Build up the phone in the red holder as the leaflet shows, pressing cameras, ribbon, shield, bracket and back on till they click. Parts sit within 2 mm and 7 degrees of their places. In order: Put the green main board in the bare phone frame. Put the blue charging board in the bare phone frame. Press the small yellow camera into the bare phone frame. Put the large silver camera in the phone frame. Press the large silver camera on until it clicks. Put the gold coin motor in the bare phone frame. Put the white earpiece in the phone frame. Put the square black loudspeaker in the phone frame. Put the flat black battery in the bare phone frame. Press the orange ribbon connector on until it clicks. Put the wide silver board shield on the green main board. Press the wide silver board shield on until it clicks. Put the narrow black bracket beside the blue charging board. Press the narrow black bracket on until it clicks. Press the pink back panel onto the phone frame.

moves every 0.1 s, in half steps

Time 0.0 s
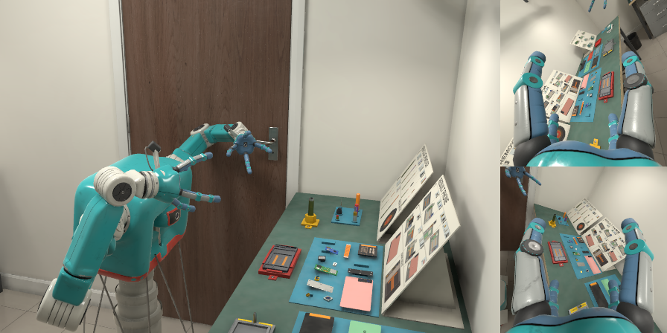C516 R471585517574518565560527424126t500427623i572500623m500572623r428500623e402641474 L500602655519512403402504481126t500573623i573500623m500427623r427500623e447612763

R498498499 L498498499
B500500497
B500500491
B500500480
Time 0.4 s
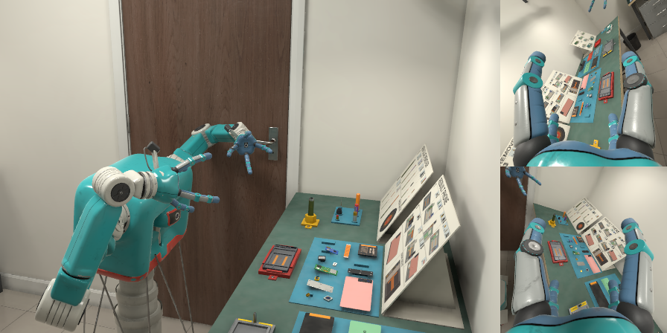C516 R470585516575518564558527424126t500427623i572500623m500572623r428500623e401641474 L501602653518512402402504483126t500573623i573500623m500427623r427500623e448611763

B500500469
B500499461
L503498499 B500498453
R498498499 B500497444
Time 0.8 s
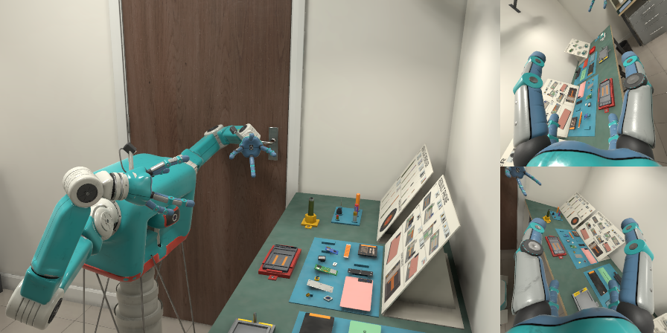C516 R456585509582518554549527417126t500427623i572500623m500572623r428500623e385641476 L504602642506512401400504495126t500573623i573500623m500427623r427500623e463611758

B500496438
B500494433
L498498499 B500493427
L508500503499500502500 B500500501
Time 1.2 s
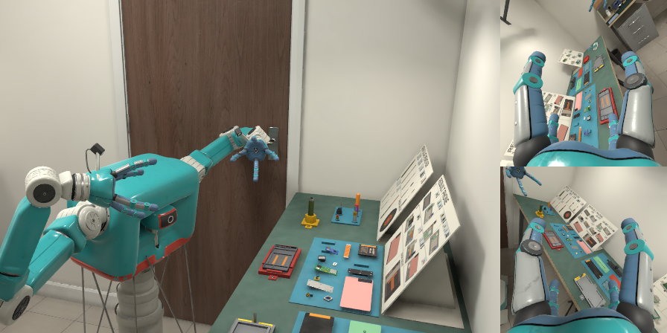C516 R442585504588517545539527412126t500427623i572500623m500572623r428500623e366642480 L505601631495512401400504506126t500573623i573500623m500427623r427500623e481611749

hold
B500500502
L506500507499498502500
hold
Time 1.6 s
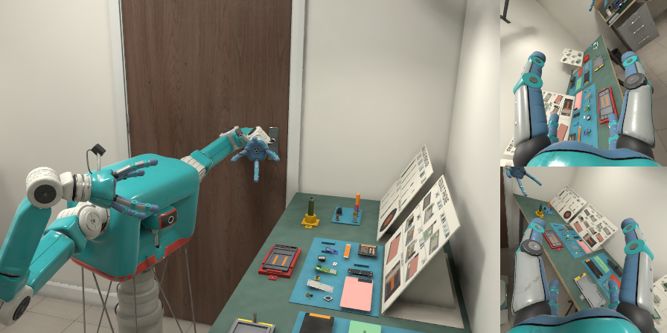C516 R443585504588517545539527412126t500427623i572500623m500572623r428500623e366642480 L506602631495512401400504505126t500573623i573500623m500427623r427500623e481611749

hold
hold
hold
hold
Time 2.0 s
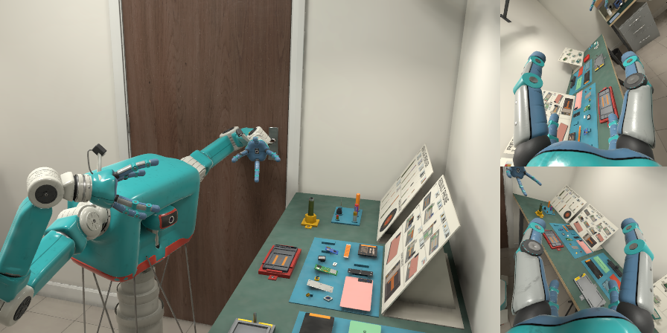C516 R443585504588517545539527412126t500427623i572500623m500572623r428500623e366642480 L506602631496512401400504505126t500573623i573500623m500427623r427500623e481612750

hold
B500500500
hold
hold
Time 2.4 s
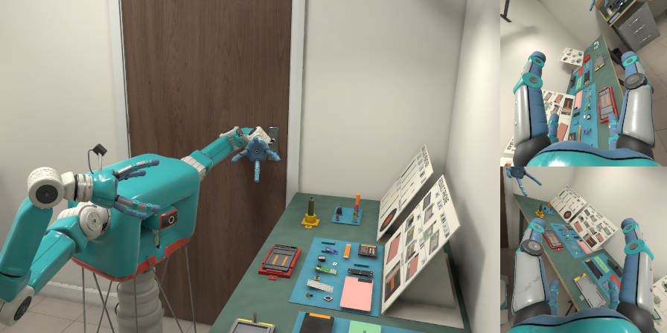C516 R443585504588517545539528412126t500427623i572500623m500572623r428500623e366642480 L506602631496512401400504505126t500573623i573500623m500427623r427500623e481612750

hold
hold
hold
hold
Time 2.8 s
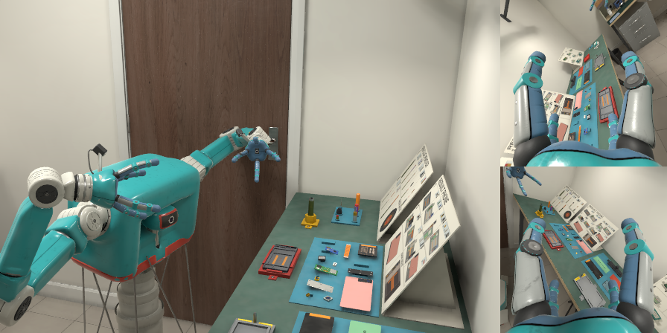C516 R443585504588517545539527412126t500427623i572500623m500572623r428500623e366642480 L506602631496512401400504505126t500573623i573500623m500427623r427500623e481612750

hold
B500500502
R508496507500498500500 L494498511501500498500 B500499516
R521496512500494500500 L491498520501496498500 B500500500
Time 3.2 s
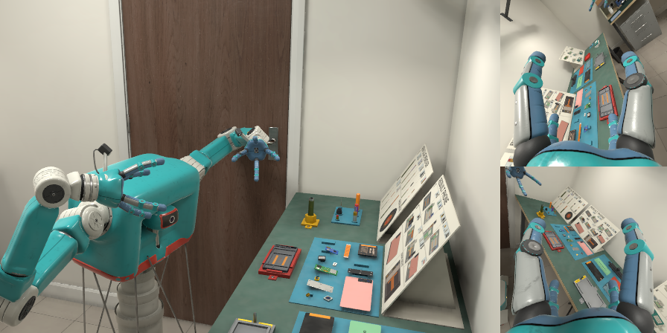C516 R447585506586518548542528414126t500427623i572500623m500572623r428500623e369641479 L505602635499512401400504502126t500573623i573500623m500427623r427500623e478612751

R511496506500496500500 L494498511
R491498495500502500500 L501498492500502500500
R492498499 L500496494
R501498504 L499496504500500500500e492492504
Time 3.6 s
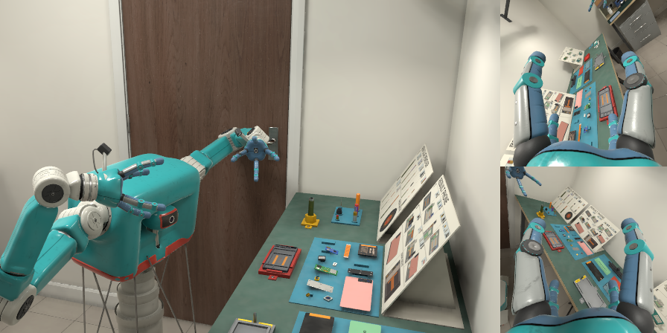C516 R446585505587518546541528413126t500427623i572500623m500572623r428500623e368641480 L505602633497512401400504504126t500573623i573500623m500427623r427500623e479613751

Le488488504
R500498500 L497498503e489484500
R502496501500498500500 Le488484504
L499498504500498500500e487482502
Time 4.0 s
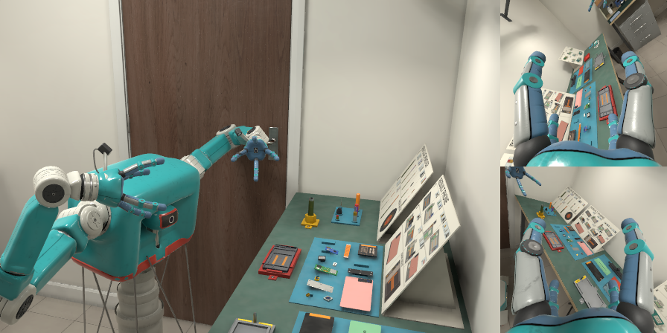C516 R446585505587518547541528413126t500427623i572500623m500572623r428500623e368641480 L505602633497512401400504504126t500573623i573500623m500427623r427500623e477609751

R501498503 Le489484502
Le489482500
L497496501
R500498500 Le491486501
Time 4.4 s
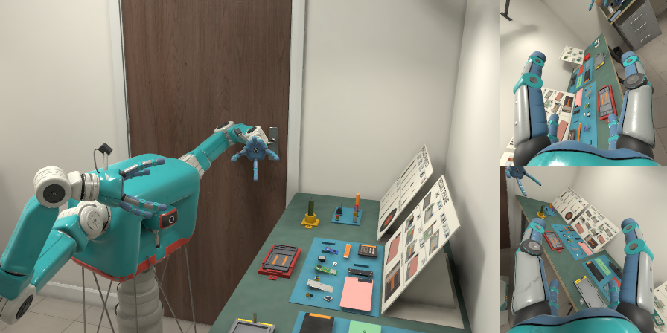C516 R446585505587518547541528413126t500427623i572500623m500572623r428500623e368641480 L505602634498512401400504503126t500573623i573500623m500427623r427500623e475606751

hold
Le494488500
hold
hold
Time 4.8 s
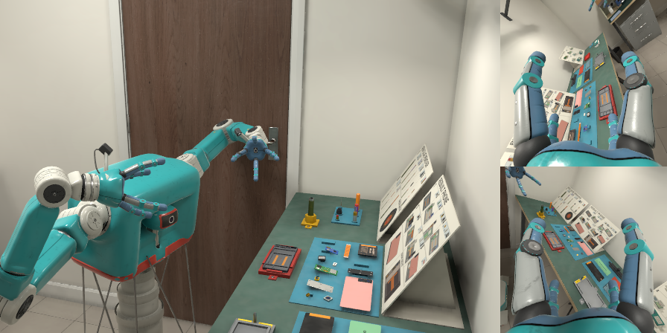C516 R446585505587518547541528413126t500427623i572500623m500572623r428500623e368641480 L505602634498512401400504503126t500573623i573500623m500427623r427500623e474604751

hold
hold
R497494501 L497494501
R497482501e506490500 L497482501e508506503
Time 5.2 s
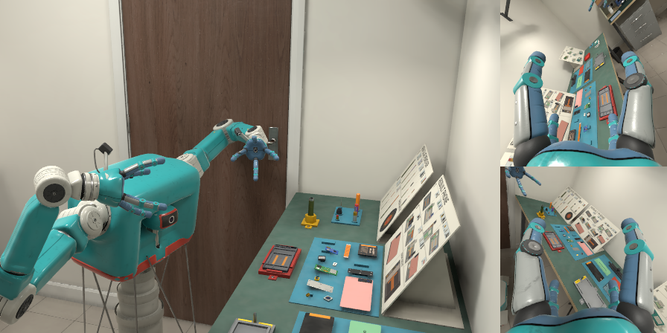C516 R446585505587518547541528413126t500427623i572500623m500572623r428500623e368640480 L505601634498512401400504503126t500573623i573500623m500427623r427500623e474604751

R497464501499500497500e510476502 L497466503498500499500e514504503
R497450503e510462502 L497452501e516492502
R497444501e508452501 L497444501e517486500
R500448500e506452502 L498446499e513480498
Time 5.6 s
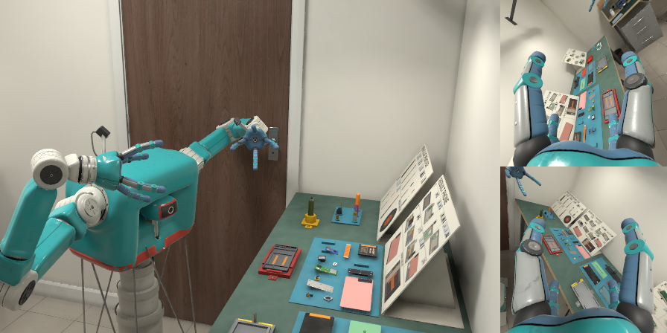C516 R445575506587517547542527413126t500427623i572500623m500572623r428500623e370632480 L504592634498511401400504503126t500573623i573500623m500427623r427500623e477603751

R500456500e503460503 L500456500e509476499
R500460500e503462503 L500460500e509478499
R500458500e501460503 L500456500e511480498
R500462500e501462503 L502460501e514486497
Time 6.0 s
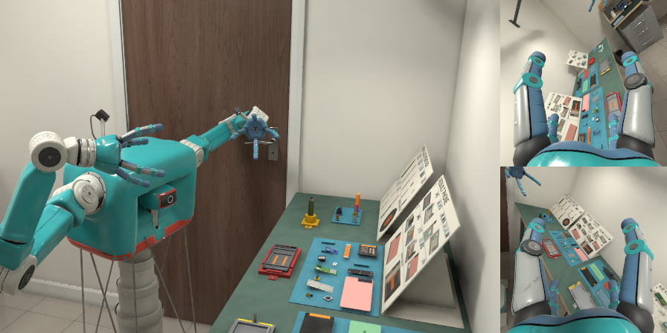C516 R446565505587517547541527413126t500427623i572500623m500572623r428500623e370623480 L505582634498511401400504503126t500573623i573500623m500427623r427500623e480598751

R500470500e503472503 L502470501e516496497
R502484501499500502500e503484503 L500484500e518512496
Le515518495
R500498500
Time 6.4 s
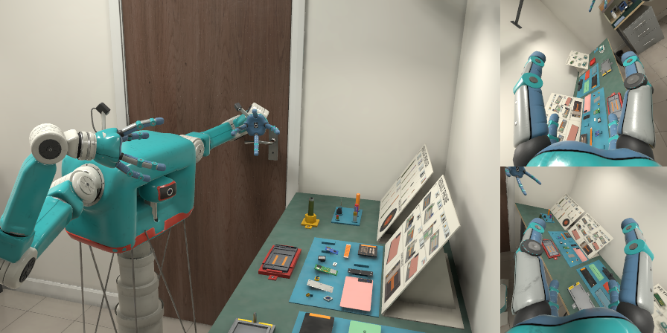C516 R446563505587518547541527413126t500427623i572500623m500572623r428500623e371619481 L505580634498511401400504503126t500573623i573500623m500427623r427500623e483599750

L498496499502500501500
hold
hold
R497490501e500494500 L499490502e508514496
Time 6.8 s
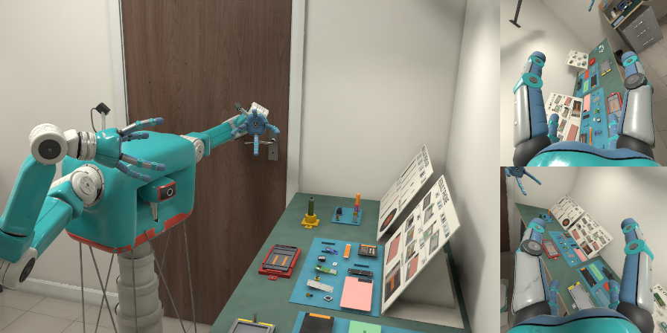C516 R446563505587518547541527413126t500427623i572500623m500572623r428500623e371619481 L505579634498512401400504503126t500573623i573500623m500427623r427500623e483599750

R497474501e502482501 L499476502e521520490
R497458501e501464503 L497458501e526514486
R497448501e499452502 L497448501499500497500e526502482
R497448501e499452502 L497446501e525498479
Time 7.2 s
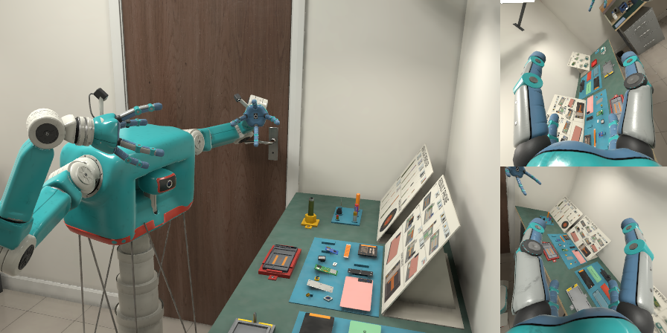C516 R446554505587518547541527413126t500427623i572500623m500572623r428500623e371612481 L505570634498512401400505503126t500573623i573500623m500427623r427500623e488601747

R500450500e499454502 L500450500e523496479
R502454501e499456502 L500454500e523496477
R500464500e499466504 L500464500e520504475
R500480500e499482504 L500480500e517516476
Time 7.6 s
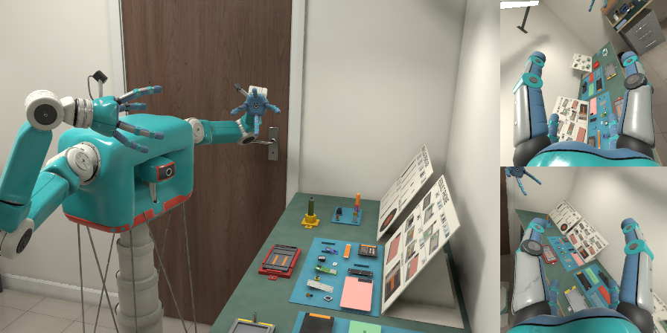C516 R446545505587518547541527413126t500427623i572500623m500572623r428500623e371602481 L505562634497511401400505503126t500573623i573500623m500427623r427500623e493601742

Re497496501 Le511518483
L500498500501500503500
hold
hold
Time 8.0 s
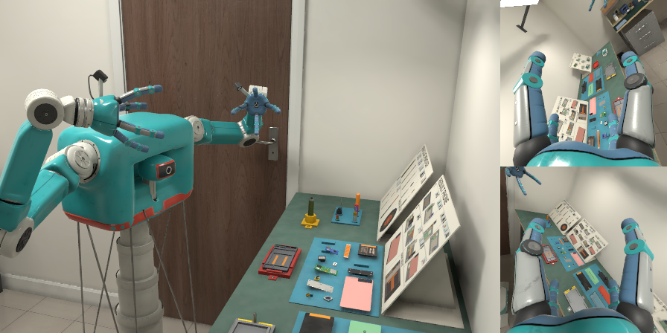C516 R446545505587518547541527413126t500427623i572500623m500572623r428500623e370602481 L505562634497512401400504503126t500573623i573500623m500427623r427500623e494602740

hold
B500500496
B500500488
L497498501 B500500477
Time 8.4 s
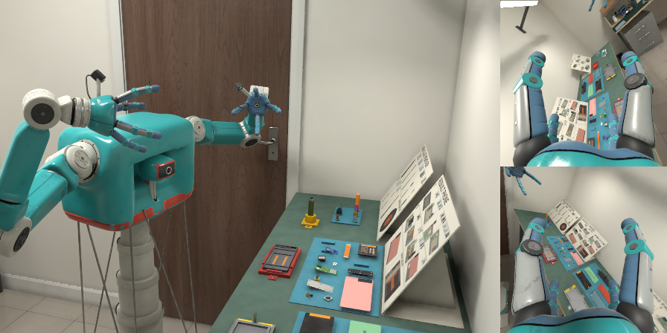C516 R444545505588518545539527412126t500427623i572500623m500572623r428500623e369602482 L506562632495512401400504505126t500573623i573500623m500427623r427500623e496602739

R494496500 B500500466
B500499456
L501498498 B500498447
B500497439
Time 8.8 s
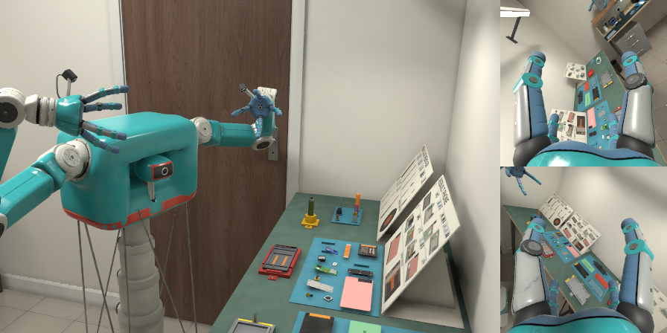C516 R430545501592518535529527408126t500427623i572500623m500572623r428500623e352602488 L506562621484512402401504516126t500573623i573500623m500427623r427500623e509602728

R497498501 B500495432
L498496499 B501494427
B501491423
B500490421
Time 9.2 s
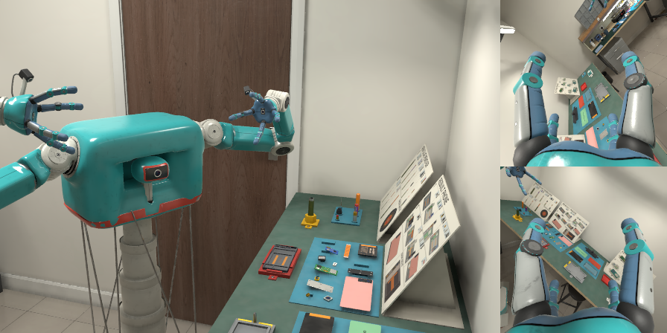C516 R402546499598518512507527404126t500427623i572500623m500572623r428500623e326602502 L503562597462512408408504539126t500573623i573500623m500427623r427500623e530602704

R497496503 L499498502 B500488420
B501485421
B502484421
B502483428
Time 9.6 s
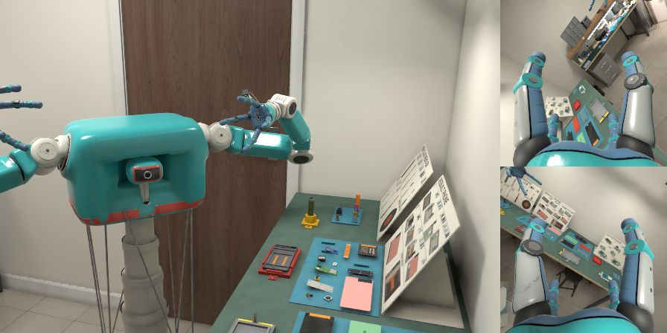C516 R373545504598518489484527405126t500427623i572500623m500572623r428500623e300602525 L495562575441512420420504560126t500573623i573500623m500427623r427500623e546602673

B502480438
R502496501 B502478446
B502477454
R501498498 L499498502 B501476463
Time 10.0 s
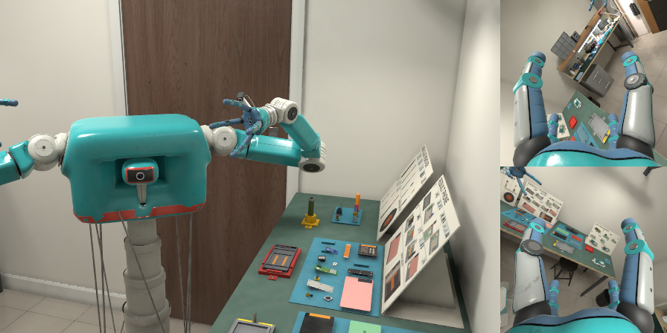C516 R355545510595518473469527409126t500427623i572500623m500572623r428500623e286602545 L487562560429512431431504572126t500573623i573500623m500427623r427500623e554602646

B500474473
B500473479
B499472487
B503472497
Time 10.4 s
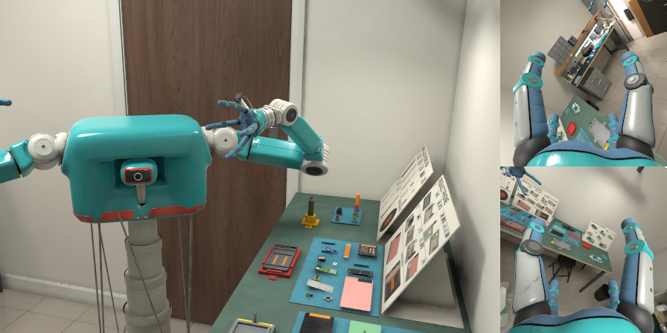C516 R351545512593518468465527410126t500427623i572500623m500572623r428500623e282602551 L485562557426512434434504575126t500573623i573500623m500427623r427500623e556602637

B513472498
L501498498 B525472509
R505502487 B536473518
B546474520
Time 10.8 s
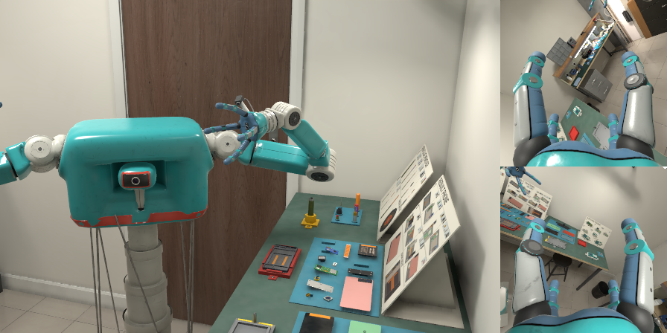C516 R350545501592518465461527412126t500427623i572500623m500572623r428500623e282602546 L485562540423512437437504578126t500573623i573500623m500427623r427500623e558602620

B553475521
R497498501501498498500 B559476521
B562477522
R501498498500500500500 B562478522
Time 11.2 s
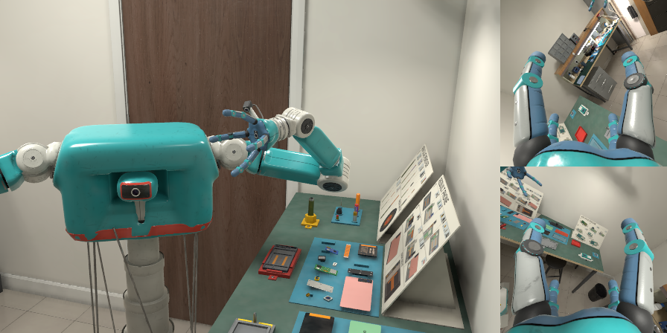C516 R355545476592517465462528412126t500427623i572500623m500572623r428500623e288602521 L491562515423512437437504578126t500573623i573500623m500427623r427500623e564602596

R502498501 B560479521
B555480521
B546481522
L499496508 B536481523
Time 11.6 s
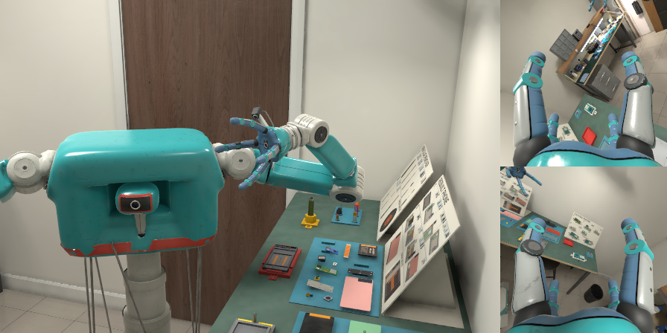C516 R360545454592518465461527412126t500427623i572500623m500572623r428500623e293602499 L496562493423512438438504578126t500573623i573500623m500427623r427500623e570602572

B525481523
B512482524
B503482527
B499483525
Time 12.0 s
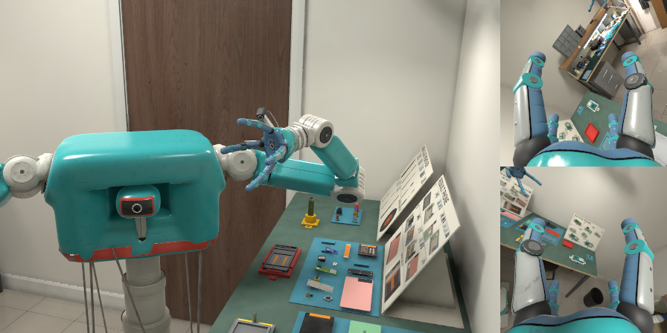C516 R366545447593517469465527410126t500427623i572500623m500572623r428500623e297602487 L500562492426512434434504575126t500573623i573500623m500427623r427500623e570603571

B498484526
B498484534
B499485543
B498486552
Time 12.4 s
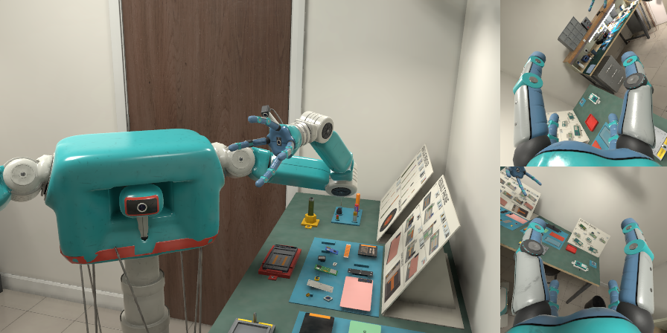C516 R378545442596517479475527407126t500427623i572500623m500572623r428500623e303602476 L506562501433512427426504568126t500573623i573500623m500427623r427500623e568603585

R500498500 B498487561
L501496504 B498489565
R503498499 L502498501500498500500 B499491571
B499493577
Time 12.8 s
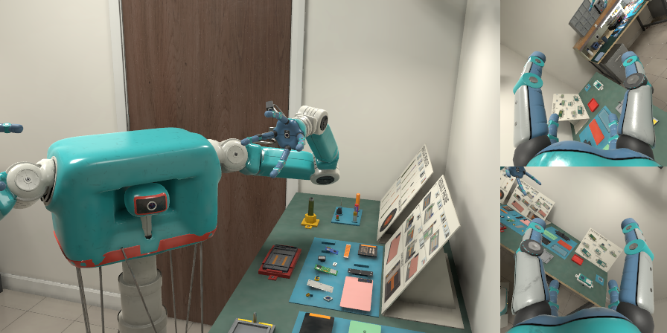C516 R401545435598517499494527404126t500427623i572500623m500572623r428500623e320602454 L515562519450512414414504551126t500573623i573500623m500427623r427500623e559602613

L499498502 B500494580
B500497581
B501499581
B501500579
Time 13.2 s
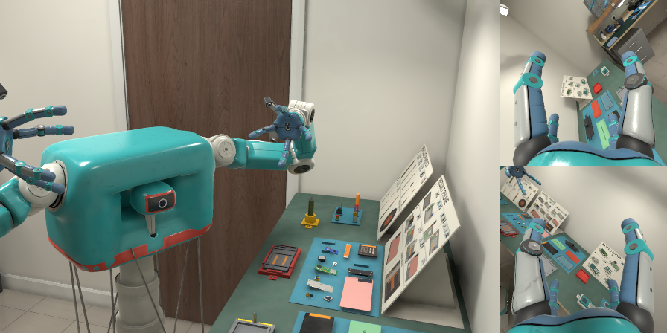C516 R428545433596517521516527405126t500427623i572500623m500572623r428500623e345602434 L520562541471512405405504530126t500573623i573500623m500427623r427500623e542602642

B501502577
R499498502 B502504571
B502506565
B502507558
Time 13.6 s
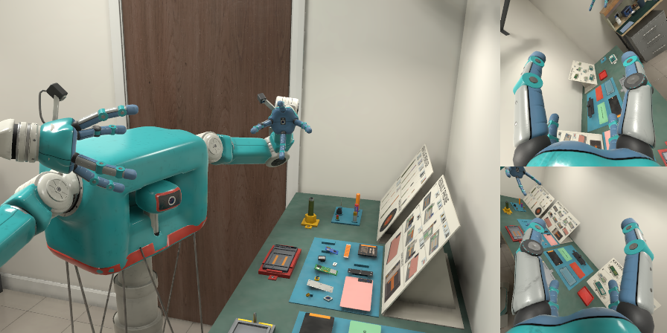C516 R453545437590517540534527410126t500427623i572500623m500572623r428500623e372602420 L522562560490512401401504510126t500573623i573500623m500427623r427500623e522602665

B502509549
R498496499 L500498500 B501510538
B500511528
B500513516
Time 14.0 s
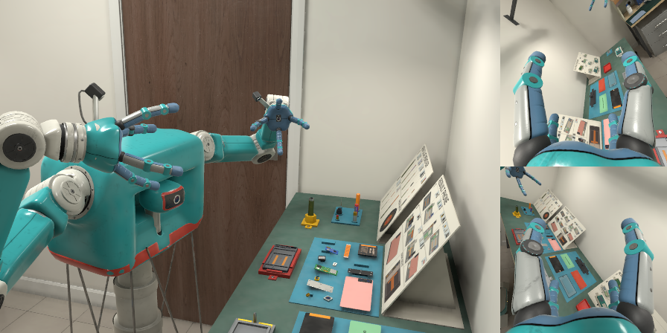C516 R466545440585517549544527414126t500427623i572500623m500572623r428500623e390602414 L521562570501512401400504500126t500573623i573500623m500427623r427500623e508602675

R496498499 L499498497
hold
hold
hold
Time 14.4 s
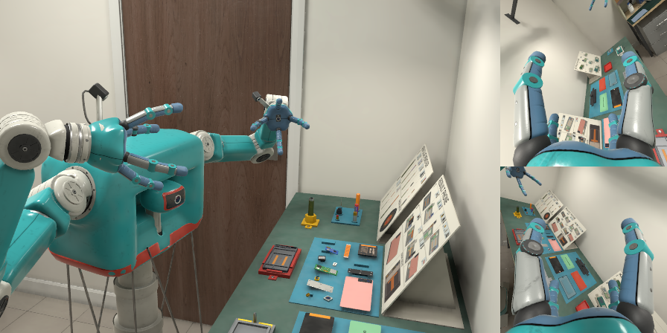C516 R467545439585517550544527415126t500427623i572500623m500572623r428500623e392602413 L521562570501512401400504499126t500573623i573500623m500427623r427500623e507602676

hold
B500500500
Li504500498r496500498
Li512500494r488500494
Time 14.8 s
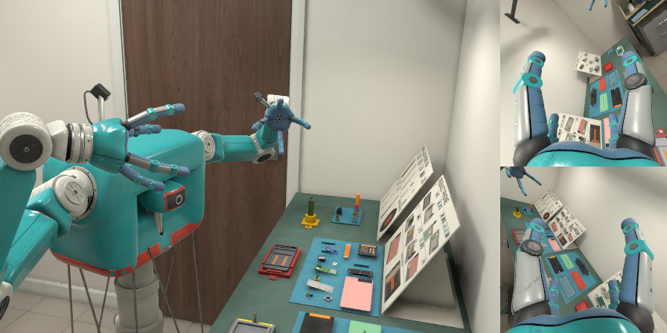C516 R467545439585517550544527415126t500427623i572500623m500572623r428500623e392602413 L522562569501512401400504499126t500573623i574500622m500427623r426500622e508602676

Li515500492r485500492
Li516500491r484500491
Li513500491r487500491
Li510500492r490500492
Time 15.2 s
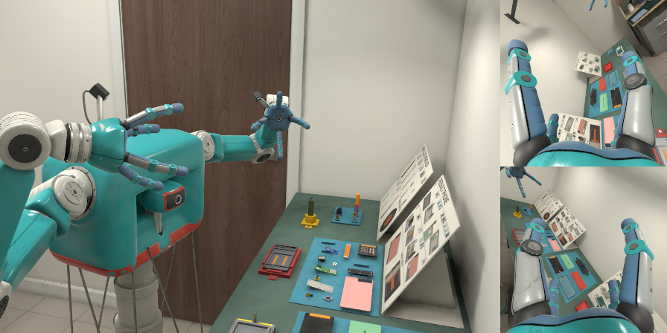C516 R467545439585517550544527415126t500427623i572500623m500572623r428500623e392602413 L522562570501512401400504499126t500573623i592500612m500427623r408500612e508602676

hold
hold
hold
L501502498502500501500
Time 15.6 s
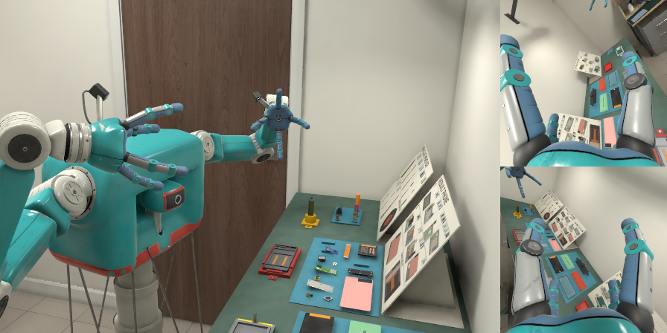C516 R467545439585517550544527415126t500427623i572500623m500572623r428500623e392602413 L522562570501512401400504499126t500573623i596500609m500427623r404500609e508602676

L502508494505500504500e506500496
L504516489507498509500e509500493
L509528482512496515500e509494493
L513538477517494517500e514492490
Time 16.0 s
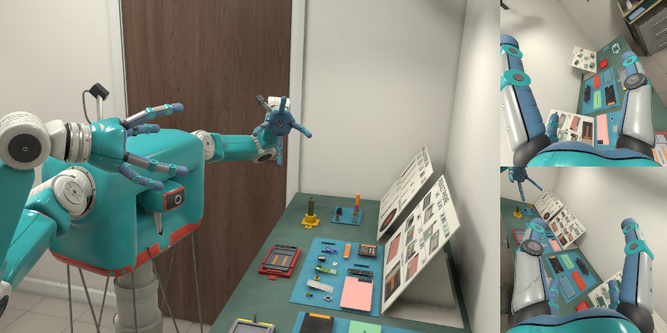C516 R467545439585517550544527415126t500427623i572500623m500572623r428500623e392602413 L523567566502519402400496497126t500573623i596500608m500427623r404500608e509601675

L514546473520492520500e517490487
L517556472523490523500e521492484
L519564471525486524500e522488480
L519572471528484527500e522484480
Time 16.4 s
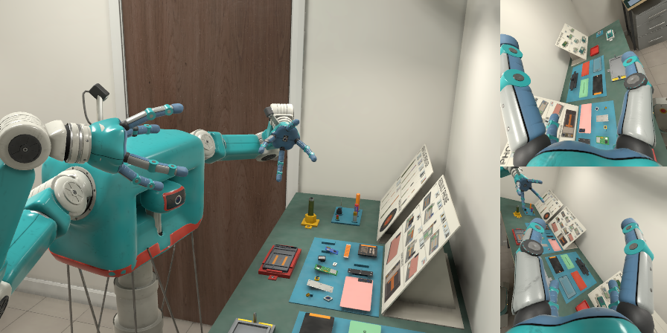C516 R467545439585517550544527415126t500427623i572500623m500572623r428500623e392602413 L527581560505537407403480487126t500573623i596500608m500427623r404500608e514599671

L520576473531480526500e523478479
L524578481533474525500e524478475
L526582486533470525500e524476475
L529580491532466522500e523476477
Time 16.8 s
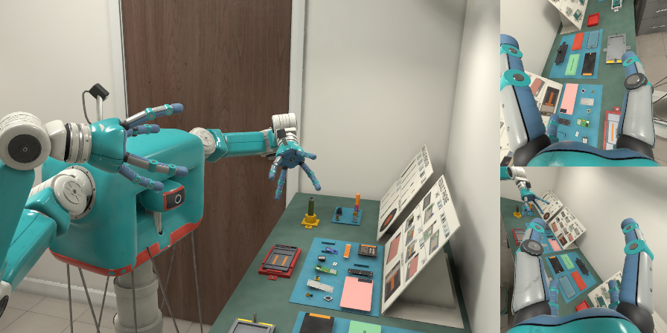C516 R467545439585517550544527415126t500427623i572500623m500572623r428500623e392602414 L533600556512560421413468462126t500573623i596500608m500427623r404500608e519595666

L530580498532464518500e522474476
L530572505529462513500e520472475
L531568514529460508500e517470476
L534560519524458504500e514474484
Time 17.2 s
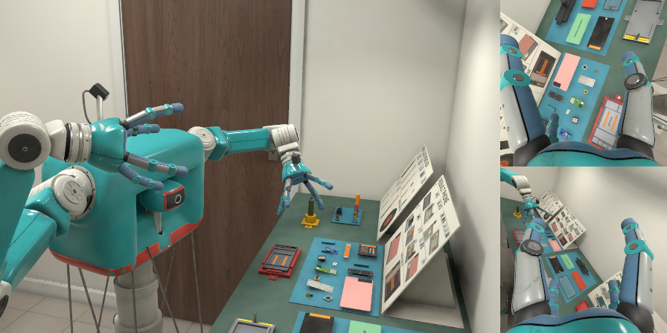C516 R467545439585517550544527415126t500427623i572500623m500572623r428500623e392602414 L540616558526577442431472433126t500573623i596500608m500427623r404500608e523589661

L534552523521458501500e513476481
L533544527519462501500e511478481
L531534526514464497500e509474488
L526530527511468493500e506476489
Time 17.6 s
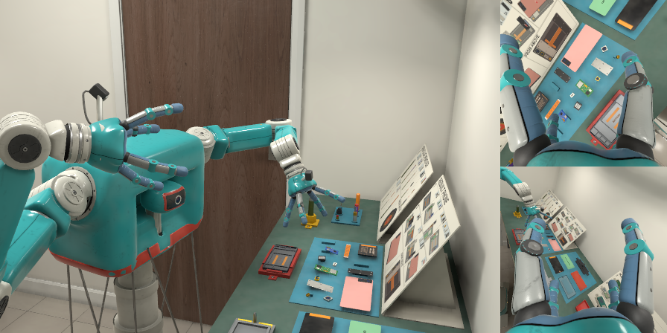C516 R467545439585517550544527414126t500427623i572500623m500572623r428500623e392602413 L547625563539583459451481415126t500573623i596500608m500427623r404500608e525584657

L525520526509472493500e506482489
L521514523507476494500e503482491
L517512519506480496500e505490493
L512504513504486495500e503492497
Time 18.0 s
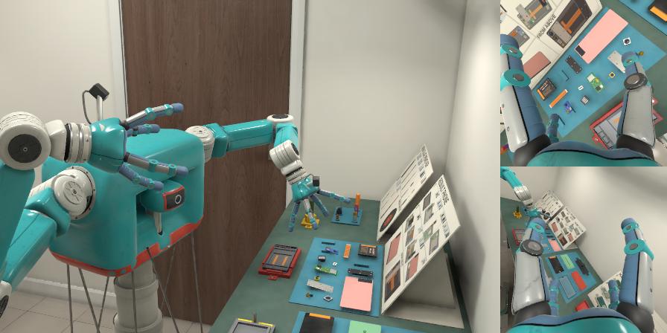C516 R467545439585517550544527415126t500427623i572500623m500572623r428500623e392602413 L553630569550582473468489406126t500573623i596500608m500427623r404500608e526580656

L506500507e501498496
L501500503501498498500e501498498
hold
hold
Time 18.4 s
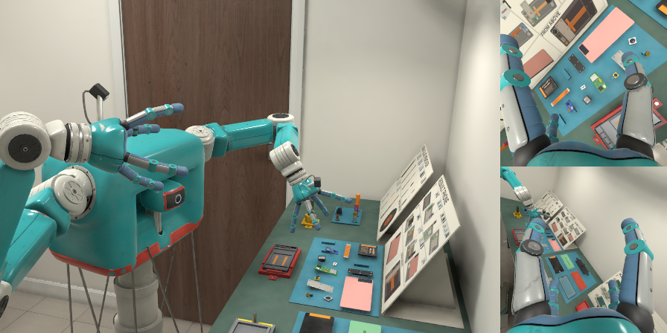C516 R467545439585517550544527415126t500427623i572500623m500572623r428500623e392602414 L554630569551582474469490405126t500573623i596500608m500427623r404500608e526580655

L497496501
hold
hold
hold
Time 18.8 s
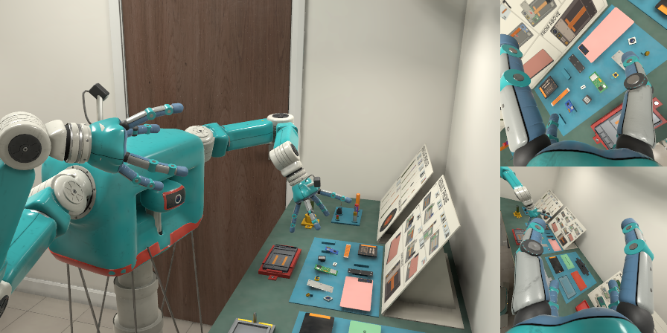C516 R467545439585517550544527415126t500427623i572500623m500572623r428500623e392602414 L553630569551582474469490405126t500573623i596500608m500427623r404500608e526579655

L497494501
hold
hold
hold
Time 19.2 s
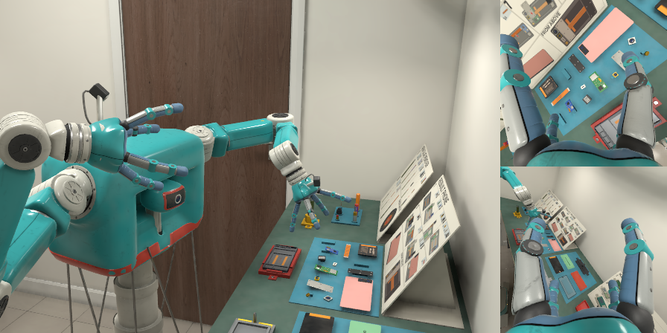C516 R467545439585517550544527415126t500427623i572500623m500572623r428500623e392602414 L553629570551582474469490405126t500573623i596500608m500427623r404500608e526579655

L507510498t500492500m500508500
L513520494t500488500m500512500
L508516495t500488500m500511500
L503504499t500491499m500511499
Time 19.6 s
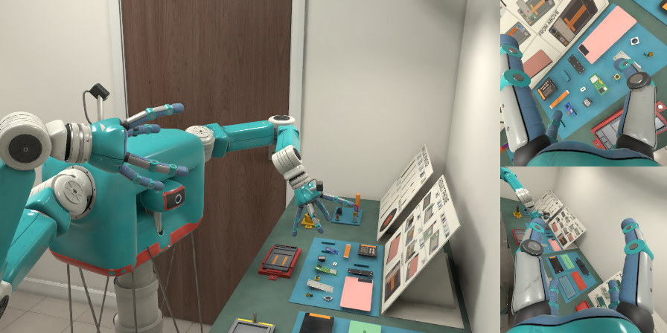C516 R467545439585517550544527415126t500427623i572500623m500572623r428500623e392602414 L555633569551582474469490405108t500561623i596500608m500439623r404500608e527581654

Lt500493500m500511500
Lt500495500m500511500
Lt500495500m500512500
Lt500494500m500512500
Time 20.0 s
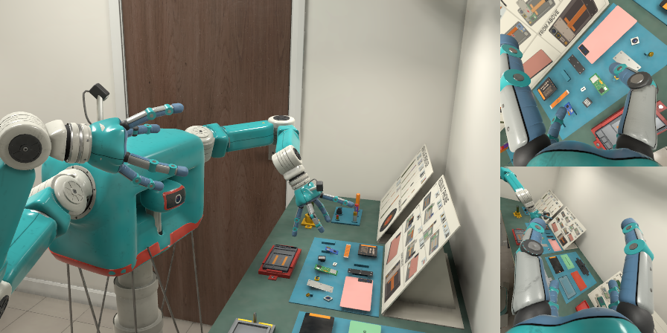C516 R467545439585517550544527415126t500427623i572500623m500572623r428500623e392602414 L555633569551582474469490405088t500554623i596500608m500452623r404500608e527581654

Lt500493500m500512500
Lt500492500m500512500
Lt500492500m500512500
Lt500492500m500512500
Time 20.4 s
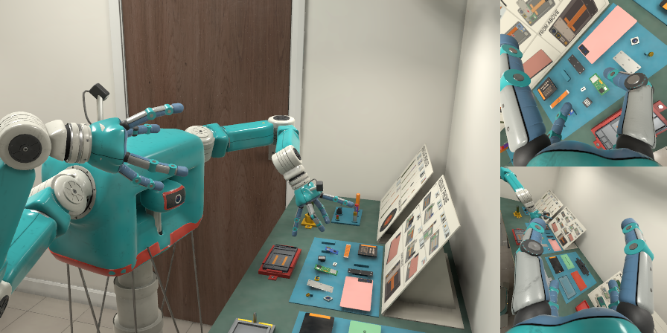C516 R467545439585517550544527415126t500427623i572500623m500572623r428500623e392602414 L555633569551582474469490405066t500544623i596500608m500465623r404500608e527581654

Lt500490500m500512500
Lt500488500m500511500
Lt500488500m500506500
Lt500488500m500505500
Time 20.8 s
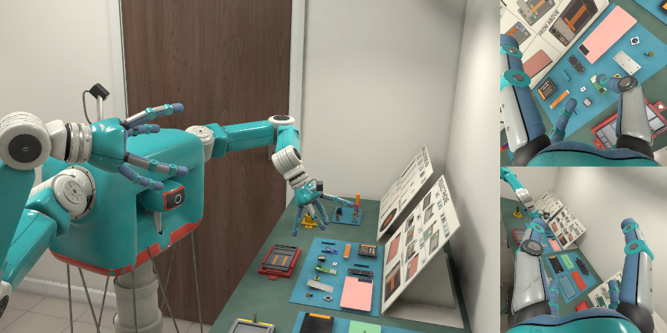C516 R467545439585517550544527415126t500427623i572500623m500572623r428500623e392602414 L555632569551582474469490405042t500531623i596500608m500476623r404500608e527581654

Lt500494500m500503499
Lt500490496i498500502m500517493r502500502
Lt500495500i500500501m500501500r500500501
L501504498504500508500t500492497i499500501m500509496r501500501
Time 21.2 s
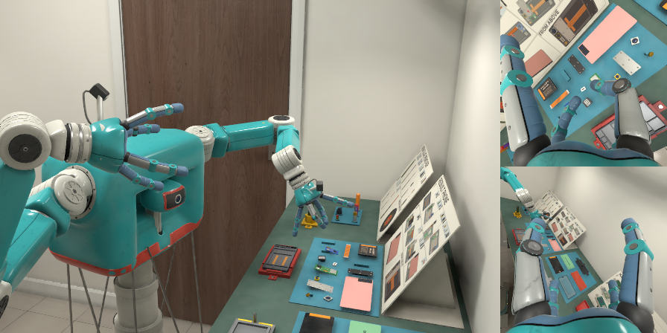C516 R467545439585517550544527415126t500427623i572500623m500572623r428500623e392602414 L555633569551582475469490405024t500522622i596500609m500484621r404500609e527581654

L504514495510500521500t500487495i496500503m500515492r504500503
L509532493515502533500t500499500i500500499m500499500r500500499
L510552491520502544500t500504503i503500497m500490504r497500497
L510566491521500548500t500508504i503500497r497500497
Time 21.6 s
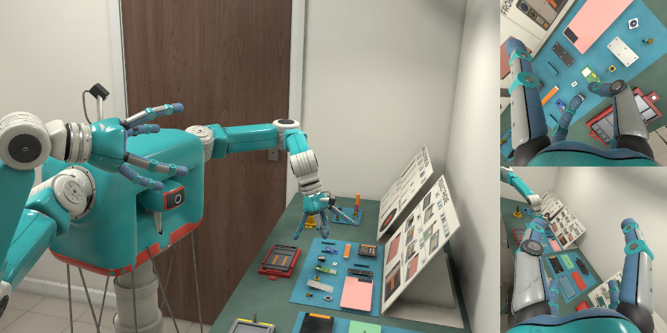C516 R467545439585517550544527415126t500427623i572500623m500572623r428500623e392602414 L556642567527595485471494405021t500519622i592500612m500485621r408500612e530583648

L510574489520500550500i503500497r497500497
L510578491520502545500i503500497r497500497
L507576492517502536500i506500495r494500495
L504554495511500523500
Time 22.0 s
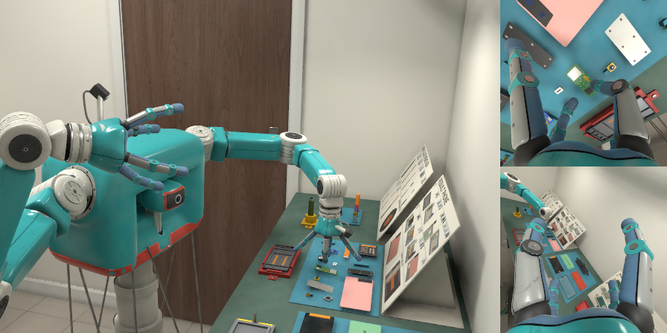C516 R467545439585517550544527415126t500427623i572500623m500572623r428500623e392602414 L558659565496600499471498404030t500522623i593500611m500479623r407500611e534592634

L500522500
L499502502i502500498r498500498
hold
hold
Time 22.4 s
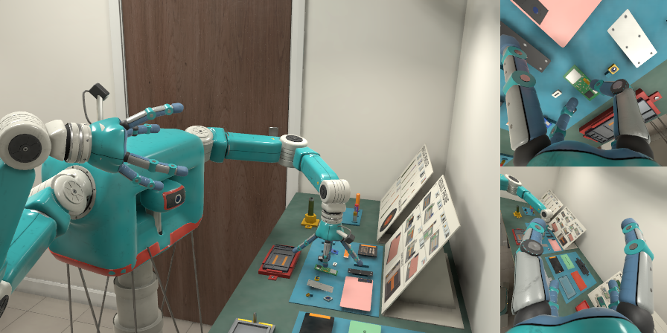C516 R467545439585517550544527415126t500427623i572500623m500572623r428500623e392602414 L558660565494600499472498404030t500522623i595500609m500479623r405500609e535594632

L500496500500500500500i501500499r499500499
hold
hold
hold
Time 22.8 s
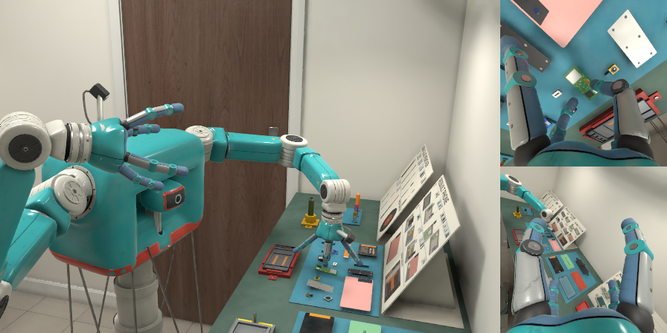C516 R467545439585517550544527415126t500427623i572500623m500572623r428500623e392602414 L558660565494600499472498404030t500522623i595500610m500479623r405500610e535594632

hold
hold
hold
hold
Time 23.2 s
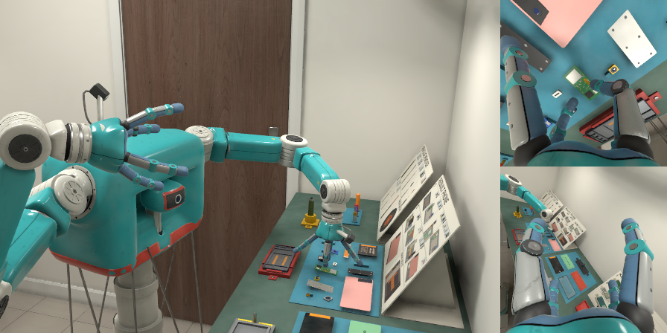C516 R467545439585517550544527415126t500427623i572500623m500572623r428500623e392602414 L558660565494600499472498404030t500522623i595500610m500479623r405500610e535594632

hold
hold
hold
hold
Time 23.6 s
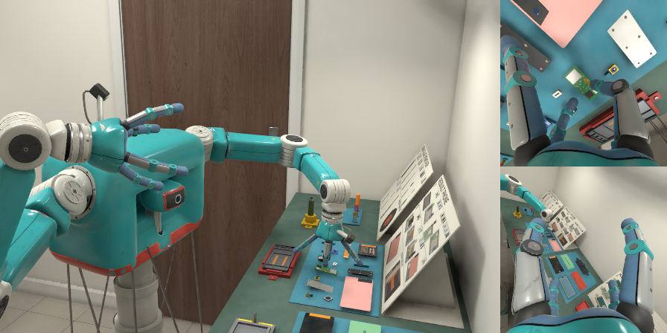C516 R467545439585517550544527415126t500427623i572500623m500572623r428500623e392602414 L558660565494600499472498404030t500522623i595500610m500479623r405500610e535594632

hold
hold
hold
hold
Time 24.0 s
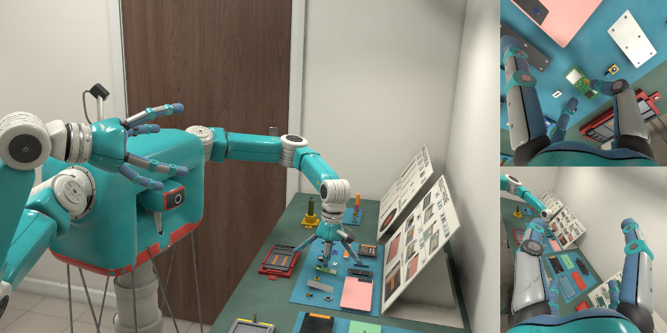C516 R467545439585517550544527415126t500427623i572500623m500572623r428500623e392602414 L558660565494600499472498404030t500522623i595500610m500479623r405500610e535594632

hold
hold
hold
hold
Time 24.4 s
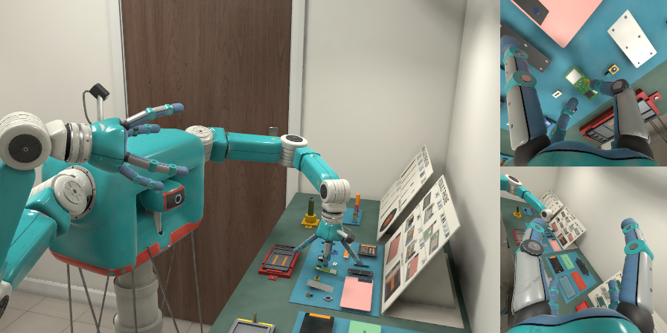C516 R467545439585517550544527415126t500427623i572500623m500572623r428500623e392602414 L558660565494600499472498404030t500522623i595500610m500479623r405500610e535594632

hold
hold
L497512501502500501500
L498524499506500502500
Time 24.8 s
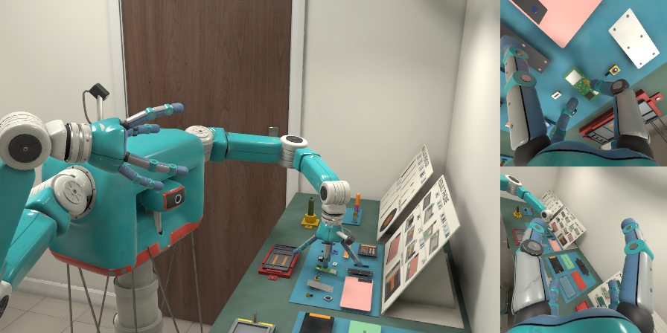C516 R467545439585517550544527415126t500427623i572500623m500572623r428500623e392602414 L558661566494600500472498404030t500522623i595500610m500479623r405500610e535595632

L498522499
L500512500
L497506501
L497502501
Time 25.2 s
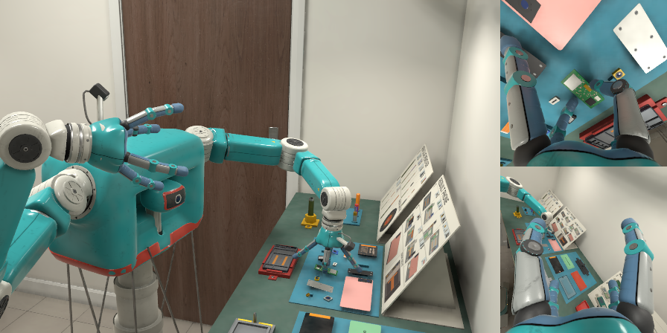C516 R467545439585517550544527415126t500427623i572500623m500572623r428500623e392602414 L558665565493600502472500404030t500522623i595500610m500479623r405500610e535597630

hold
Lt500496500m500504500
hold
Lt500496500m500505500
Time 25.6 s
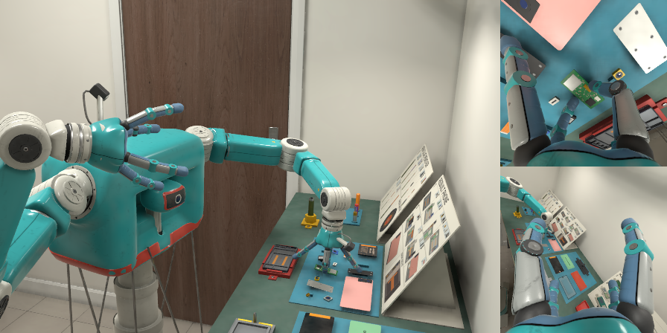C516 R467545439585517550544527415126t500427623i572500623m500572623r428500623e392602414 L558665565493600502472500404025t500519623i595500610m500481623r405500610e535597630

Lt500496500m500505500
Lt500498499i501500499m500504498r499500499
Lt500497498i499500501m500506497r501500501
Lt500495498i497500502m500507497r503500502
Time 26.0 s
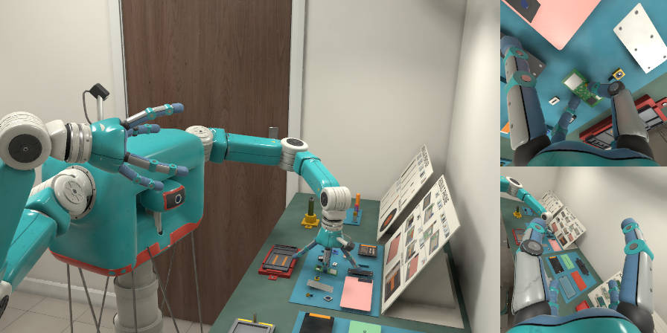C516 R467545439585517550544527415126t500427623i572500623m500572623r428500623e392602414 L558665566493600502472500404019t500517622i594500610m500485622r406500610e535597630

Li497500503r504500503
L497496501i497500502
L499496502i495500503r505500504
L499492502i496500503r505500504
L500488500i495500503
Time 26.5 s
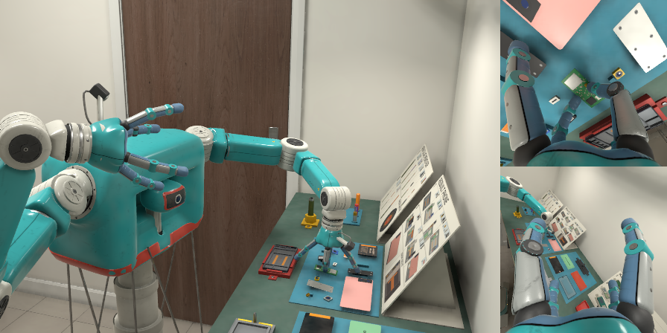C516 R467545439585517550544527415126t500427623i572500623m500572623r428500623e392602414 L558665566493600502472500404017t500516623i588500614m500485622r411500615e535596630

L498482499i496500503r501500501
L498476499
L500472500
Lr498500498
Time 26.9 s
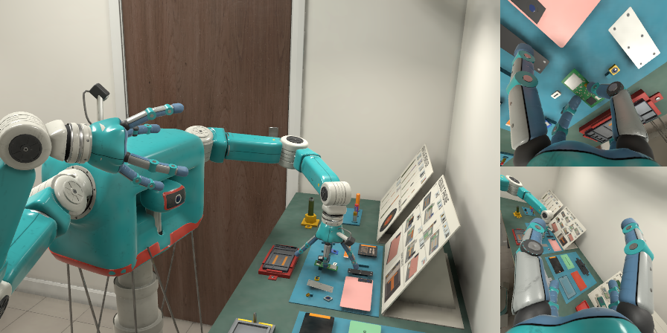C516 R467545439585517550544527415126t500427623i572500623m500572623r428500623e392602414 L558661565493600502472500404017t500516623i585500617m500485622r412500615e535594631

L499492502
hold
hold
hold
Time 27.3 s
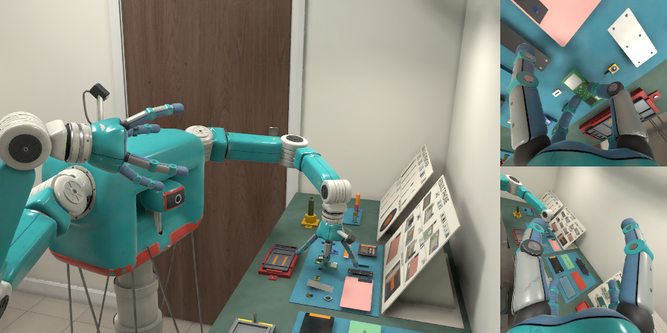C516 R467545439585517550544527415126t500427623i572500623m500572623r428500623e392602414 L558660566493600502472500404017t500516623i585500617m500485622r414500617e535594631

L482488515501500498500
L461478531499500496500
L442480547500500494500
L433490554500498494500i501500499
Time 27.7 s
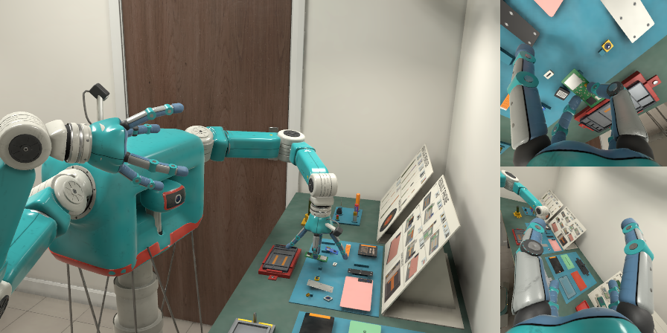C516 R467545439585517550544527415126t500427623i572500623m500572623r428500623e392602414 L549657573497600502472501404017t500516623i585500617m500485622r414500617e533591639

L433496554501498492500t500498499
L437500549499500491500
L433504554500500494500m500503499
L433508556500500494500e472484554
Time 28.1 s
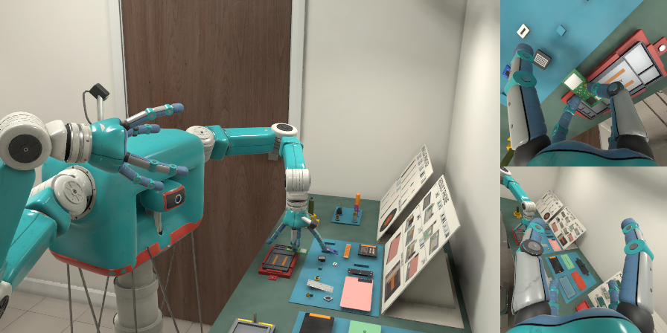C516 R467545439585517550544527415126t500427623i572500623m500572623r428500623e392602414 L535658585503600502473503404017t500516623i585500617m500485622r414500617e528589652

L440514548500500494500
L455516537
L476510519
L491502507
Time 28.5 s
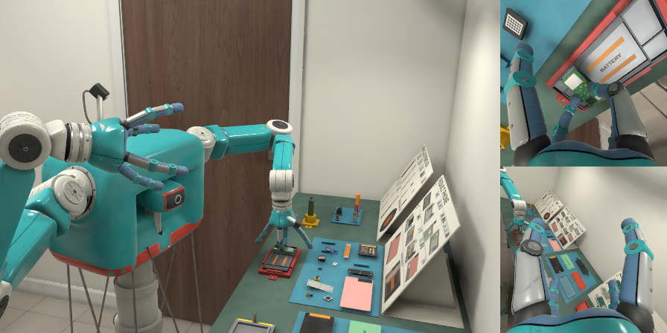C516 R467545439585517550544527415126t500427623i572500623m500572623r428500623e392602413 L527661591505600502473503404017t500516623i585500616m500485622r414500617e524587660

hold
L500498500
hold
hold
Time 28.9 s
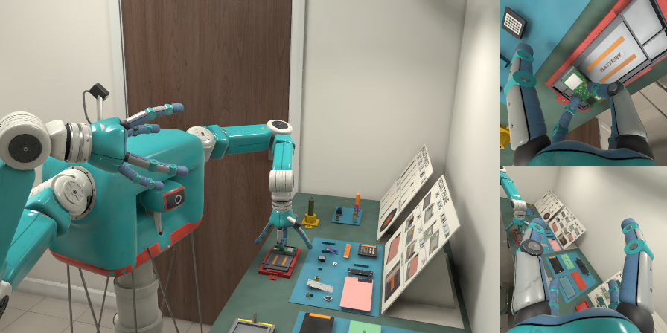C516 R467545439585517550544527415126t500427623i572500623m500572623r428500623e392602413 L527661591505600502473503404017t500516623i585500616m500485622r414500617e524587660

L500498500501500498500
hold
hold
hold
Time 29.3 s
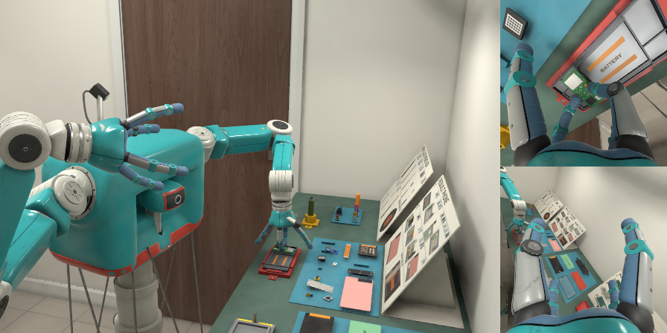C516 R467545439585517550544527415126t500427623i572500623m500572623r428500623e392602413 L527661591506600502473504404017t500516623i585500616m500485622r414500617e524588659

hold
hold
L500498500
hold
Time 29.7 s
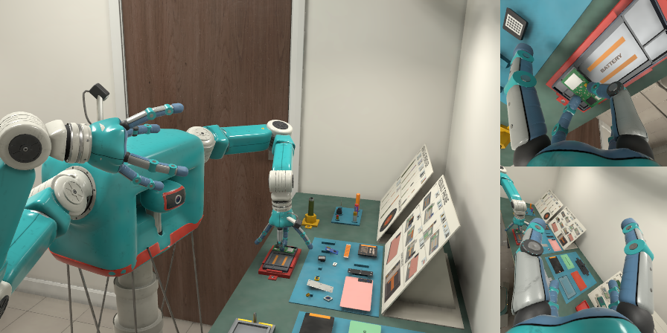C516 R467545439585517550544527415126t500427623i572500623m500572623r428500623e392602413 L528661591506600502473504404017t500516623i585500616m500485622r414500617e524588659

hold
hold
L499502502
L501506503497498501500
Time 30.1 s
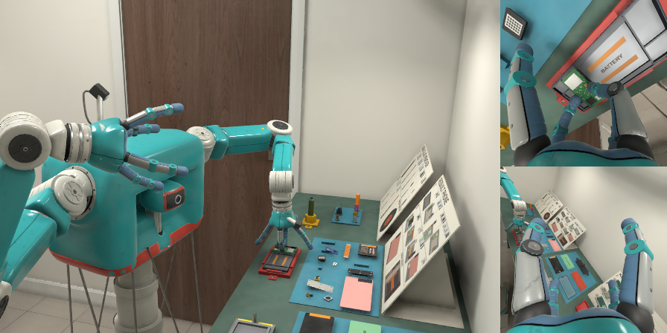C516 R467545439585517550544527415126t500427623i572500623m500572623r428500623e392602413 L528662591506600502473504404017t500516623i585500616m500485622r414500617e524588659

L501506503
L502504501
L499502502
L497502503
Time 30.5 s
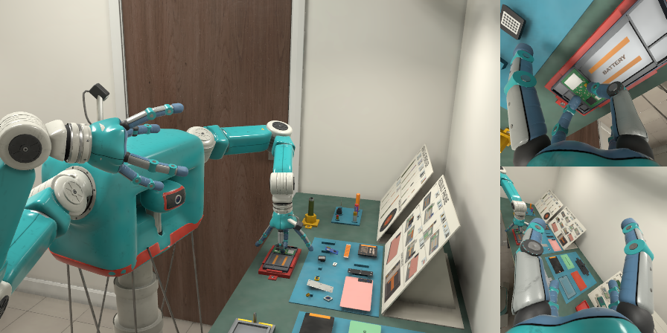C516 R467545439585517550544527415126t500427623i572500623m500572623r428500623e392602413 L528663591505600501474503404017t500516623i585500616m500485622r414500617e524588660

L497500501
L498500499i501500500r495500496
hold
L502500501
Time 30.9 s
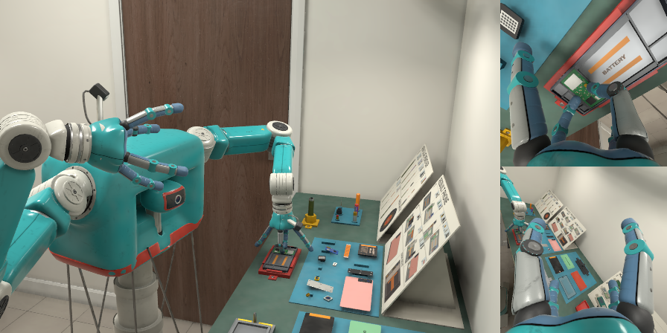C516 R467545439585517550544527415126t500427623i572500623m500572623r428500623e392602413 L528663591505600501474503404017t500515622i587500616m500485623r413500616e524589660

L500502500i500500499r496500497
Li502500499
hold
Li499500500
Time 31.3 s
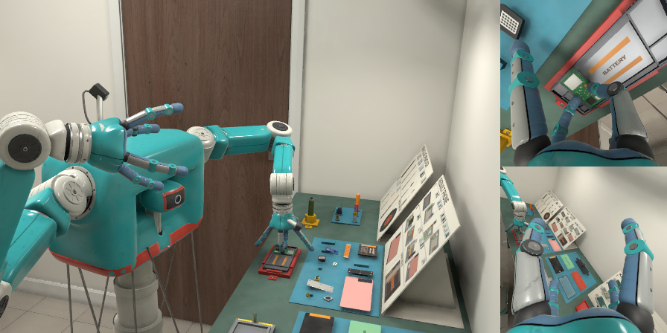C516 R467545439585517550544527415126t500427623i572500623m500572623r428500623e392602413 L528663591505600501474503404017t500515622i589500615m500485623r412500615e524589660

Li502500499
hold
hold
Lm500503499r497500497
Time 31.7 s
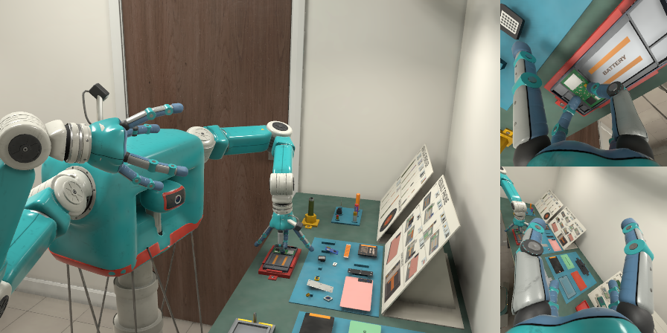C516 R467545439585517550544527415126t500427623i572500623m500572623r428500623e392602413 L528663591505600501474503404017t500515622i588500615m500485623r412500615e524589660

Lt500501500i506500495m500500499r494500495
Lt500504501i506500495m500496501
Lt500505501m500495501r495500496
Lt500506501m500494501r496500497
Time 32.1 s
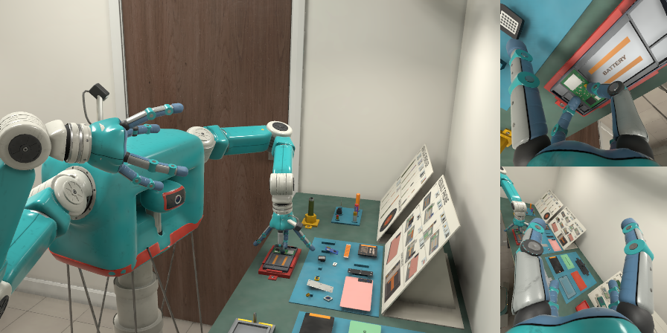C516 R467545439585517550544527415126t500427623i572500623m500572623r428500623e392602413 L528664591505600501474503404018t500516622i592500613m500484622r409500613e524589660

Lt500507502m500493502
Lt500508502i503500497m500492502r497500497
Lt500508503i503500497r497500497
L498498499t500509503m500492502
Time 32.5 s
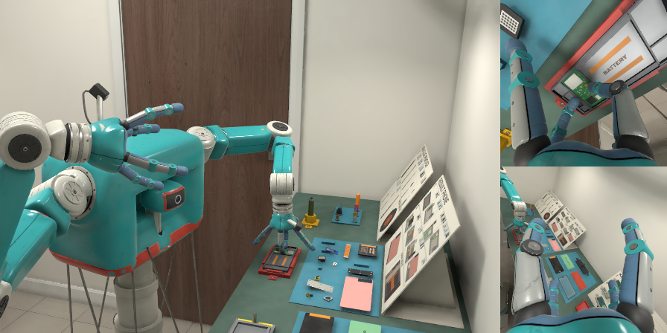C516 R467545439585517550544527415126t500427623i572500623m500572623r428500623e392602413 L528664591505600501474503404023t500517621i592500613m500481622r406500610e524589660

L498496499t500509503
L498492499t500510503m500494502
L499486497t500509503m500497501
L508480501498512499500t500504500m500497500
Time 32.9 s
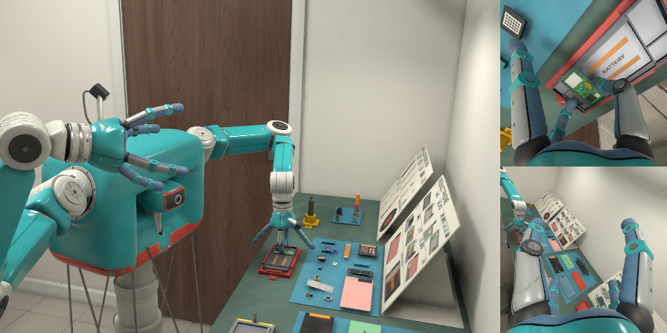C516 R467545439585517550544527415126t500427623i572500623m500572623r428500623e392602413 L528662591505600501473503404039t500527625i591500613m500475624r404500609e524588660

L522476504495530502500t500500499m500499499
L543478509493548506500
L565482513492562510500
L578486514491574512500t500499500
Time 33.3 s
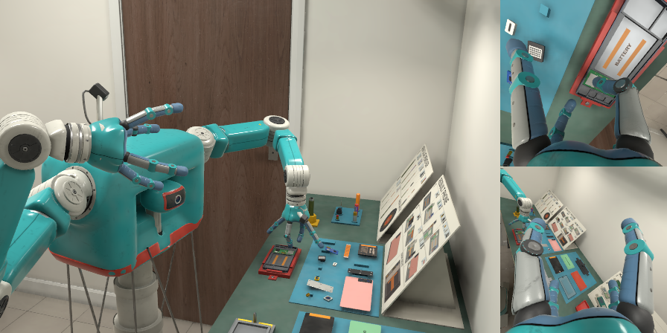C516 R467545439585517550544527415126t500427623i572500623m500572623r428500623e392602413 L539658593499600495439495421039t500526623i591500613m500474623r404500609e522584663

L574490512491584514500
L569494510492590516500
L566498511496590518500
L571500511498586516500
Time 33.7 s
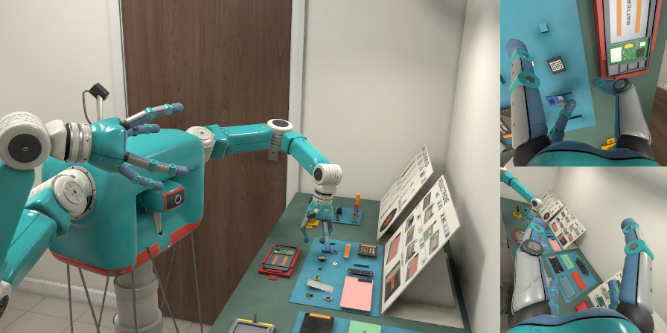C516 R467545439585517550544527415126t500427623i572500623m500572623r428500623e392602413 L554657595483598496405482474039t500526624i591500613m500474623r404500609e525586658

L577504511501580515500
L573508510502572513500
L555512507502560511500
L532510505504540508500
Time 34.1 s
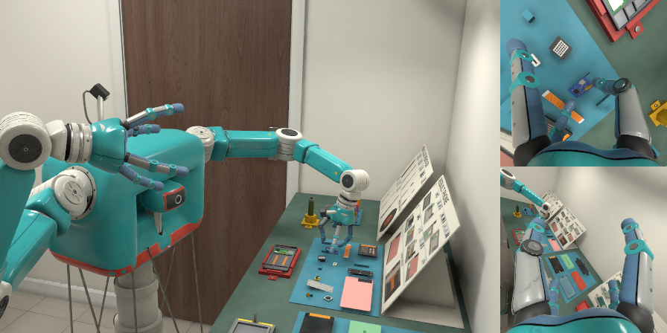C516 R467545439585517550544527415126t500427623i572500623m500572623r428500623e392602413 L567660597473596507406472521038t500526624i591500613m500474623r404500609e531591645

hold
L501498503501504498500
hold
L500498500
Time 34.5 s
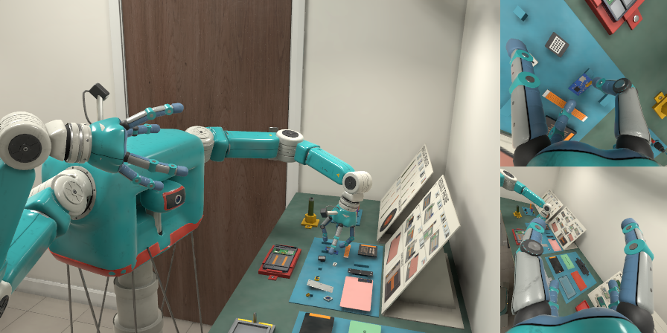C516 R467545439585517550544527415126t500427623i572500623m500572623r428500623e392602413 L568660598473596509407472524038t500526624i591500613m500474623r404500609e532592642

hold
hold
hold
L500512500503500503500
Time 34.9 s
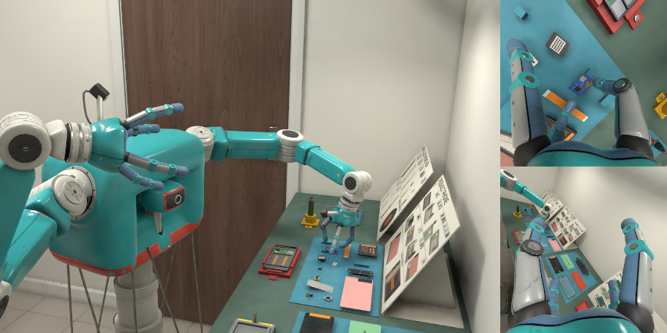C516 R467545439585517550544527415126t500427623i572500623m500572623r428500623e392602413 L568660597473596509407472524038t500526624i591500613m500474623r404500609e532592642

L501524498504498506500
L498524499
L497514501
L497506503
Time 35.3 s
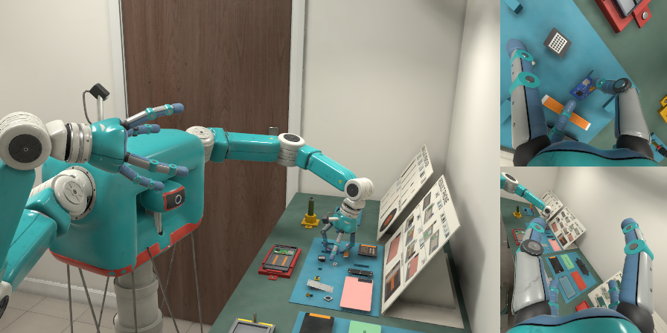C516 R467545439585517550544527415126t500427623i572500623m500572623r428500623e392602413 L568665597471595511408469523038t500526624i591500613m500475623r404500609e533595640

L497504503
hold
hold
hold
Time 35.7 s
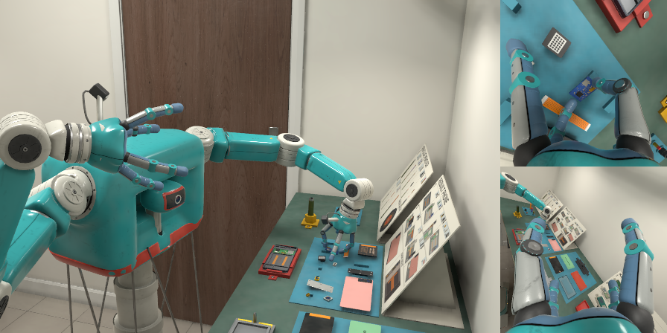C516 R467545439585517550544527415126t500427623i572500623m500572623r428500623e392602413 L568665597471595511408470523037t500526624i591500613m500476622r404500609e533595640

Lt500494500i505500496m500503501
hold
Lt500494500m500503501
Lt500494499m500499500
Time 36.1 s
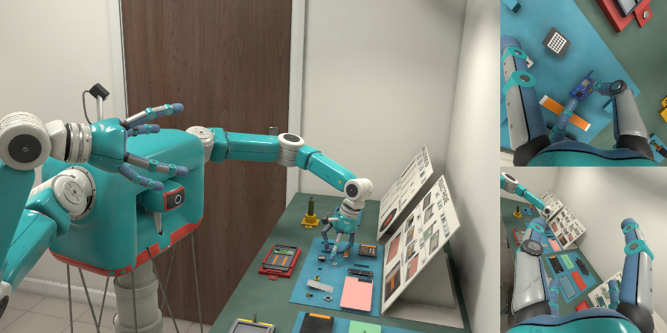C516 R467545439585517550544527415126t500427623i572500623m500572623r428500623e392602413 L568665597471595511408470523030t500521624i595500609m500477624r404500609e533595640

Lt500497499m500503499
Lt500495497i499500501m500507497r503500503
Li497500503r504500504
L500498500i495500504r505500504
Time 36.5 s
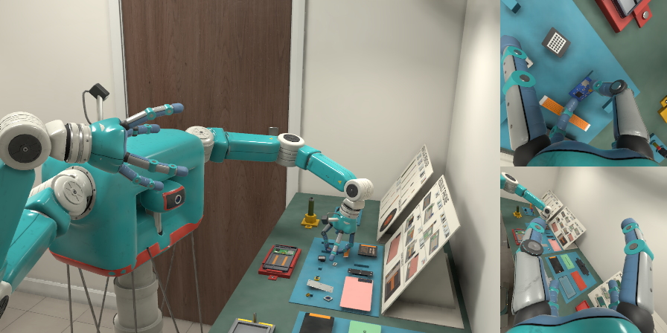C516 R467545439585517550544527415126t500427623i572500623m500572623r428500623e392602413 L568665597471595511408469523029t500520623i594500610m500478623r406500611e533595640

Lt500495498r504500503
L500494500i497500503r503500502
L500490500i496500503r504500503e503490497
L500484500r505500503
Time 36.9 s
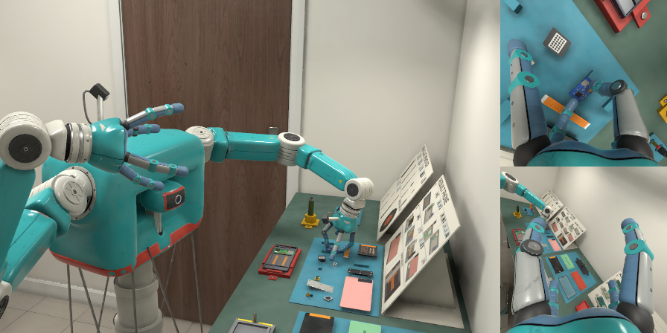C516 R467545439585517550544527415126t500427623i572500623m500572623r428500623e392602413 L568664597471595511408469523029t500520623i589500614m500478623r411500614e533594639

L497480501i499500501r505500503
L497474501
L498476499
hold
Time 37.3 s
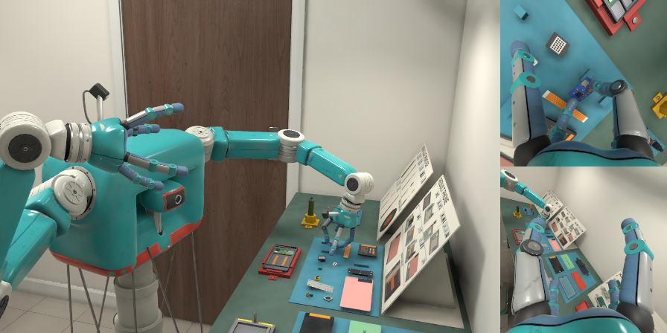C516 R467545439585517550544527415126t500427623i572500623m500572623r428500623e392602413 L568660597471595511408469523029t500520623i589500615m500478623r415500617e533592640

hold
L499498502
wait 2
L483488487499502496500
L461480473497502490500
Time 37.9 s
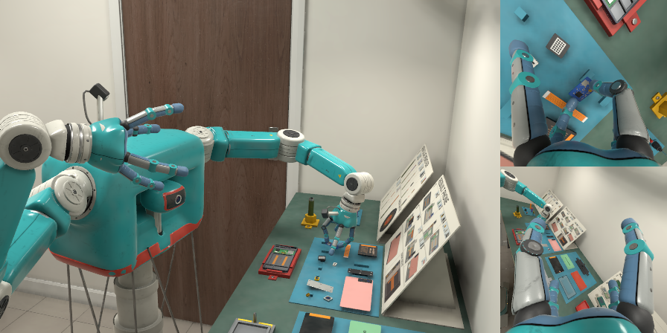C516 R467545439585517550544527415126t500427623i572500623m500572623r428500623e392602413 L567659596472595511407470523029t500520623i590500614m500478623r415500617e533591641

L434480453496500488500
L418488440495500485500r499500500
L415494437494502483500
L421498441492502482500t500496499
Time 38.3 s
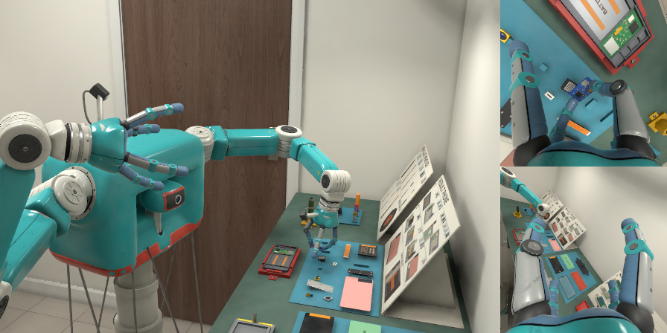C516 R467545439585517550544527415126t500427623i572500623m500572623r428500623e392602413 L552657585483598508405482525029t500520623i590500614m500478623r414500616e531589645

L424500445492500482500
L424502445494500483500
L418506440493502485500
L415510437492502486500
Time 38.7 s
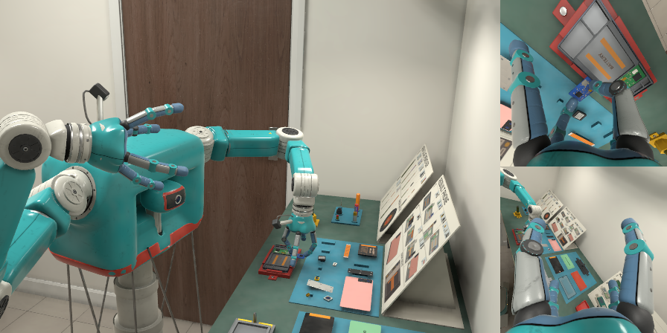C516 R467545439585517550544527415126t500427623i572500623m500572623r428500623e392602413 L538658574495600503404494526029t500520623i590500614m500478623r414500617e533591642

L429514449494500487500
L450514462495500490500e509516463
L475510482
L491502495
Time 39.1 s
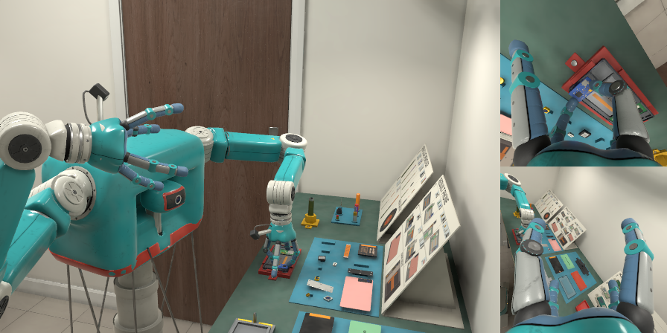C516 R467545439585517550544527415126t500427623i572500623m500572623r428500623e392602413 L524661564503600499404503527029t500520623i590500614m500478623r414500617e534594634

hold
hold
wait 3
L497498503499498496500
L495500507500498494500
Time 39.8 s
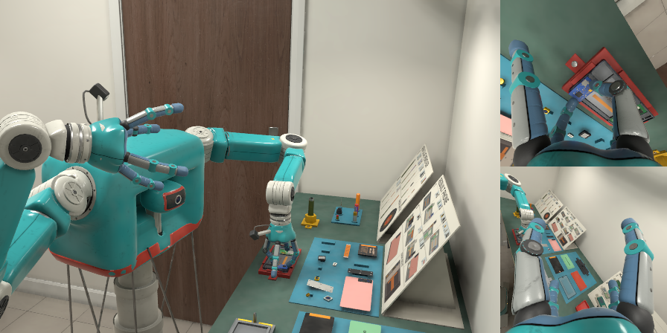C516 R467545439585517550544527415126t500427623i572500623m500572623r428500623e392602413 L524661564504600499404504526029t500520623i590500614m500478623r414500617e534594634

L496502505
L497504501501500498500
L499504497
L501500498
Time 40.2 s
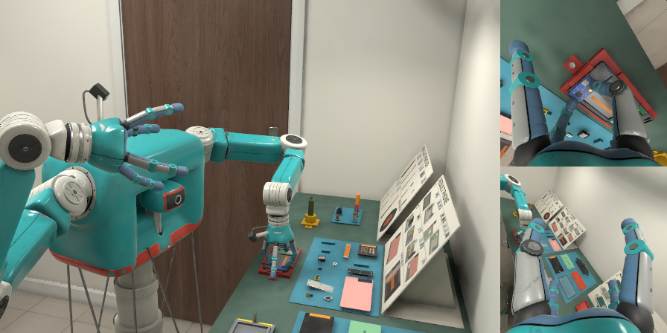C516 R467545439585517550544527415126t500427623i572500623m500572623r428500623e392602413 L524663564506600499404506526029t500520623i590500614m500478623r414500617e534595634

L502500501
hold
hold
L497500501
hold
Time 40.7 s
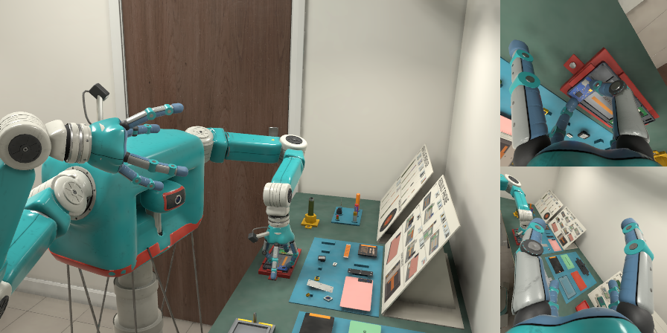C516 R467545439585517550544527415126t500427623i572500623m500572623r428500623e392602413 L524663564506600499404506526029t500520624i590500614m500478623r414500617e534595634

hold
hold
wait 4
Lt500497499i501500499m500504499r498500499
Lt500501499i504500497m500501499r495500496
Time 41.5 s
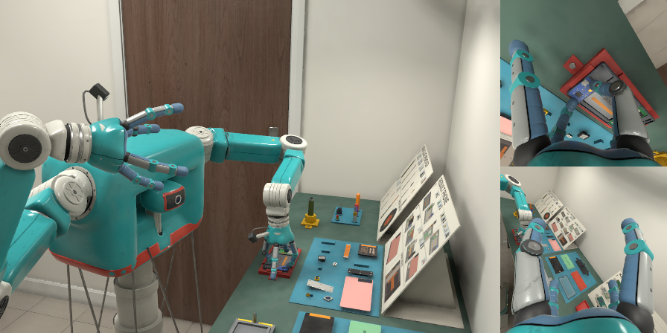C516 R467545439585517550544527415126t500427623i572500623m500572623r428500623e392602413 L524663564506600499404506526029t500520623i590500614m500478623r414500616e534595634

Lt500505500m500497500r493500494
Lt500507500m500495500r492500493
Lt500507500i503500497r491500493
Lt500507501i503500497
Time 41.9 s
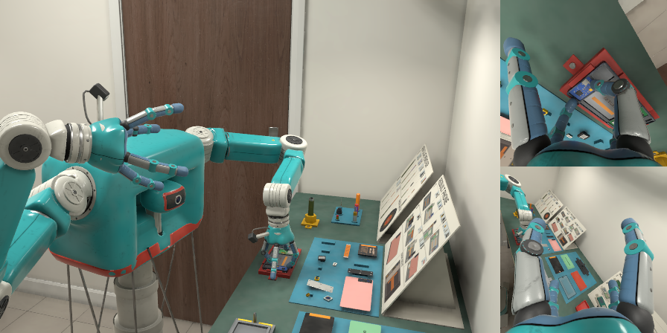C516 R467545439585517550544527415126t500427623i572500623m500572623r428500623e392602413 L524663564506600499404506526034t500522622i593500612m500475623r408500612e534595634

Lt500508501i503500497r497500497
Lt500504501r499500499
L500496500t500499500i503500497
L500492500
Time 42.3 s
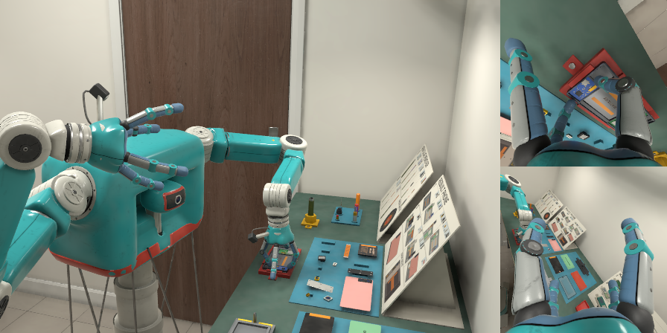C516 R467545439585517550544527415126t500427623i572500623m500572623r428500623e392602413 L524663564506600499404506526043t500529623i592500612m500473623r404500609e534595634

L500488500
L499484502
L517480495t500492500i505500496m500508500
L547474483501500503500t500488500m500512500
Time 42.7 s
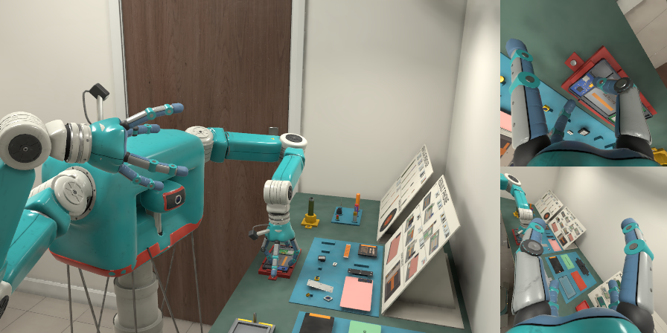C516 R467545439585517550544527415126t500427623i572500623m500572623r428500623e392602413 L525660564506600499404506526038t500526623i592500612m500474623r404500609e534593634

L574476474501500504500t500488500m500512500
L583488471500500506500t500496499m500506498
L582504473500500506500t500487493i499500501m500520489r503500503
L580516474501500504500t500497499i500500499m500505498r500500499
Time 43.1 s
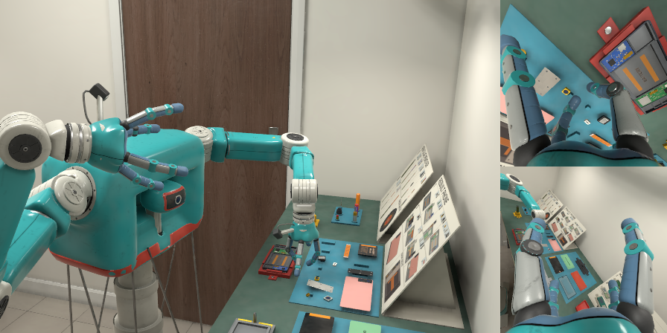C516 R467545439585517550544527415126t500427623i572500623m500572623r428500623e392602413 L542658558502600500404502526014t500514622i596500609m500487621r404500609e536592629

L561516480501500503500t500488495i499500501m500516492r503500502
L529508489t500484490i497500503m500521485r504500503
Lt500504503i502500498m500493505r498500498
Lt500505503i501500499m500493505r496500497
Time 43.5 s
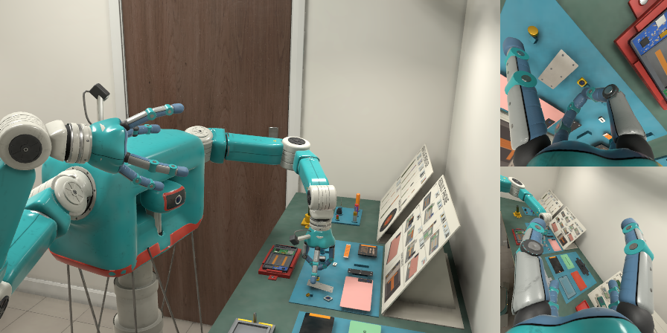C516 R467545439585517550544527415126t500427623i572500623m500572623r428500623e392602413 L550661555500600500404500526000t500506619i593500612m500497617r410500614e536594624

Lt500508504i503500497m500489506r496500497
Lt500504502r497500497
Lm500496502r497500497
Lr497500497
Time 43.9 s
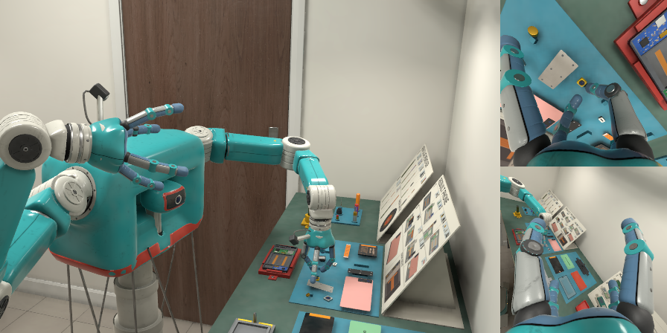C516 R467545439585517550544527415126t500427623i572500623m500572623r428500623e392602413 L550661555500600500404500526013t500513623i596500609m500487623r408500612e536594625

Lr498500498
L498504499499500502500
L496516494
L496522494499502502500r496500496
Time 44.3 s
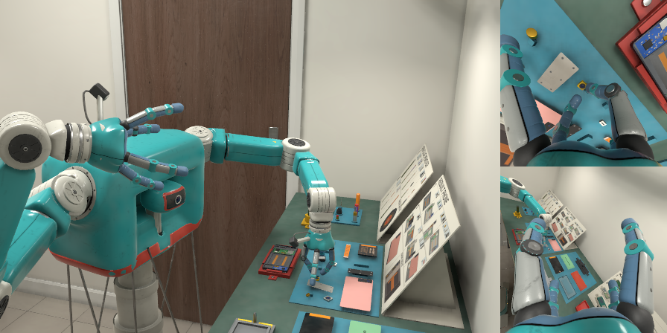C516 R467545439585517550544527415126t500427623i572500623m500572623r428500623e392602413 L550663554499600500404499527013t500513623i596500609m500487623r409500613e536595624

L497518497
L499510502
L499504502
hold
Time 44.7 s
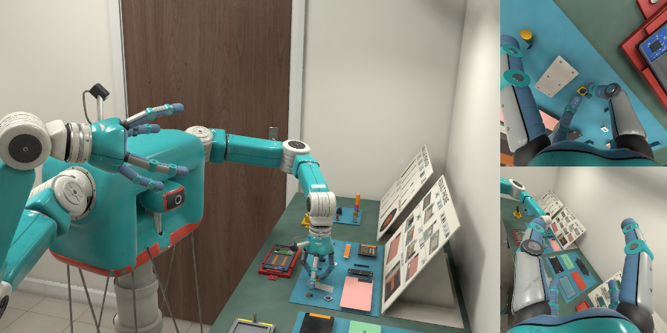C516 R467545439585517550544527415126t500427623i572500623m500572623r428500623e392602413 L550666554499600500404499527013t500513623i596500609m500487623r408500612e536597623

L498498499
Lt500496500m500504500
Lt500495500m500505500
Lt500495500m500505500
Lt500495500m500506500
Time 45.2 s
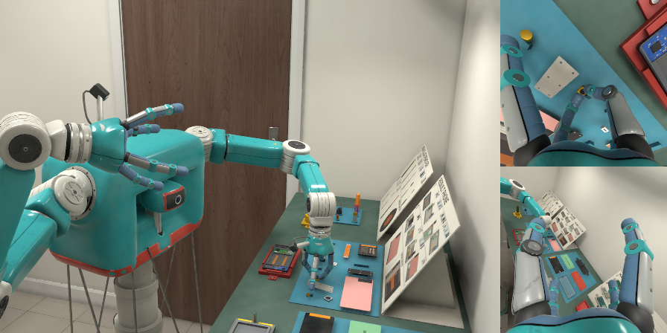C516 R467545439585517550544527415126t500427623i572500623m500572623r428500623e392602413 L549666554499600500404499527006t500509623i596500609m500490623r408500612e536597623

Lt500495500m500506500
Lt500495500m500506500
Lt500496498i499500501m500507496
Lt500495497i496500503m500508495r499500499
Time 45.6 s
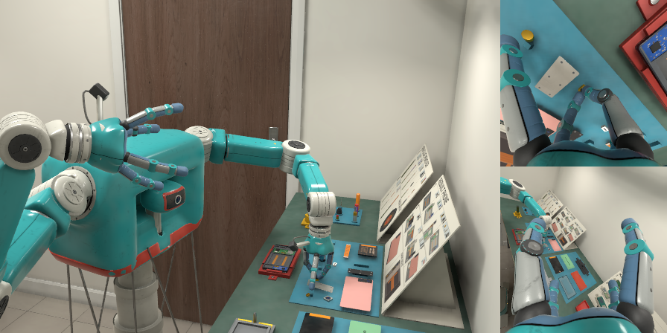C516 R467545439585517550544527415126t500427623i572500623m500572623r428500623e392602413 L549666554499600500404499527000t500506624i596500609m500494624r408500612e536597623

Lt500495496i495500504r501500500
L499498502i495500504r501500501
L499496502i496500503r501500501
L499494502i495500503
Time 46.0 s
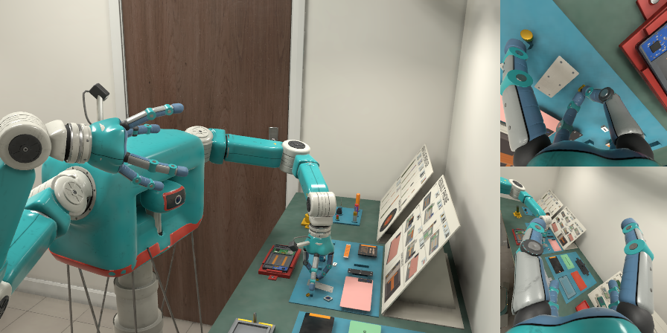C516 R467545439585517550544527415126t500427623i572500623m500572623r428500623e392602413 L550666554499600500404499527000t500506623i591500613m500493624r411500615e536597623

L498492499i495500503
L498486499
L498482499
L499476502
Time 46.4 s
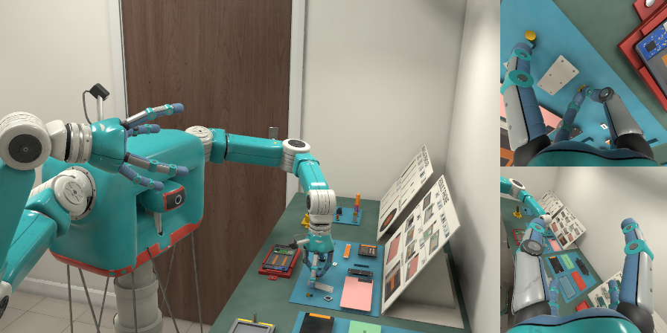C516 R467545439585517550544527415126t500427623i572500623m500572623r428500623e392602413 L549664554499600500404499527000t500506623i586500615m500493624r411500614e536596624

L499474502i499500501r501500500
hold
L498492499
Li498500502r504500502
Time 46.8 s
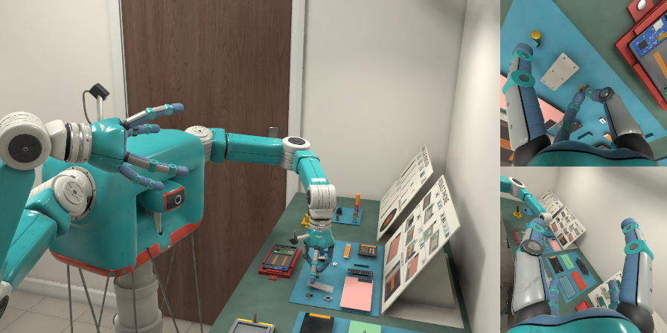C516 R467545439585517550544527415126t500427623i572500623m500572623r428500623e392602413 L549660554499600500404499527000t500506623i585500616m500493624r412500615e536594624

Li497500502r505500503
hold
hold
L489486524
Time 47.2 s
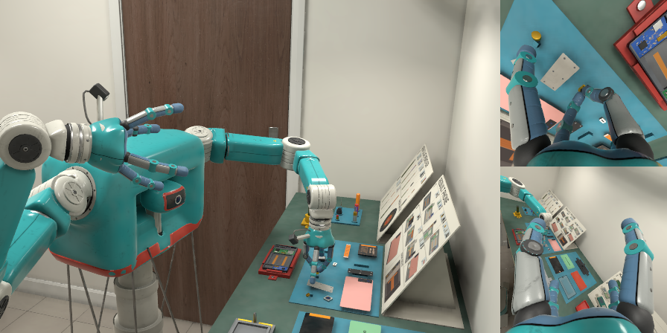C516 R467545439585517550544527415126t500427623i572500623m500572623r428500623e392602413 L549660554499600500404499527000t500506623i583500618m500493624r417500618e536594624

L477476551t500495498i501500500m500507496
L467478578t500496498i501500499r499500500
L459486594502498501500i502500499
L459494594r499500499
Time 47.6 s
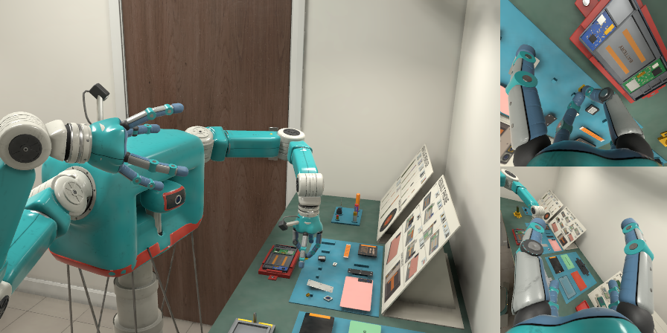C516 R467545439585517550544527415126t500427623i572500623m500572623r428500623e392602413 L542657572499600500404499526000t500507624i584500617m500494624r416500617e533590639

L463498584m500506497r499500499
L461502588
L459506594i501500499
L463510582
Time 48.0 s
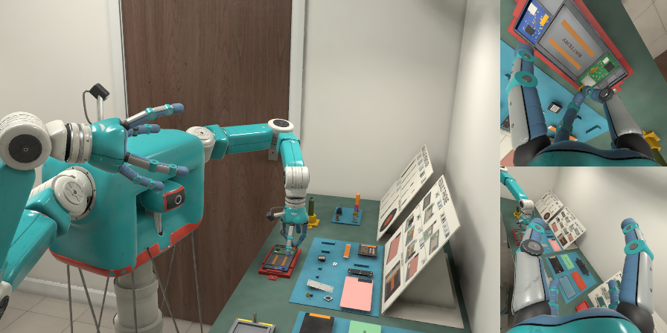C516 R467545439585517550544527415126t500427623i572500623m500572623r428500623e392602413 L534658591499600501404499526000t500506623i585500617m500494624r415500617e525586657

L471514562502498501500
L483510534
hold
hold
hold
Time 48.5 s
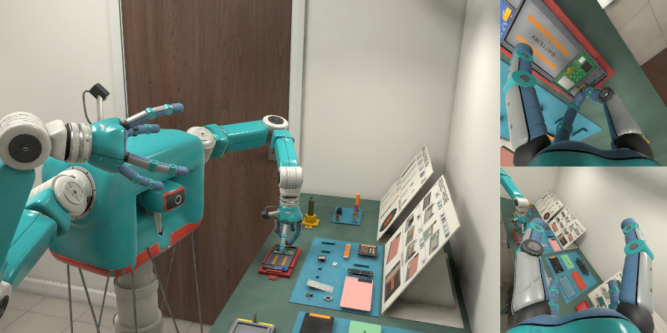C516 R467545439585517550544527415126t500427623i572500623m500572623r428500623e392602413 L531660597499600501403499526000t500506623i586500616m500494624r415500617e520584664

hold
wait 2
L502504501
L504508501499502497500
L502508501
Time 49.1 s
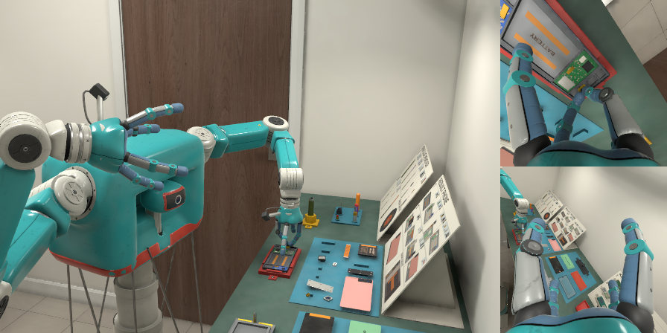C516 R467545439585517550544527415126t500427623i572500623m500572623r428500623e392602413 L532661597500600501404500526000t500506623i586500616m500494624r415500617e521585664

L500506500
L497504501
L497500503e501494498
L497500501
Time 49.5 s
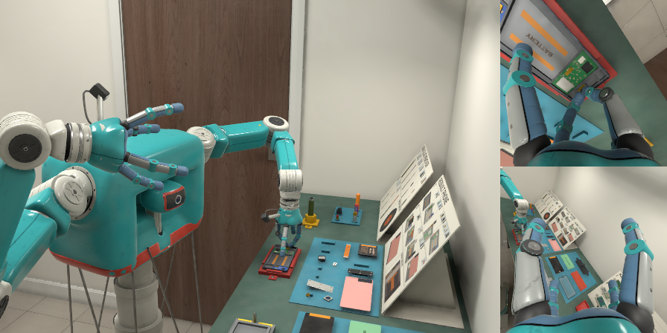C516 R467545439585517550544527415126t500427623i572500623m500572623r428500623e392602413 L532662597500600501404500526000t500506623i586500616m500494624r415500617e521585664

hold
L500500500
L502500501
hold
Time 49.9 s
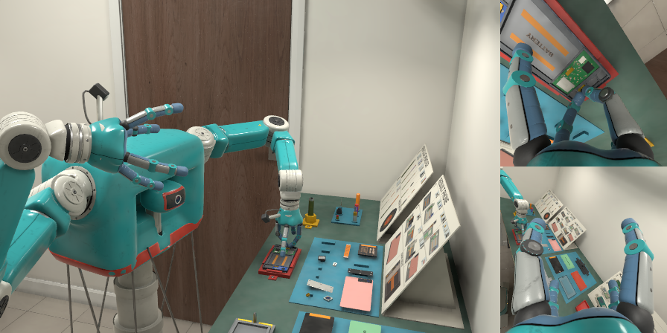C516 R467545439585517550544527415126t500427623i572500623m500572623r428500623e392602413 L532663597500600501404500526000t500507623i586500616m500494624r415500617e521585664

hold
L497500501
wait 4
L500504500
L500508500
L499512502
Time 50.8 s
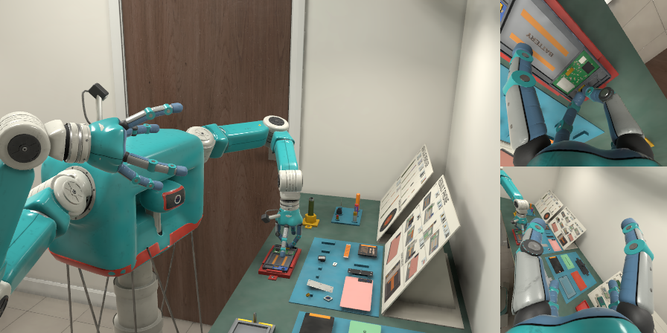C516 R466545439585517550544527415126t500427623i572500623m500572623r428500623e392602413 L532663597500600501404500526000t500507623i586500616m500494623r415500617e521585664

L499516502
L500516500
L500516500
L499518502
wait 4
L499508502t500496498i501500499m500504497r498500499
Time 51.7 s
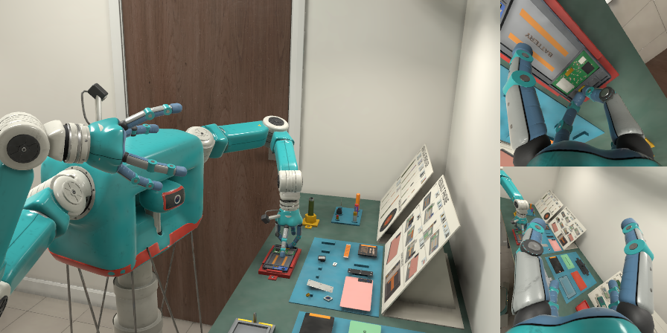C516 R466545439585517550544527415126t500427623i572500623m500572623r428500623e392602413 L532663597501600501404500526000t500507623i586500616m500494623r415500617e521585664

L499502502t500500499i505500497m500500499r494500496
L499498502t500505500i509500494m500495500r490500493
L500494500t500506500i509500493m500494500r491500493
L498488499t500507501m500493501
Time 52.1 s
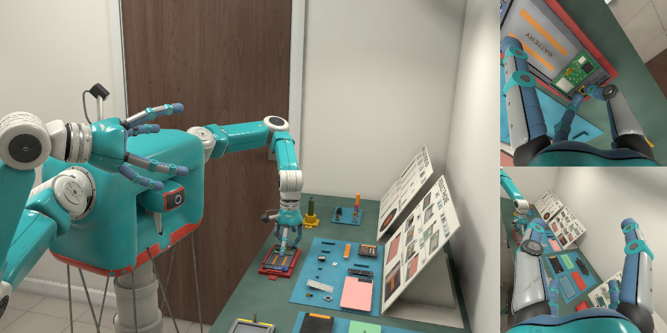C516 R467545439585517550544527415126t500427623i572500623m500572623r428500623e392602413 L532663597500600501404500526008t500511623i594500610m500490623r405500610e521585664

L499482497500498500500t500504500
L504480482500488500500t500504500m500495500r497500498
L513478458500478500500i502500498m500497500
L526482424500470500500i502500498
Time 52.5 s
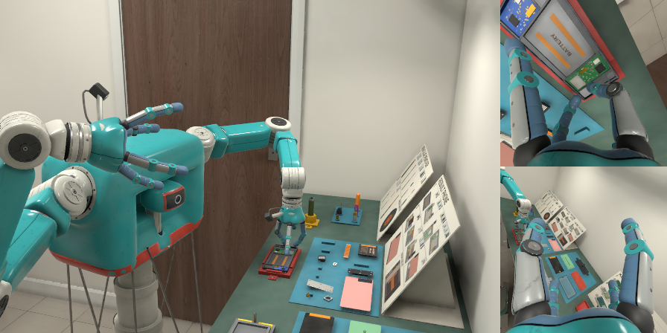C516 R467545439585517550544527415126t500427623i572500623m500572623r428500623e392602413 L534659591500600501401500515017t500516623i592500612m500485623r404500609e523585661

L533486397500464500500i502500498r499500499
L535490387500458500500i502500498
L534492391498454499500i502500498
L532496401499452497500
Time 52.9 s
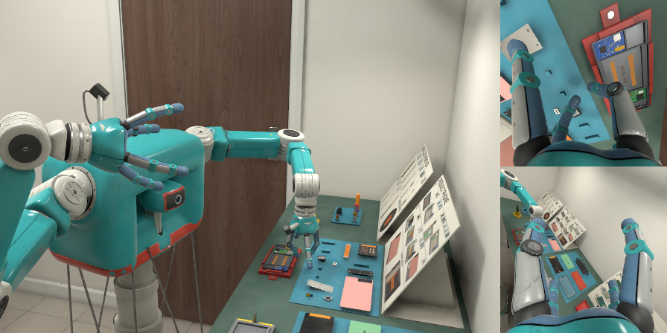C516 R467545439585517550544527415126t500427623i572500623m500572623r428500623e392602413 L541657567499600501401499483018t500516623i590500613m500485623r404500608e533591640

L529498408499452497500
L531500405498452499500
L531502397498452499500
L534506389501456498500
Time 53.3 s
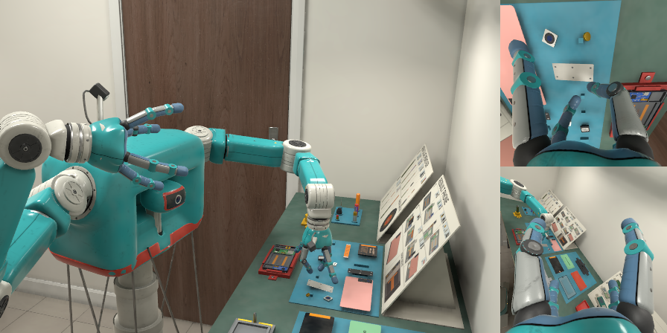C516 R467545439585517550544527414126t500427623i572500623m500572623r428500623e392602413 L548658545499600500414500449018t500516623i590500614m500485623r404500608e536595619

L534508389501460498500
L527510414499468497500
L517512442499474497500
L510506474498486499500
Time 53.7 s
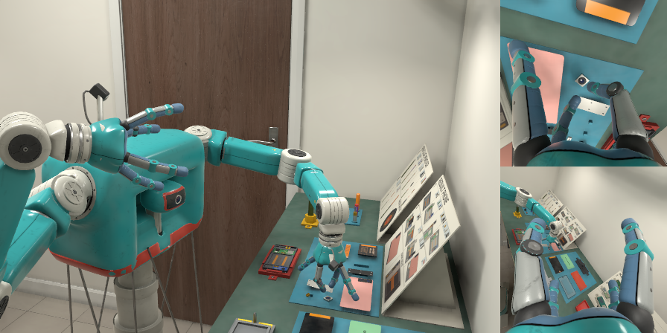C516 R467545439585517550544527415126t500427623i572500623m500572623r428500623e392602413 L553661529499600501427500431018t500516623i590500614m500485623r404500608e534598598

L503500492498496499500
hold
hold
hold
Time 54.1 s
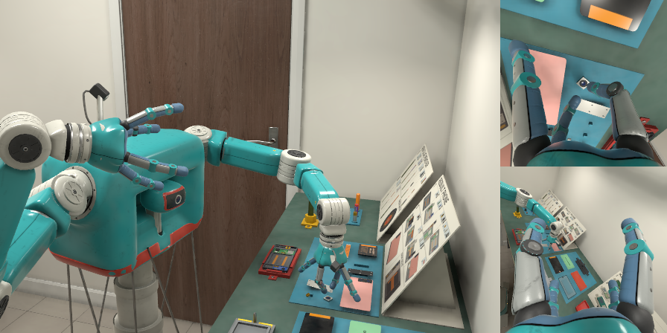C516 R467545439585517550544527415126t500427623i572500623m500572623r428500623e392602413 L554661528500600500428500431018t500516623i590500614m500485623r404500608e534598597

L498512499
L498526499
L498524499
L498512499
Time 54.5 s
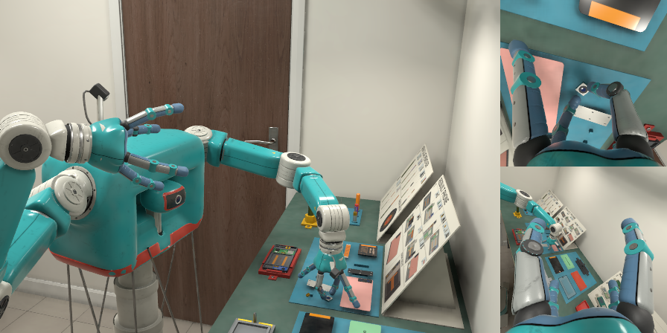C516 R467545439585517550544527415126t500427623i572500623m500572623r428500623e392602413 L553665528500600500428500431018t500516623i590500614m500485623r404500608e533600597

L497506501
hold
L499500502
Lt500496500i506500494m500504500
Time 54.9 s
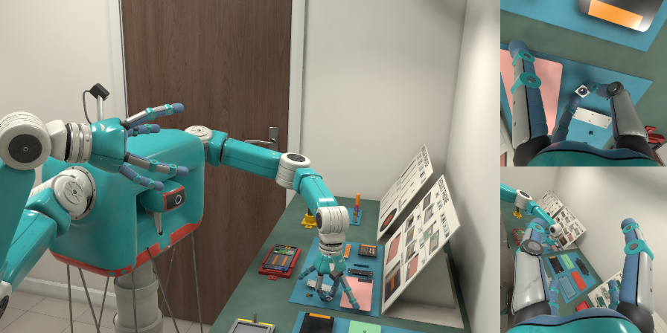C516 R467545439585517550544527415126t500427623i572500623m500572623r428500623e392602413 L553666528500600500428500431018t500516623i590500614m500485623r404500608e533601597

Lt500495500m500505500
Lt500495500m500505500
Lt500499500m500502500
Lt500497498i504500497m500506497r502500502
Lt500496497i501500499m500508495r505500504
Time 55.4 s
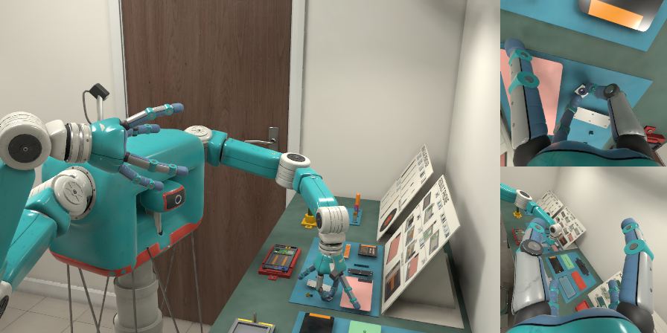C516 R467545439585517550544527415126t500427623i572500623m500572623r428500623e392602413 L553666528500600500428500431012t500513623i593500612m500487624r404500608e533601597

Lt500494497i499500501m500509495
Li497500503m500506497r505500504
L498496499i495500504r505500504
L498494499t500497499i497500502r505500504
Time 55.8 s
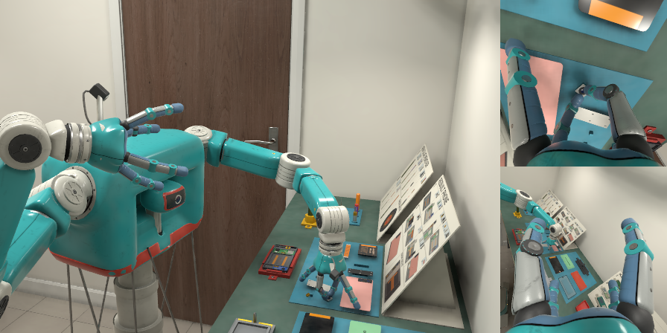C516 R467545439585517550544527415126t500427623i572500623m500572623r428500623e392602413 L553666528500600500428500431006t500510622i591500613m500491622r409500613e533601597

L498492499i498500502r506500504
L499486502i498500501r503500502
L499482502i497500502r502500501
L500476500r502500501
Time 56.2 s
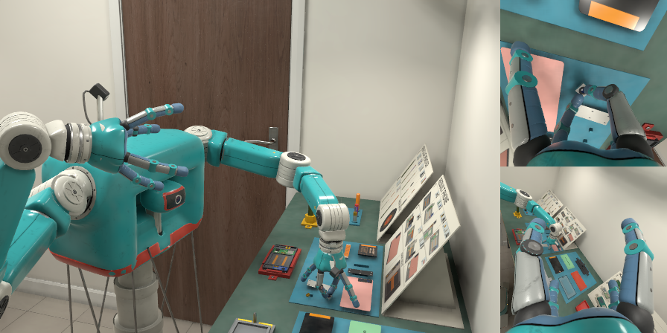C516 R467545439585517550544527415126t500427623i572500623m500572623r428500623e392602413 L553664528500600500428500431006t500510622i588500615m500491622r414500617e533600597

L498474499i497500502
L497480501
hold
hold
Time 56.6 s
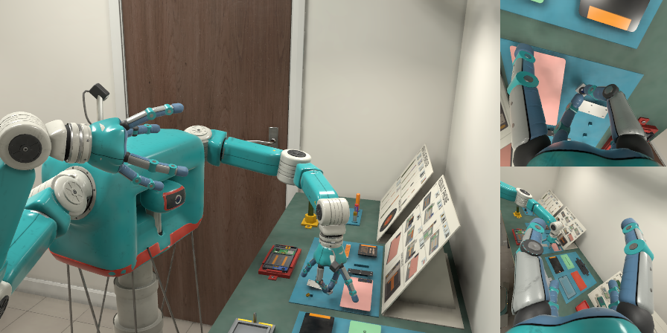C516 R467545439585517550544527415126t500427623i572500623m500572623r428500623e392602413 L553661528500600500428500431006t500510622i585500617m500491622r416500618e534598597

hold
hold
L495490519500510500500
L489482543500522500500t500498499
L480480578500530500500m500504499
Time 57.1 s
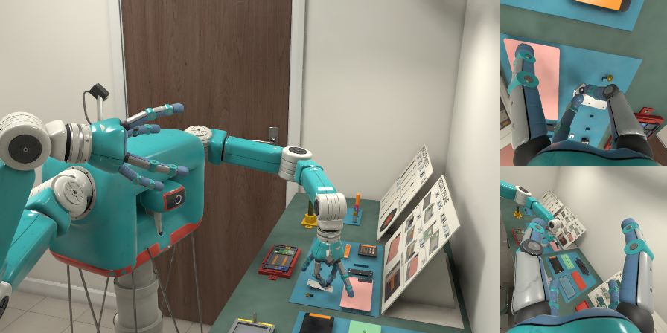C516 R467545439585517550544527415126t500427623i572500623m500572623r428500623e392602413 L552659534500600500421500439006t500510622i585500617m500491622r416500618e535597602

L471484602500538500500r499500500
L469488614502544501500r499500499
L470494610502548501500i500500499m500503498
L472496599501550503500i501500499r499500499
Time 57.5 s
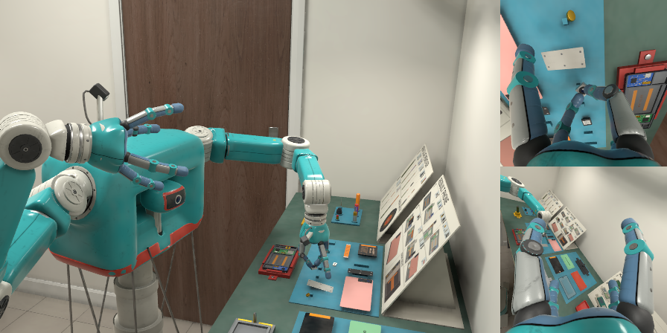C516 R467545439585517550544527415126t500427623i572500623m500572623r428500623e392602413 L546657558500600500405501469006t500510622i584500617m500491622r416500617e536594626

L475498591501552503500
L474500595502550501500
L472502605502548501500
L470504612500546500500
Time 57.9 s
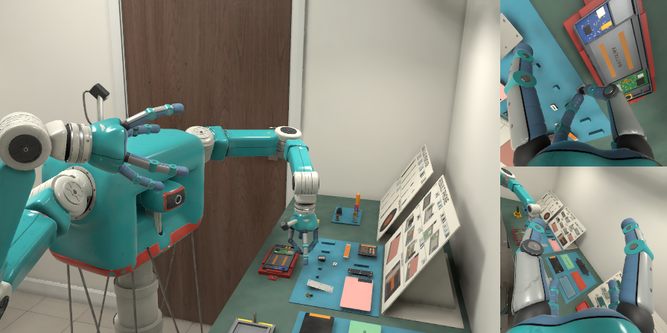C516 R467545439585517550544527415126t500427623i572500623m500572623r428500623e392602413 L541658579500600501400500505006t500510622i586500616m500491622r414500616e531590646

L470506610500542500500e451466593
L477510585502534501500
L484512556501526503500
L492508529501516503500
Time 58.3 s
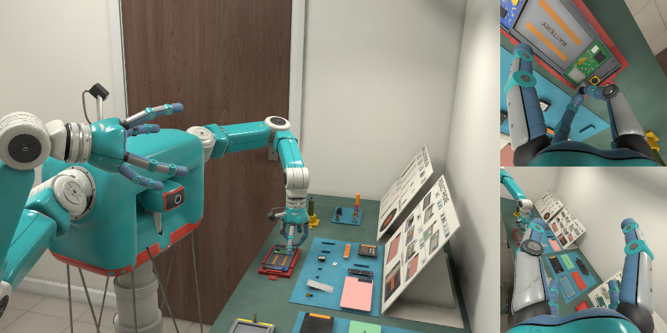C516 R467545439585517550544527415126t500427623i572500623m500572623r428500623e392602413 L536660595500600501404500528006t500510622i586500616m500491622r414500616e522585662

hold
hold
hold
hold
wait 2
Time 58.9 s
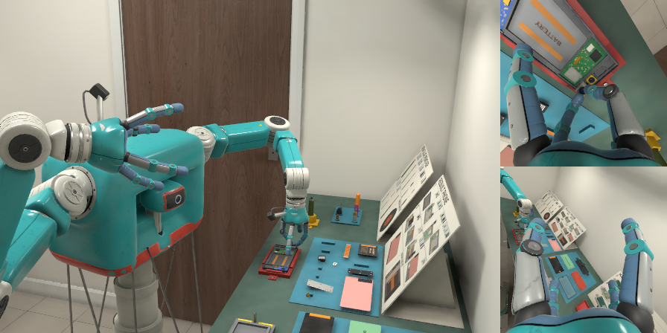C516 R467545439585517550544527415126t500427623i572500623m500572623r428500623e392602413 L536660596500600501404499529006t500510622i586500616m500491622r414500616e522584662

L498502499
L498506499498498499500
L497508501
L499506502
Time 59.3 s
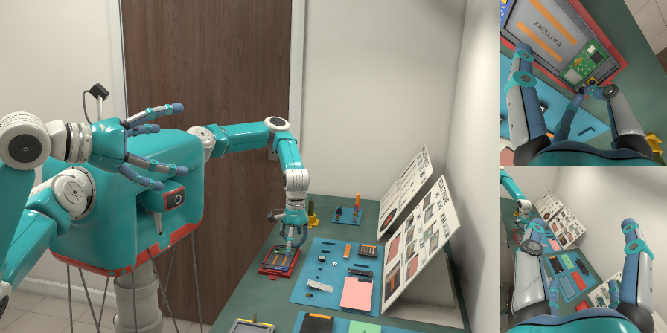C516 R467545439585517550544527415126t500427623i572500623m500572623r428500623e392602413 L536662596500600501404500528006t500510622i586500616m500491622r414500616e522585662

L502502501
L504500501
L499500502
L497500503
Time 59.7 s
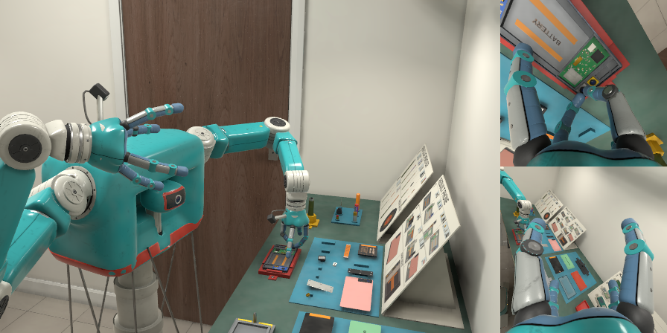C516 R467545439585517550544527415126t500427623i572500623m500572623r428500623e392602413 L536663596500600501404500528001t500508621i586500616m500494620r414500616e522586662

L497500501t500498502i511500492m500500503r490500492
L501500498
L501500498t500498502m500501502r491500493
Lt500496501m500503501
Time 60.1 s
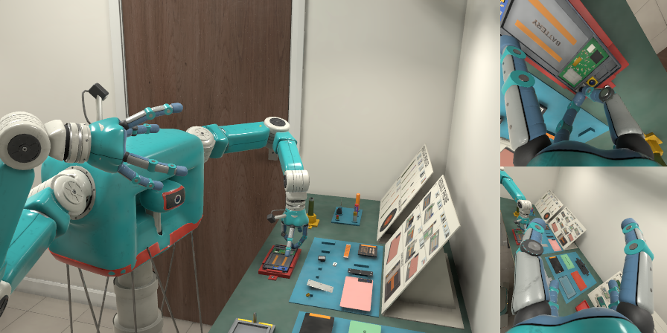C516 R466545439585517550544527415126t500427623i572500623m500572623r428500623e392602413 L536662596500600501404500528000t500506623i595500609m500494623r406500610e522585662

L500504500t500497498i500500499m500504498r499500500
Lt500496497i498500502m500506497r503500502
Lt500495497i496500503m500507497r505500504
Li495500504r505500504
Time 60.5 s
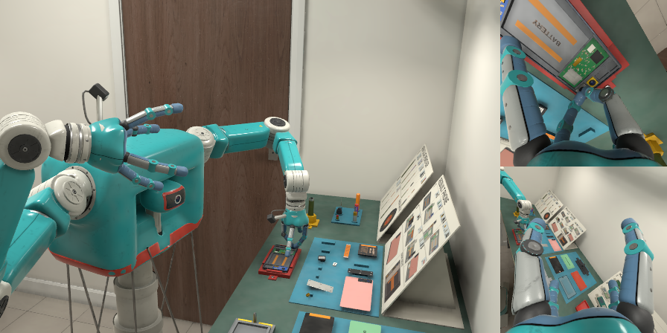C516 R467545439585517550544527415126t500427623i572500623m500572623r428500623e392602413 L536662596500600501404500528000t500506623i594500611m500496623r407500611e522586662

Li495500504r504500503
Li495500504r504500503
Li496500503m500505497r504500503
hold
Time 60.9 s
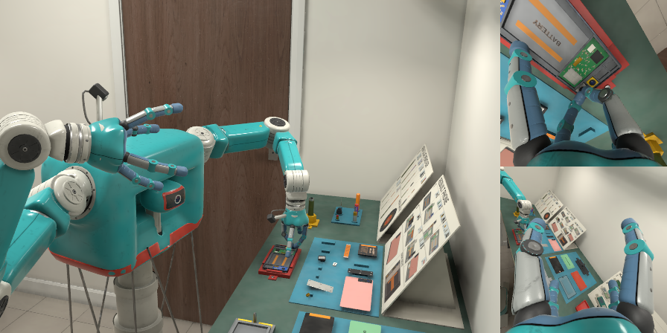C516 R467545439585517550544527415126t500427623i572500623m500572623r428500623e392602413 L536662596500600501404500528000t500506623i588500615m500496623r412500615e522585662

Lr502500502
L500498500500502500500i498500501
L500492500500504500500r501500501
L498492499
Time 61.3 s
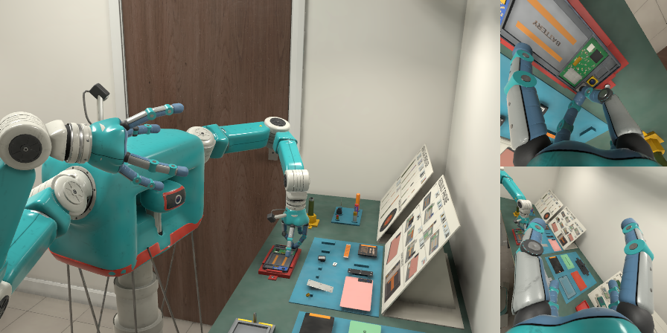C516 R467545439585517550544527415126t500427623i572500623m500572623r428500623e392602413 L537662596500600501405500530000t500505623i586500616m500496623r413500616e522585662

L496494499r499500499
L496498499r499500499
L498502499
L502504501r501500500
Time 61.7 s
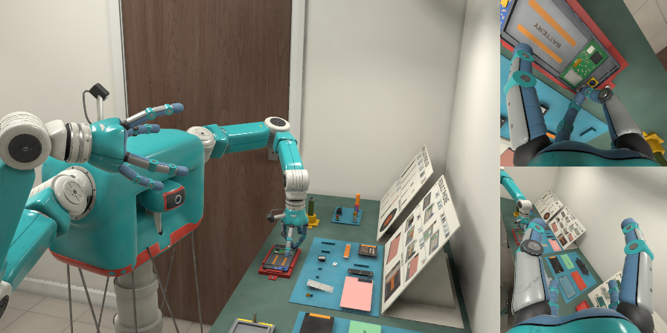C516 R467545439585517550544527415126t500427623i572500623m500572623r428500623e392602413 L536662595500600501405500530000t500505623i586500616m500496623r412500615e522585662

L505502504
Lr501500501
L499500504
L497500501
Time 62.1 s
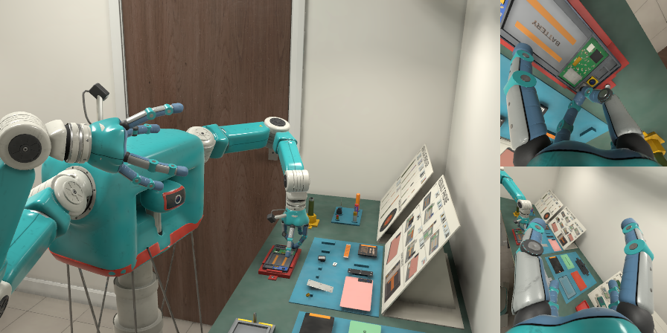C516 R467545439585517550544527415126t500427623i572500623m500572623r428500623e392602413 L537662596500600500405500530000t500505623i586500616m500495623r413500616e522585662

L499500497
L500502500
L501502503r500500499
L499502504
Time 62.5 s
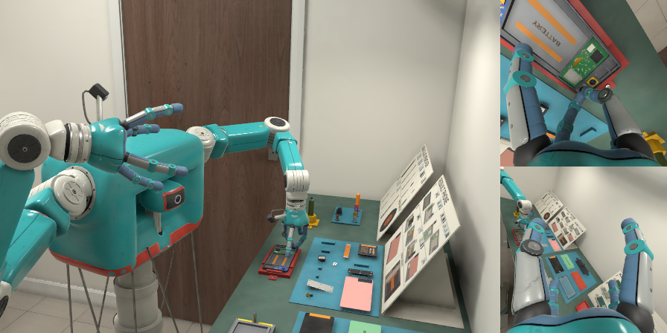C516 R467545439585517550544527415126t500427623i572500623m500572623r428500623e392602413 L537662596500600500405500530000t500505623i586500616m500496623r414500616e522586662

L495502502r500500499
L497504501
L500504500
Lr500500501
hold
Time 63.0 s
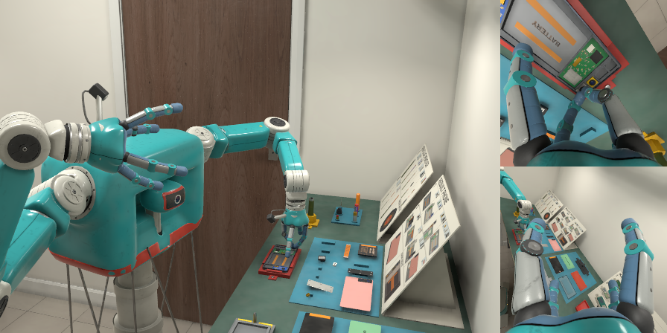C516 R467545439585517550544527415126t500427623i572500623m500572623r428500623e392602413 L536662596500600501405500530000t500505623i586500616m500495623r413500615e522586662

hold
hold
hold
L500496500500496500500r500500499
L500492500500494500500
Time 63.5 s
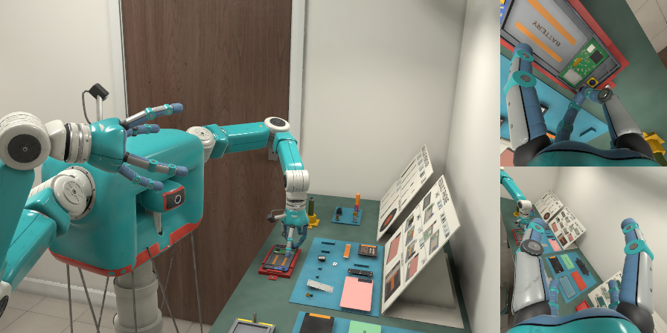C516 R467545439585517550544527415126t500427623i572500623m500572623r428500623e392602413 L537662596500600501404500529000t500505623i586500616m500495623r414500616e522586662

L496492499
L494494498r499500500
L496500499
L498504499
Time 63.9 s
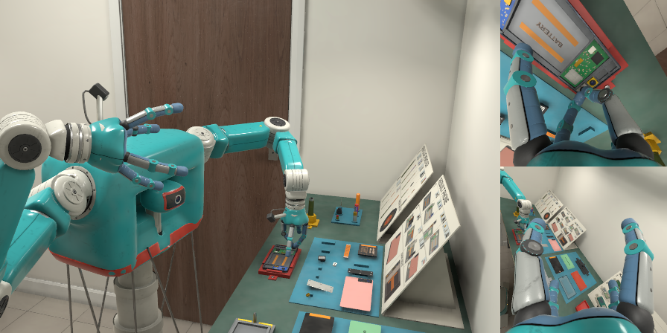C516 R467545439585517550544527415126t500427623i572500623m500572623r428500623e392602413 L536662595500600501404500528000t500505623i586500616m500495623r413500615e522585662

L503504503
L507500505
L502500505r499500499
L497500503
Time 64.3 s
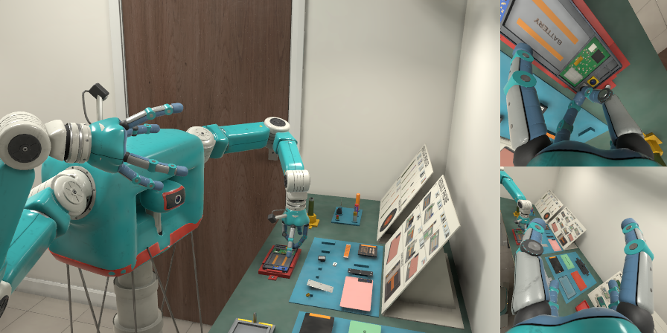C516 R467545439585517550544527415126t500427623i572500623m500572623r428500623e392602413 L537662596500600501404500528000t500505623i586500616m500495623r413500616e522586662

L498500499
L499502497r501500500
L500502500
L501502503
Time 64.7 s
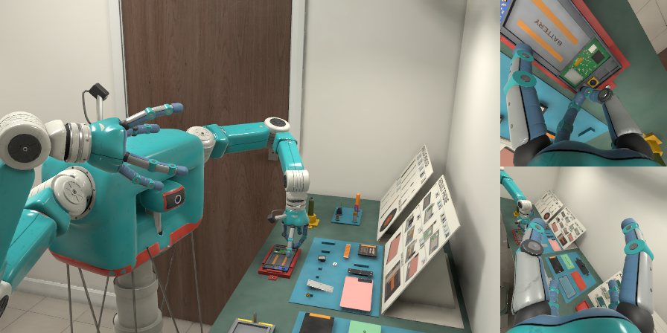C516 R467545439585517550544527415126t500427623i572500623m500572623r428500623e392602413 L537662596500600501404500528000t500505623i586500616m500495623r414500616e522586662

L499504504
L495504502
L496504501
L500504500
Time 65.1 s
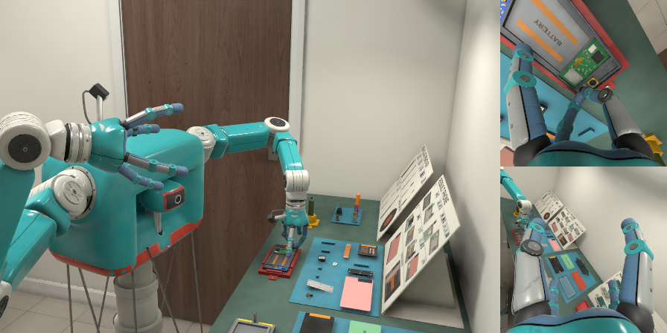C516 R467545439585517550544527415126t500427623i572500623m500572623r428500623e392602413 L537662596500600500404500528000t500505623i586500616m500495623r414500616e522586662

hold
hold
hold
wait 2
L500508500
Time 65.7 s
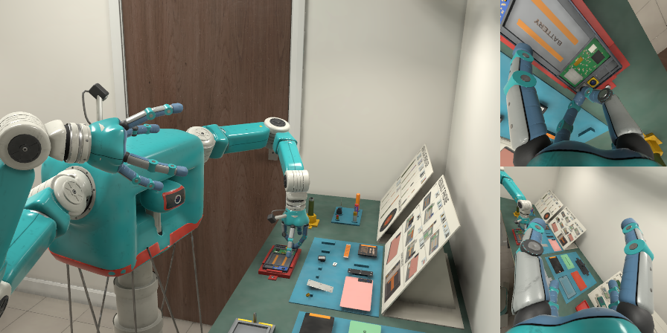C516 R467545439585517550544527415126t500427623i572500623m500572623r428500623e392602413 L537662596500600501404500528000t500505623i586500616m500495623r414500616e522586662

L499512502
L499514502
L500516500
L500518500
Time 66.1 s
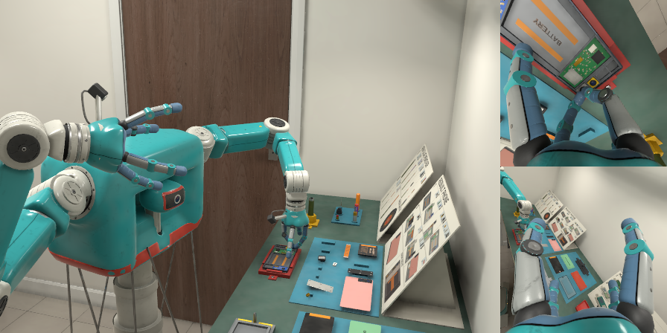C516 R466545439585517550544527415126t500427623i572500623m500572623r428500623e392602413 L537663596500600501404500528000t500505623i586500616m500495623r414500616e522586662

hold
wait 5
L499510502t500497499i501500499m500504498r499500500
L499502502t500502499i505500497m500499499r496500497
L499498502t500508500i508500494m500492500r491500494
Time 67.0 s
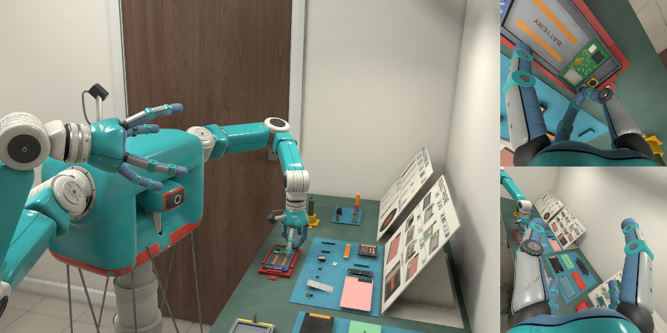C516 R467545439585517550544527415126t500427623i572500623m500572623r428500623e392602413 L537663596500600501404500528000t500505623i587500615m500495623r413500615e522586662

L500494500t500510500i508500494m500490500r492500494
L498488499t500508501i506500495r493500495
L499482497500496500500t500502501m500496501
L500480483500480500500
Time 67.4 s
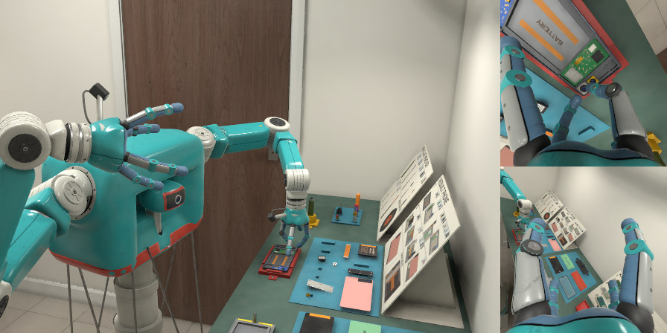C516 R467545439585517550544527415126t500427623i572500623m500572623r428500623e392602413 L537662596500600501404500527014t500514623i595500610m500487623r405500610e522585662

L501478462500462500500t500499500
L503482427500444500500
L506486402500430500500e548522415
L505492393500420500500
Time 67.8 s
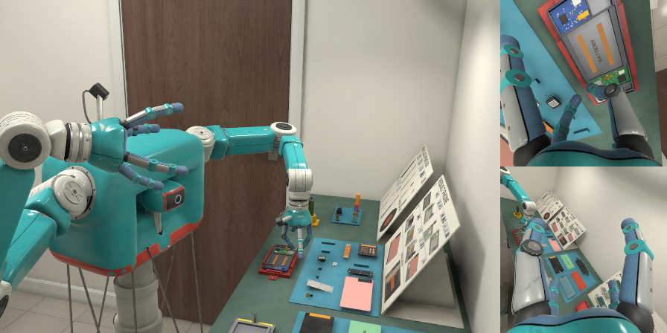C516 R467545439585517550544527415126t500427623i572500623m500572623r428500623e392602413 L537658584499600501400499495013t500513623i596500609m500486623r404500609e529588651

L504494395501414498500
L505496406499408497500
L504498414498406499500
L505500410498406499500
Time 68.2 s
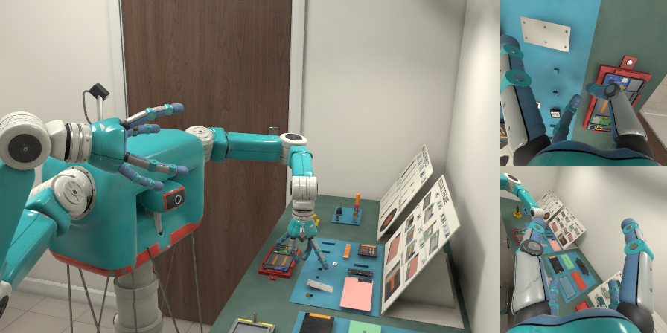C516 R467545439585517550544527415126t500427623i572500623m500572623r428500623e392602413 L539657560499600501429500429013t500513623i596500609m500487623r404500608e535594632

L504502401498410499500
L504506395501418498500
L504508395501426498500
L504512419498438499500
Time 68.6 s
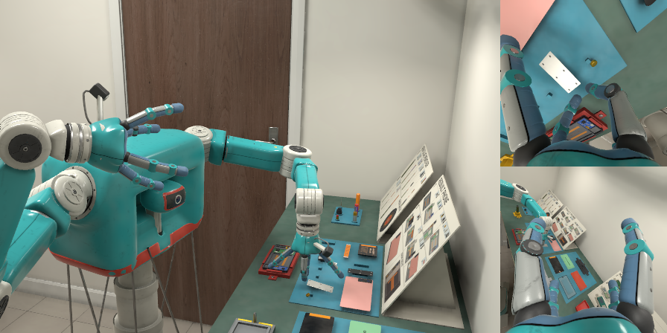C516 R467545439585517550544527415126t500427623i572500623m500572623r428500623e392602413 L540659538499600501483501401013t500513623i596500609m500487623r404500608e536599610

L502512448498450499500
L500506477499472497500
L498500493
L498498499
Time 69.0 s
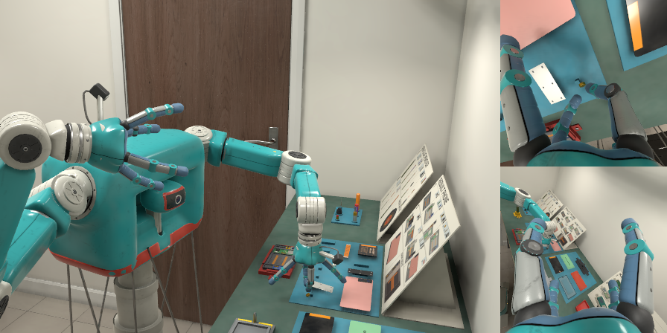C516 R467545439585517550544527415126t500427623i572500623m500572623r428500623e392602413 L540661531500600500507500400013t500513623i596500609m500487623r404500608e534600602

L499498502500500500500
hold
hold
L497490501490478498500
L495482502479454494500
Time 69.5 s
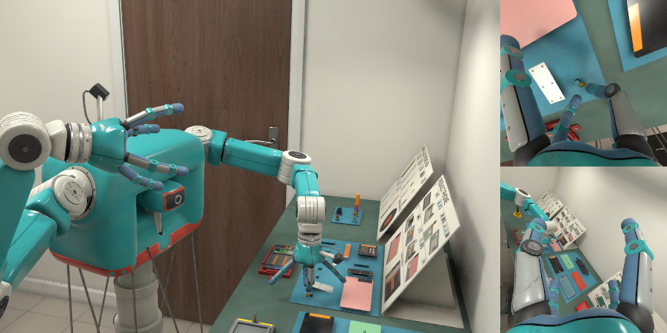C516 R467545439585517550544527415126t500427623i572500623m500572623r428500623e392602413 L540661531500600498513498401013t500513623i596500609m500487623r404500608e535601604

L491484501473434488500
L489490500468420482500
L489496500467412475500
L489500500469406469500
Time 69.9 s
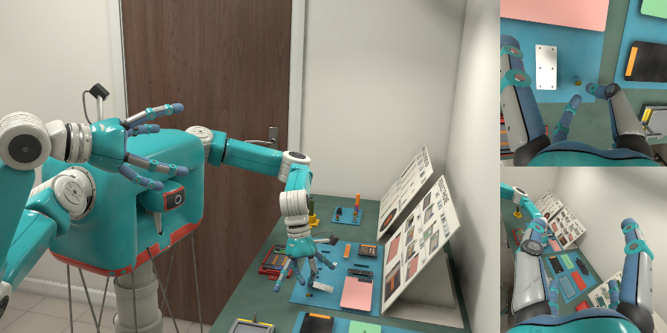C516 R467545439585517550544527415126t500427623i572500623m500572623r428500623e392602413 L539659531520596481561472426013t500513623i596500609m500487623r404500608e535604613

L488504498476408468500
L487506495483412466500
L489510496488426468500e484524432
L492512497494442475500e490496435
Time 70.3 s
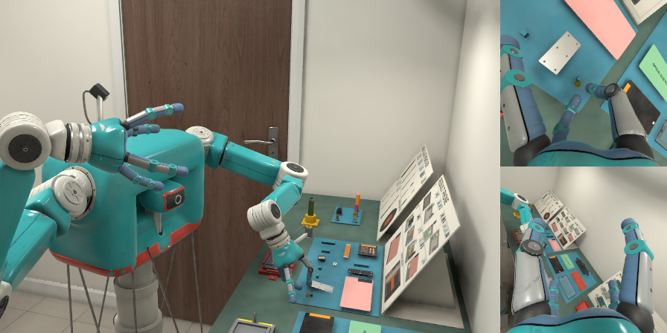C516 R467545439585517550544527415126t500427623i572500623m500572623r428500623e392602413 L537660530552585491582447478013t500513623i596500609m500487623r404500608e532611603

L496506499497466484500e496486458
hold
hold
hold
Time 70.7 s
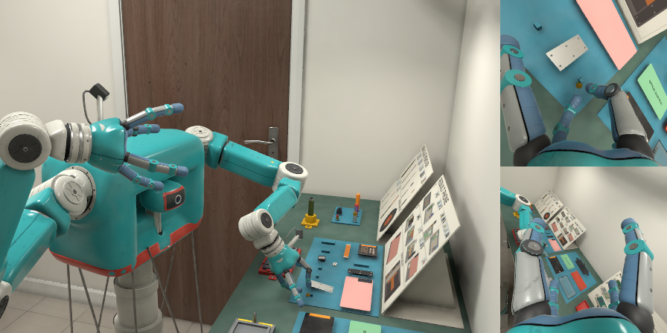C516 R467545439585517550544527415126t500427623i572500623m500572623r428500623e392602413 L537661530559581499580441491013t500513623i596500609m500487623r404500608e531609598

L500498500
hold
hold
hold
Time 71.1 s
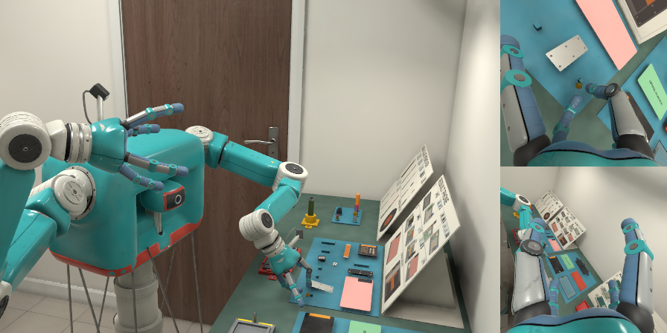C516 R467545439585517550544527415126t500427623i572500623m500572623r428500623e392602413 L537661530559581499580441491013t500513623i596500609m500487623r404500608e531609598

L501490503502522513500
L506484502505548527500
L511484504511568540500
L511490504518580545500
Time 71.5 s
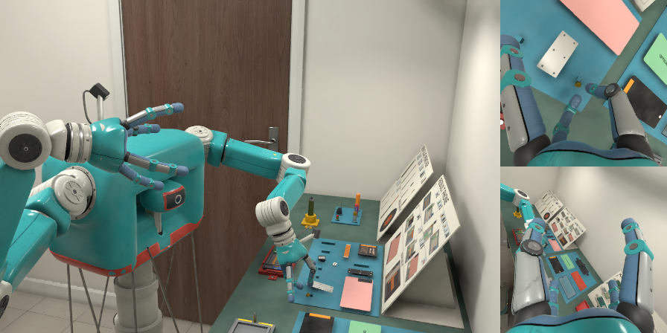C516 R467545439585517550544527415126t500427623i572500623m500572623r428500623e392602413 L538660530536592486582462457013t500513623i596500609m500487623r404500608e534604607

L511494500526584546500
L511498498530584541500
L510504497529574532500
L504508499526560522500
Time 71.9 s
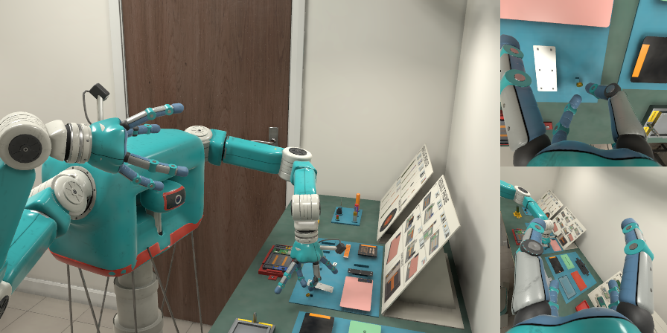C516 R467545439585517550544527415126t500427623i572500623m500572623r428500623e392602413 L540661530503600495550494413013t500513623i596500609m500487623r404500608e535598606

L500506500517534513500
hold
L499498502500502500500
hold
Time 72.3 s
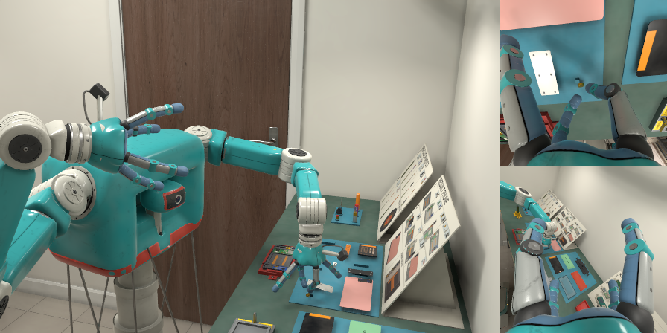C516 R467545439585517550544527415126t500427623i572500623m500572623r428500623e392602413 L540661530499600500541500409013t500513623i596500609m500487623r404500608e535598602

hold
hold
L497490501492482493500
L495484502483462487500
L490486503477444481500
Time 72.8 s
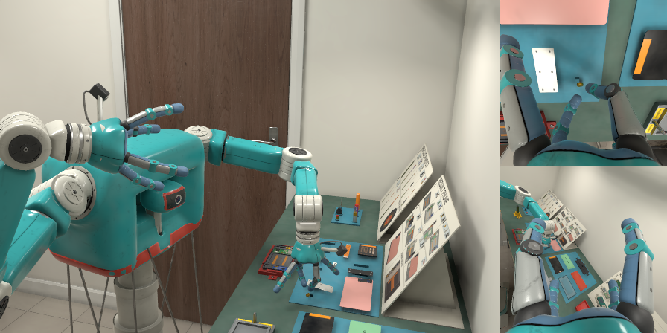C516 R467545439585517550544527415126t500427623i572500623m500572623r428500623e392602413 L540660530504600494553493415013t500513623i596500609m500487623r404500608e535598605

L489492500475434474500
L489496500478426468500
L490500498479422465500
L490502498484424462500
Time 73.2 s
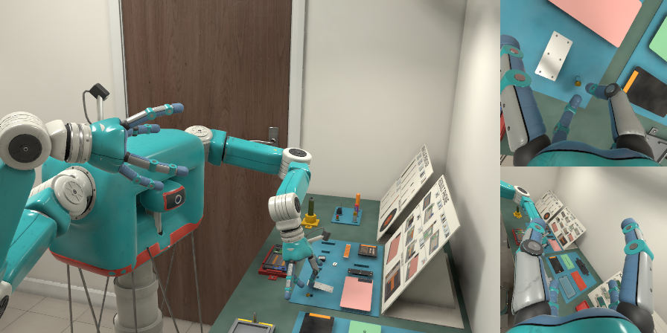C516 R467545439585517550544527415126t500427623i572500623m500572623r428500623e392602413 L539659530532594487583466456013t500513623i596500609m500487623r404500608e535600607

L488504498488428464500
L491508497495438468500
L492510497499452474500e485506441
L496506499499472485500e493492461
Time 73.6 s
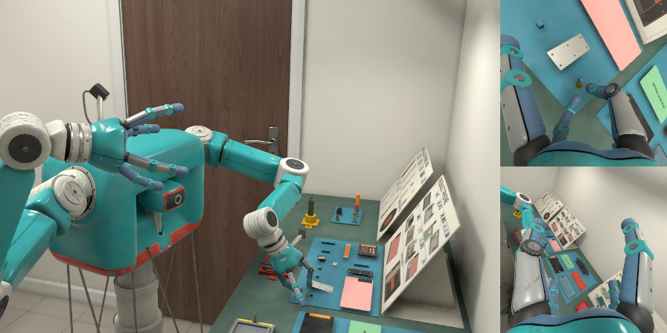C516 R467545439585517550544527415126t500427623i572500623m500572623r428500623e392602413 L537661530556583503583444496013t500513623i596500609m500487623r404500608e532605595

hold
hold
hold
hold
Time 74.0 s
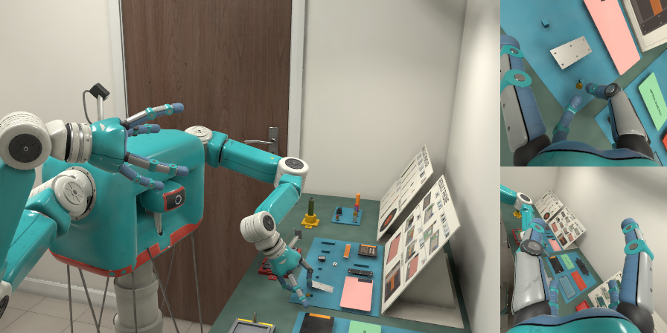C516 R467545439585517550544527415126t500427623i572500623m500572623r428500623e392602413 L537662530558582505582442500013t500513623i596500609m500487623r404500608e532604594

L498510506498506499500
L498522510497510497500
L503520510497508497500
L505512504
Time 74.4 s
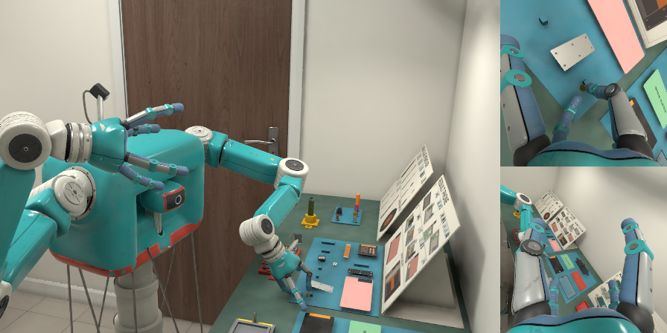C516 R467545439585517550544527415126t500427623i572500623m500572623r428500623e392602413 L538665531559581501581441497013t500513623i596500609m500487623r404500608e532606596

L504506501
L502502501
hold
hold
Lt500495500m500503501
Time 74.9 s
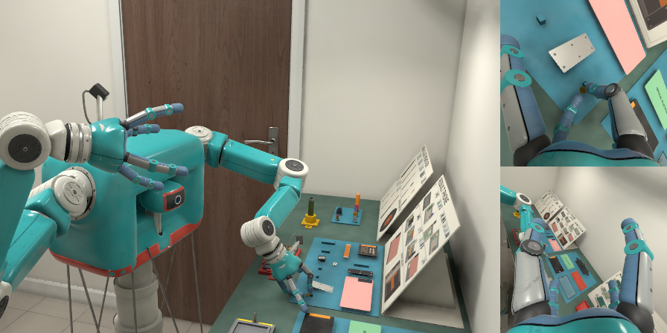C516 R467545439585517550544527415126t500427623i572500623m500572623r428500623e392602413 L538666531559581501581441497011t500513623i596500609m500489622r404500608e532606596

hold
Lt500495500m500503501
Lt500495500m500504500
Lt500495500m500505500
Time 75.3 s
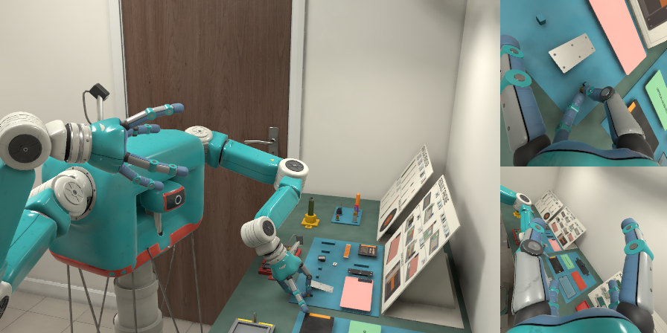C516 R467545439585517550544527415126t500427623i572500623m500572623r428500623e392602413 L538666531559581501581441497001t500507623i596500609m500492623r404500608e532606597

Lt500497499m500503499
Lt500496497i498500502m500508496r502500501
L500496500t500496497i495500504r504500503
L498494499r505500504
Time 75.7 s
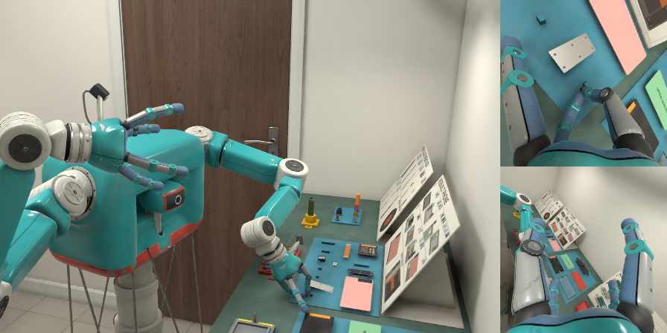C516 R467545439585517550544527415126t500427623i572500623m500572623r428500623e392602413 L538666531559581501581441497000t500505623i593500611m500494623r406500610e532606597

Li495500504r505500504
L497490501i495500504
L497486501i495500504r505500504
L497480501r505500503
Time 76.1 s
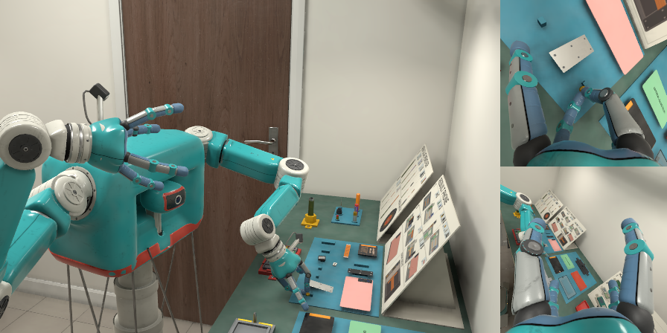C516 R467545439585517550544527415126t500427623i572500623m500572623r428500623e392602413 L538665531559581501581441497000t500505622i589500615m500495623r410500614e532605596

L497474501i498500501r505500503
L497476501
hold
L500496500t500497499i499500500m500505498
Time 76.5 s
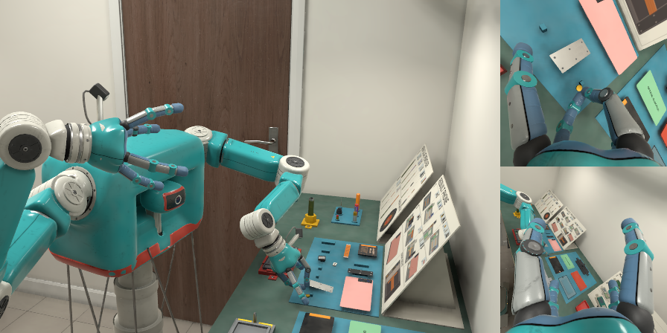C516 R467545439585517550544527415126t500427623i572500623m500572623r428500623e392602413 L538661531559581501581441497000t500505622i586500616m500495623r415500617e533603597

Lr499500500
Li500500501
Li501500500m500505497
hold
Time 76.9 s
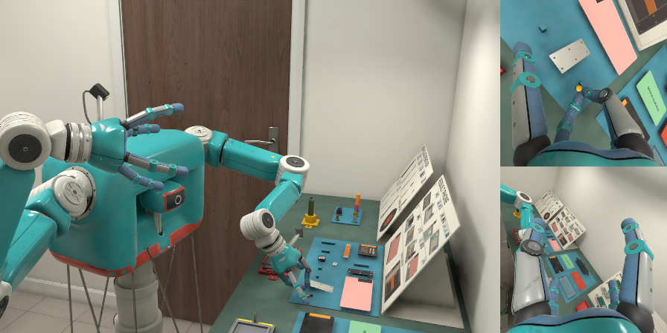C516 R467545439585517550544527415126t500427623i572500623m500572623r428500623e392602413 L538661531559581501581441497000t500505623i587500616m500495623r414500616e533603597

Li503500497
hold
L498498499t500498499i507500495m500503498r499500499
L497498497t500503499i505500496m500499499r495500496
L497498497t500507500i510500492m500493500r491500493
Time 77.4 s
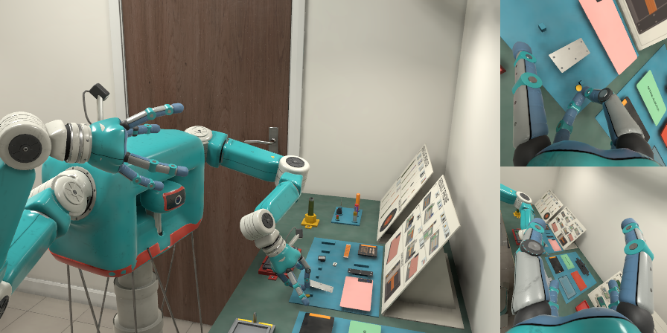C516 R467545439585517550544527415126t500427623i572500623m500572623r428500623e392602413 L538661531559581501581441497000t500505623i587500616m500495623r414500616e532604596

L497500497t500508500i507500494m500492500r491500493
L497500497498500499500i506500495m500493501r493500495
hold
hold
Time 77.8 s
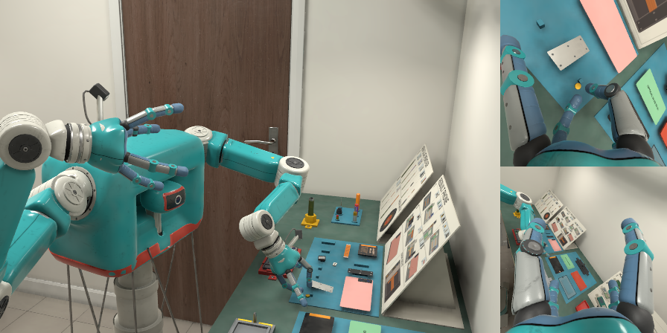C516 R467545439585517550544527415126t500427623i572500623m500572623r428500623e392602413 L538661530559581500580441497013t500513623i596500609m500487623r404500609e532604596

hold
hold
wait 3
L501488503501522509500
L503482503503544520500
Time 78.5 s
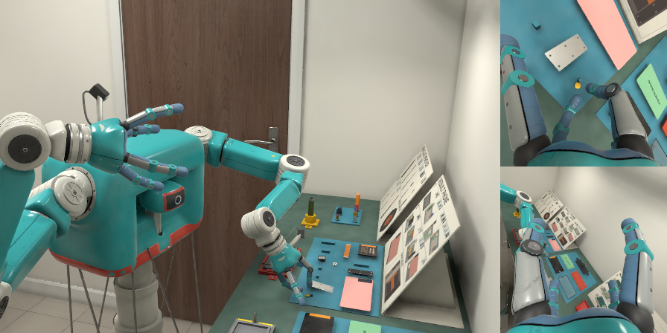C516 R467545439585517550544527415126t500427623i572500623m500572623r428500623e392602413 L538660530555583494582445488013t500513623i596500609m500487623r405500610e533603598

L507484505506562530500
L507490505512574536500
L508492503519580537500
L506494500524584534500
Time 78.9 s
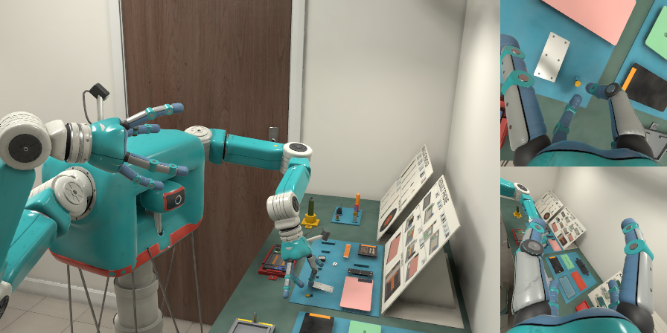C516 R467545439585517550544527415126t500427623i572500623m500572623r428500623e392602413 L539659530524595482574470439013t500513623i596500609m500487623r405500610e536596610

L506500500528584529500
L506504500530580524500
L504508499527570519500
L503508499523558513500
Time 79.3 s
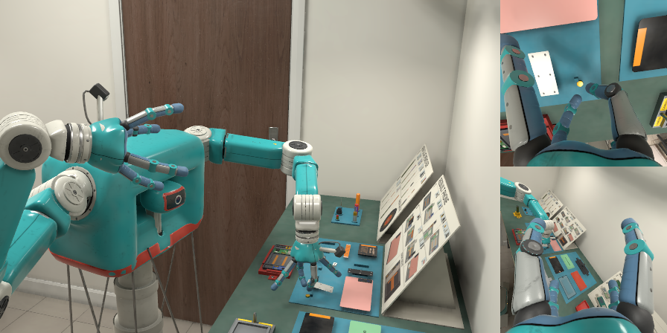C516 R467545439585517550544527415126t500427623i572500623m500572623r428500623e392602413 L540661530501600496533495406013t500513623i596500609m500487623r405500610e536593605

L502506501515534505500
L499500502
hold
hold
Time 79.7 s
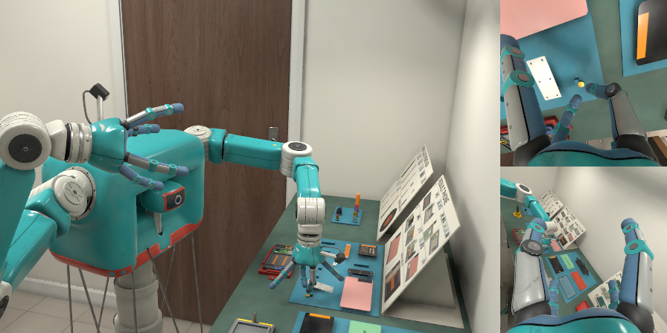C516 R467545439585517550544527415126t500427623i572500623m500572623r428500623e392602413 L540661530500600500523500403013t500513623i596500609m500487623r405500610e535593601

L500498500500500500500
hold
hold
hold
L501510504
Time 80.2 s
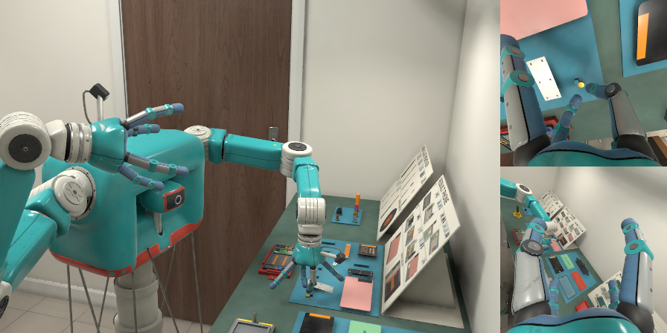C516 R467545439585517550544527415126t500427623i572500623m500572623r428500623e392602413 L540662530499600500523500403013t500513623i596500609m500487623r405500610e535593601

L502522507
L502522505
L500514500
L498506499
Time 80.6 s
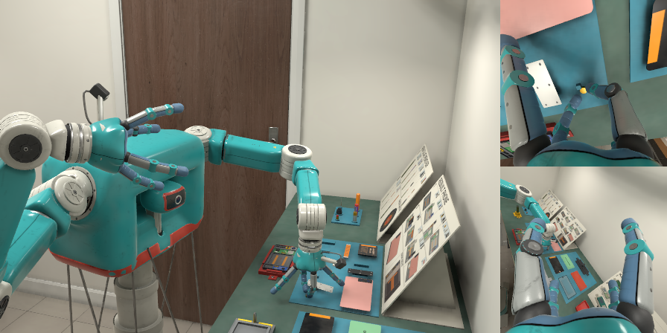C516 R467545439585517550544527415126t500427623i572500623m500572623r428500623e392602413 L540666531499600500523500403013t500513623i596500609m500487623r405500610e535596601

L497502501
hold
Lt500495500m500505500
hold
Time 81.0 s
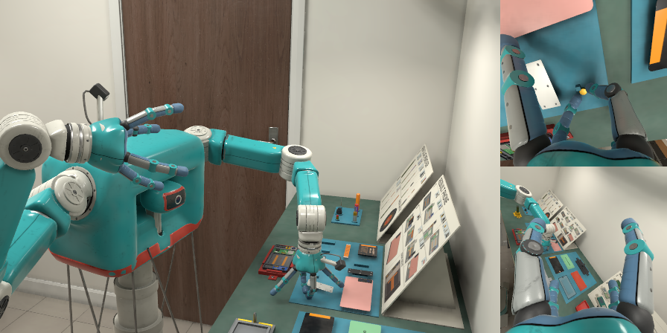C516 R467545439585517550544527415126t500427623i572500623m500572623r428500623e392602413 L540667531499600500523500403012t500513623i596500609m500487623r405500610e535596601

Lm500506500
Lt500497500
Lt500497498m500506497
Lt500496497i497500503m500507495r502500502
Lt500495497i495500504m500509495r504500503
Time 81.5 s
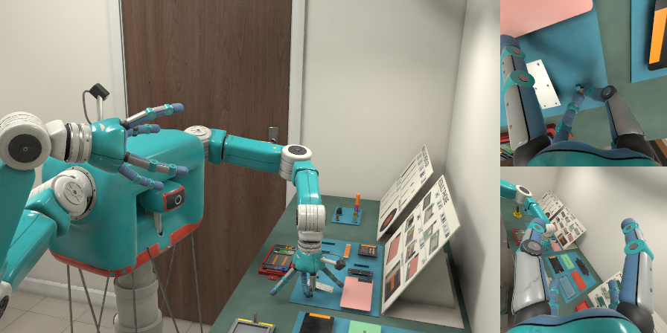C516 R467545439585517550544527415126t500427623i572500623m500572623r428500623e392602413 L540666531499600500523500403000t500507621i595500610m500494622r406500610e535596601

L500496500t500496499i494500505r505500504
hold
L500494500i495500504r505500503
L500490500r505500503
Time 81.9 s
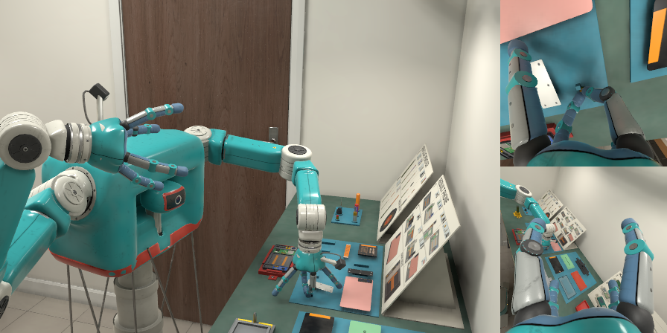C516 R467545439585517550544527415126t500427623i572500623m500572623r428500623e392602413 L540666531499600500523500403000t500506622i589500614m500494622r412500615e535596601

L499484502i497500502r505500503
L499480502t500498499i501500499m500504499r503500502
L497474501r501500501
L498478499i501500499
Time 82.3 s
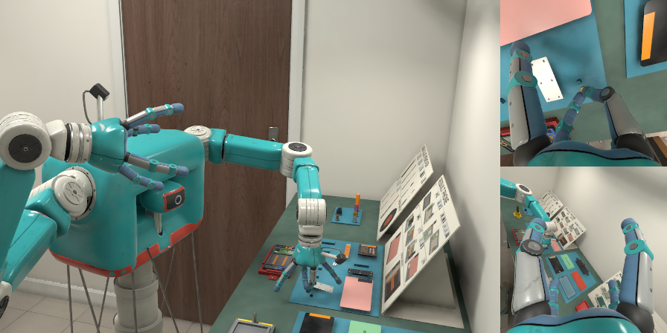C516 R467545439585517550544527415126t500427623i572500623m500572623r428500623e392602413 L540662531499600500523500403000t500506623i589500615m500495623r415500617e535594602

Li499500501m500503498
L499494502i498500501r499500500
hold
Li501500499
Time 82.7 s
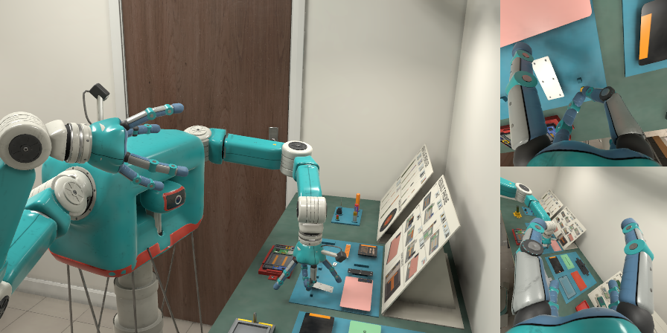C516 R467545439585517550544527415126t500427623i572500623m500572623r428500623e392602413 L540661531499600500523500403000t500506623i587500616m500494622r413500616e536593602

L498498499i499500500r497500498
Lr496500497
hold
hold
L492490521500496500500
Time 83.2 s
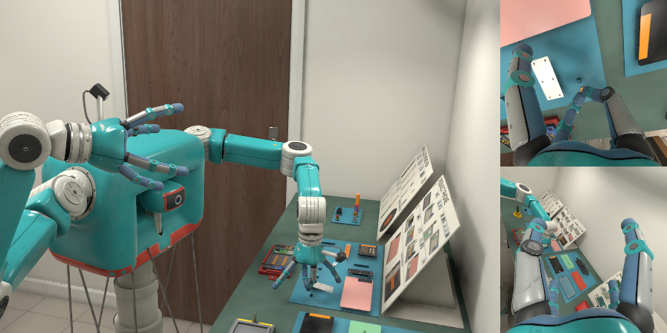C516 R467545439585517550544527415126t500427623i572500623m500572623r428500623e392602413 L540661531499600500524500403000t500506623i586500616m500494622r410500614e536593602

L488482545500494500500
L480480578502492501500
L471484602504490501500
L470490612504488501500
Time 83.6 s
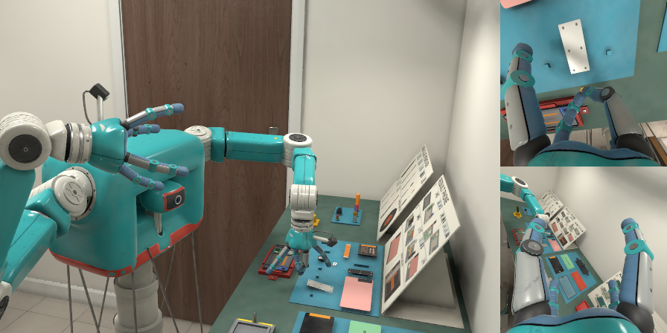C516 R467545439585517550544527415126t500427623i572500623m500572623r428500623e392602413 L535658549499600501530502405000t500506623i586500616m500494622r409500614e537590617

L471494609504488501500
L472496599504488501500e486480584
L473498590504488501500
L474500595504486501500
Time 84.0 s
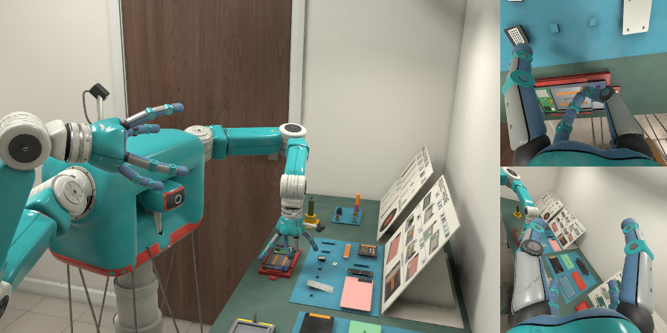C516 R467545439585517550544527415126t500427623i572500623m500572623r428500623e392602413 L530658570499600504539504408000t500506623i586500616m500494622r409500614e534586636

L470502604503486503500
L470504612503488503500
L470508610504490501500
L475510585504492501500
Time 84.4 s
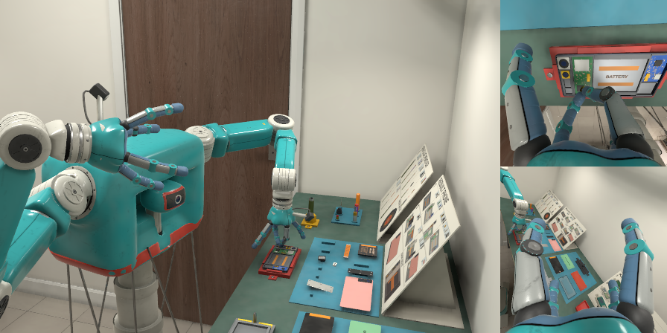C516 R467545439585517550544527415126t500427623i572500623m500572623r428500623e392602413 L524659594497600506547506412000t500506623i586500616m500494622r409500614e525582657

L483512558502494501500
L492508529
L497500509502498501500
hold
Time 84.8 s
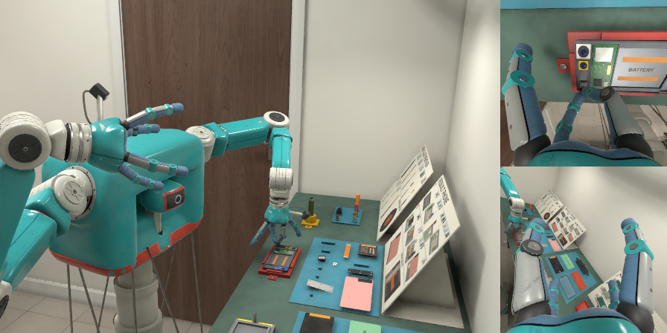C516 R467545439585517550544527415126t500427623i572500623m500572623r428500623e392602413 L522661599496600506549507413000t500506623i586500616m500494622r409500614e521581663

hold
hold
L500498500
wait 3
L503500499498500499500
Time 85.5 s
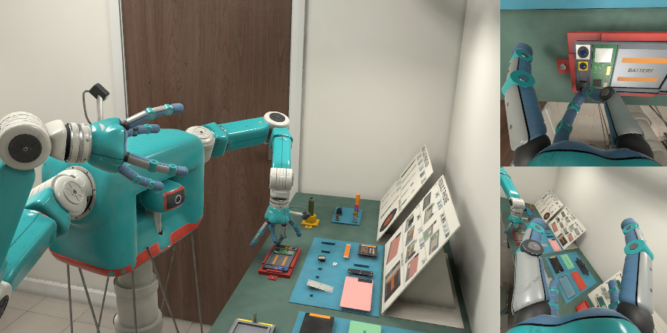C516 R467545439585517550544527415126t500427623i572500623m500572623r428500623e392602413 L523661599496600506549507413000t500506623i586500616m500494622r409500614e521581663

L506502500
L506504500
L502504501
L497502501
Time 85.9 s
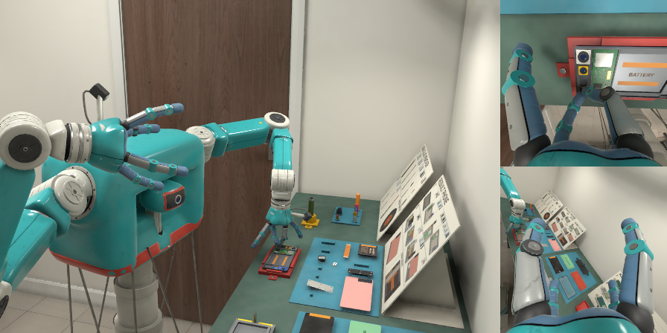C516 R467545439585517550544527415126t500427623i572500623m500572623r428500623e392602413 L524662599497600506549507413000t500506623i586500616m500494622r409500614e521581663

L495500502
L495500502
L498502499
L500502500
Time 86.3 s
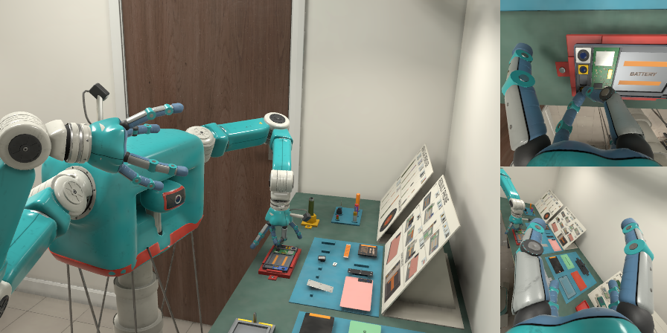C516 R467545439585517550544527415126t500427623i572500623m500572623r428500623e392602413 L523663599496600506549507413000t500506622i586500616m500494623r409500614e521582663

L502500501
hold
L500500500
hold
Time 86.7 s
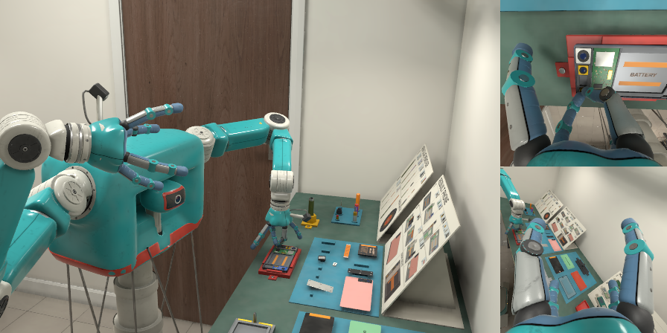C516 R467545439585517550544527415126t500427623i572500623m500572623r428500623e392602413 L523663599497600506549507413000t500505622i586500616m500493623r409500614e521582663

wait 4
Lt500500499i501500499m500503498
Lt500503500i504500497m500499499r497500498
Lt500506501i509500494m500495500r496500497
L500498500t500507502i509500494m500494501
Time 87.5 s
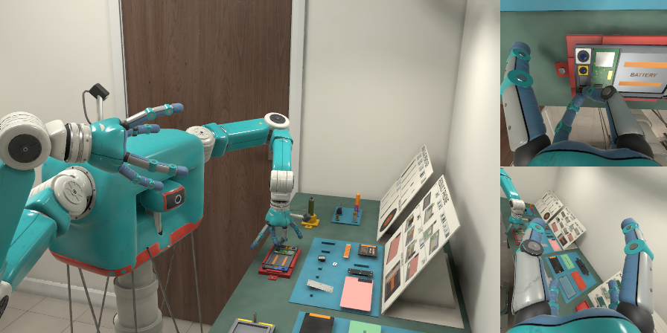C516 R467545439585517550544527415126t500427623i572500623m500572623r428500623e392602413 L523663599497600506549507413002t500508622i589500614m500493622r408500613e521582663

Lt500506501i507500495m500494501r497500497
Lm500495501r497500497
Lt500503501m500495502
L499494502t500502501
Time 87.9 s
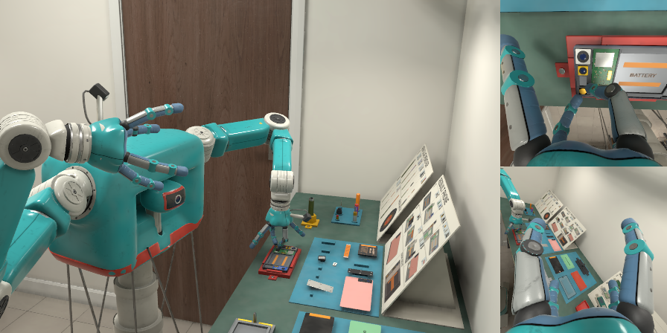C516 R467545439585517550544527415126t500427623i572500623m500572623r428500623e392602413 L523663599497600506549507413011t500513623i596500609m500488622r405500609e521582663

L499490502t500502501m500496502
L498486499t500501500m500498501
L511480493500508500500t500501500m500498500
L532474482498522499500m500499499
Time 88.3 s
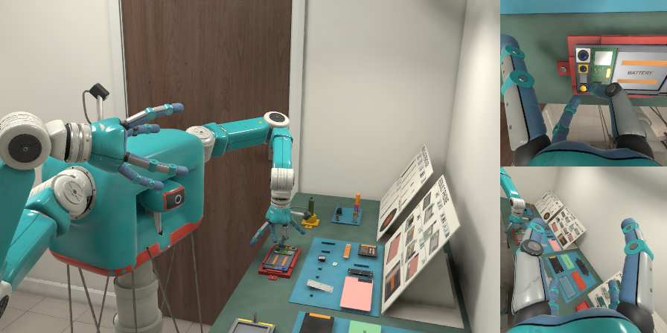C516 R467545439585517550544527415126t500427623i572500623m500572623r428500623e392602413 L524660599497600506547507412016t500515623i596500608m500485624r404500609e521581663

L558478468498538499500m500500499e520492473
L584484456496548499500e528500459
L590492452496556499500e532510452
L585496454496562499500e530510453
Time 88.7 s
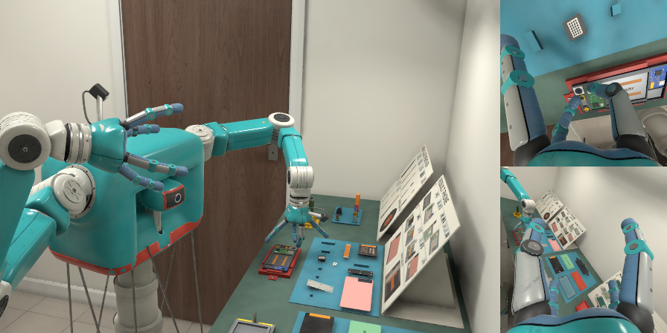C516 R467545439585517550544527415126t500427623i572500623m500572623r428500623e392602414 L540657590499600504515504401017t500515623i596500608m500485623r404500609e527581655

L584498456496562499500
L592502453496560501500
L587510455496552501500
L571516462496544499500
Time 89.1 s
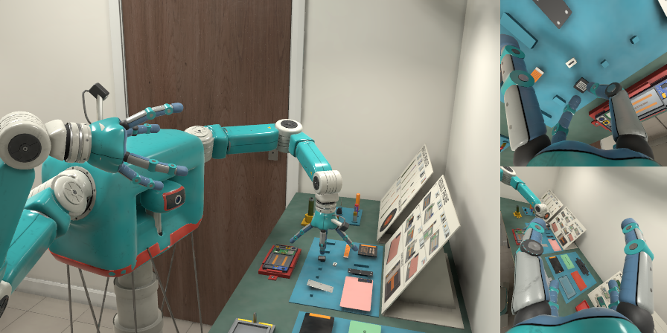C516 R467545439585517550544527415126t500427623i572500623m500572623r428500623e392602413 L559659580499600501472501404017t500515623i596500608m500485623r404500609e532585643

L545514476496530499500
L519506490498514499500
hold
hold
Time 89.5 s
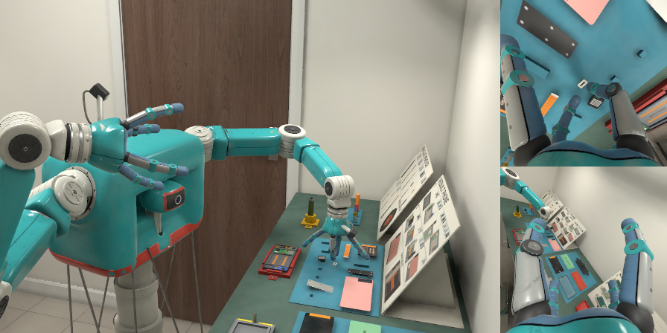C516 R467545439585517550544527415126t500427623i572500623m500572623r428500623e392602413 L565661576499600500459500409017t500515623i596500608m500485623r404500609e534587638

hold
hold
L499510502
L502524501
L502524501
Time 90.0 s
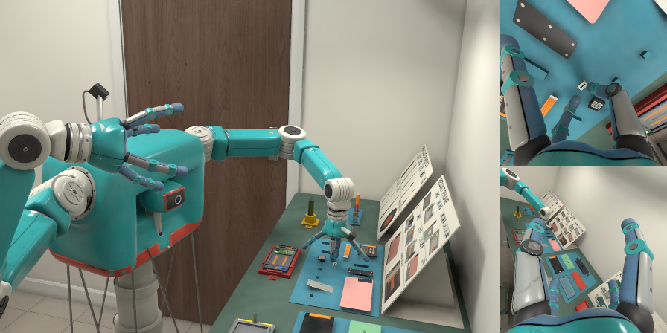C516 R467545439585517550544527415126t500427623i572500623m500572623r428500623e392602413 L566664577500600500460500409017t500515623i596500608m500485623r404500609e534589638

L500514500
L498506499500500500500
L498502499
hold
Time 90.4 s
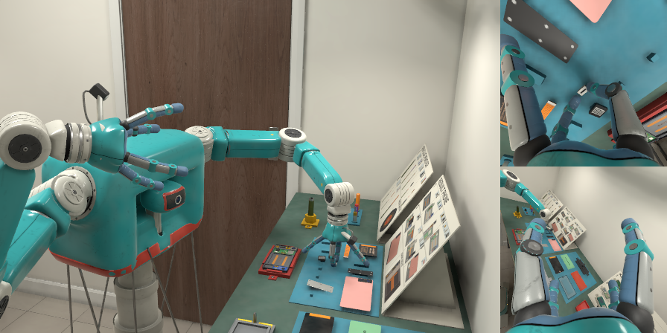C516 R467545439585517550544527415126t500427623i572500623m500572623r428500623e392602413 L566666576499600500459500409017t500515623i596500608m500485623r404500609e534590637

hold
Lt500495500m500504500
Lt500494500m500505500
Lm500505500
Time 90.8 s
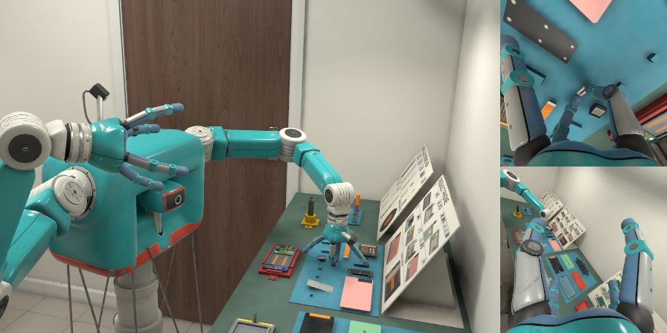C516 R467545439585517550544527415126t500427623i572500623m500572623r428500623e392602413 L566666576499600500460500409010t500511624i596500608m500487623r404500609e534590637

Lt500494500m500505500
Lt500496498m500505498r501500501
Lt500493497i497500503m500509496r504500503
Lt500494497i495500504m500509496r505500504
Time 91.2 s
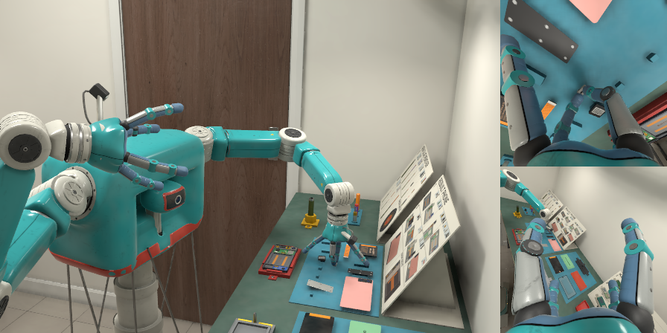C516 R467545439585517550544527415126t500427623i572500623m500572623r428500623e392602413 L566666576499600500460500409004t500507623i595500609m500490623r406500610e534590637

Li494500505r505500504
L499496502r505500504
Li495500504r505500503
L498492499r505500504
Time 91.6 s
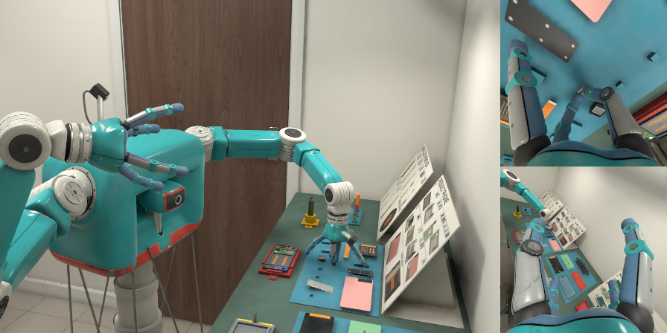C516 R467545439585517550544527415126t500427623i572500623m500572623r428500623e392602413 L566666577499600500460500409004t500507623i590500614m500490624r412500615e534590637

L498486499
L500482500i499500500r503500502
L499478502i501500499r504500502
L497474501
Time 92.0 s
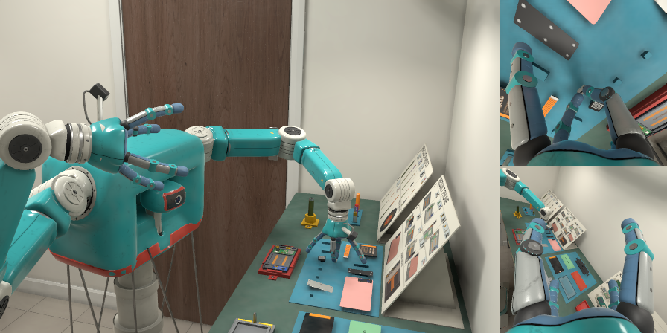C516 R467545439585517550544527415126t500427623i572500623m500572623r428500623e392602413 L566662576499600500460500409004t500507623i588500615m500490624r416500617e534588638

L497482501i497500502r502500501
hold
L500498500
hold
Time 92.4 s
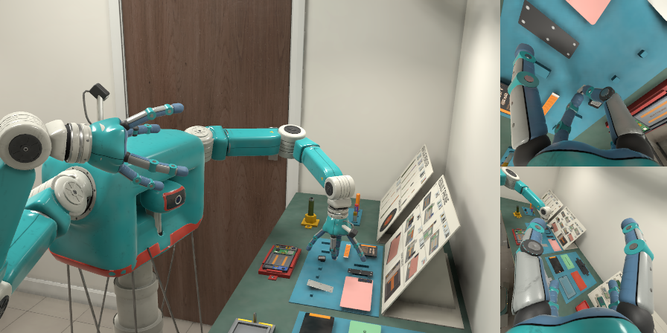C516 R467545439585517550544527415126t500427623i572500623m500572623r428500623e392602413 L566661576499600500460500409004t500507623i585500617m500490624r417500618e534587638

hold
L497496501
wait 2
L479486511500522500500
L454476526500546500500
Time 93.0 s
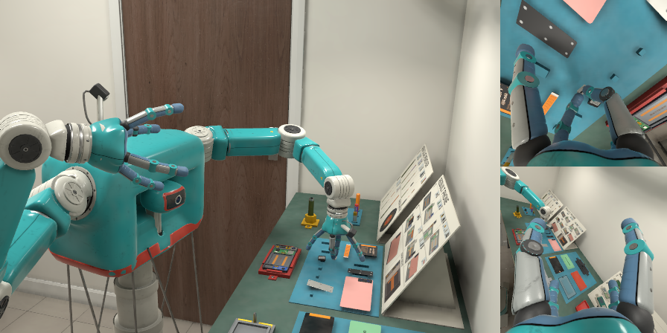C516 R467545439585517550544527415126t500427623i572500623m500572623r428500623e392602413 L564660577499600500454500411004t500507623i584500618m500490624r417500618e533587640

L430478540500566500500m500507496r499500500
L416486548499580502500t500496498i500500499r498500499
L419494547499590502500i501500499m500506497
L425498543499594502500e471478549
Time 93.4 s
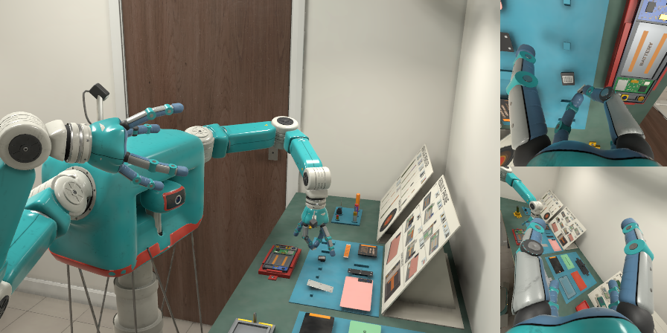C516 R467545439585517550544527415126t500427623i572500623m500572623r428500623e392602413 L548657586499600500414500450004t500508624i584500617m500491623r416500617e528582652

L420502545502594501500r499500499
L414504548502586501500r499500499
L425512543501572503500
L444516531499556502500
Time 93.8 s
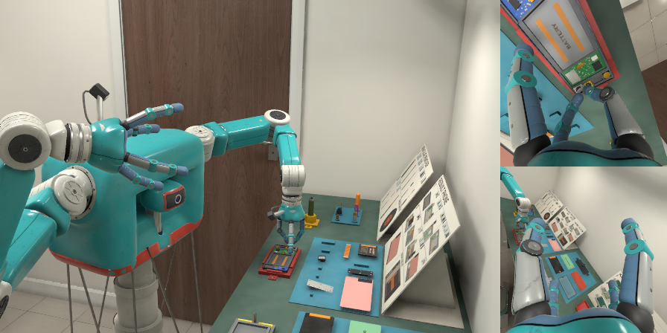C516 R467545439585517550544527415126t500427623i572500623m500572623r428500623e392602413 L532659596500600501401499511004t500507624i585500617m500490623r415500617e522579662

L470510517500532500500
hold
hold
L500498500499500502500
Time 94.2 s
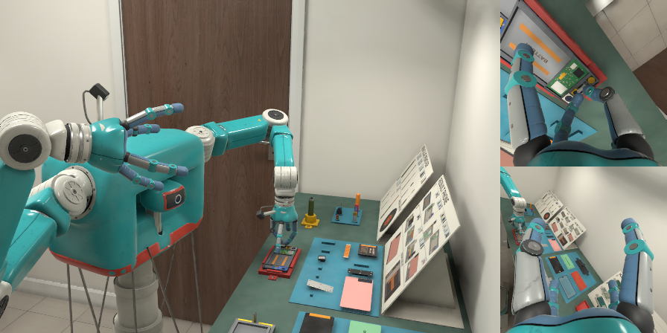C516 R467545439585517550544527415126t500427623i572500623m500572623r428500623e392602413 L528660598500600501403499525004t500507624i585500617m500490623r415500616e520579664

hold
hold
hold
L497502501501502498500
L496506501501506498500
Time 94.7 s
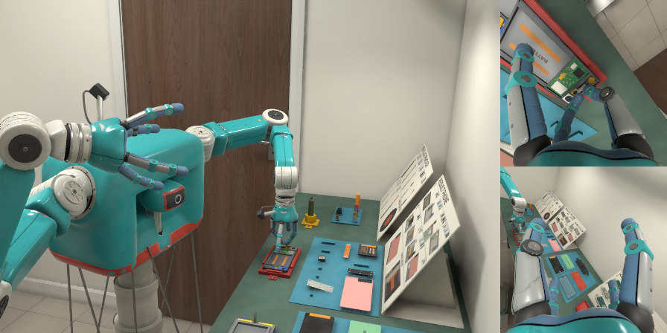C516 R467545439585517550544527415126t500427623i572500623m500572623r428500623e392602413 L528661598500600501403499526004t500507624i585500617m500490623r415500616e520579664

L496506499
L500504500
L499504502
L497502503
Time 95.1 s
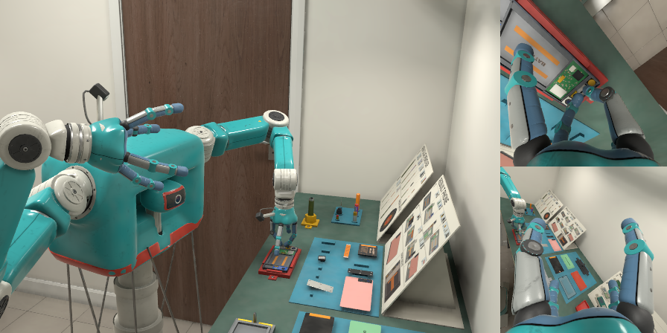C516 R467545439585517550544527415126t500427623i572500623m500572623r428500623e392602413 L528662598500600501404499528004t500507624i585500617m500490623r415500616e520580664

L497502503
L498502499
L500502500
L502500501
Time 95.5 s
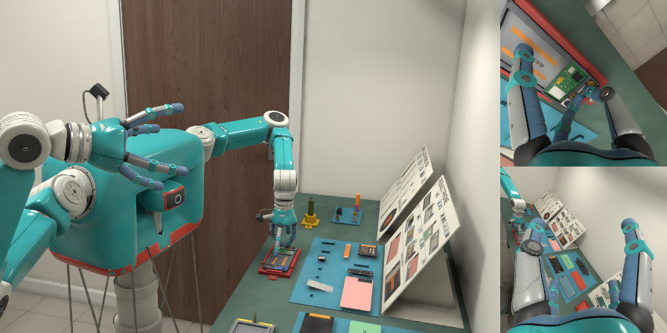C516 R467545439585517550544527415126t500427623i572500623m500572623r428500623e392602413 L527663598500600501404499528004t500508624i585500617m500491623r415500616e521580664

hold
L499500502
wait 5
Lt500497498i502500499m500505498r498500499
Lt500501499i506500496m500501499r495500497
Lt500505499i509500493m500497499r492500495
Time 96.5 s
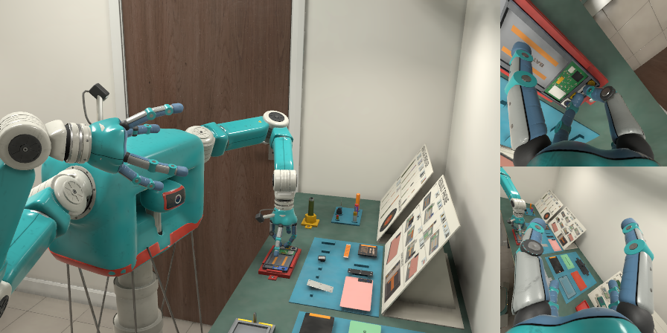C516 R467545439585517550544527415126t500427623i572500623m500572623r428500623e392602414 L528663598500600501404500528004t500508623i587500616m500491623r413500615e520580664

Lt500506500i509500493m500495500r492500494
Lt500506500m500494500r493500495
L498498499m500494501
Lt500504501m500494501
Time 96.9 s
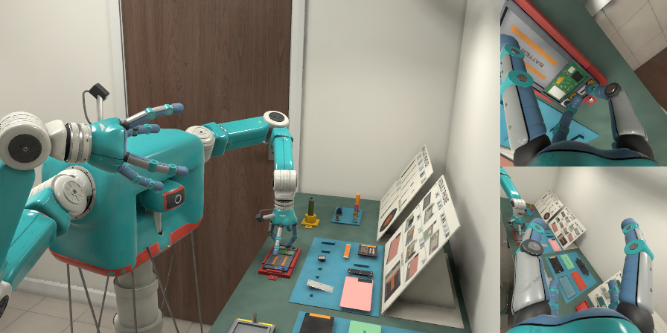C516 R467545439585517550544527415126t500427623i572500623m500572623r428500623e392602414 L528663598500600501404499528011t500512622i596500608m500488622r405500609e521580664

Lt500504502m500494502
Lt500504502
L500496500m500495503
L500492500m500495503
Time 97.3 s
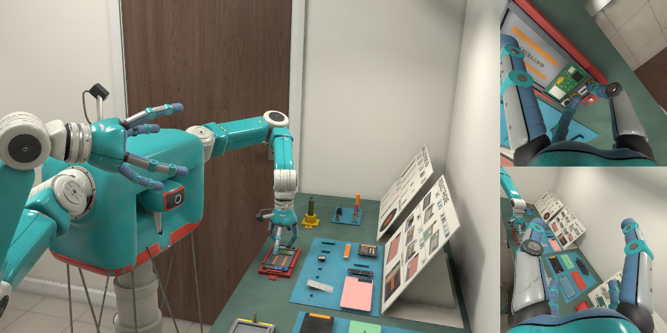C516 R467545439585517550544527415126t500427623i572500623m500572623r428500623e392602413 L527663598500600501404499528017t500516624i596500608m500485623r404500609e521580664

L499486502
L513478494t500503500m500494501
L535470481500496500500t500502499m500498499
L558472468498492499500m500500498
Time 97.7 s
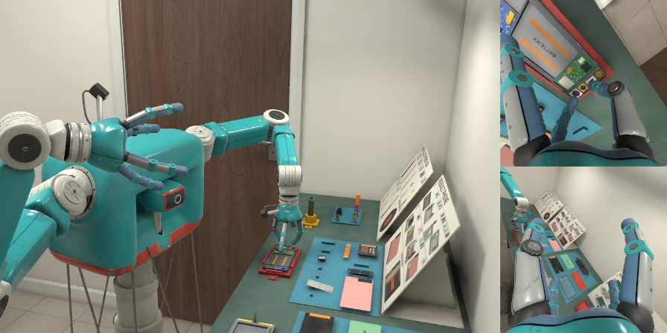C516 R467545439585517550544527415126t500427623i572500623m500572623r428500623e392602413 L532658596500600501403499526025t500518623i596500608m500480624r404500608e521579663

L571480462498490499500
L578488461500490500500e531506456
L579496459500490500500e534510448
L574504461499490497500e529514449
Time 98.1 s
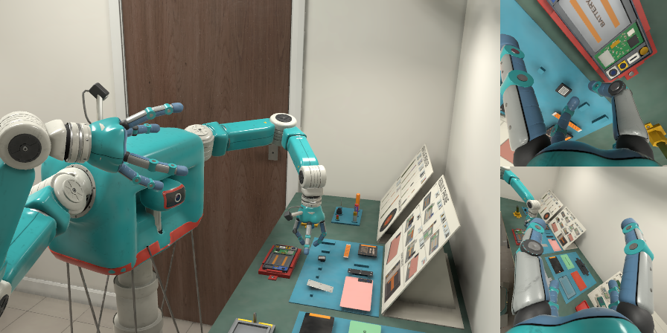C516 R467545439585517550544527415126t500427623i572500623m500572623r428500623e392602414 L549657587499600500402499518024t500518623i596500608m500482623r404500608e527580653

L564514466499492497500
L547510477
L521504490500498500500
hold
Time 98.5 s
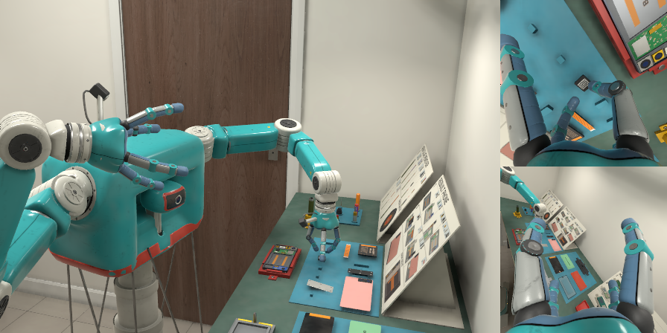C516 R467545439585517550544527415126t500427623i572500623m500572623r428500623e392602413 L557659583500600500401500515024t500518623i596500608m500482623r404500608e531584646

hold
hold
hold
L498512499500498500500
L496524499
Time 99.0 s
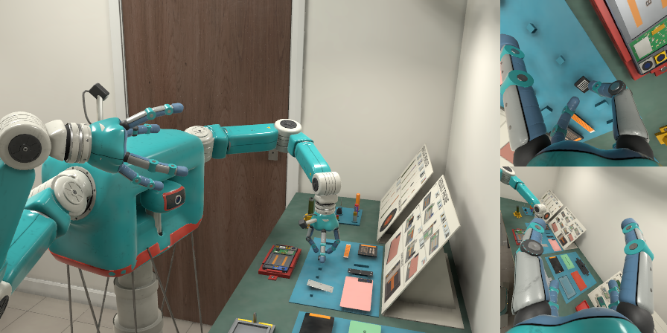C516 R467545439585517550544527415126t500427623i572500623m500572623r428500623e392602413 L557660583500600500401500515024t500518623i596500608m500482623r404500608e531584646

L497522501
L497514501
L497506501
L498502499
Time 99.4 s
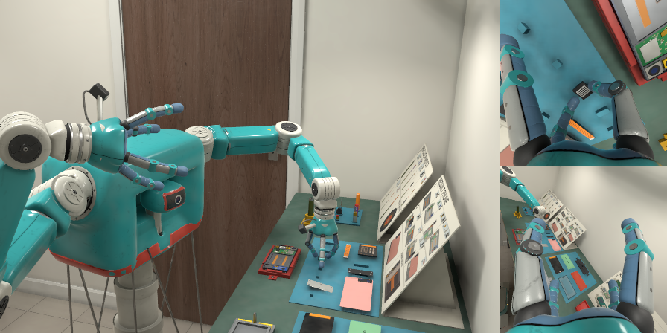C516 R467545439585517550544527415126t500427623i572500623m500572623r428500623e392602413 L557664583500600500401500514024t500518623i596500608m500482623r404500608e531586646

L500500500
Lt500495500m500504500
hold
hold
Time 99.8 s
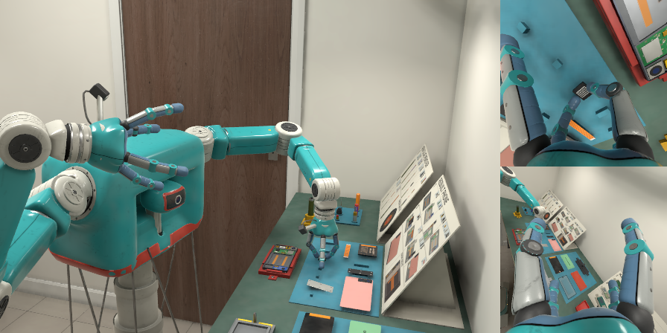C516 R467545439585517550544527415126t500427623i572500623m500572623r428500623e392602413 L557664583500600500401500514017t500515623i596500608m500484623r404500608e531586645

Lt500495500m500504500
Lt500495500m500502500
Lt500498499m500502499
Lt500496498i498500502m500507497r504500503
Lt500497498i496500503m500507497r505500504
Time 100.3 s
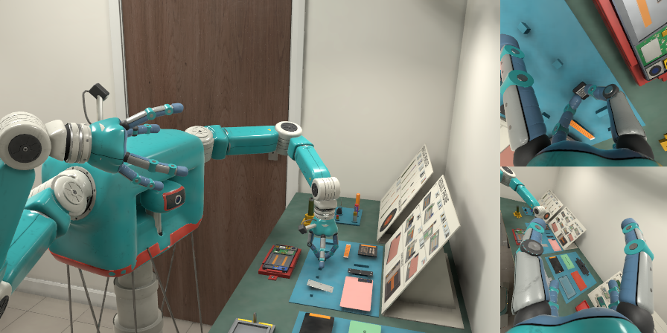C516 R467545439585517550544527415126t500427623i572500623m500572623r428500623e392602413 L557664583500600500401500514011t500511622i596500609m500487622r404500609e531586646

Li495500504r505500504
L497496501r505500504
L497494501i495500504r505500504
L500492500i495500504r505500504
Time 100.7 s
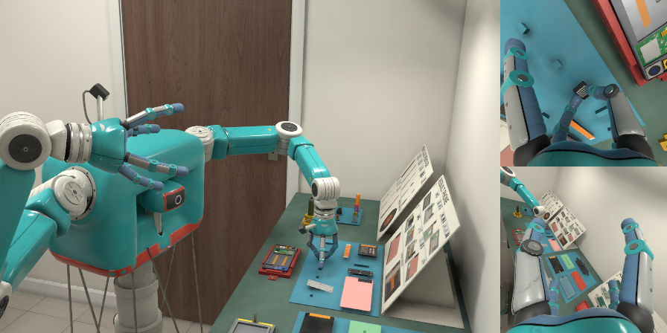C516 R467545439585517550544527415126t500427623i572500623m500572623r428500623e392602413 L557664583500600500401500515010t500511623i591500613m500487622r410500614e531586646

L500490500i495500504r505500503
L500486500
L499480502i499500500r502500501
L497474501
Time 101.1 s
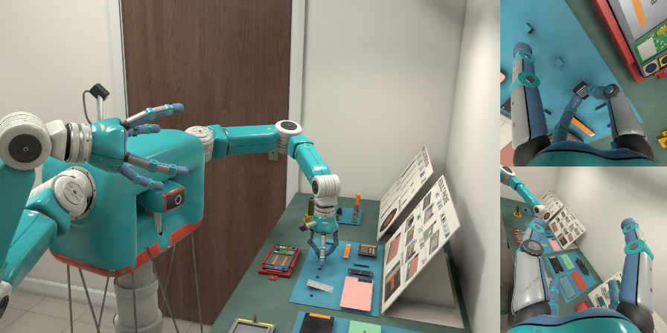C516 R467545439585517550544527415126t500427623i572500623m500572623r428500623e392602413 L557662583500600500401500514010t500511623i586500616m500487622r415500617e531585646

L497476501
Li498500501
hold
L500498500
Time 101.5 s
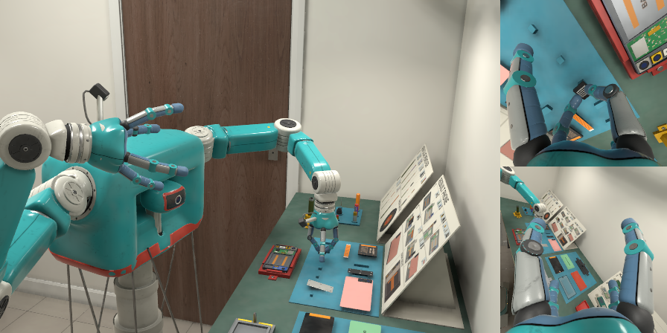C516 R467545439585517550544527415126t500427623i572500623m500572623r428500623e392602413 L557659583500600500401500514010t500511623i585500617m500487622r415500617e531584647

hold
hold
L476488491500502500500
L452480480500504500500
L427482471502506501500
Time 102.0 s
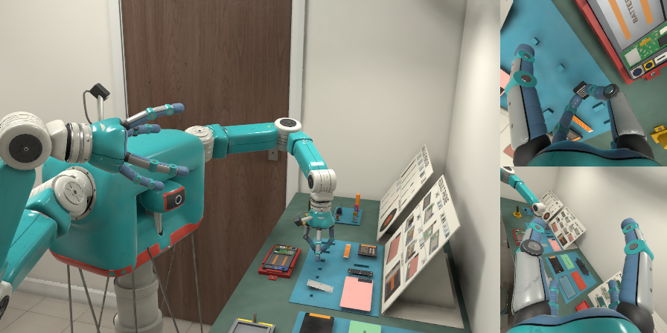C516 R467545439585517550544527415126t500427623i572500623m500572623r428500623e392602413 L552657581500600500401500516010t500511623i584500617m500487622r415500617e531583646

L411490465501508503500i501500500m500505498
L411498465499510502500
L418502468499512502500i501500499r499500500
L414506467501510503500e513508464
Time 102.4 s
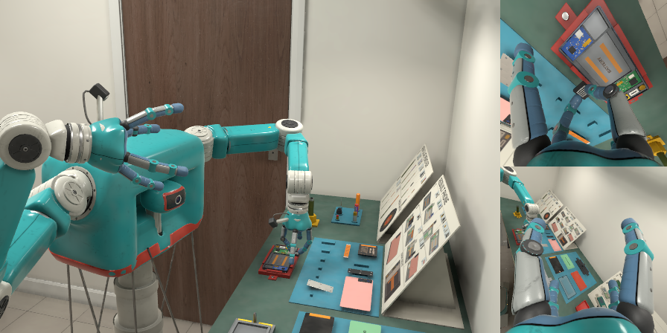C516 R467545439585517550544527415126t500427623i572500623m500572623r428500623e392602413 L534657573499600501403498523010t500511623i586500617m500487623r415500617e532584643

L409510463501508503500e515514452
L419516466499508504500r499500499e513518458
L438520477499508504500r498500498e509522465
L468512488
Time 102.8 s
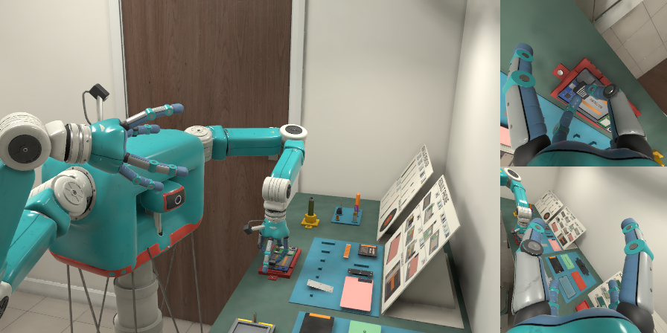C516 R467545439585517550544527415126t500427623i572500623m500572623r428500623e392602413 L517660566497600501404497529010t500511623i585500616m500487623r414500616e535587634

L488502498i501500500r501500500
hold
hold
L500498500
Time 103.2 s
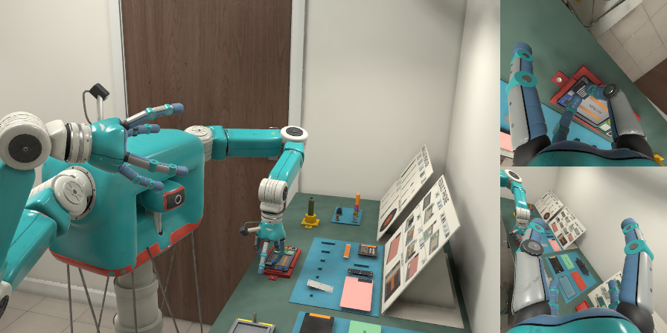C516 R467545439585517550544527415126t500427623i572500623m500572623r428500623e392602413 L516661566496600501405496529010t500511623i587500616m500487623r415500616e535588633

hold
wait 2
L499500502503496499500
L497504501503494497500
L498506499
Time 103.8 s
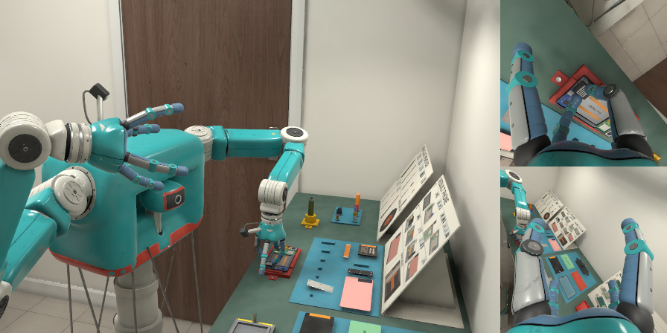C516 R467545439585517550544527415126t500427623i572500623m500572623r428500623e392602413 L516661566497600502404497527010t500511623i587500616m500487623r415500616e535588632

L498504499
L496502499
L494502498
L496502499
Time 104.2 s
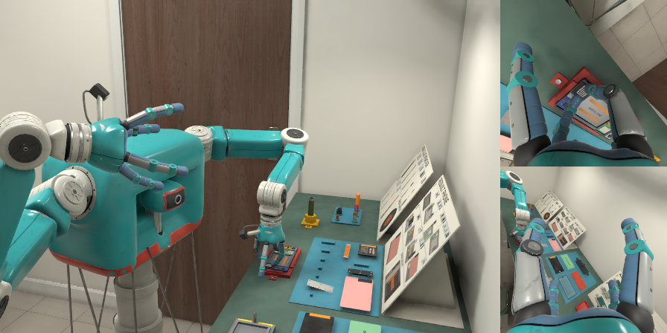C516 R467545439585517550544527415126t500427623i572500623m500572623r428500623e392602413 L515663566498600503404497527010t500511623i587500616m500487623r415500616e535589631

L500500500
L502500501
L499500502
hold
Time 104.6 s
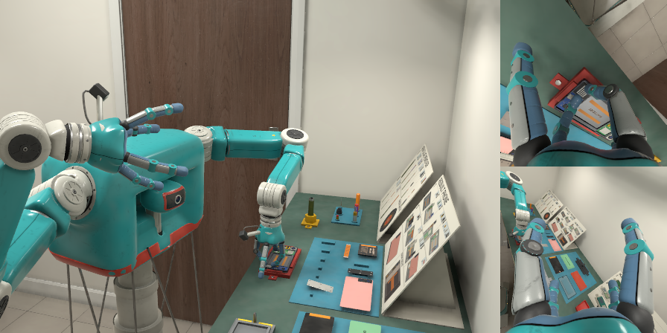C516 R467545439585517550544527415126t500427623i572500623m500572623r428500623e392602413 L515663566498600502404497527010t500511623i587500616m500487623r415500616e535589631

L499500502
L500500500
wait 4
Lt500498499i501500499m500504498r498500499
Lt500501500i504500497m500500499r495500497
Lt500505500i508500494m500497500r491500493
Lt500506501i509500493m500495501r492500494
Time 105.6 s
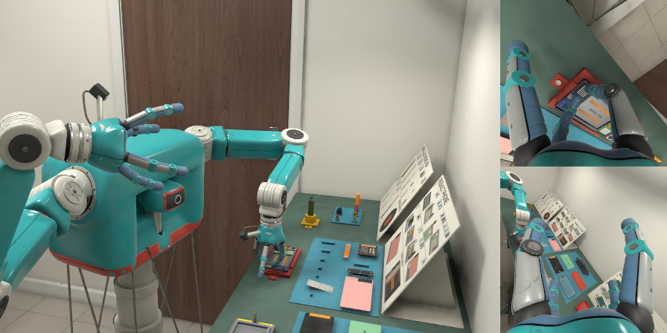C516 R467545439585517550544527415126t500427623i572500623m500572623r428500623e392602413 L515663566498600502404497527012t500512622i592500613m500487622r409500612e535589631

Lt500507501r493500495
L497498501m500496501
Lt500507502
L497496501t500507502m500496501
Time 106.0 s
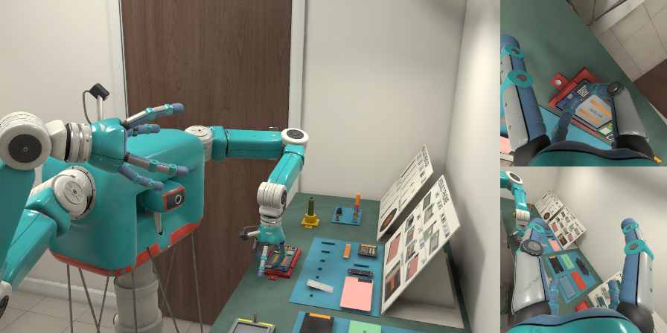C516 R467545439585517550544527415126t500427623i572500623m500572623r428500623e392602413 L515663566498600502404497527018t500515622i596500609m500484623r404500609e535589631

L497490501t500507502m500496501
L497486501t500507503m500498501
L507482505t500511501m500491500
L520480509t500515500m500484500
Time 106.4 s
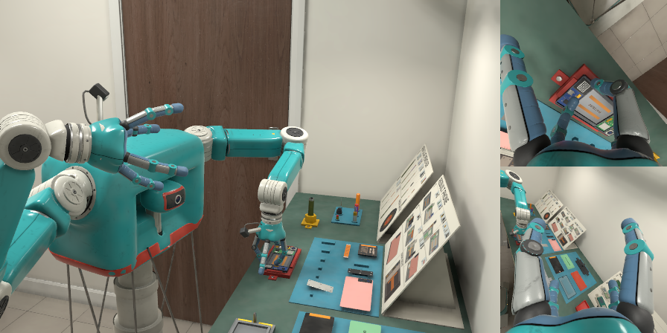C516 R467545439585517550544527415126t500427623i572500623m500572623r428500623e392602413 L516661566498600502404497527029t500523624i596500609m500480624r405500610e535588632

L543480518t500513499m500484500
L571482528
L593486536
L606488543498500499500
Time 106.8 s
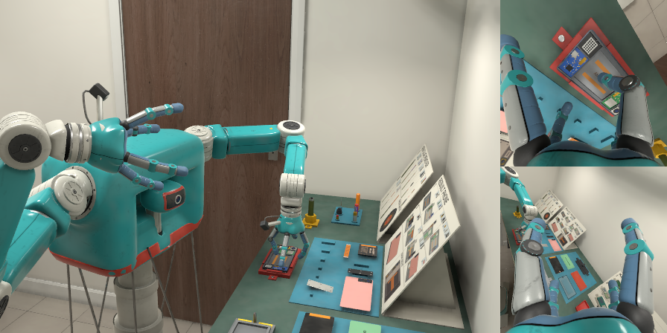C516 R467545439585517550544527415126t500427623i572500623m500572623r428500623e392602413 L533658573497600502404497527058t500536623i596500609m500465624r405500610e533584640

L605490545
L597494542
L589496537501500498500
L582496532499500497500
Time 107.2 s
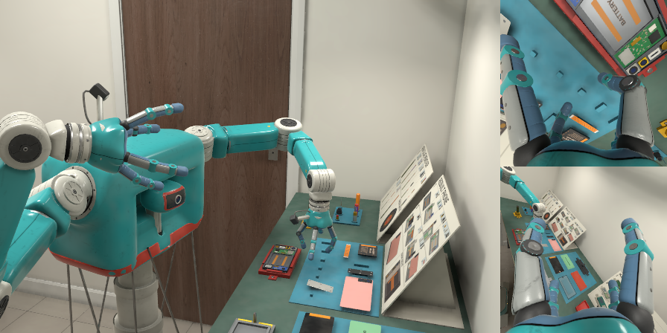C516 R467545439585517550544527415126t500427623i572500623m500572623r428500623e392602413 L554657581498600501404498527058t500536623i596500609m500464624r405500610e531583645

L581496534
L585496535499500497500
L593498538
L604500542501502498500
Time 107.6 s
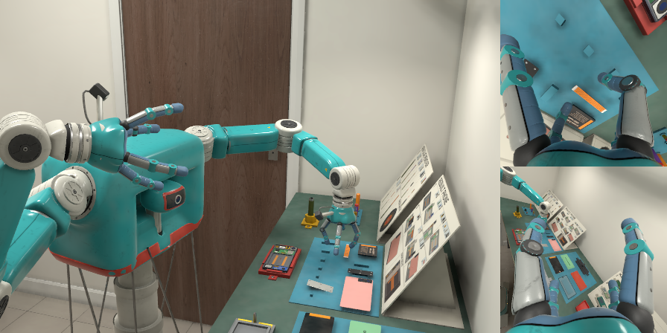C516 R467545439585517550544527415126t500427623i572500623m500572623r428500623e392602413 L573657589499600501404499527058t500536623i596500609m500464624r405500610e531584645

L606502543
L600504541499500497500
L581506534
L556508522
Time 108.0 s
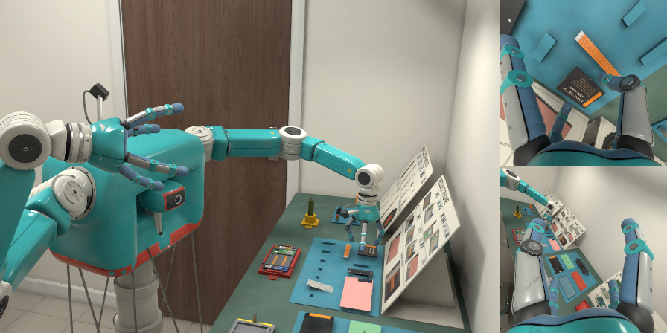C516 R467545439585517550544527415126t500427623i572500623m500572623r428500623e392602413 L593658597499600500404499527058t500536623i596500609m500464624r405500610e534588637

L530506511
L511502506
L501498503
L497496501501500498500
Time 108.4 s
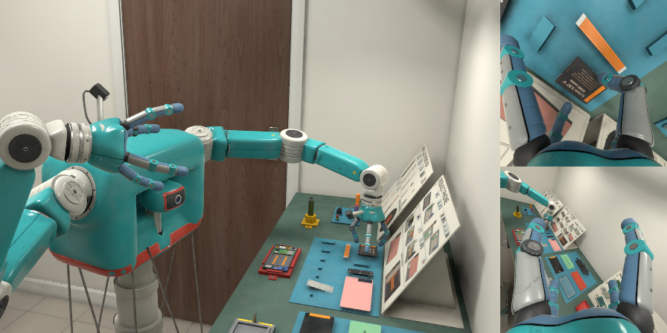C516 R467545439585517550544527415126t500427623i572500623m500572623r428500623e392602413 L596659597500600500404500528058t500536623i596500609m500464624r405500610e535590634

hold
hold
L500498500
hold
hold
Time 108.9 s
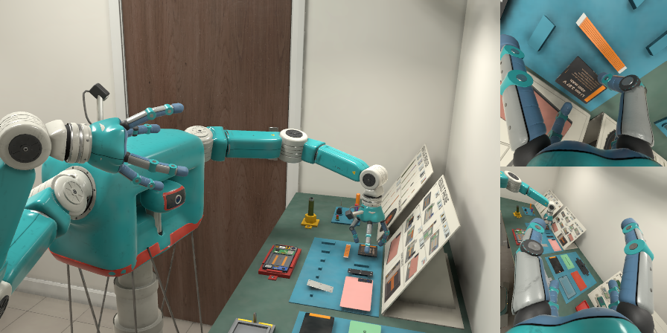C516 R467545439585517550544527415126t500427623i572500623m500572623r428500623e392602413 L596659597500600500404500528058t500536623i596500609m500464624r405500610e535590634

L498510499
L499524497
L500524500
L500514500
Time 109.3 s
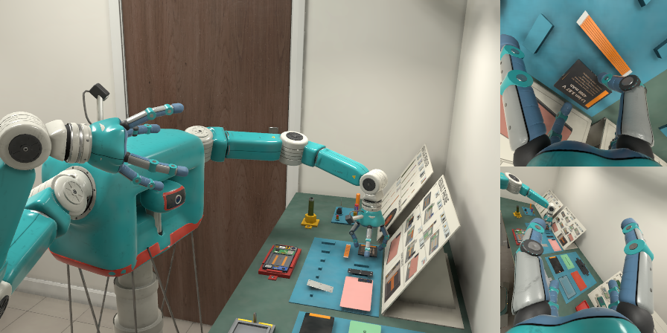C516 R467545439585517550544527415126t500427623i572500623m500572623r428500623e392602413 L596663597500600500404500527058t500536623i596500609m500464624r405500610e535592633

L497506501
L497502501
hold
L500498500t500495500m500505500
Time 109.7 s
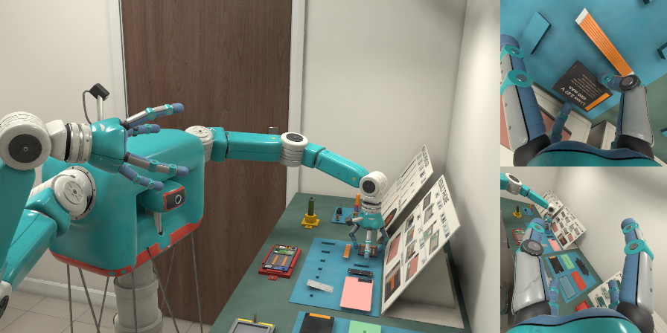C516 R467545439585517550544527415126t500427623i572500623m500572623r428500623e392602413 L596665597500600500404500527058t500536623i596500609m500464624r405500610e535593632

Lm500506500
Lt500495500
Lt500498499m500503499
Lt500493498i498500501m500510497r501500500
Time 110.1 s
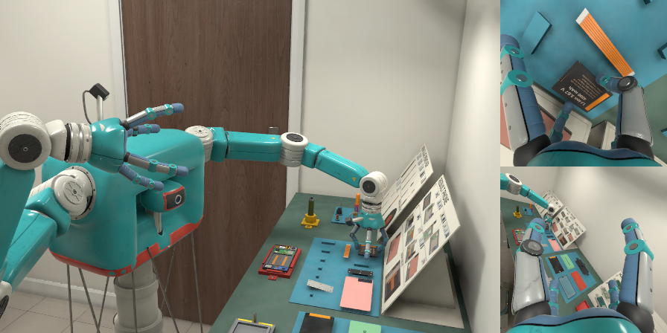C516 R467545439585517550544527415126t500427623i572500623m500572623r428500623e392602413 L596665597500600500404500528052t500533623i596500609m500468624r405500610e535593632

Li497500503r502500502
Li495500504r503500502
L497498501t500495499i495500504m500508498r502500501
L497496501i495500504m500510497r502500502
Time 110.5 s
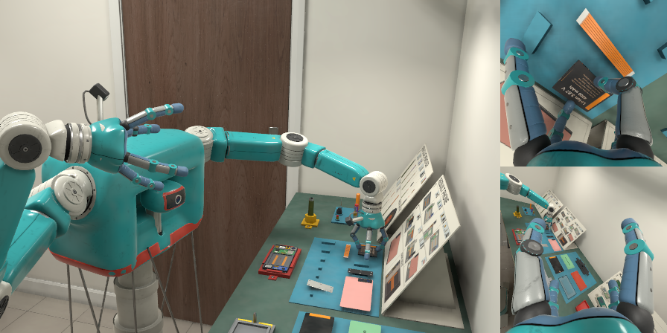C516 R467545439585517550544527415126t500427623i572500623m500572623r428500623e392602413 L596664597500600500404500527044t500528622i591500613m500471623r409500613e535593632

Lt500494498i495500504m500511496r505500504
L499492502t500493498i494500504m500513496r506500504
L499486502t500491497m500514495
L498480499
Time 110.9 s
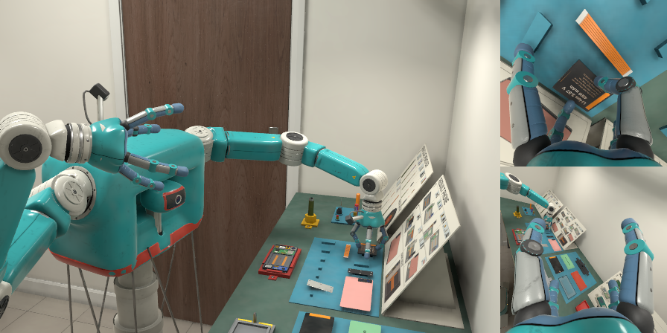C516 R467545439585517550544527415126t500427623i572500623m500572623r428500623e392602413 L596663597500600500404500528044t500529623i585500617m500472622r415500617e535592633

L498476499t500490496i495500503m500515494r506500503
L499474502i494500503r506500503
L499480502
L498490499i495500502r505500503
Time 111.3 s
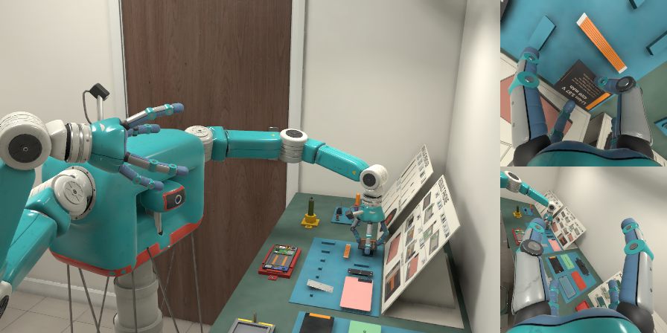C516 R467545439585517550544527415126t500427623i572500623m500572623r428500623e392602413 L596659597500600500404500528044t500529622i579500620m500472622r420500620e535590634

Li496500502r504500502
hold
hold
L482490496
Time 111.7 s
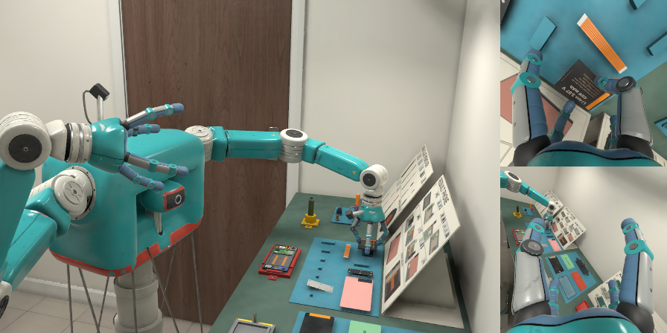C516 R467545439585517550544527415126t500427623i572500623m500572623r428500623e392602413 L595659597500600500404500527044t500529622i576500622m500472622r424500621e535590634

L463484491
L435482485e488470545
L411486476
L396492470
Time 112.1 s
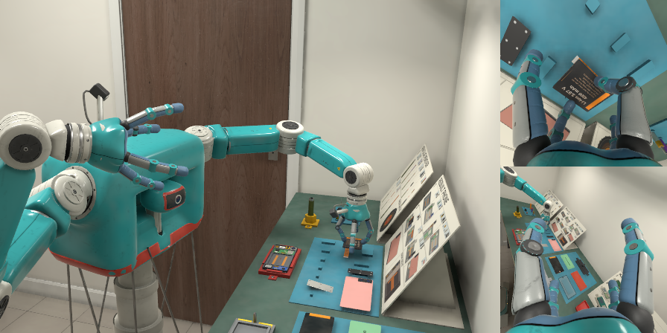C516 R467545439585517550544527415126t500427623i572500623m500572623r428500623e392602413 L583656594501600500404501528044t500529622i576500622m500472622r424500621e532585642

L393496472
L401498474
L409498475
L415500475
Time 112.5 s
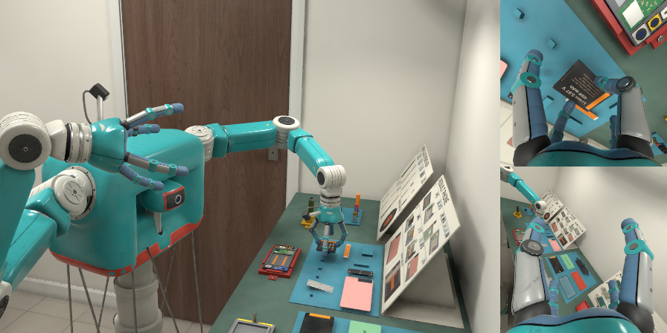C516 R467545439585517550544527415126t500427623i572500623m500572623r428500623e392602413 L560656587501600500404501527044t500529622i576500622m500472622r424500621e530582649

L415500477
L405502474
L398504471
L394508470
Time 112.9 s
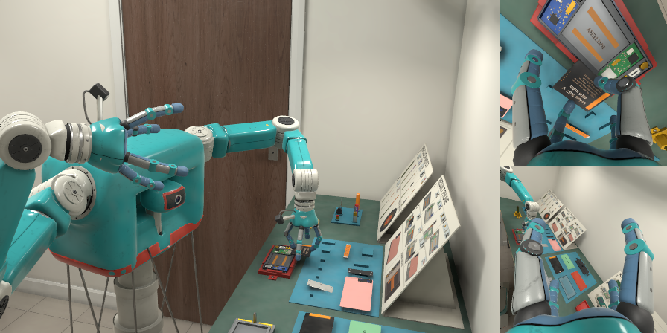C516 R467545439585517550544527415126t500427623i572500623m500572623r428500623e392602413 L539658581501600500404501527044t500529622i576500622m500472622r424500621e529582650

L401510472
L425512479e510512478
L454512487e508506484
L477506494
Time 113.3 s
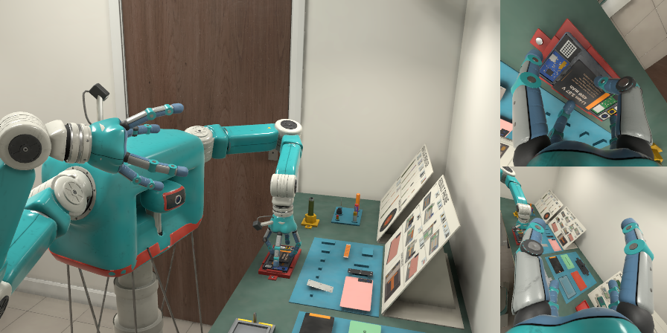C516 R467545439585517550544527415126t500427623i572500623m500572623r428500623e392602413 L525661577500600501404500527044t500529622i576500622m500472622r424500621e531584646

hold
L497498501
hold
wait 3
L499500502502502501500
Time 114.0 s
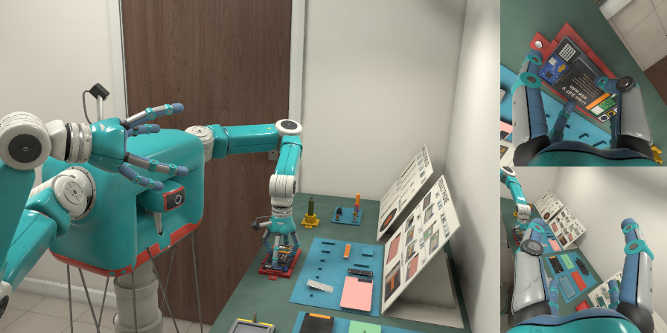C516 R467545439585517550544527415126t500427623i572500623m500572623r428500623e392602413 L525661577500600501404500528044t500529622i576500622m500472622r424500621e531584646

L499506502
L500506500
L500504500
L499502502
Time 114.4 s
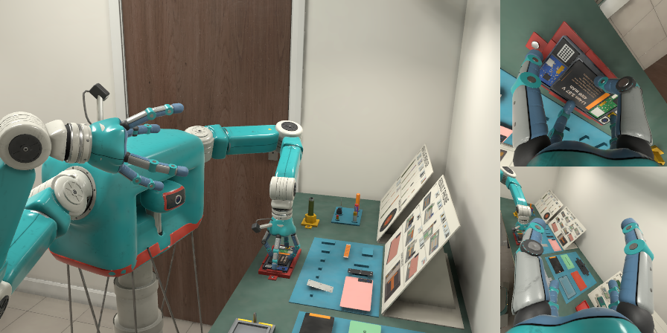C516 R467545439585517550544527415126t500427623i572500623m500572623r428500623e392602413 L525663577500600501404499528044t500529622i576500622m500472622r424500621e531585645

L497500503
L497500501
L498500499
L500500500
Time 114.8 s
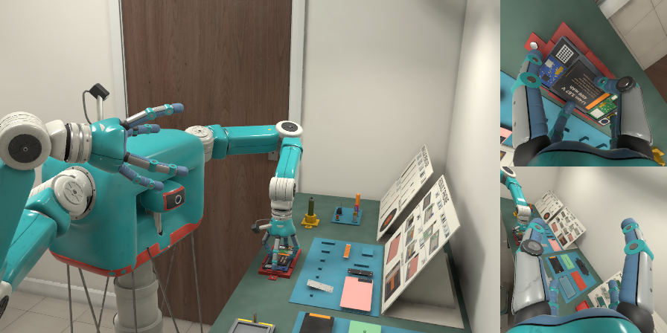C516 R467545439585517550544527415126t500427623i572500623m500572623r428500623e392602413 L525663578500600501404499528044t500529622i576500622m500472622r424500621e531586645

L502500501
L499500502
hold
hold
L498498499
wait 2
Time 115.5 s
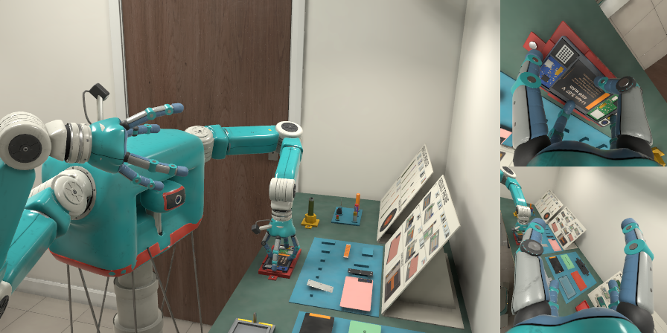C516 R467545439585517550544527415126t500427623i572500623m500572623r428500623e392602413 L525663578500600501404500528044t500529622i576500622m500472622r424500621e531586645

hold
Lt500491497i501500499m500513495r499500500
Lt500497499i509500495m500506498r491500496
Lt500503500i515500491m500497500r487500493
Lt500506501i516500490m500493501r486500491
Lt500507501i513500491m500492501
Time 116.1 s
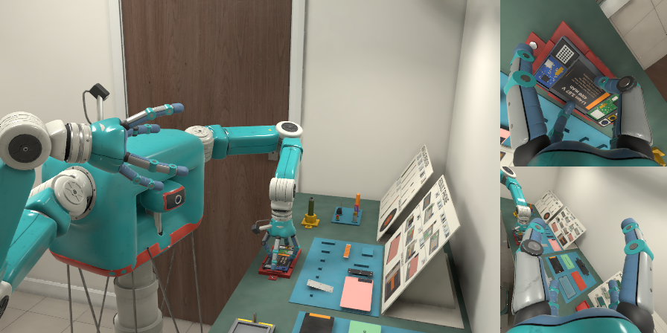C516 R467545439585517550544527415126t500427623i572500623m500572623r428500623e392602413 L525663577500600501404499528046t500530622i588500615m500471622r413500616e531586645

Lt500507501m500492501r492500494
Lt500505501i505500496m500492501r494500495
Lm500493501
L499498502i501500499m500493501
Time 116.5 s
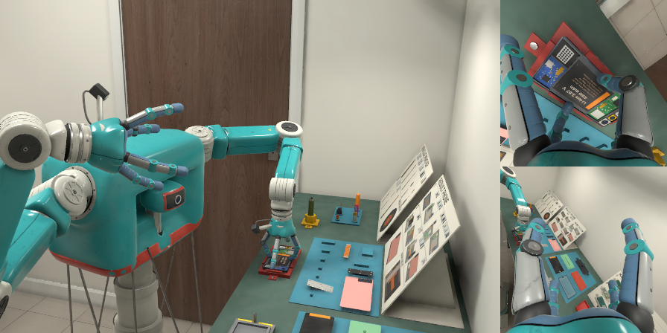C516 R467545439585517550544527415126t500427623i572500623m500572623r428500623e392602413 L525663577500600501404500528054t500534623i596500608m500467622r405500610e531586645

L499496502m500493501
L499492502m500493501r498500498
L499486502
L500478500m500495501
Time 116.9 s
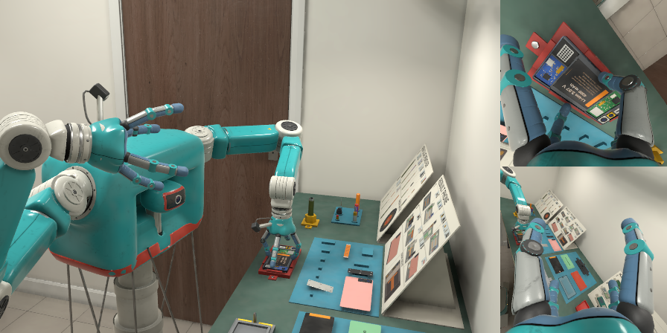C516 R467545439585517550544527415126t500427623i572500623m500572623r428500623e392602413 L525661578500600501404500528063t500537624i596500609m500461623r405500610e531585645

L500470500t500499500m500502500
L497474501t500498500m500504500
L497486501
Lm500503500
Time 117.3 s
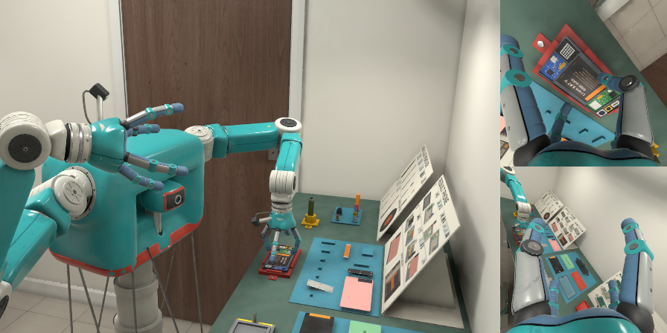C516 R467545439585517550544527415126t500427623i572500623m500572623r428500623e392602413 L525658578500600501404499528058t500535624i596500609m500464624r405500610e531583646

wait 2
Lt500501500m500499500
Lt500510502m500490502
Lt500521503m500476503
Lt500532500m500467500
Lm500471497
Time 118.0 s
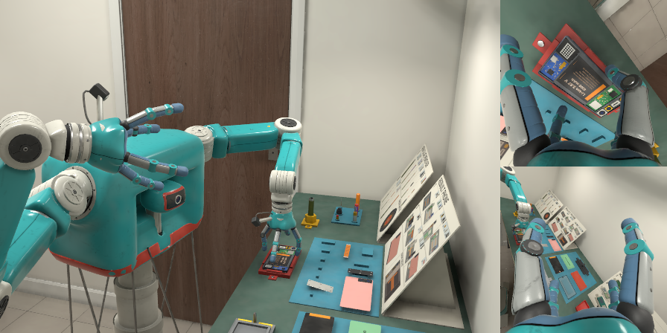C516 R467545439585517550544527415126t500427623i572500623m500572623r428500623e392602413 L525658578500600501404499528097t500555627i596500609m500445627r405500610e531583646

Lt500518497
hold
Lm500497499
Lt500501499
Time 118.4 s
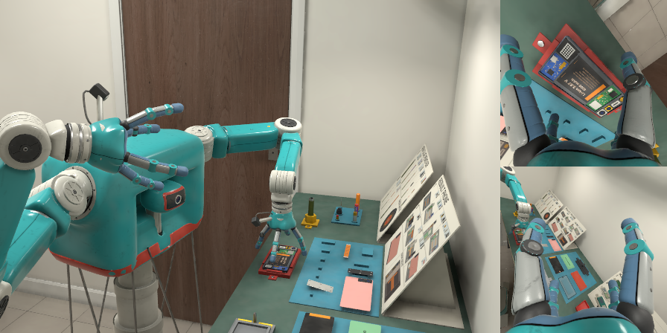C516 R467545439585517550544527415126t500427623i572500623m500572623r428500623e392602413 L525658578500600501404499528126t500573624i596500609m500428623r405500610e531583646

L511492504500490500500t500491499m500509500
L532484512500472500500t500488499m500513500r499500499
L560482522500452500500t500488500m500512500
L588488534500436500500t500491500m500509500
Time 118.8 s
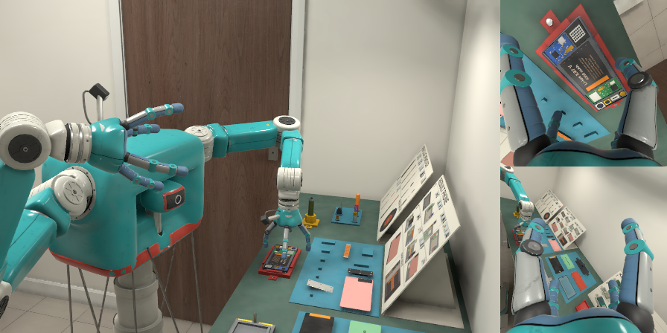C516 R467545439585517550544527415126t500427623i572500623m500572623r428500623e392602413 L532655580499600501400499509109t500561623i596500609m500439623r405500610e530581649

L599494538498424499500t500494500m500504500
L596498535499416497500t500499501m500505501
L592502534501412498500t500491502i497500503m500522500r500500499
L588502532500410500500t500500499i501500500m500501500r498500498e503502497
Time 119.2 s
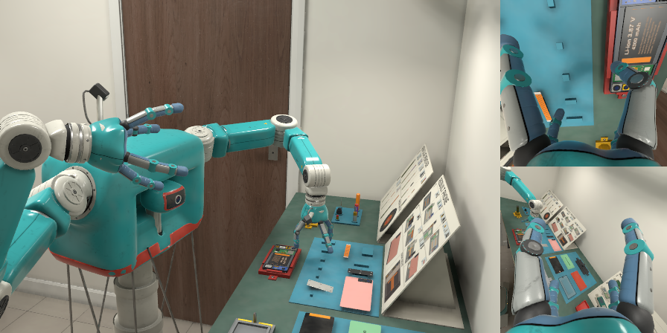C516 R467545439585517550544527415126t500427623i572500623m500572623r428500623e392602413 L553655587499600501413500450096t500556624i596500609m500447624r406500611e528581652

L594506534501414498500t500495500i499500500m500509500r498500498e507500488
L601510537501420498500t500503499i501500499m500491499r498500498e508512484
L594514534501430498500i502500498r498500498e509520480
L573516529501444498500m500493499e509520480
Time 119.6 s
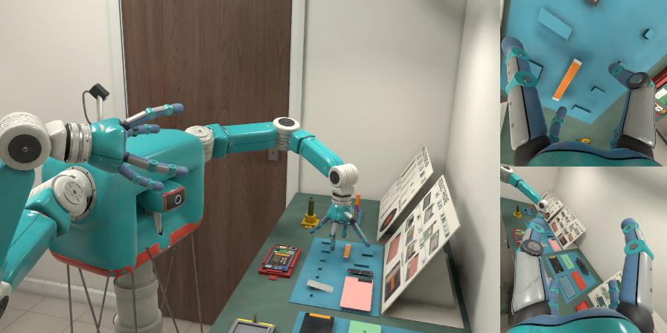C516 R467545439585517550544527415126t500427623i572500623m500572623r428500623e392602413 L573658595499600500457500410093t500554624i594500611m500448624r408500612e530584648

L543512518501462498500r498500498e508514484
L516506508r496500496e502506494
hold
hold
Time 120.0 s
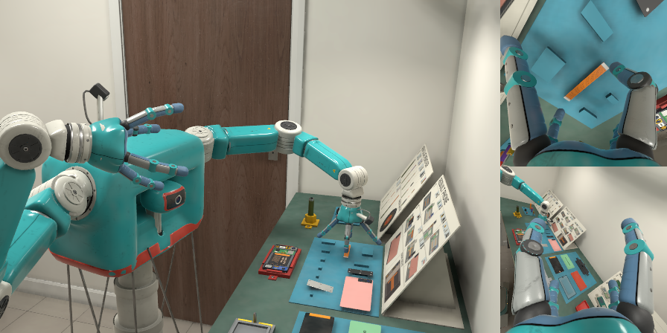C516 R467545439585517550544527415126t500427623i572500623m500572623r428500623e392602413 L579660597499600501473500404097t500555624i595500610m500445623r408500612e531585646

hold
hold
L498512499498500499500
L496524499
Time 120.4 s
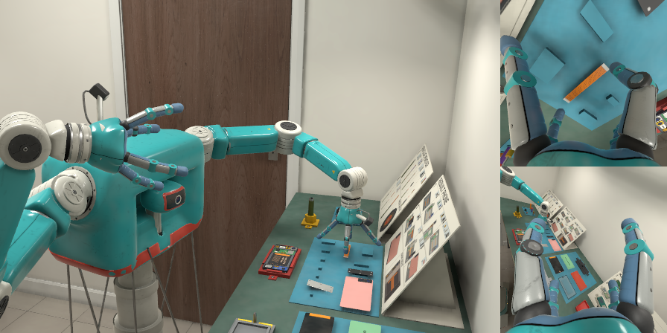C516 R467545439585517550544527415126t500427623i572500623m500572623r428500623e392602413 L579662597500600500473500404097t500555624i595500610m500445623r408500612e531586646

L498524499
L500512500
L497506501
L497502501
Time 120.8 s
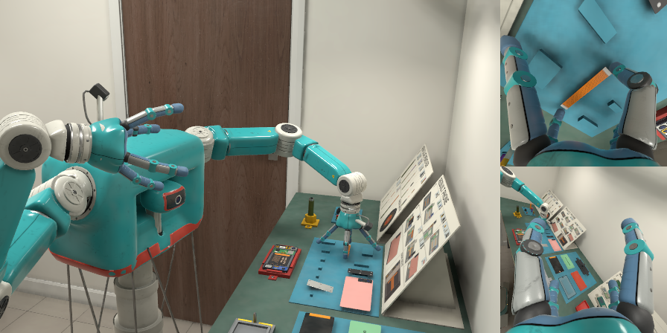C516 R467545439585517550544527415126t500427623i572500623m500572623r428500623e392602413 L579665597500600500473500404097t500555624i595500610m500445623r408500612e531588646

hold
Lt500495500i501500499m500504500
Lm500505500
Lm500505500
Lm500505500
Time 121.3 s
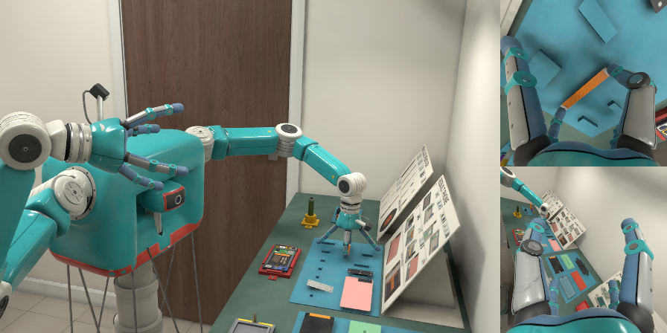C516 R467545439585517550544527415126t500427623i572500623m500572623r428500623e392602413 L579665597500600500473500404090t500551624i595500610m500448623r408500612e531588646

Lm500505500
Lt500498499m500505500
Lt500497499m500505500
Lt500497500m500505500
Lt500497500m500501500
hold
Lt500497500m500499500
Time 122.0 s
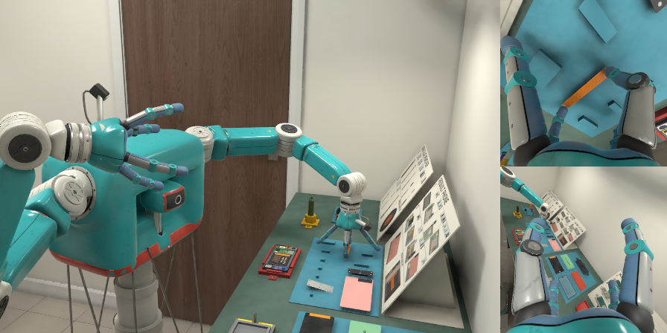C516 R467545439585517550544527415126t500427623i572500623m500572623r428500623e392602413 L579665597500600500473500404081t500548623i595500610m500453623r408500612e531588646

Lt500495500
hold
Lt500499500m500504500
Lt500496500i500500499m500511500r498500498
Lt500495499i497500502m500512499r501500501
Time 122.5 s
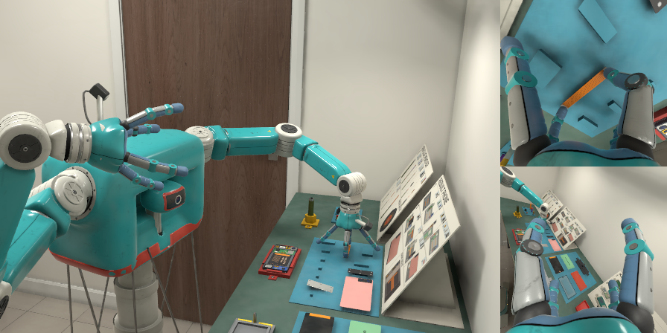C516 R467545439585517550544527415126t500427623i572500623m500572623r428500623e392602413 L579665597500600500473500404080t500546623i593500611m500452623r408500612e531588646

Li495500504r503500502
Lt500494499i496500503r503500502
L498496499r503500502
L498494499t500493500i499500500r505500503
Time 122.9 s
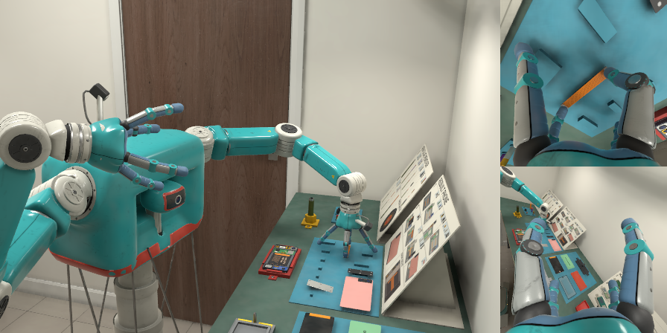C516 R467545439585517550544527415126t500427623i572500623m500572623r428500623e392602413 L579665597500600500473500404080t500546623i586500617m500453623r412500615e531588646

L500492500r505500504
L500486500
L499482502r504500502
L499476502i503500498r499500499
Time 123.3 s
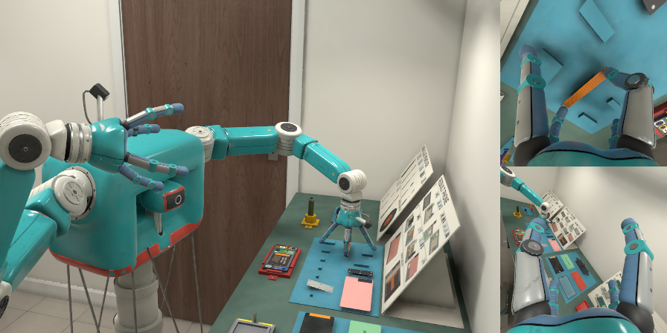C516 R467545439585517550544527415126t500427623i572500623m500572623r428500623e392602413 L579662597500600500473500404080t500546623i583500619m500453623r417500619e531587646

L497474501
L498482499r501500500
hold
hold
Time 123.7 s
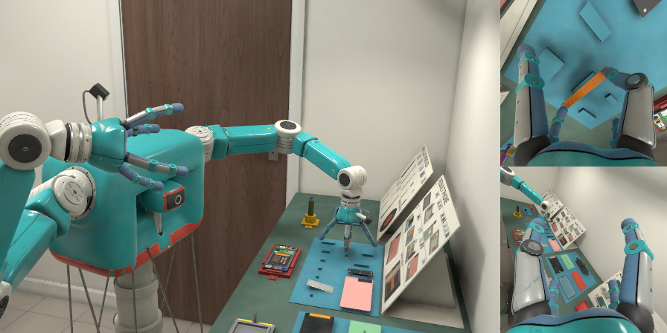C516 R467545439585517550544527415126t500427623i572500623m500572623r428500623e392602413 L579660597500600500473500404080t500546623i584500618m500453623r417500618e531585647

Lr504500502
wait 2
L477488494
L452480485
L422478474
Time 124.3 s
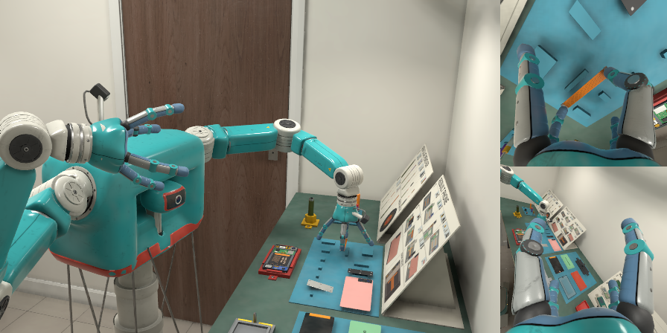C516 R467545439585517550544527415126t500427623i572500623m500572623r428500623e392602413 L576659596500600500473500404080t500546623i585500618m500453623r421500620e530584649

L400486465
L396492464
L405496468
L409500469
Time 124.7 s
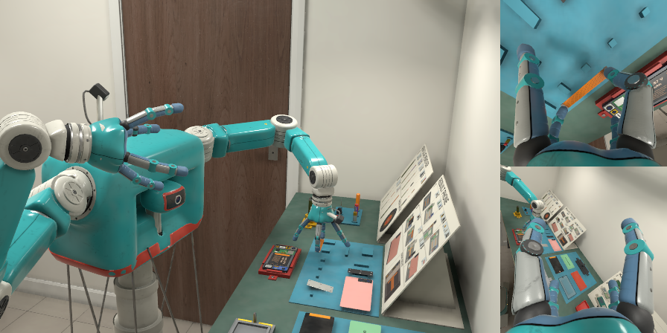C516 R467545439585517550544527415126t500427623i572500623m500572623r428500623e392602413 L553656588500600500473500404080t500546623i585500618m500453623r421500620e528581652

L409502469
L400506465e509502480
L395510462
L414512468499502502500
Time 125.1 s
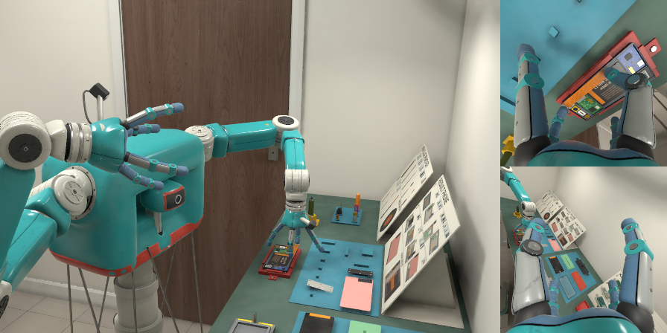C516 R467545439585517550544527415126t500427623i572500623m500572623r428500623e392602413 L535658582500600500472500404080t500546623i585500618m500453623r421500620e530582649

L439514480
L467508490
hold
hold
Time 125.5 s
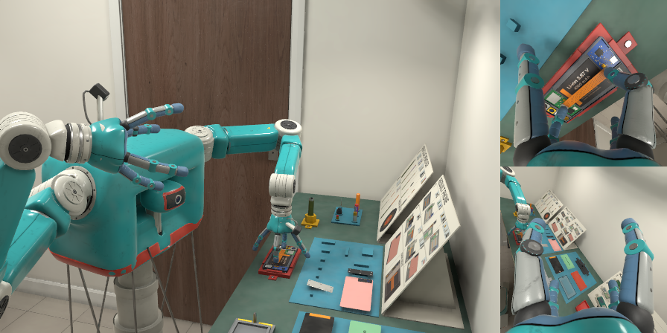C516 R467545439585517550544527415126t500427623i572500623m500572623r428500623e392602413 L524660578499600500472500404080t500546623i585500618m500453623r421500620e531585646

hold
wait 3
L499504502500498500500
L497510501501498498500
L497510501
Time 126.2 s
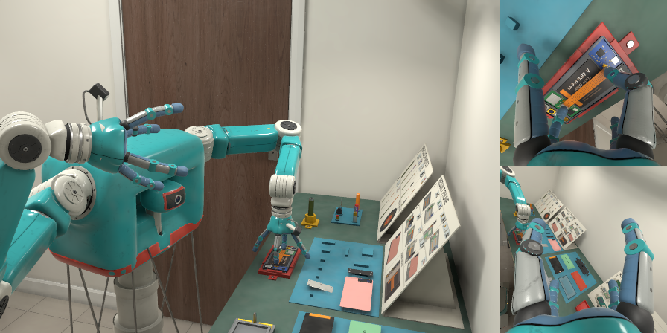C516 R467545439585517550544527415126t500427623i572500623m500572623r428500623e392602413 L524662578500600500473500404080t500546623i585500618m500453623r421500620e531585646

L497506501
L500504500
L500504500
L499506502
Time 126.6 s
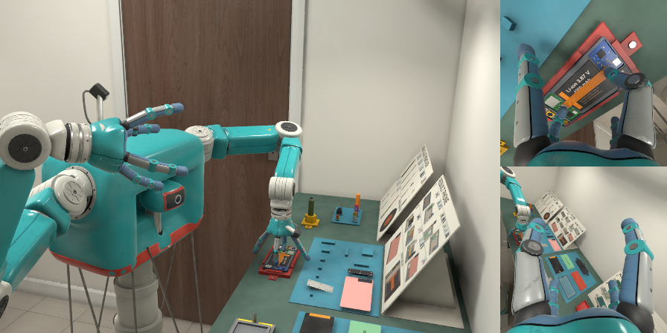C516 R467545439585517550544527415126t500427623i572500623m500572623r428500623e392602413 L524663578500600500473500404080t500546623i585500618m500453623r421500620e531586646

L497510501
L499516502
L499520502
L499520502
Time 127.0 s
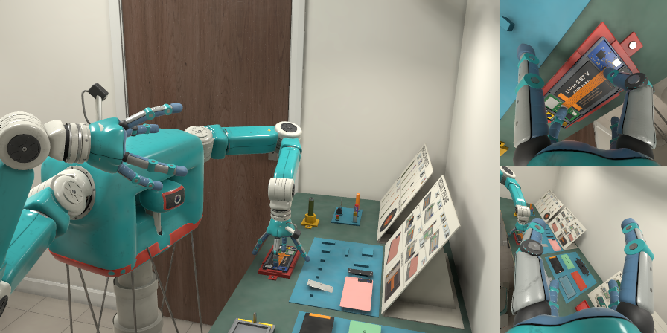C516 R466545439585517550544527415126t500427623i572500623m500572623r428500623e392602413 L524663578500600500472500404080t500545623i585500618m500452622r421500620e531587646

L499522502
hold
L501522504t500496500m500511501r499500500
Lt500498500i503500498m500509501r498500499
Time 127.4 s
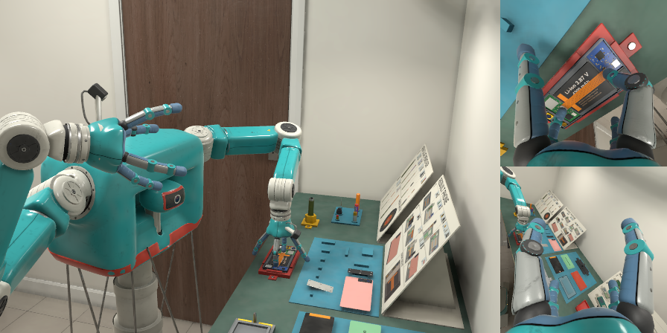C516 R466545439585517550544527415126t500427623i572500623m500572623r428500623e392602413 L524664577501600500472500404080t500544623i585500618m500451622r421500620e531587646

Lt500499500i504500497m500508501r495500497
Li505500496m500506502r494500496
Lt500499501i505500496r493500496
Lt500500501i506500495m500505502r493500496
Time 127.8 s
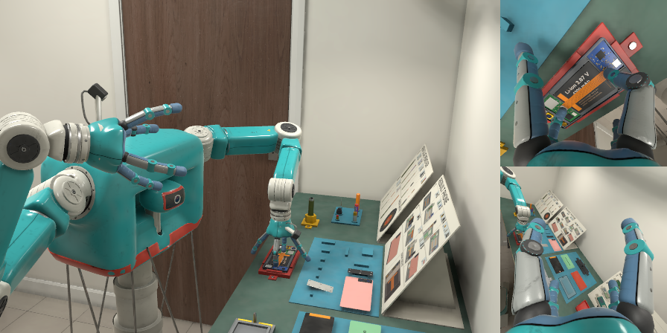C516 R466545439585517550544527415126t500427623i572500623m500572623r428500623e392602413 L524664577501600500472500404081t500545622i587500616m500451621r415500617e531587646

Lm500504502r494500496
Li506500495r496500497
Li506500495r497500497
Lr497500498
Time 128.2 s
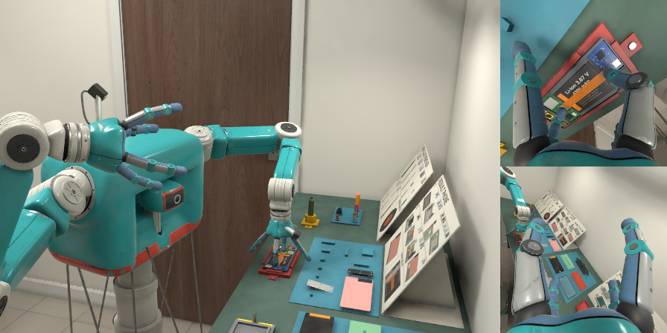C516 R466545439585517550544527415126t500427623i572500623m500572623r428500623e392602413 L524664577501600500472500404081t500545622i589500615m500451622r409500613e531587646

hold
Li505500496r498500499
Lr499500499
Lr498500499
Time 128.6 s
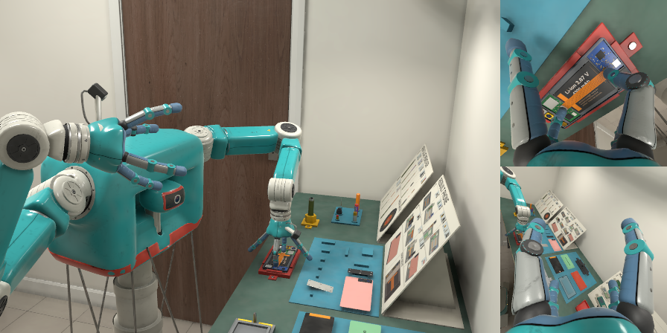C516 R466545439585517550544527415126t500427623i572500623m500572623r428500623e392602413 L524664577501600500472500404081t500545622i593500612m500451622r406500611e531587646

hold
hold
hold
hold
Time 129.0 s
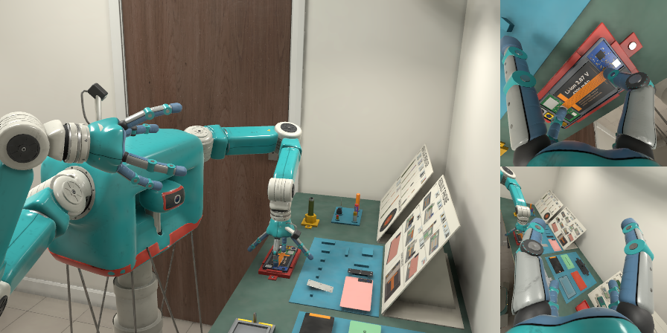C516 R466545439585517550544527415126t500427623i572500623m500572623r428500623e392602413 L524664577501600500472500404081t500545622i595500610m500451622r406500610e531587646

hold
hold
hold
hold
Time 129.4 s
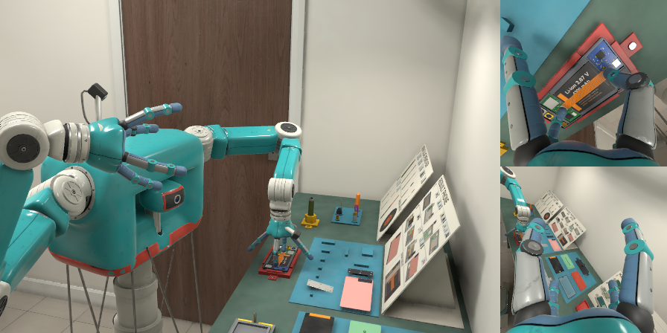C516 R466545439585517550544527415126t500427623i572500623m500572623r428500623e392602413 L524664577501600500472500404081t500545622i595500610m500451622r405500610e531587646

hold
hold
hold
hold
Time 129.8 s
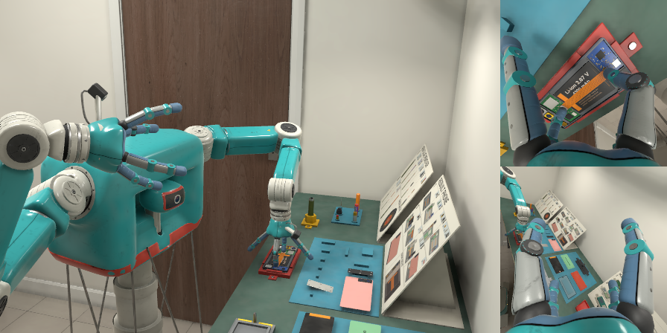C516 R466545439585517550544527415126t500427623i572500623m500572623r428500623e392602413 L524664577501600500472500404081t500545622i595500610m500451622r405500610e531587646

hold
hold
hold
hold
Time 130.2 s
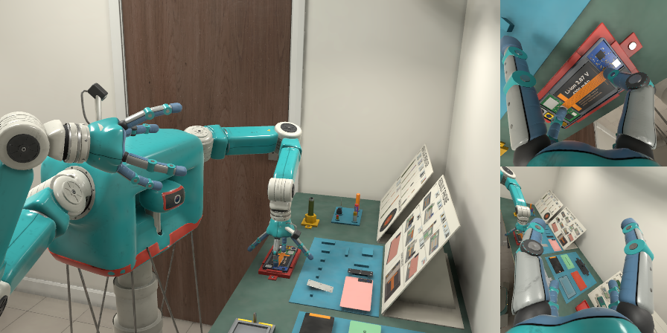C516 R466545439585517550544527415126t500427623i572500623m500572623r428500623e392602413 L524664577501600500472500404081t500545622i595500610m500451622r405500610e531587646

hold
hold
hold
hold
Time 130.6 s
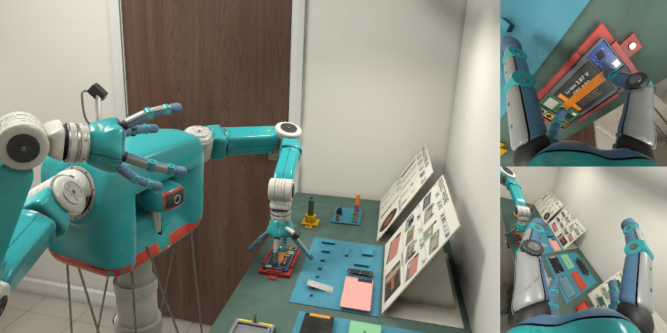C516 R466545439585517550544527415126t500427623i572500623m500572623r428500623e392602413 L524664577501600500472500404081t500545622i595500610m500451622r405500610e531587646

hold
hold
hold
hold
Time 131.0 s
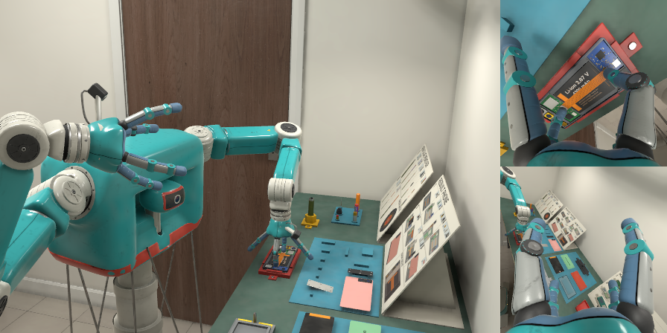C516 R466545439585517550544527415126t500427623i572500623m500572623r428500623e392602413 L524664577501600500472500404081t500545622i595500610m500451622r405500610e531587646

hold
hold
hold
hold
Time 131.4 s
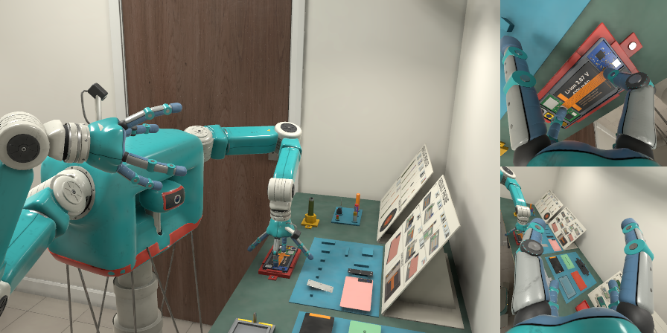C516 R466545439585517550544527415126t500427623i572500623m500572623r428500623e392602413 L524664577501600500472500404081t500545622i595500610m500451622r405500610e531587646

hold
hold
L501512504m500502501
L501502504m500501500
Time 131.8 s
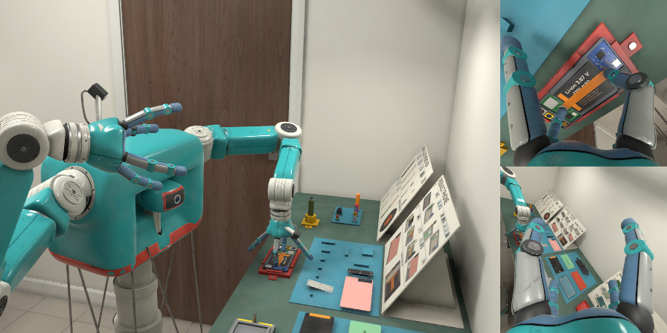C516 R466545439585517550544527415126t500427623i572500623m500572623r428500623e392602413 L524664577500600500472500404081t500545622i595500610m500452622r405500610e531587646

L499500504t500501501m500498500
L499496502t500502500m500496500
L499490502t500503500m500495500
L503484499t500496500i502500498m500506501r498500499
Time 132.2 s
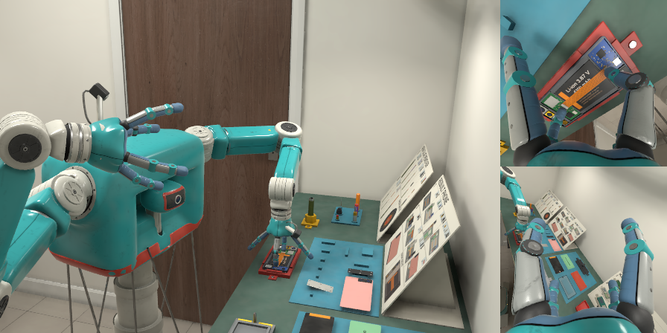C516 R467545439585517550544527415126t500427623i572500623m500572623r428500623e392602413 L524663578500600500473500404085t500547623i595500610m500449622r405500610e531586646

L511480481498500499500t500489494m500514495
L525478462499500497500t500488493
L541484440t500489490m500513491
L551492425499500496500t500488492m500513492
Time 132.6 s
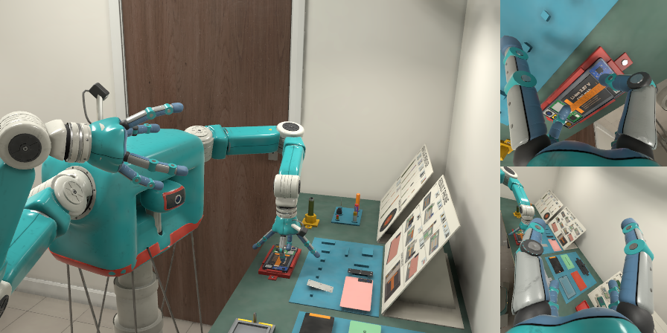C516 R467545439585517550544527415126t500427623i572500623m500572623r428500623e392602413 L530659570501600500473500404059t500535616i595500610m500464617r405500610e533586640

L550498427t500491495m500511494e518508432
L546500432498500495500m500504497e514506433
L548506428m500503499
L551510425499500496500t500496501i500500499m500512494r500500499
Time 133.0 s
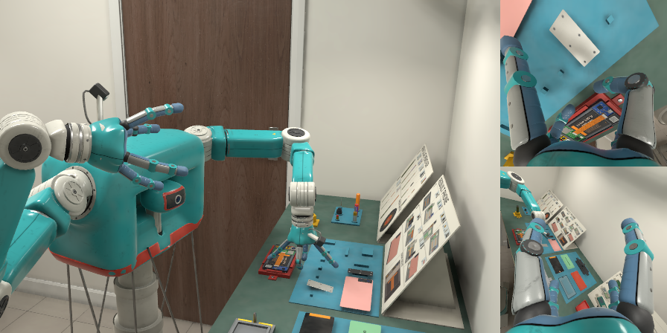C516 R467545439585517550544527415126t500427623i572500623m500572623r428500623e392602413 L540660554503600499473500404041t500526611i595500610m500472611r405500610e537588625

L545516435t500509505i502500498m500502500r499500499
L533518450499502497500t500504501i502500498
L518512475t500502498
L505502493499500497500t500496497
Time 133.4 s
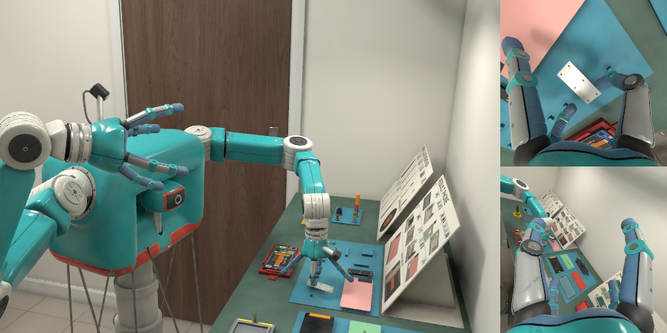C516 R467545439585517550544527415126t500427623i572500623m500572623r428500623e392602413 L548663543505600499472500404041t500530613i594500611m500476611r406500611e537591613

hold
hold
Lt500498500i502500498r497500497
L500498500
hold
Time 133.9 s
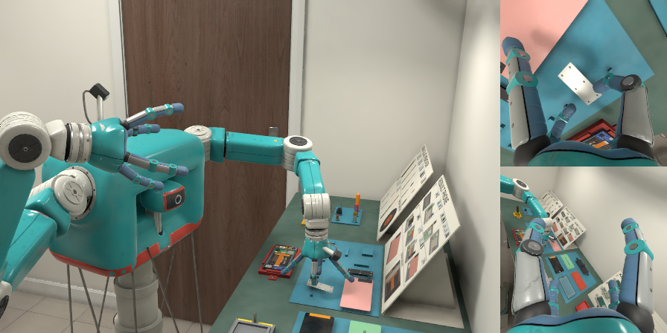C516 R467545439585517550544527415126t500427623i572500623m500572623r428500623e392602413 L548663543505600499472500404038t500526611i593500611m500475611r406500610e537591613

hold
L499512502500498500500i502500498r498500498
L499526502499498502500
L500524500
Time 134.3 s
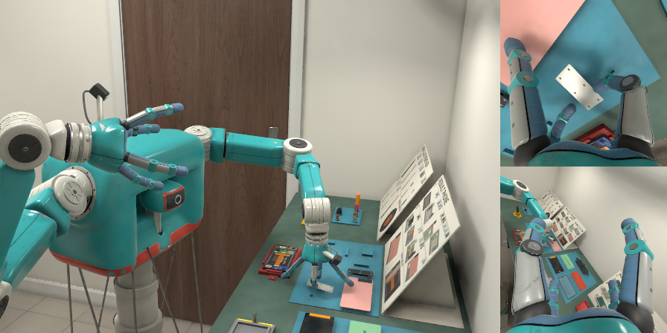C516 R467545439585517550544527415126t500427623i572500623m500572623r428500623e392602413 L548667543505600499473500404038t500526612i592500612m500475611r406500611e537593613

L500514500i502500498
L497506501
L499502502i502500498
Li502500498
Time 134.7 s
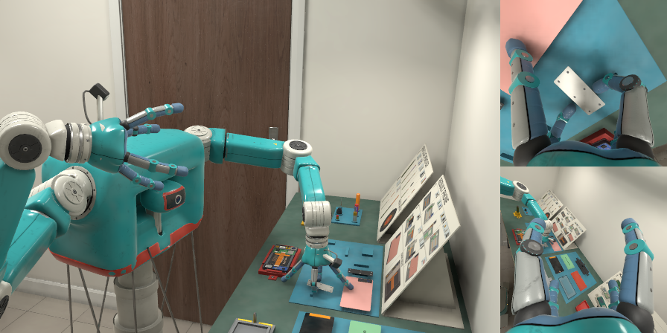C516 R467545439585517550544527415126t500427623i572500623m500572623r428500623e392602413 L548669543505600498473500404038t500526612i592500613m500475611r406500611e536595613

Li503500497
L498498499t500496500i505500495m500504500
Lt500495500m500505500
Lt500495500i505500496m500505500
Lt500496500m500505500
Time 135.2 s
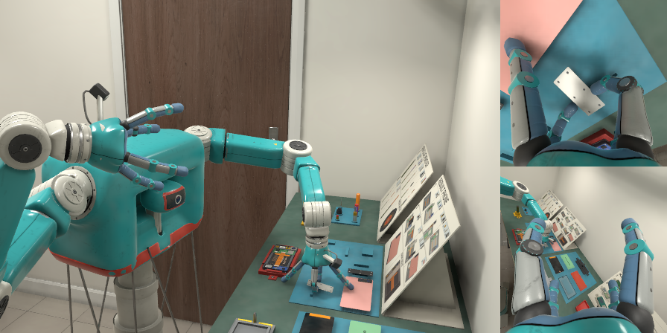C516 R467545439585517550544527415126t500427623i572500623m500572623r428500623e392602413 L548669543505600498473500404030t500521612i593500612m500478611r406500611e536595613

Lt500499500m500503500
Lt500500498m500503498r498500498
Lt500498497i499500501m500505496r501500500
L499494502i496500503r502500501
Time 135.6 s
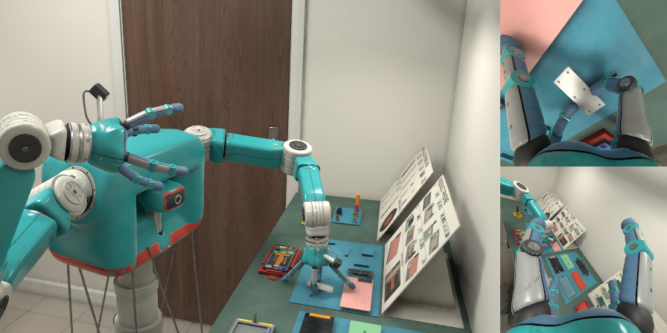C516 R467545439585517550544527415126t500427623i572500623m500572623r428500623e392602413 L548669543505600498473500404027t500521610i596500609m500480610r407500611e536595613

L497490501t500497499i495500504m500505498r502500502
L497484501
L498480499i495500504r499500500
L500476500t500497499i495500504m500505498
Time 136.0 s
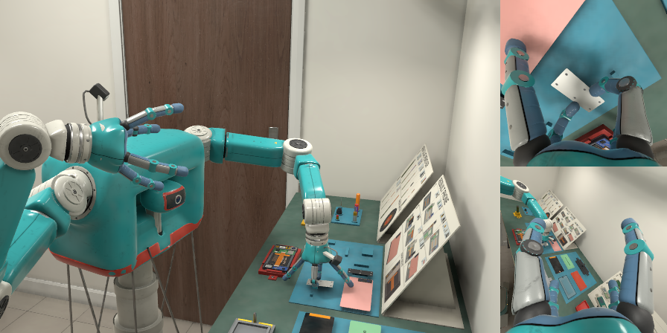C516 R467545439585517550544527415126t500427623i572500623m500572623r428500623e392602413 L548666543505600498473500404024t500520610i591500613m500482610r410500614e537593613

L499476502t500498499i495500504m500504499r502500501
L499484502i497500502m500503499r503500502
Li500500499r504500502
Li502500498r504500502
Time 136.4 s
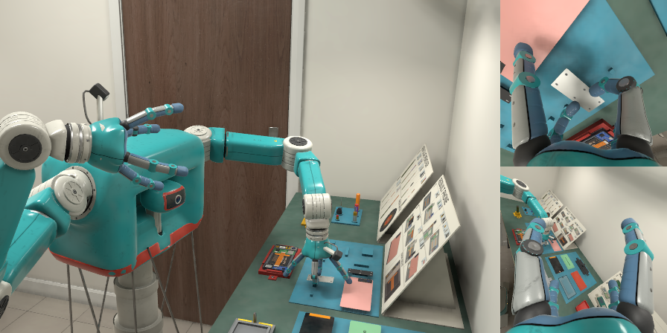C516 R467545439585517550544527415126t500427623i572500623m500572623r428500623e392602413 L548663543505600498473500404023t500519610i586500617m500483610r413500615e537592614

Li500500499r503500502
Li497500502
hold
hold
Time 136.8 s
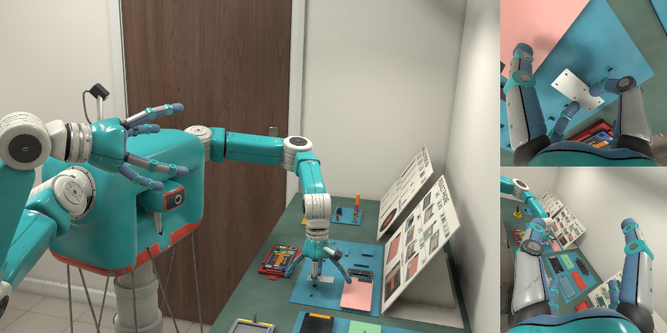C516 R467545439585517550544527415126t500427623i572500623m500572623r428500623e392602413 L548663543505600498473500404023t500519610i585500617m500483610r415500617e537592614

L489488517502500501500
L479478541
L468478569499500502500
L460486587
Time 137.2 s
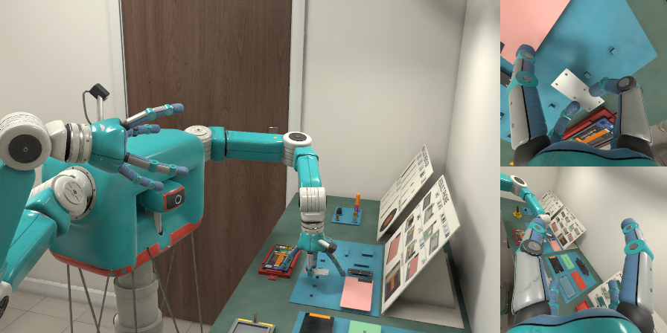C516 R467545439585517550544527415126t500427623i572500623m500572623r428500623e392602413 L545661549504600499473500404023t500519610i584500618m500483610r416500617e537589622

L457492589501500503500t500497499
L459496583r501500500
L462498580501500503500i499500500m500504498r501500501
L462502580501502504500m500503499
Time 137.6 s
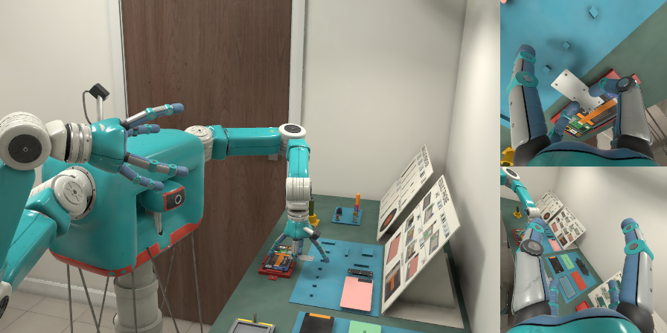C516 R467545439585517550544527415126t500427623i572500623m500572623r428500623e392602413 L536660570503600499473500404023t500519610i583500618m500483610r416500618e533586640

L458504587i501500500e469478578
L456508590501500503500r500500499
L464510574501500503500m500504498r498500498
L474514552
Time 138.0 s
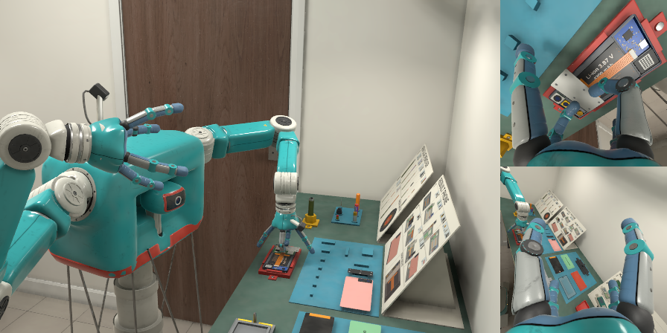C516 R467545439585517550544527415126t500427623i572500623m500572623r428500623e392602413 L528662587501600499472500404023t500518610i585500617m500483611r417500618e526583655

L486510527i502500498r499500500
hold
hold
Li499500501
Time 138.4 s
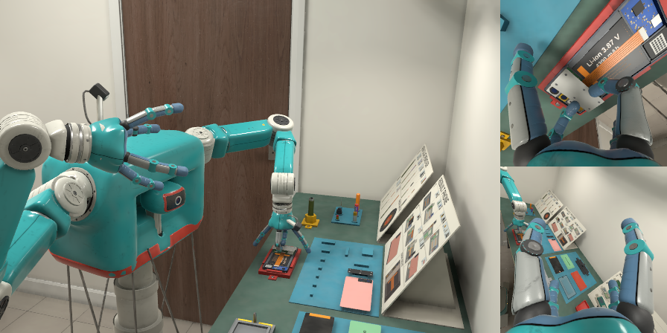C516 R467545439585517550544527415126t500427623i572500623m500572623r428500623e392602413 L526663591500600500472500404023t500518611i586500616m500483611r415500617e525583658

Li498500501r499500499
hold
hold
L499502502r501500500
L501508504
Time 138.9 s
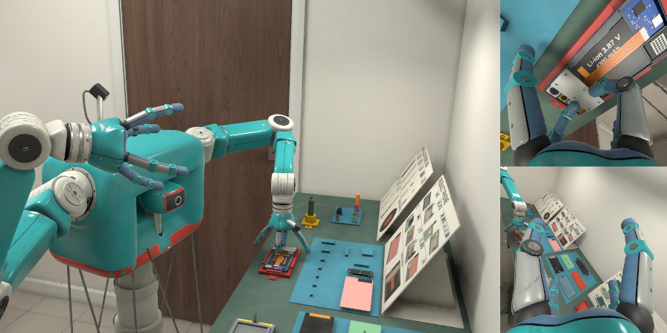C516 R467545439585517550544527415126t500427623i572500623m500572623r428500623e392602413 L526664591500600500472500404023t500518611i584500617m500483611r415500617e525583658

L501508503499498502500
L499506502
L497506501500500500500
L497506501
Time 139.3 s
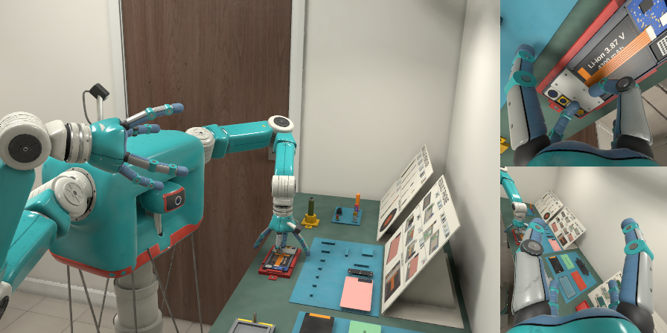C516 R467545439585517550544527415126t500427623i572500623m500572623r428500623e392602413 L526666591500600500473500404023t500518611i584500617m500483611r416500617e525584658

L500502500
hold
Lt500497499i499500501m500505498r501500501
L499496502i498500501r502500501
Lt500499500i502500499m500501499r498500499
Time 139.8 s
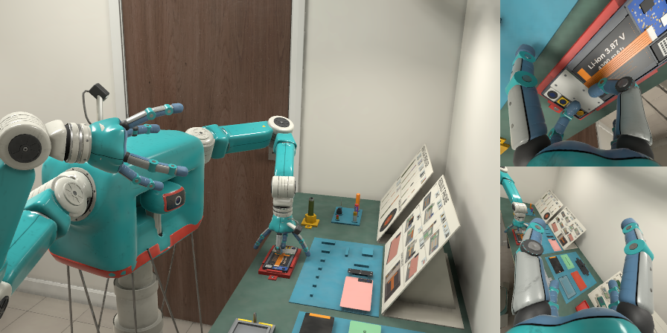C516 R467545439585517550544527415126t500427623i572500623m500572623r428500623e392602413 L526666591500600500473500404020t500518610i584500618m500484610r416500617e525584658

Lt500504500i508500494m500495500r492500495
L500498500t500507501i513500491m500491501r487500491
Lt500507501i511500492m500490501
Li506500495m500490502
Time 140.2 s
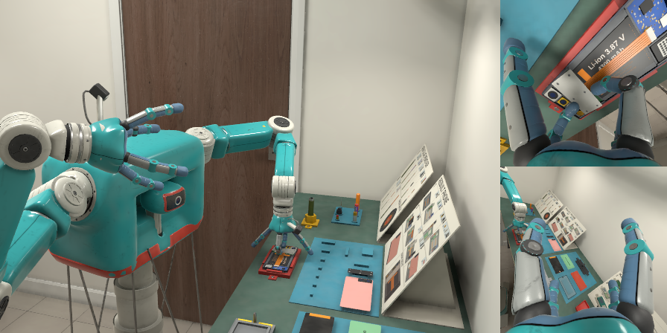C516 R467545439585517550544527415126t500427623i572500623m500572623r428500623e392602413 L526666591500600500473500404029t500523611i594500610m500481609r406500611e525584658

Li502500498m500491502
Lm500492503r499500499
Li503500497m500497501
L497494501m500501500
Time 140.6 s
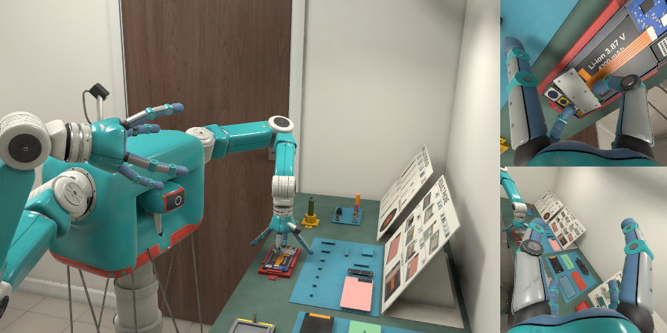C516 R467545439585517550544527415126t500427623i572500623m500572623r428500623e392602413 L526666591500600500473500404039t500525611i594500611m500473611r405500609e525584658

L497490501m500502500r499500499
L500486500
L500484500
L500486500m500501500
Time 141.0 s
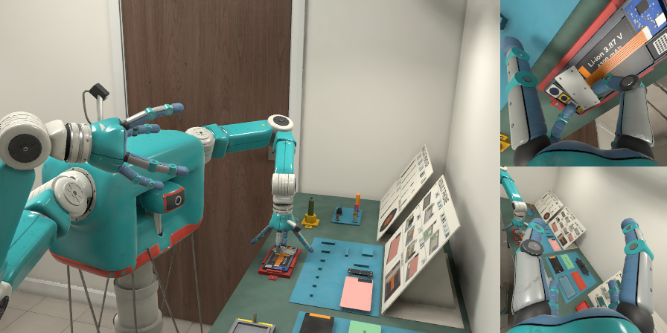C516 R467545439585517550544527415126t500427623i572500623m500572623r428500623e392602413 L526664591500600500473500404037t500525611i594500611m500475611r405500610e524583659

L500490500t500496500i502500498m500504500
L500494500t500488500m500512500
L503494499m500512500
L504496499t500500499m500503498r499500499
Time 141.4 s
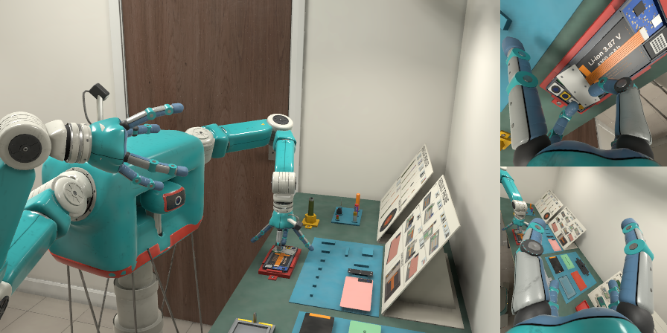C516 R467545439585517550544527415126t500427623i572500623m500572623r428500623e392602413 L527663591500600500473500404020t500516612i593500611m500483612r405500610e524582659

L505496498t500498497i501500499m500506496r501500501
L505498498t500501500i503500497m500501500r499500499
L504496499t500497499i502500498m500505499r499500499
L502496501t500497499i500500499m500506498r501500501
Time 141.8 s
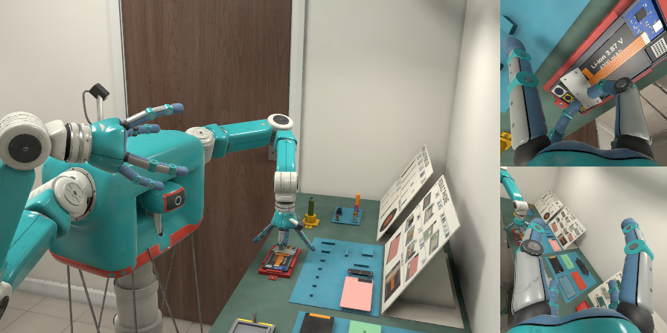C516 R467545439585517550544527415126t500427623i572500623m500572623r428500623e392602413 L528662591500600500473500404016t500516610i593500612m500486610r406500610e524582658

Lt500498501i504500497m500501501r498500498
Lt500500501m500500501r498500498
Lt500498499i503500497m500503499r499500499
Lt500500501i503500497m500500501r498500498
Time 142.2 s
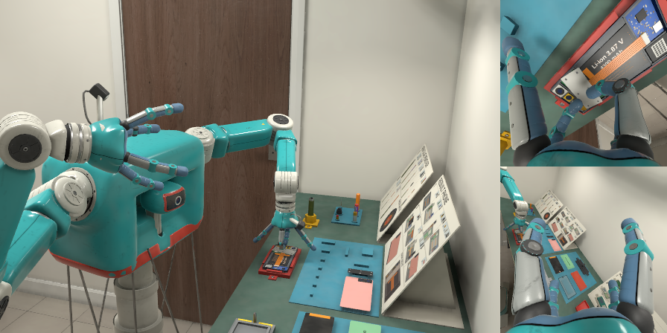C516 R467545439585517550544527415126t500427623i572500623m500572623r428500623e392602413 L528662591500600500473500404011t500513610i593500611m500490609r406500611e524582658

Lt500498499i502500499m500503499r499500499
Lt500500501i503500497m500497502r497500497
hold
L500500500t500500501i503500498
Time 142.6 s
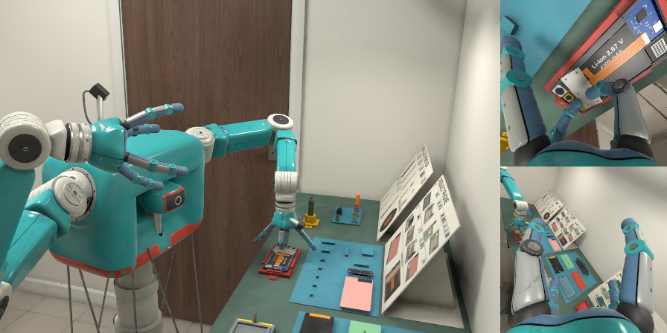C516 R467545439585517550544527415126t500427623i572500623m500572623r428500623e392602413 L528662591500600500473500404012t500513611i595500610m500488611r407500611e524582658

L499508502
L497516501
L497516501
L500512500501500498500i501500499
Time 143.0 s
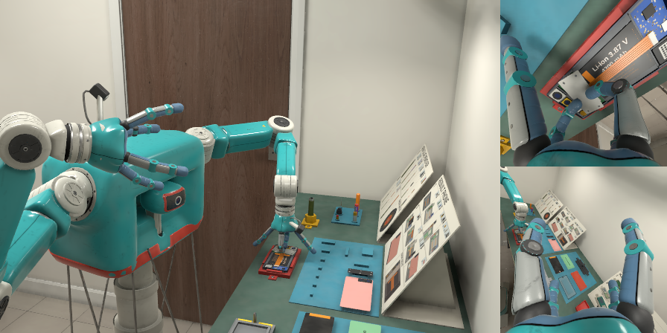C516 R467545439585517550544527415126t500427623i572500623m500572623r428500623e392602413 L528665591500600500473500404012t500513611i595500610m500487611r407500611e525584658

hold
L499502502500498500500
L499502502500488500500
L499502502500476500500
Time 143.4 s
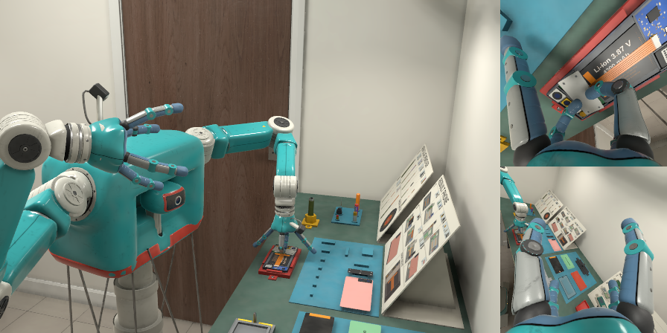C516 R467545439585517550544527415126t500427623i572500623m500572623r428500623e392602413 L528666591501600500478500402012t500513611i595500610m500487611r407500611e525584658

L499502502500470500500
L499502502500472500500t500500501
L499502502500482500500
Lt500497501m500503501
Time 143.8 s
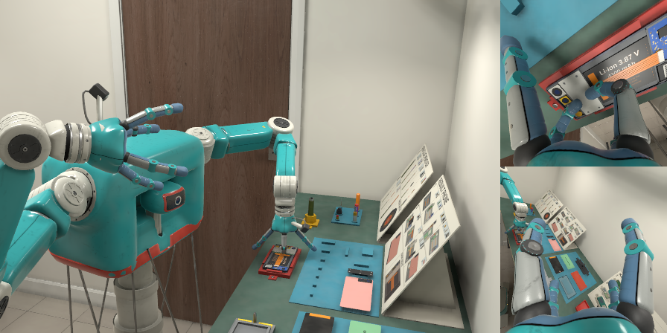C516 R467545439585517550544527415126t500427623i572500623m500572623r428500623e392602413 L528666591501600500494500400012t500512611i595500610m500488610r407500611e525585658

Lt500496501m500504501
L499504502
L499508502t500496500m500505500
L497512501t500496500m500505500
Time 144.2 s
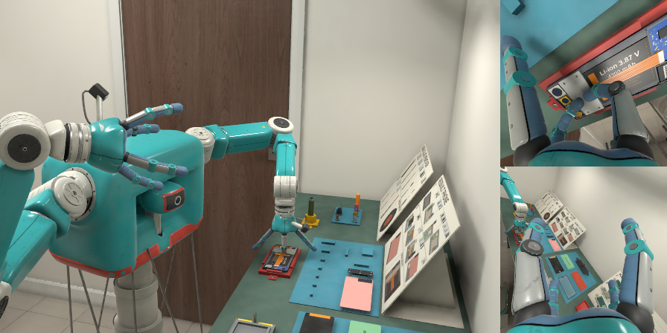C516 R466545439585517550544527415126t500427623i572500623m500572623r428500623e392602413 L528666591501600500495500400002t500507610i595500610m500492610r407500611e525585658

L499516502t500496501
L499520502t500497501i501500499m500503501
L499520504t500497502m500503502
L498524506t500501501m500500501r497500498
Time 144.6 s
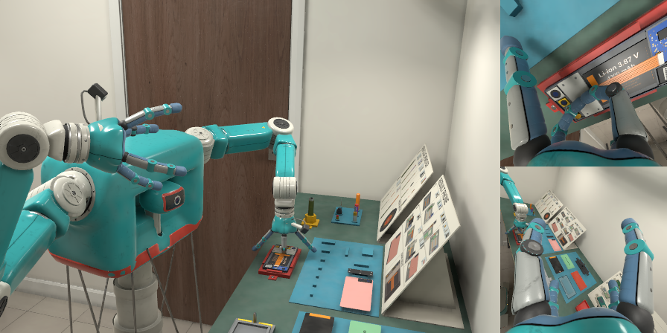C516 R466545439585517550544527415126t500427623i572500623m500572623r428500623e392602413 L528667590501600499494499400000t500504609i595500610m500494609r407500611e525586658

Lt500499500i499500500m500504499r499500499
Lt500497498i497500503m500507496r503500502
Li494500504r505500504
Lt500497500i495500504m500506498r505500504
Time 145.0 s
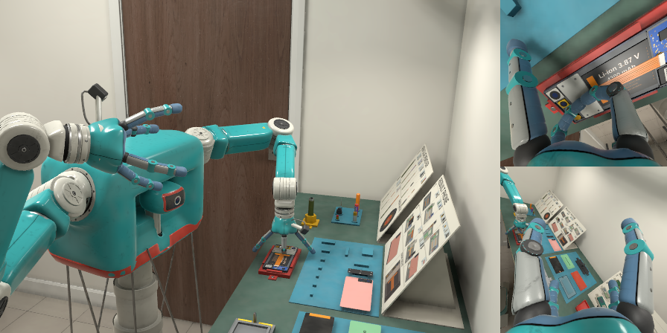C516 R466545439585517550544527415126t500427623i572500623m500572623r428500623e392602413 L528667590501600499494499400000t500504607i590500614m500495607r409500613e525586658

Li495500504m500506499r505500504
Li494500504r506500504
L498518506i495500503
L498510506t500500502i500500499m500502501r501500500
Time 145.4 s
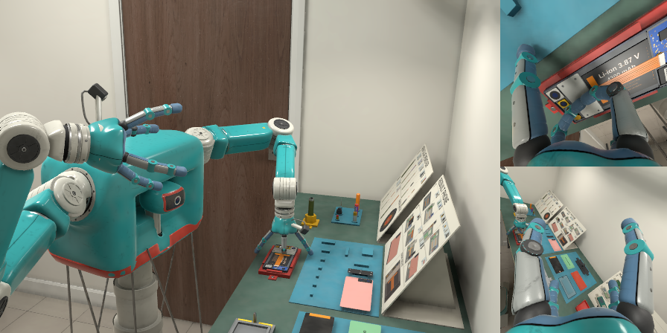C516 R466545439585517550544527415126t500427623i572500623m500572623r428500623e392602413 L528667590501600499494499400000t500504607i584500618m500495607r415500617e525586658

L498502506t500506503i508500494m500496503r493500495
L498498506t500510504i512500491m500491504r489500492
L499496504t500510504m500490504
L499492502t500510504i506500495m500490504
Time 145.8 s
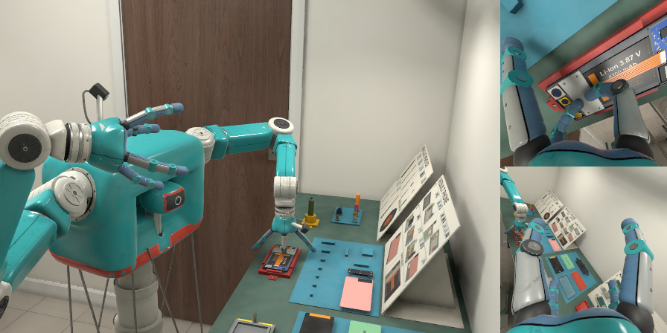C516 R467545439585517550544527415126t500427623i572500623m500572623r428500623e392602413 L528666591501600500495500400010t500512610i594500610m500489610r405500610e525585658

L503486499500496500500t500509503m500491503r498500498e501488496
L521476490502482501500t500516501m500485501
L542470477504468501500t500518501m500481502
L574472461506452502500t500516506m500477510r498500498
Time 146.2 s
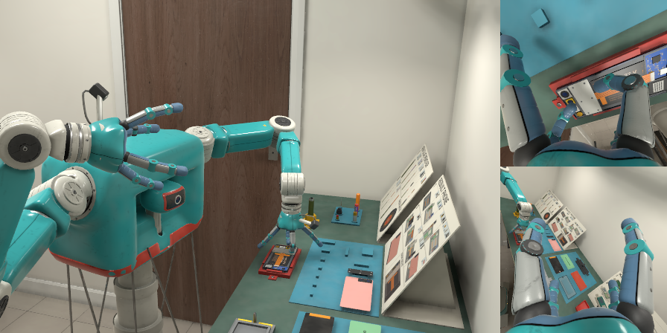C516 R467545439585517550544527415126t500427623i572500623m500572623r428500623e392602413 L532662589500600501507501400037t500527612i596500609m500476612r406500610e526583656

L598474448506440500500t500518511m500477511r497500497
L600478447508432503500
L593482451508426503500t500509505
L589486454506424502500m500497501
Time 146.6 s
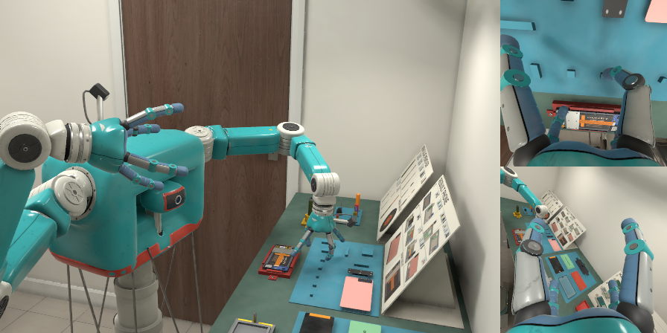C516 R467545439585517550544527415126t500427623i572500623m500572623r428500623e392602413 L555658577495600506559508420077t500545623i596500609m500454623r406500610e533586641

L589488454505426504500
L589490454505434504500t500502500
L591494455503444503500
L580498461501452503500
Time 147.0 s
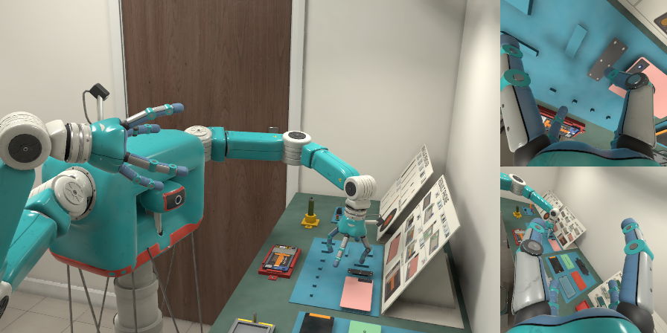C516 R467545439585517550544527415126t500427623i572500623m500572623r428500623e392602413 L574657566488599505589513456080t500547623i596500609m500453623r406500610e537589622

L564504470501456503500
L543504482502468501500
L518502492
hold
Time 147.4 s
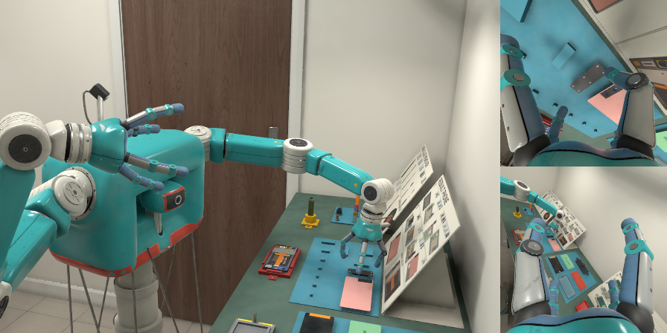C516 R467545439585517550544527415126t500427623i572500623m500572623r428500623e392602413 L582658562486599504595515473080t500547623i596500609m500453623r406500610e537592609

L499498502
hold
hold
hold
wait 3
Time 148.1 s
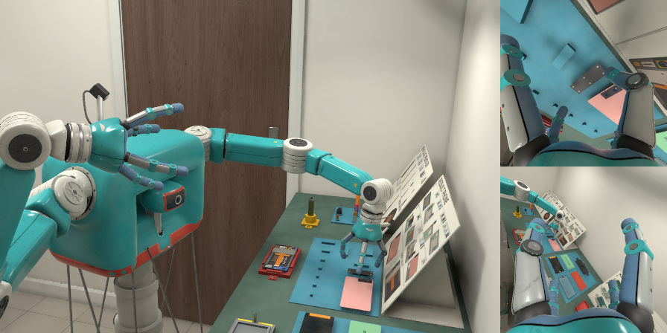C516 R467545439585517550544527415126t500427623i572500623m500572623r428500623e392602413 L582658563486599504595514473080t500547623i596500609m500453623r406500610e537592609

hold
hold
hold
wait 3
L503514497500498500500
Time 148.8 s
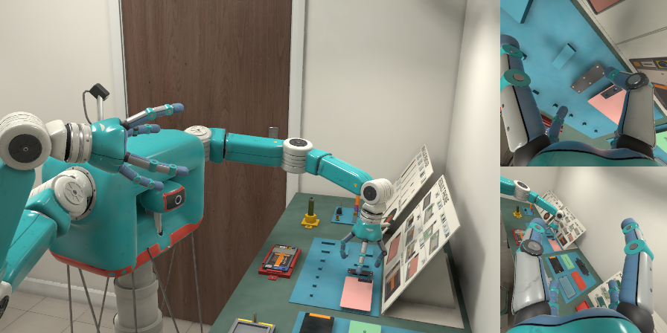C516 R467545439585517550544527415126t500427623i572500623m500572623r428500623e392602413 L582658563486599504595514473080t500547623i596500609m500453623r406500610e537592609

L505530493
L502532494
L501520498
L497510503
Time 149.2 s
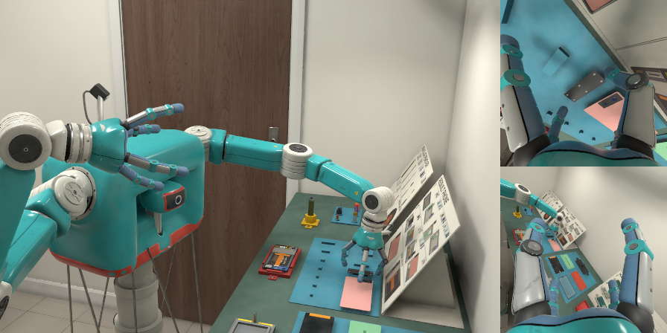C516 R467545439585517550544527415126t500427623i572500623m500572623r428500623e392602413 L583664562486599504595514474080t500547623i596500609m500453623r406500610e536596605

L492504504
L488500504
L485498505
L485496505
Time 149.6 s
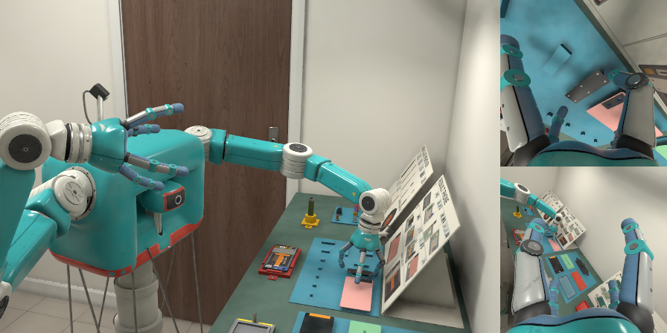C516 R467545439585517550544527415126t500427623i572500623m500572623r428500623e392602413 L581665562486599504595514474080t500547623i596500609m500453623r406500610e536596609

L483496505
L486496503
L490496503
L497494501
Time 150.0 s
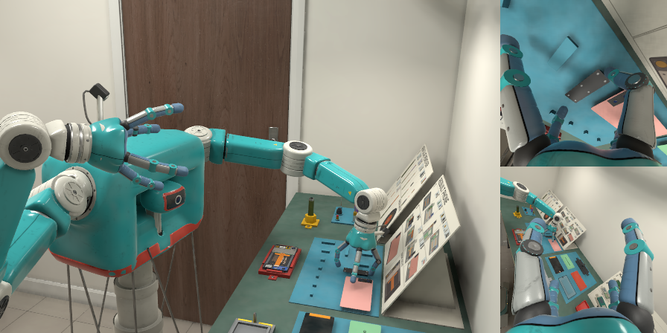C516 R467545439585517550544527415126t500427623i572500623m500572623r428500623e392602413 L578665563486599504595514474080t500547623i596500609m500453623r406500610e536595612

L502492501
L500484500
L498478499
L500482500
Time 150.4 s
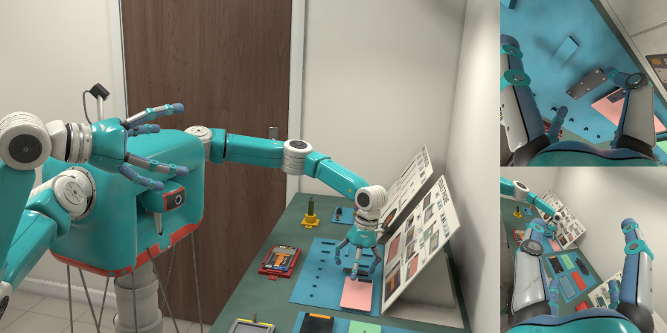C516 R467545439585517550544527415126t500427623i572500623m500572623r428500623e392602413 L578662563486599504595514474080t500547623i596500609m500453623r406500610e537594612

hold
hold
L497498501
hold
L497496501500502500500t500496500m500504500r498500498
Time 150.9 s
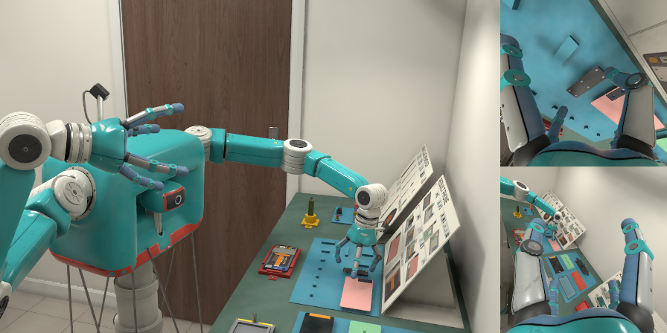C516 R467545439585517550544527415126t500427623i572500623m500572623r428500623e392602413 L578662563486599504595514474080t500547623i596500609m500453623r406500610e537593612

L497490501499518497500t500490494m500512492
L495482502497538497500t500488492m500512492
L490484503497558497500t500488489m500513489
L489488502495570496500t500489492m500511493
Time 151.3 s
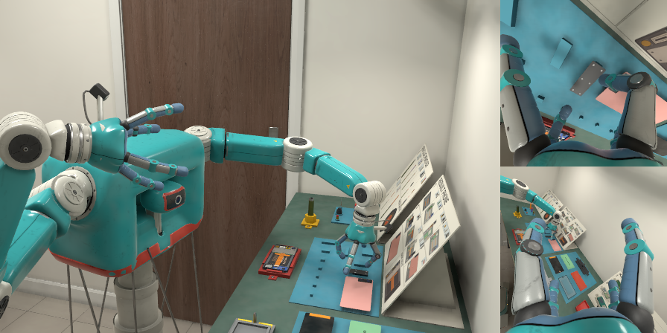C516 R467545439585517550544527415126t500427623i572500623m500572623r428500623e392602413 L577659563489599505586512450055t500535616i596500609m500466615r406500611e537592614

L489494502493580495500m500511496
L490498503493586495500t500495499m500503499e499490521
L490502503492588497500t500497500m500505500
L490504503492588499500t500497500m500503500
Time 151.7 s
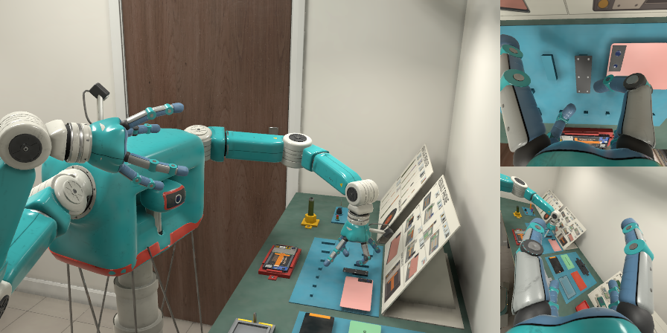C516 R467545439585517550544527415126t500427623i572500623m500572623r428500623e392602414 L576659564496600505540506409039t500527612i596500609m500474611r406500611e537590619

L490508503493584502500t500505502m500505498
L490510503493576502500t500494496i497500503m500514493r499500499
L491512501493562502500t500496498i500500501m500504498r498500498
L493514502496548501500t500490496i496500503m500507497r500500499
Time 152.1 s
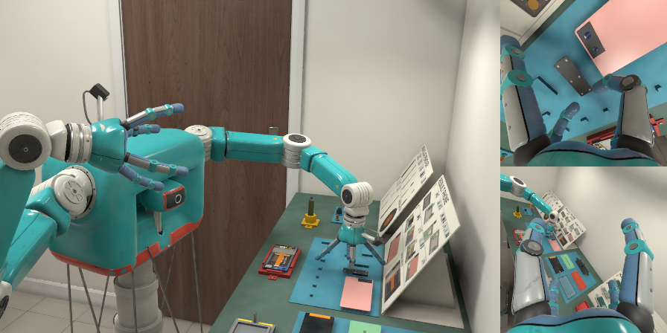C516 R467545439585517550544527415126t500427623i572500623m500572623r428500623e392602414 L574662564496600502485501401026t500523610i595500610m500484608r407500611e537592622

L497508503497528501500t500500502i501500499m500493504r497500497
L497502501500510500500t500501502i503500498
Lt500503502r494500495
Li503500497m500497501
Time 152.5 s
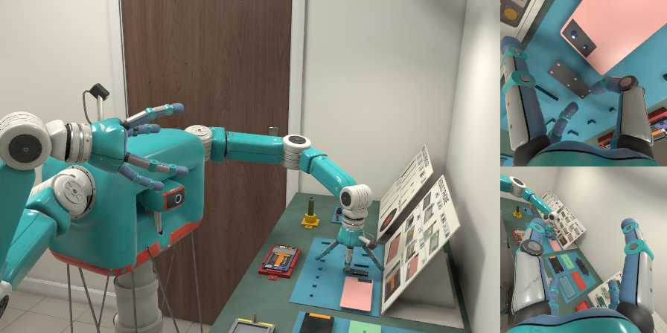C516 R467545439585517550544527415126t500427623i572500623m500572623r428500623e392602414 L573664564497600501473500404030t500522611i595500610m500478611r407500612e536592622

Lr497500497
L499496502r498500498
hold
hold
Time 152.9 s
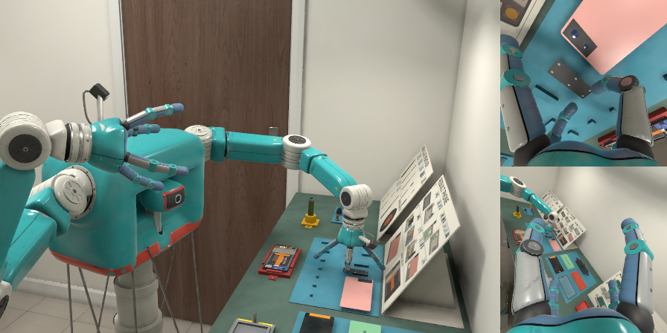C516 R467545439585517550544527415126t500427623i572500623m500572623r428500623e392602414 L574664564497600501473500404032t500523611i596500608m500478611r404500608e536592622

hold
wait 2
L494510504499502497500
L491522507498504495500
L491522507
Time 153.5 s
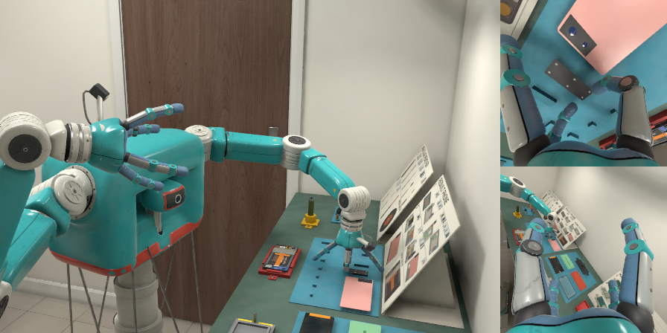C516 R467545439585517550544527415126t500427623i572500623m500572623r428500623e392602414 L573666565498600501472500404032t500523611i596500608m500478611r404500608e536593624

L497514503
L498506499
L498502499
L497498501498500499500
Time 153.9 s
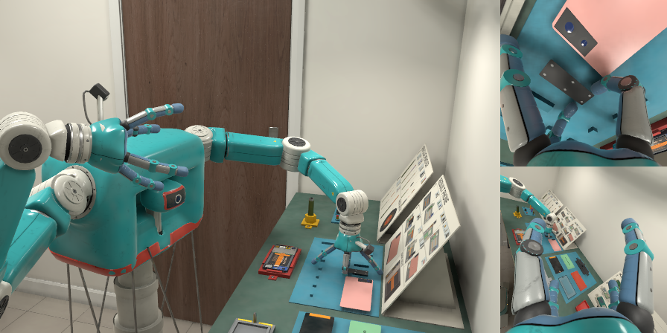C516 R467545439585517550544527415126t500427623i572500623m500572623r428500623e392602414 L572669565499600500471500404032t500523611i596500608m500478611r404500608e536595624

Lt500496500m500504500
Lt500495500m500505500
L500498500t500495500m500505500
Lt500496500m500505500
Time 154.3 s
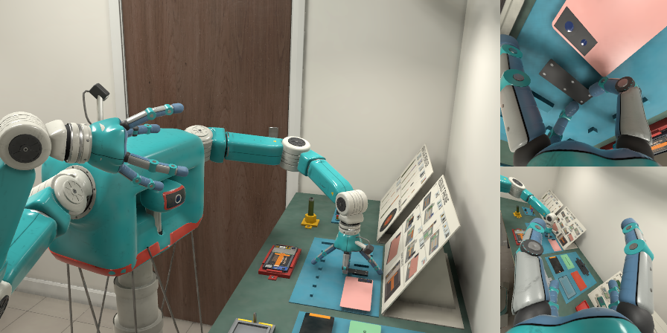C516 R467545439585517550544527415126t500427623i572500623m500572623r428500623e392602414 L572669565499600500471499404024t500518611i596500608m500481611r404500608e536595624

Lt500496500m500505500
Lm500505500
Lt500500499m500503498r501500501
Lt500497497i497500503m500506495r503500503
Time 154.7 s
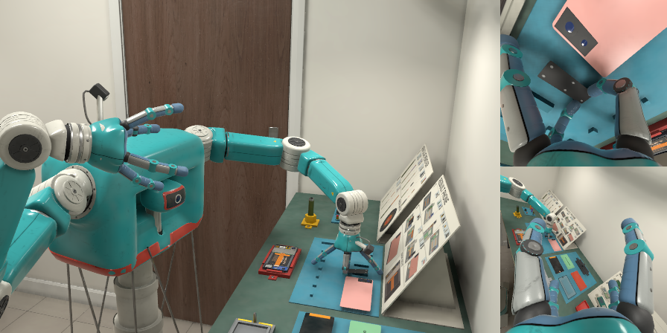C516 R467545439585517550544527415126t500427623i572500623m500572623r428500623e392602414 L572669565499600500471499404020t500517612i596500608m500483613r404500608e536595624

Li496500504r505500504
L497494501t500495497i495500504m500506496r505500504
L497488501i496500504r504500503
L500484500r505500504
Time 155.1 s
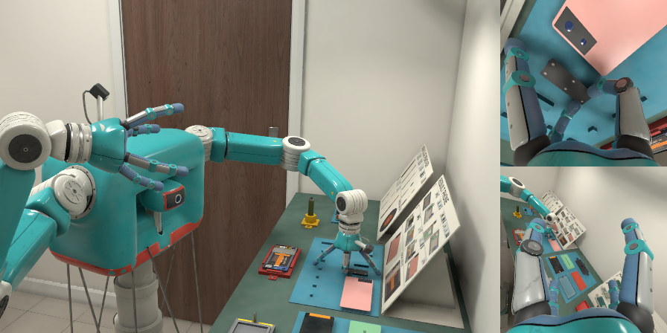C516 R467545439585517550544527415126t500427623i572500623m500572623r428500623e392602414 L572668565499600500471499404019t500516611i591500613m500484610r409500612e536594625

L500480500i496500503r505500504
L499476502
L499476502
L499484502i497500502m500507497
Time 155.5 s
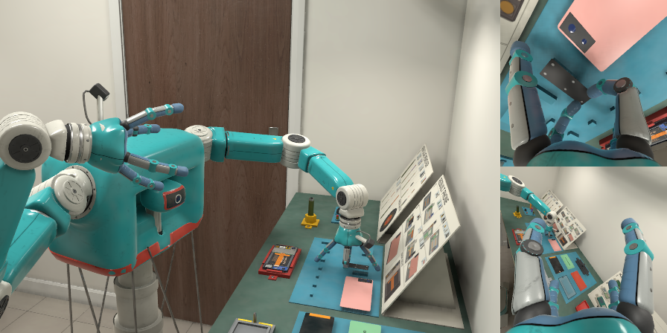C516 R467545439585517550544527415126t500427623i572500623m500572623r428500623e392602414 L573664565499600500471499404018t500516611i588500615m500485610r413500616e536592625

Lt500496497i496500502m500508496r501500501
Lt500495497i495500503r502500501
Li495500503m500508495
Li494500503
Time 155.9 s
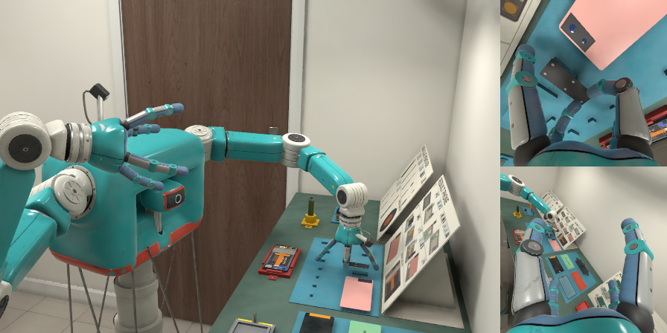C516 R467545439585517550544527415126t500427623i572500623m500572623r428500623e392602414 L573663565499600500471499404017t500516611i583500618m500486611r415500617e536592625

Li494500503r504500502
Lr505500503
Li496500502r505500503
L494496500
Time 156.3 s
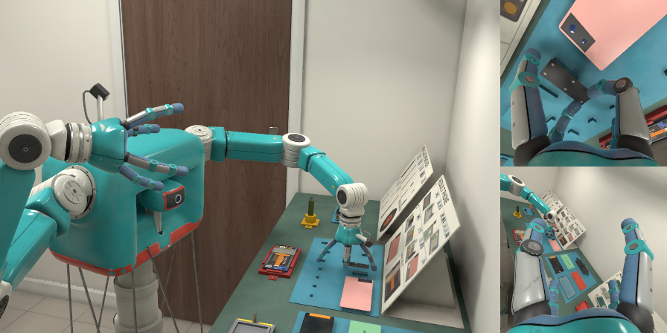C516 R467545439585517550544527415126t500427623i572500623m500572623r428500623e392602414 L573663565499600500471499404017t500516611i578500621m500486611r419500620e536592625

L477488500
L452480502
L418478502
L395484502500498500500
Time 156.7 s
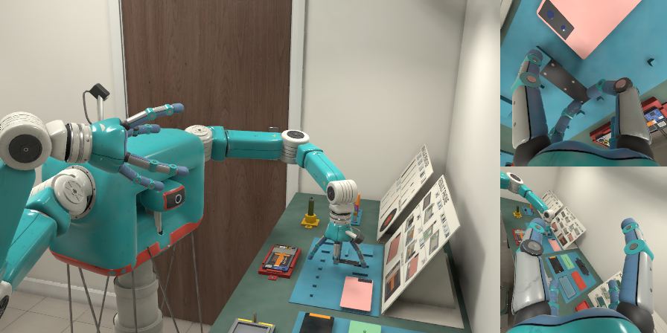C516 R467545439585517550544527415126t500427623i572500623m500572623r428500623e392602414 L563660565499600500471499404017t500516611i576500622m500486611r421500621e536589630

L392492503
L399496503
L403500503e497494514
L404502501500498500500e499496508
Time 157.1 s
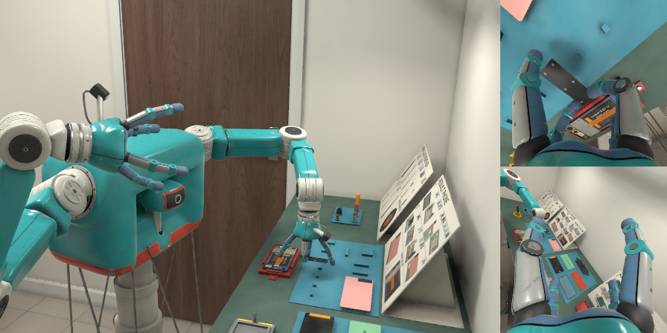C516 R467545439585517550544527415126t500427623i572500623m500572623r428500623e392602413 L540660566499600500472499404017t500516611i576500622m500486611r421500621e534588636

L395504502e500504500
L389506502
L408510502
L437514503
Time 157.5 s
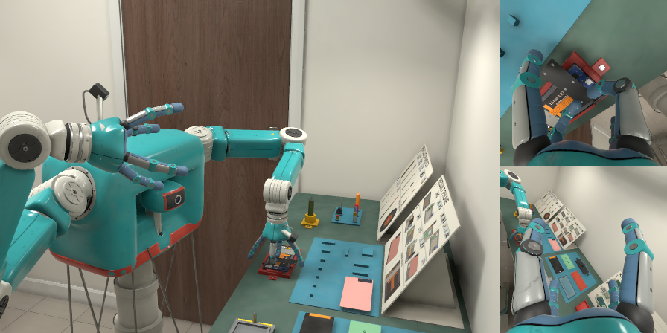C516 R467545439585517550544527415126t500427623i572500623m500572623r428500623e392602413 L519662566500600500473500404016t500515611i576500622m500486610r421500621e535590635

L468510501
hold
hold
hold
hold
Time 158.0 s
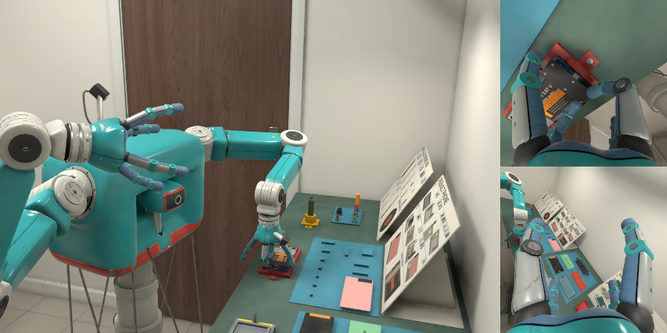C516 R467545439585517550544527415126t500427623i572500623m500572623r428500623e392602413 L515663566499600500473500404016t500515611i576500622m500486610r421500621e535591634

hold
hold
L496504501500498500500
L494508500
L496510501
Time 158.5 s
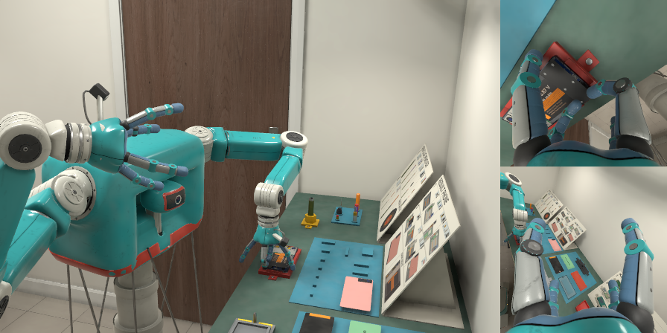C516 R467545439585517550544527415126t500427623i572500623m500572623r428500623e392602413 L514665566499600500474500403016t500515611i576500622m500486610r421500621e535592633

L498508499
L498506499
L498504499
hold
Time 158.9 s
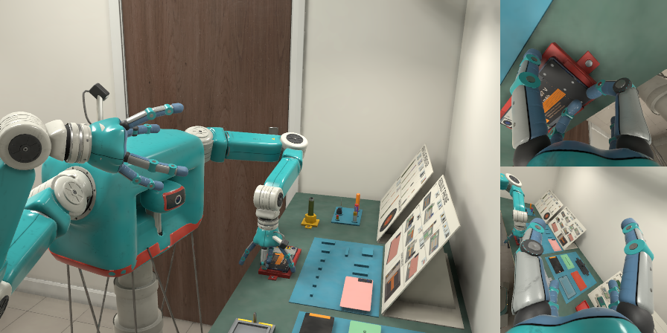C516 R467545439585517550544527415126t500427623i572500623m500572623r428500623e392602413 L514666566500600500474500403015t500515610i577500621m500486610r421500621e535593633

L499500502500500500500
L499498502
Lt500495497m500508495r501500500
Lt500498498i503500498m500504497r496500498
Lt500503500i510500494m500497499r490500494
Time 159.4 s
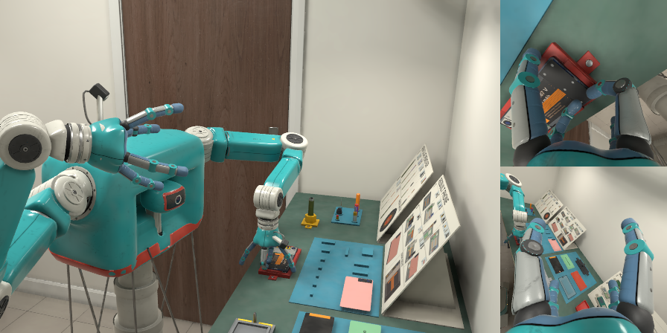C516 R467545439585517550544527415126t500427623i572500623m500572623r428500623e392602413 L514666566500600500474500403015t500515610i579500620m500486610r420500620e535593633

Lt500507501i516500490m500492501r489500493
Li512500492m500491501r490500493
L498496499t500507502i509500493m500491502r492500494
Lt500503501i506500495m500493502r492500494
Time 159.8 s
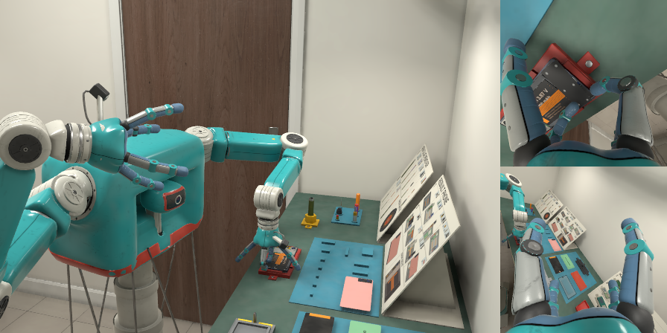C516 R467545439585517550544527415126t500427623i572500623m500572623r428500623e392602413 L514666566500600500474500403028t500522611i592500611m500480610r408500612e535593633

Lt500501500m500493502
hold
L499494504t500499500
L497490503m500495502
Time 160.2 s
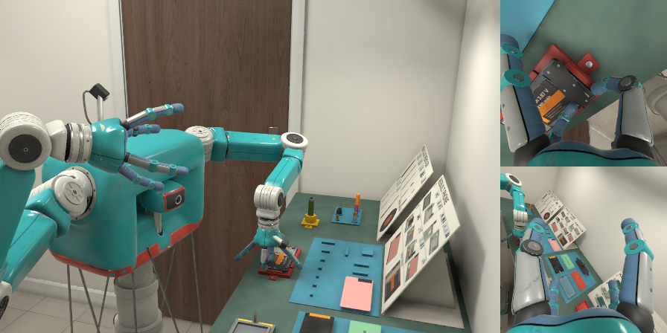C516 R467545439585517550544527415126t500427623i572500623m500572623r428500623e392602413 L514666566500600500474500404031t500522611i596500608m500478611r405500610e535593633

L497486503
L497484503
L499486502
L500490500t500496500m500504500
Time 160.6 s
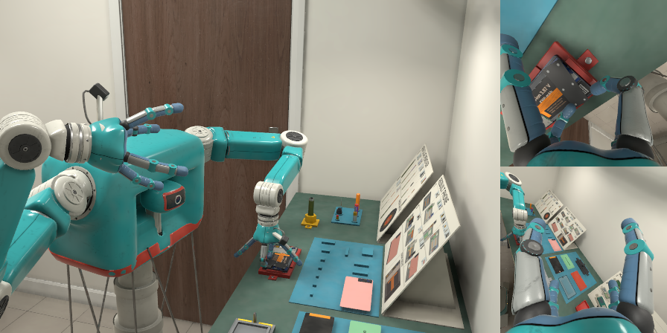C516 R467545439585517550544527415126t500427623i572500623m500572623r428500623e392602413 L514663566500600500474500403034t500522611i596500608m500474612r405500610e535592634

L505494498t500495500m500513499
L511496498
L517496495t500496500m500507499
L521496495t500497500m500505499
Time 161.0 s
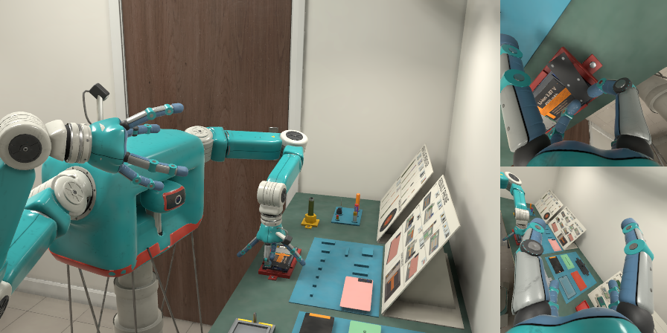C516 R467545439585517550544527415126t500427623i572500623m500572623r428500623e392602413 L517663565499600500474500403018t500516612i596500608m500485612r405500610e535591634

L521496495t500497500
L518496496t500500499m500504498
L511496498t500497497i497500503m500507496r501500500
Lt500495496i495500504m500509494r504500503
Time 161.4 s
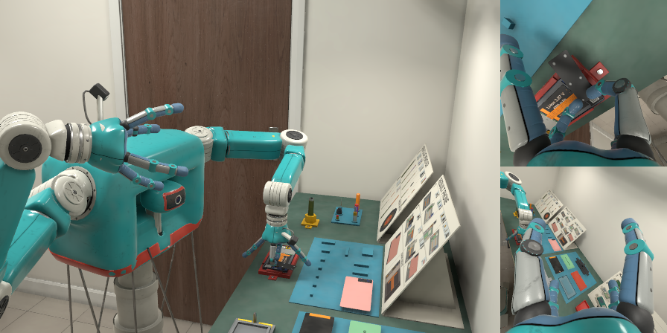C516 R467545439585517550544527415126t500427623i572500623m500572623r428500623e392602413 L520662565499600500474500403010t500513610i596500609m500490609r406500611e535591633

Li495500504r506500505
Lt500499500i495500504m500503499r504500503
Lt500500501i495500504m500501501
Li495500504m500498502
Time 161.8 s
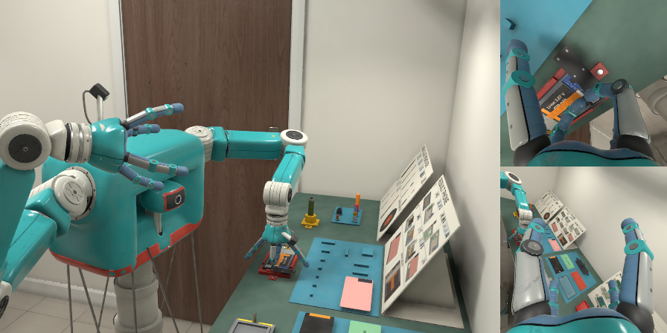C516 R467545439585517550544527415126t500427623i572500623m500572623r428500623e392602413 L520662565500600500474500403003t500511608i590500613m500494607r412500615e535591633

Lt500502503i506500495m500493504r492500493
Lr492500494
Lr493500494
hold
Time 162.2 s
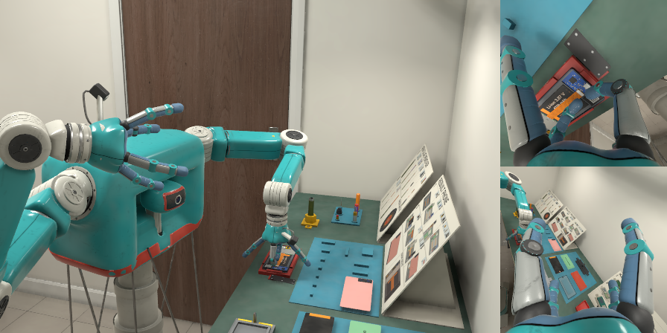C516 R467545439585517550544527415126t500427623i572500623m500572623r428500623e392602413 L520662565500600500474500403011t500512611i595500609m500488611r405500610e535591633

hold
hold
hold
hold
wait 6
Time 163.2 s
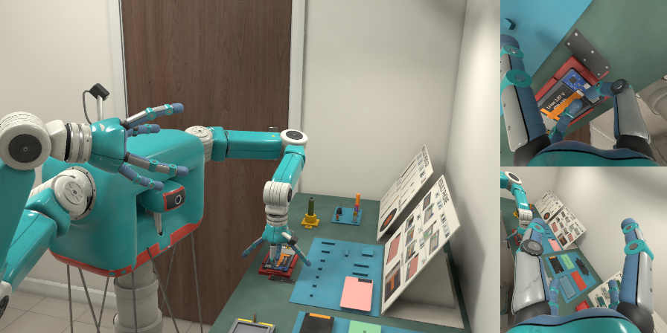C516 R467545439585517550544527415126t500427623i572500623m500572623r428500623e392602413 L520662565500600500474500403012t500512611i596500609m500488611r404500609e535591633

hold
hold
hold
hold
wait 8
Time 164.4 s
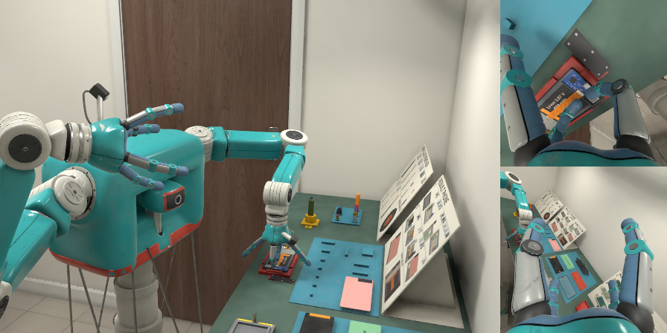C516 R467545439585517550544527415126t500427623i572500623m500572623r428500623e392602413 L520662565500600500474500403012t500512611i596500609m500488611r404500609e535591633

hold
hold
hold
hold
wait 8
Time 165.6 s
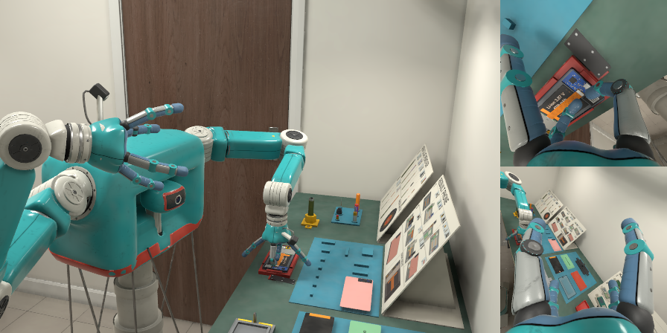C516 R467545439585517550544527415126t500427623i572500623m500572623r428500623e392602413 L520662565500600500474500403012t500512611i596500609m500488611r404500609e535591633

hold
hold
hold
hold
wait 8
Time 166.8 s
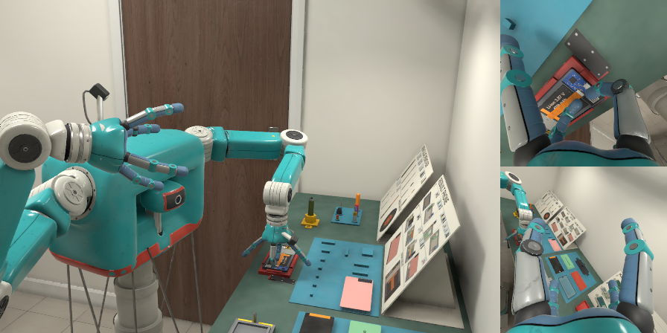C516 R467545439585517550544527415126t500427623i572500623m500572623r428500623e392602413 L520662565500600500474500403012t500512611i596500609m500488611r404500609e535591633

hold
hold
hold
hold
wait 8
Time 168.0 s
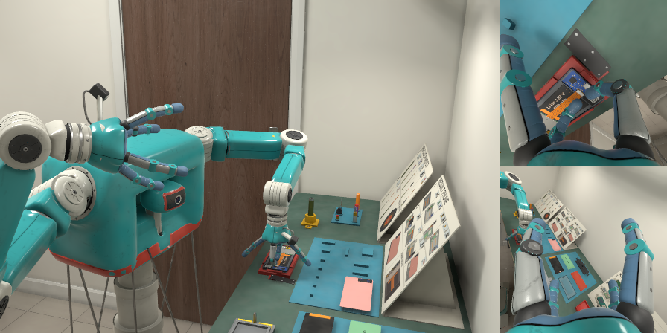C516 R467545439585517550544527415126t500427623i572500623m500572623r428500623e392602413 L520662565500600500474500403012t500512611i596500609m500488611r404500609e535591633

hold
hold
hold
hold
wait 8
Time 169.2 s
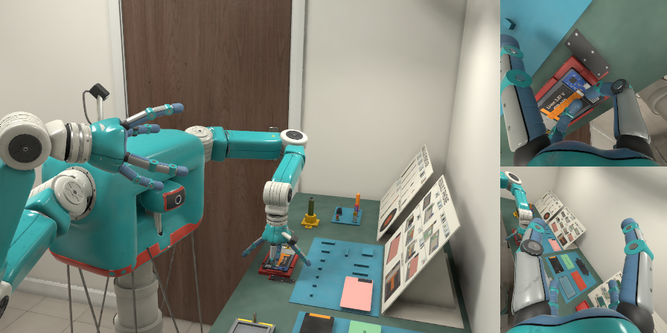C516 R467545439585517550544527415126t500427623i572500623m500572623r428500623e392602413 L520662565500600500474500403012t500512611i596500609m500488611r404500609e535591633

hold
hold
hold
hold
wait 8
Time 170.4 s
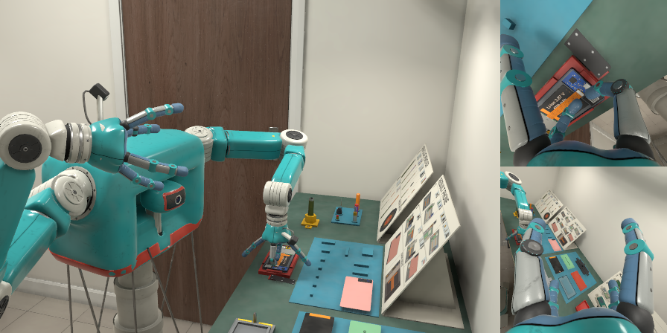C516 R467545439585517550544527415126t500427623i572500623m500572623r428500623e392602413 L520662565500600500474500403012t500512611i596500609m500488611r404500609e535591633

hold
hold
hold
hold
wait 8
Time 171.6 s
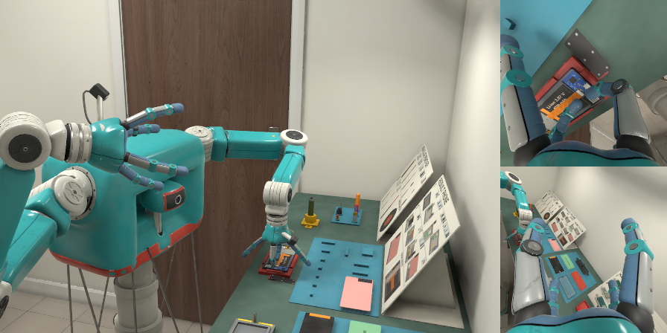C516 R467545439585517550544527415126t500427623i572500623m500572623r428500623e392602413 L520662565500600500474500403012t500512611i596500609m500488611r404500609e535591633

hold
hold
hold
hold
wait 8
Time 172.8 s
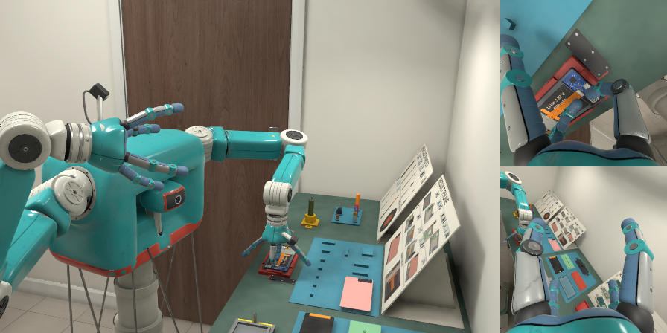C516 R467545439585517550544527415126t500427623i572500623m500572623r428500623e392602413 L520662565500600500474500403012t500512611i596500609m500488611r404500609e535591633

hold
hold
hold
hold
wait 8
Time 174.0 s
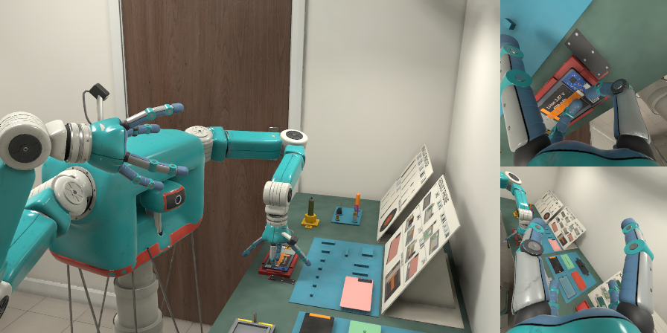C516 R467545439585517550544527415126t500427623i572500623m500572623r428500623e392602413 L520662565500600500474500403012t500512611i596500609m500488611r404500609e535591633

L513494483t500506500m500494500
L528492465t500511500m500489500
L537498458501498498500
L537506458
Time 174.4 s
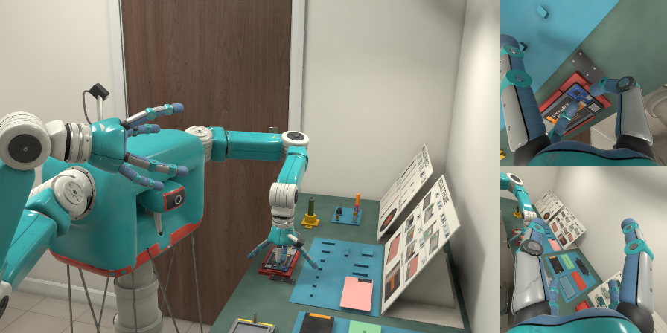C516 R467545439585517550544527415126t500427623i572500623m500572623r428500623e392602413 L525662559500600500474500403028t500521611i596500609m500480611r404500609e536591628

L534516459499498497500
L532520460e503512463
L519514477m500499500e501506473
hold
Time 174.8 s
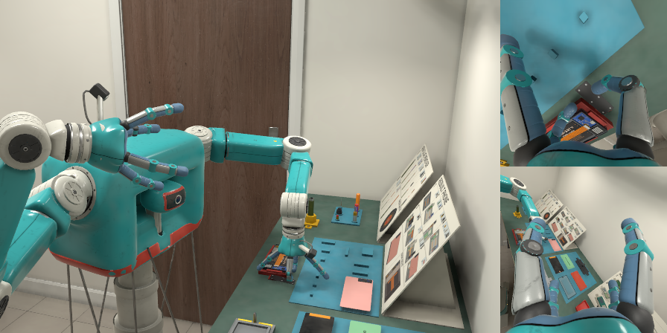C516 R467545439585517550544527415126t500427623i572500623m500572623r428500623e392602413 L532666551501600500475500403034t500524611i596500609m500477611r404500609e536593621

hold
hold
hold
hold
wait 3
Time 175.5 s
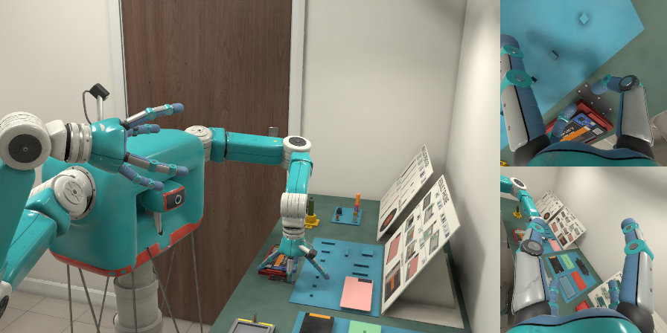C516 R467545439585517550544527415126t500427623i572500623m500572623r428500623e392602413 L532666551501600500475500403034t500524611i596500609m500476611r404500609e536593621

hold
hold
hold
hold
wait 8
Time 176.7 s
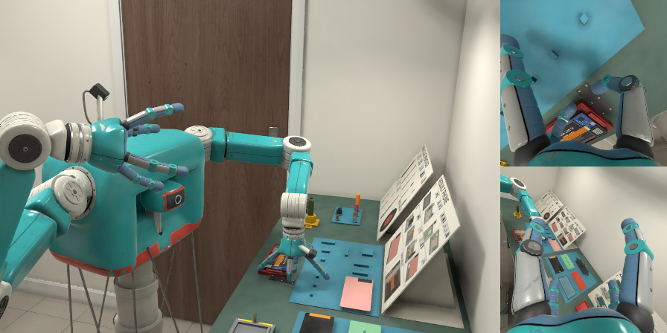C516 R467545439585517550544527415126t500427623i572500623m500572623r428500623e392602413 L532666551501600500475500403034t500524611i596500609m500476611r404500609e536593621

hold
hold
hold
hold
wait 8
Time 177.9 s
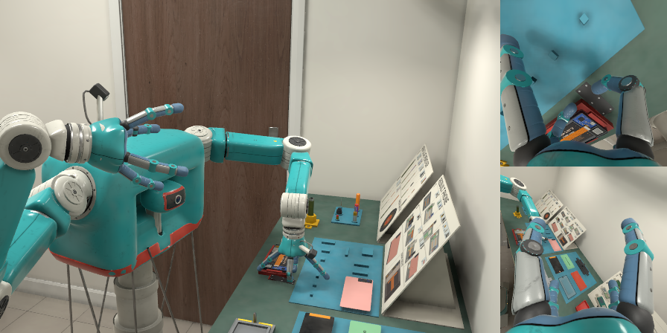C516 R467545439585517550544527415126t500427623i572500623m500572623r428500623e392602413 L532666551501600500475500403034t500524611i596500609m500476611r404500609e536593621

hold
hold
hold
hold
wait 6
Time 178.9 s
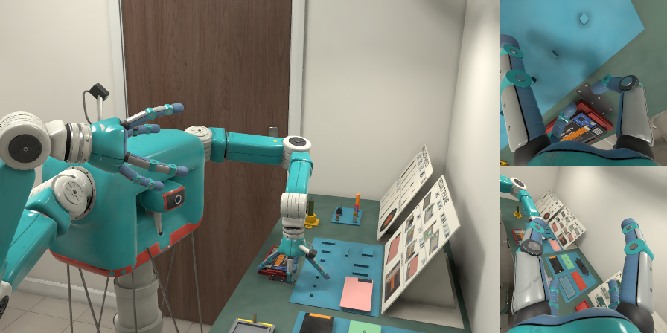C516 R467545439585517550544527415126t500427623i572500623m500572623r428500623e392602413 L532666551501600500475500403034t500524611i596500609m500476611r404500609e536593621

L497510501501500498500
L497524503
L497522503
L500512500
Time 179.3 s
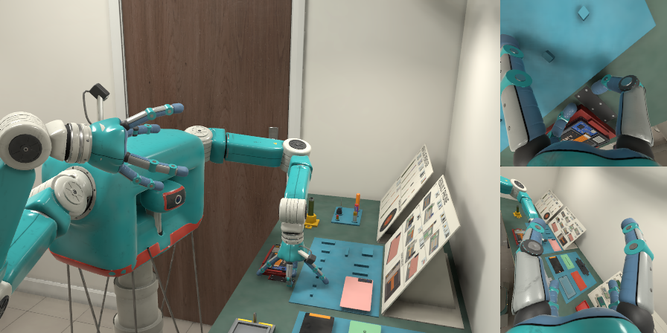C516 R467545439585517550544527415126t500427623i572500623m500572623r428500623e392602413 L532670551502600500475500403034t500524611i596500609m500476611r404500609e536595621

L500506500
L499504502
hold
hold
Lt500496500m500504500
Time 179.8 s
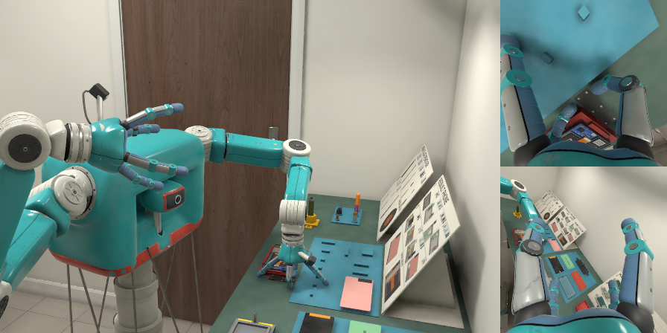C516 R467545439585517550544527415126t500427623i572500623m500572623r428500623e392602413 L532671551502600500475500403034t500523611i596500609m500476611r404500609e536596621

Lt500495500m500505500
hold
Lt500496500m500505500
Lm500505500
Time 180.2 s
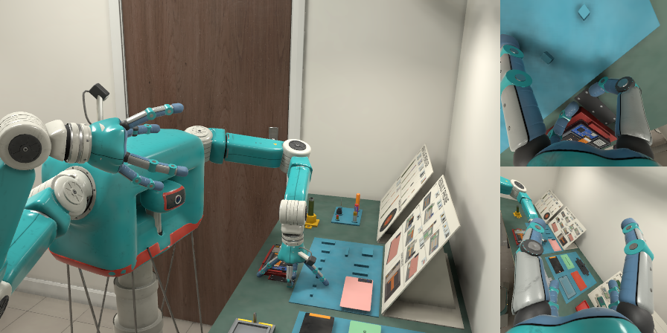C516 R467545439585517550544527415126t500427623i572500623m500572623r428500623e392602413 L532671551502600500475500403025t500519611i596500609m500481611r404500609e536596621

Lt500497500
Lt500497500m500505500
Lt500500499m500502499
Lt500498498i498500502m500505497r502500502
L498500499t500496496i495500504m500508494r505500504
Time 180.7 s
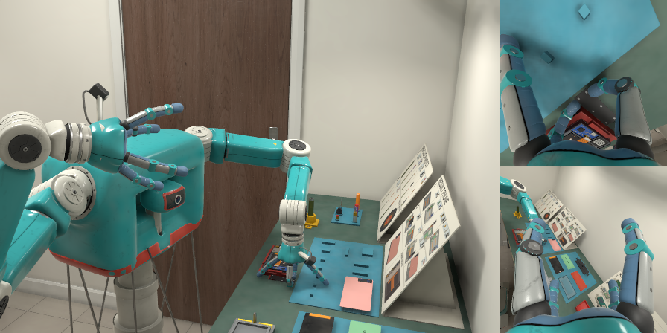C516 R467545439585517550544527415126t500427623i572500623m500572623r428500623e392602413 L532671552502600500475500403021t500518611i596500609m500483611r404500609e536596621

L498498499t500495497m500508495
L498492499i495500504m500509495r505500504
L498488499t500494497i495500504r505500504
L500482500i495500504r505500504
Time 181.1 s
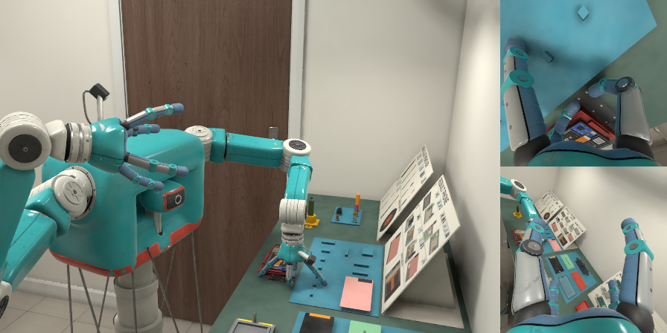C516 R467545439585517550544527415126t500427623i572500623m500572623r428500623e392602413 L531670551502600500475500403021t500518611i591500613m500484611r409500612e536596620

L499478502i495500504r505500504
L499476502i494500504r506500504
L500478500
L498484499i496500503r506500504
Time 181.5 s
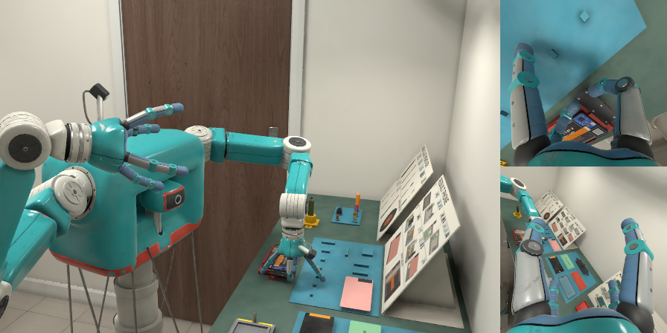C516 R467545439585517550544527415126t500427623i572500623m500572623r428500623e392602413 L532666551502600500475500403021t500518611i585500617m500484611r415500617e536593621

Li495500503r506500503
hold
Li499500500r505500502
Li499500500r505500502
Li499500500
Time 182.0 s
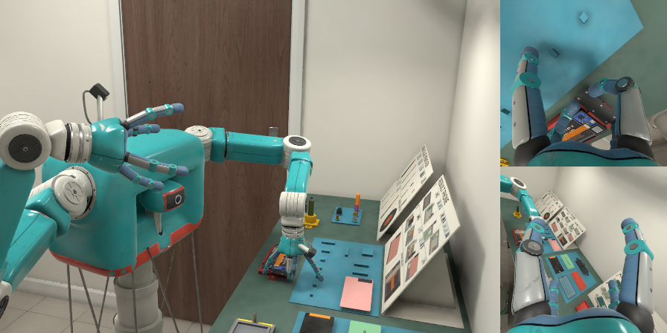C516 R467545439585517550544527415126t500427623i572500623m500572623r428500623e392602413 L532665551502600500475500403021t500518611i581500620m500484611r423500621e537593621

Li497500502
Li496500502
L499496504
L492488523499504502500i499500500
L484480543501508503500i499500500
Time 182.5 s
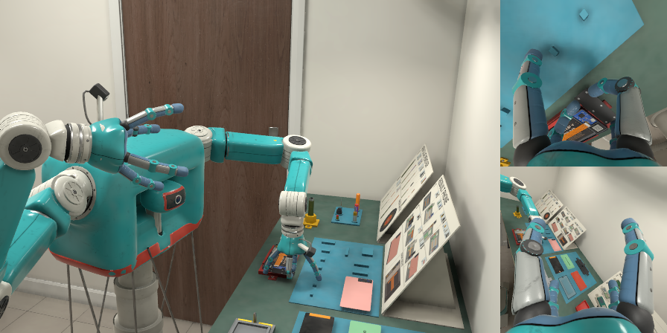C516 R467545439585517550544527415126t500427623i572500623m500572623r428500623e392602413 L531664553501600500474500403021t500518611i577500622m500484611r424500621e536592623

L481486553501508503500
L480496548501508503500
L487500529499506502500
L496498511
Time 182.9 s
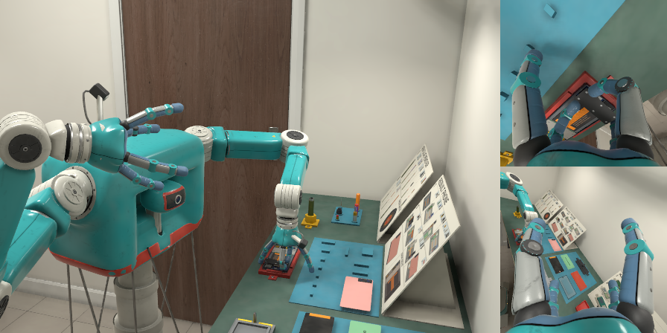C516 R467545439585517550544527415126t500427623i572500623m500572623r428500623e392602413 L527663562500600500469500405021t500518611i576500621m500484611r424500621e535590632

hold
hold
hold
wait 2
L497504501498494499500
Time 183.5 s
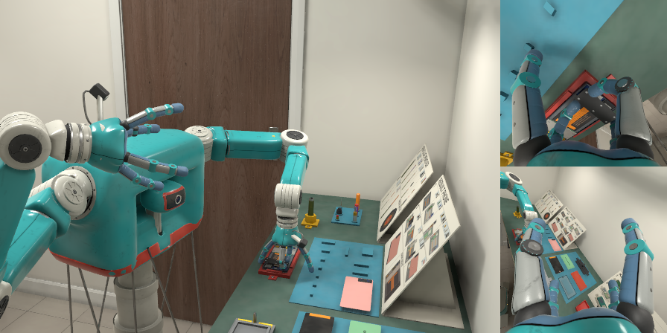C516 R467545439585517550544527415126t500427623i572500623m500572623r428500623e392602413 L528663563499600500469500405021t500518611i576500621m500484611r424500621e535590632

L497510503497488501500
L499510504497490501500
L499508502
L498506499
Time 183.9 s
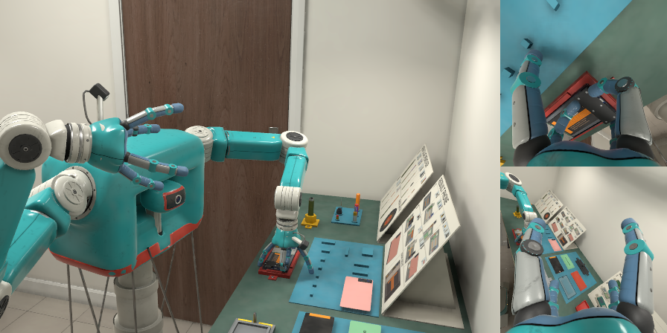C516 R467545439585517550544527415126t500427623i572500623m500572623r428500623e392602413 L527666563499600498474498403021t500518611i576500621m500484611r424500621e535592633

L498504499
hold
L499502502
hold
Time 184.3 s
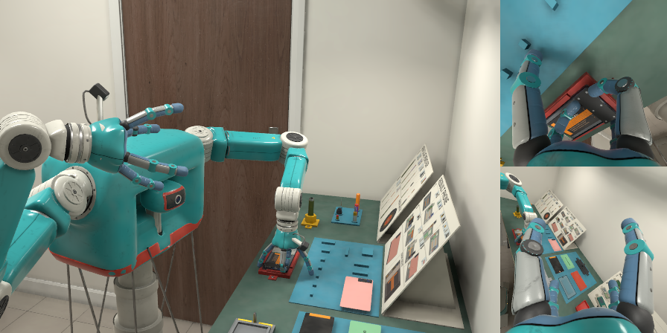C516 R467545439585517550544527415126t500427623i572500623m500572623r428500623e392602413 L527666563499600498474498403021t500518611i576500621m500484611r424500621e535592633

L497500501t500496497i499500500m500506496
L497498501t500503502i499500500m500497502r501500500
Lt500506503i501500500m500493503r501500500
Lt500507503i501500500m500492503
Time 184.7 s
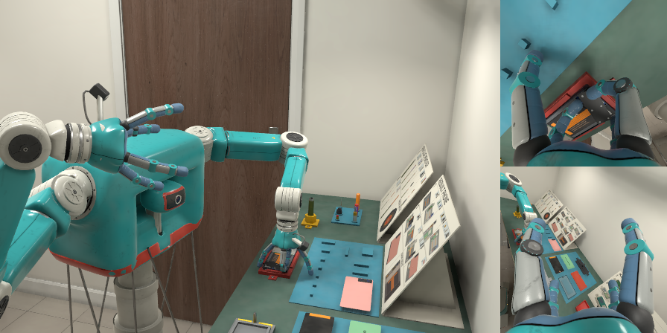C516 R467545439585517550544527415126t500427623i572500623m500572623r428500623e392602413 L527666563498600498474498403013t500515609i575500622m500488608r424500621e535592633

Lt500506501m500492502
hold
Li501500499r500500501
Lt500502501m500498500
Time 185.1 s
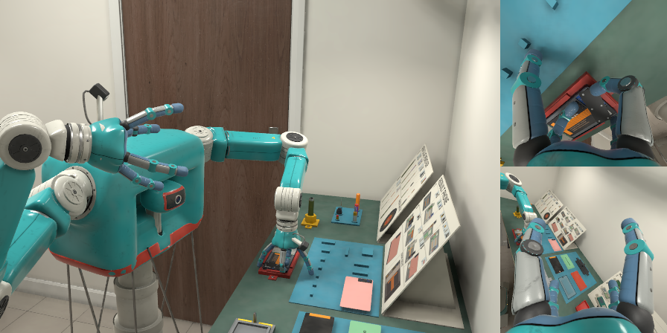C516 R467545439585517550544527415126t500427623i572500623m500572623r428500623e392602413 L527666563499600498474498403028t500521611i576500621m500480611r423500621e535592633

Lt500501501r499500500
L500496500
L500492500
L500486500
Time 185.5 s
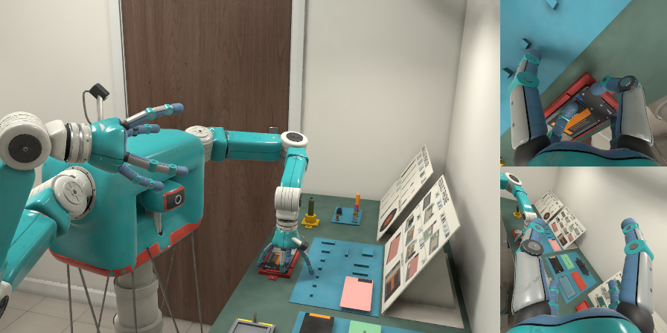C516 R467545439585517550544527415126t500427623i572500623m500572623r428500623e392602413 L527666563499600498474498403030t500522611i577500621m500479611r422500621e535592633

L498484499i505500498r495500497
L498486499i509500495r490500494
L497488501t500495500i518500488m500504500r482500488
L492492504m500505500
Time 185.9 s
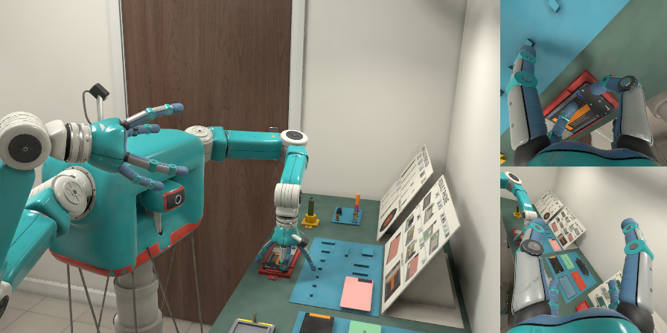C516 R467545439585517550544527415126t500427623i572500623m500572623r428500623e392602413 L527663563499600498474498403029t500521612i585500616m500479611r414500616e535591633

L485496505503500499500t500495499
L479496505t500496500m500505500
L476496506t500496500m500505500
L476496506t500496500
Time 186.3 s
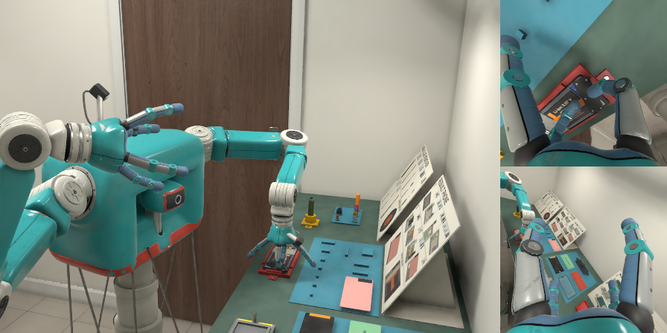C516 R467545439585517550544527415126t500427623i572500623m500572623r428500623e392602413 L523663564500600499474499403017t500515611i596500609m500485611r404500609e535591633

L476496506503500499500t500499499m500503499r500500501
L483496505t500497497i497500502m500506496r502500502
Lt500499500i501500500m500501500r499500500
Lm500499501
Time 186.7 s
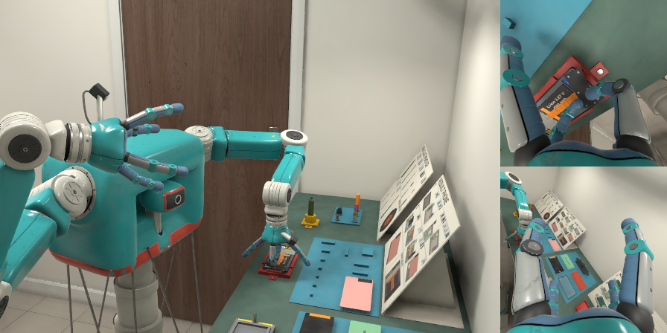C516 R467545439585517550544527415126t500427623i572500623m500572623r428500623e392602413 L520662565500600501474501403009t500512610i594500610m500490609r405500609e535591633

Lr499500499
hold
Lr499500499
Lr498500498
hold
L500500500
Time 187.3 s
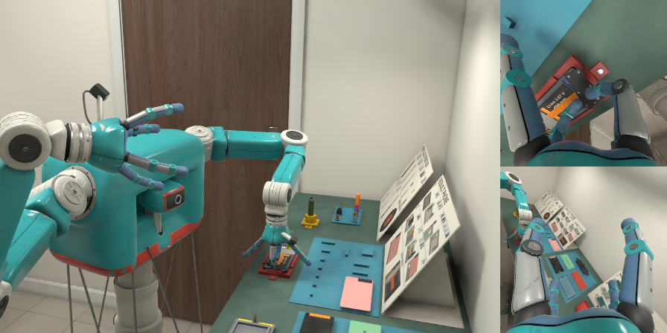C516 R467545439585517550544527415126t500427623i572500623m500572623r428500623e392602413 L520662565500600501474501403012t500513611i597500608m500487611r405500610e535591633

L500506500
L497514501497500501500
L497516501
L500512500
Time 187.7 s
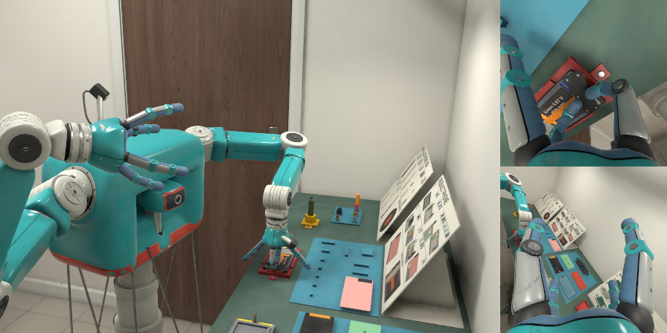C516 R467545439585517550544527415126t500427623i572500623m500572623r428500623e392602413 L520666565499600500474499403012t500513611i597500608m500487611r405500610e535593634

hold
L500500500500498500500
L499500502500488500500e501496498
L499500502500476500500t500501501
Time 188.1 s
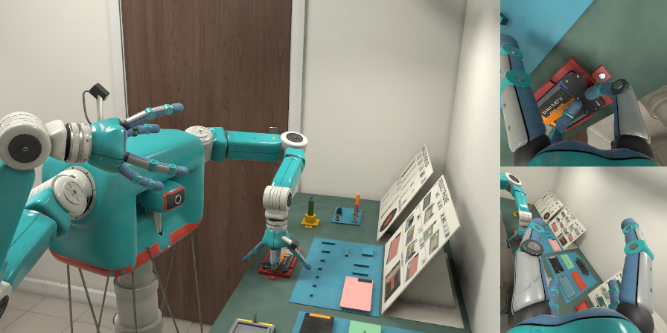C516 R467545439585517550544527415126t500427623i572500623m500572623r428500623e392602413 L520666565500600499480499402012t500512611i597500608m500487611r405500610e535593633

L499500502500470500500
L499500502500468500500
L499500502500468500500m500500501
L500500500500470500500
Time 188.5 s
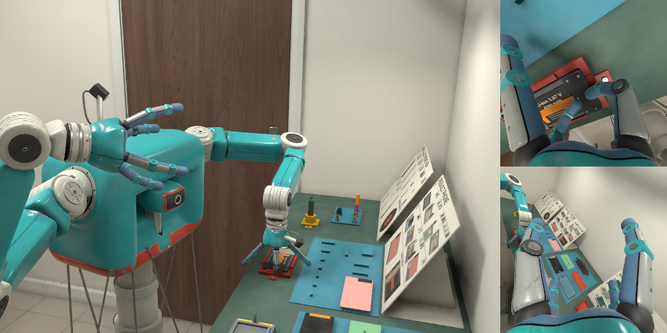C516 R467545439585517550544527415126t500427623i572500623m500572623r428500623e392602413 L520666565500600499503499400011t500512611i597500608m500488611r405500610e535593634

L500500500500480500500
Lt500497501m500503501
L499502502t500496501m500504501
L499504502t500495500m500505500r498500498
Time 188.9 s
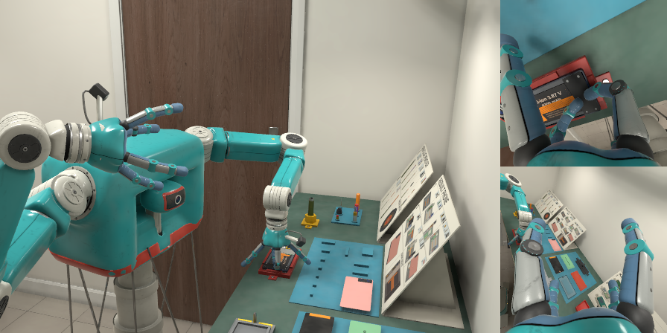C516 R467545439585517550544527415126t500427623i572500623m500572623r428500623e392602413 L520666565500600499509499400006t500509611i597500608m500490611r405500610e535594634

L497508501t500495500m500505500
L497512501t500495500m500505500
L499514502t500496501
L499518504m500503502
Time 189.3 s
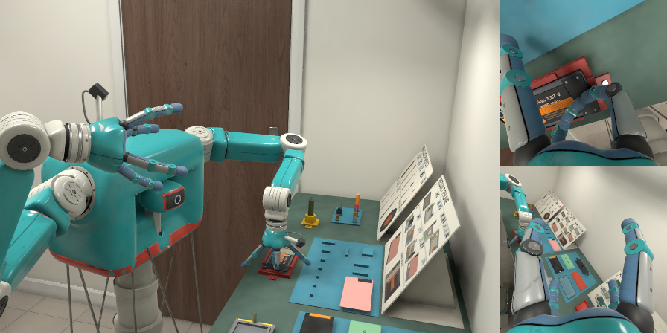C516 R466545439585517550544527415126t500427623i572500623m500572623r428500623e392602413 L520666564500600499508499400000t500505610i597500608m500494610r406500610e535594634

L499520504t500500501i499500501m500501500r498500498
L499522504t500499499i497500503m500504498r500500499
L499524504t500497498i495500504m500507496r503500502
Li495500504r505500504
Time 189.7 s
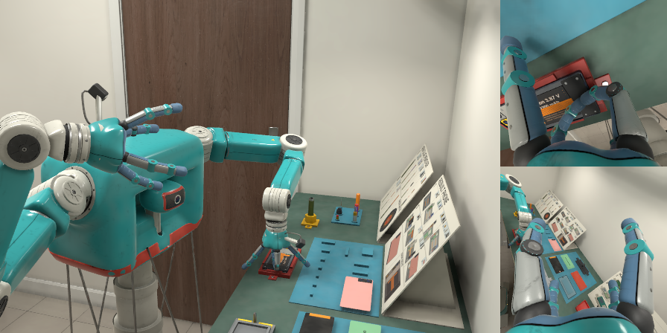C516 R466545439585517550544527415126t500427623i572500623m500572623r428500623e392602413 L520667564500600499508499400000t500504607i593500611m500495607r409500613e535595633

Li495500504r505500504
Li495500504r503500503
Li495500504
Li494500504r502500501
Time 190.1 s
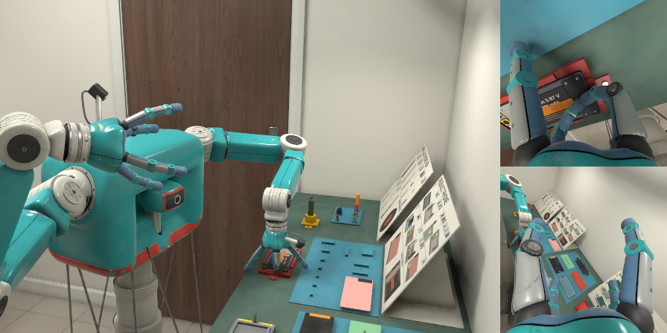C516 R466545439585517550544527415126t500427623i572500623m500572623r428500623e392602413 L520667564500600499508499400000t500504607i588500615m500495607r414500617e535595633

L500518506
L498510506t500500501i500500499m500503500r498500499
L498500506t500506503i507500495m500496503r492500494
L499498504t500510504i511500492m500491504r492500494
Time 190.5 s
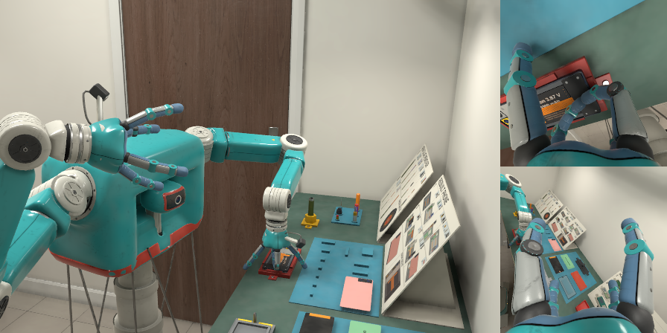C516 R467545439585517550544527415126t500427623i572500623m500572623r428500623e392602413 L520667565500600499508499400000t500506608i588500615m500494608r410500614e535595634

L499496502t500510503m500490503
L499490502t500510503i506500495m500490503r496500496
L499482502t500508503m500492503
L500464500t500503501m500497501
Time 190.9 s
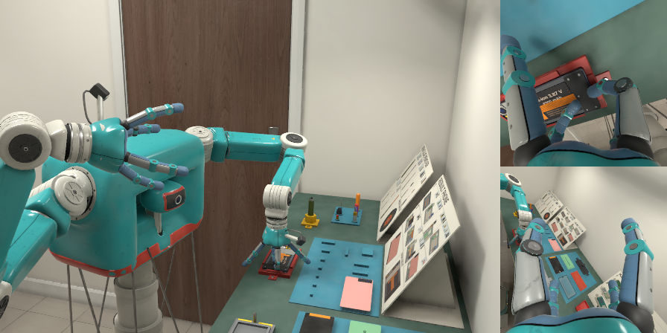C516 R467545439585517550544527415126t500427623i572500623m500572623r428500623e392602413 L520664565500600499509499400020t500517612i596500609m500484611r409500613e535593634

L500450500t500499500r497500498
L497464501m500501500
L497486501
Lt500499500m500501500r496500496
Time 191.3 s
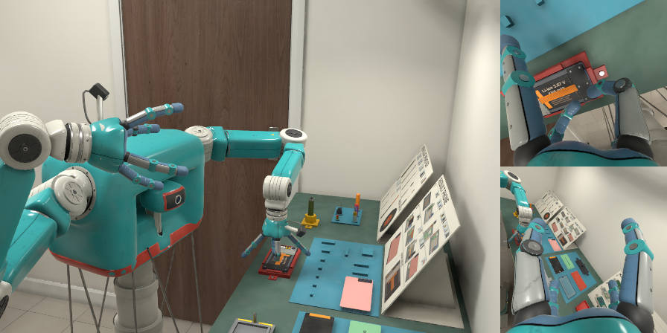C516 R467545439585517550544527415126t500427623i572500623m500572623r428500623e392602413 L520658565500600499509499400018t500516611i596500609m500484611r407500612e535590635

hold
hold
Lt500506505m500494505
Lt500523513m500476514
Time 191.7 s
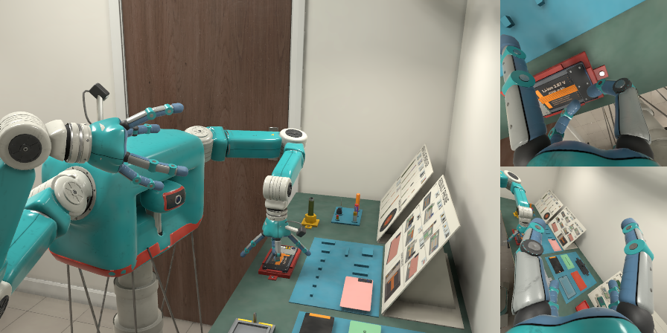C516 R467545439585517550544527415126t500427623i572500623m500572623r428500623e392602413 L520658565500600499509499400022t500518614i596500609m500482614r404500608e535590635

Lt500541514m500458514
Lt500546507m500450507
Lt500534500m500462499
Lt500521497
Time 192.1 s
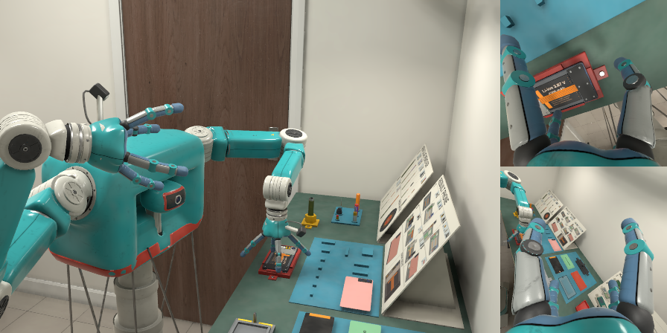C516 R467545439585517550544527415126t500427623i572500623m500572623r428500623e392602413 L520658565500600499509499400120t500566625i596500609m500433625r404500608e535590635

hold
hold
L515490493500488500500t500497500m500504500
L535482481500474500500t500486500m500512500
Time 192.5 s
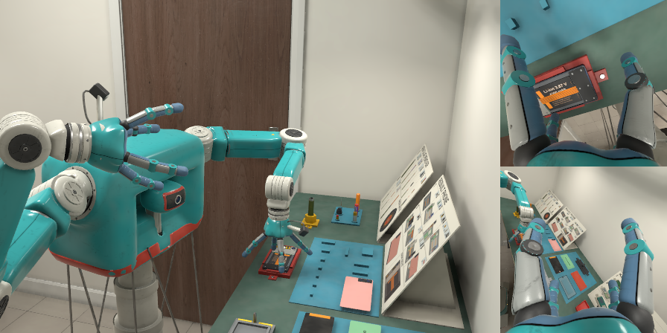C516 R467545439585517550544527415126t500427623i572500623m500572623r428500623e392602413 L523657564500600499515499401126t500570624i596500609m500431623r404500608e535590634

L560482464500464500500t500488500m500512500
L579488452500458500500t500490499m500511499e509494458
L587492449500450500500t500494499m500510499
L584496450501446498500t500495500m500511500
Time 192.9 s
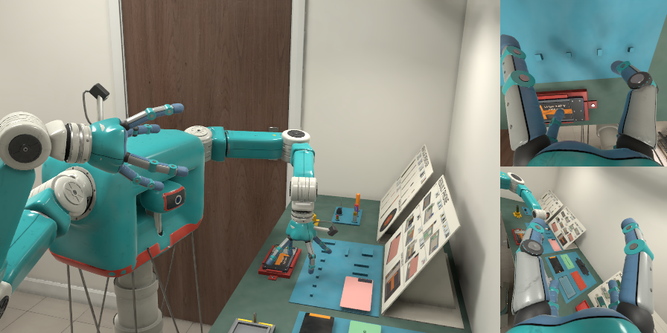C516 R467545439585517550544527415126t500427623i572500623m500572623r428500623e392602413 L537656555499600500542500409101t500557623i596500609m500444623r404500608e536589626

L577498454501444498500t500495500m500512500
L571500458500442500500t500494500m500506500
L575502457498442499500t500493500m500505500
L581504453499444497500t500492500
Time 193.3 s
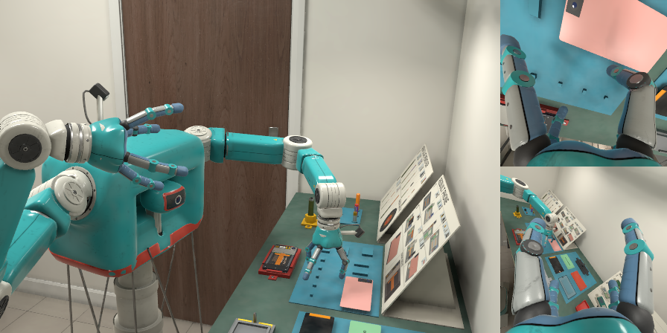C516 R467545439585517550544527415126t500427623i572500623m500572623r428500623e392602413 L556656544499600500579500439083t500549623i596500609m500454623r404500608e537591615

L586506451501450498500t500496500i499500500m500514499r501500501
L587508449501456498500t500501500i500500499m500501500r499500500
L568510459499462497500t500498500
L544512473499470497500t500498500i503500497
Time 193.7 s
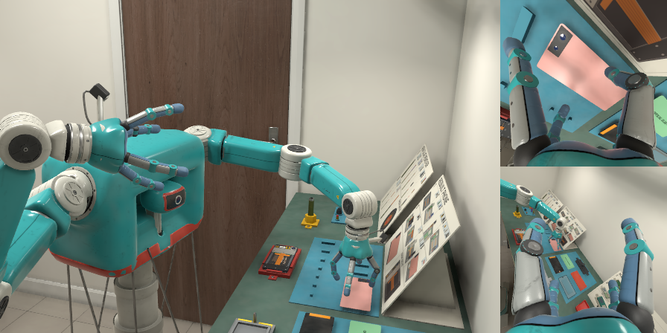C516 R467545439585517550544527415126t500427623i572500623m500572623r428500623e392602413 L572659534499600500594501467076t500547623i593500612m500457623r403500608e534594596

L523508489499482497500i503500497
L508502496
hold
hold
hold
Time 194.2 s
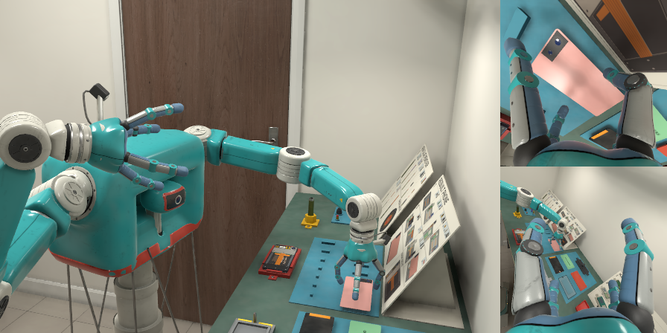C516 R467545439585517550544527415126t500427623i572500623m500572623r428500623e392602413 L574660533500600500596500472076t500545623i592500612m500455623r403500608e533595592

hold
hold
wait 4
L497510501502498501500
L497524501501498503500
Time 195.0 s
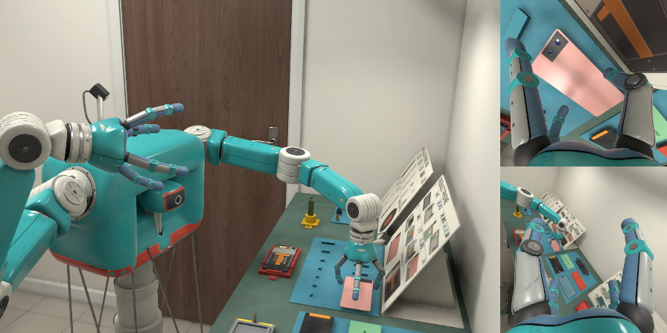C516 R467545439585517550544527415126t500427623i572500623m500572623r428500623e392602413 L574661533500600500596500472076t500545623i592500612m500455623r403500608e533595592

L497524501499498502500
L498514499
L498506499
hold
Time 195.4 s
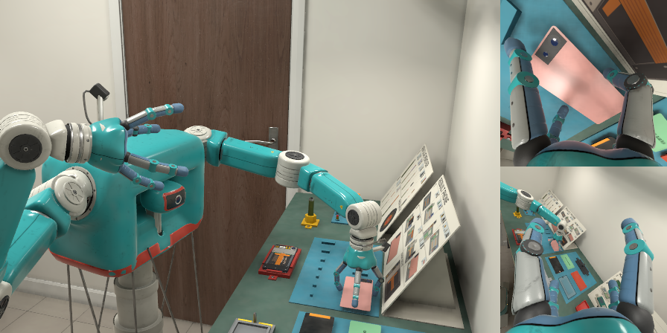C516 R467545439585517550544527415126t500427623i572500623m500572623r428500623e392602413 L574665533499600500596501473076t500545623i592500612m500455623r403500608e532598591

L499498502
Lt500496500m500504500
Lt500495500m500505500
Lt500495500m500505500
Lt500495500m500505500
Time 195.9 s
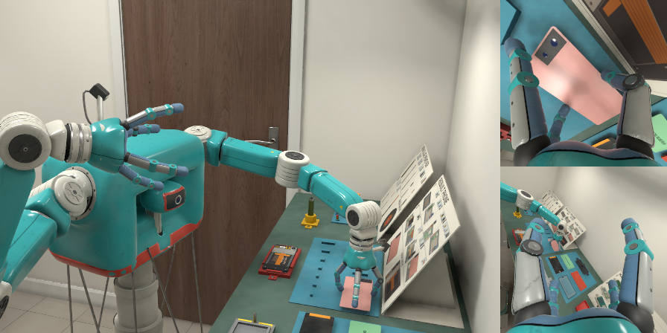C516 R467545439585517550544527415126t500427623i572500623m500572623r428500623e392602413 L574665533499600500596501473068t500541623i592500612m500459623r403500608e532598591

Lt500499500m500502500
Lt500495499i503500497m500507499r502500502
Lt500494499i501500499m500509499r504500504
Lt500493499i499500500m500510499r505500504
L498496499t500492499i498500501m500511499r505500504
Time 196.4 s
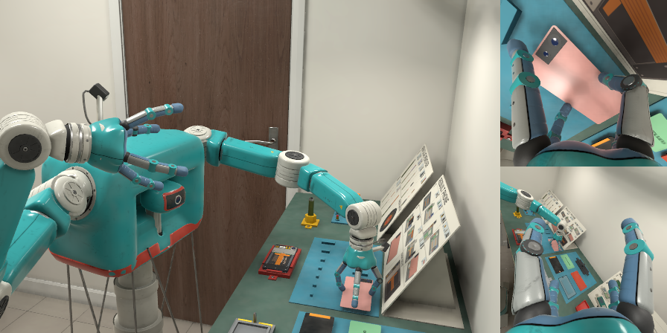C516 R467545439585517550544527415126t500427623i572500623m500572623r428500623e392602413 L574665533499600500596501473061t500537623i590500614m500463623r407500612e532598591

L500494500t500493499i498500502m500511498r505500504
L500492500t500492498i498500501m500512497r505500504
L497486501t500491498i499500501m500513497r505500504
L497482501i498500501r506500504
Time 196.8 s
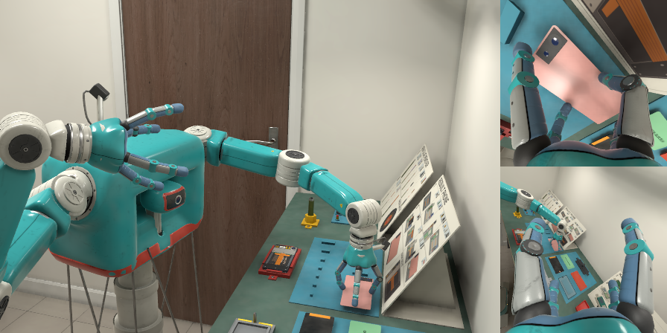C516 R467545439585517550544527415126t500427623i572500623m500572623r428500623e392602413 L574664533499600500596501473060t500537623i587500616m500463623r412500615e532597591

L500476500i496500503
L498474499
L497480501r503500502
Li500500499r504500502
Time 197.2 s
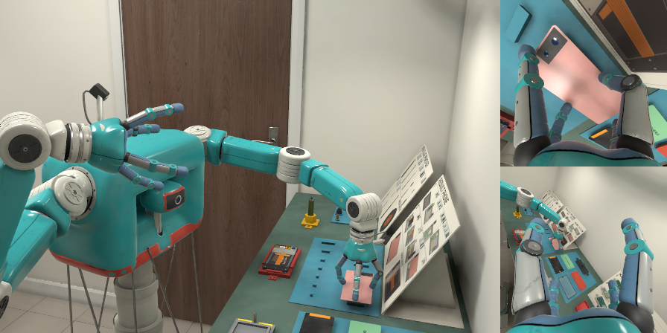C516 R467545439585517550544527415126t500427623i572500623m500572623r428500623e392602413 L574660533499600500596501473060t500537623i583500619m500463623r417500618e533595592

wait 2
Lr503500501
hold
Lr503500501
Lr503500501
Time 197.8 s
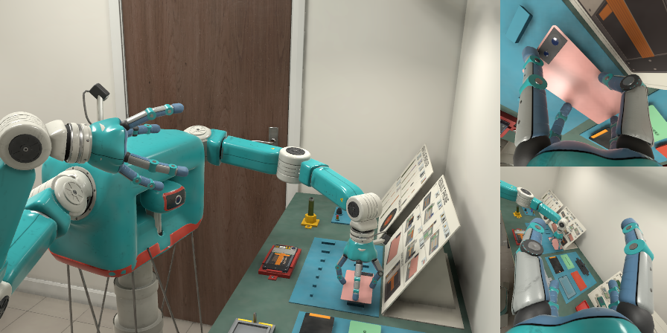C516 R467545439585517550544527415126t500427623i572500623m500572623r428500623e392602413 L574660533499600500596501473060t500537623i581500620m500463623r423500621e533595592

L497496503
L484490513
L468482529
L448482549
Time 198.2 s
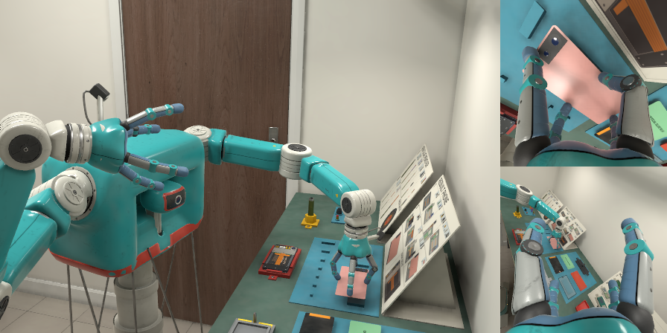C516 R467545439585517550544527415126t500427623i572500623m500572623r428500623e392602413 L569658537500600500596500473060t500537623i581500620m500463623r425500622e535593598

L429486566
L419490575
L419494577
L423496570
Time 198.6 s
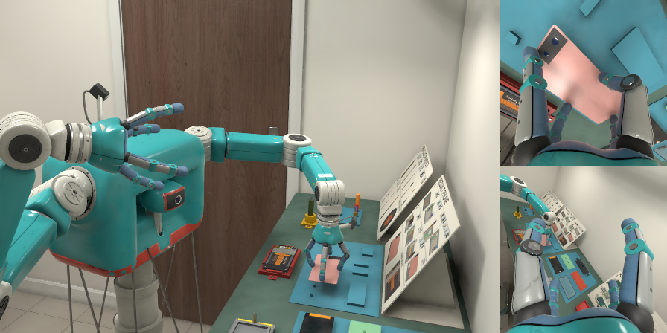C516 R467545439585517550544527415126t500427623i572500623m500572623r428500623e392602413 L553657553500600500596500473060t500537623i581500620m500463623r425500622e537591620

L430498564
L430500564
L425502571500502500500
L417506576
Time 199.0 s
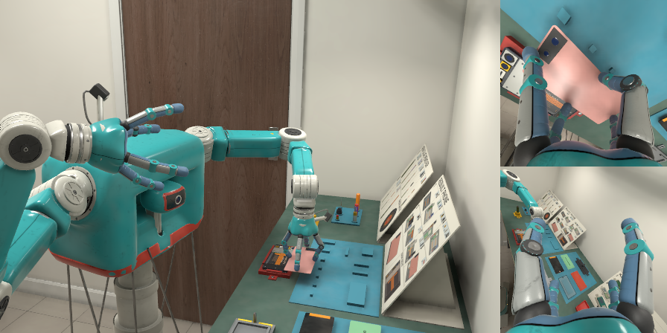C516 R467545439585517550544527415126t500427623i572500623m500572623r428500623e392602413 L540657565500600500596500473060t500537623i581500620m500463623r425500622e534589637

L416508578
L430512564e478492556
L453512542
L475508523
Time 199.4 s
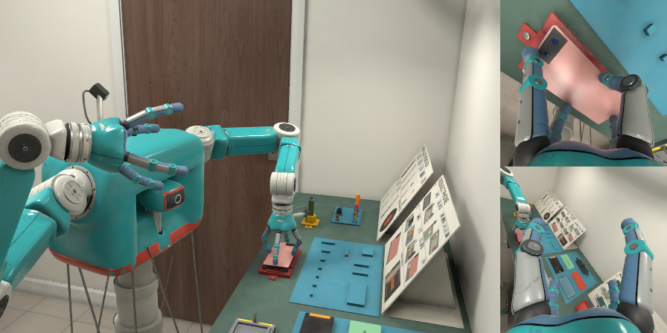C516 R467545439585517550544527415126t500427623i572500623m500572623r428500623e392602413 L524660580500600500596500472060t500537623i581500620m500463623r425500622e530588649

hold
hold
hold
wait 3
L500502500
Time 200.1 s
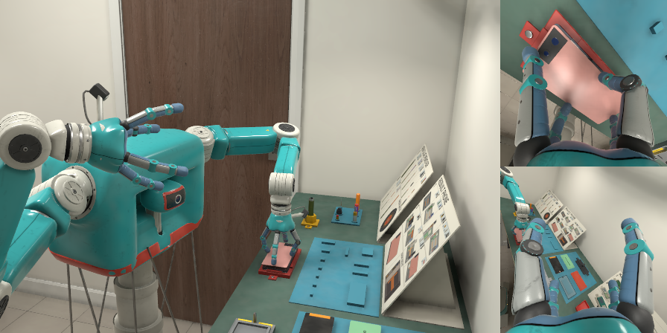C516 R467545439585517550544527415126t500427623i572500623m500572623r428500623e392602413 L524660580500600500596500472060t500537623i581500620m500463623r425500622e529588650

L503506499502498501500
L502508501
L500506500500500500500
L499502504
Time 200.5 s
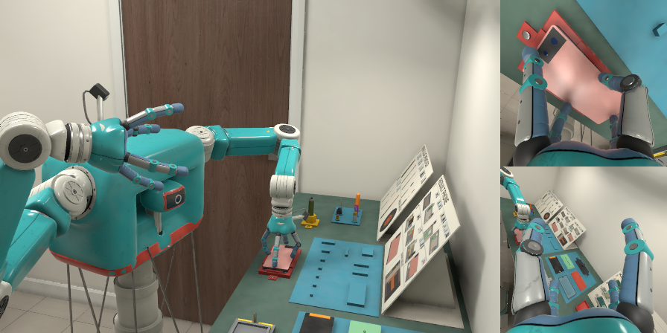C516 R467545439585517550544527415126t500427623i572500623m500572623r428500623e392602413 L525662580500600501596501473060t500537623i581500620m500463623r425500622e530589649

hold
L499500502
L500502500
L500508500
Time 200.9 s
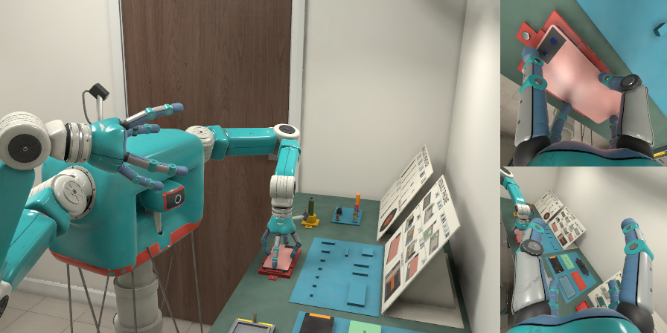C516 R467545439585517550544527415126t500427623i572500623m500572623r428500623e392602413 L525662580499600500596501473060t500537623i581500620m500463623r425500622e529589649

L497514501
L497520501
L499524502
L499526502
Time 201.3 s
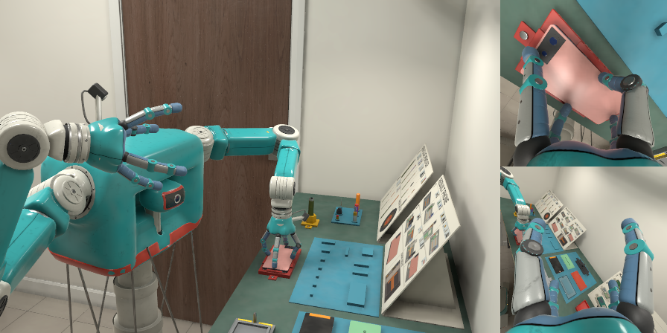C516 R466545439585517550544527415126t500427623i572500623m500572623r428500623e392602414 L525663580500600500596500473060t500537623i581500620m500463622r425500622e529590649

L499528502
hold
hold
hold
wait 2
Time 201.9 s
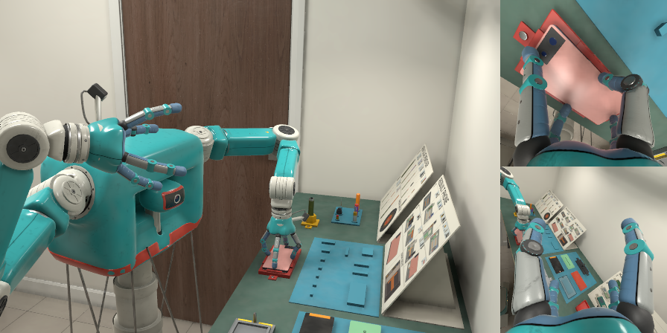C516 R466545439585517550544527415126t500427623i572500623m500572623r428500623e392602414 L525663580500600500596500473061t500536622i581500620m500463621r425500622e529590649

L499514502t500493499i505500497m500512499r499500500
L499502502t500498500m500505501r493500497
L499498502t500504501i510500493m500497502r486500493
L497496501t500506501i512500490m500495501r481500488
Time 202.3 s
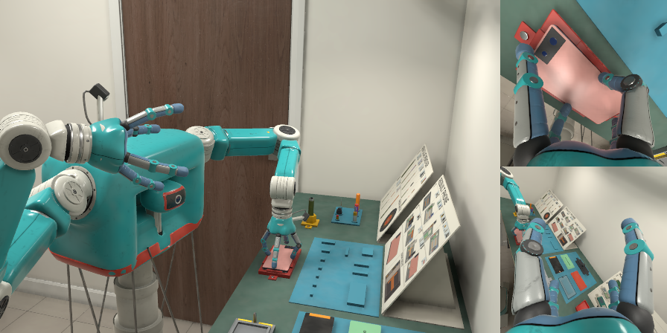C516 R467545439585517550544527415126t500427623i572500623m500572623r428500623e392602413 L525663580499600500596501473061t500537623i587500616m500463623r415500618e529590649

L497490501t500507501m500494501
L499484502i508500494
L500470500t500511500i506500495m500489500
L500458500t500517500m500483500r498500498
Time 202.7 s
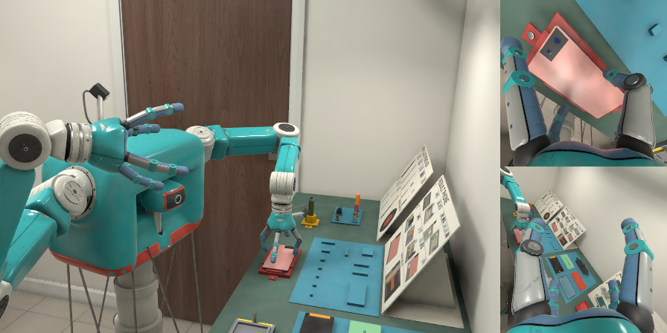C516 R467545439585517550544527415126t500427623i572500623m500572623r428500623e392602413 L525658580500600500596500473080t500547624i595500610m500454623r405500610e529588650

L503442499501500498500t500523500m500476500r498500498
L506428496499500497500t500522500m500476500
L510428495495500492500e493456508
L513438494493500485500t500507499m500492499
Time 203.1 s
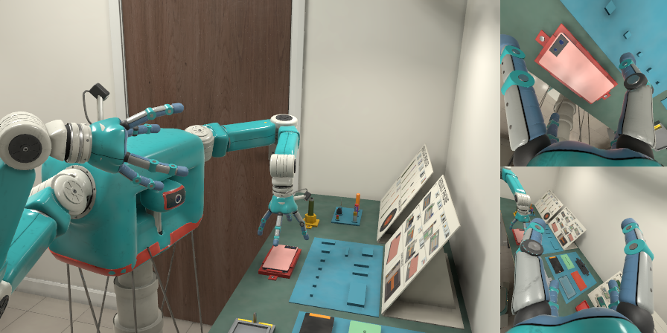C516 R467545439585517550544527415126t500427623i572500623m500572623r428500623e392602414 L527644579504600498596495473126t500572624i596500609m500428624r406500610e528580651

L510452495490500479500
L508462495487500478500
L511464493486500476500
L513464494487500476500
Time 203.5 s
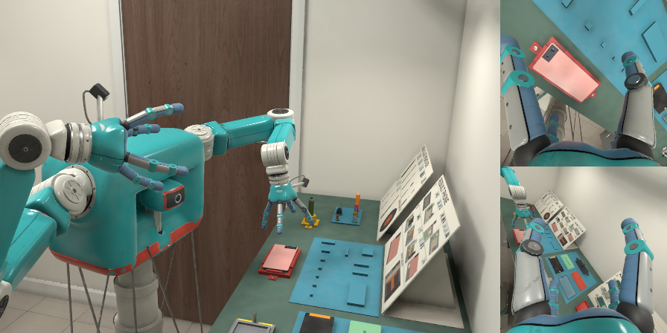C516 R467545439585517550544527415126t500427623i572500623m500572623r428500623e392602414 L530636577521597489594476474126t500573623i596500609m500427623r406500610e526575654

L510472495490500481500
L508480496493500485500
L503488497495500492500
hold
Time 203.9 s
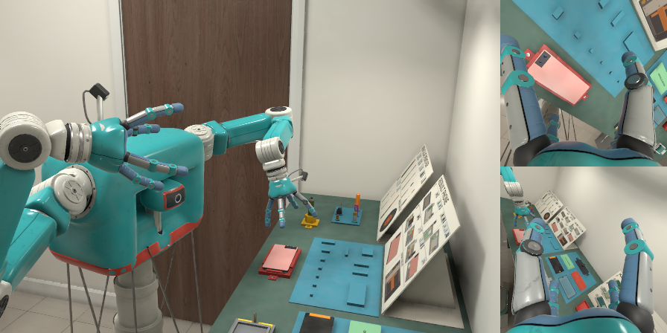C516 R467545439585517550544527415126t500427623i572500623m500572623r428500623e392602414 L531633576530594484591467476126t500573623i596500609m500427623r406500610e525574656

hold
hold
hold
hold
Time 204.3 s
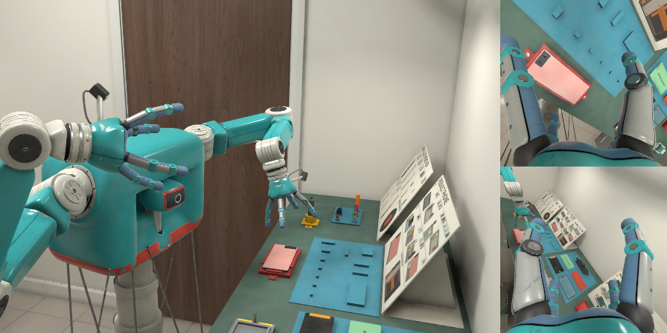C516 R467545439585517550544527415126t500427623i572500623m500572623r428500623e392602414 L531633576529594484591467476126t500573623i596500609m500427623r406500610e525574656

hold
hold
hold
hold
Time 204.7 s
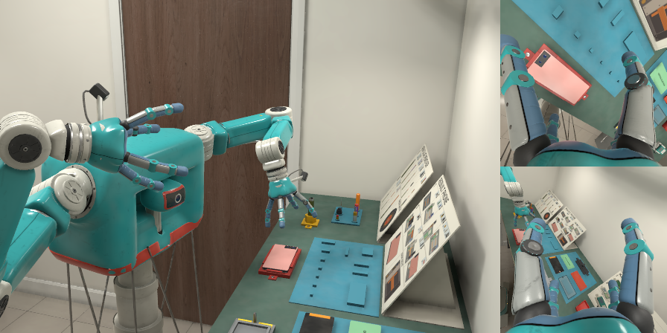C516 R467545439585517550544527415126t500427623i572500623m500572623r428500623e392602414 L531633576529594484591467476126t500573623i596500609m500427623r406500610e525574656

done
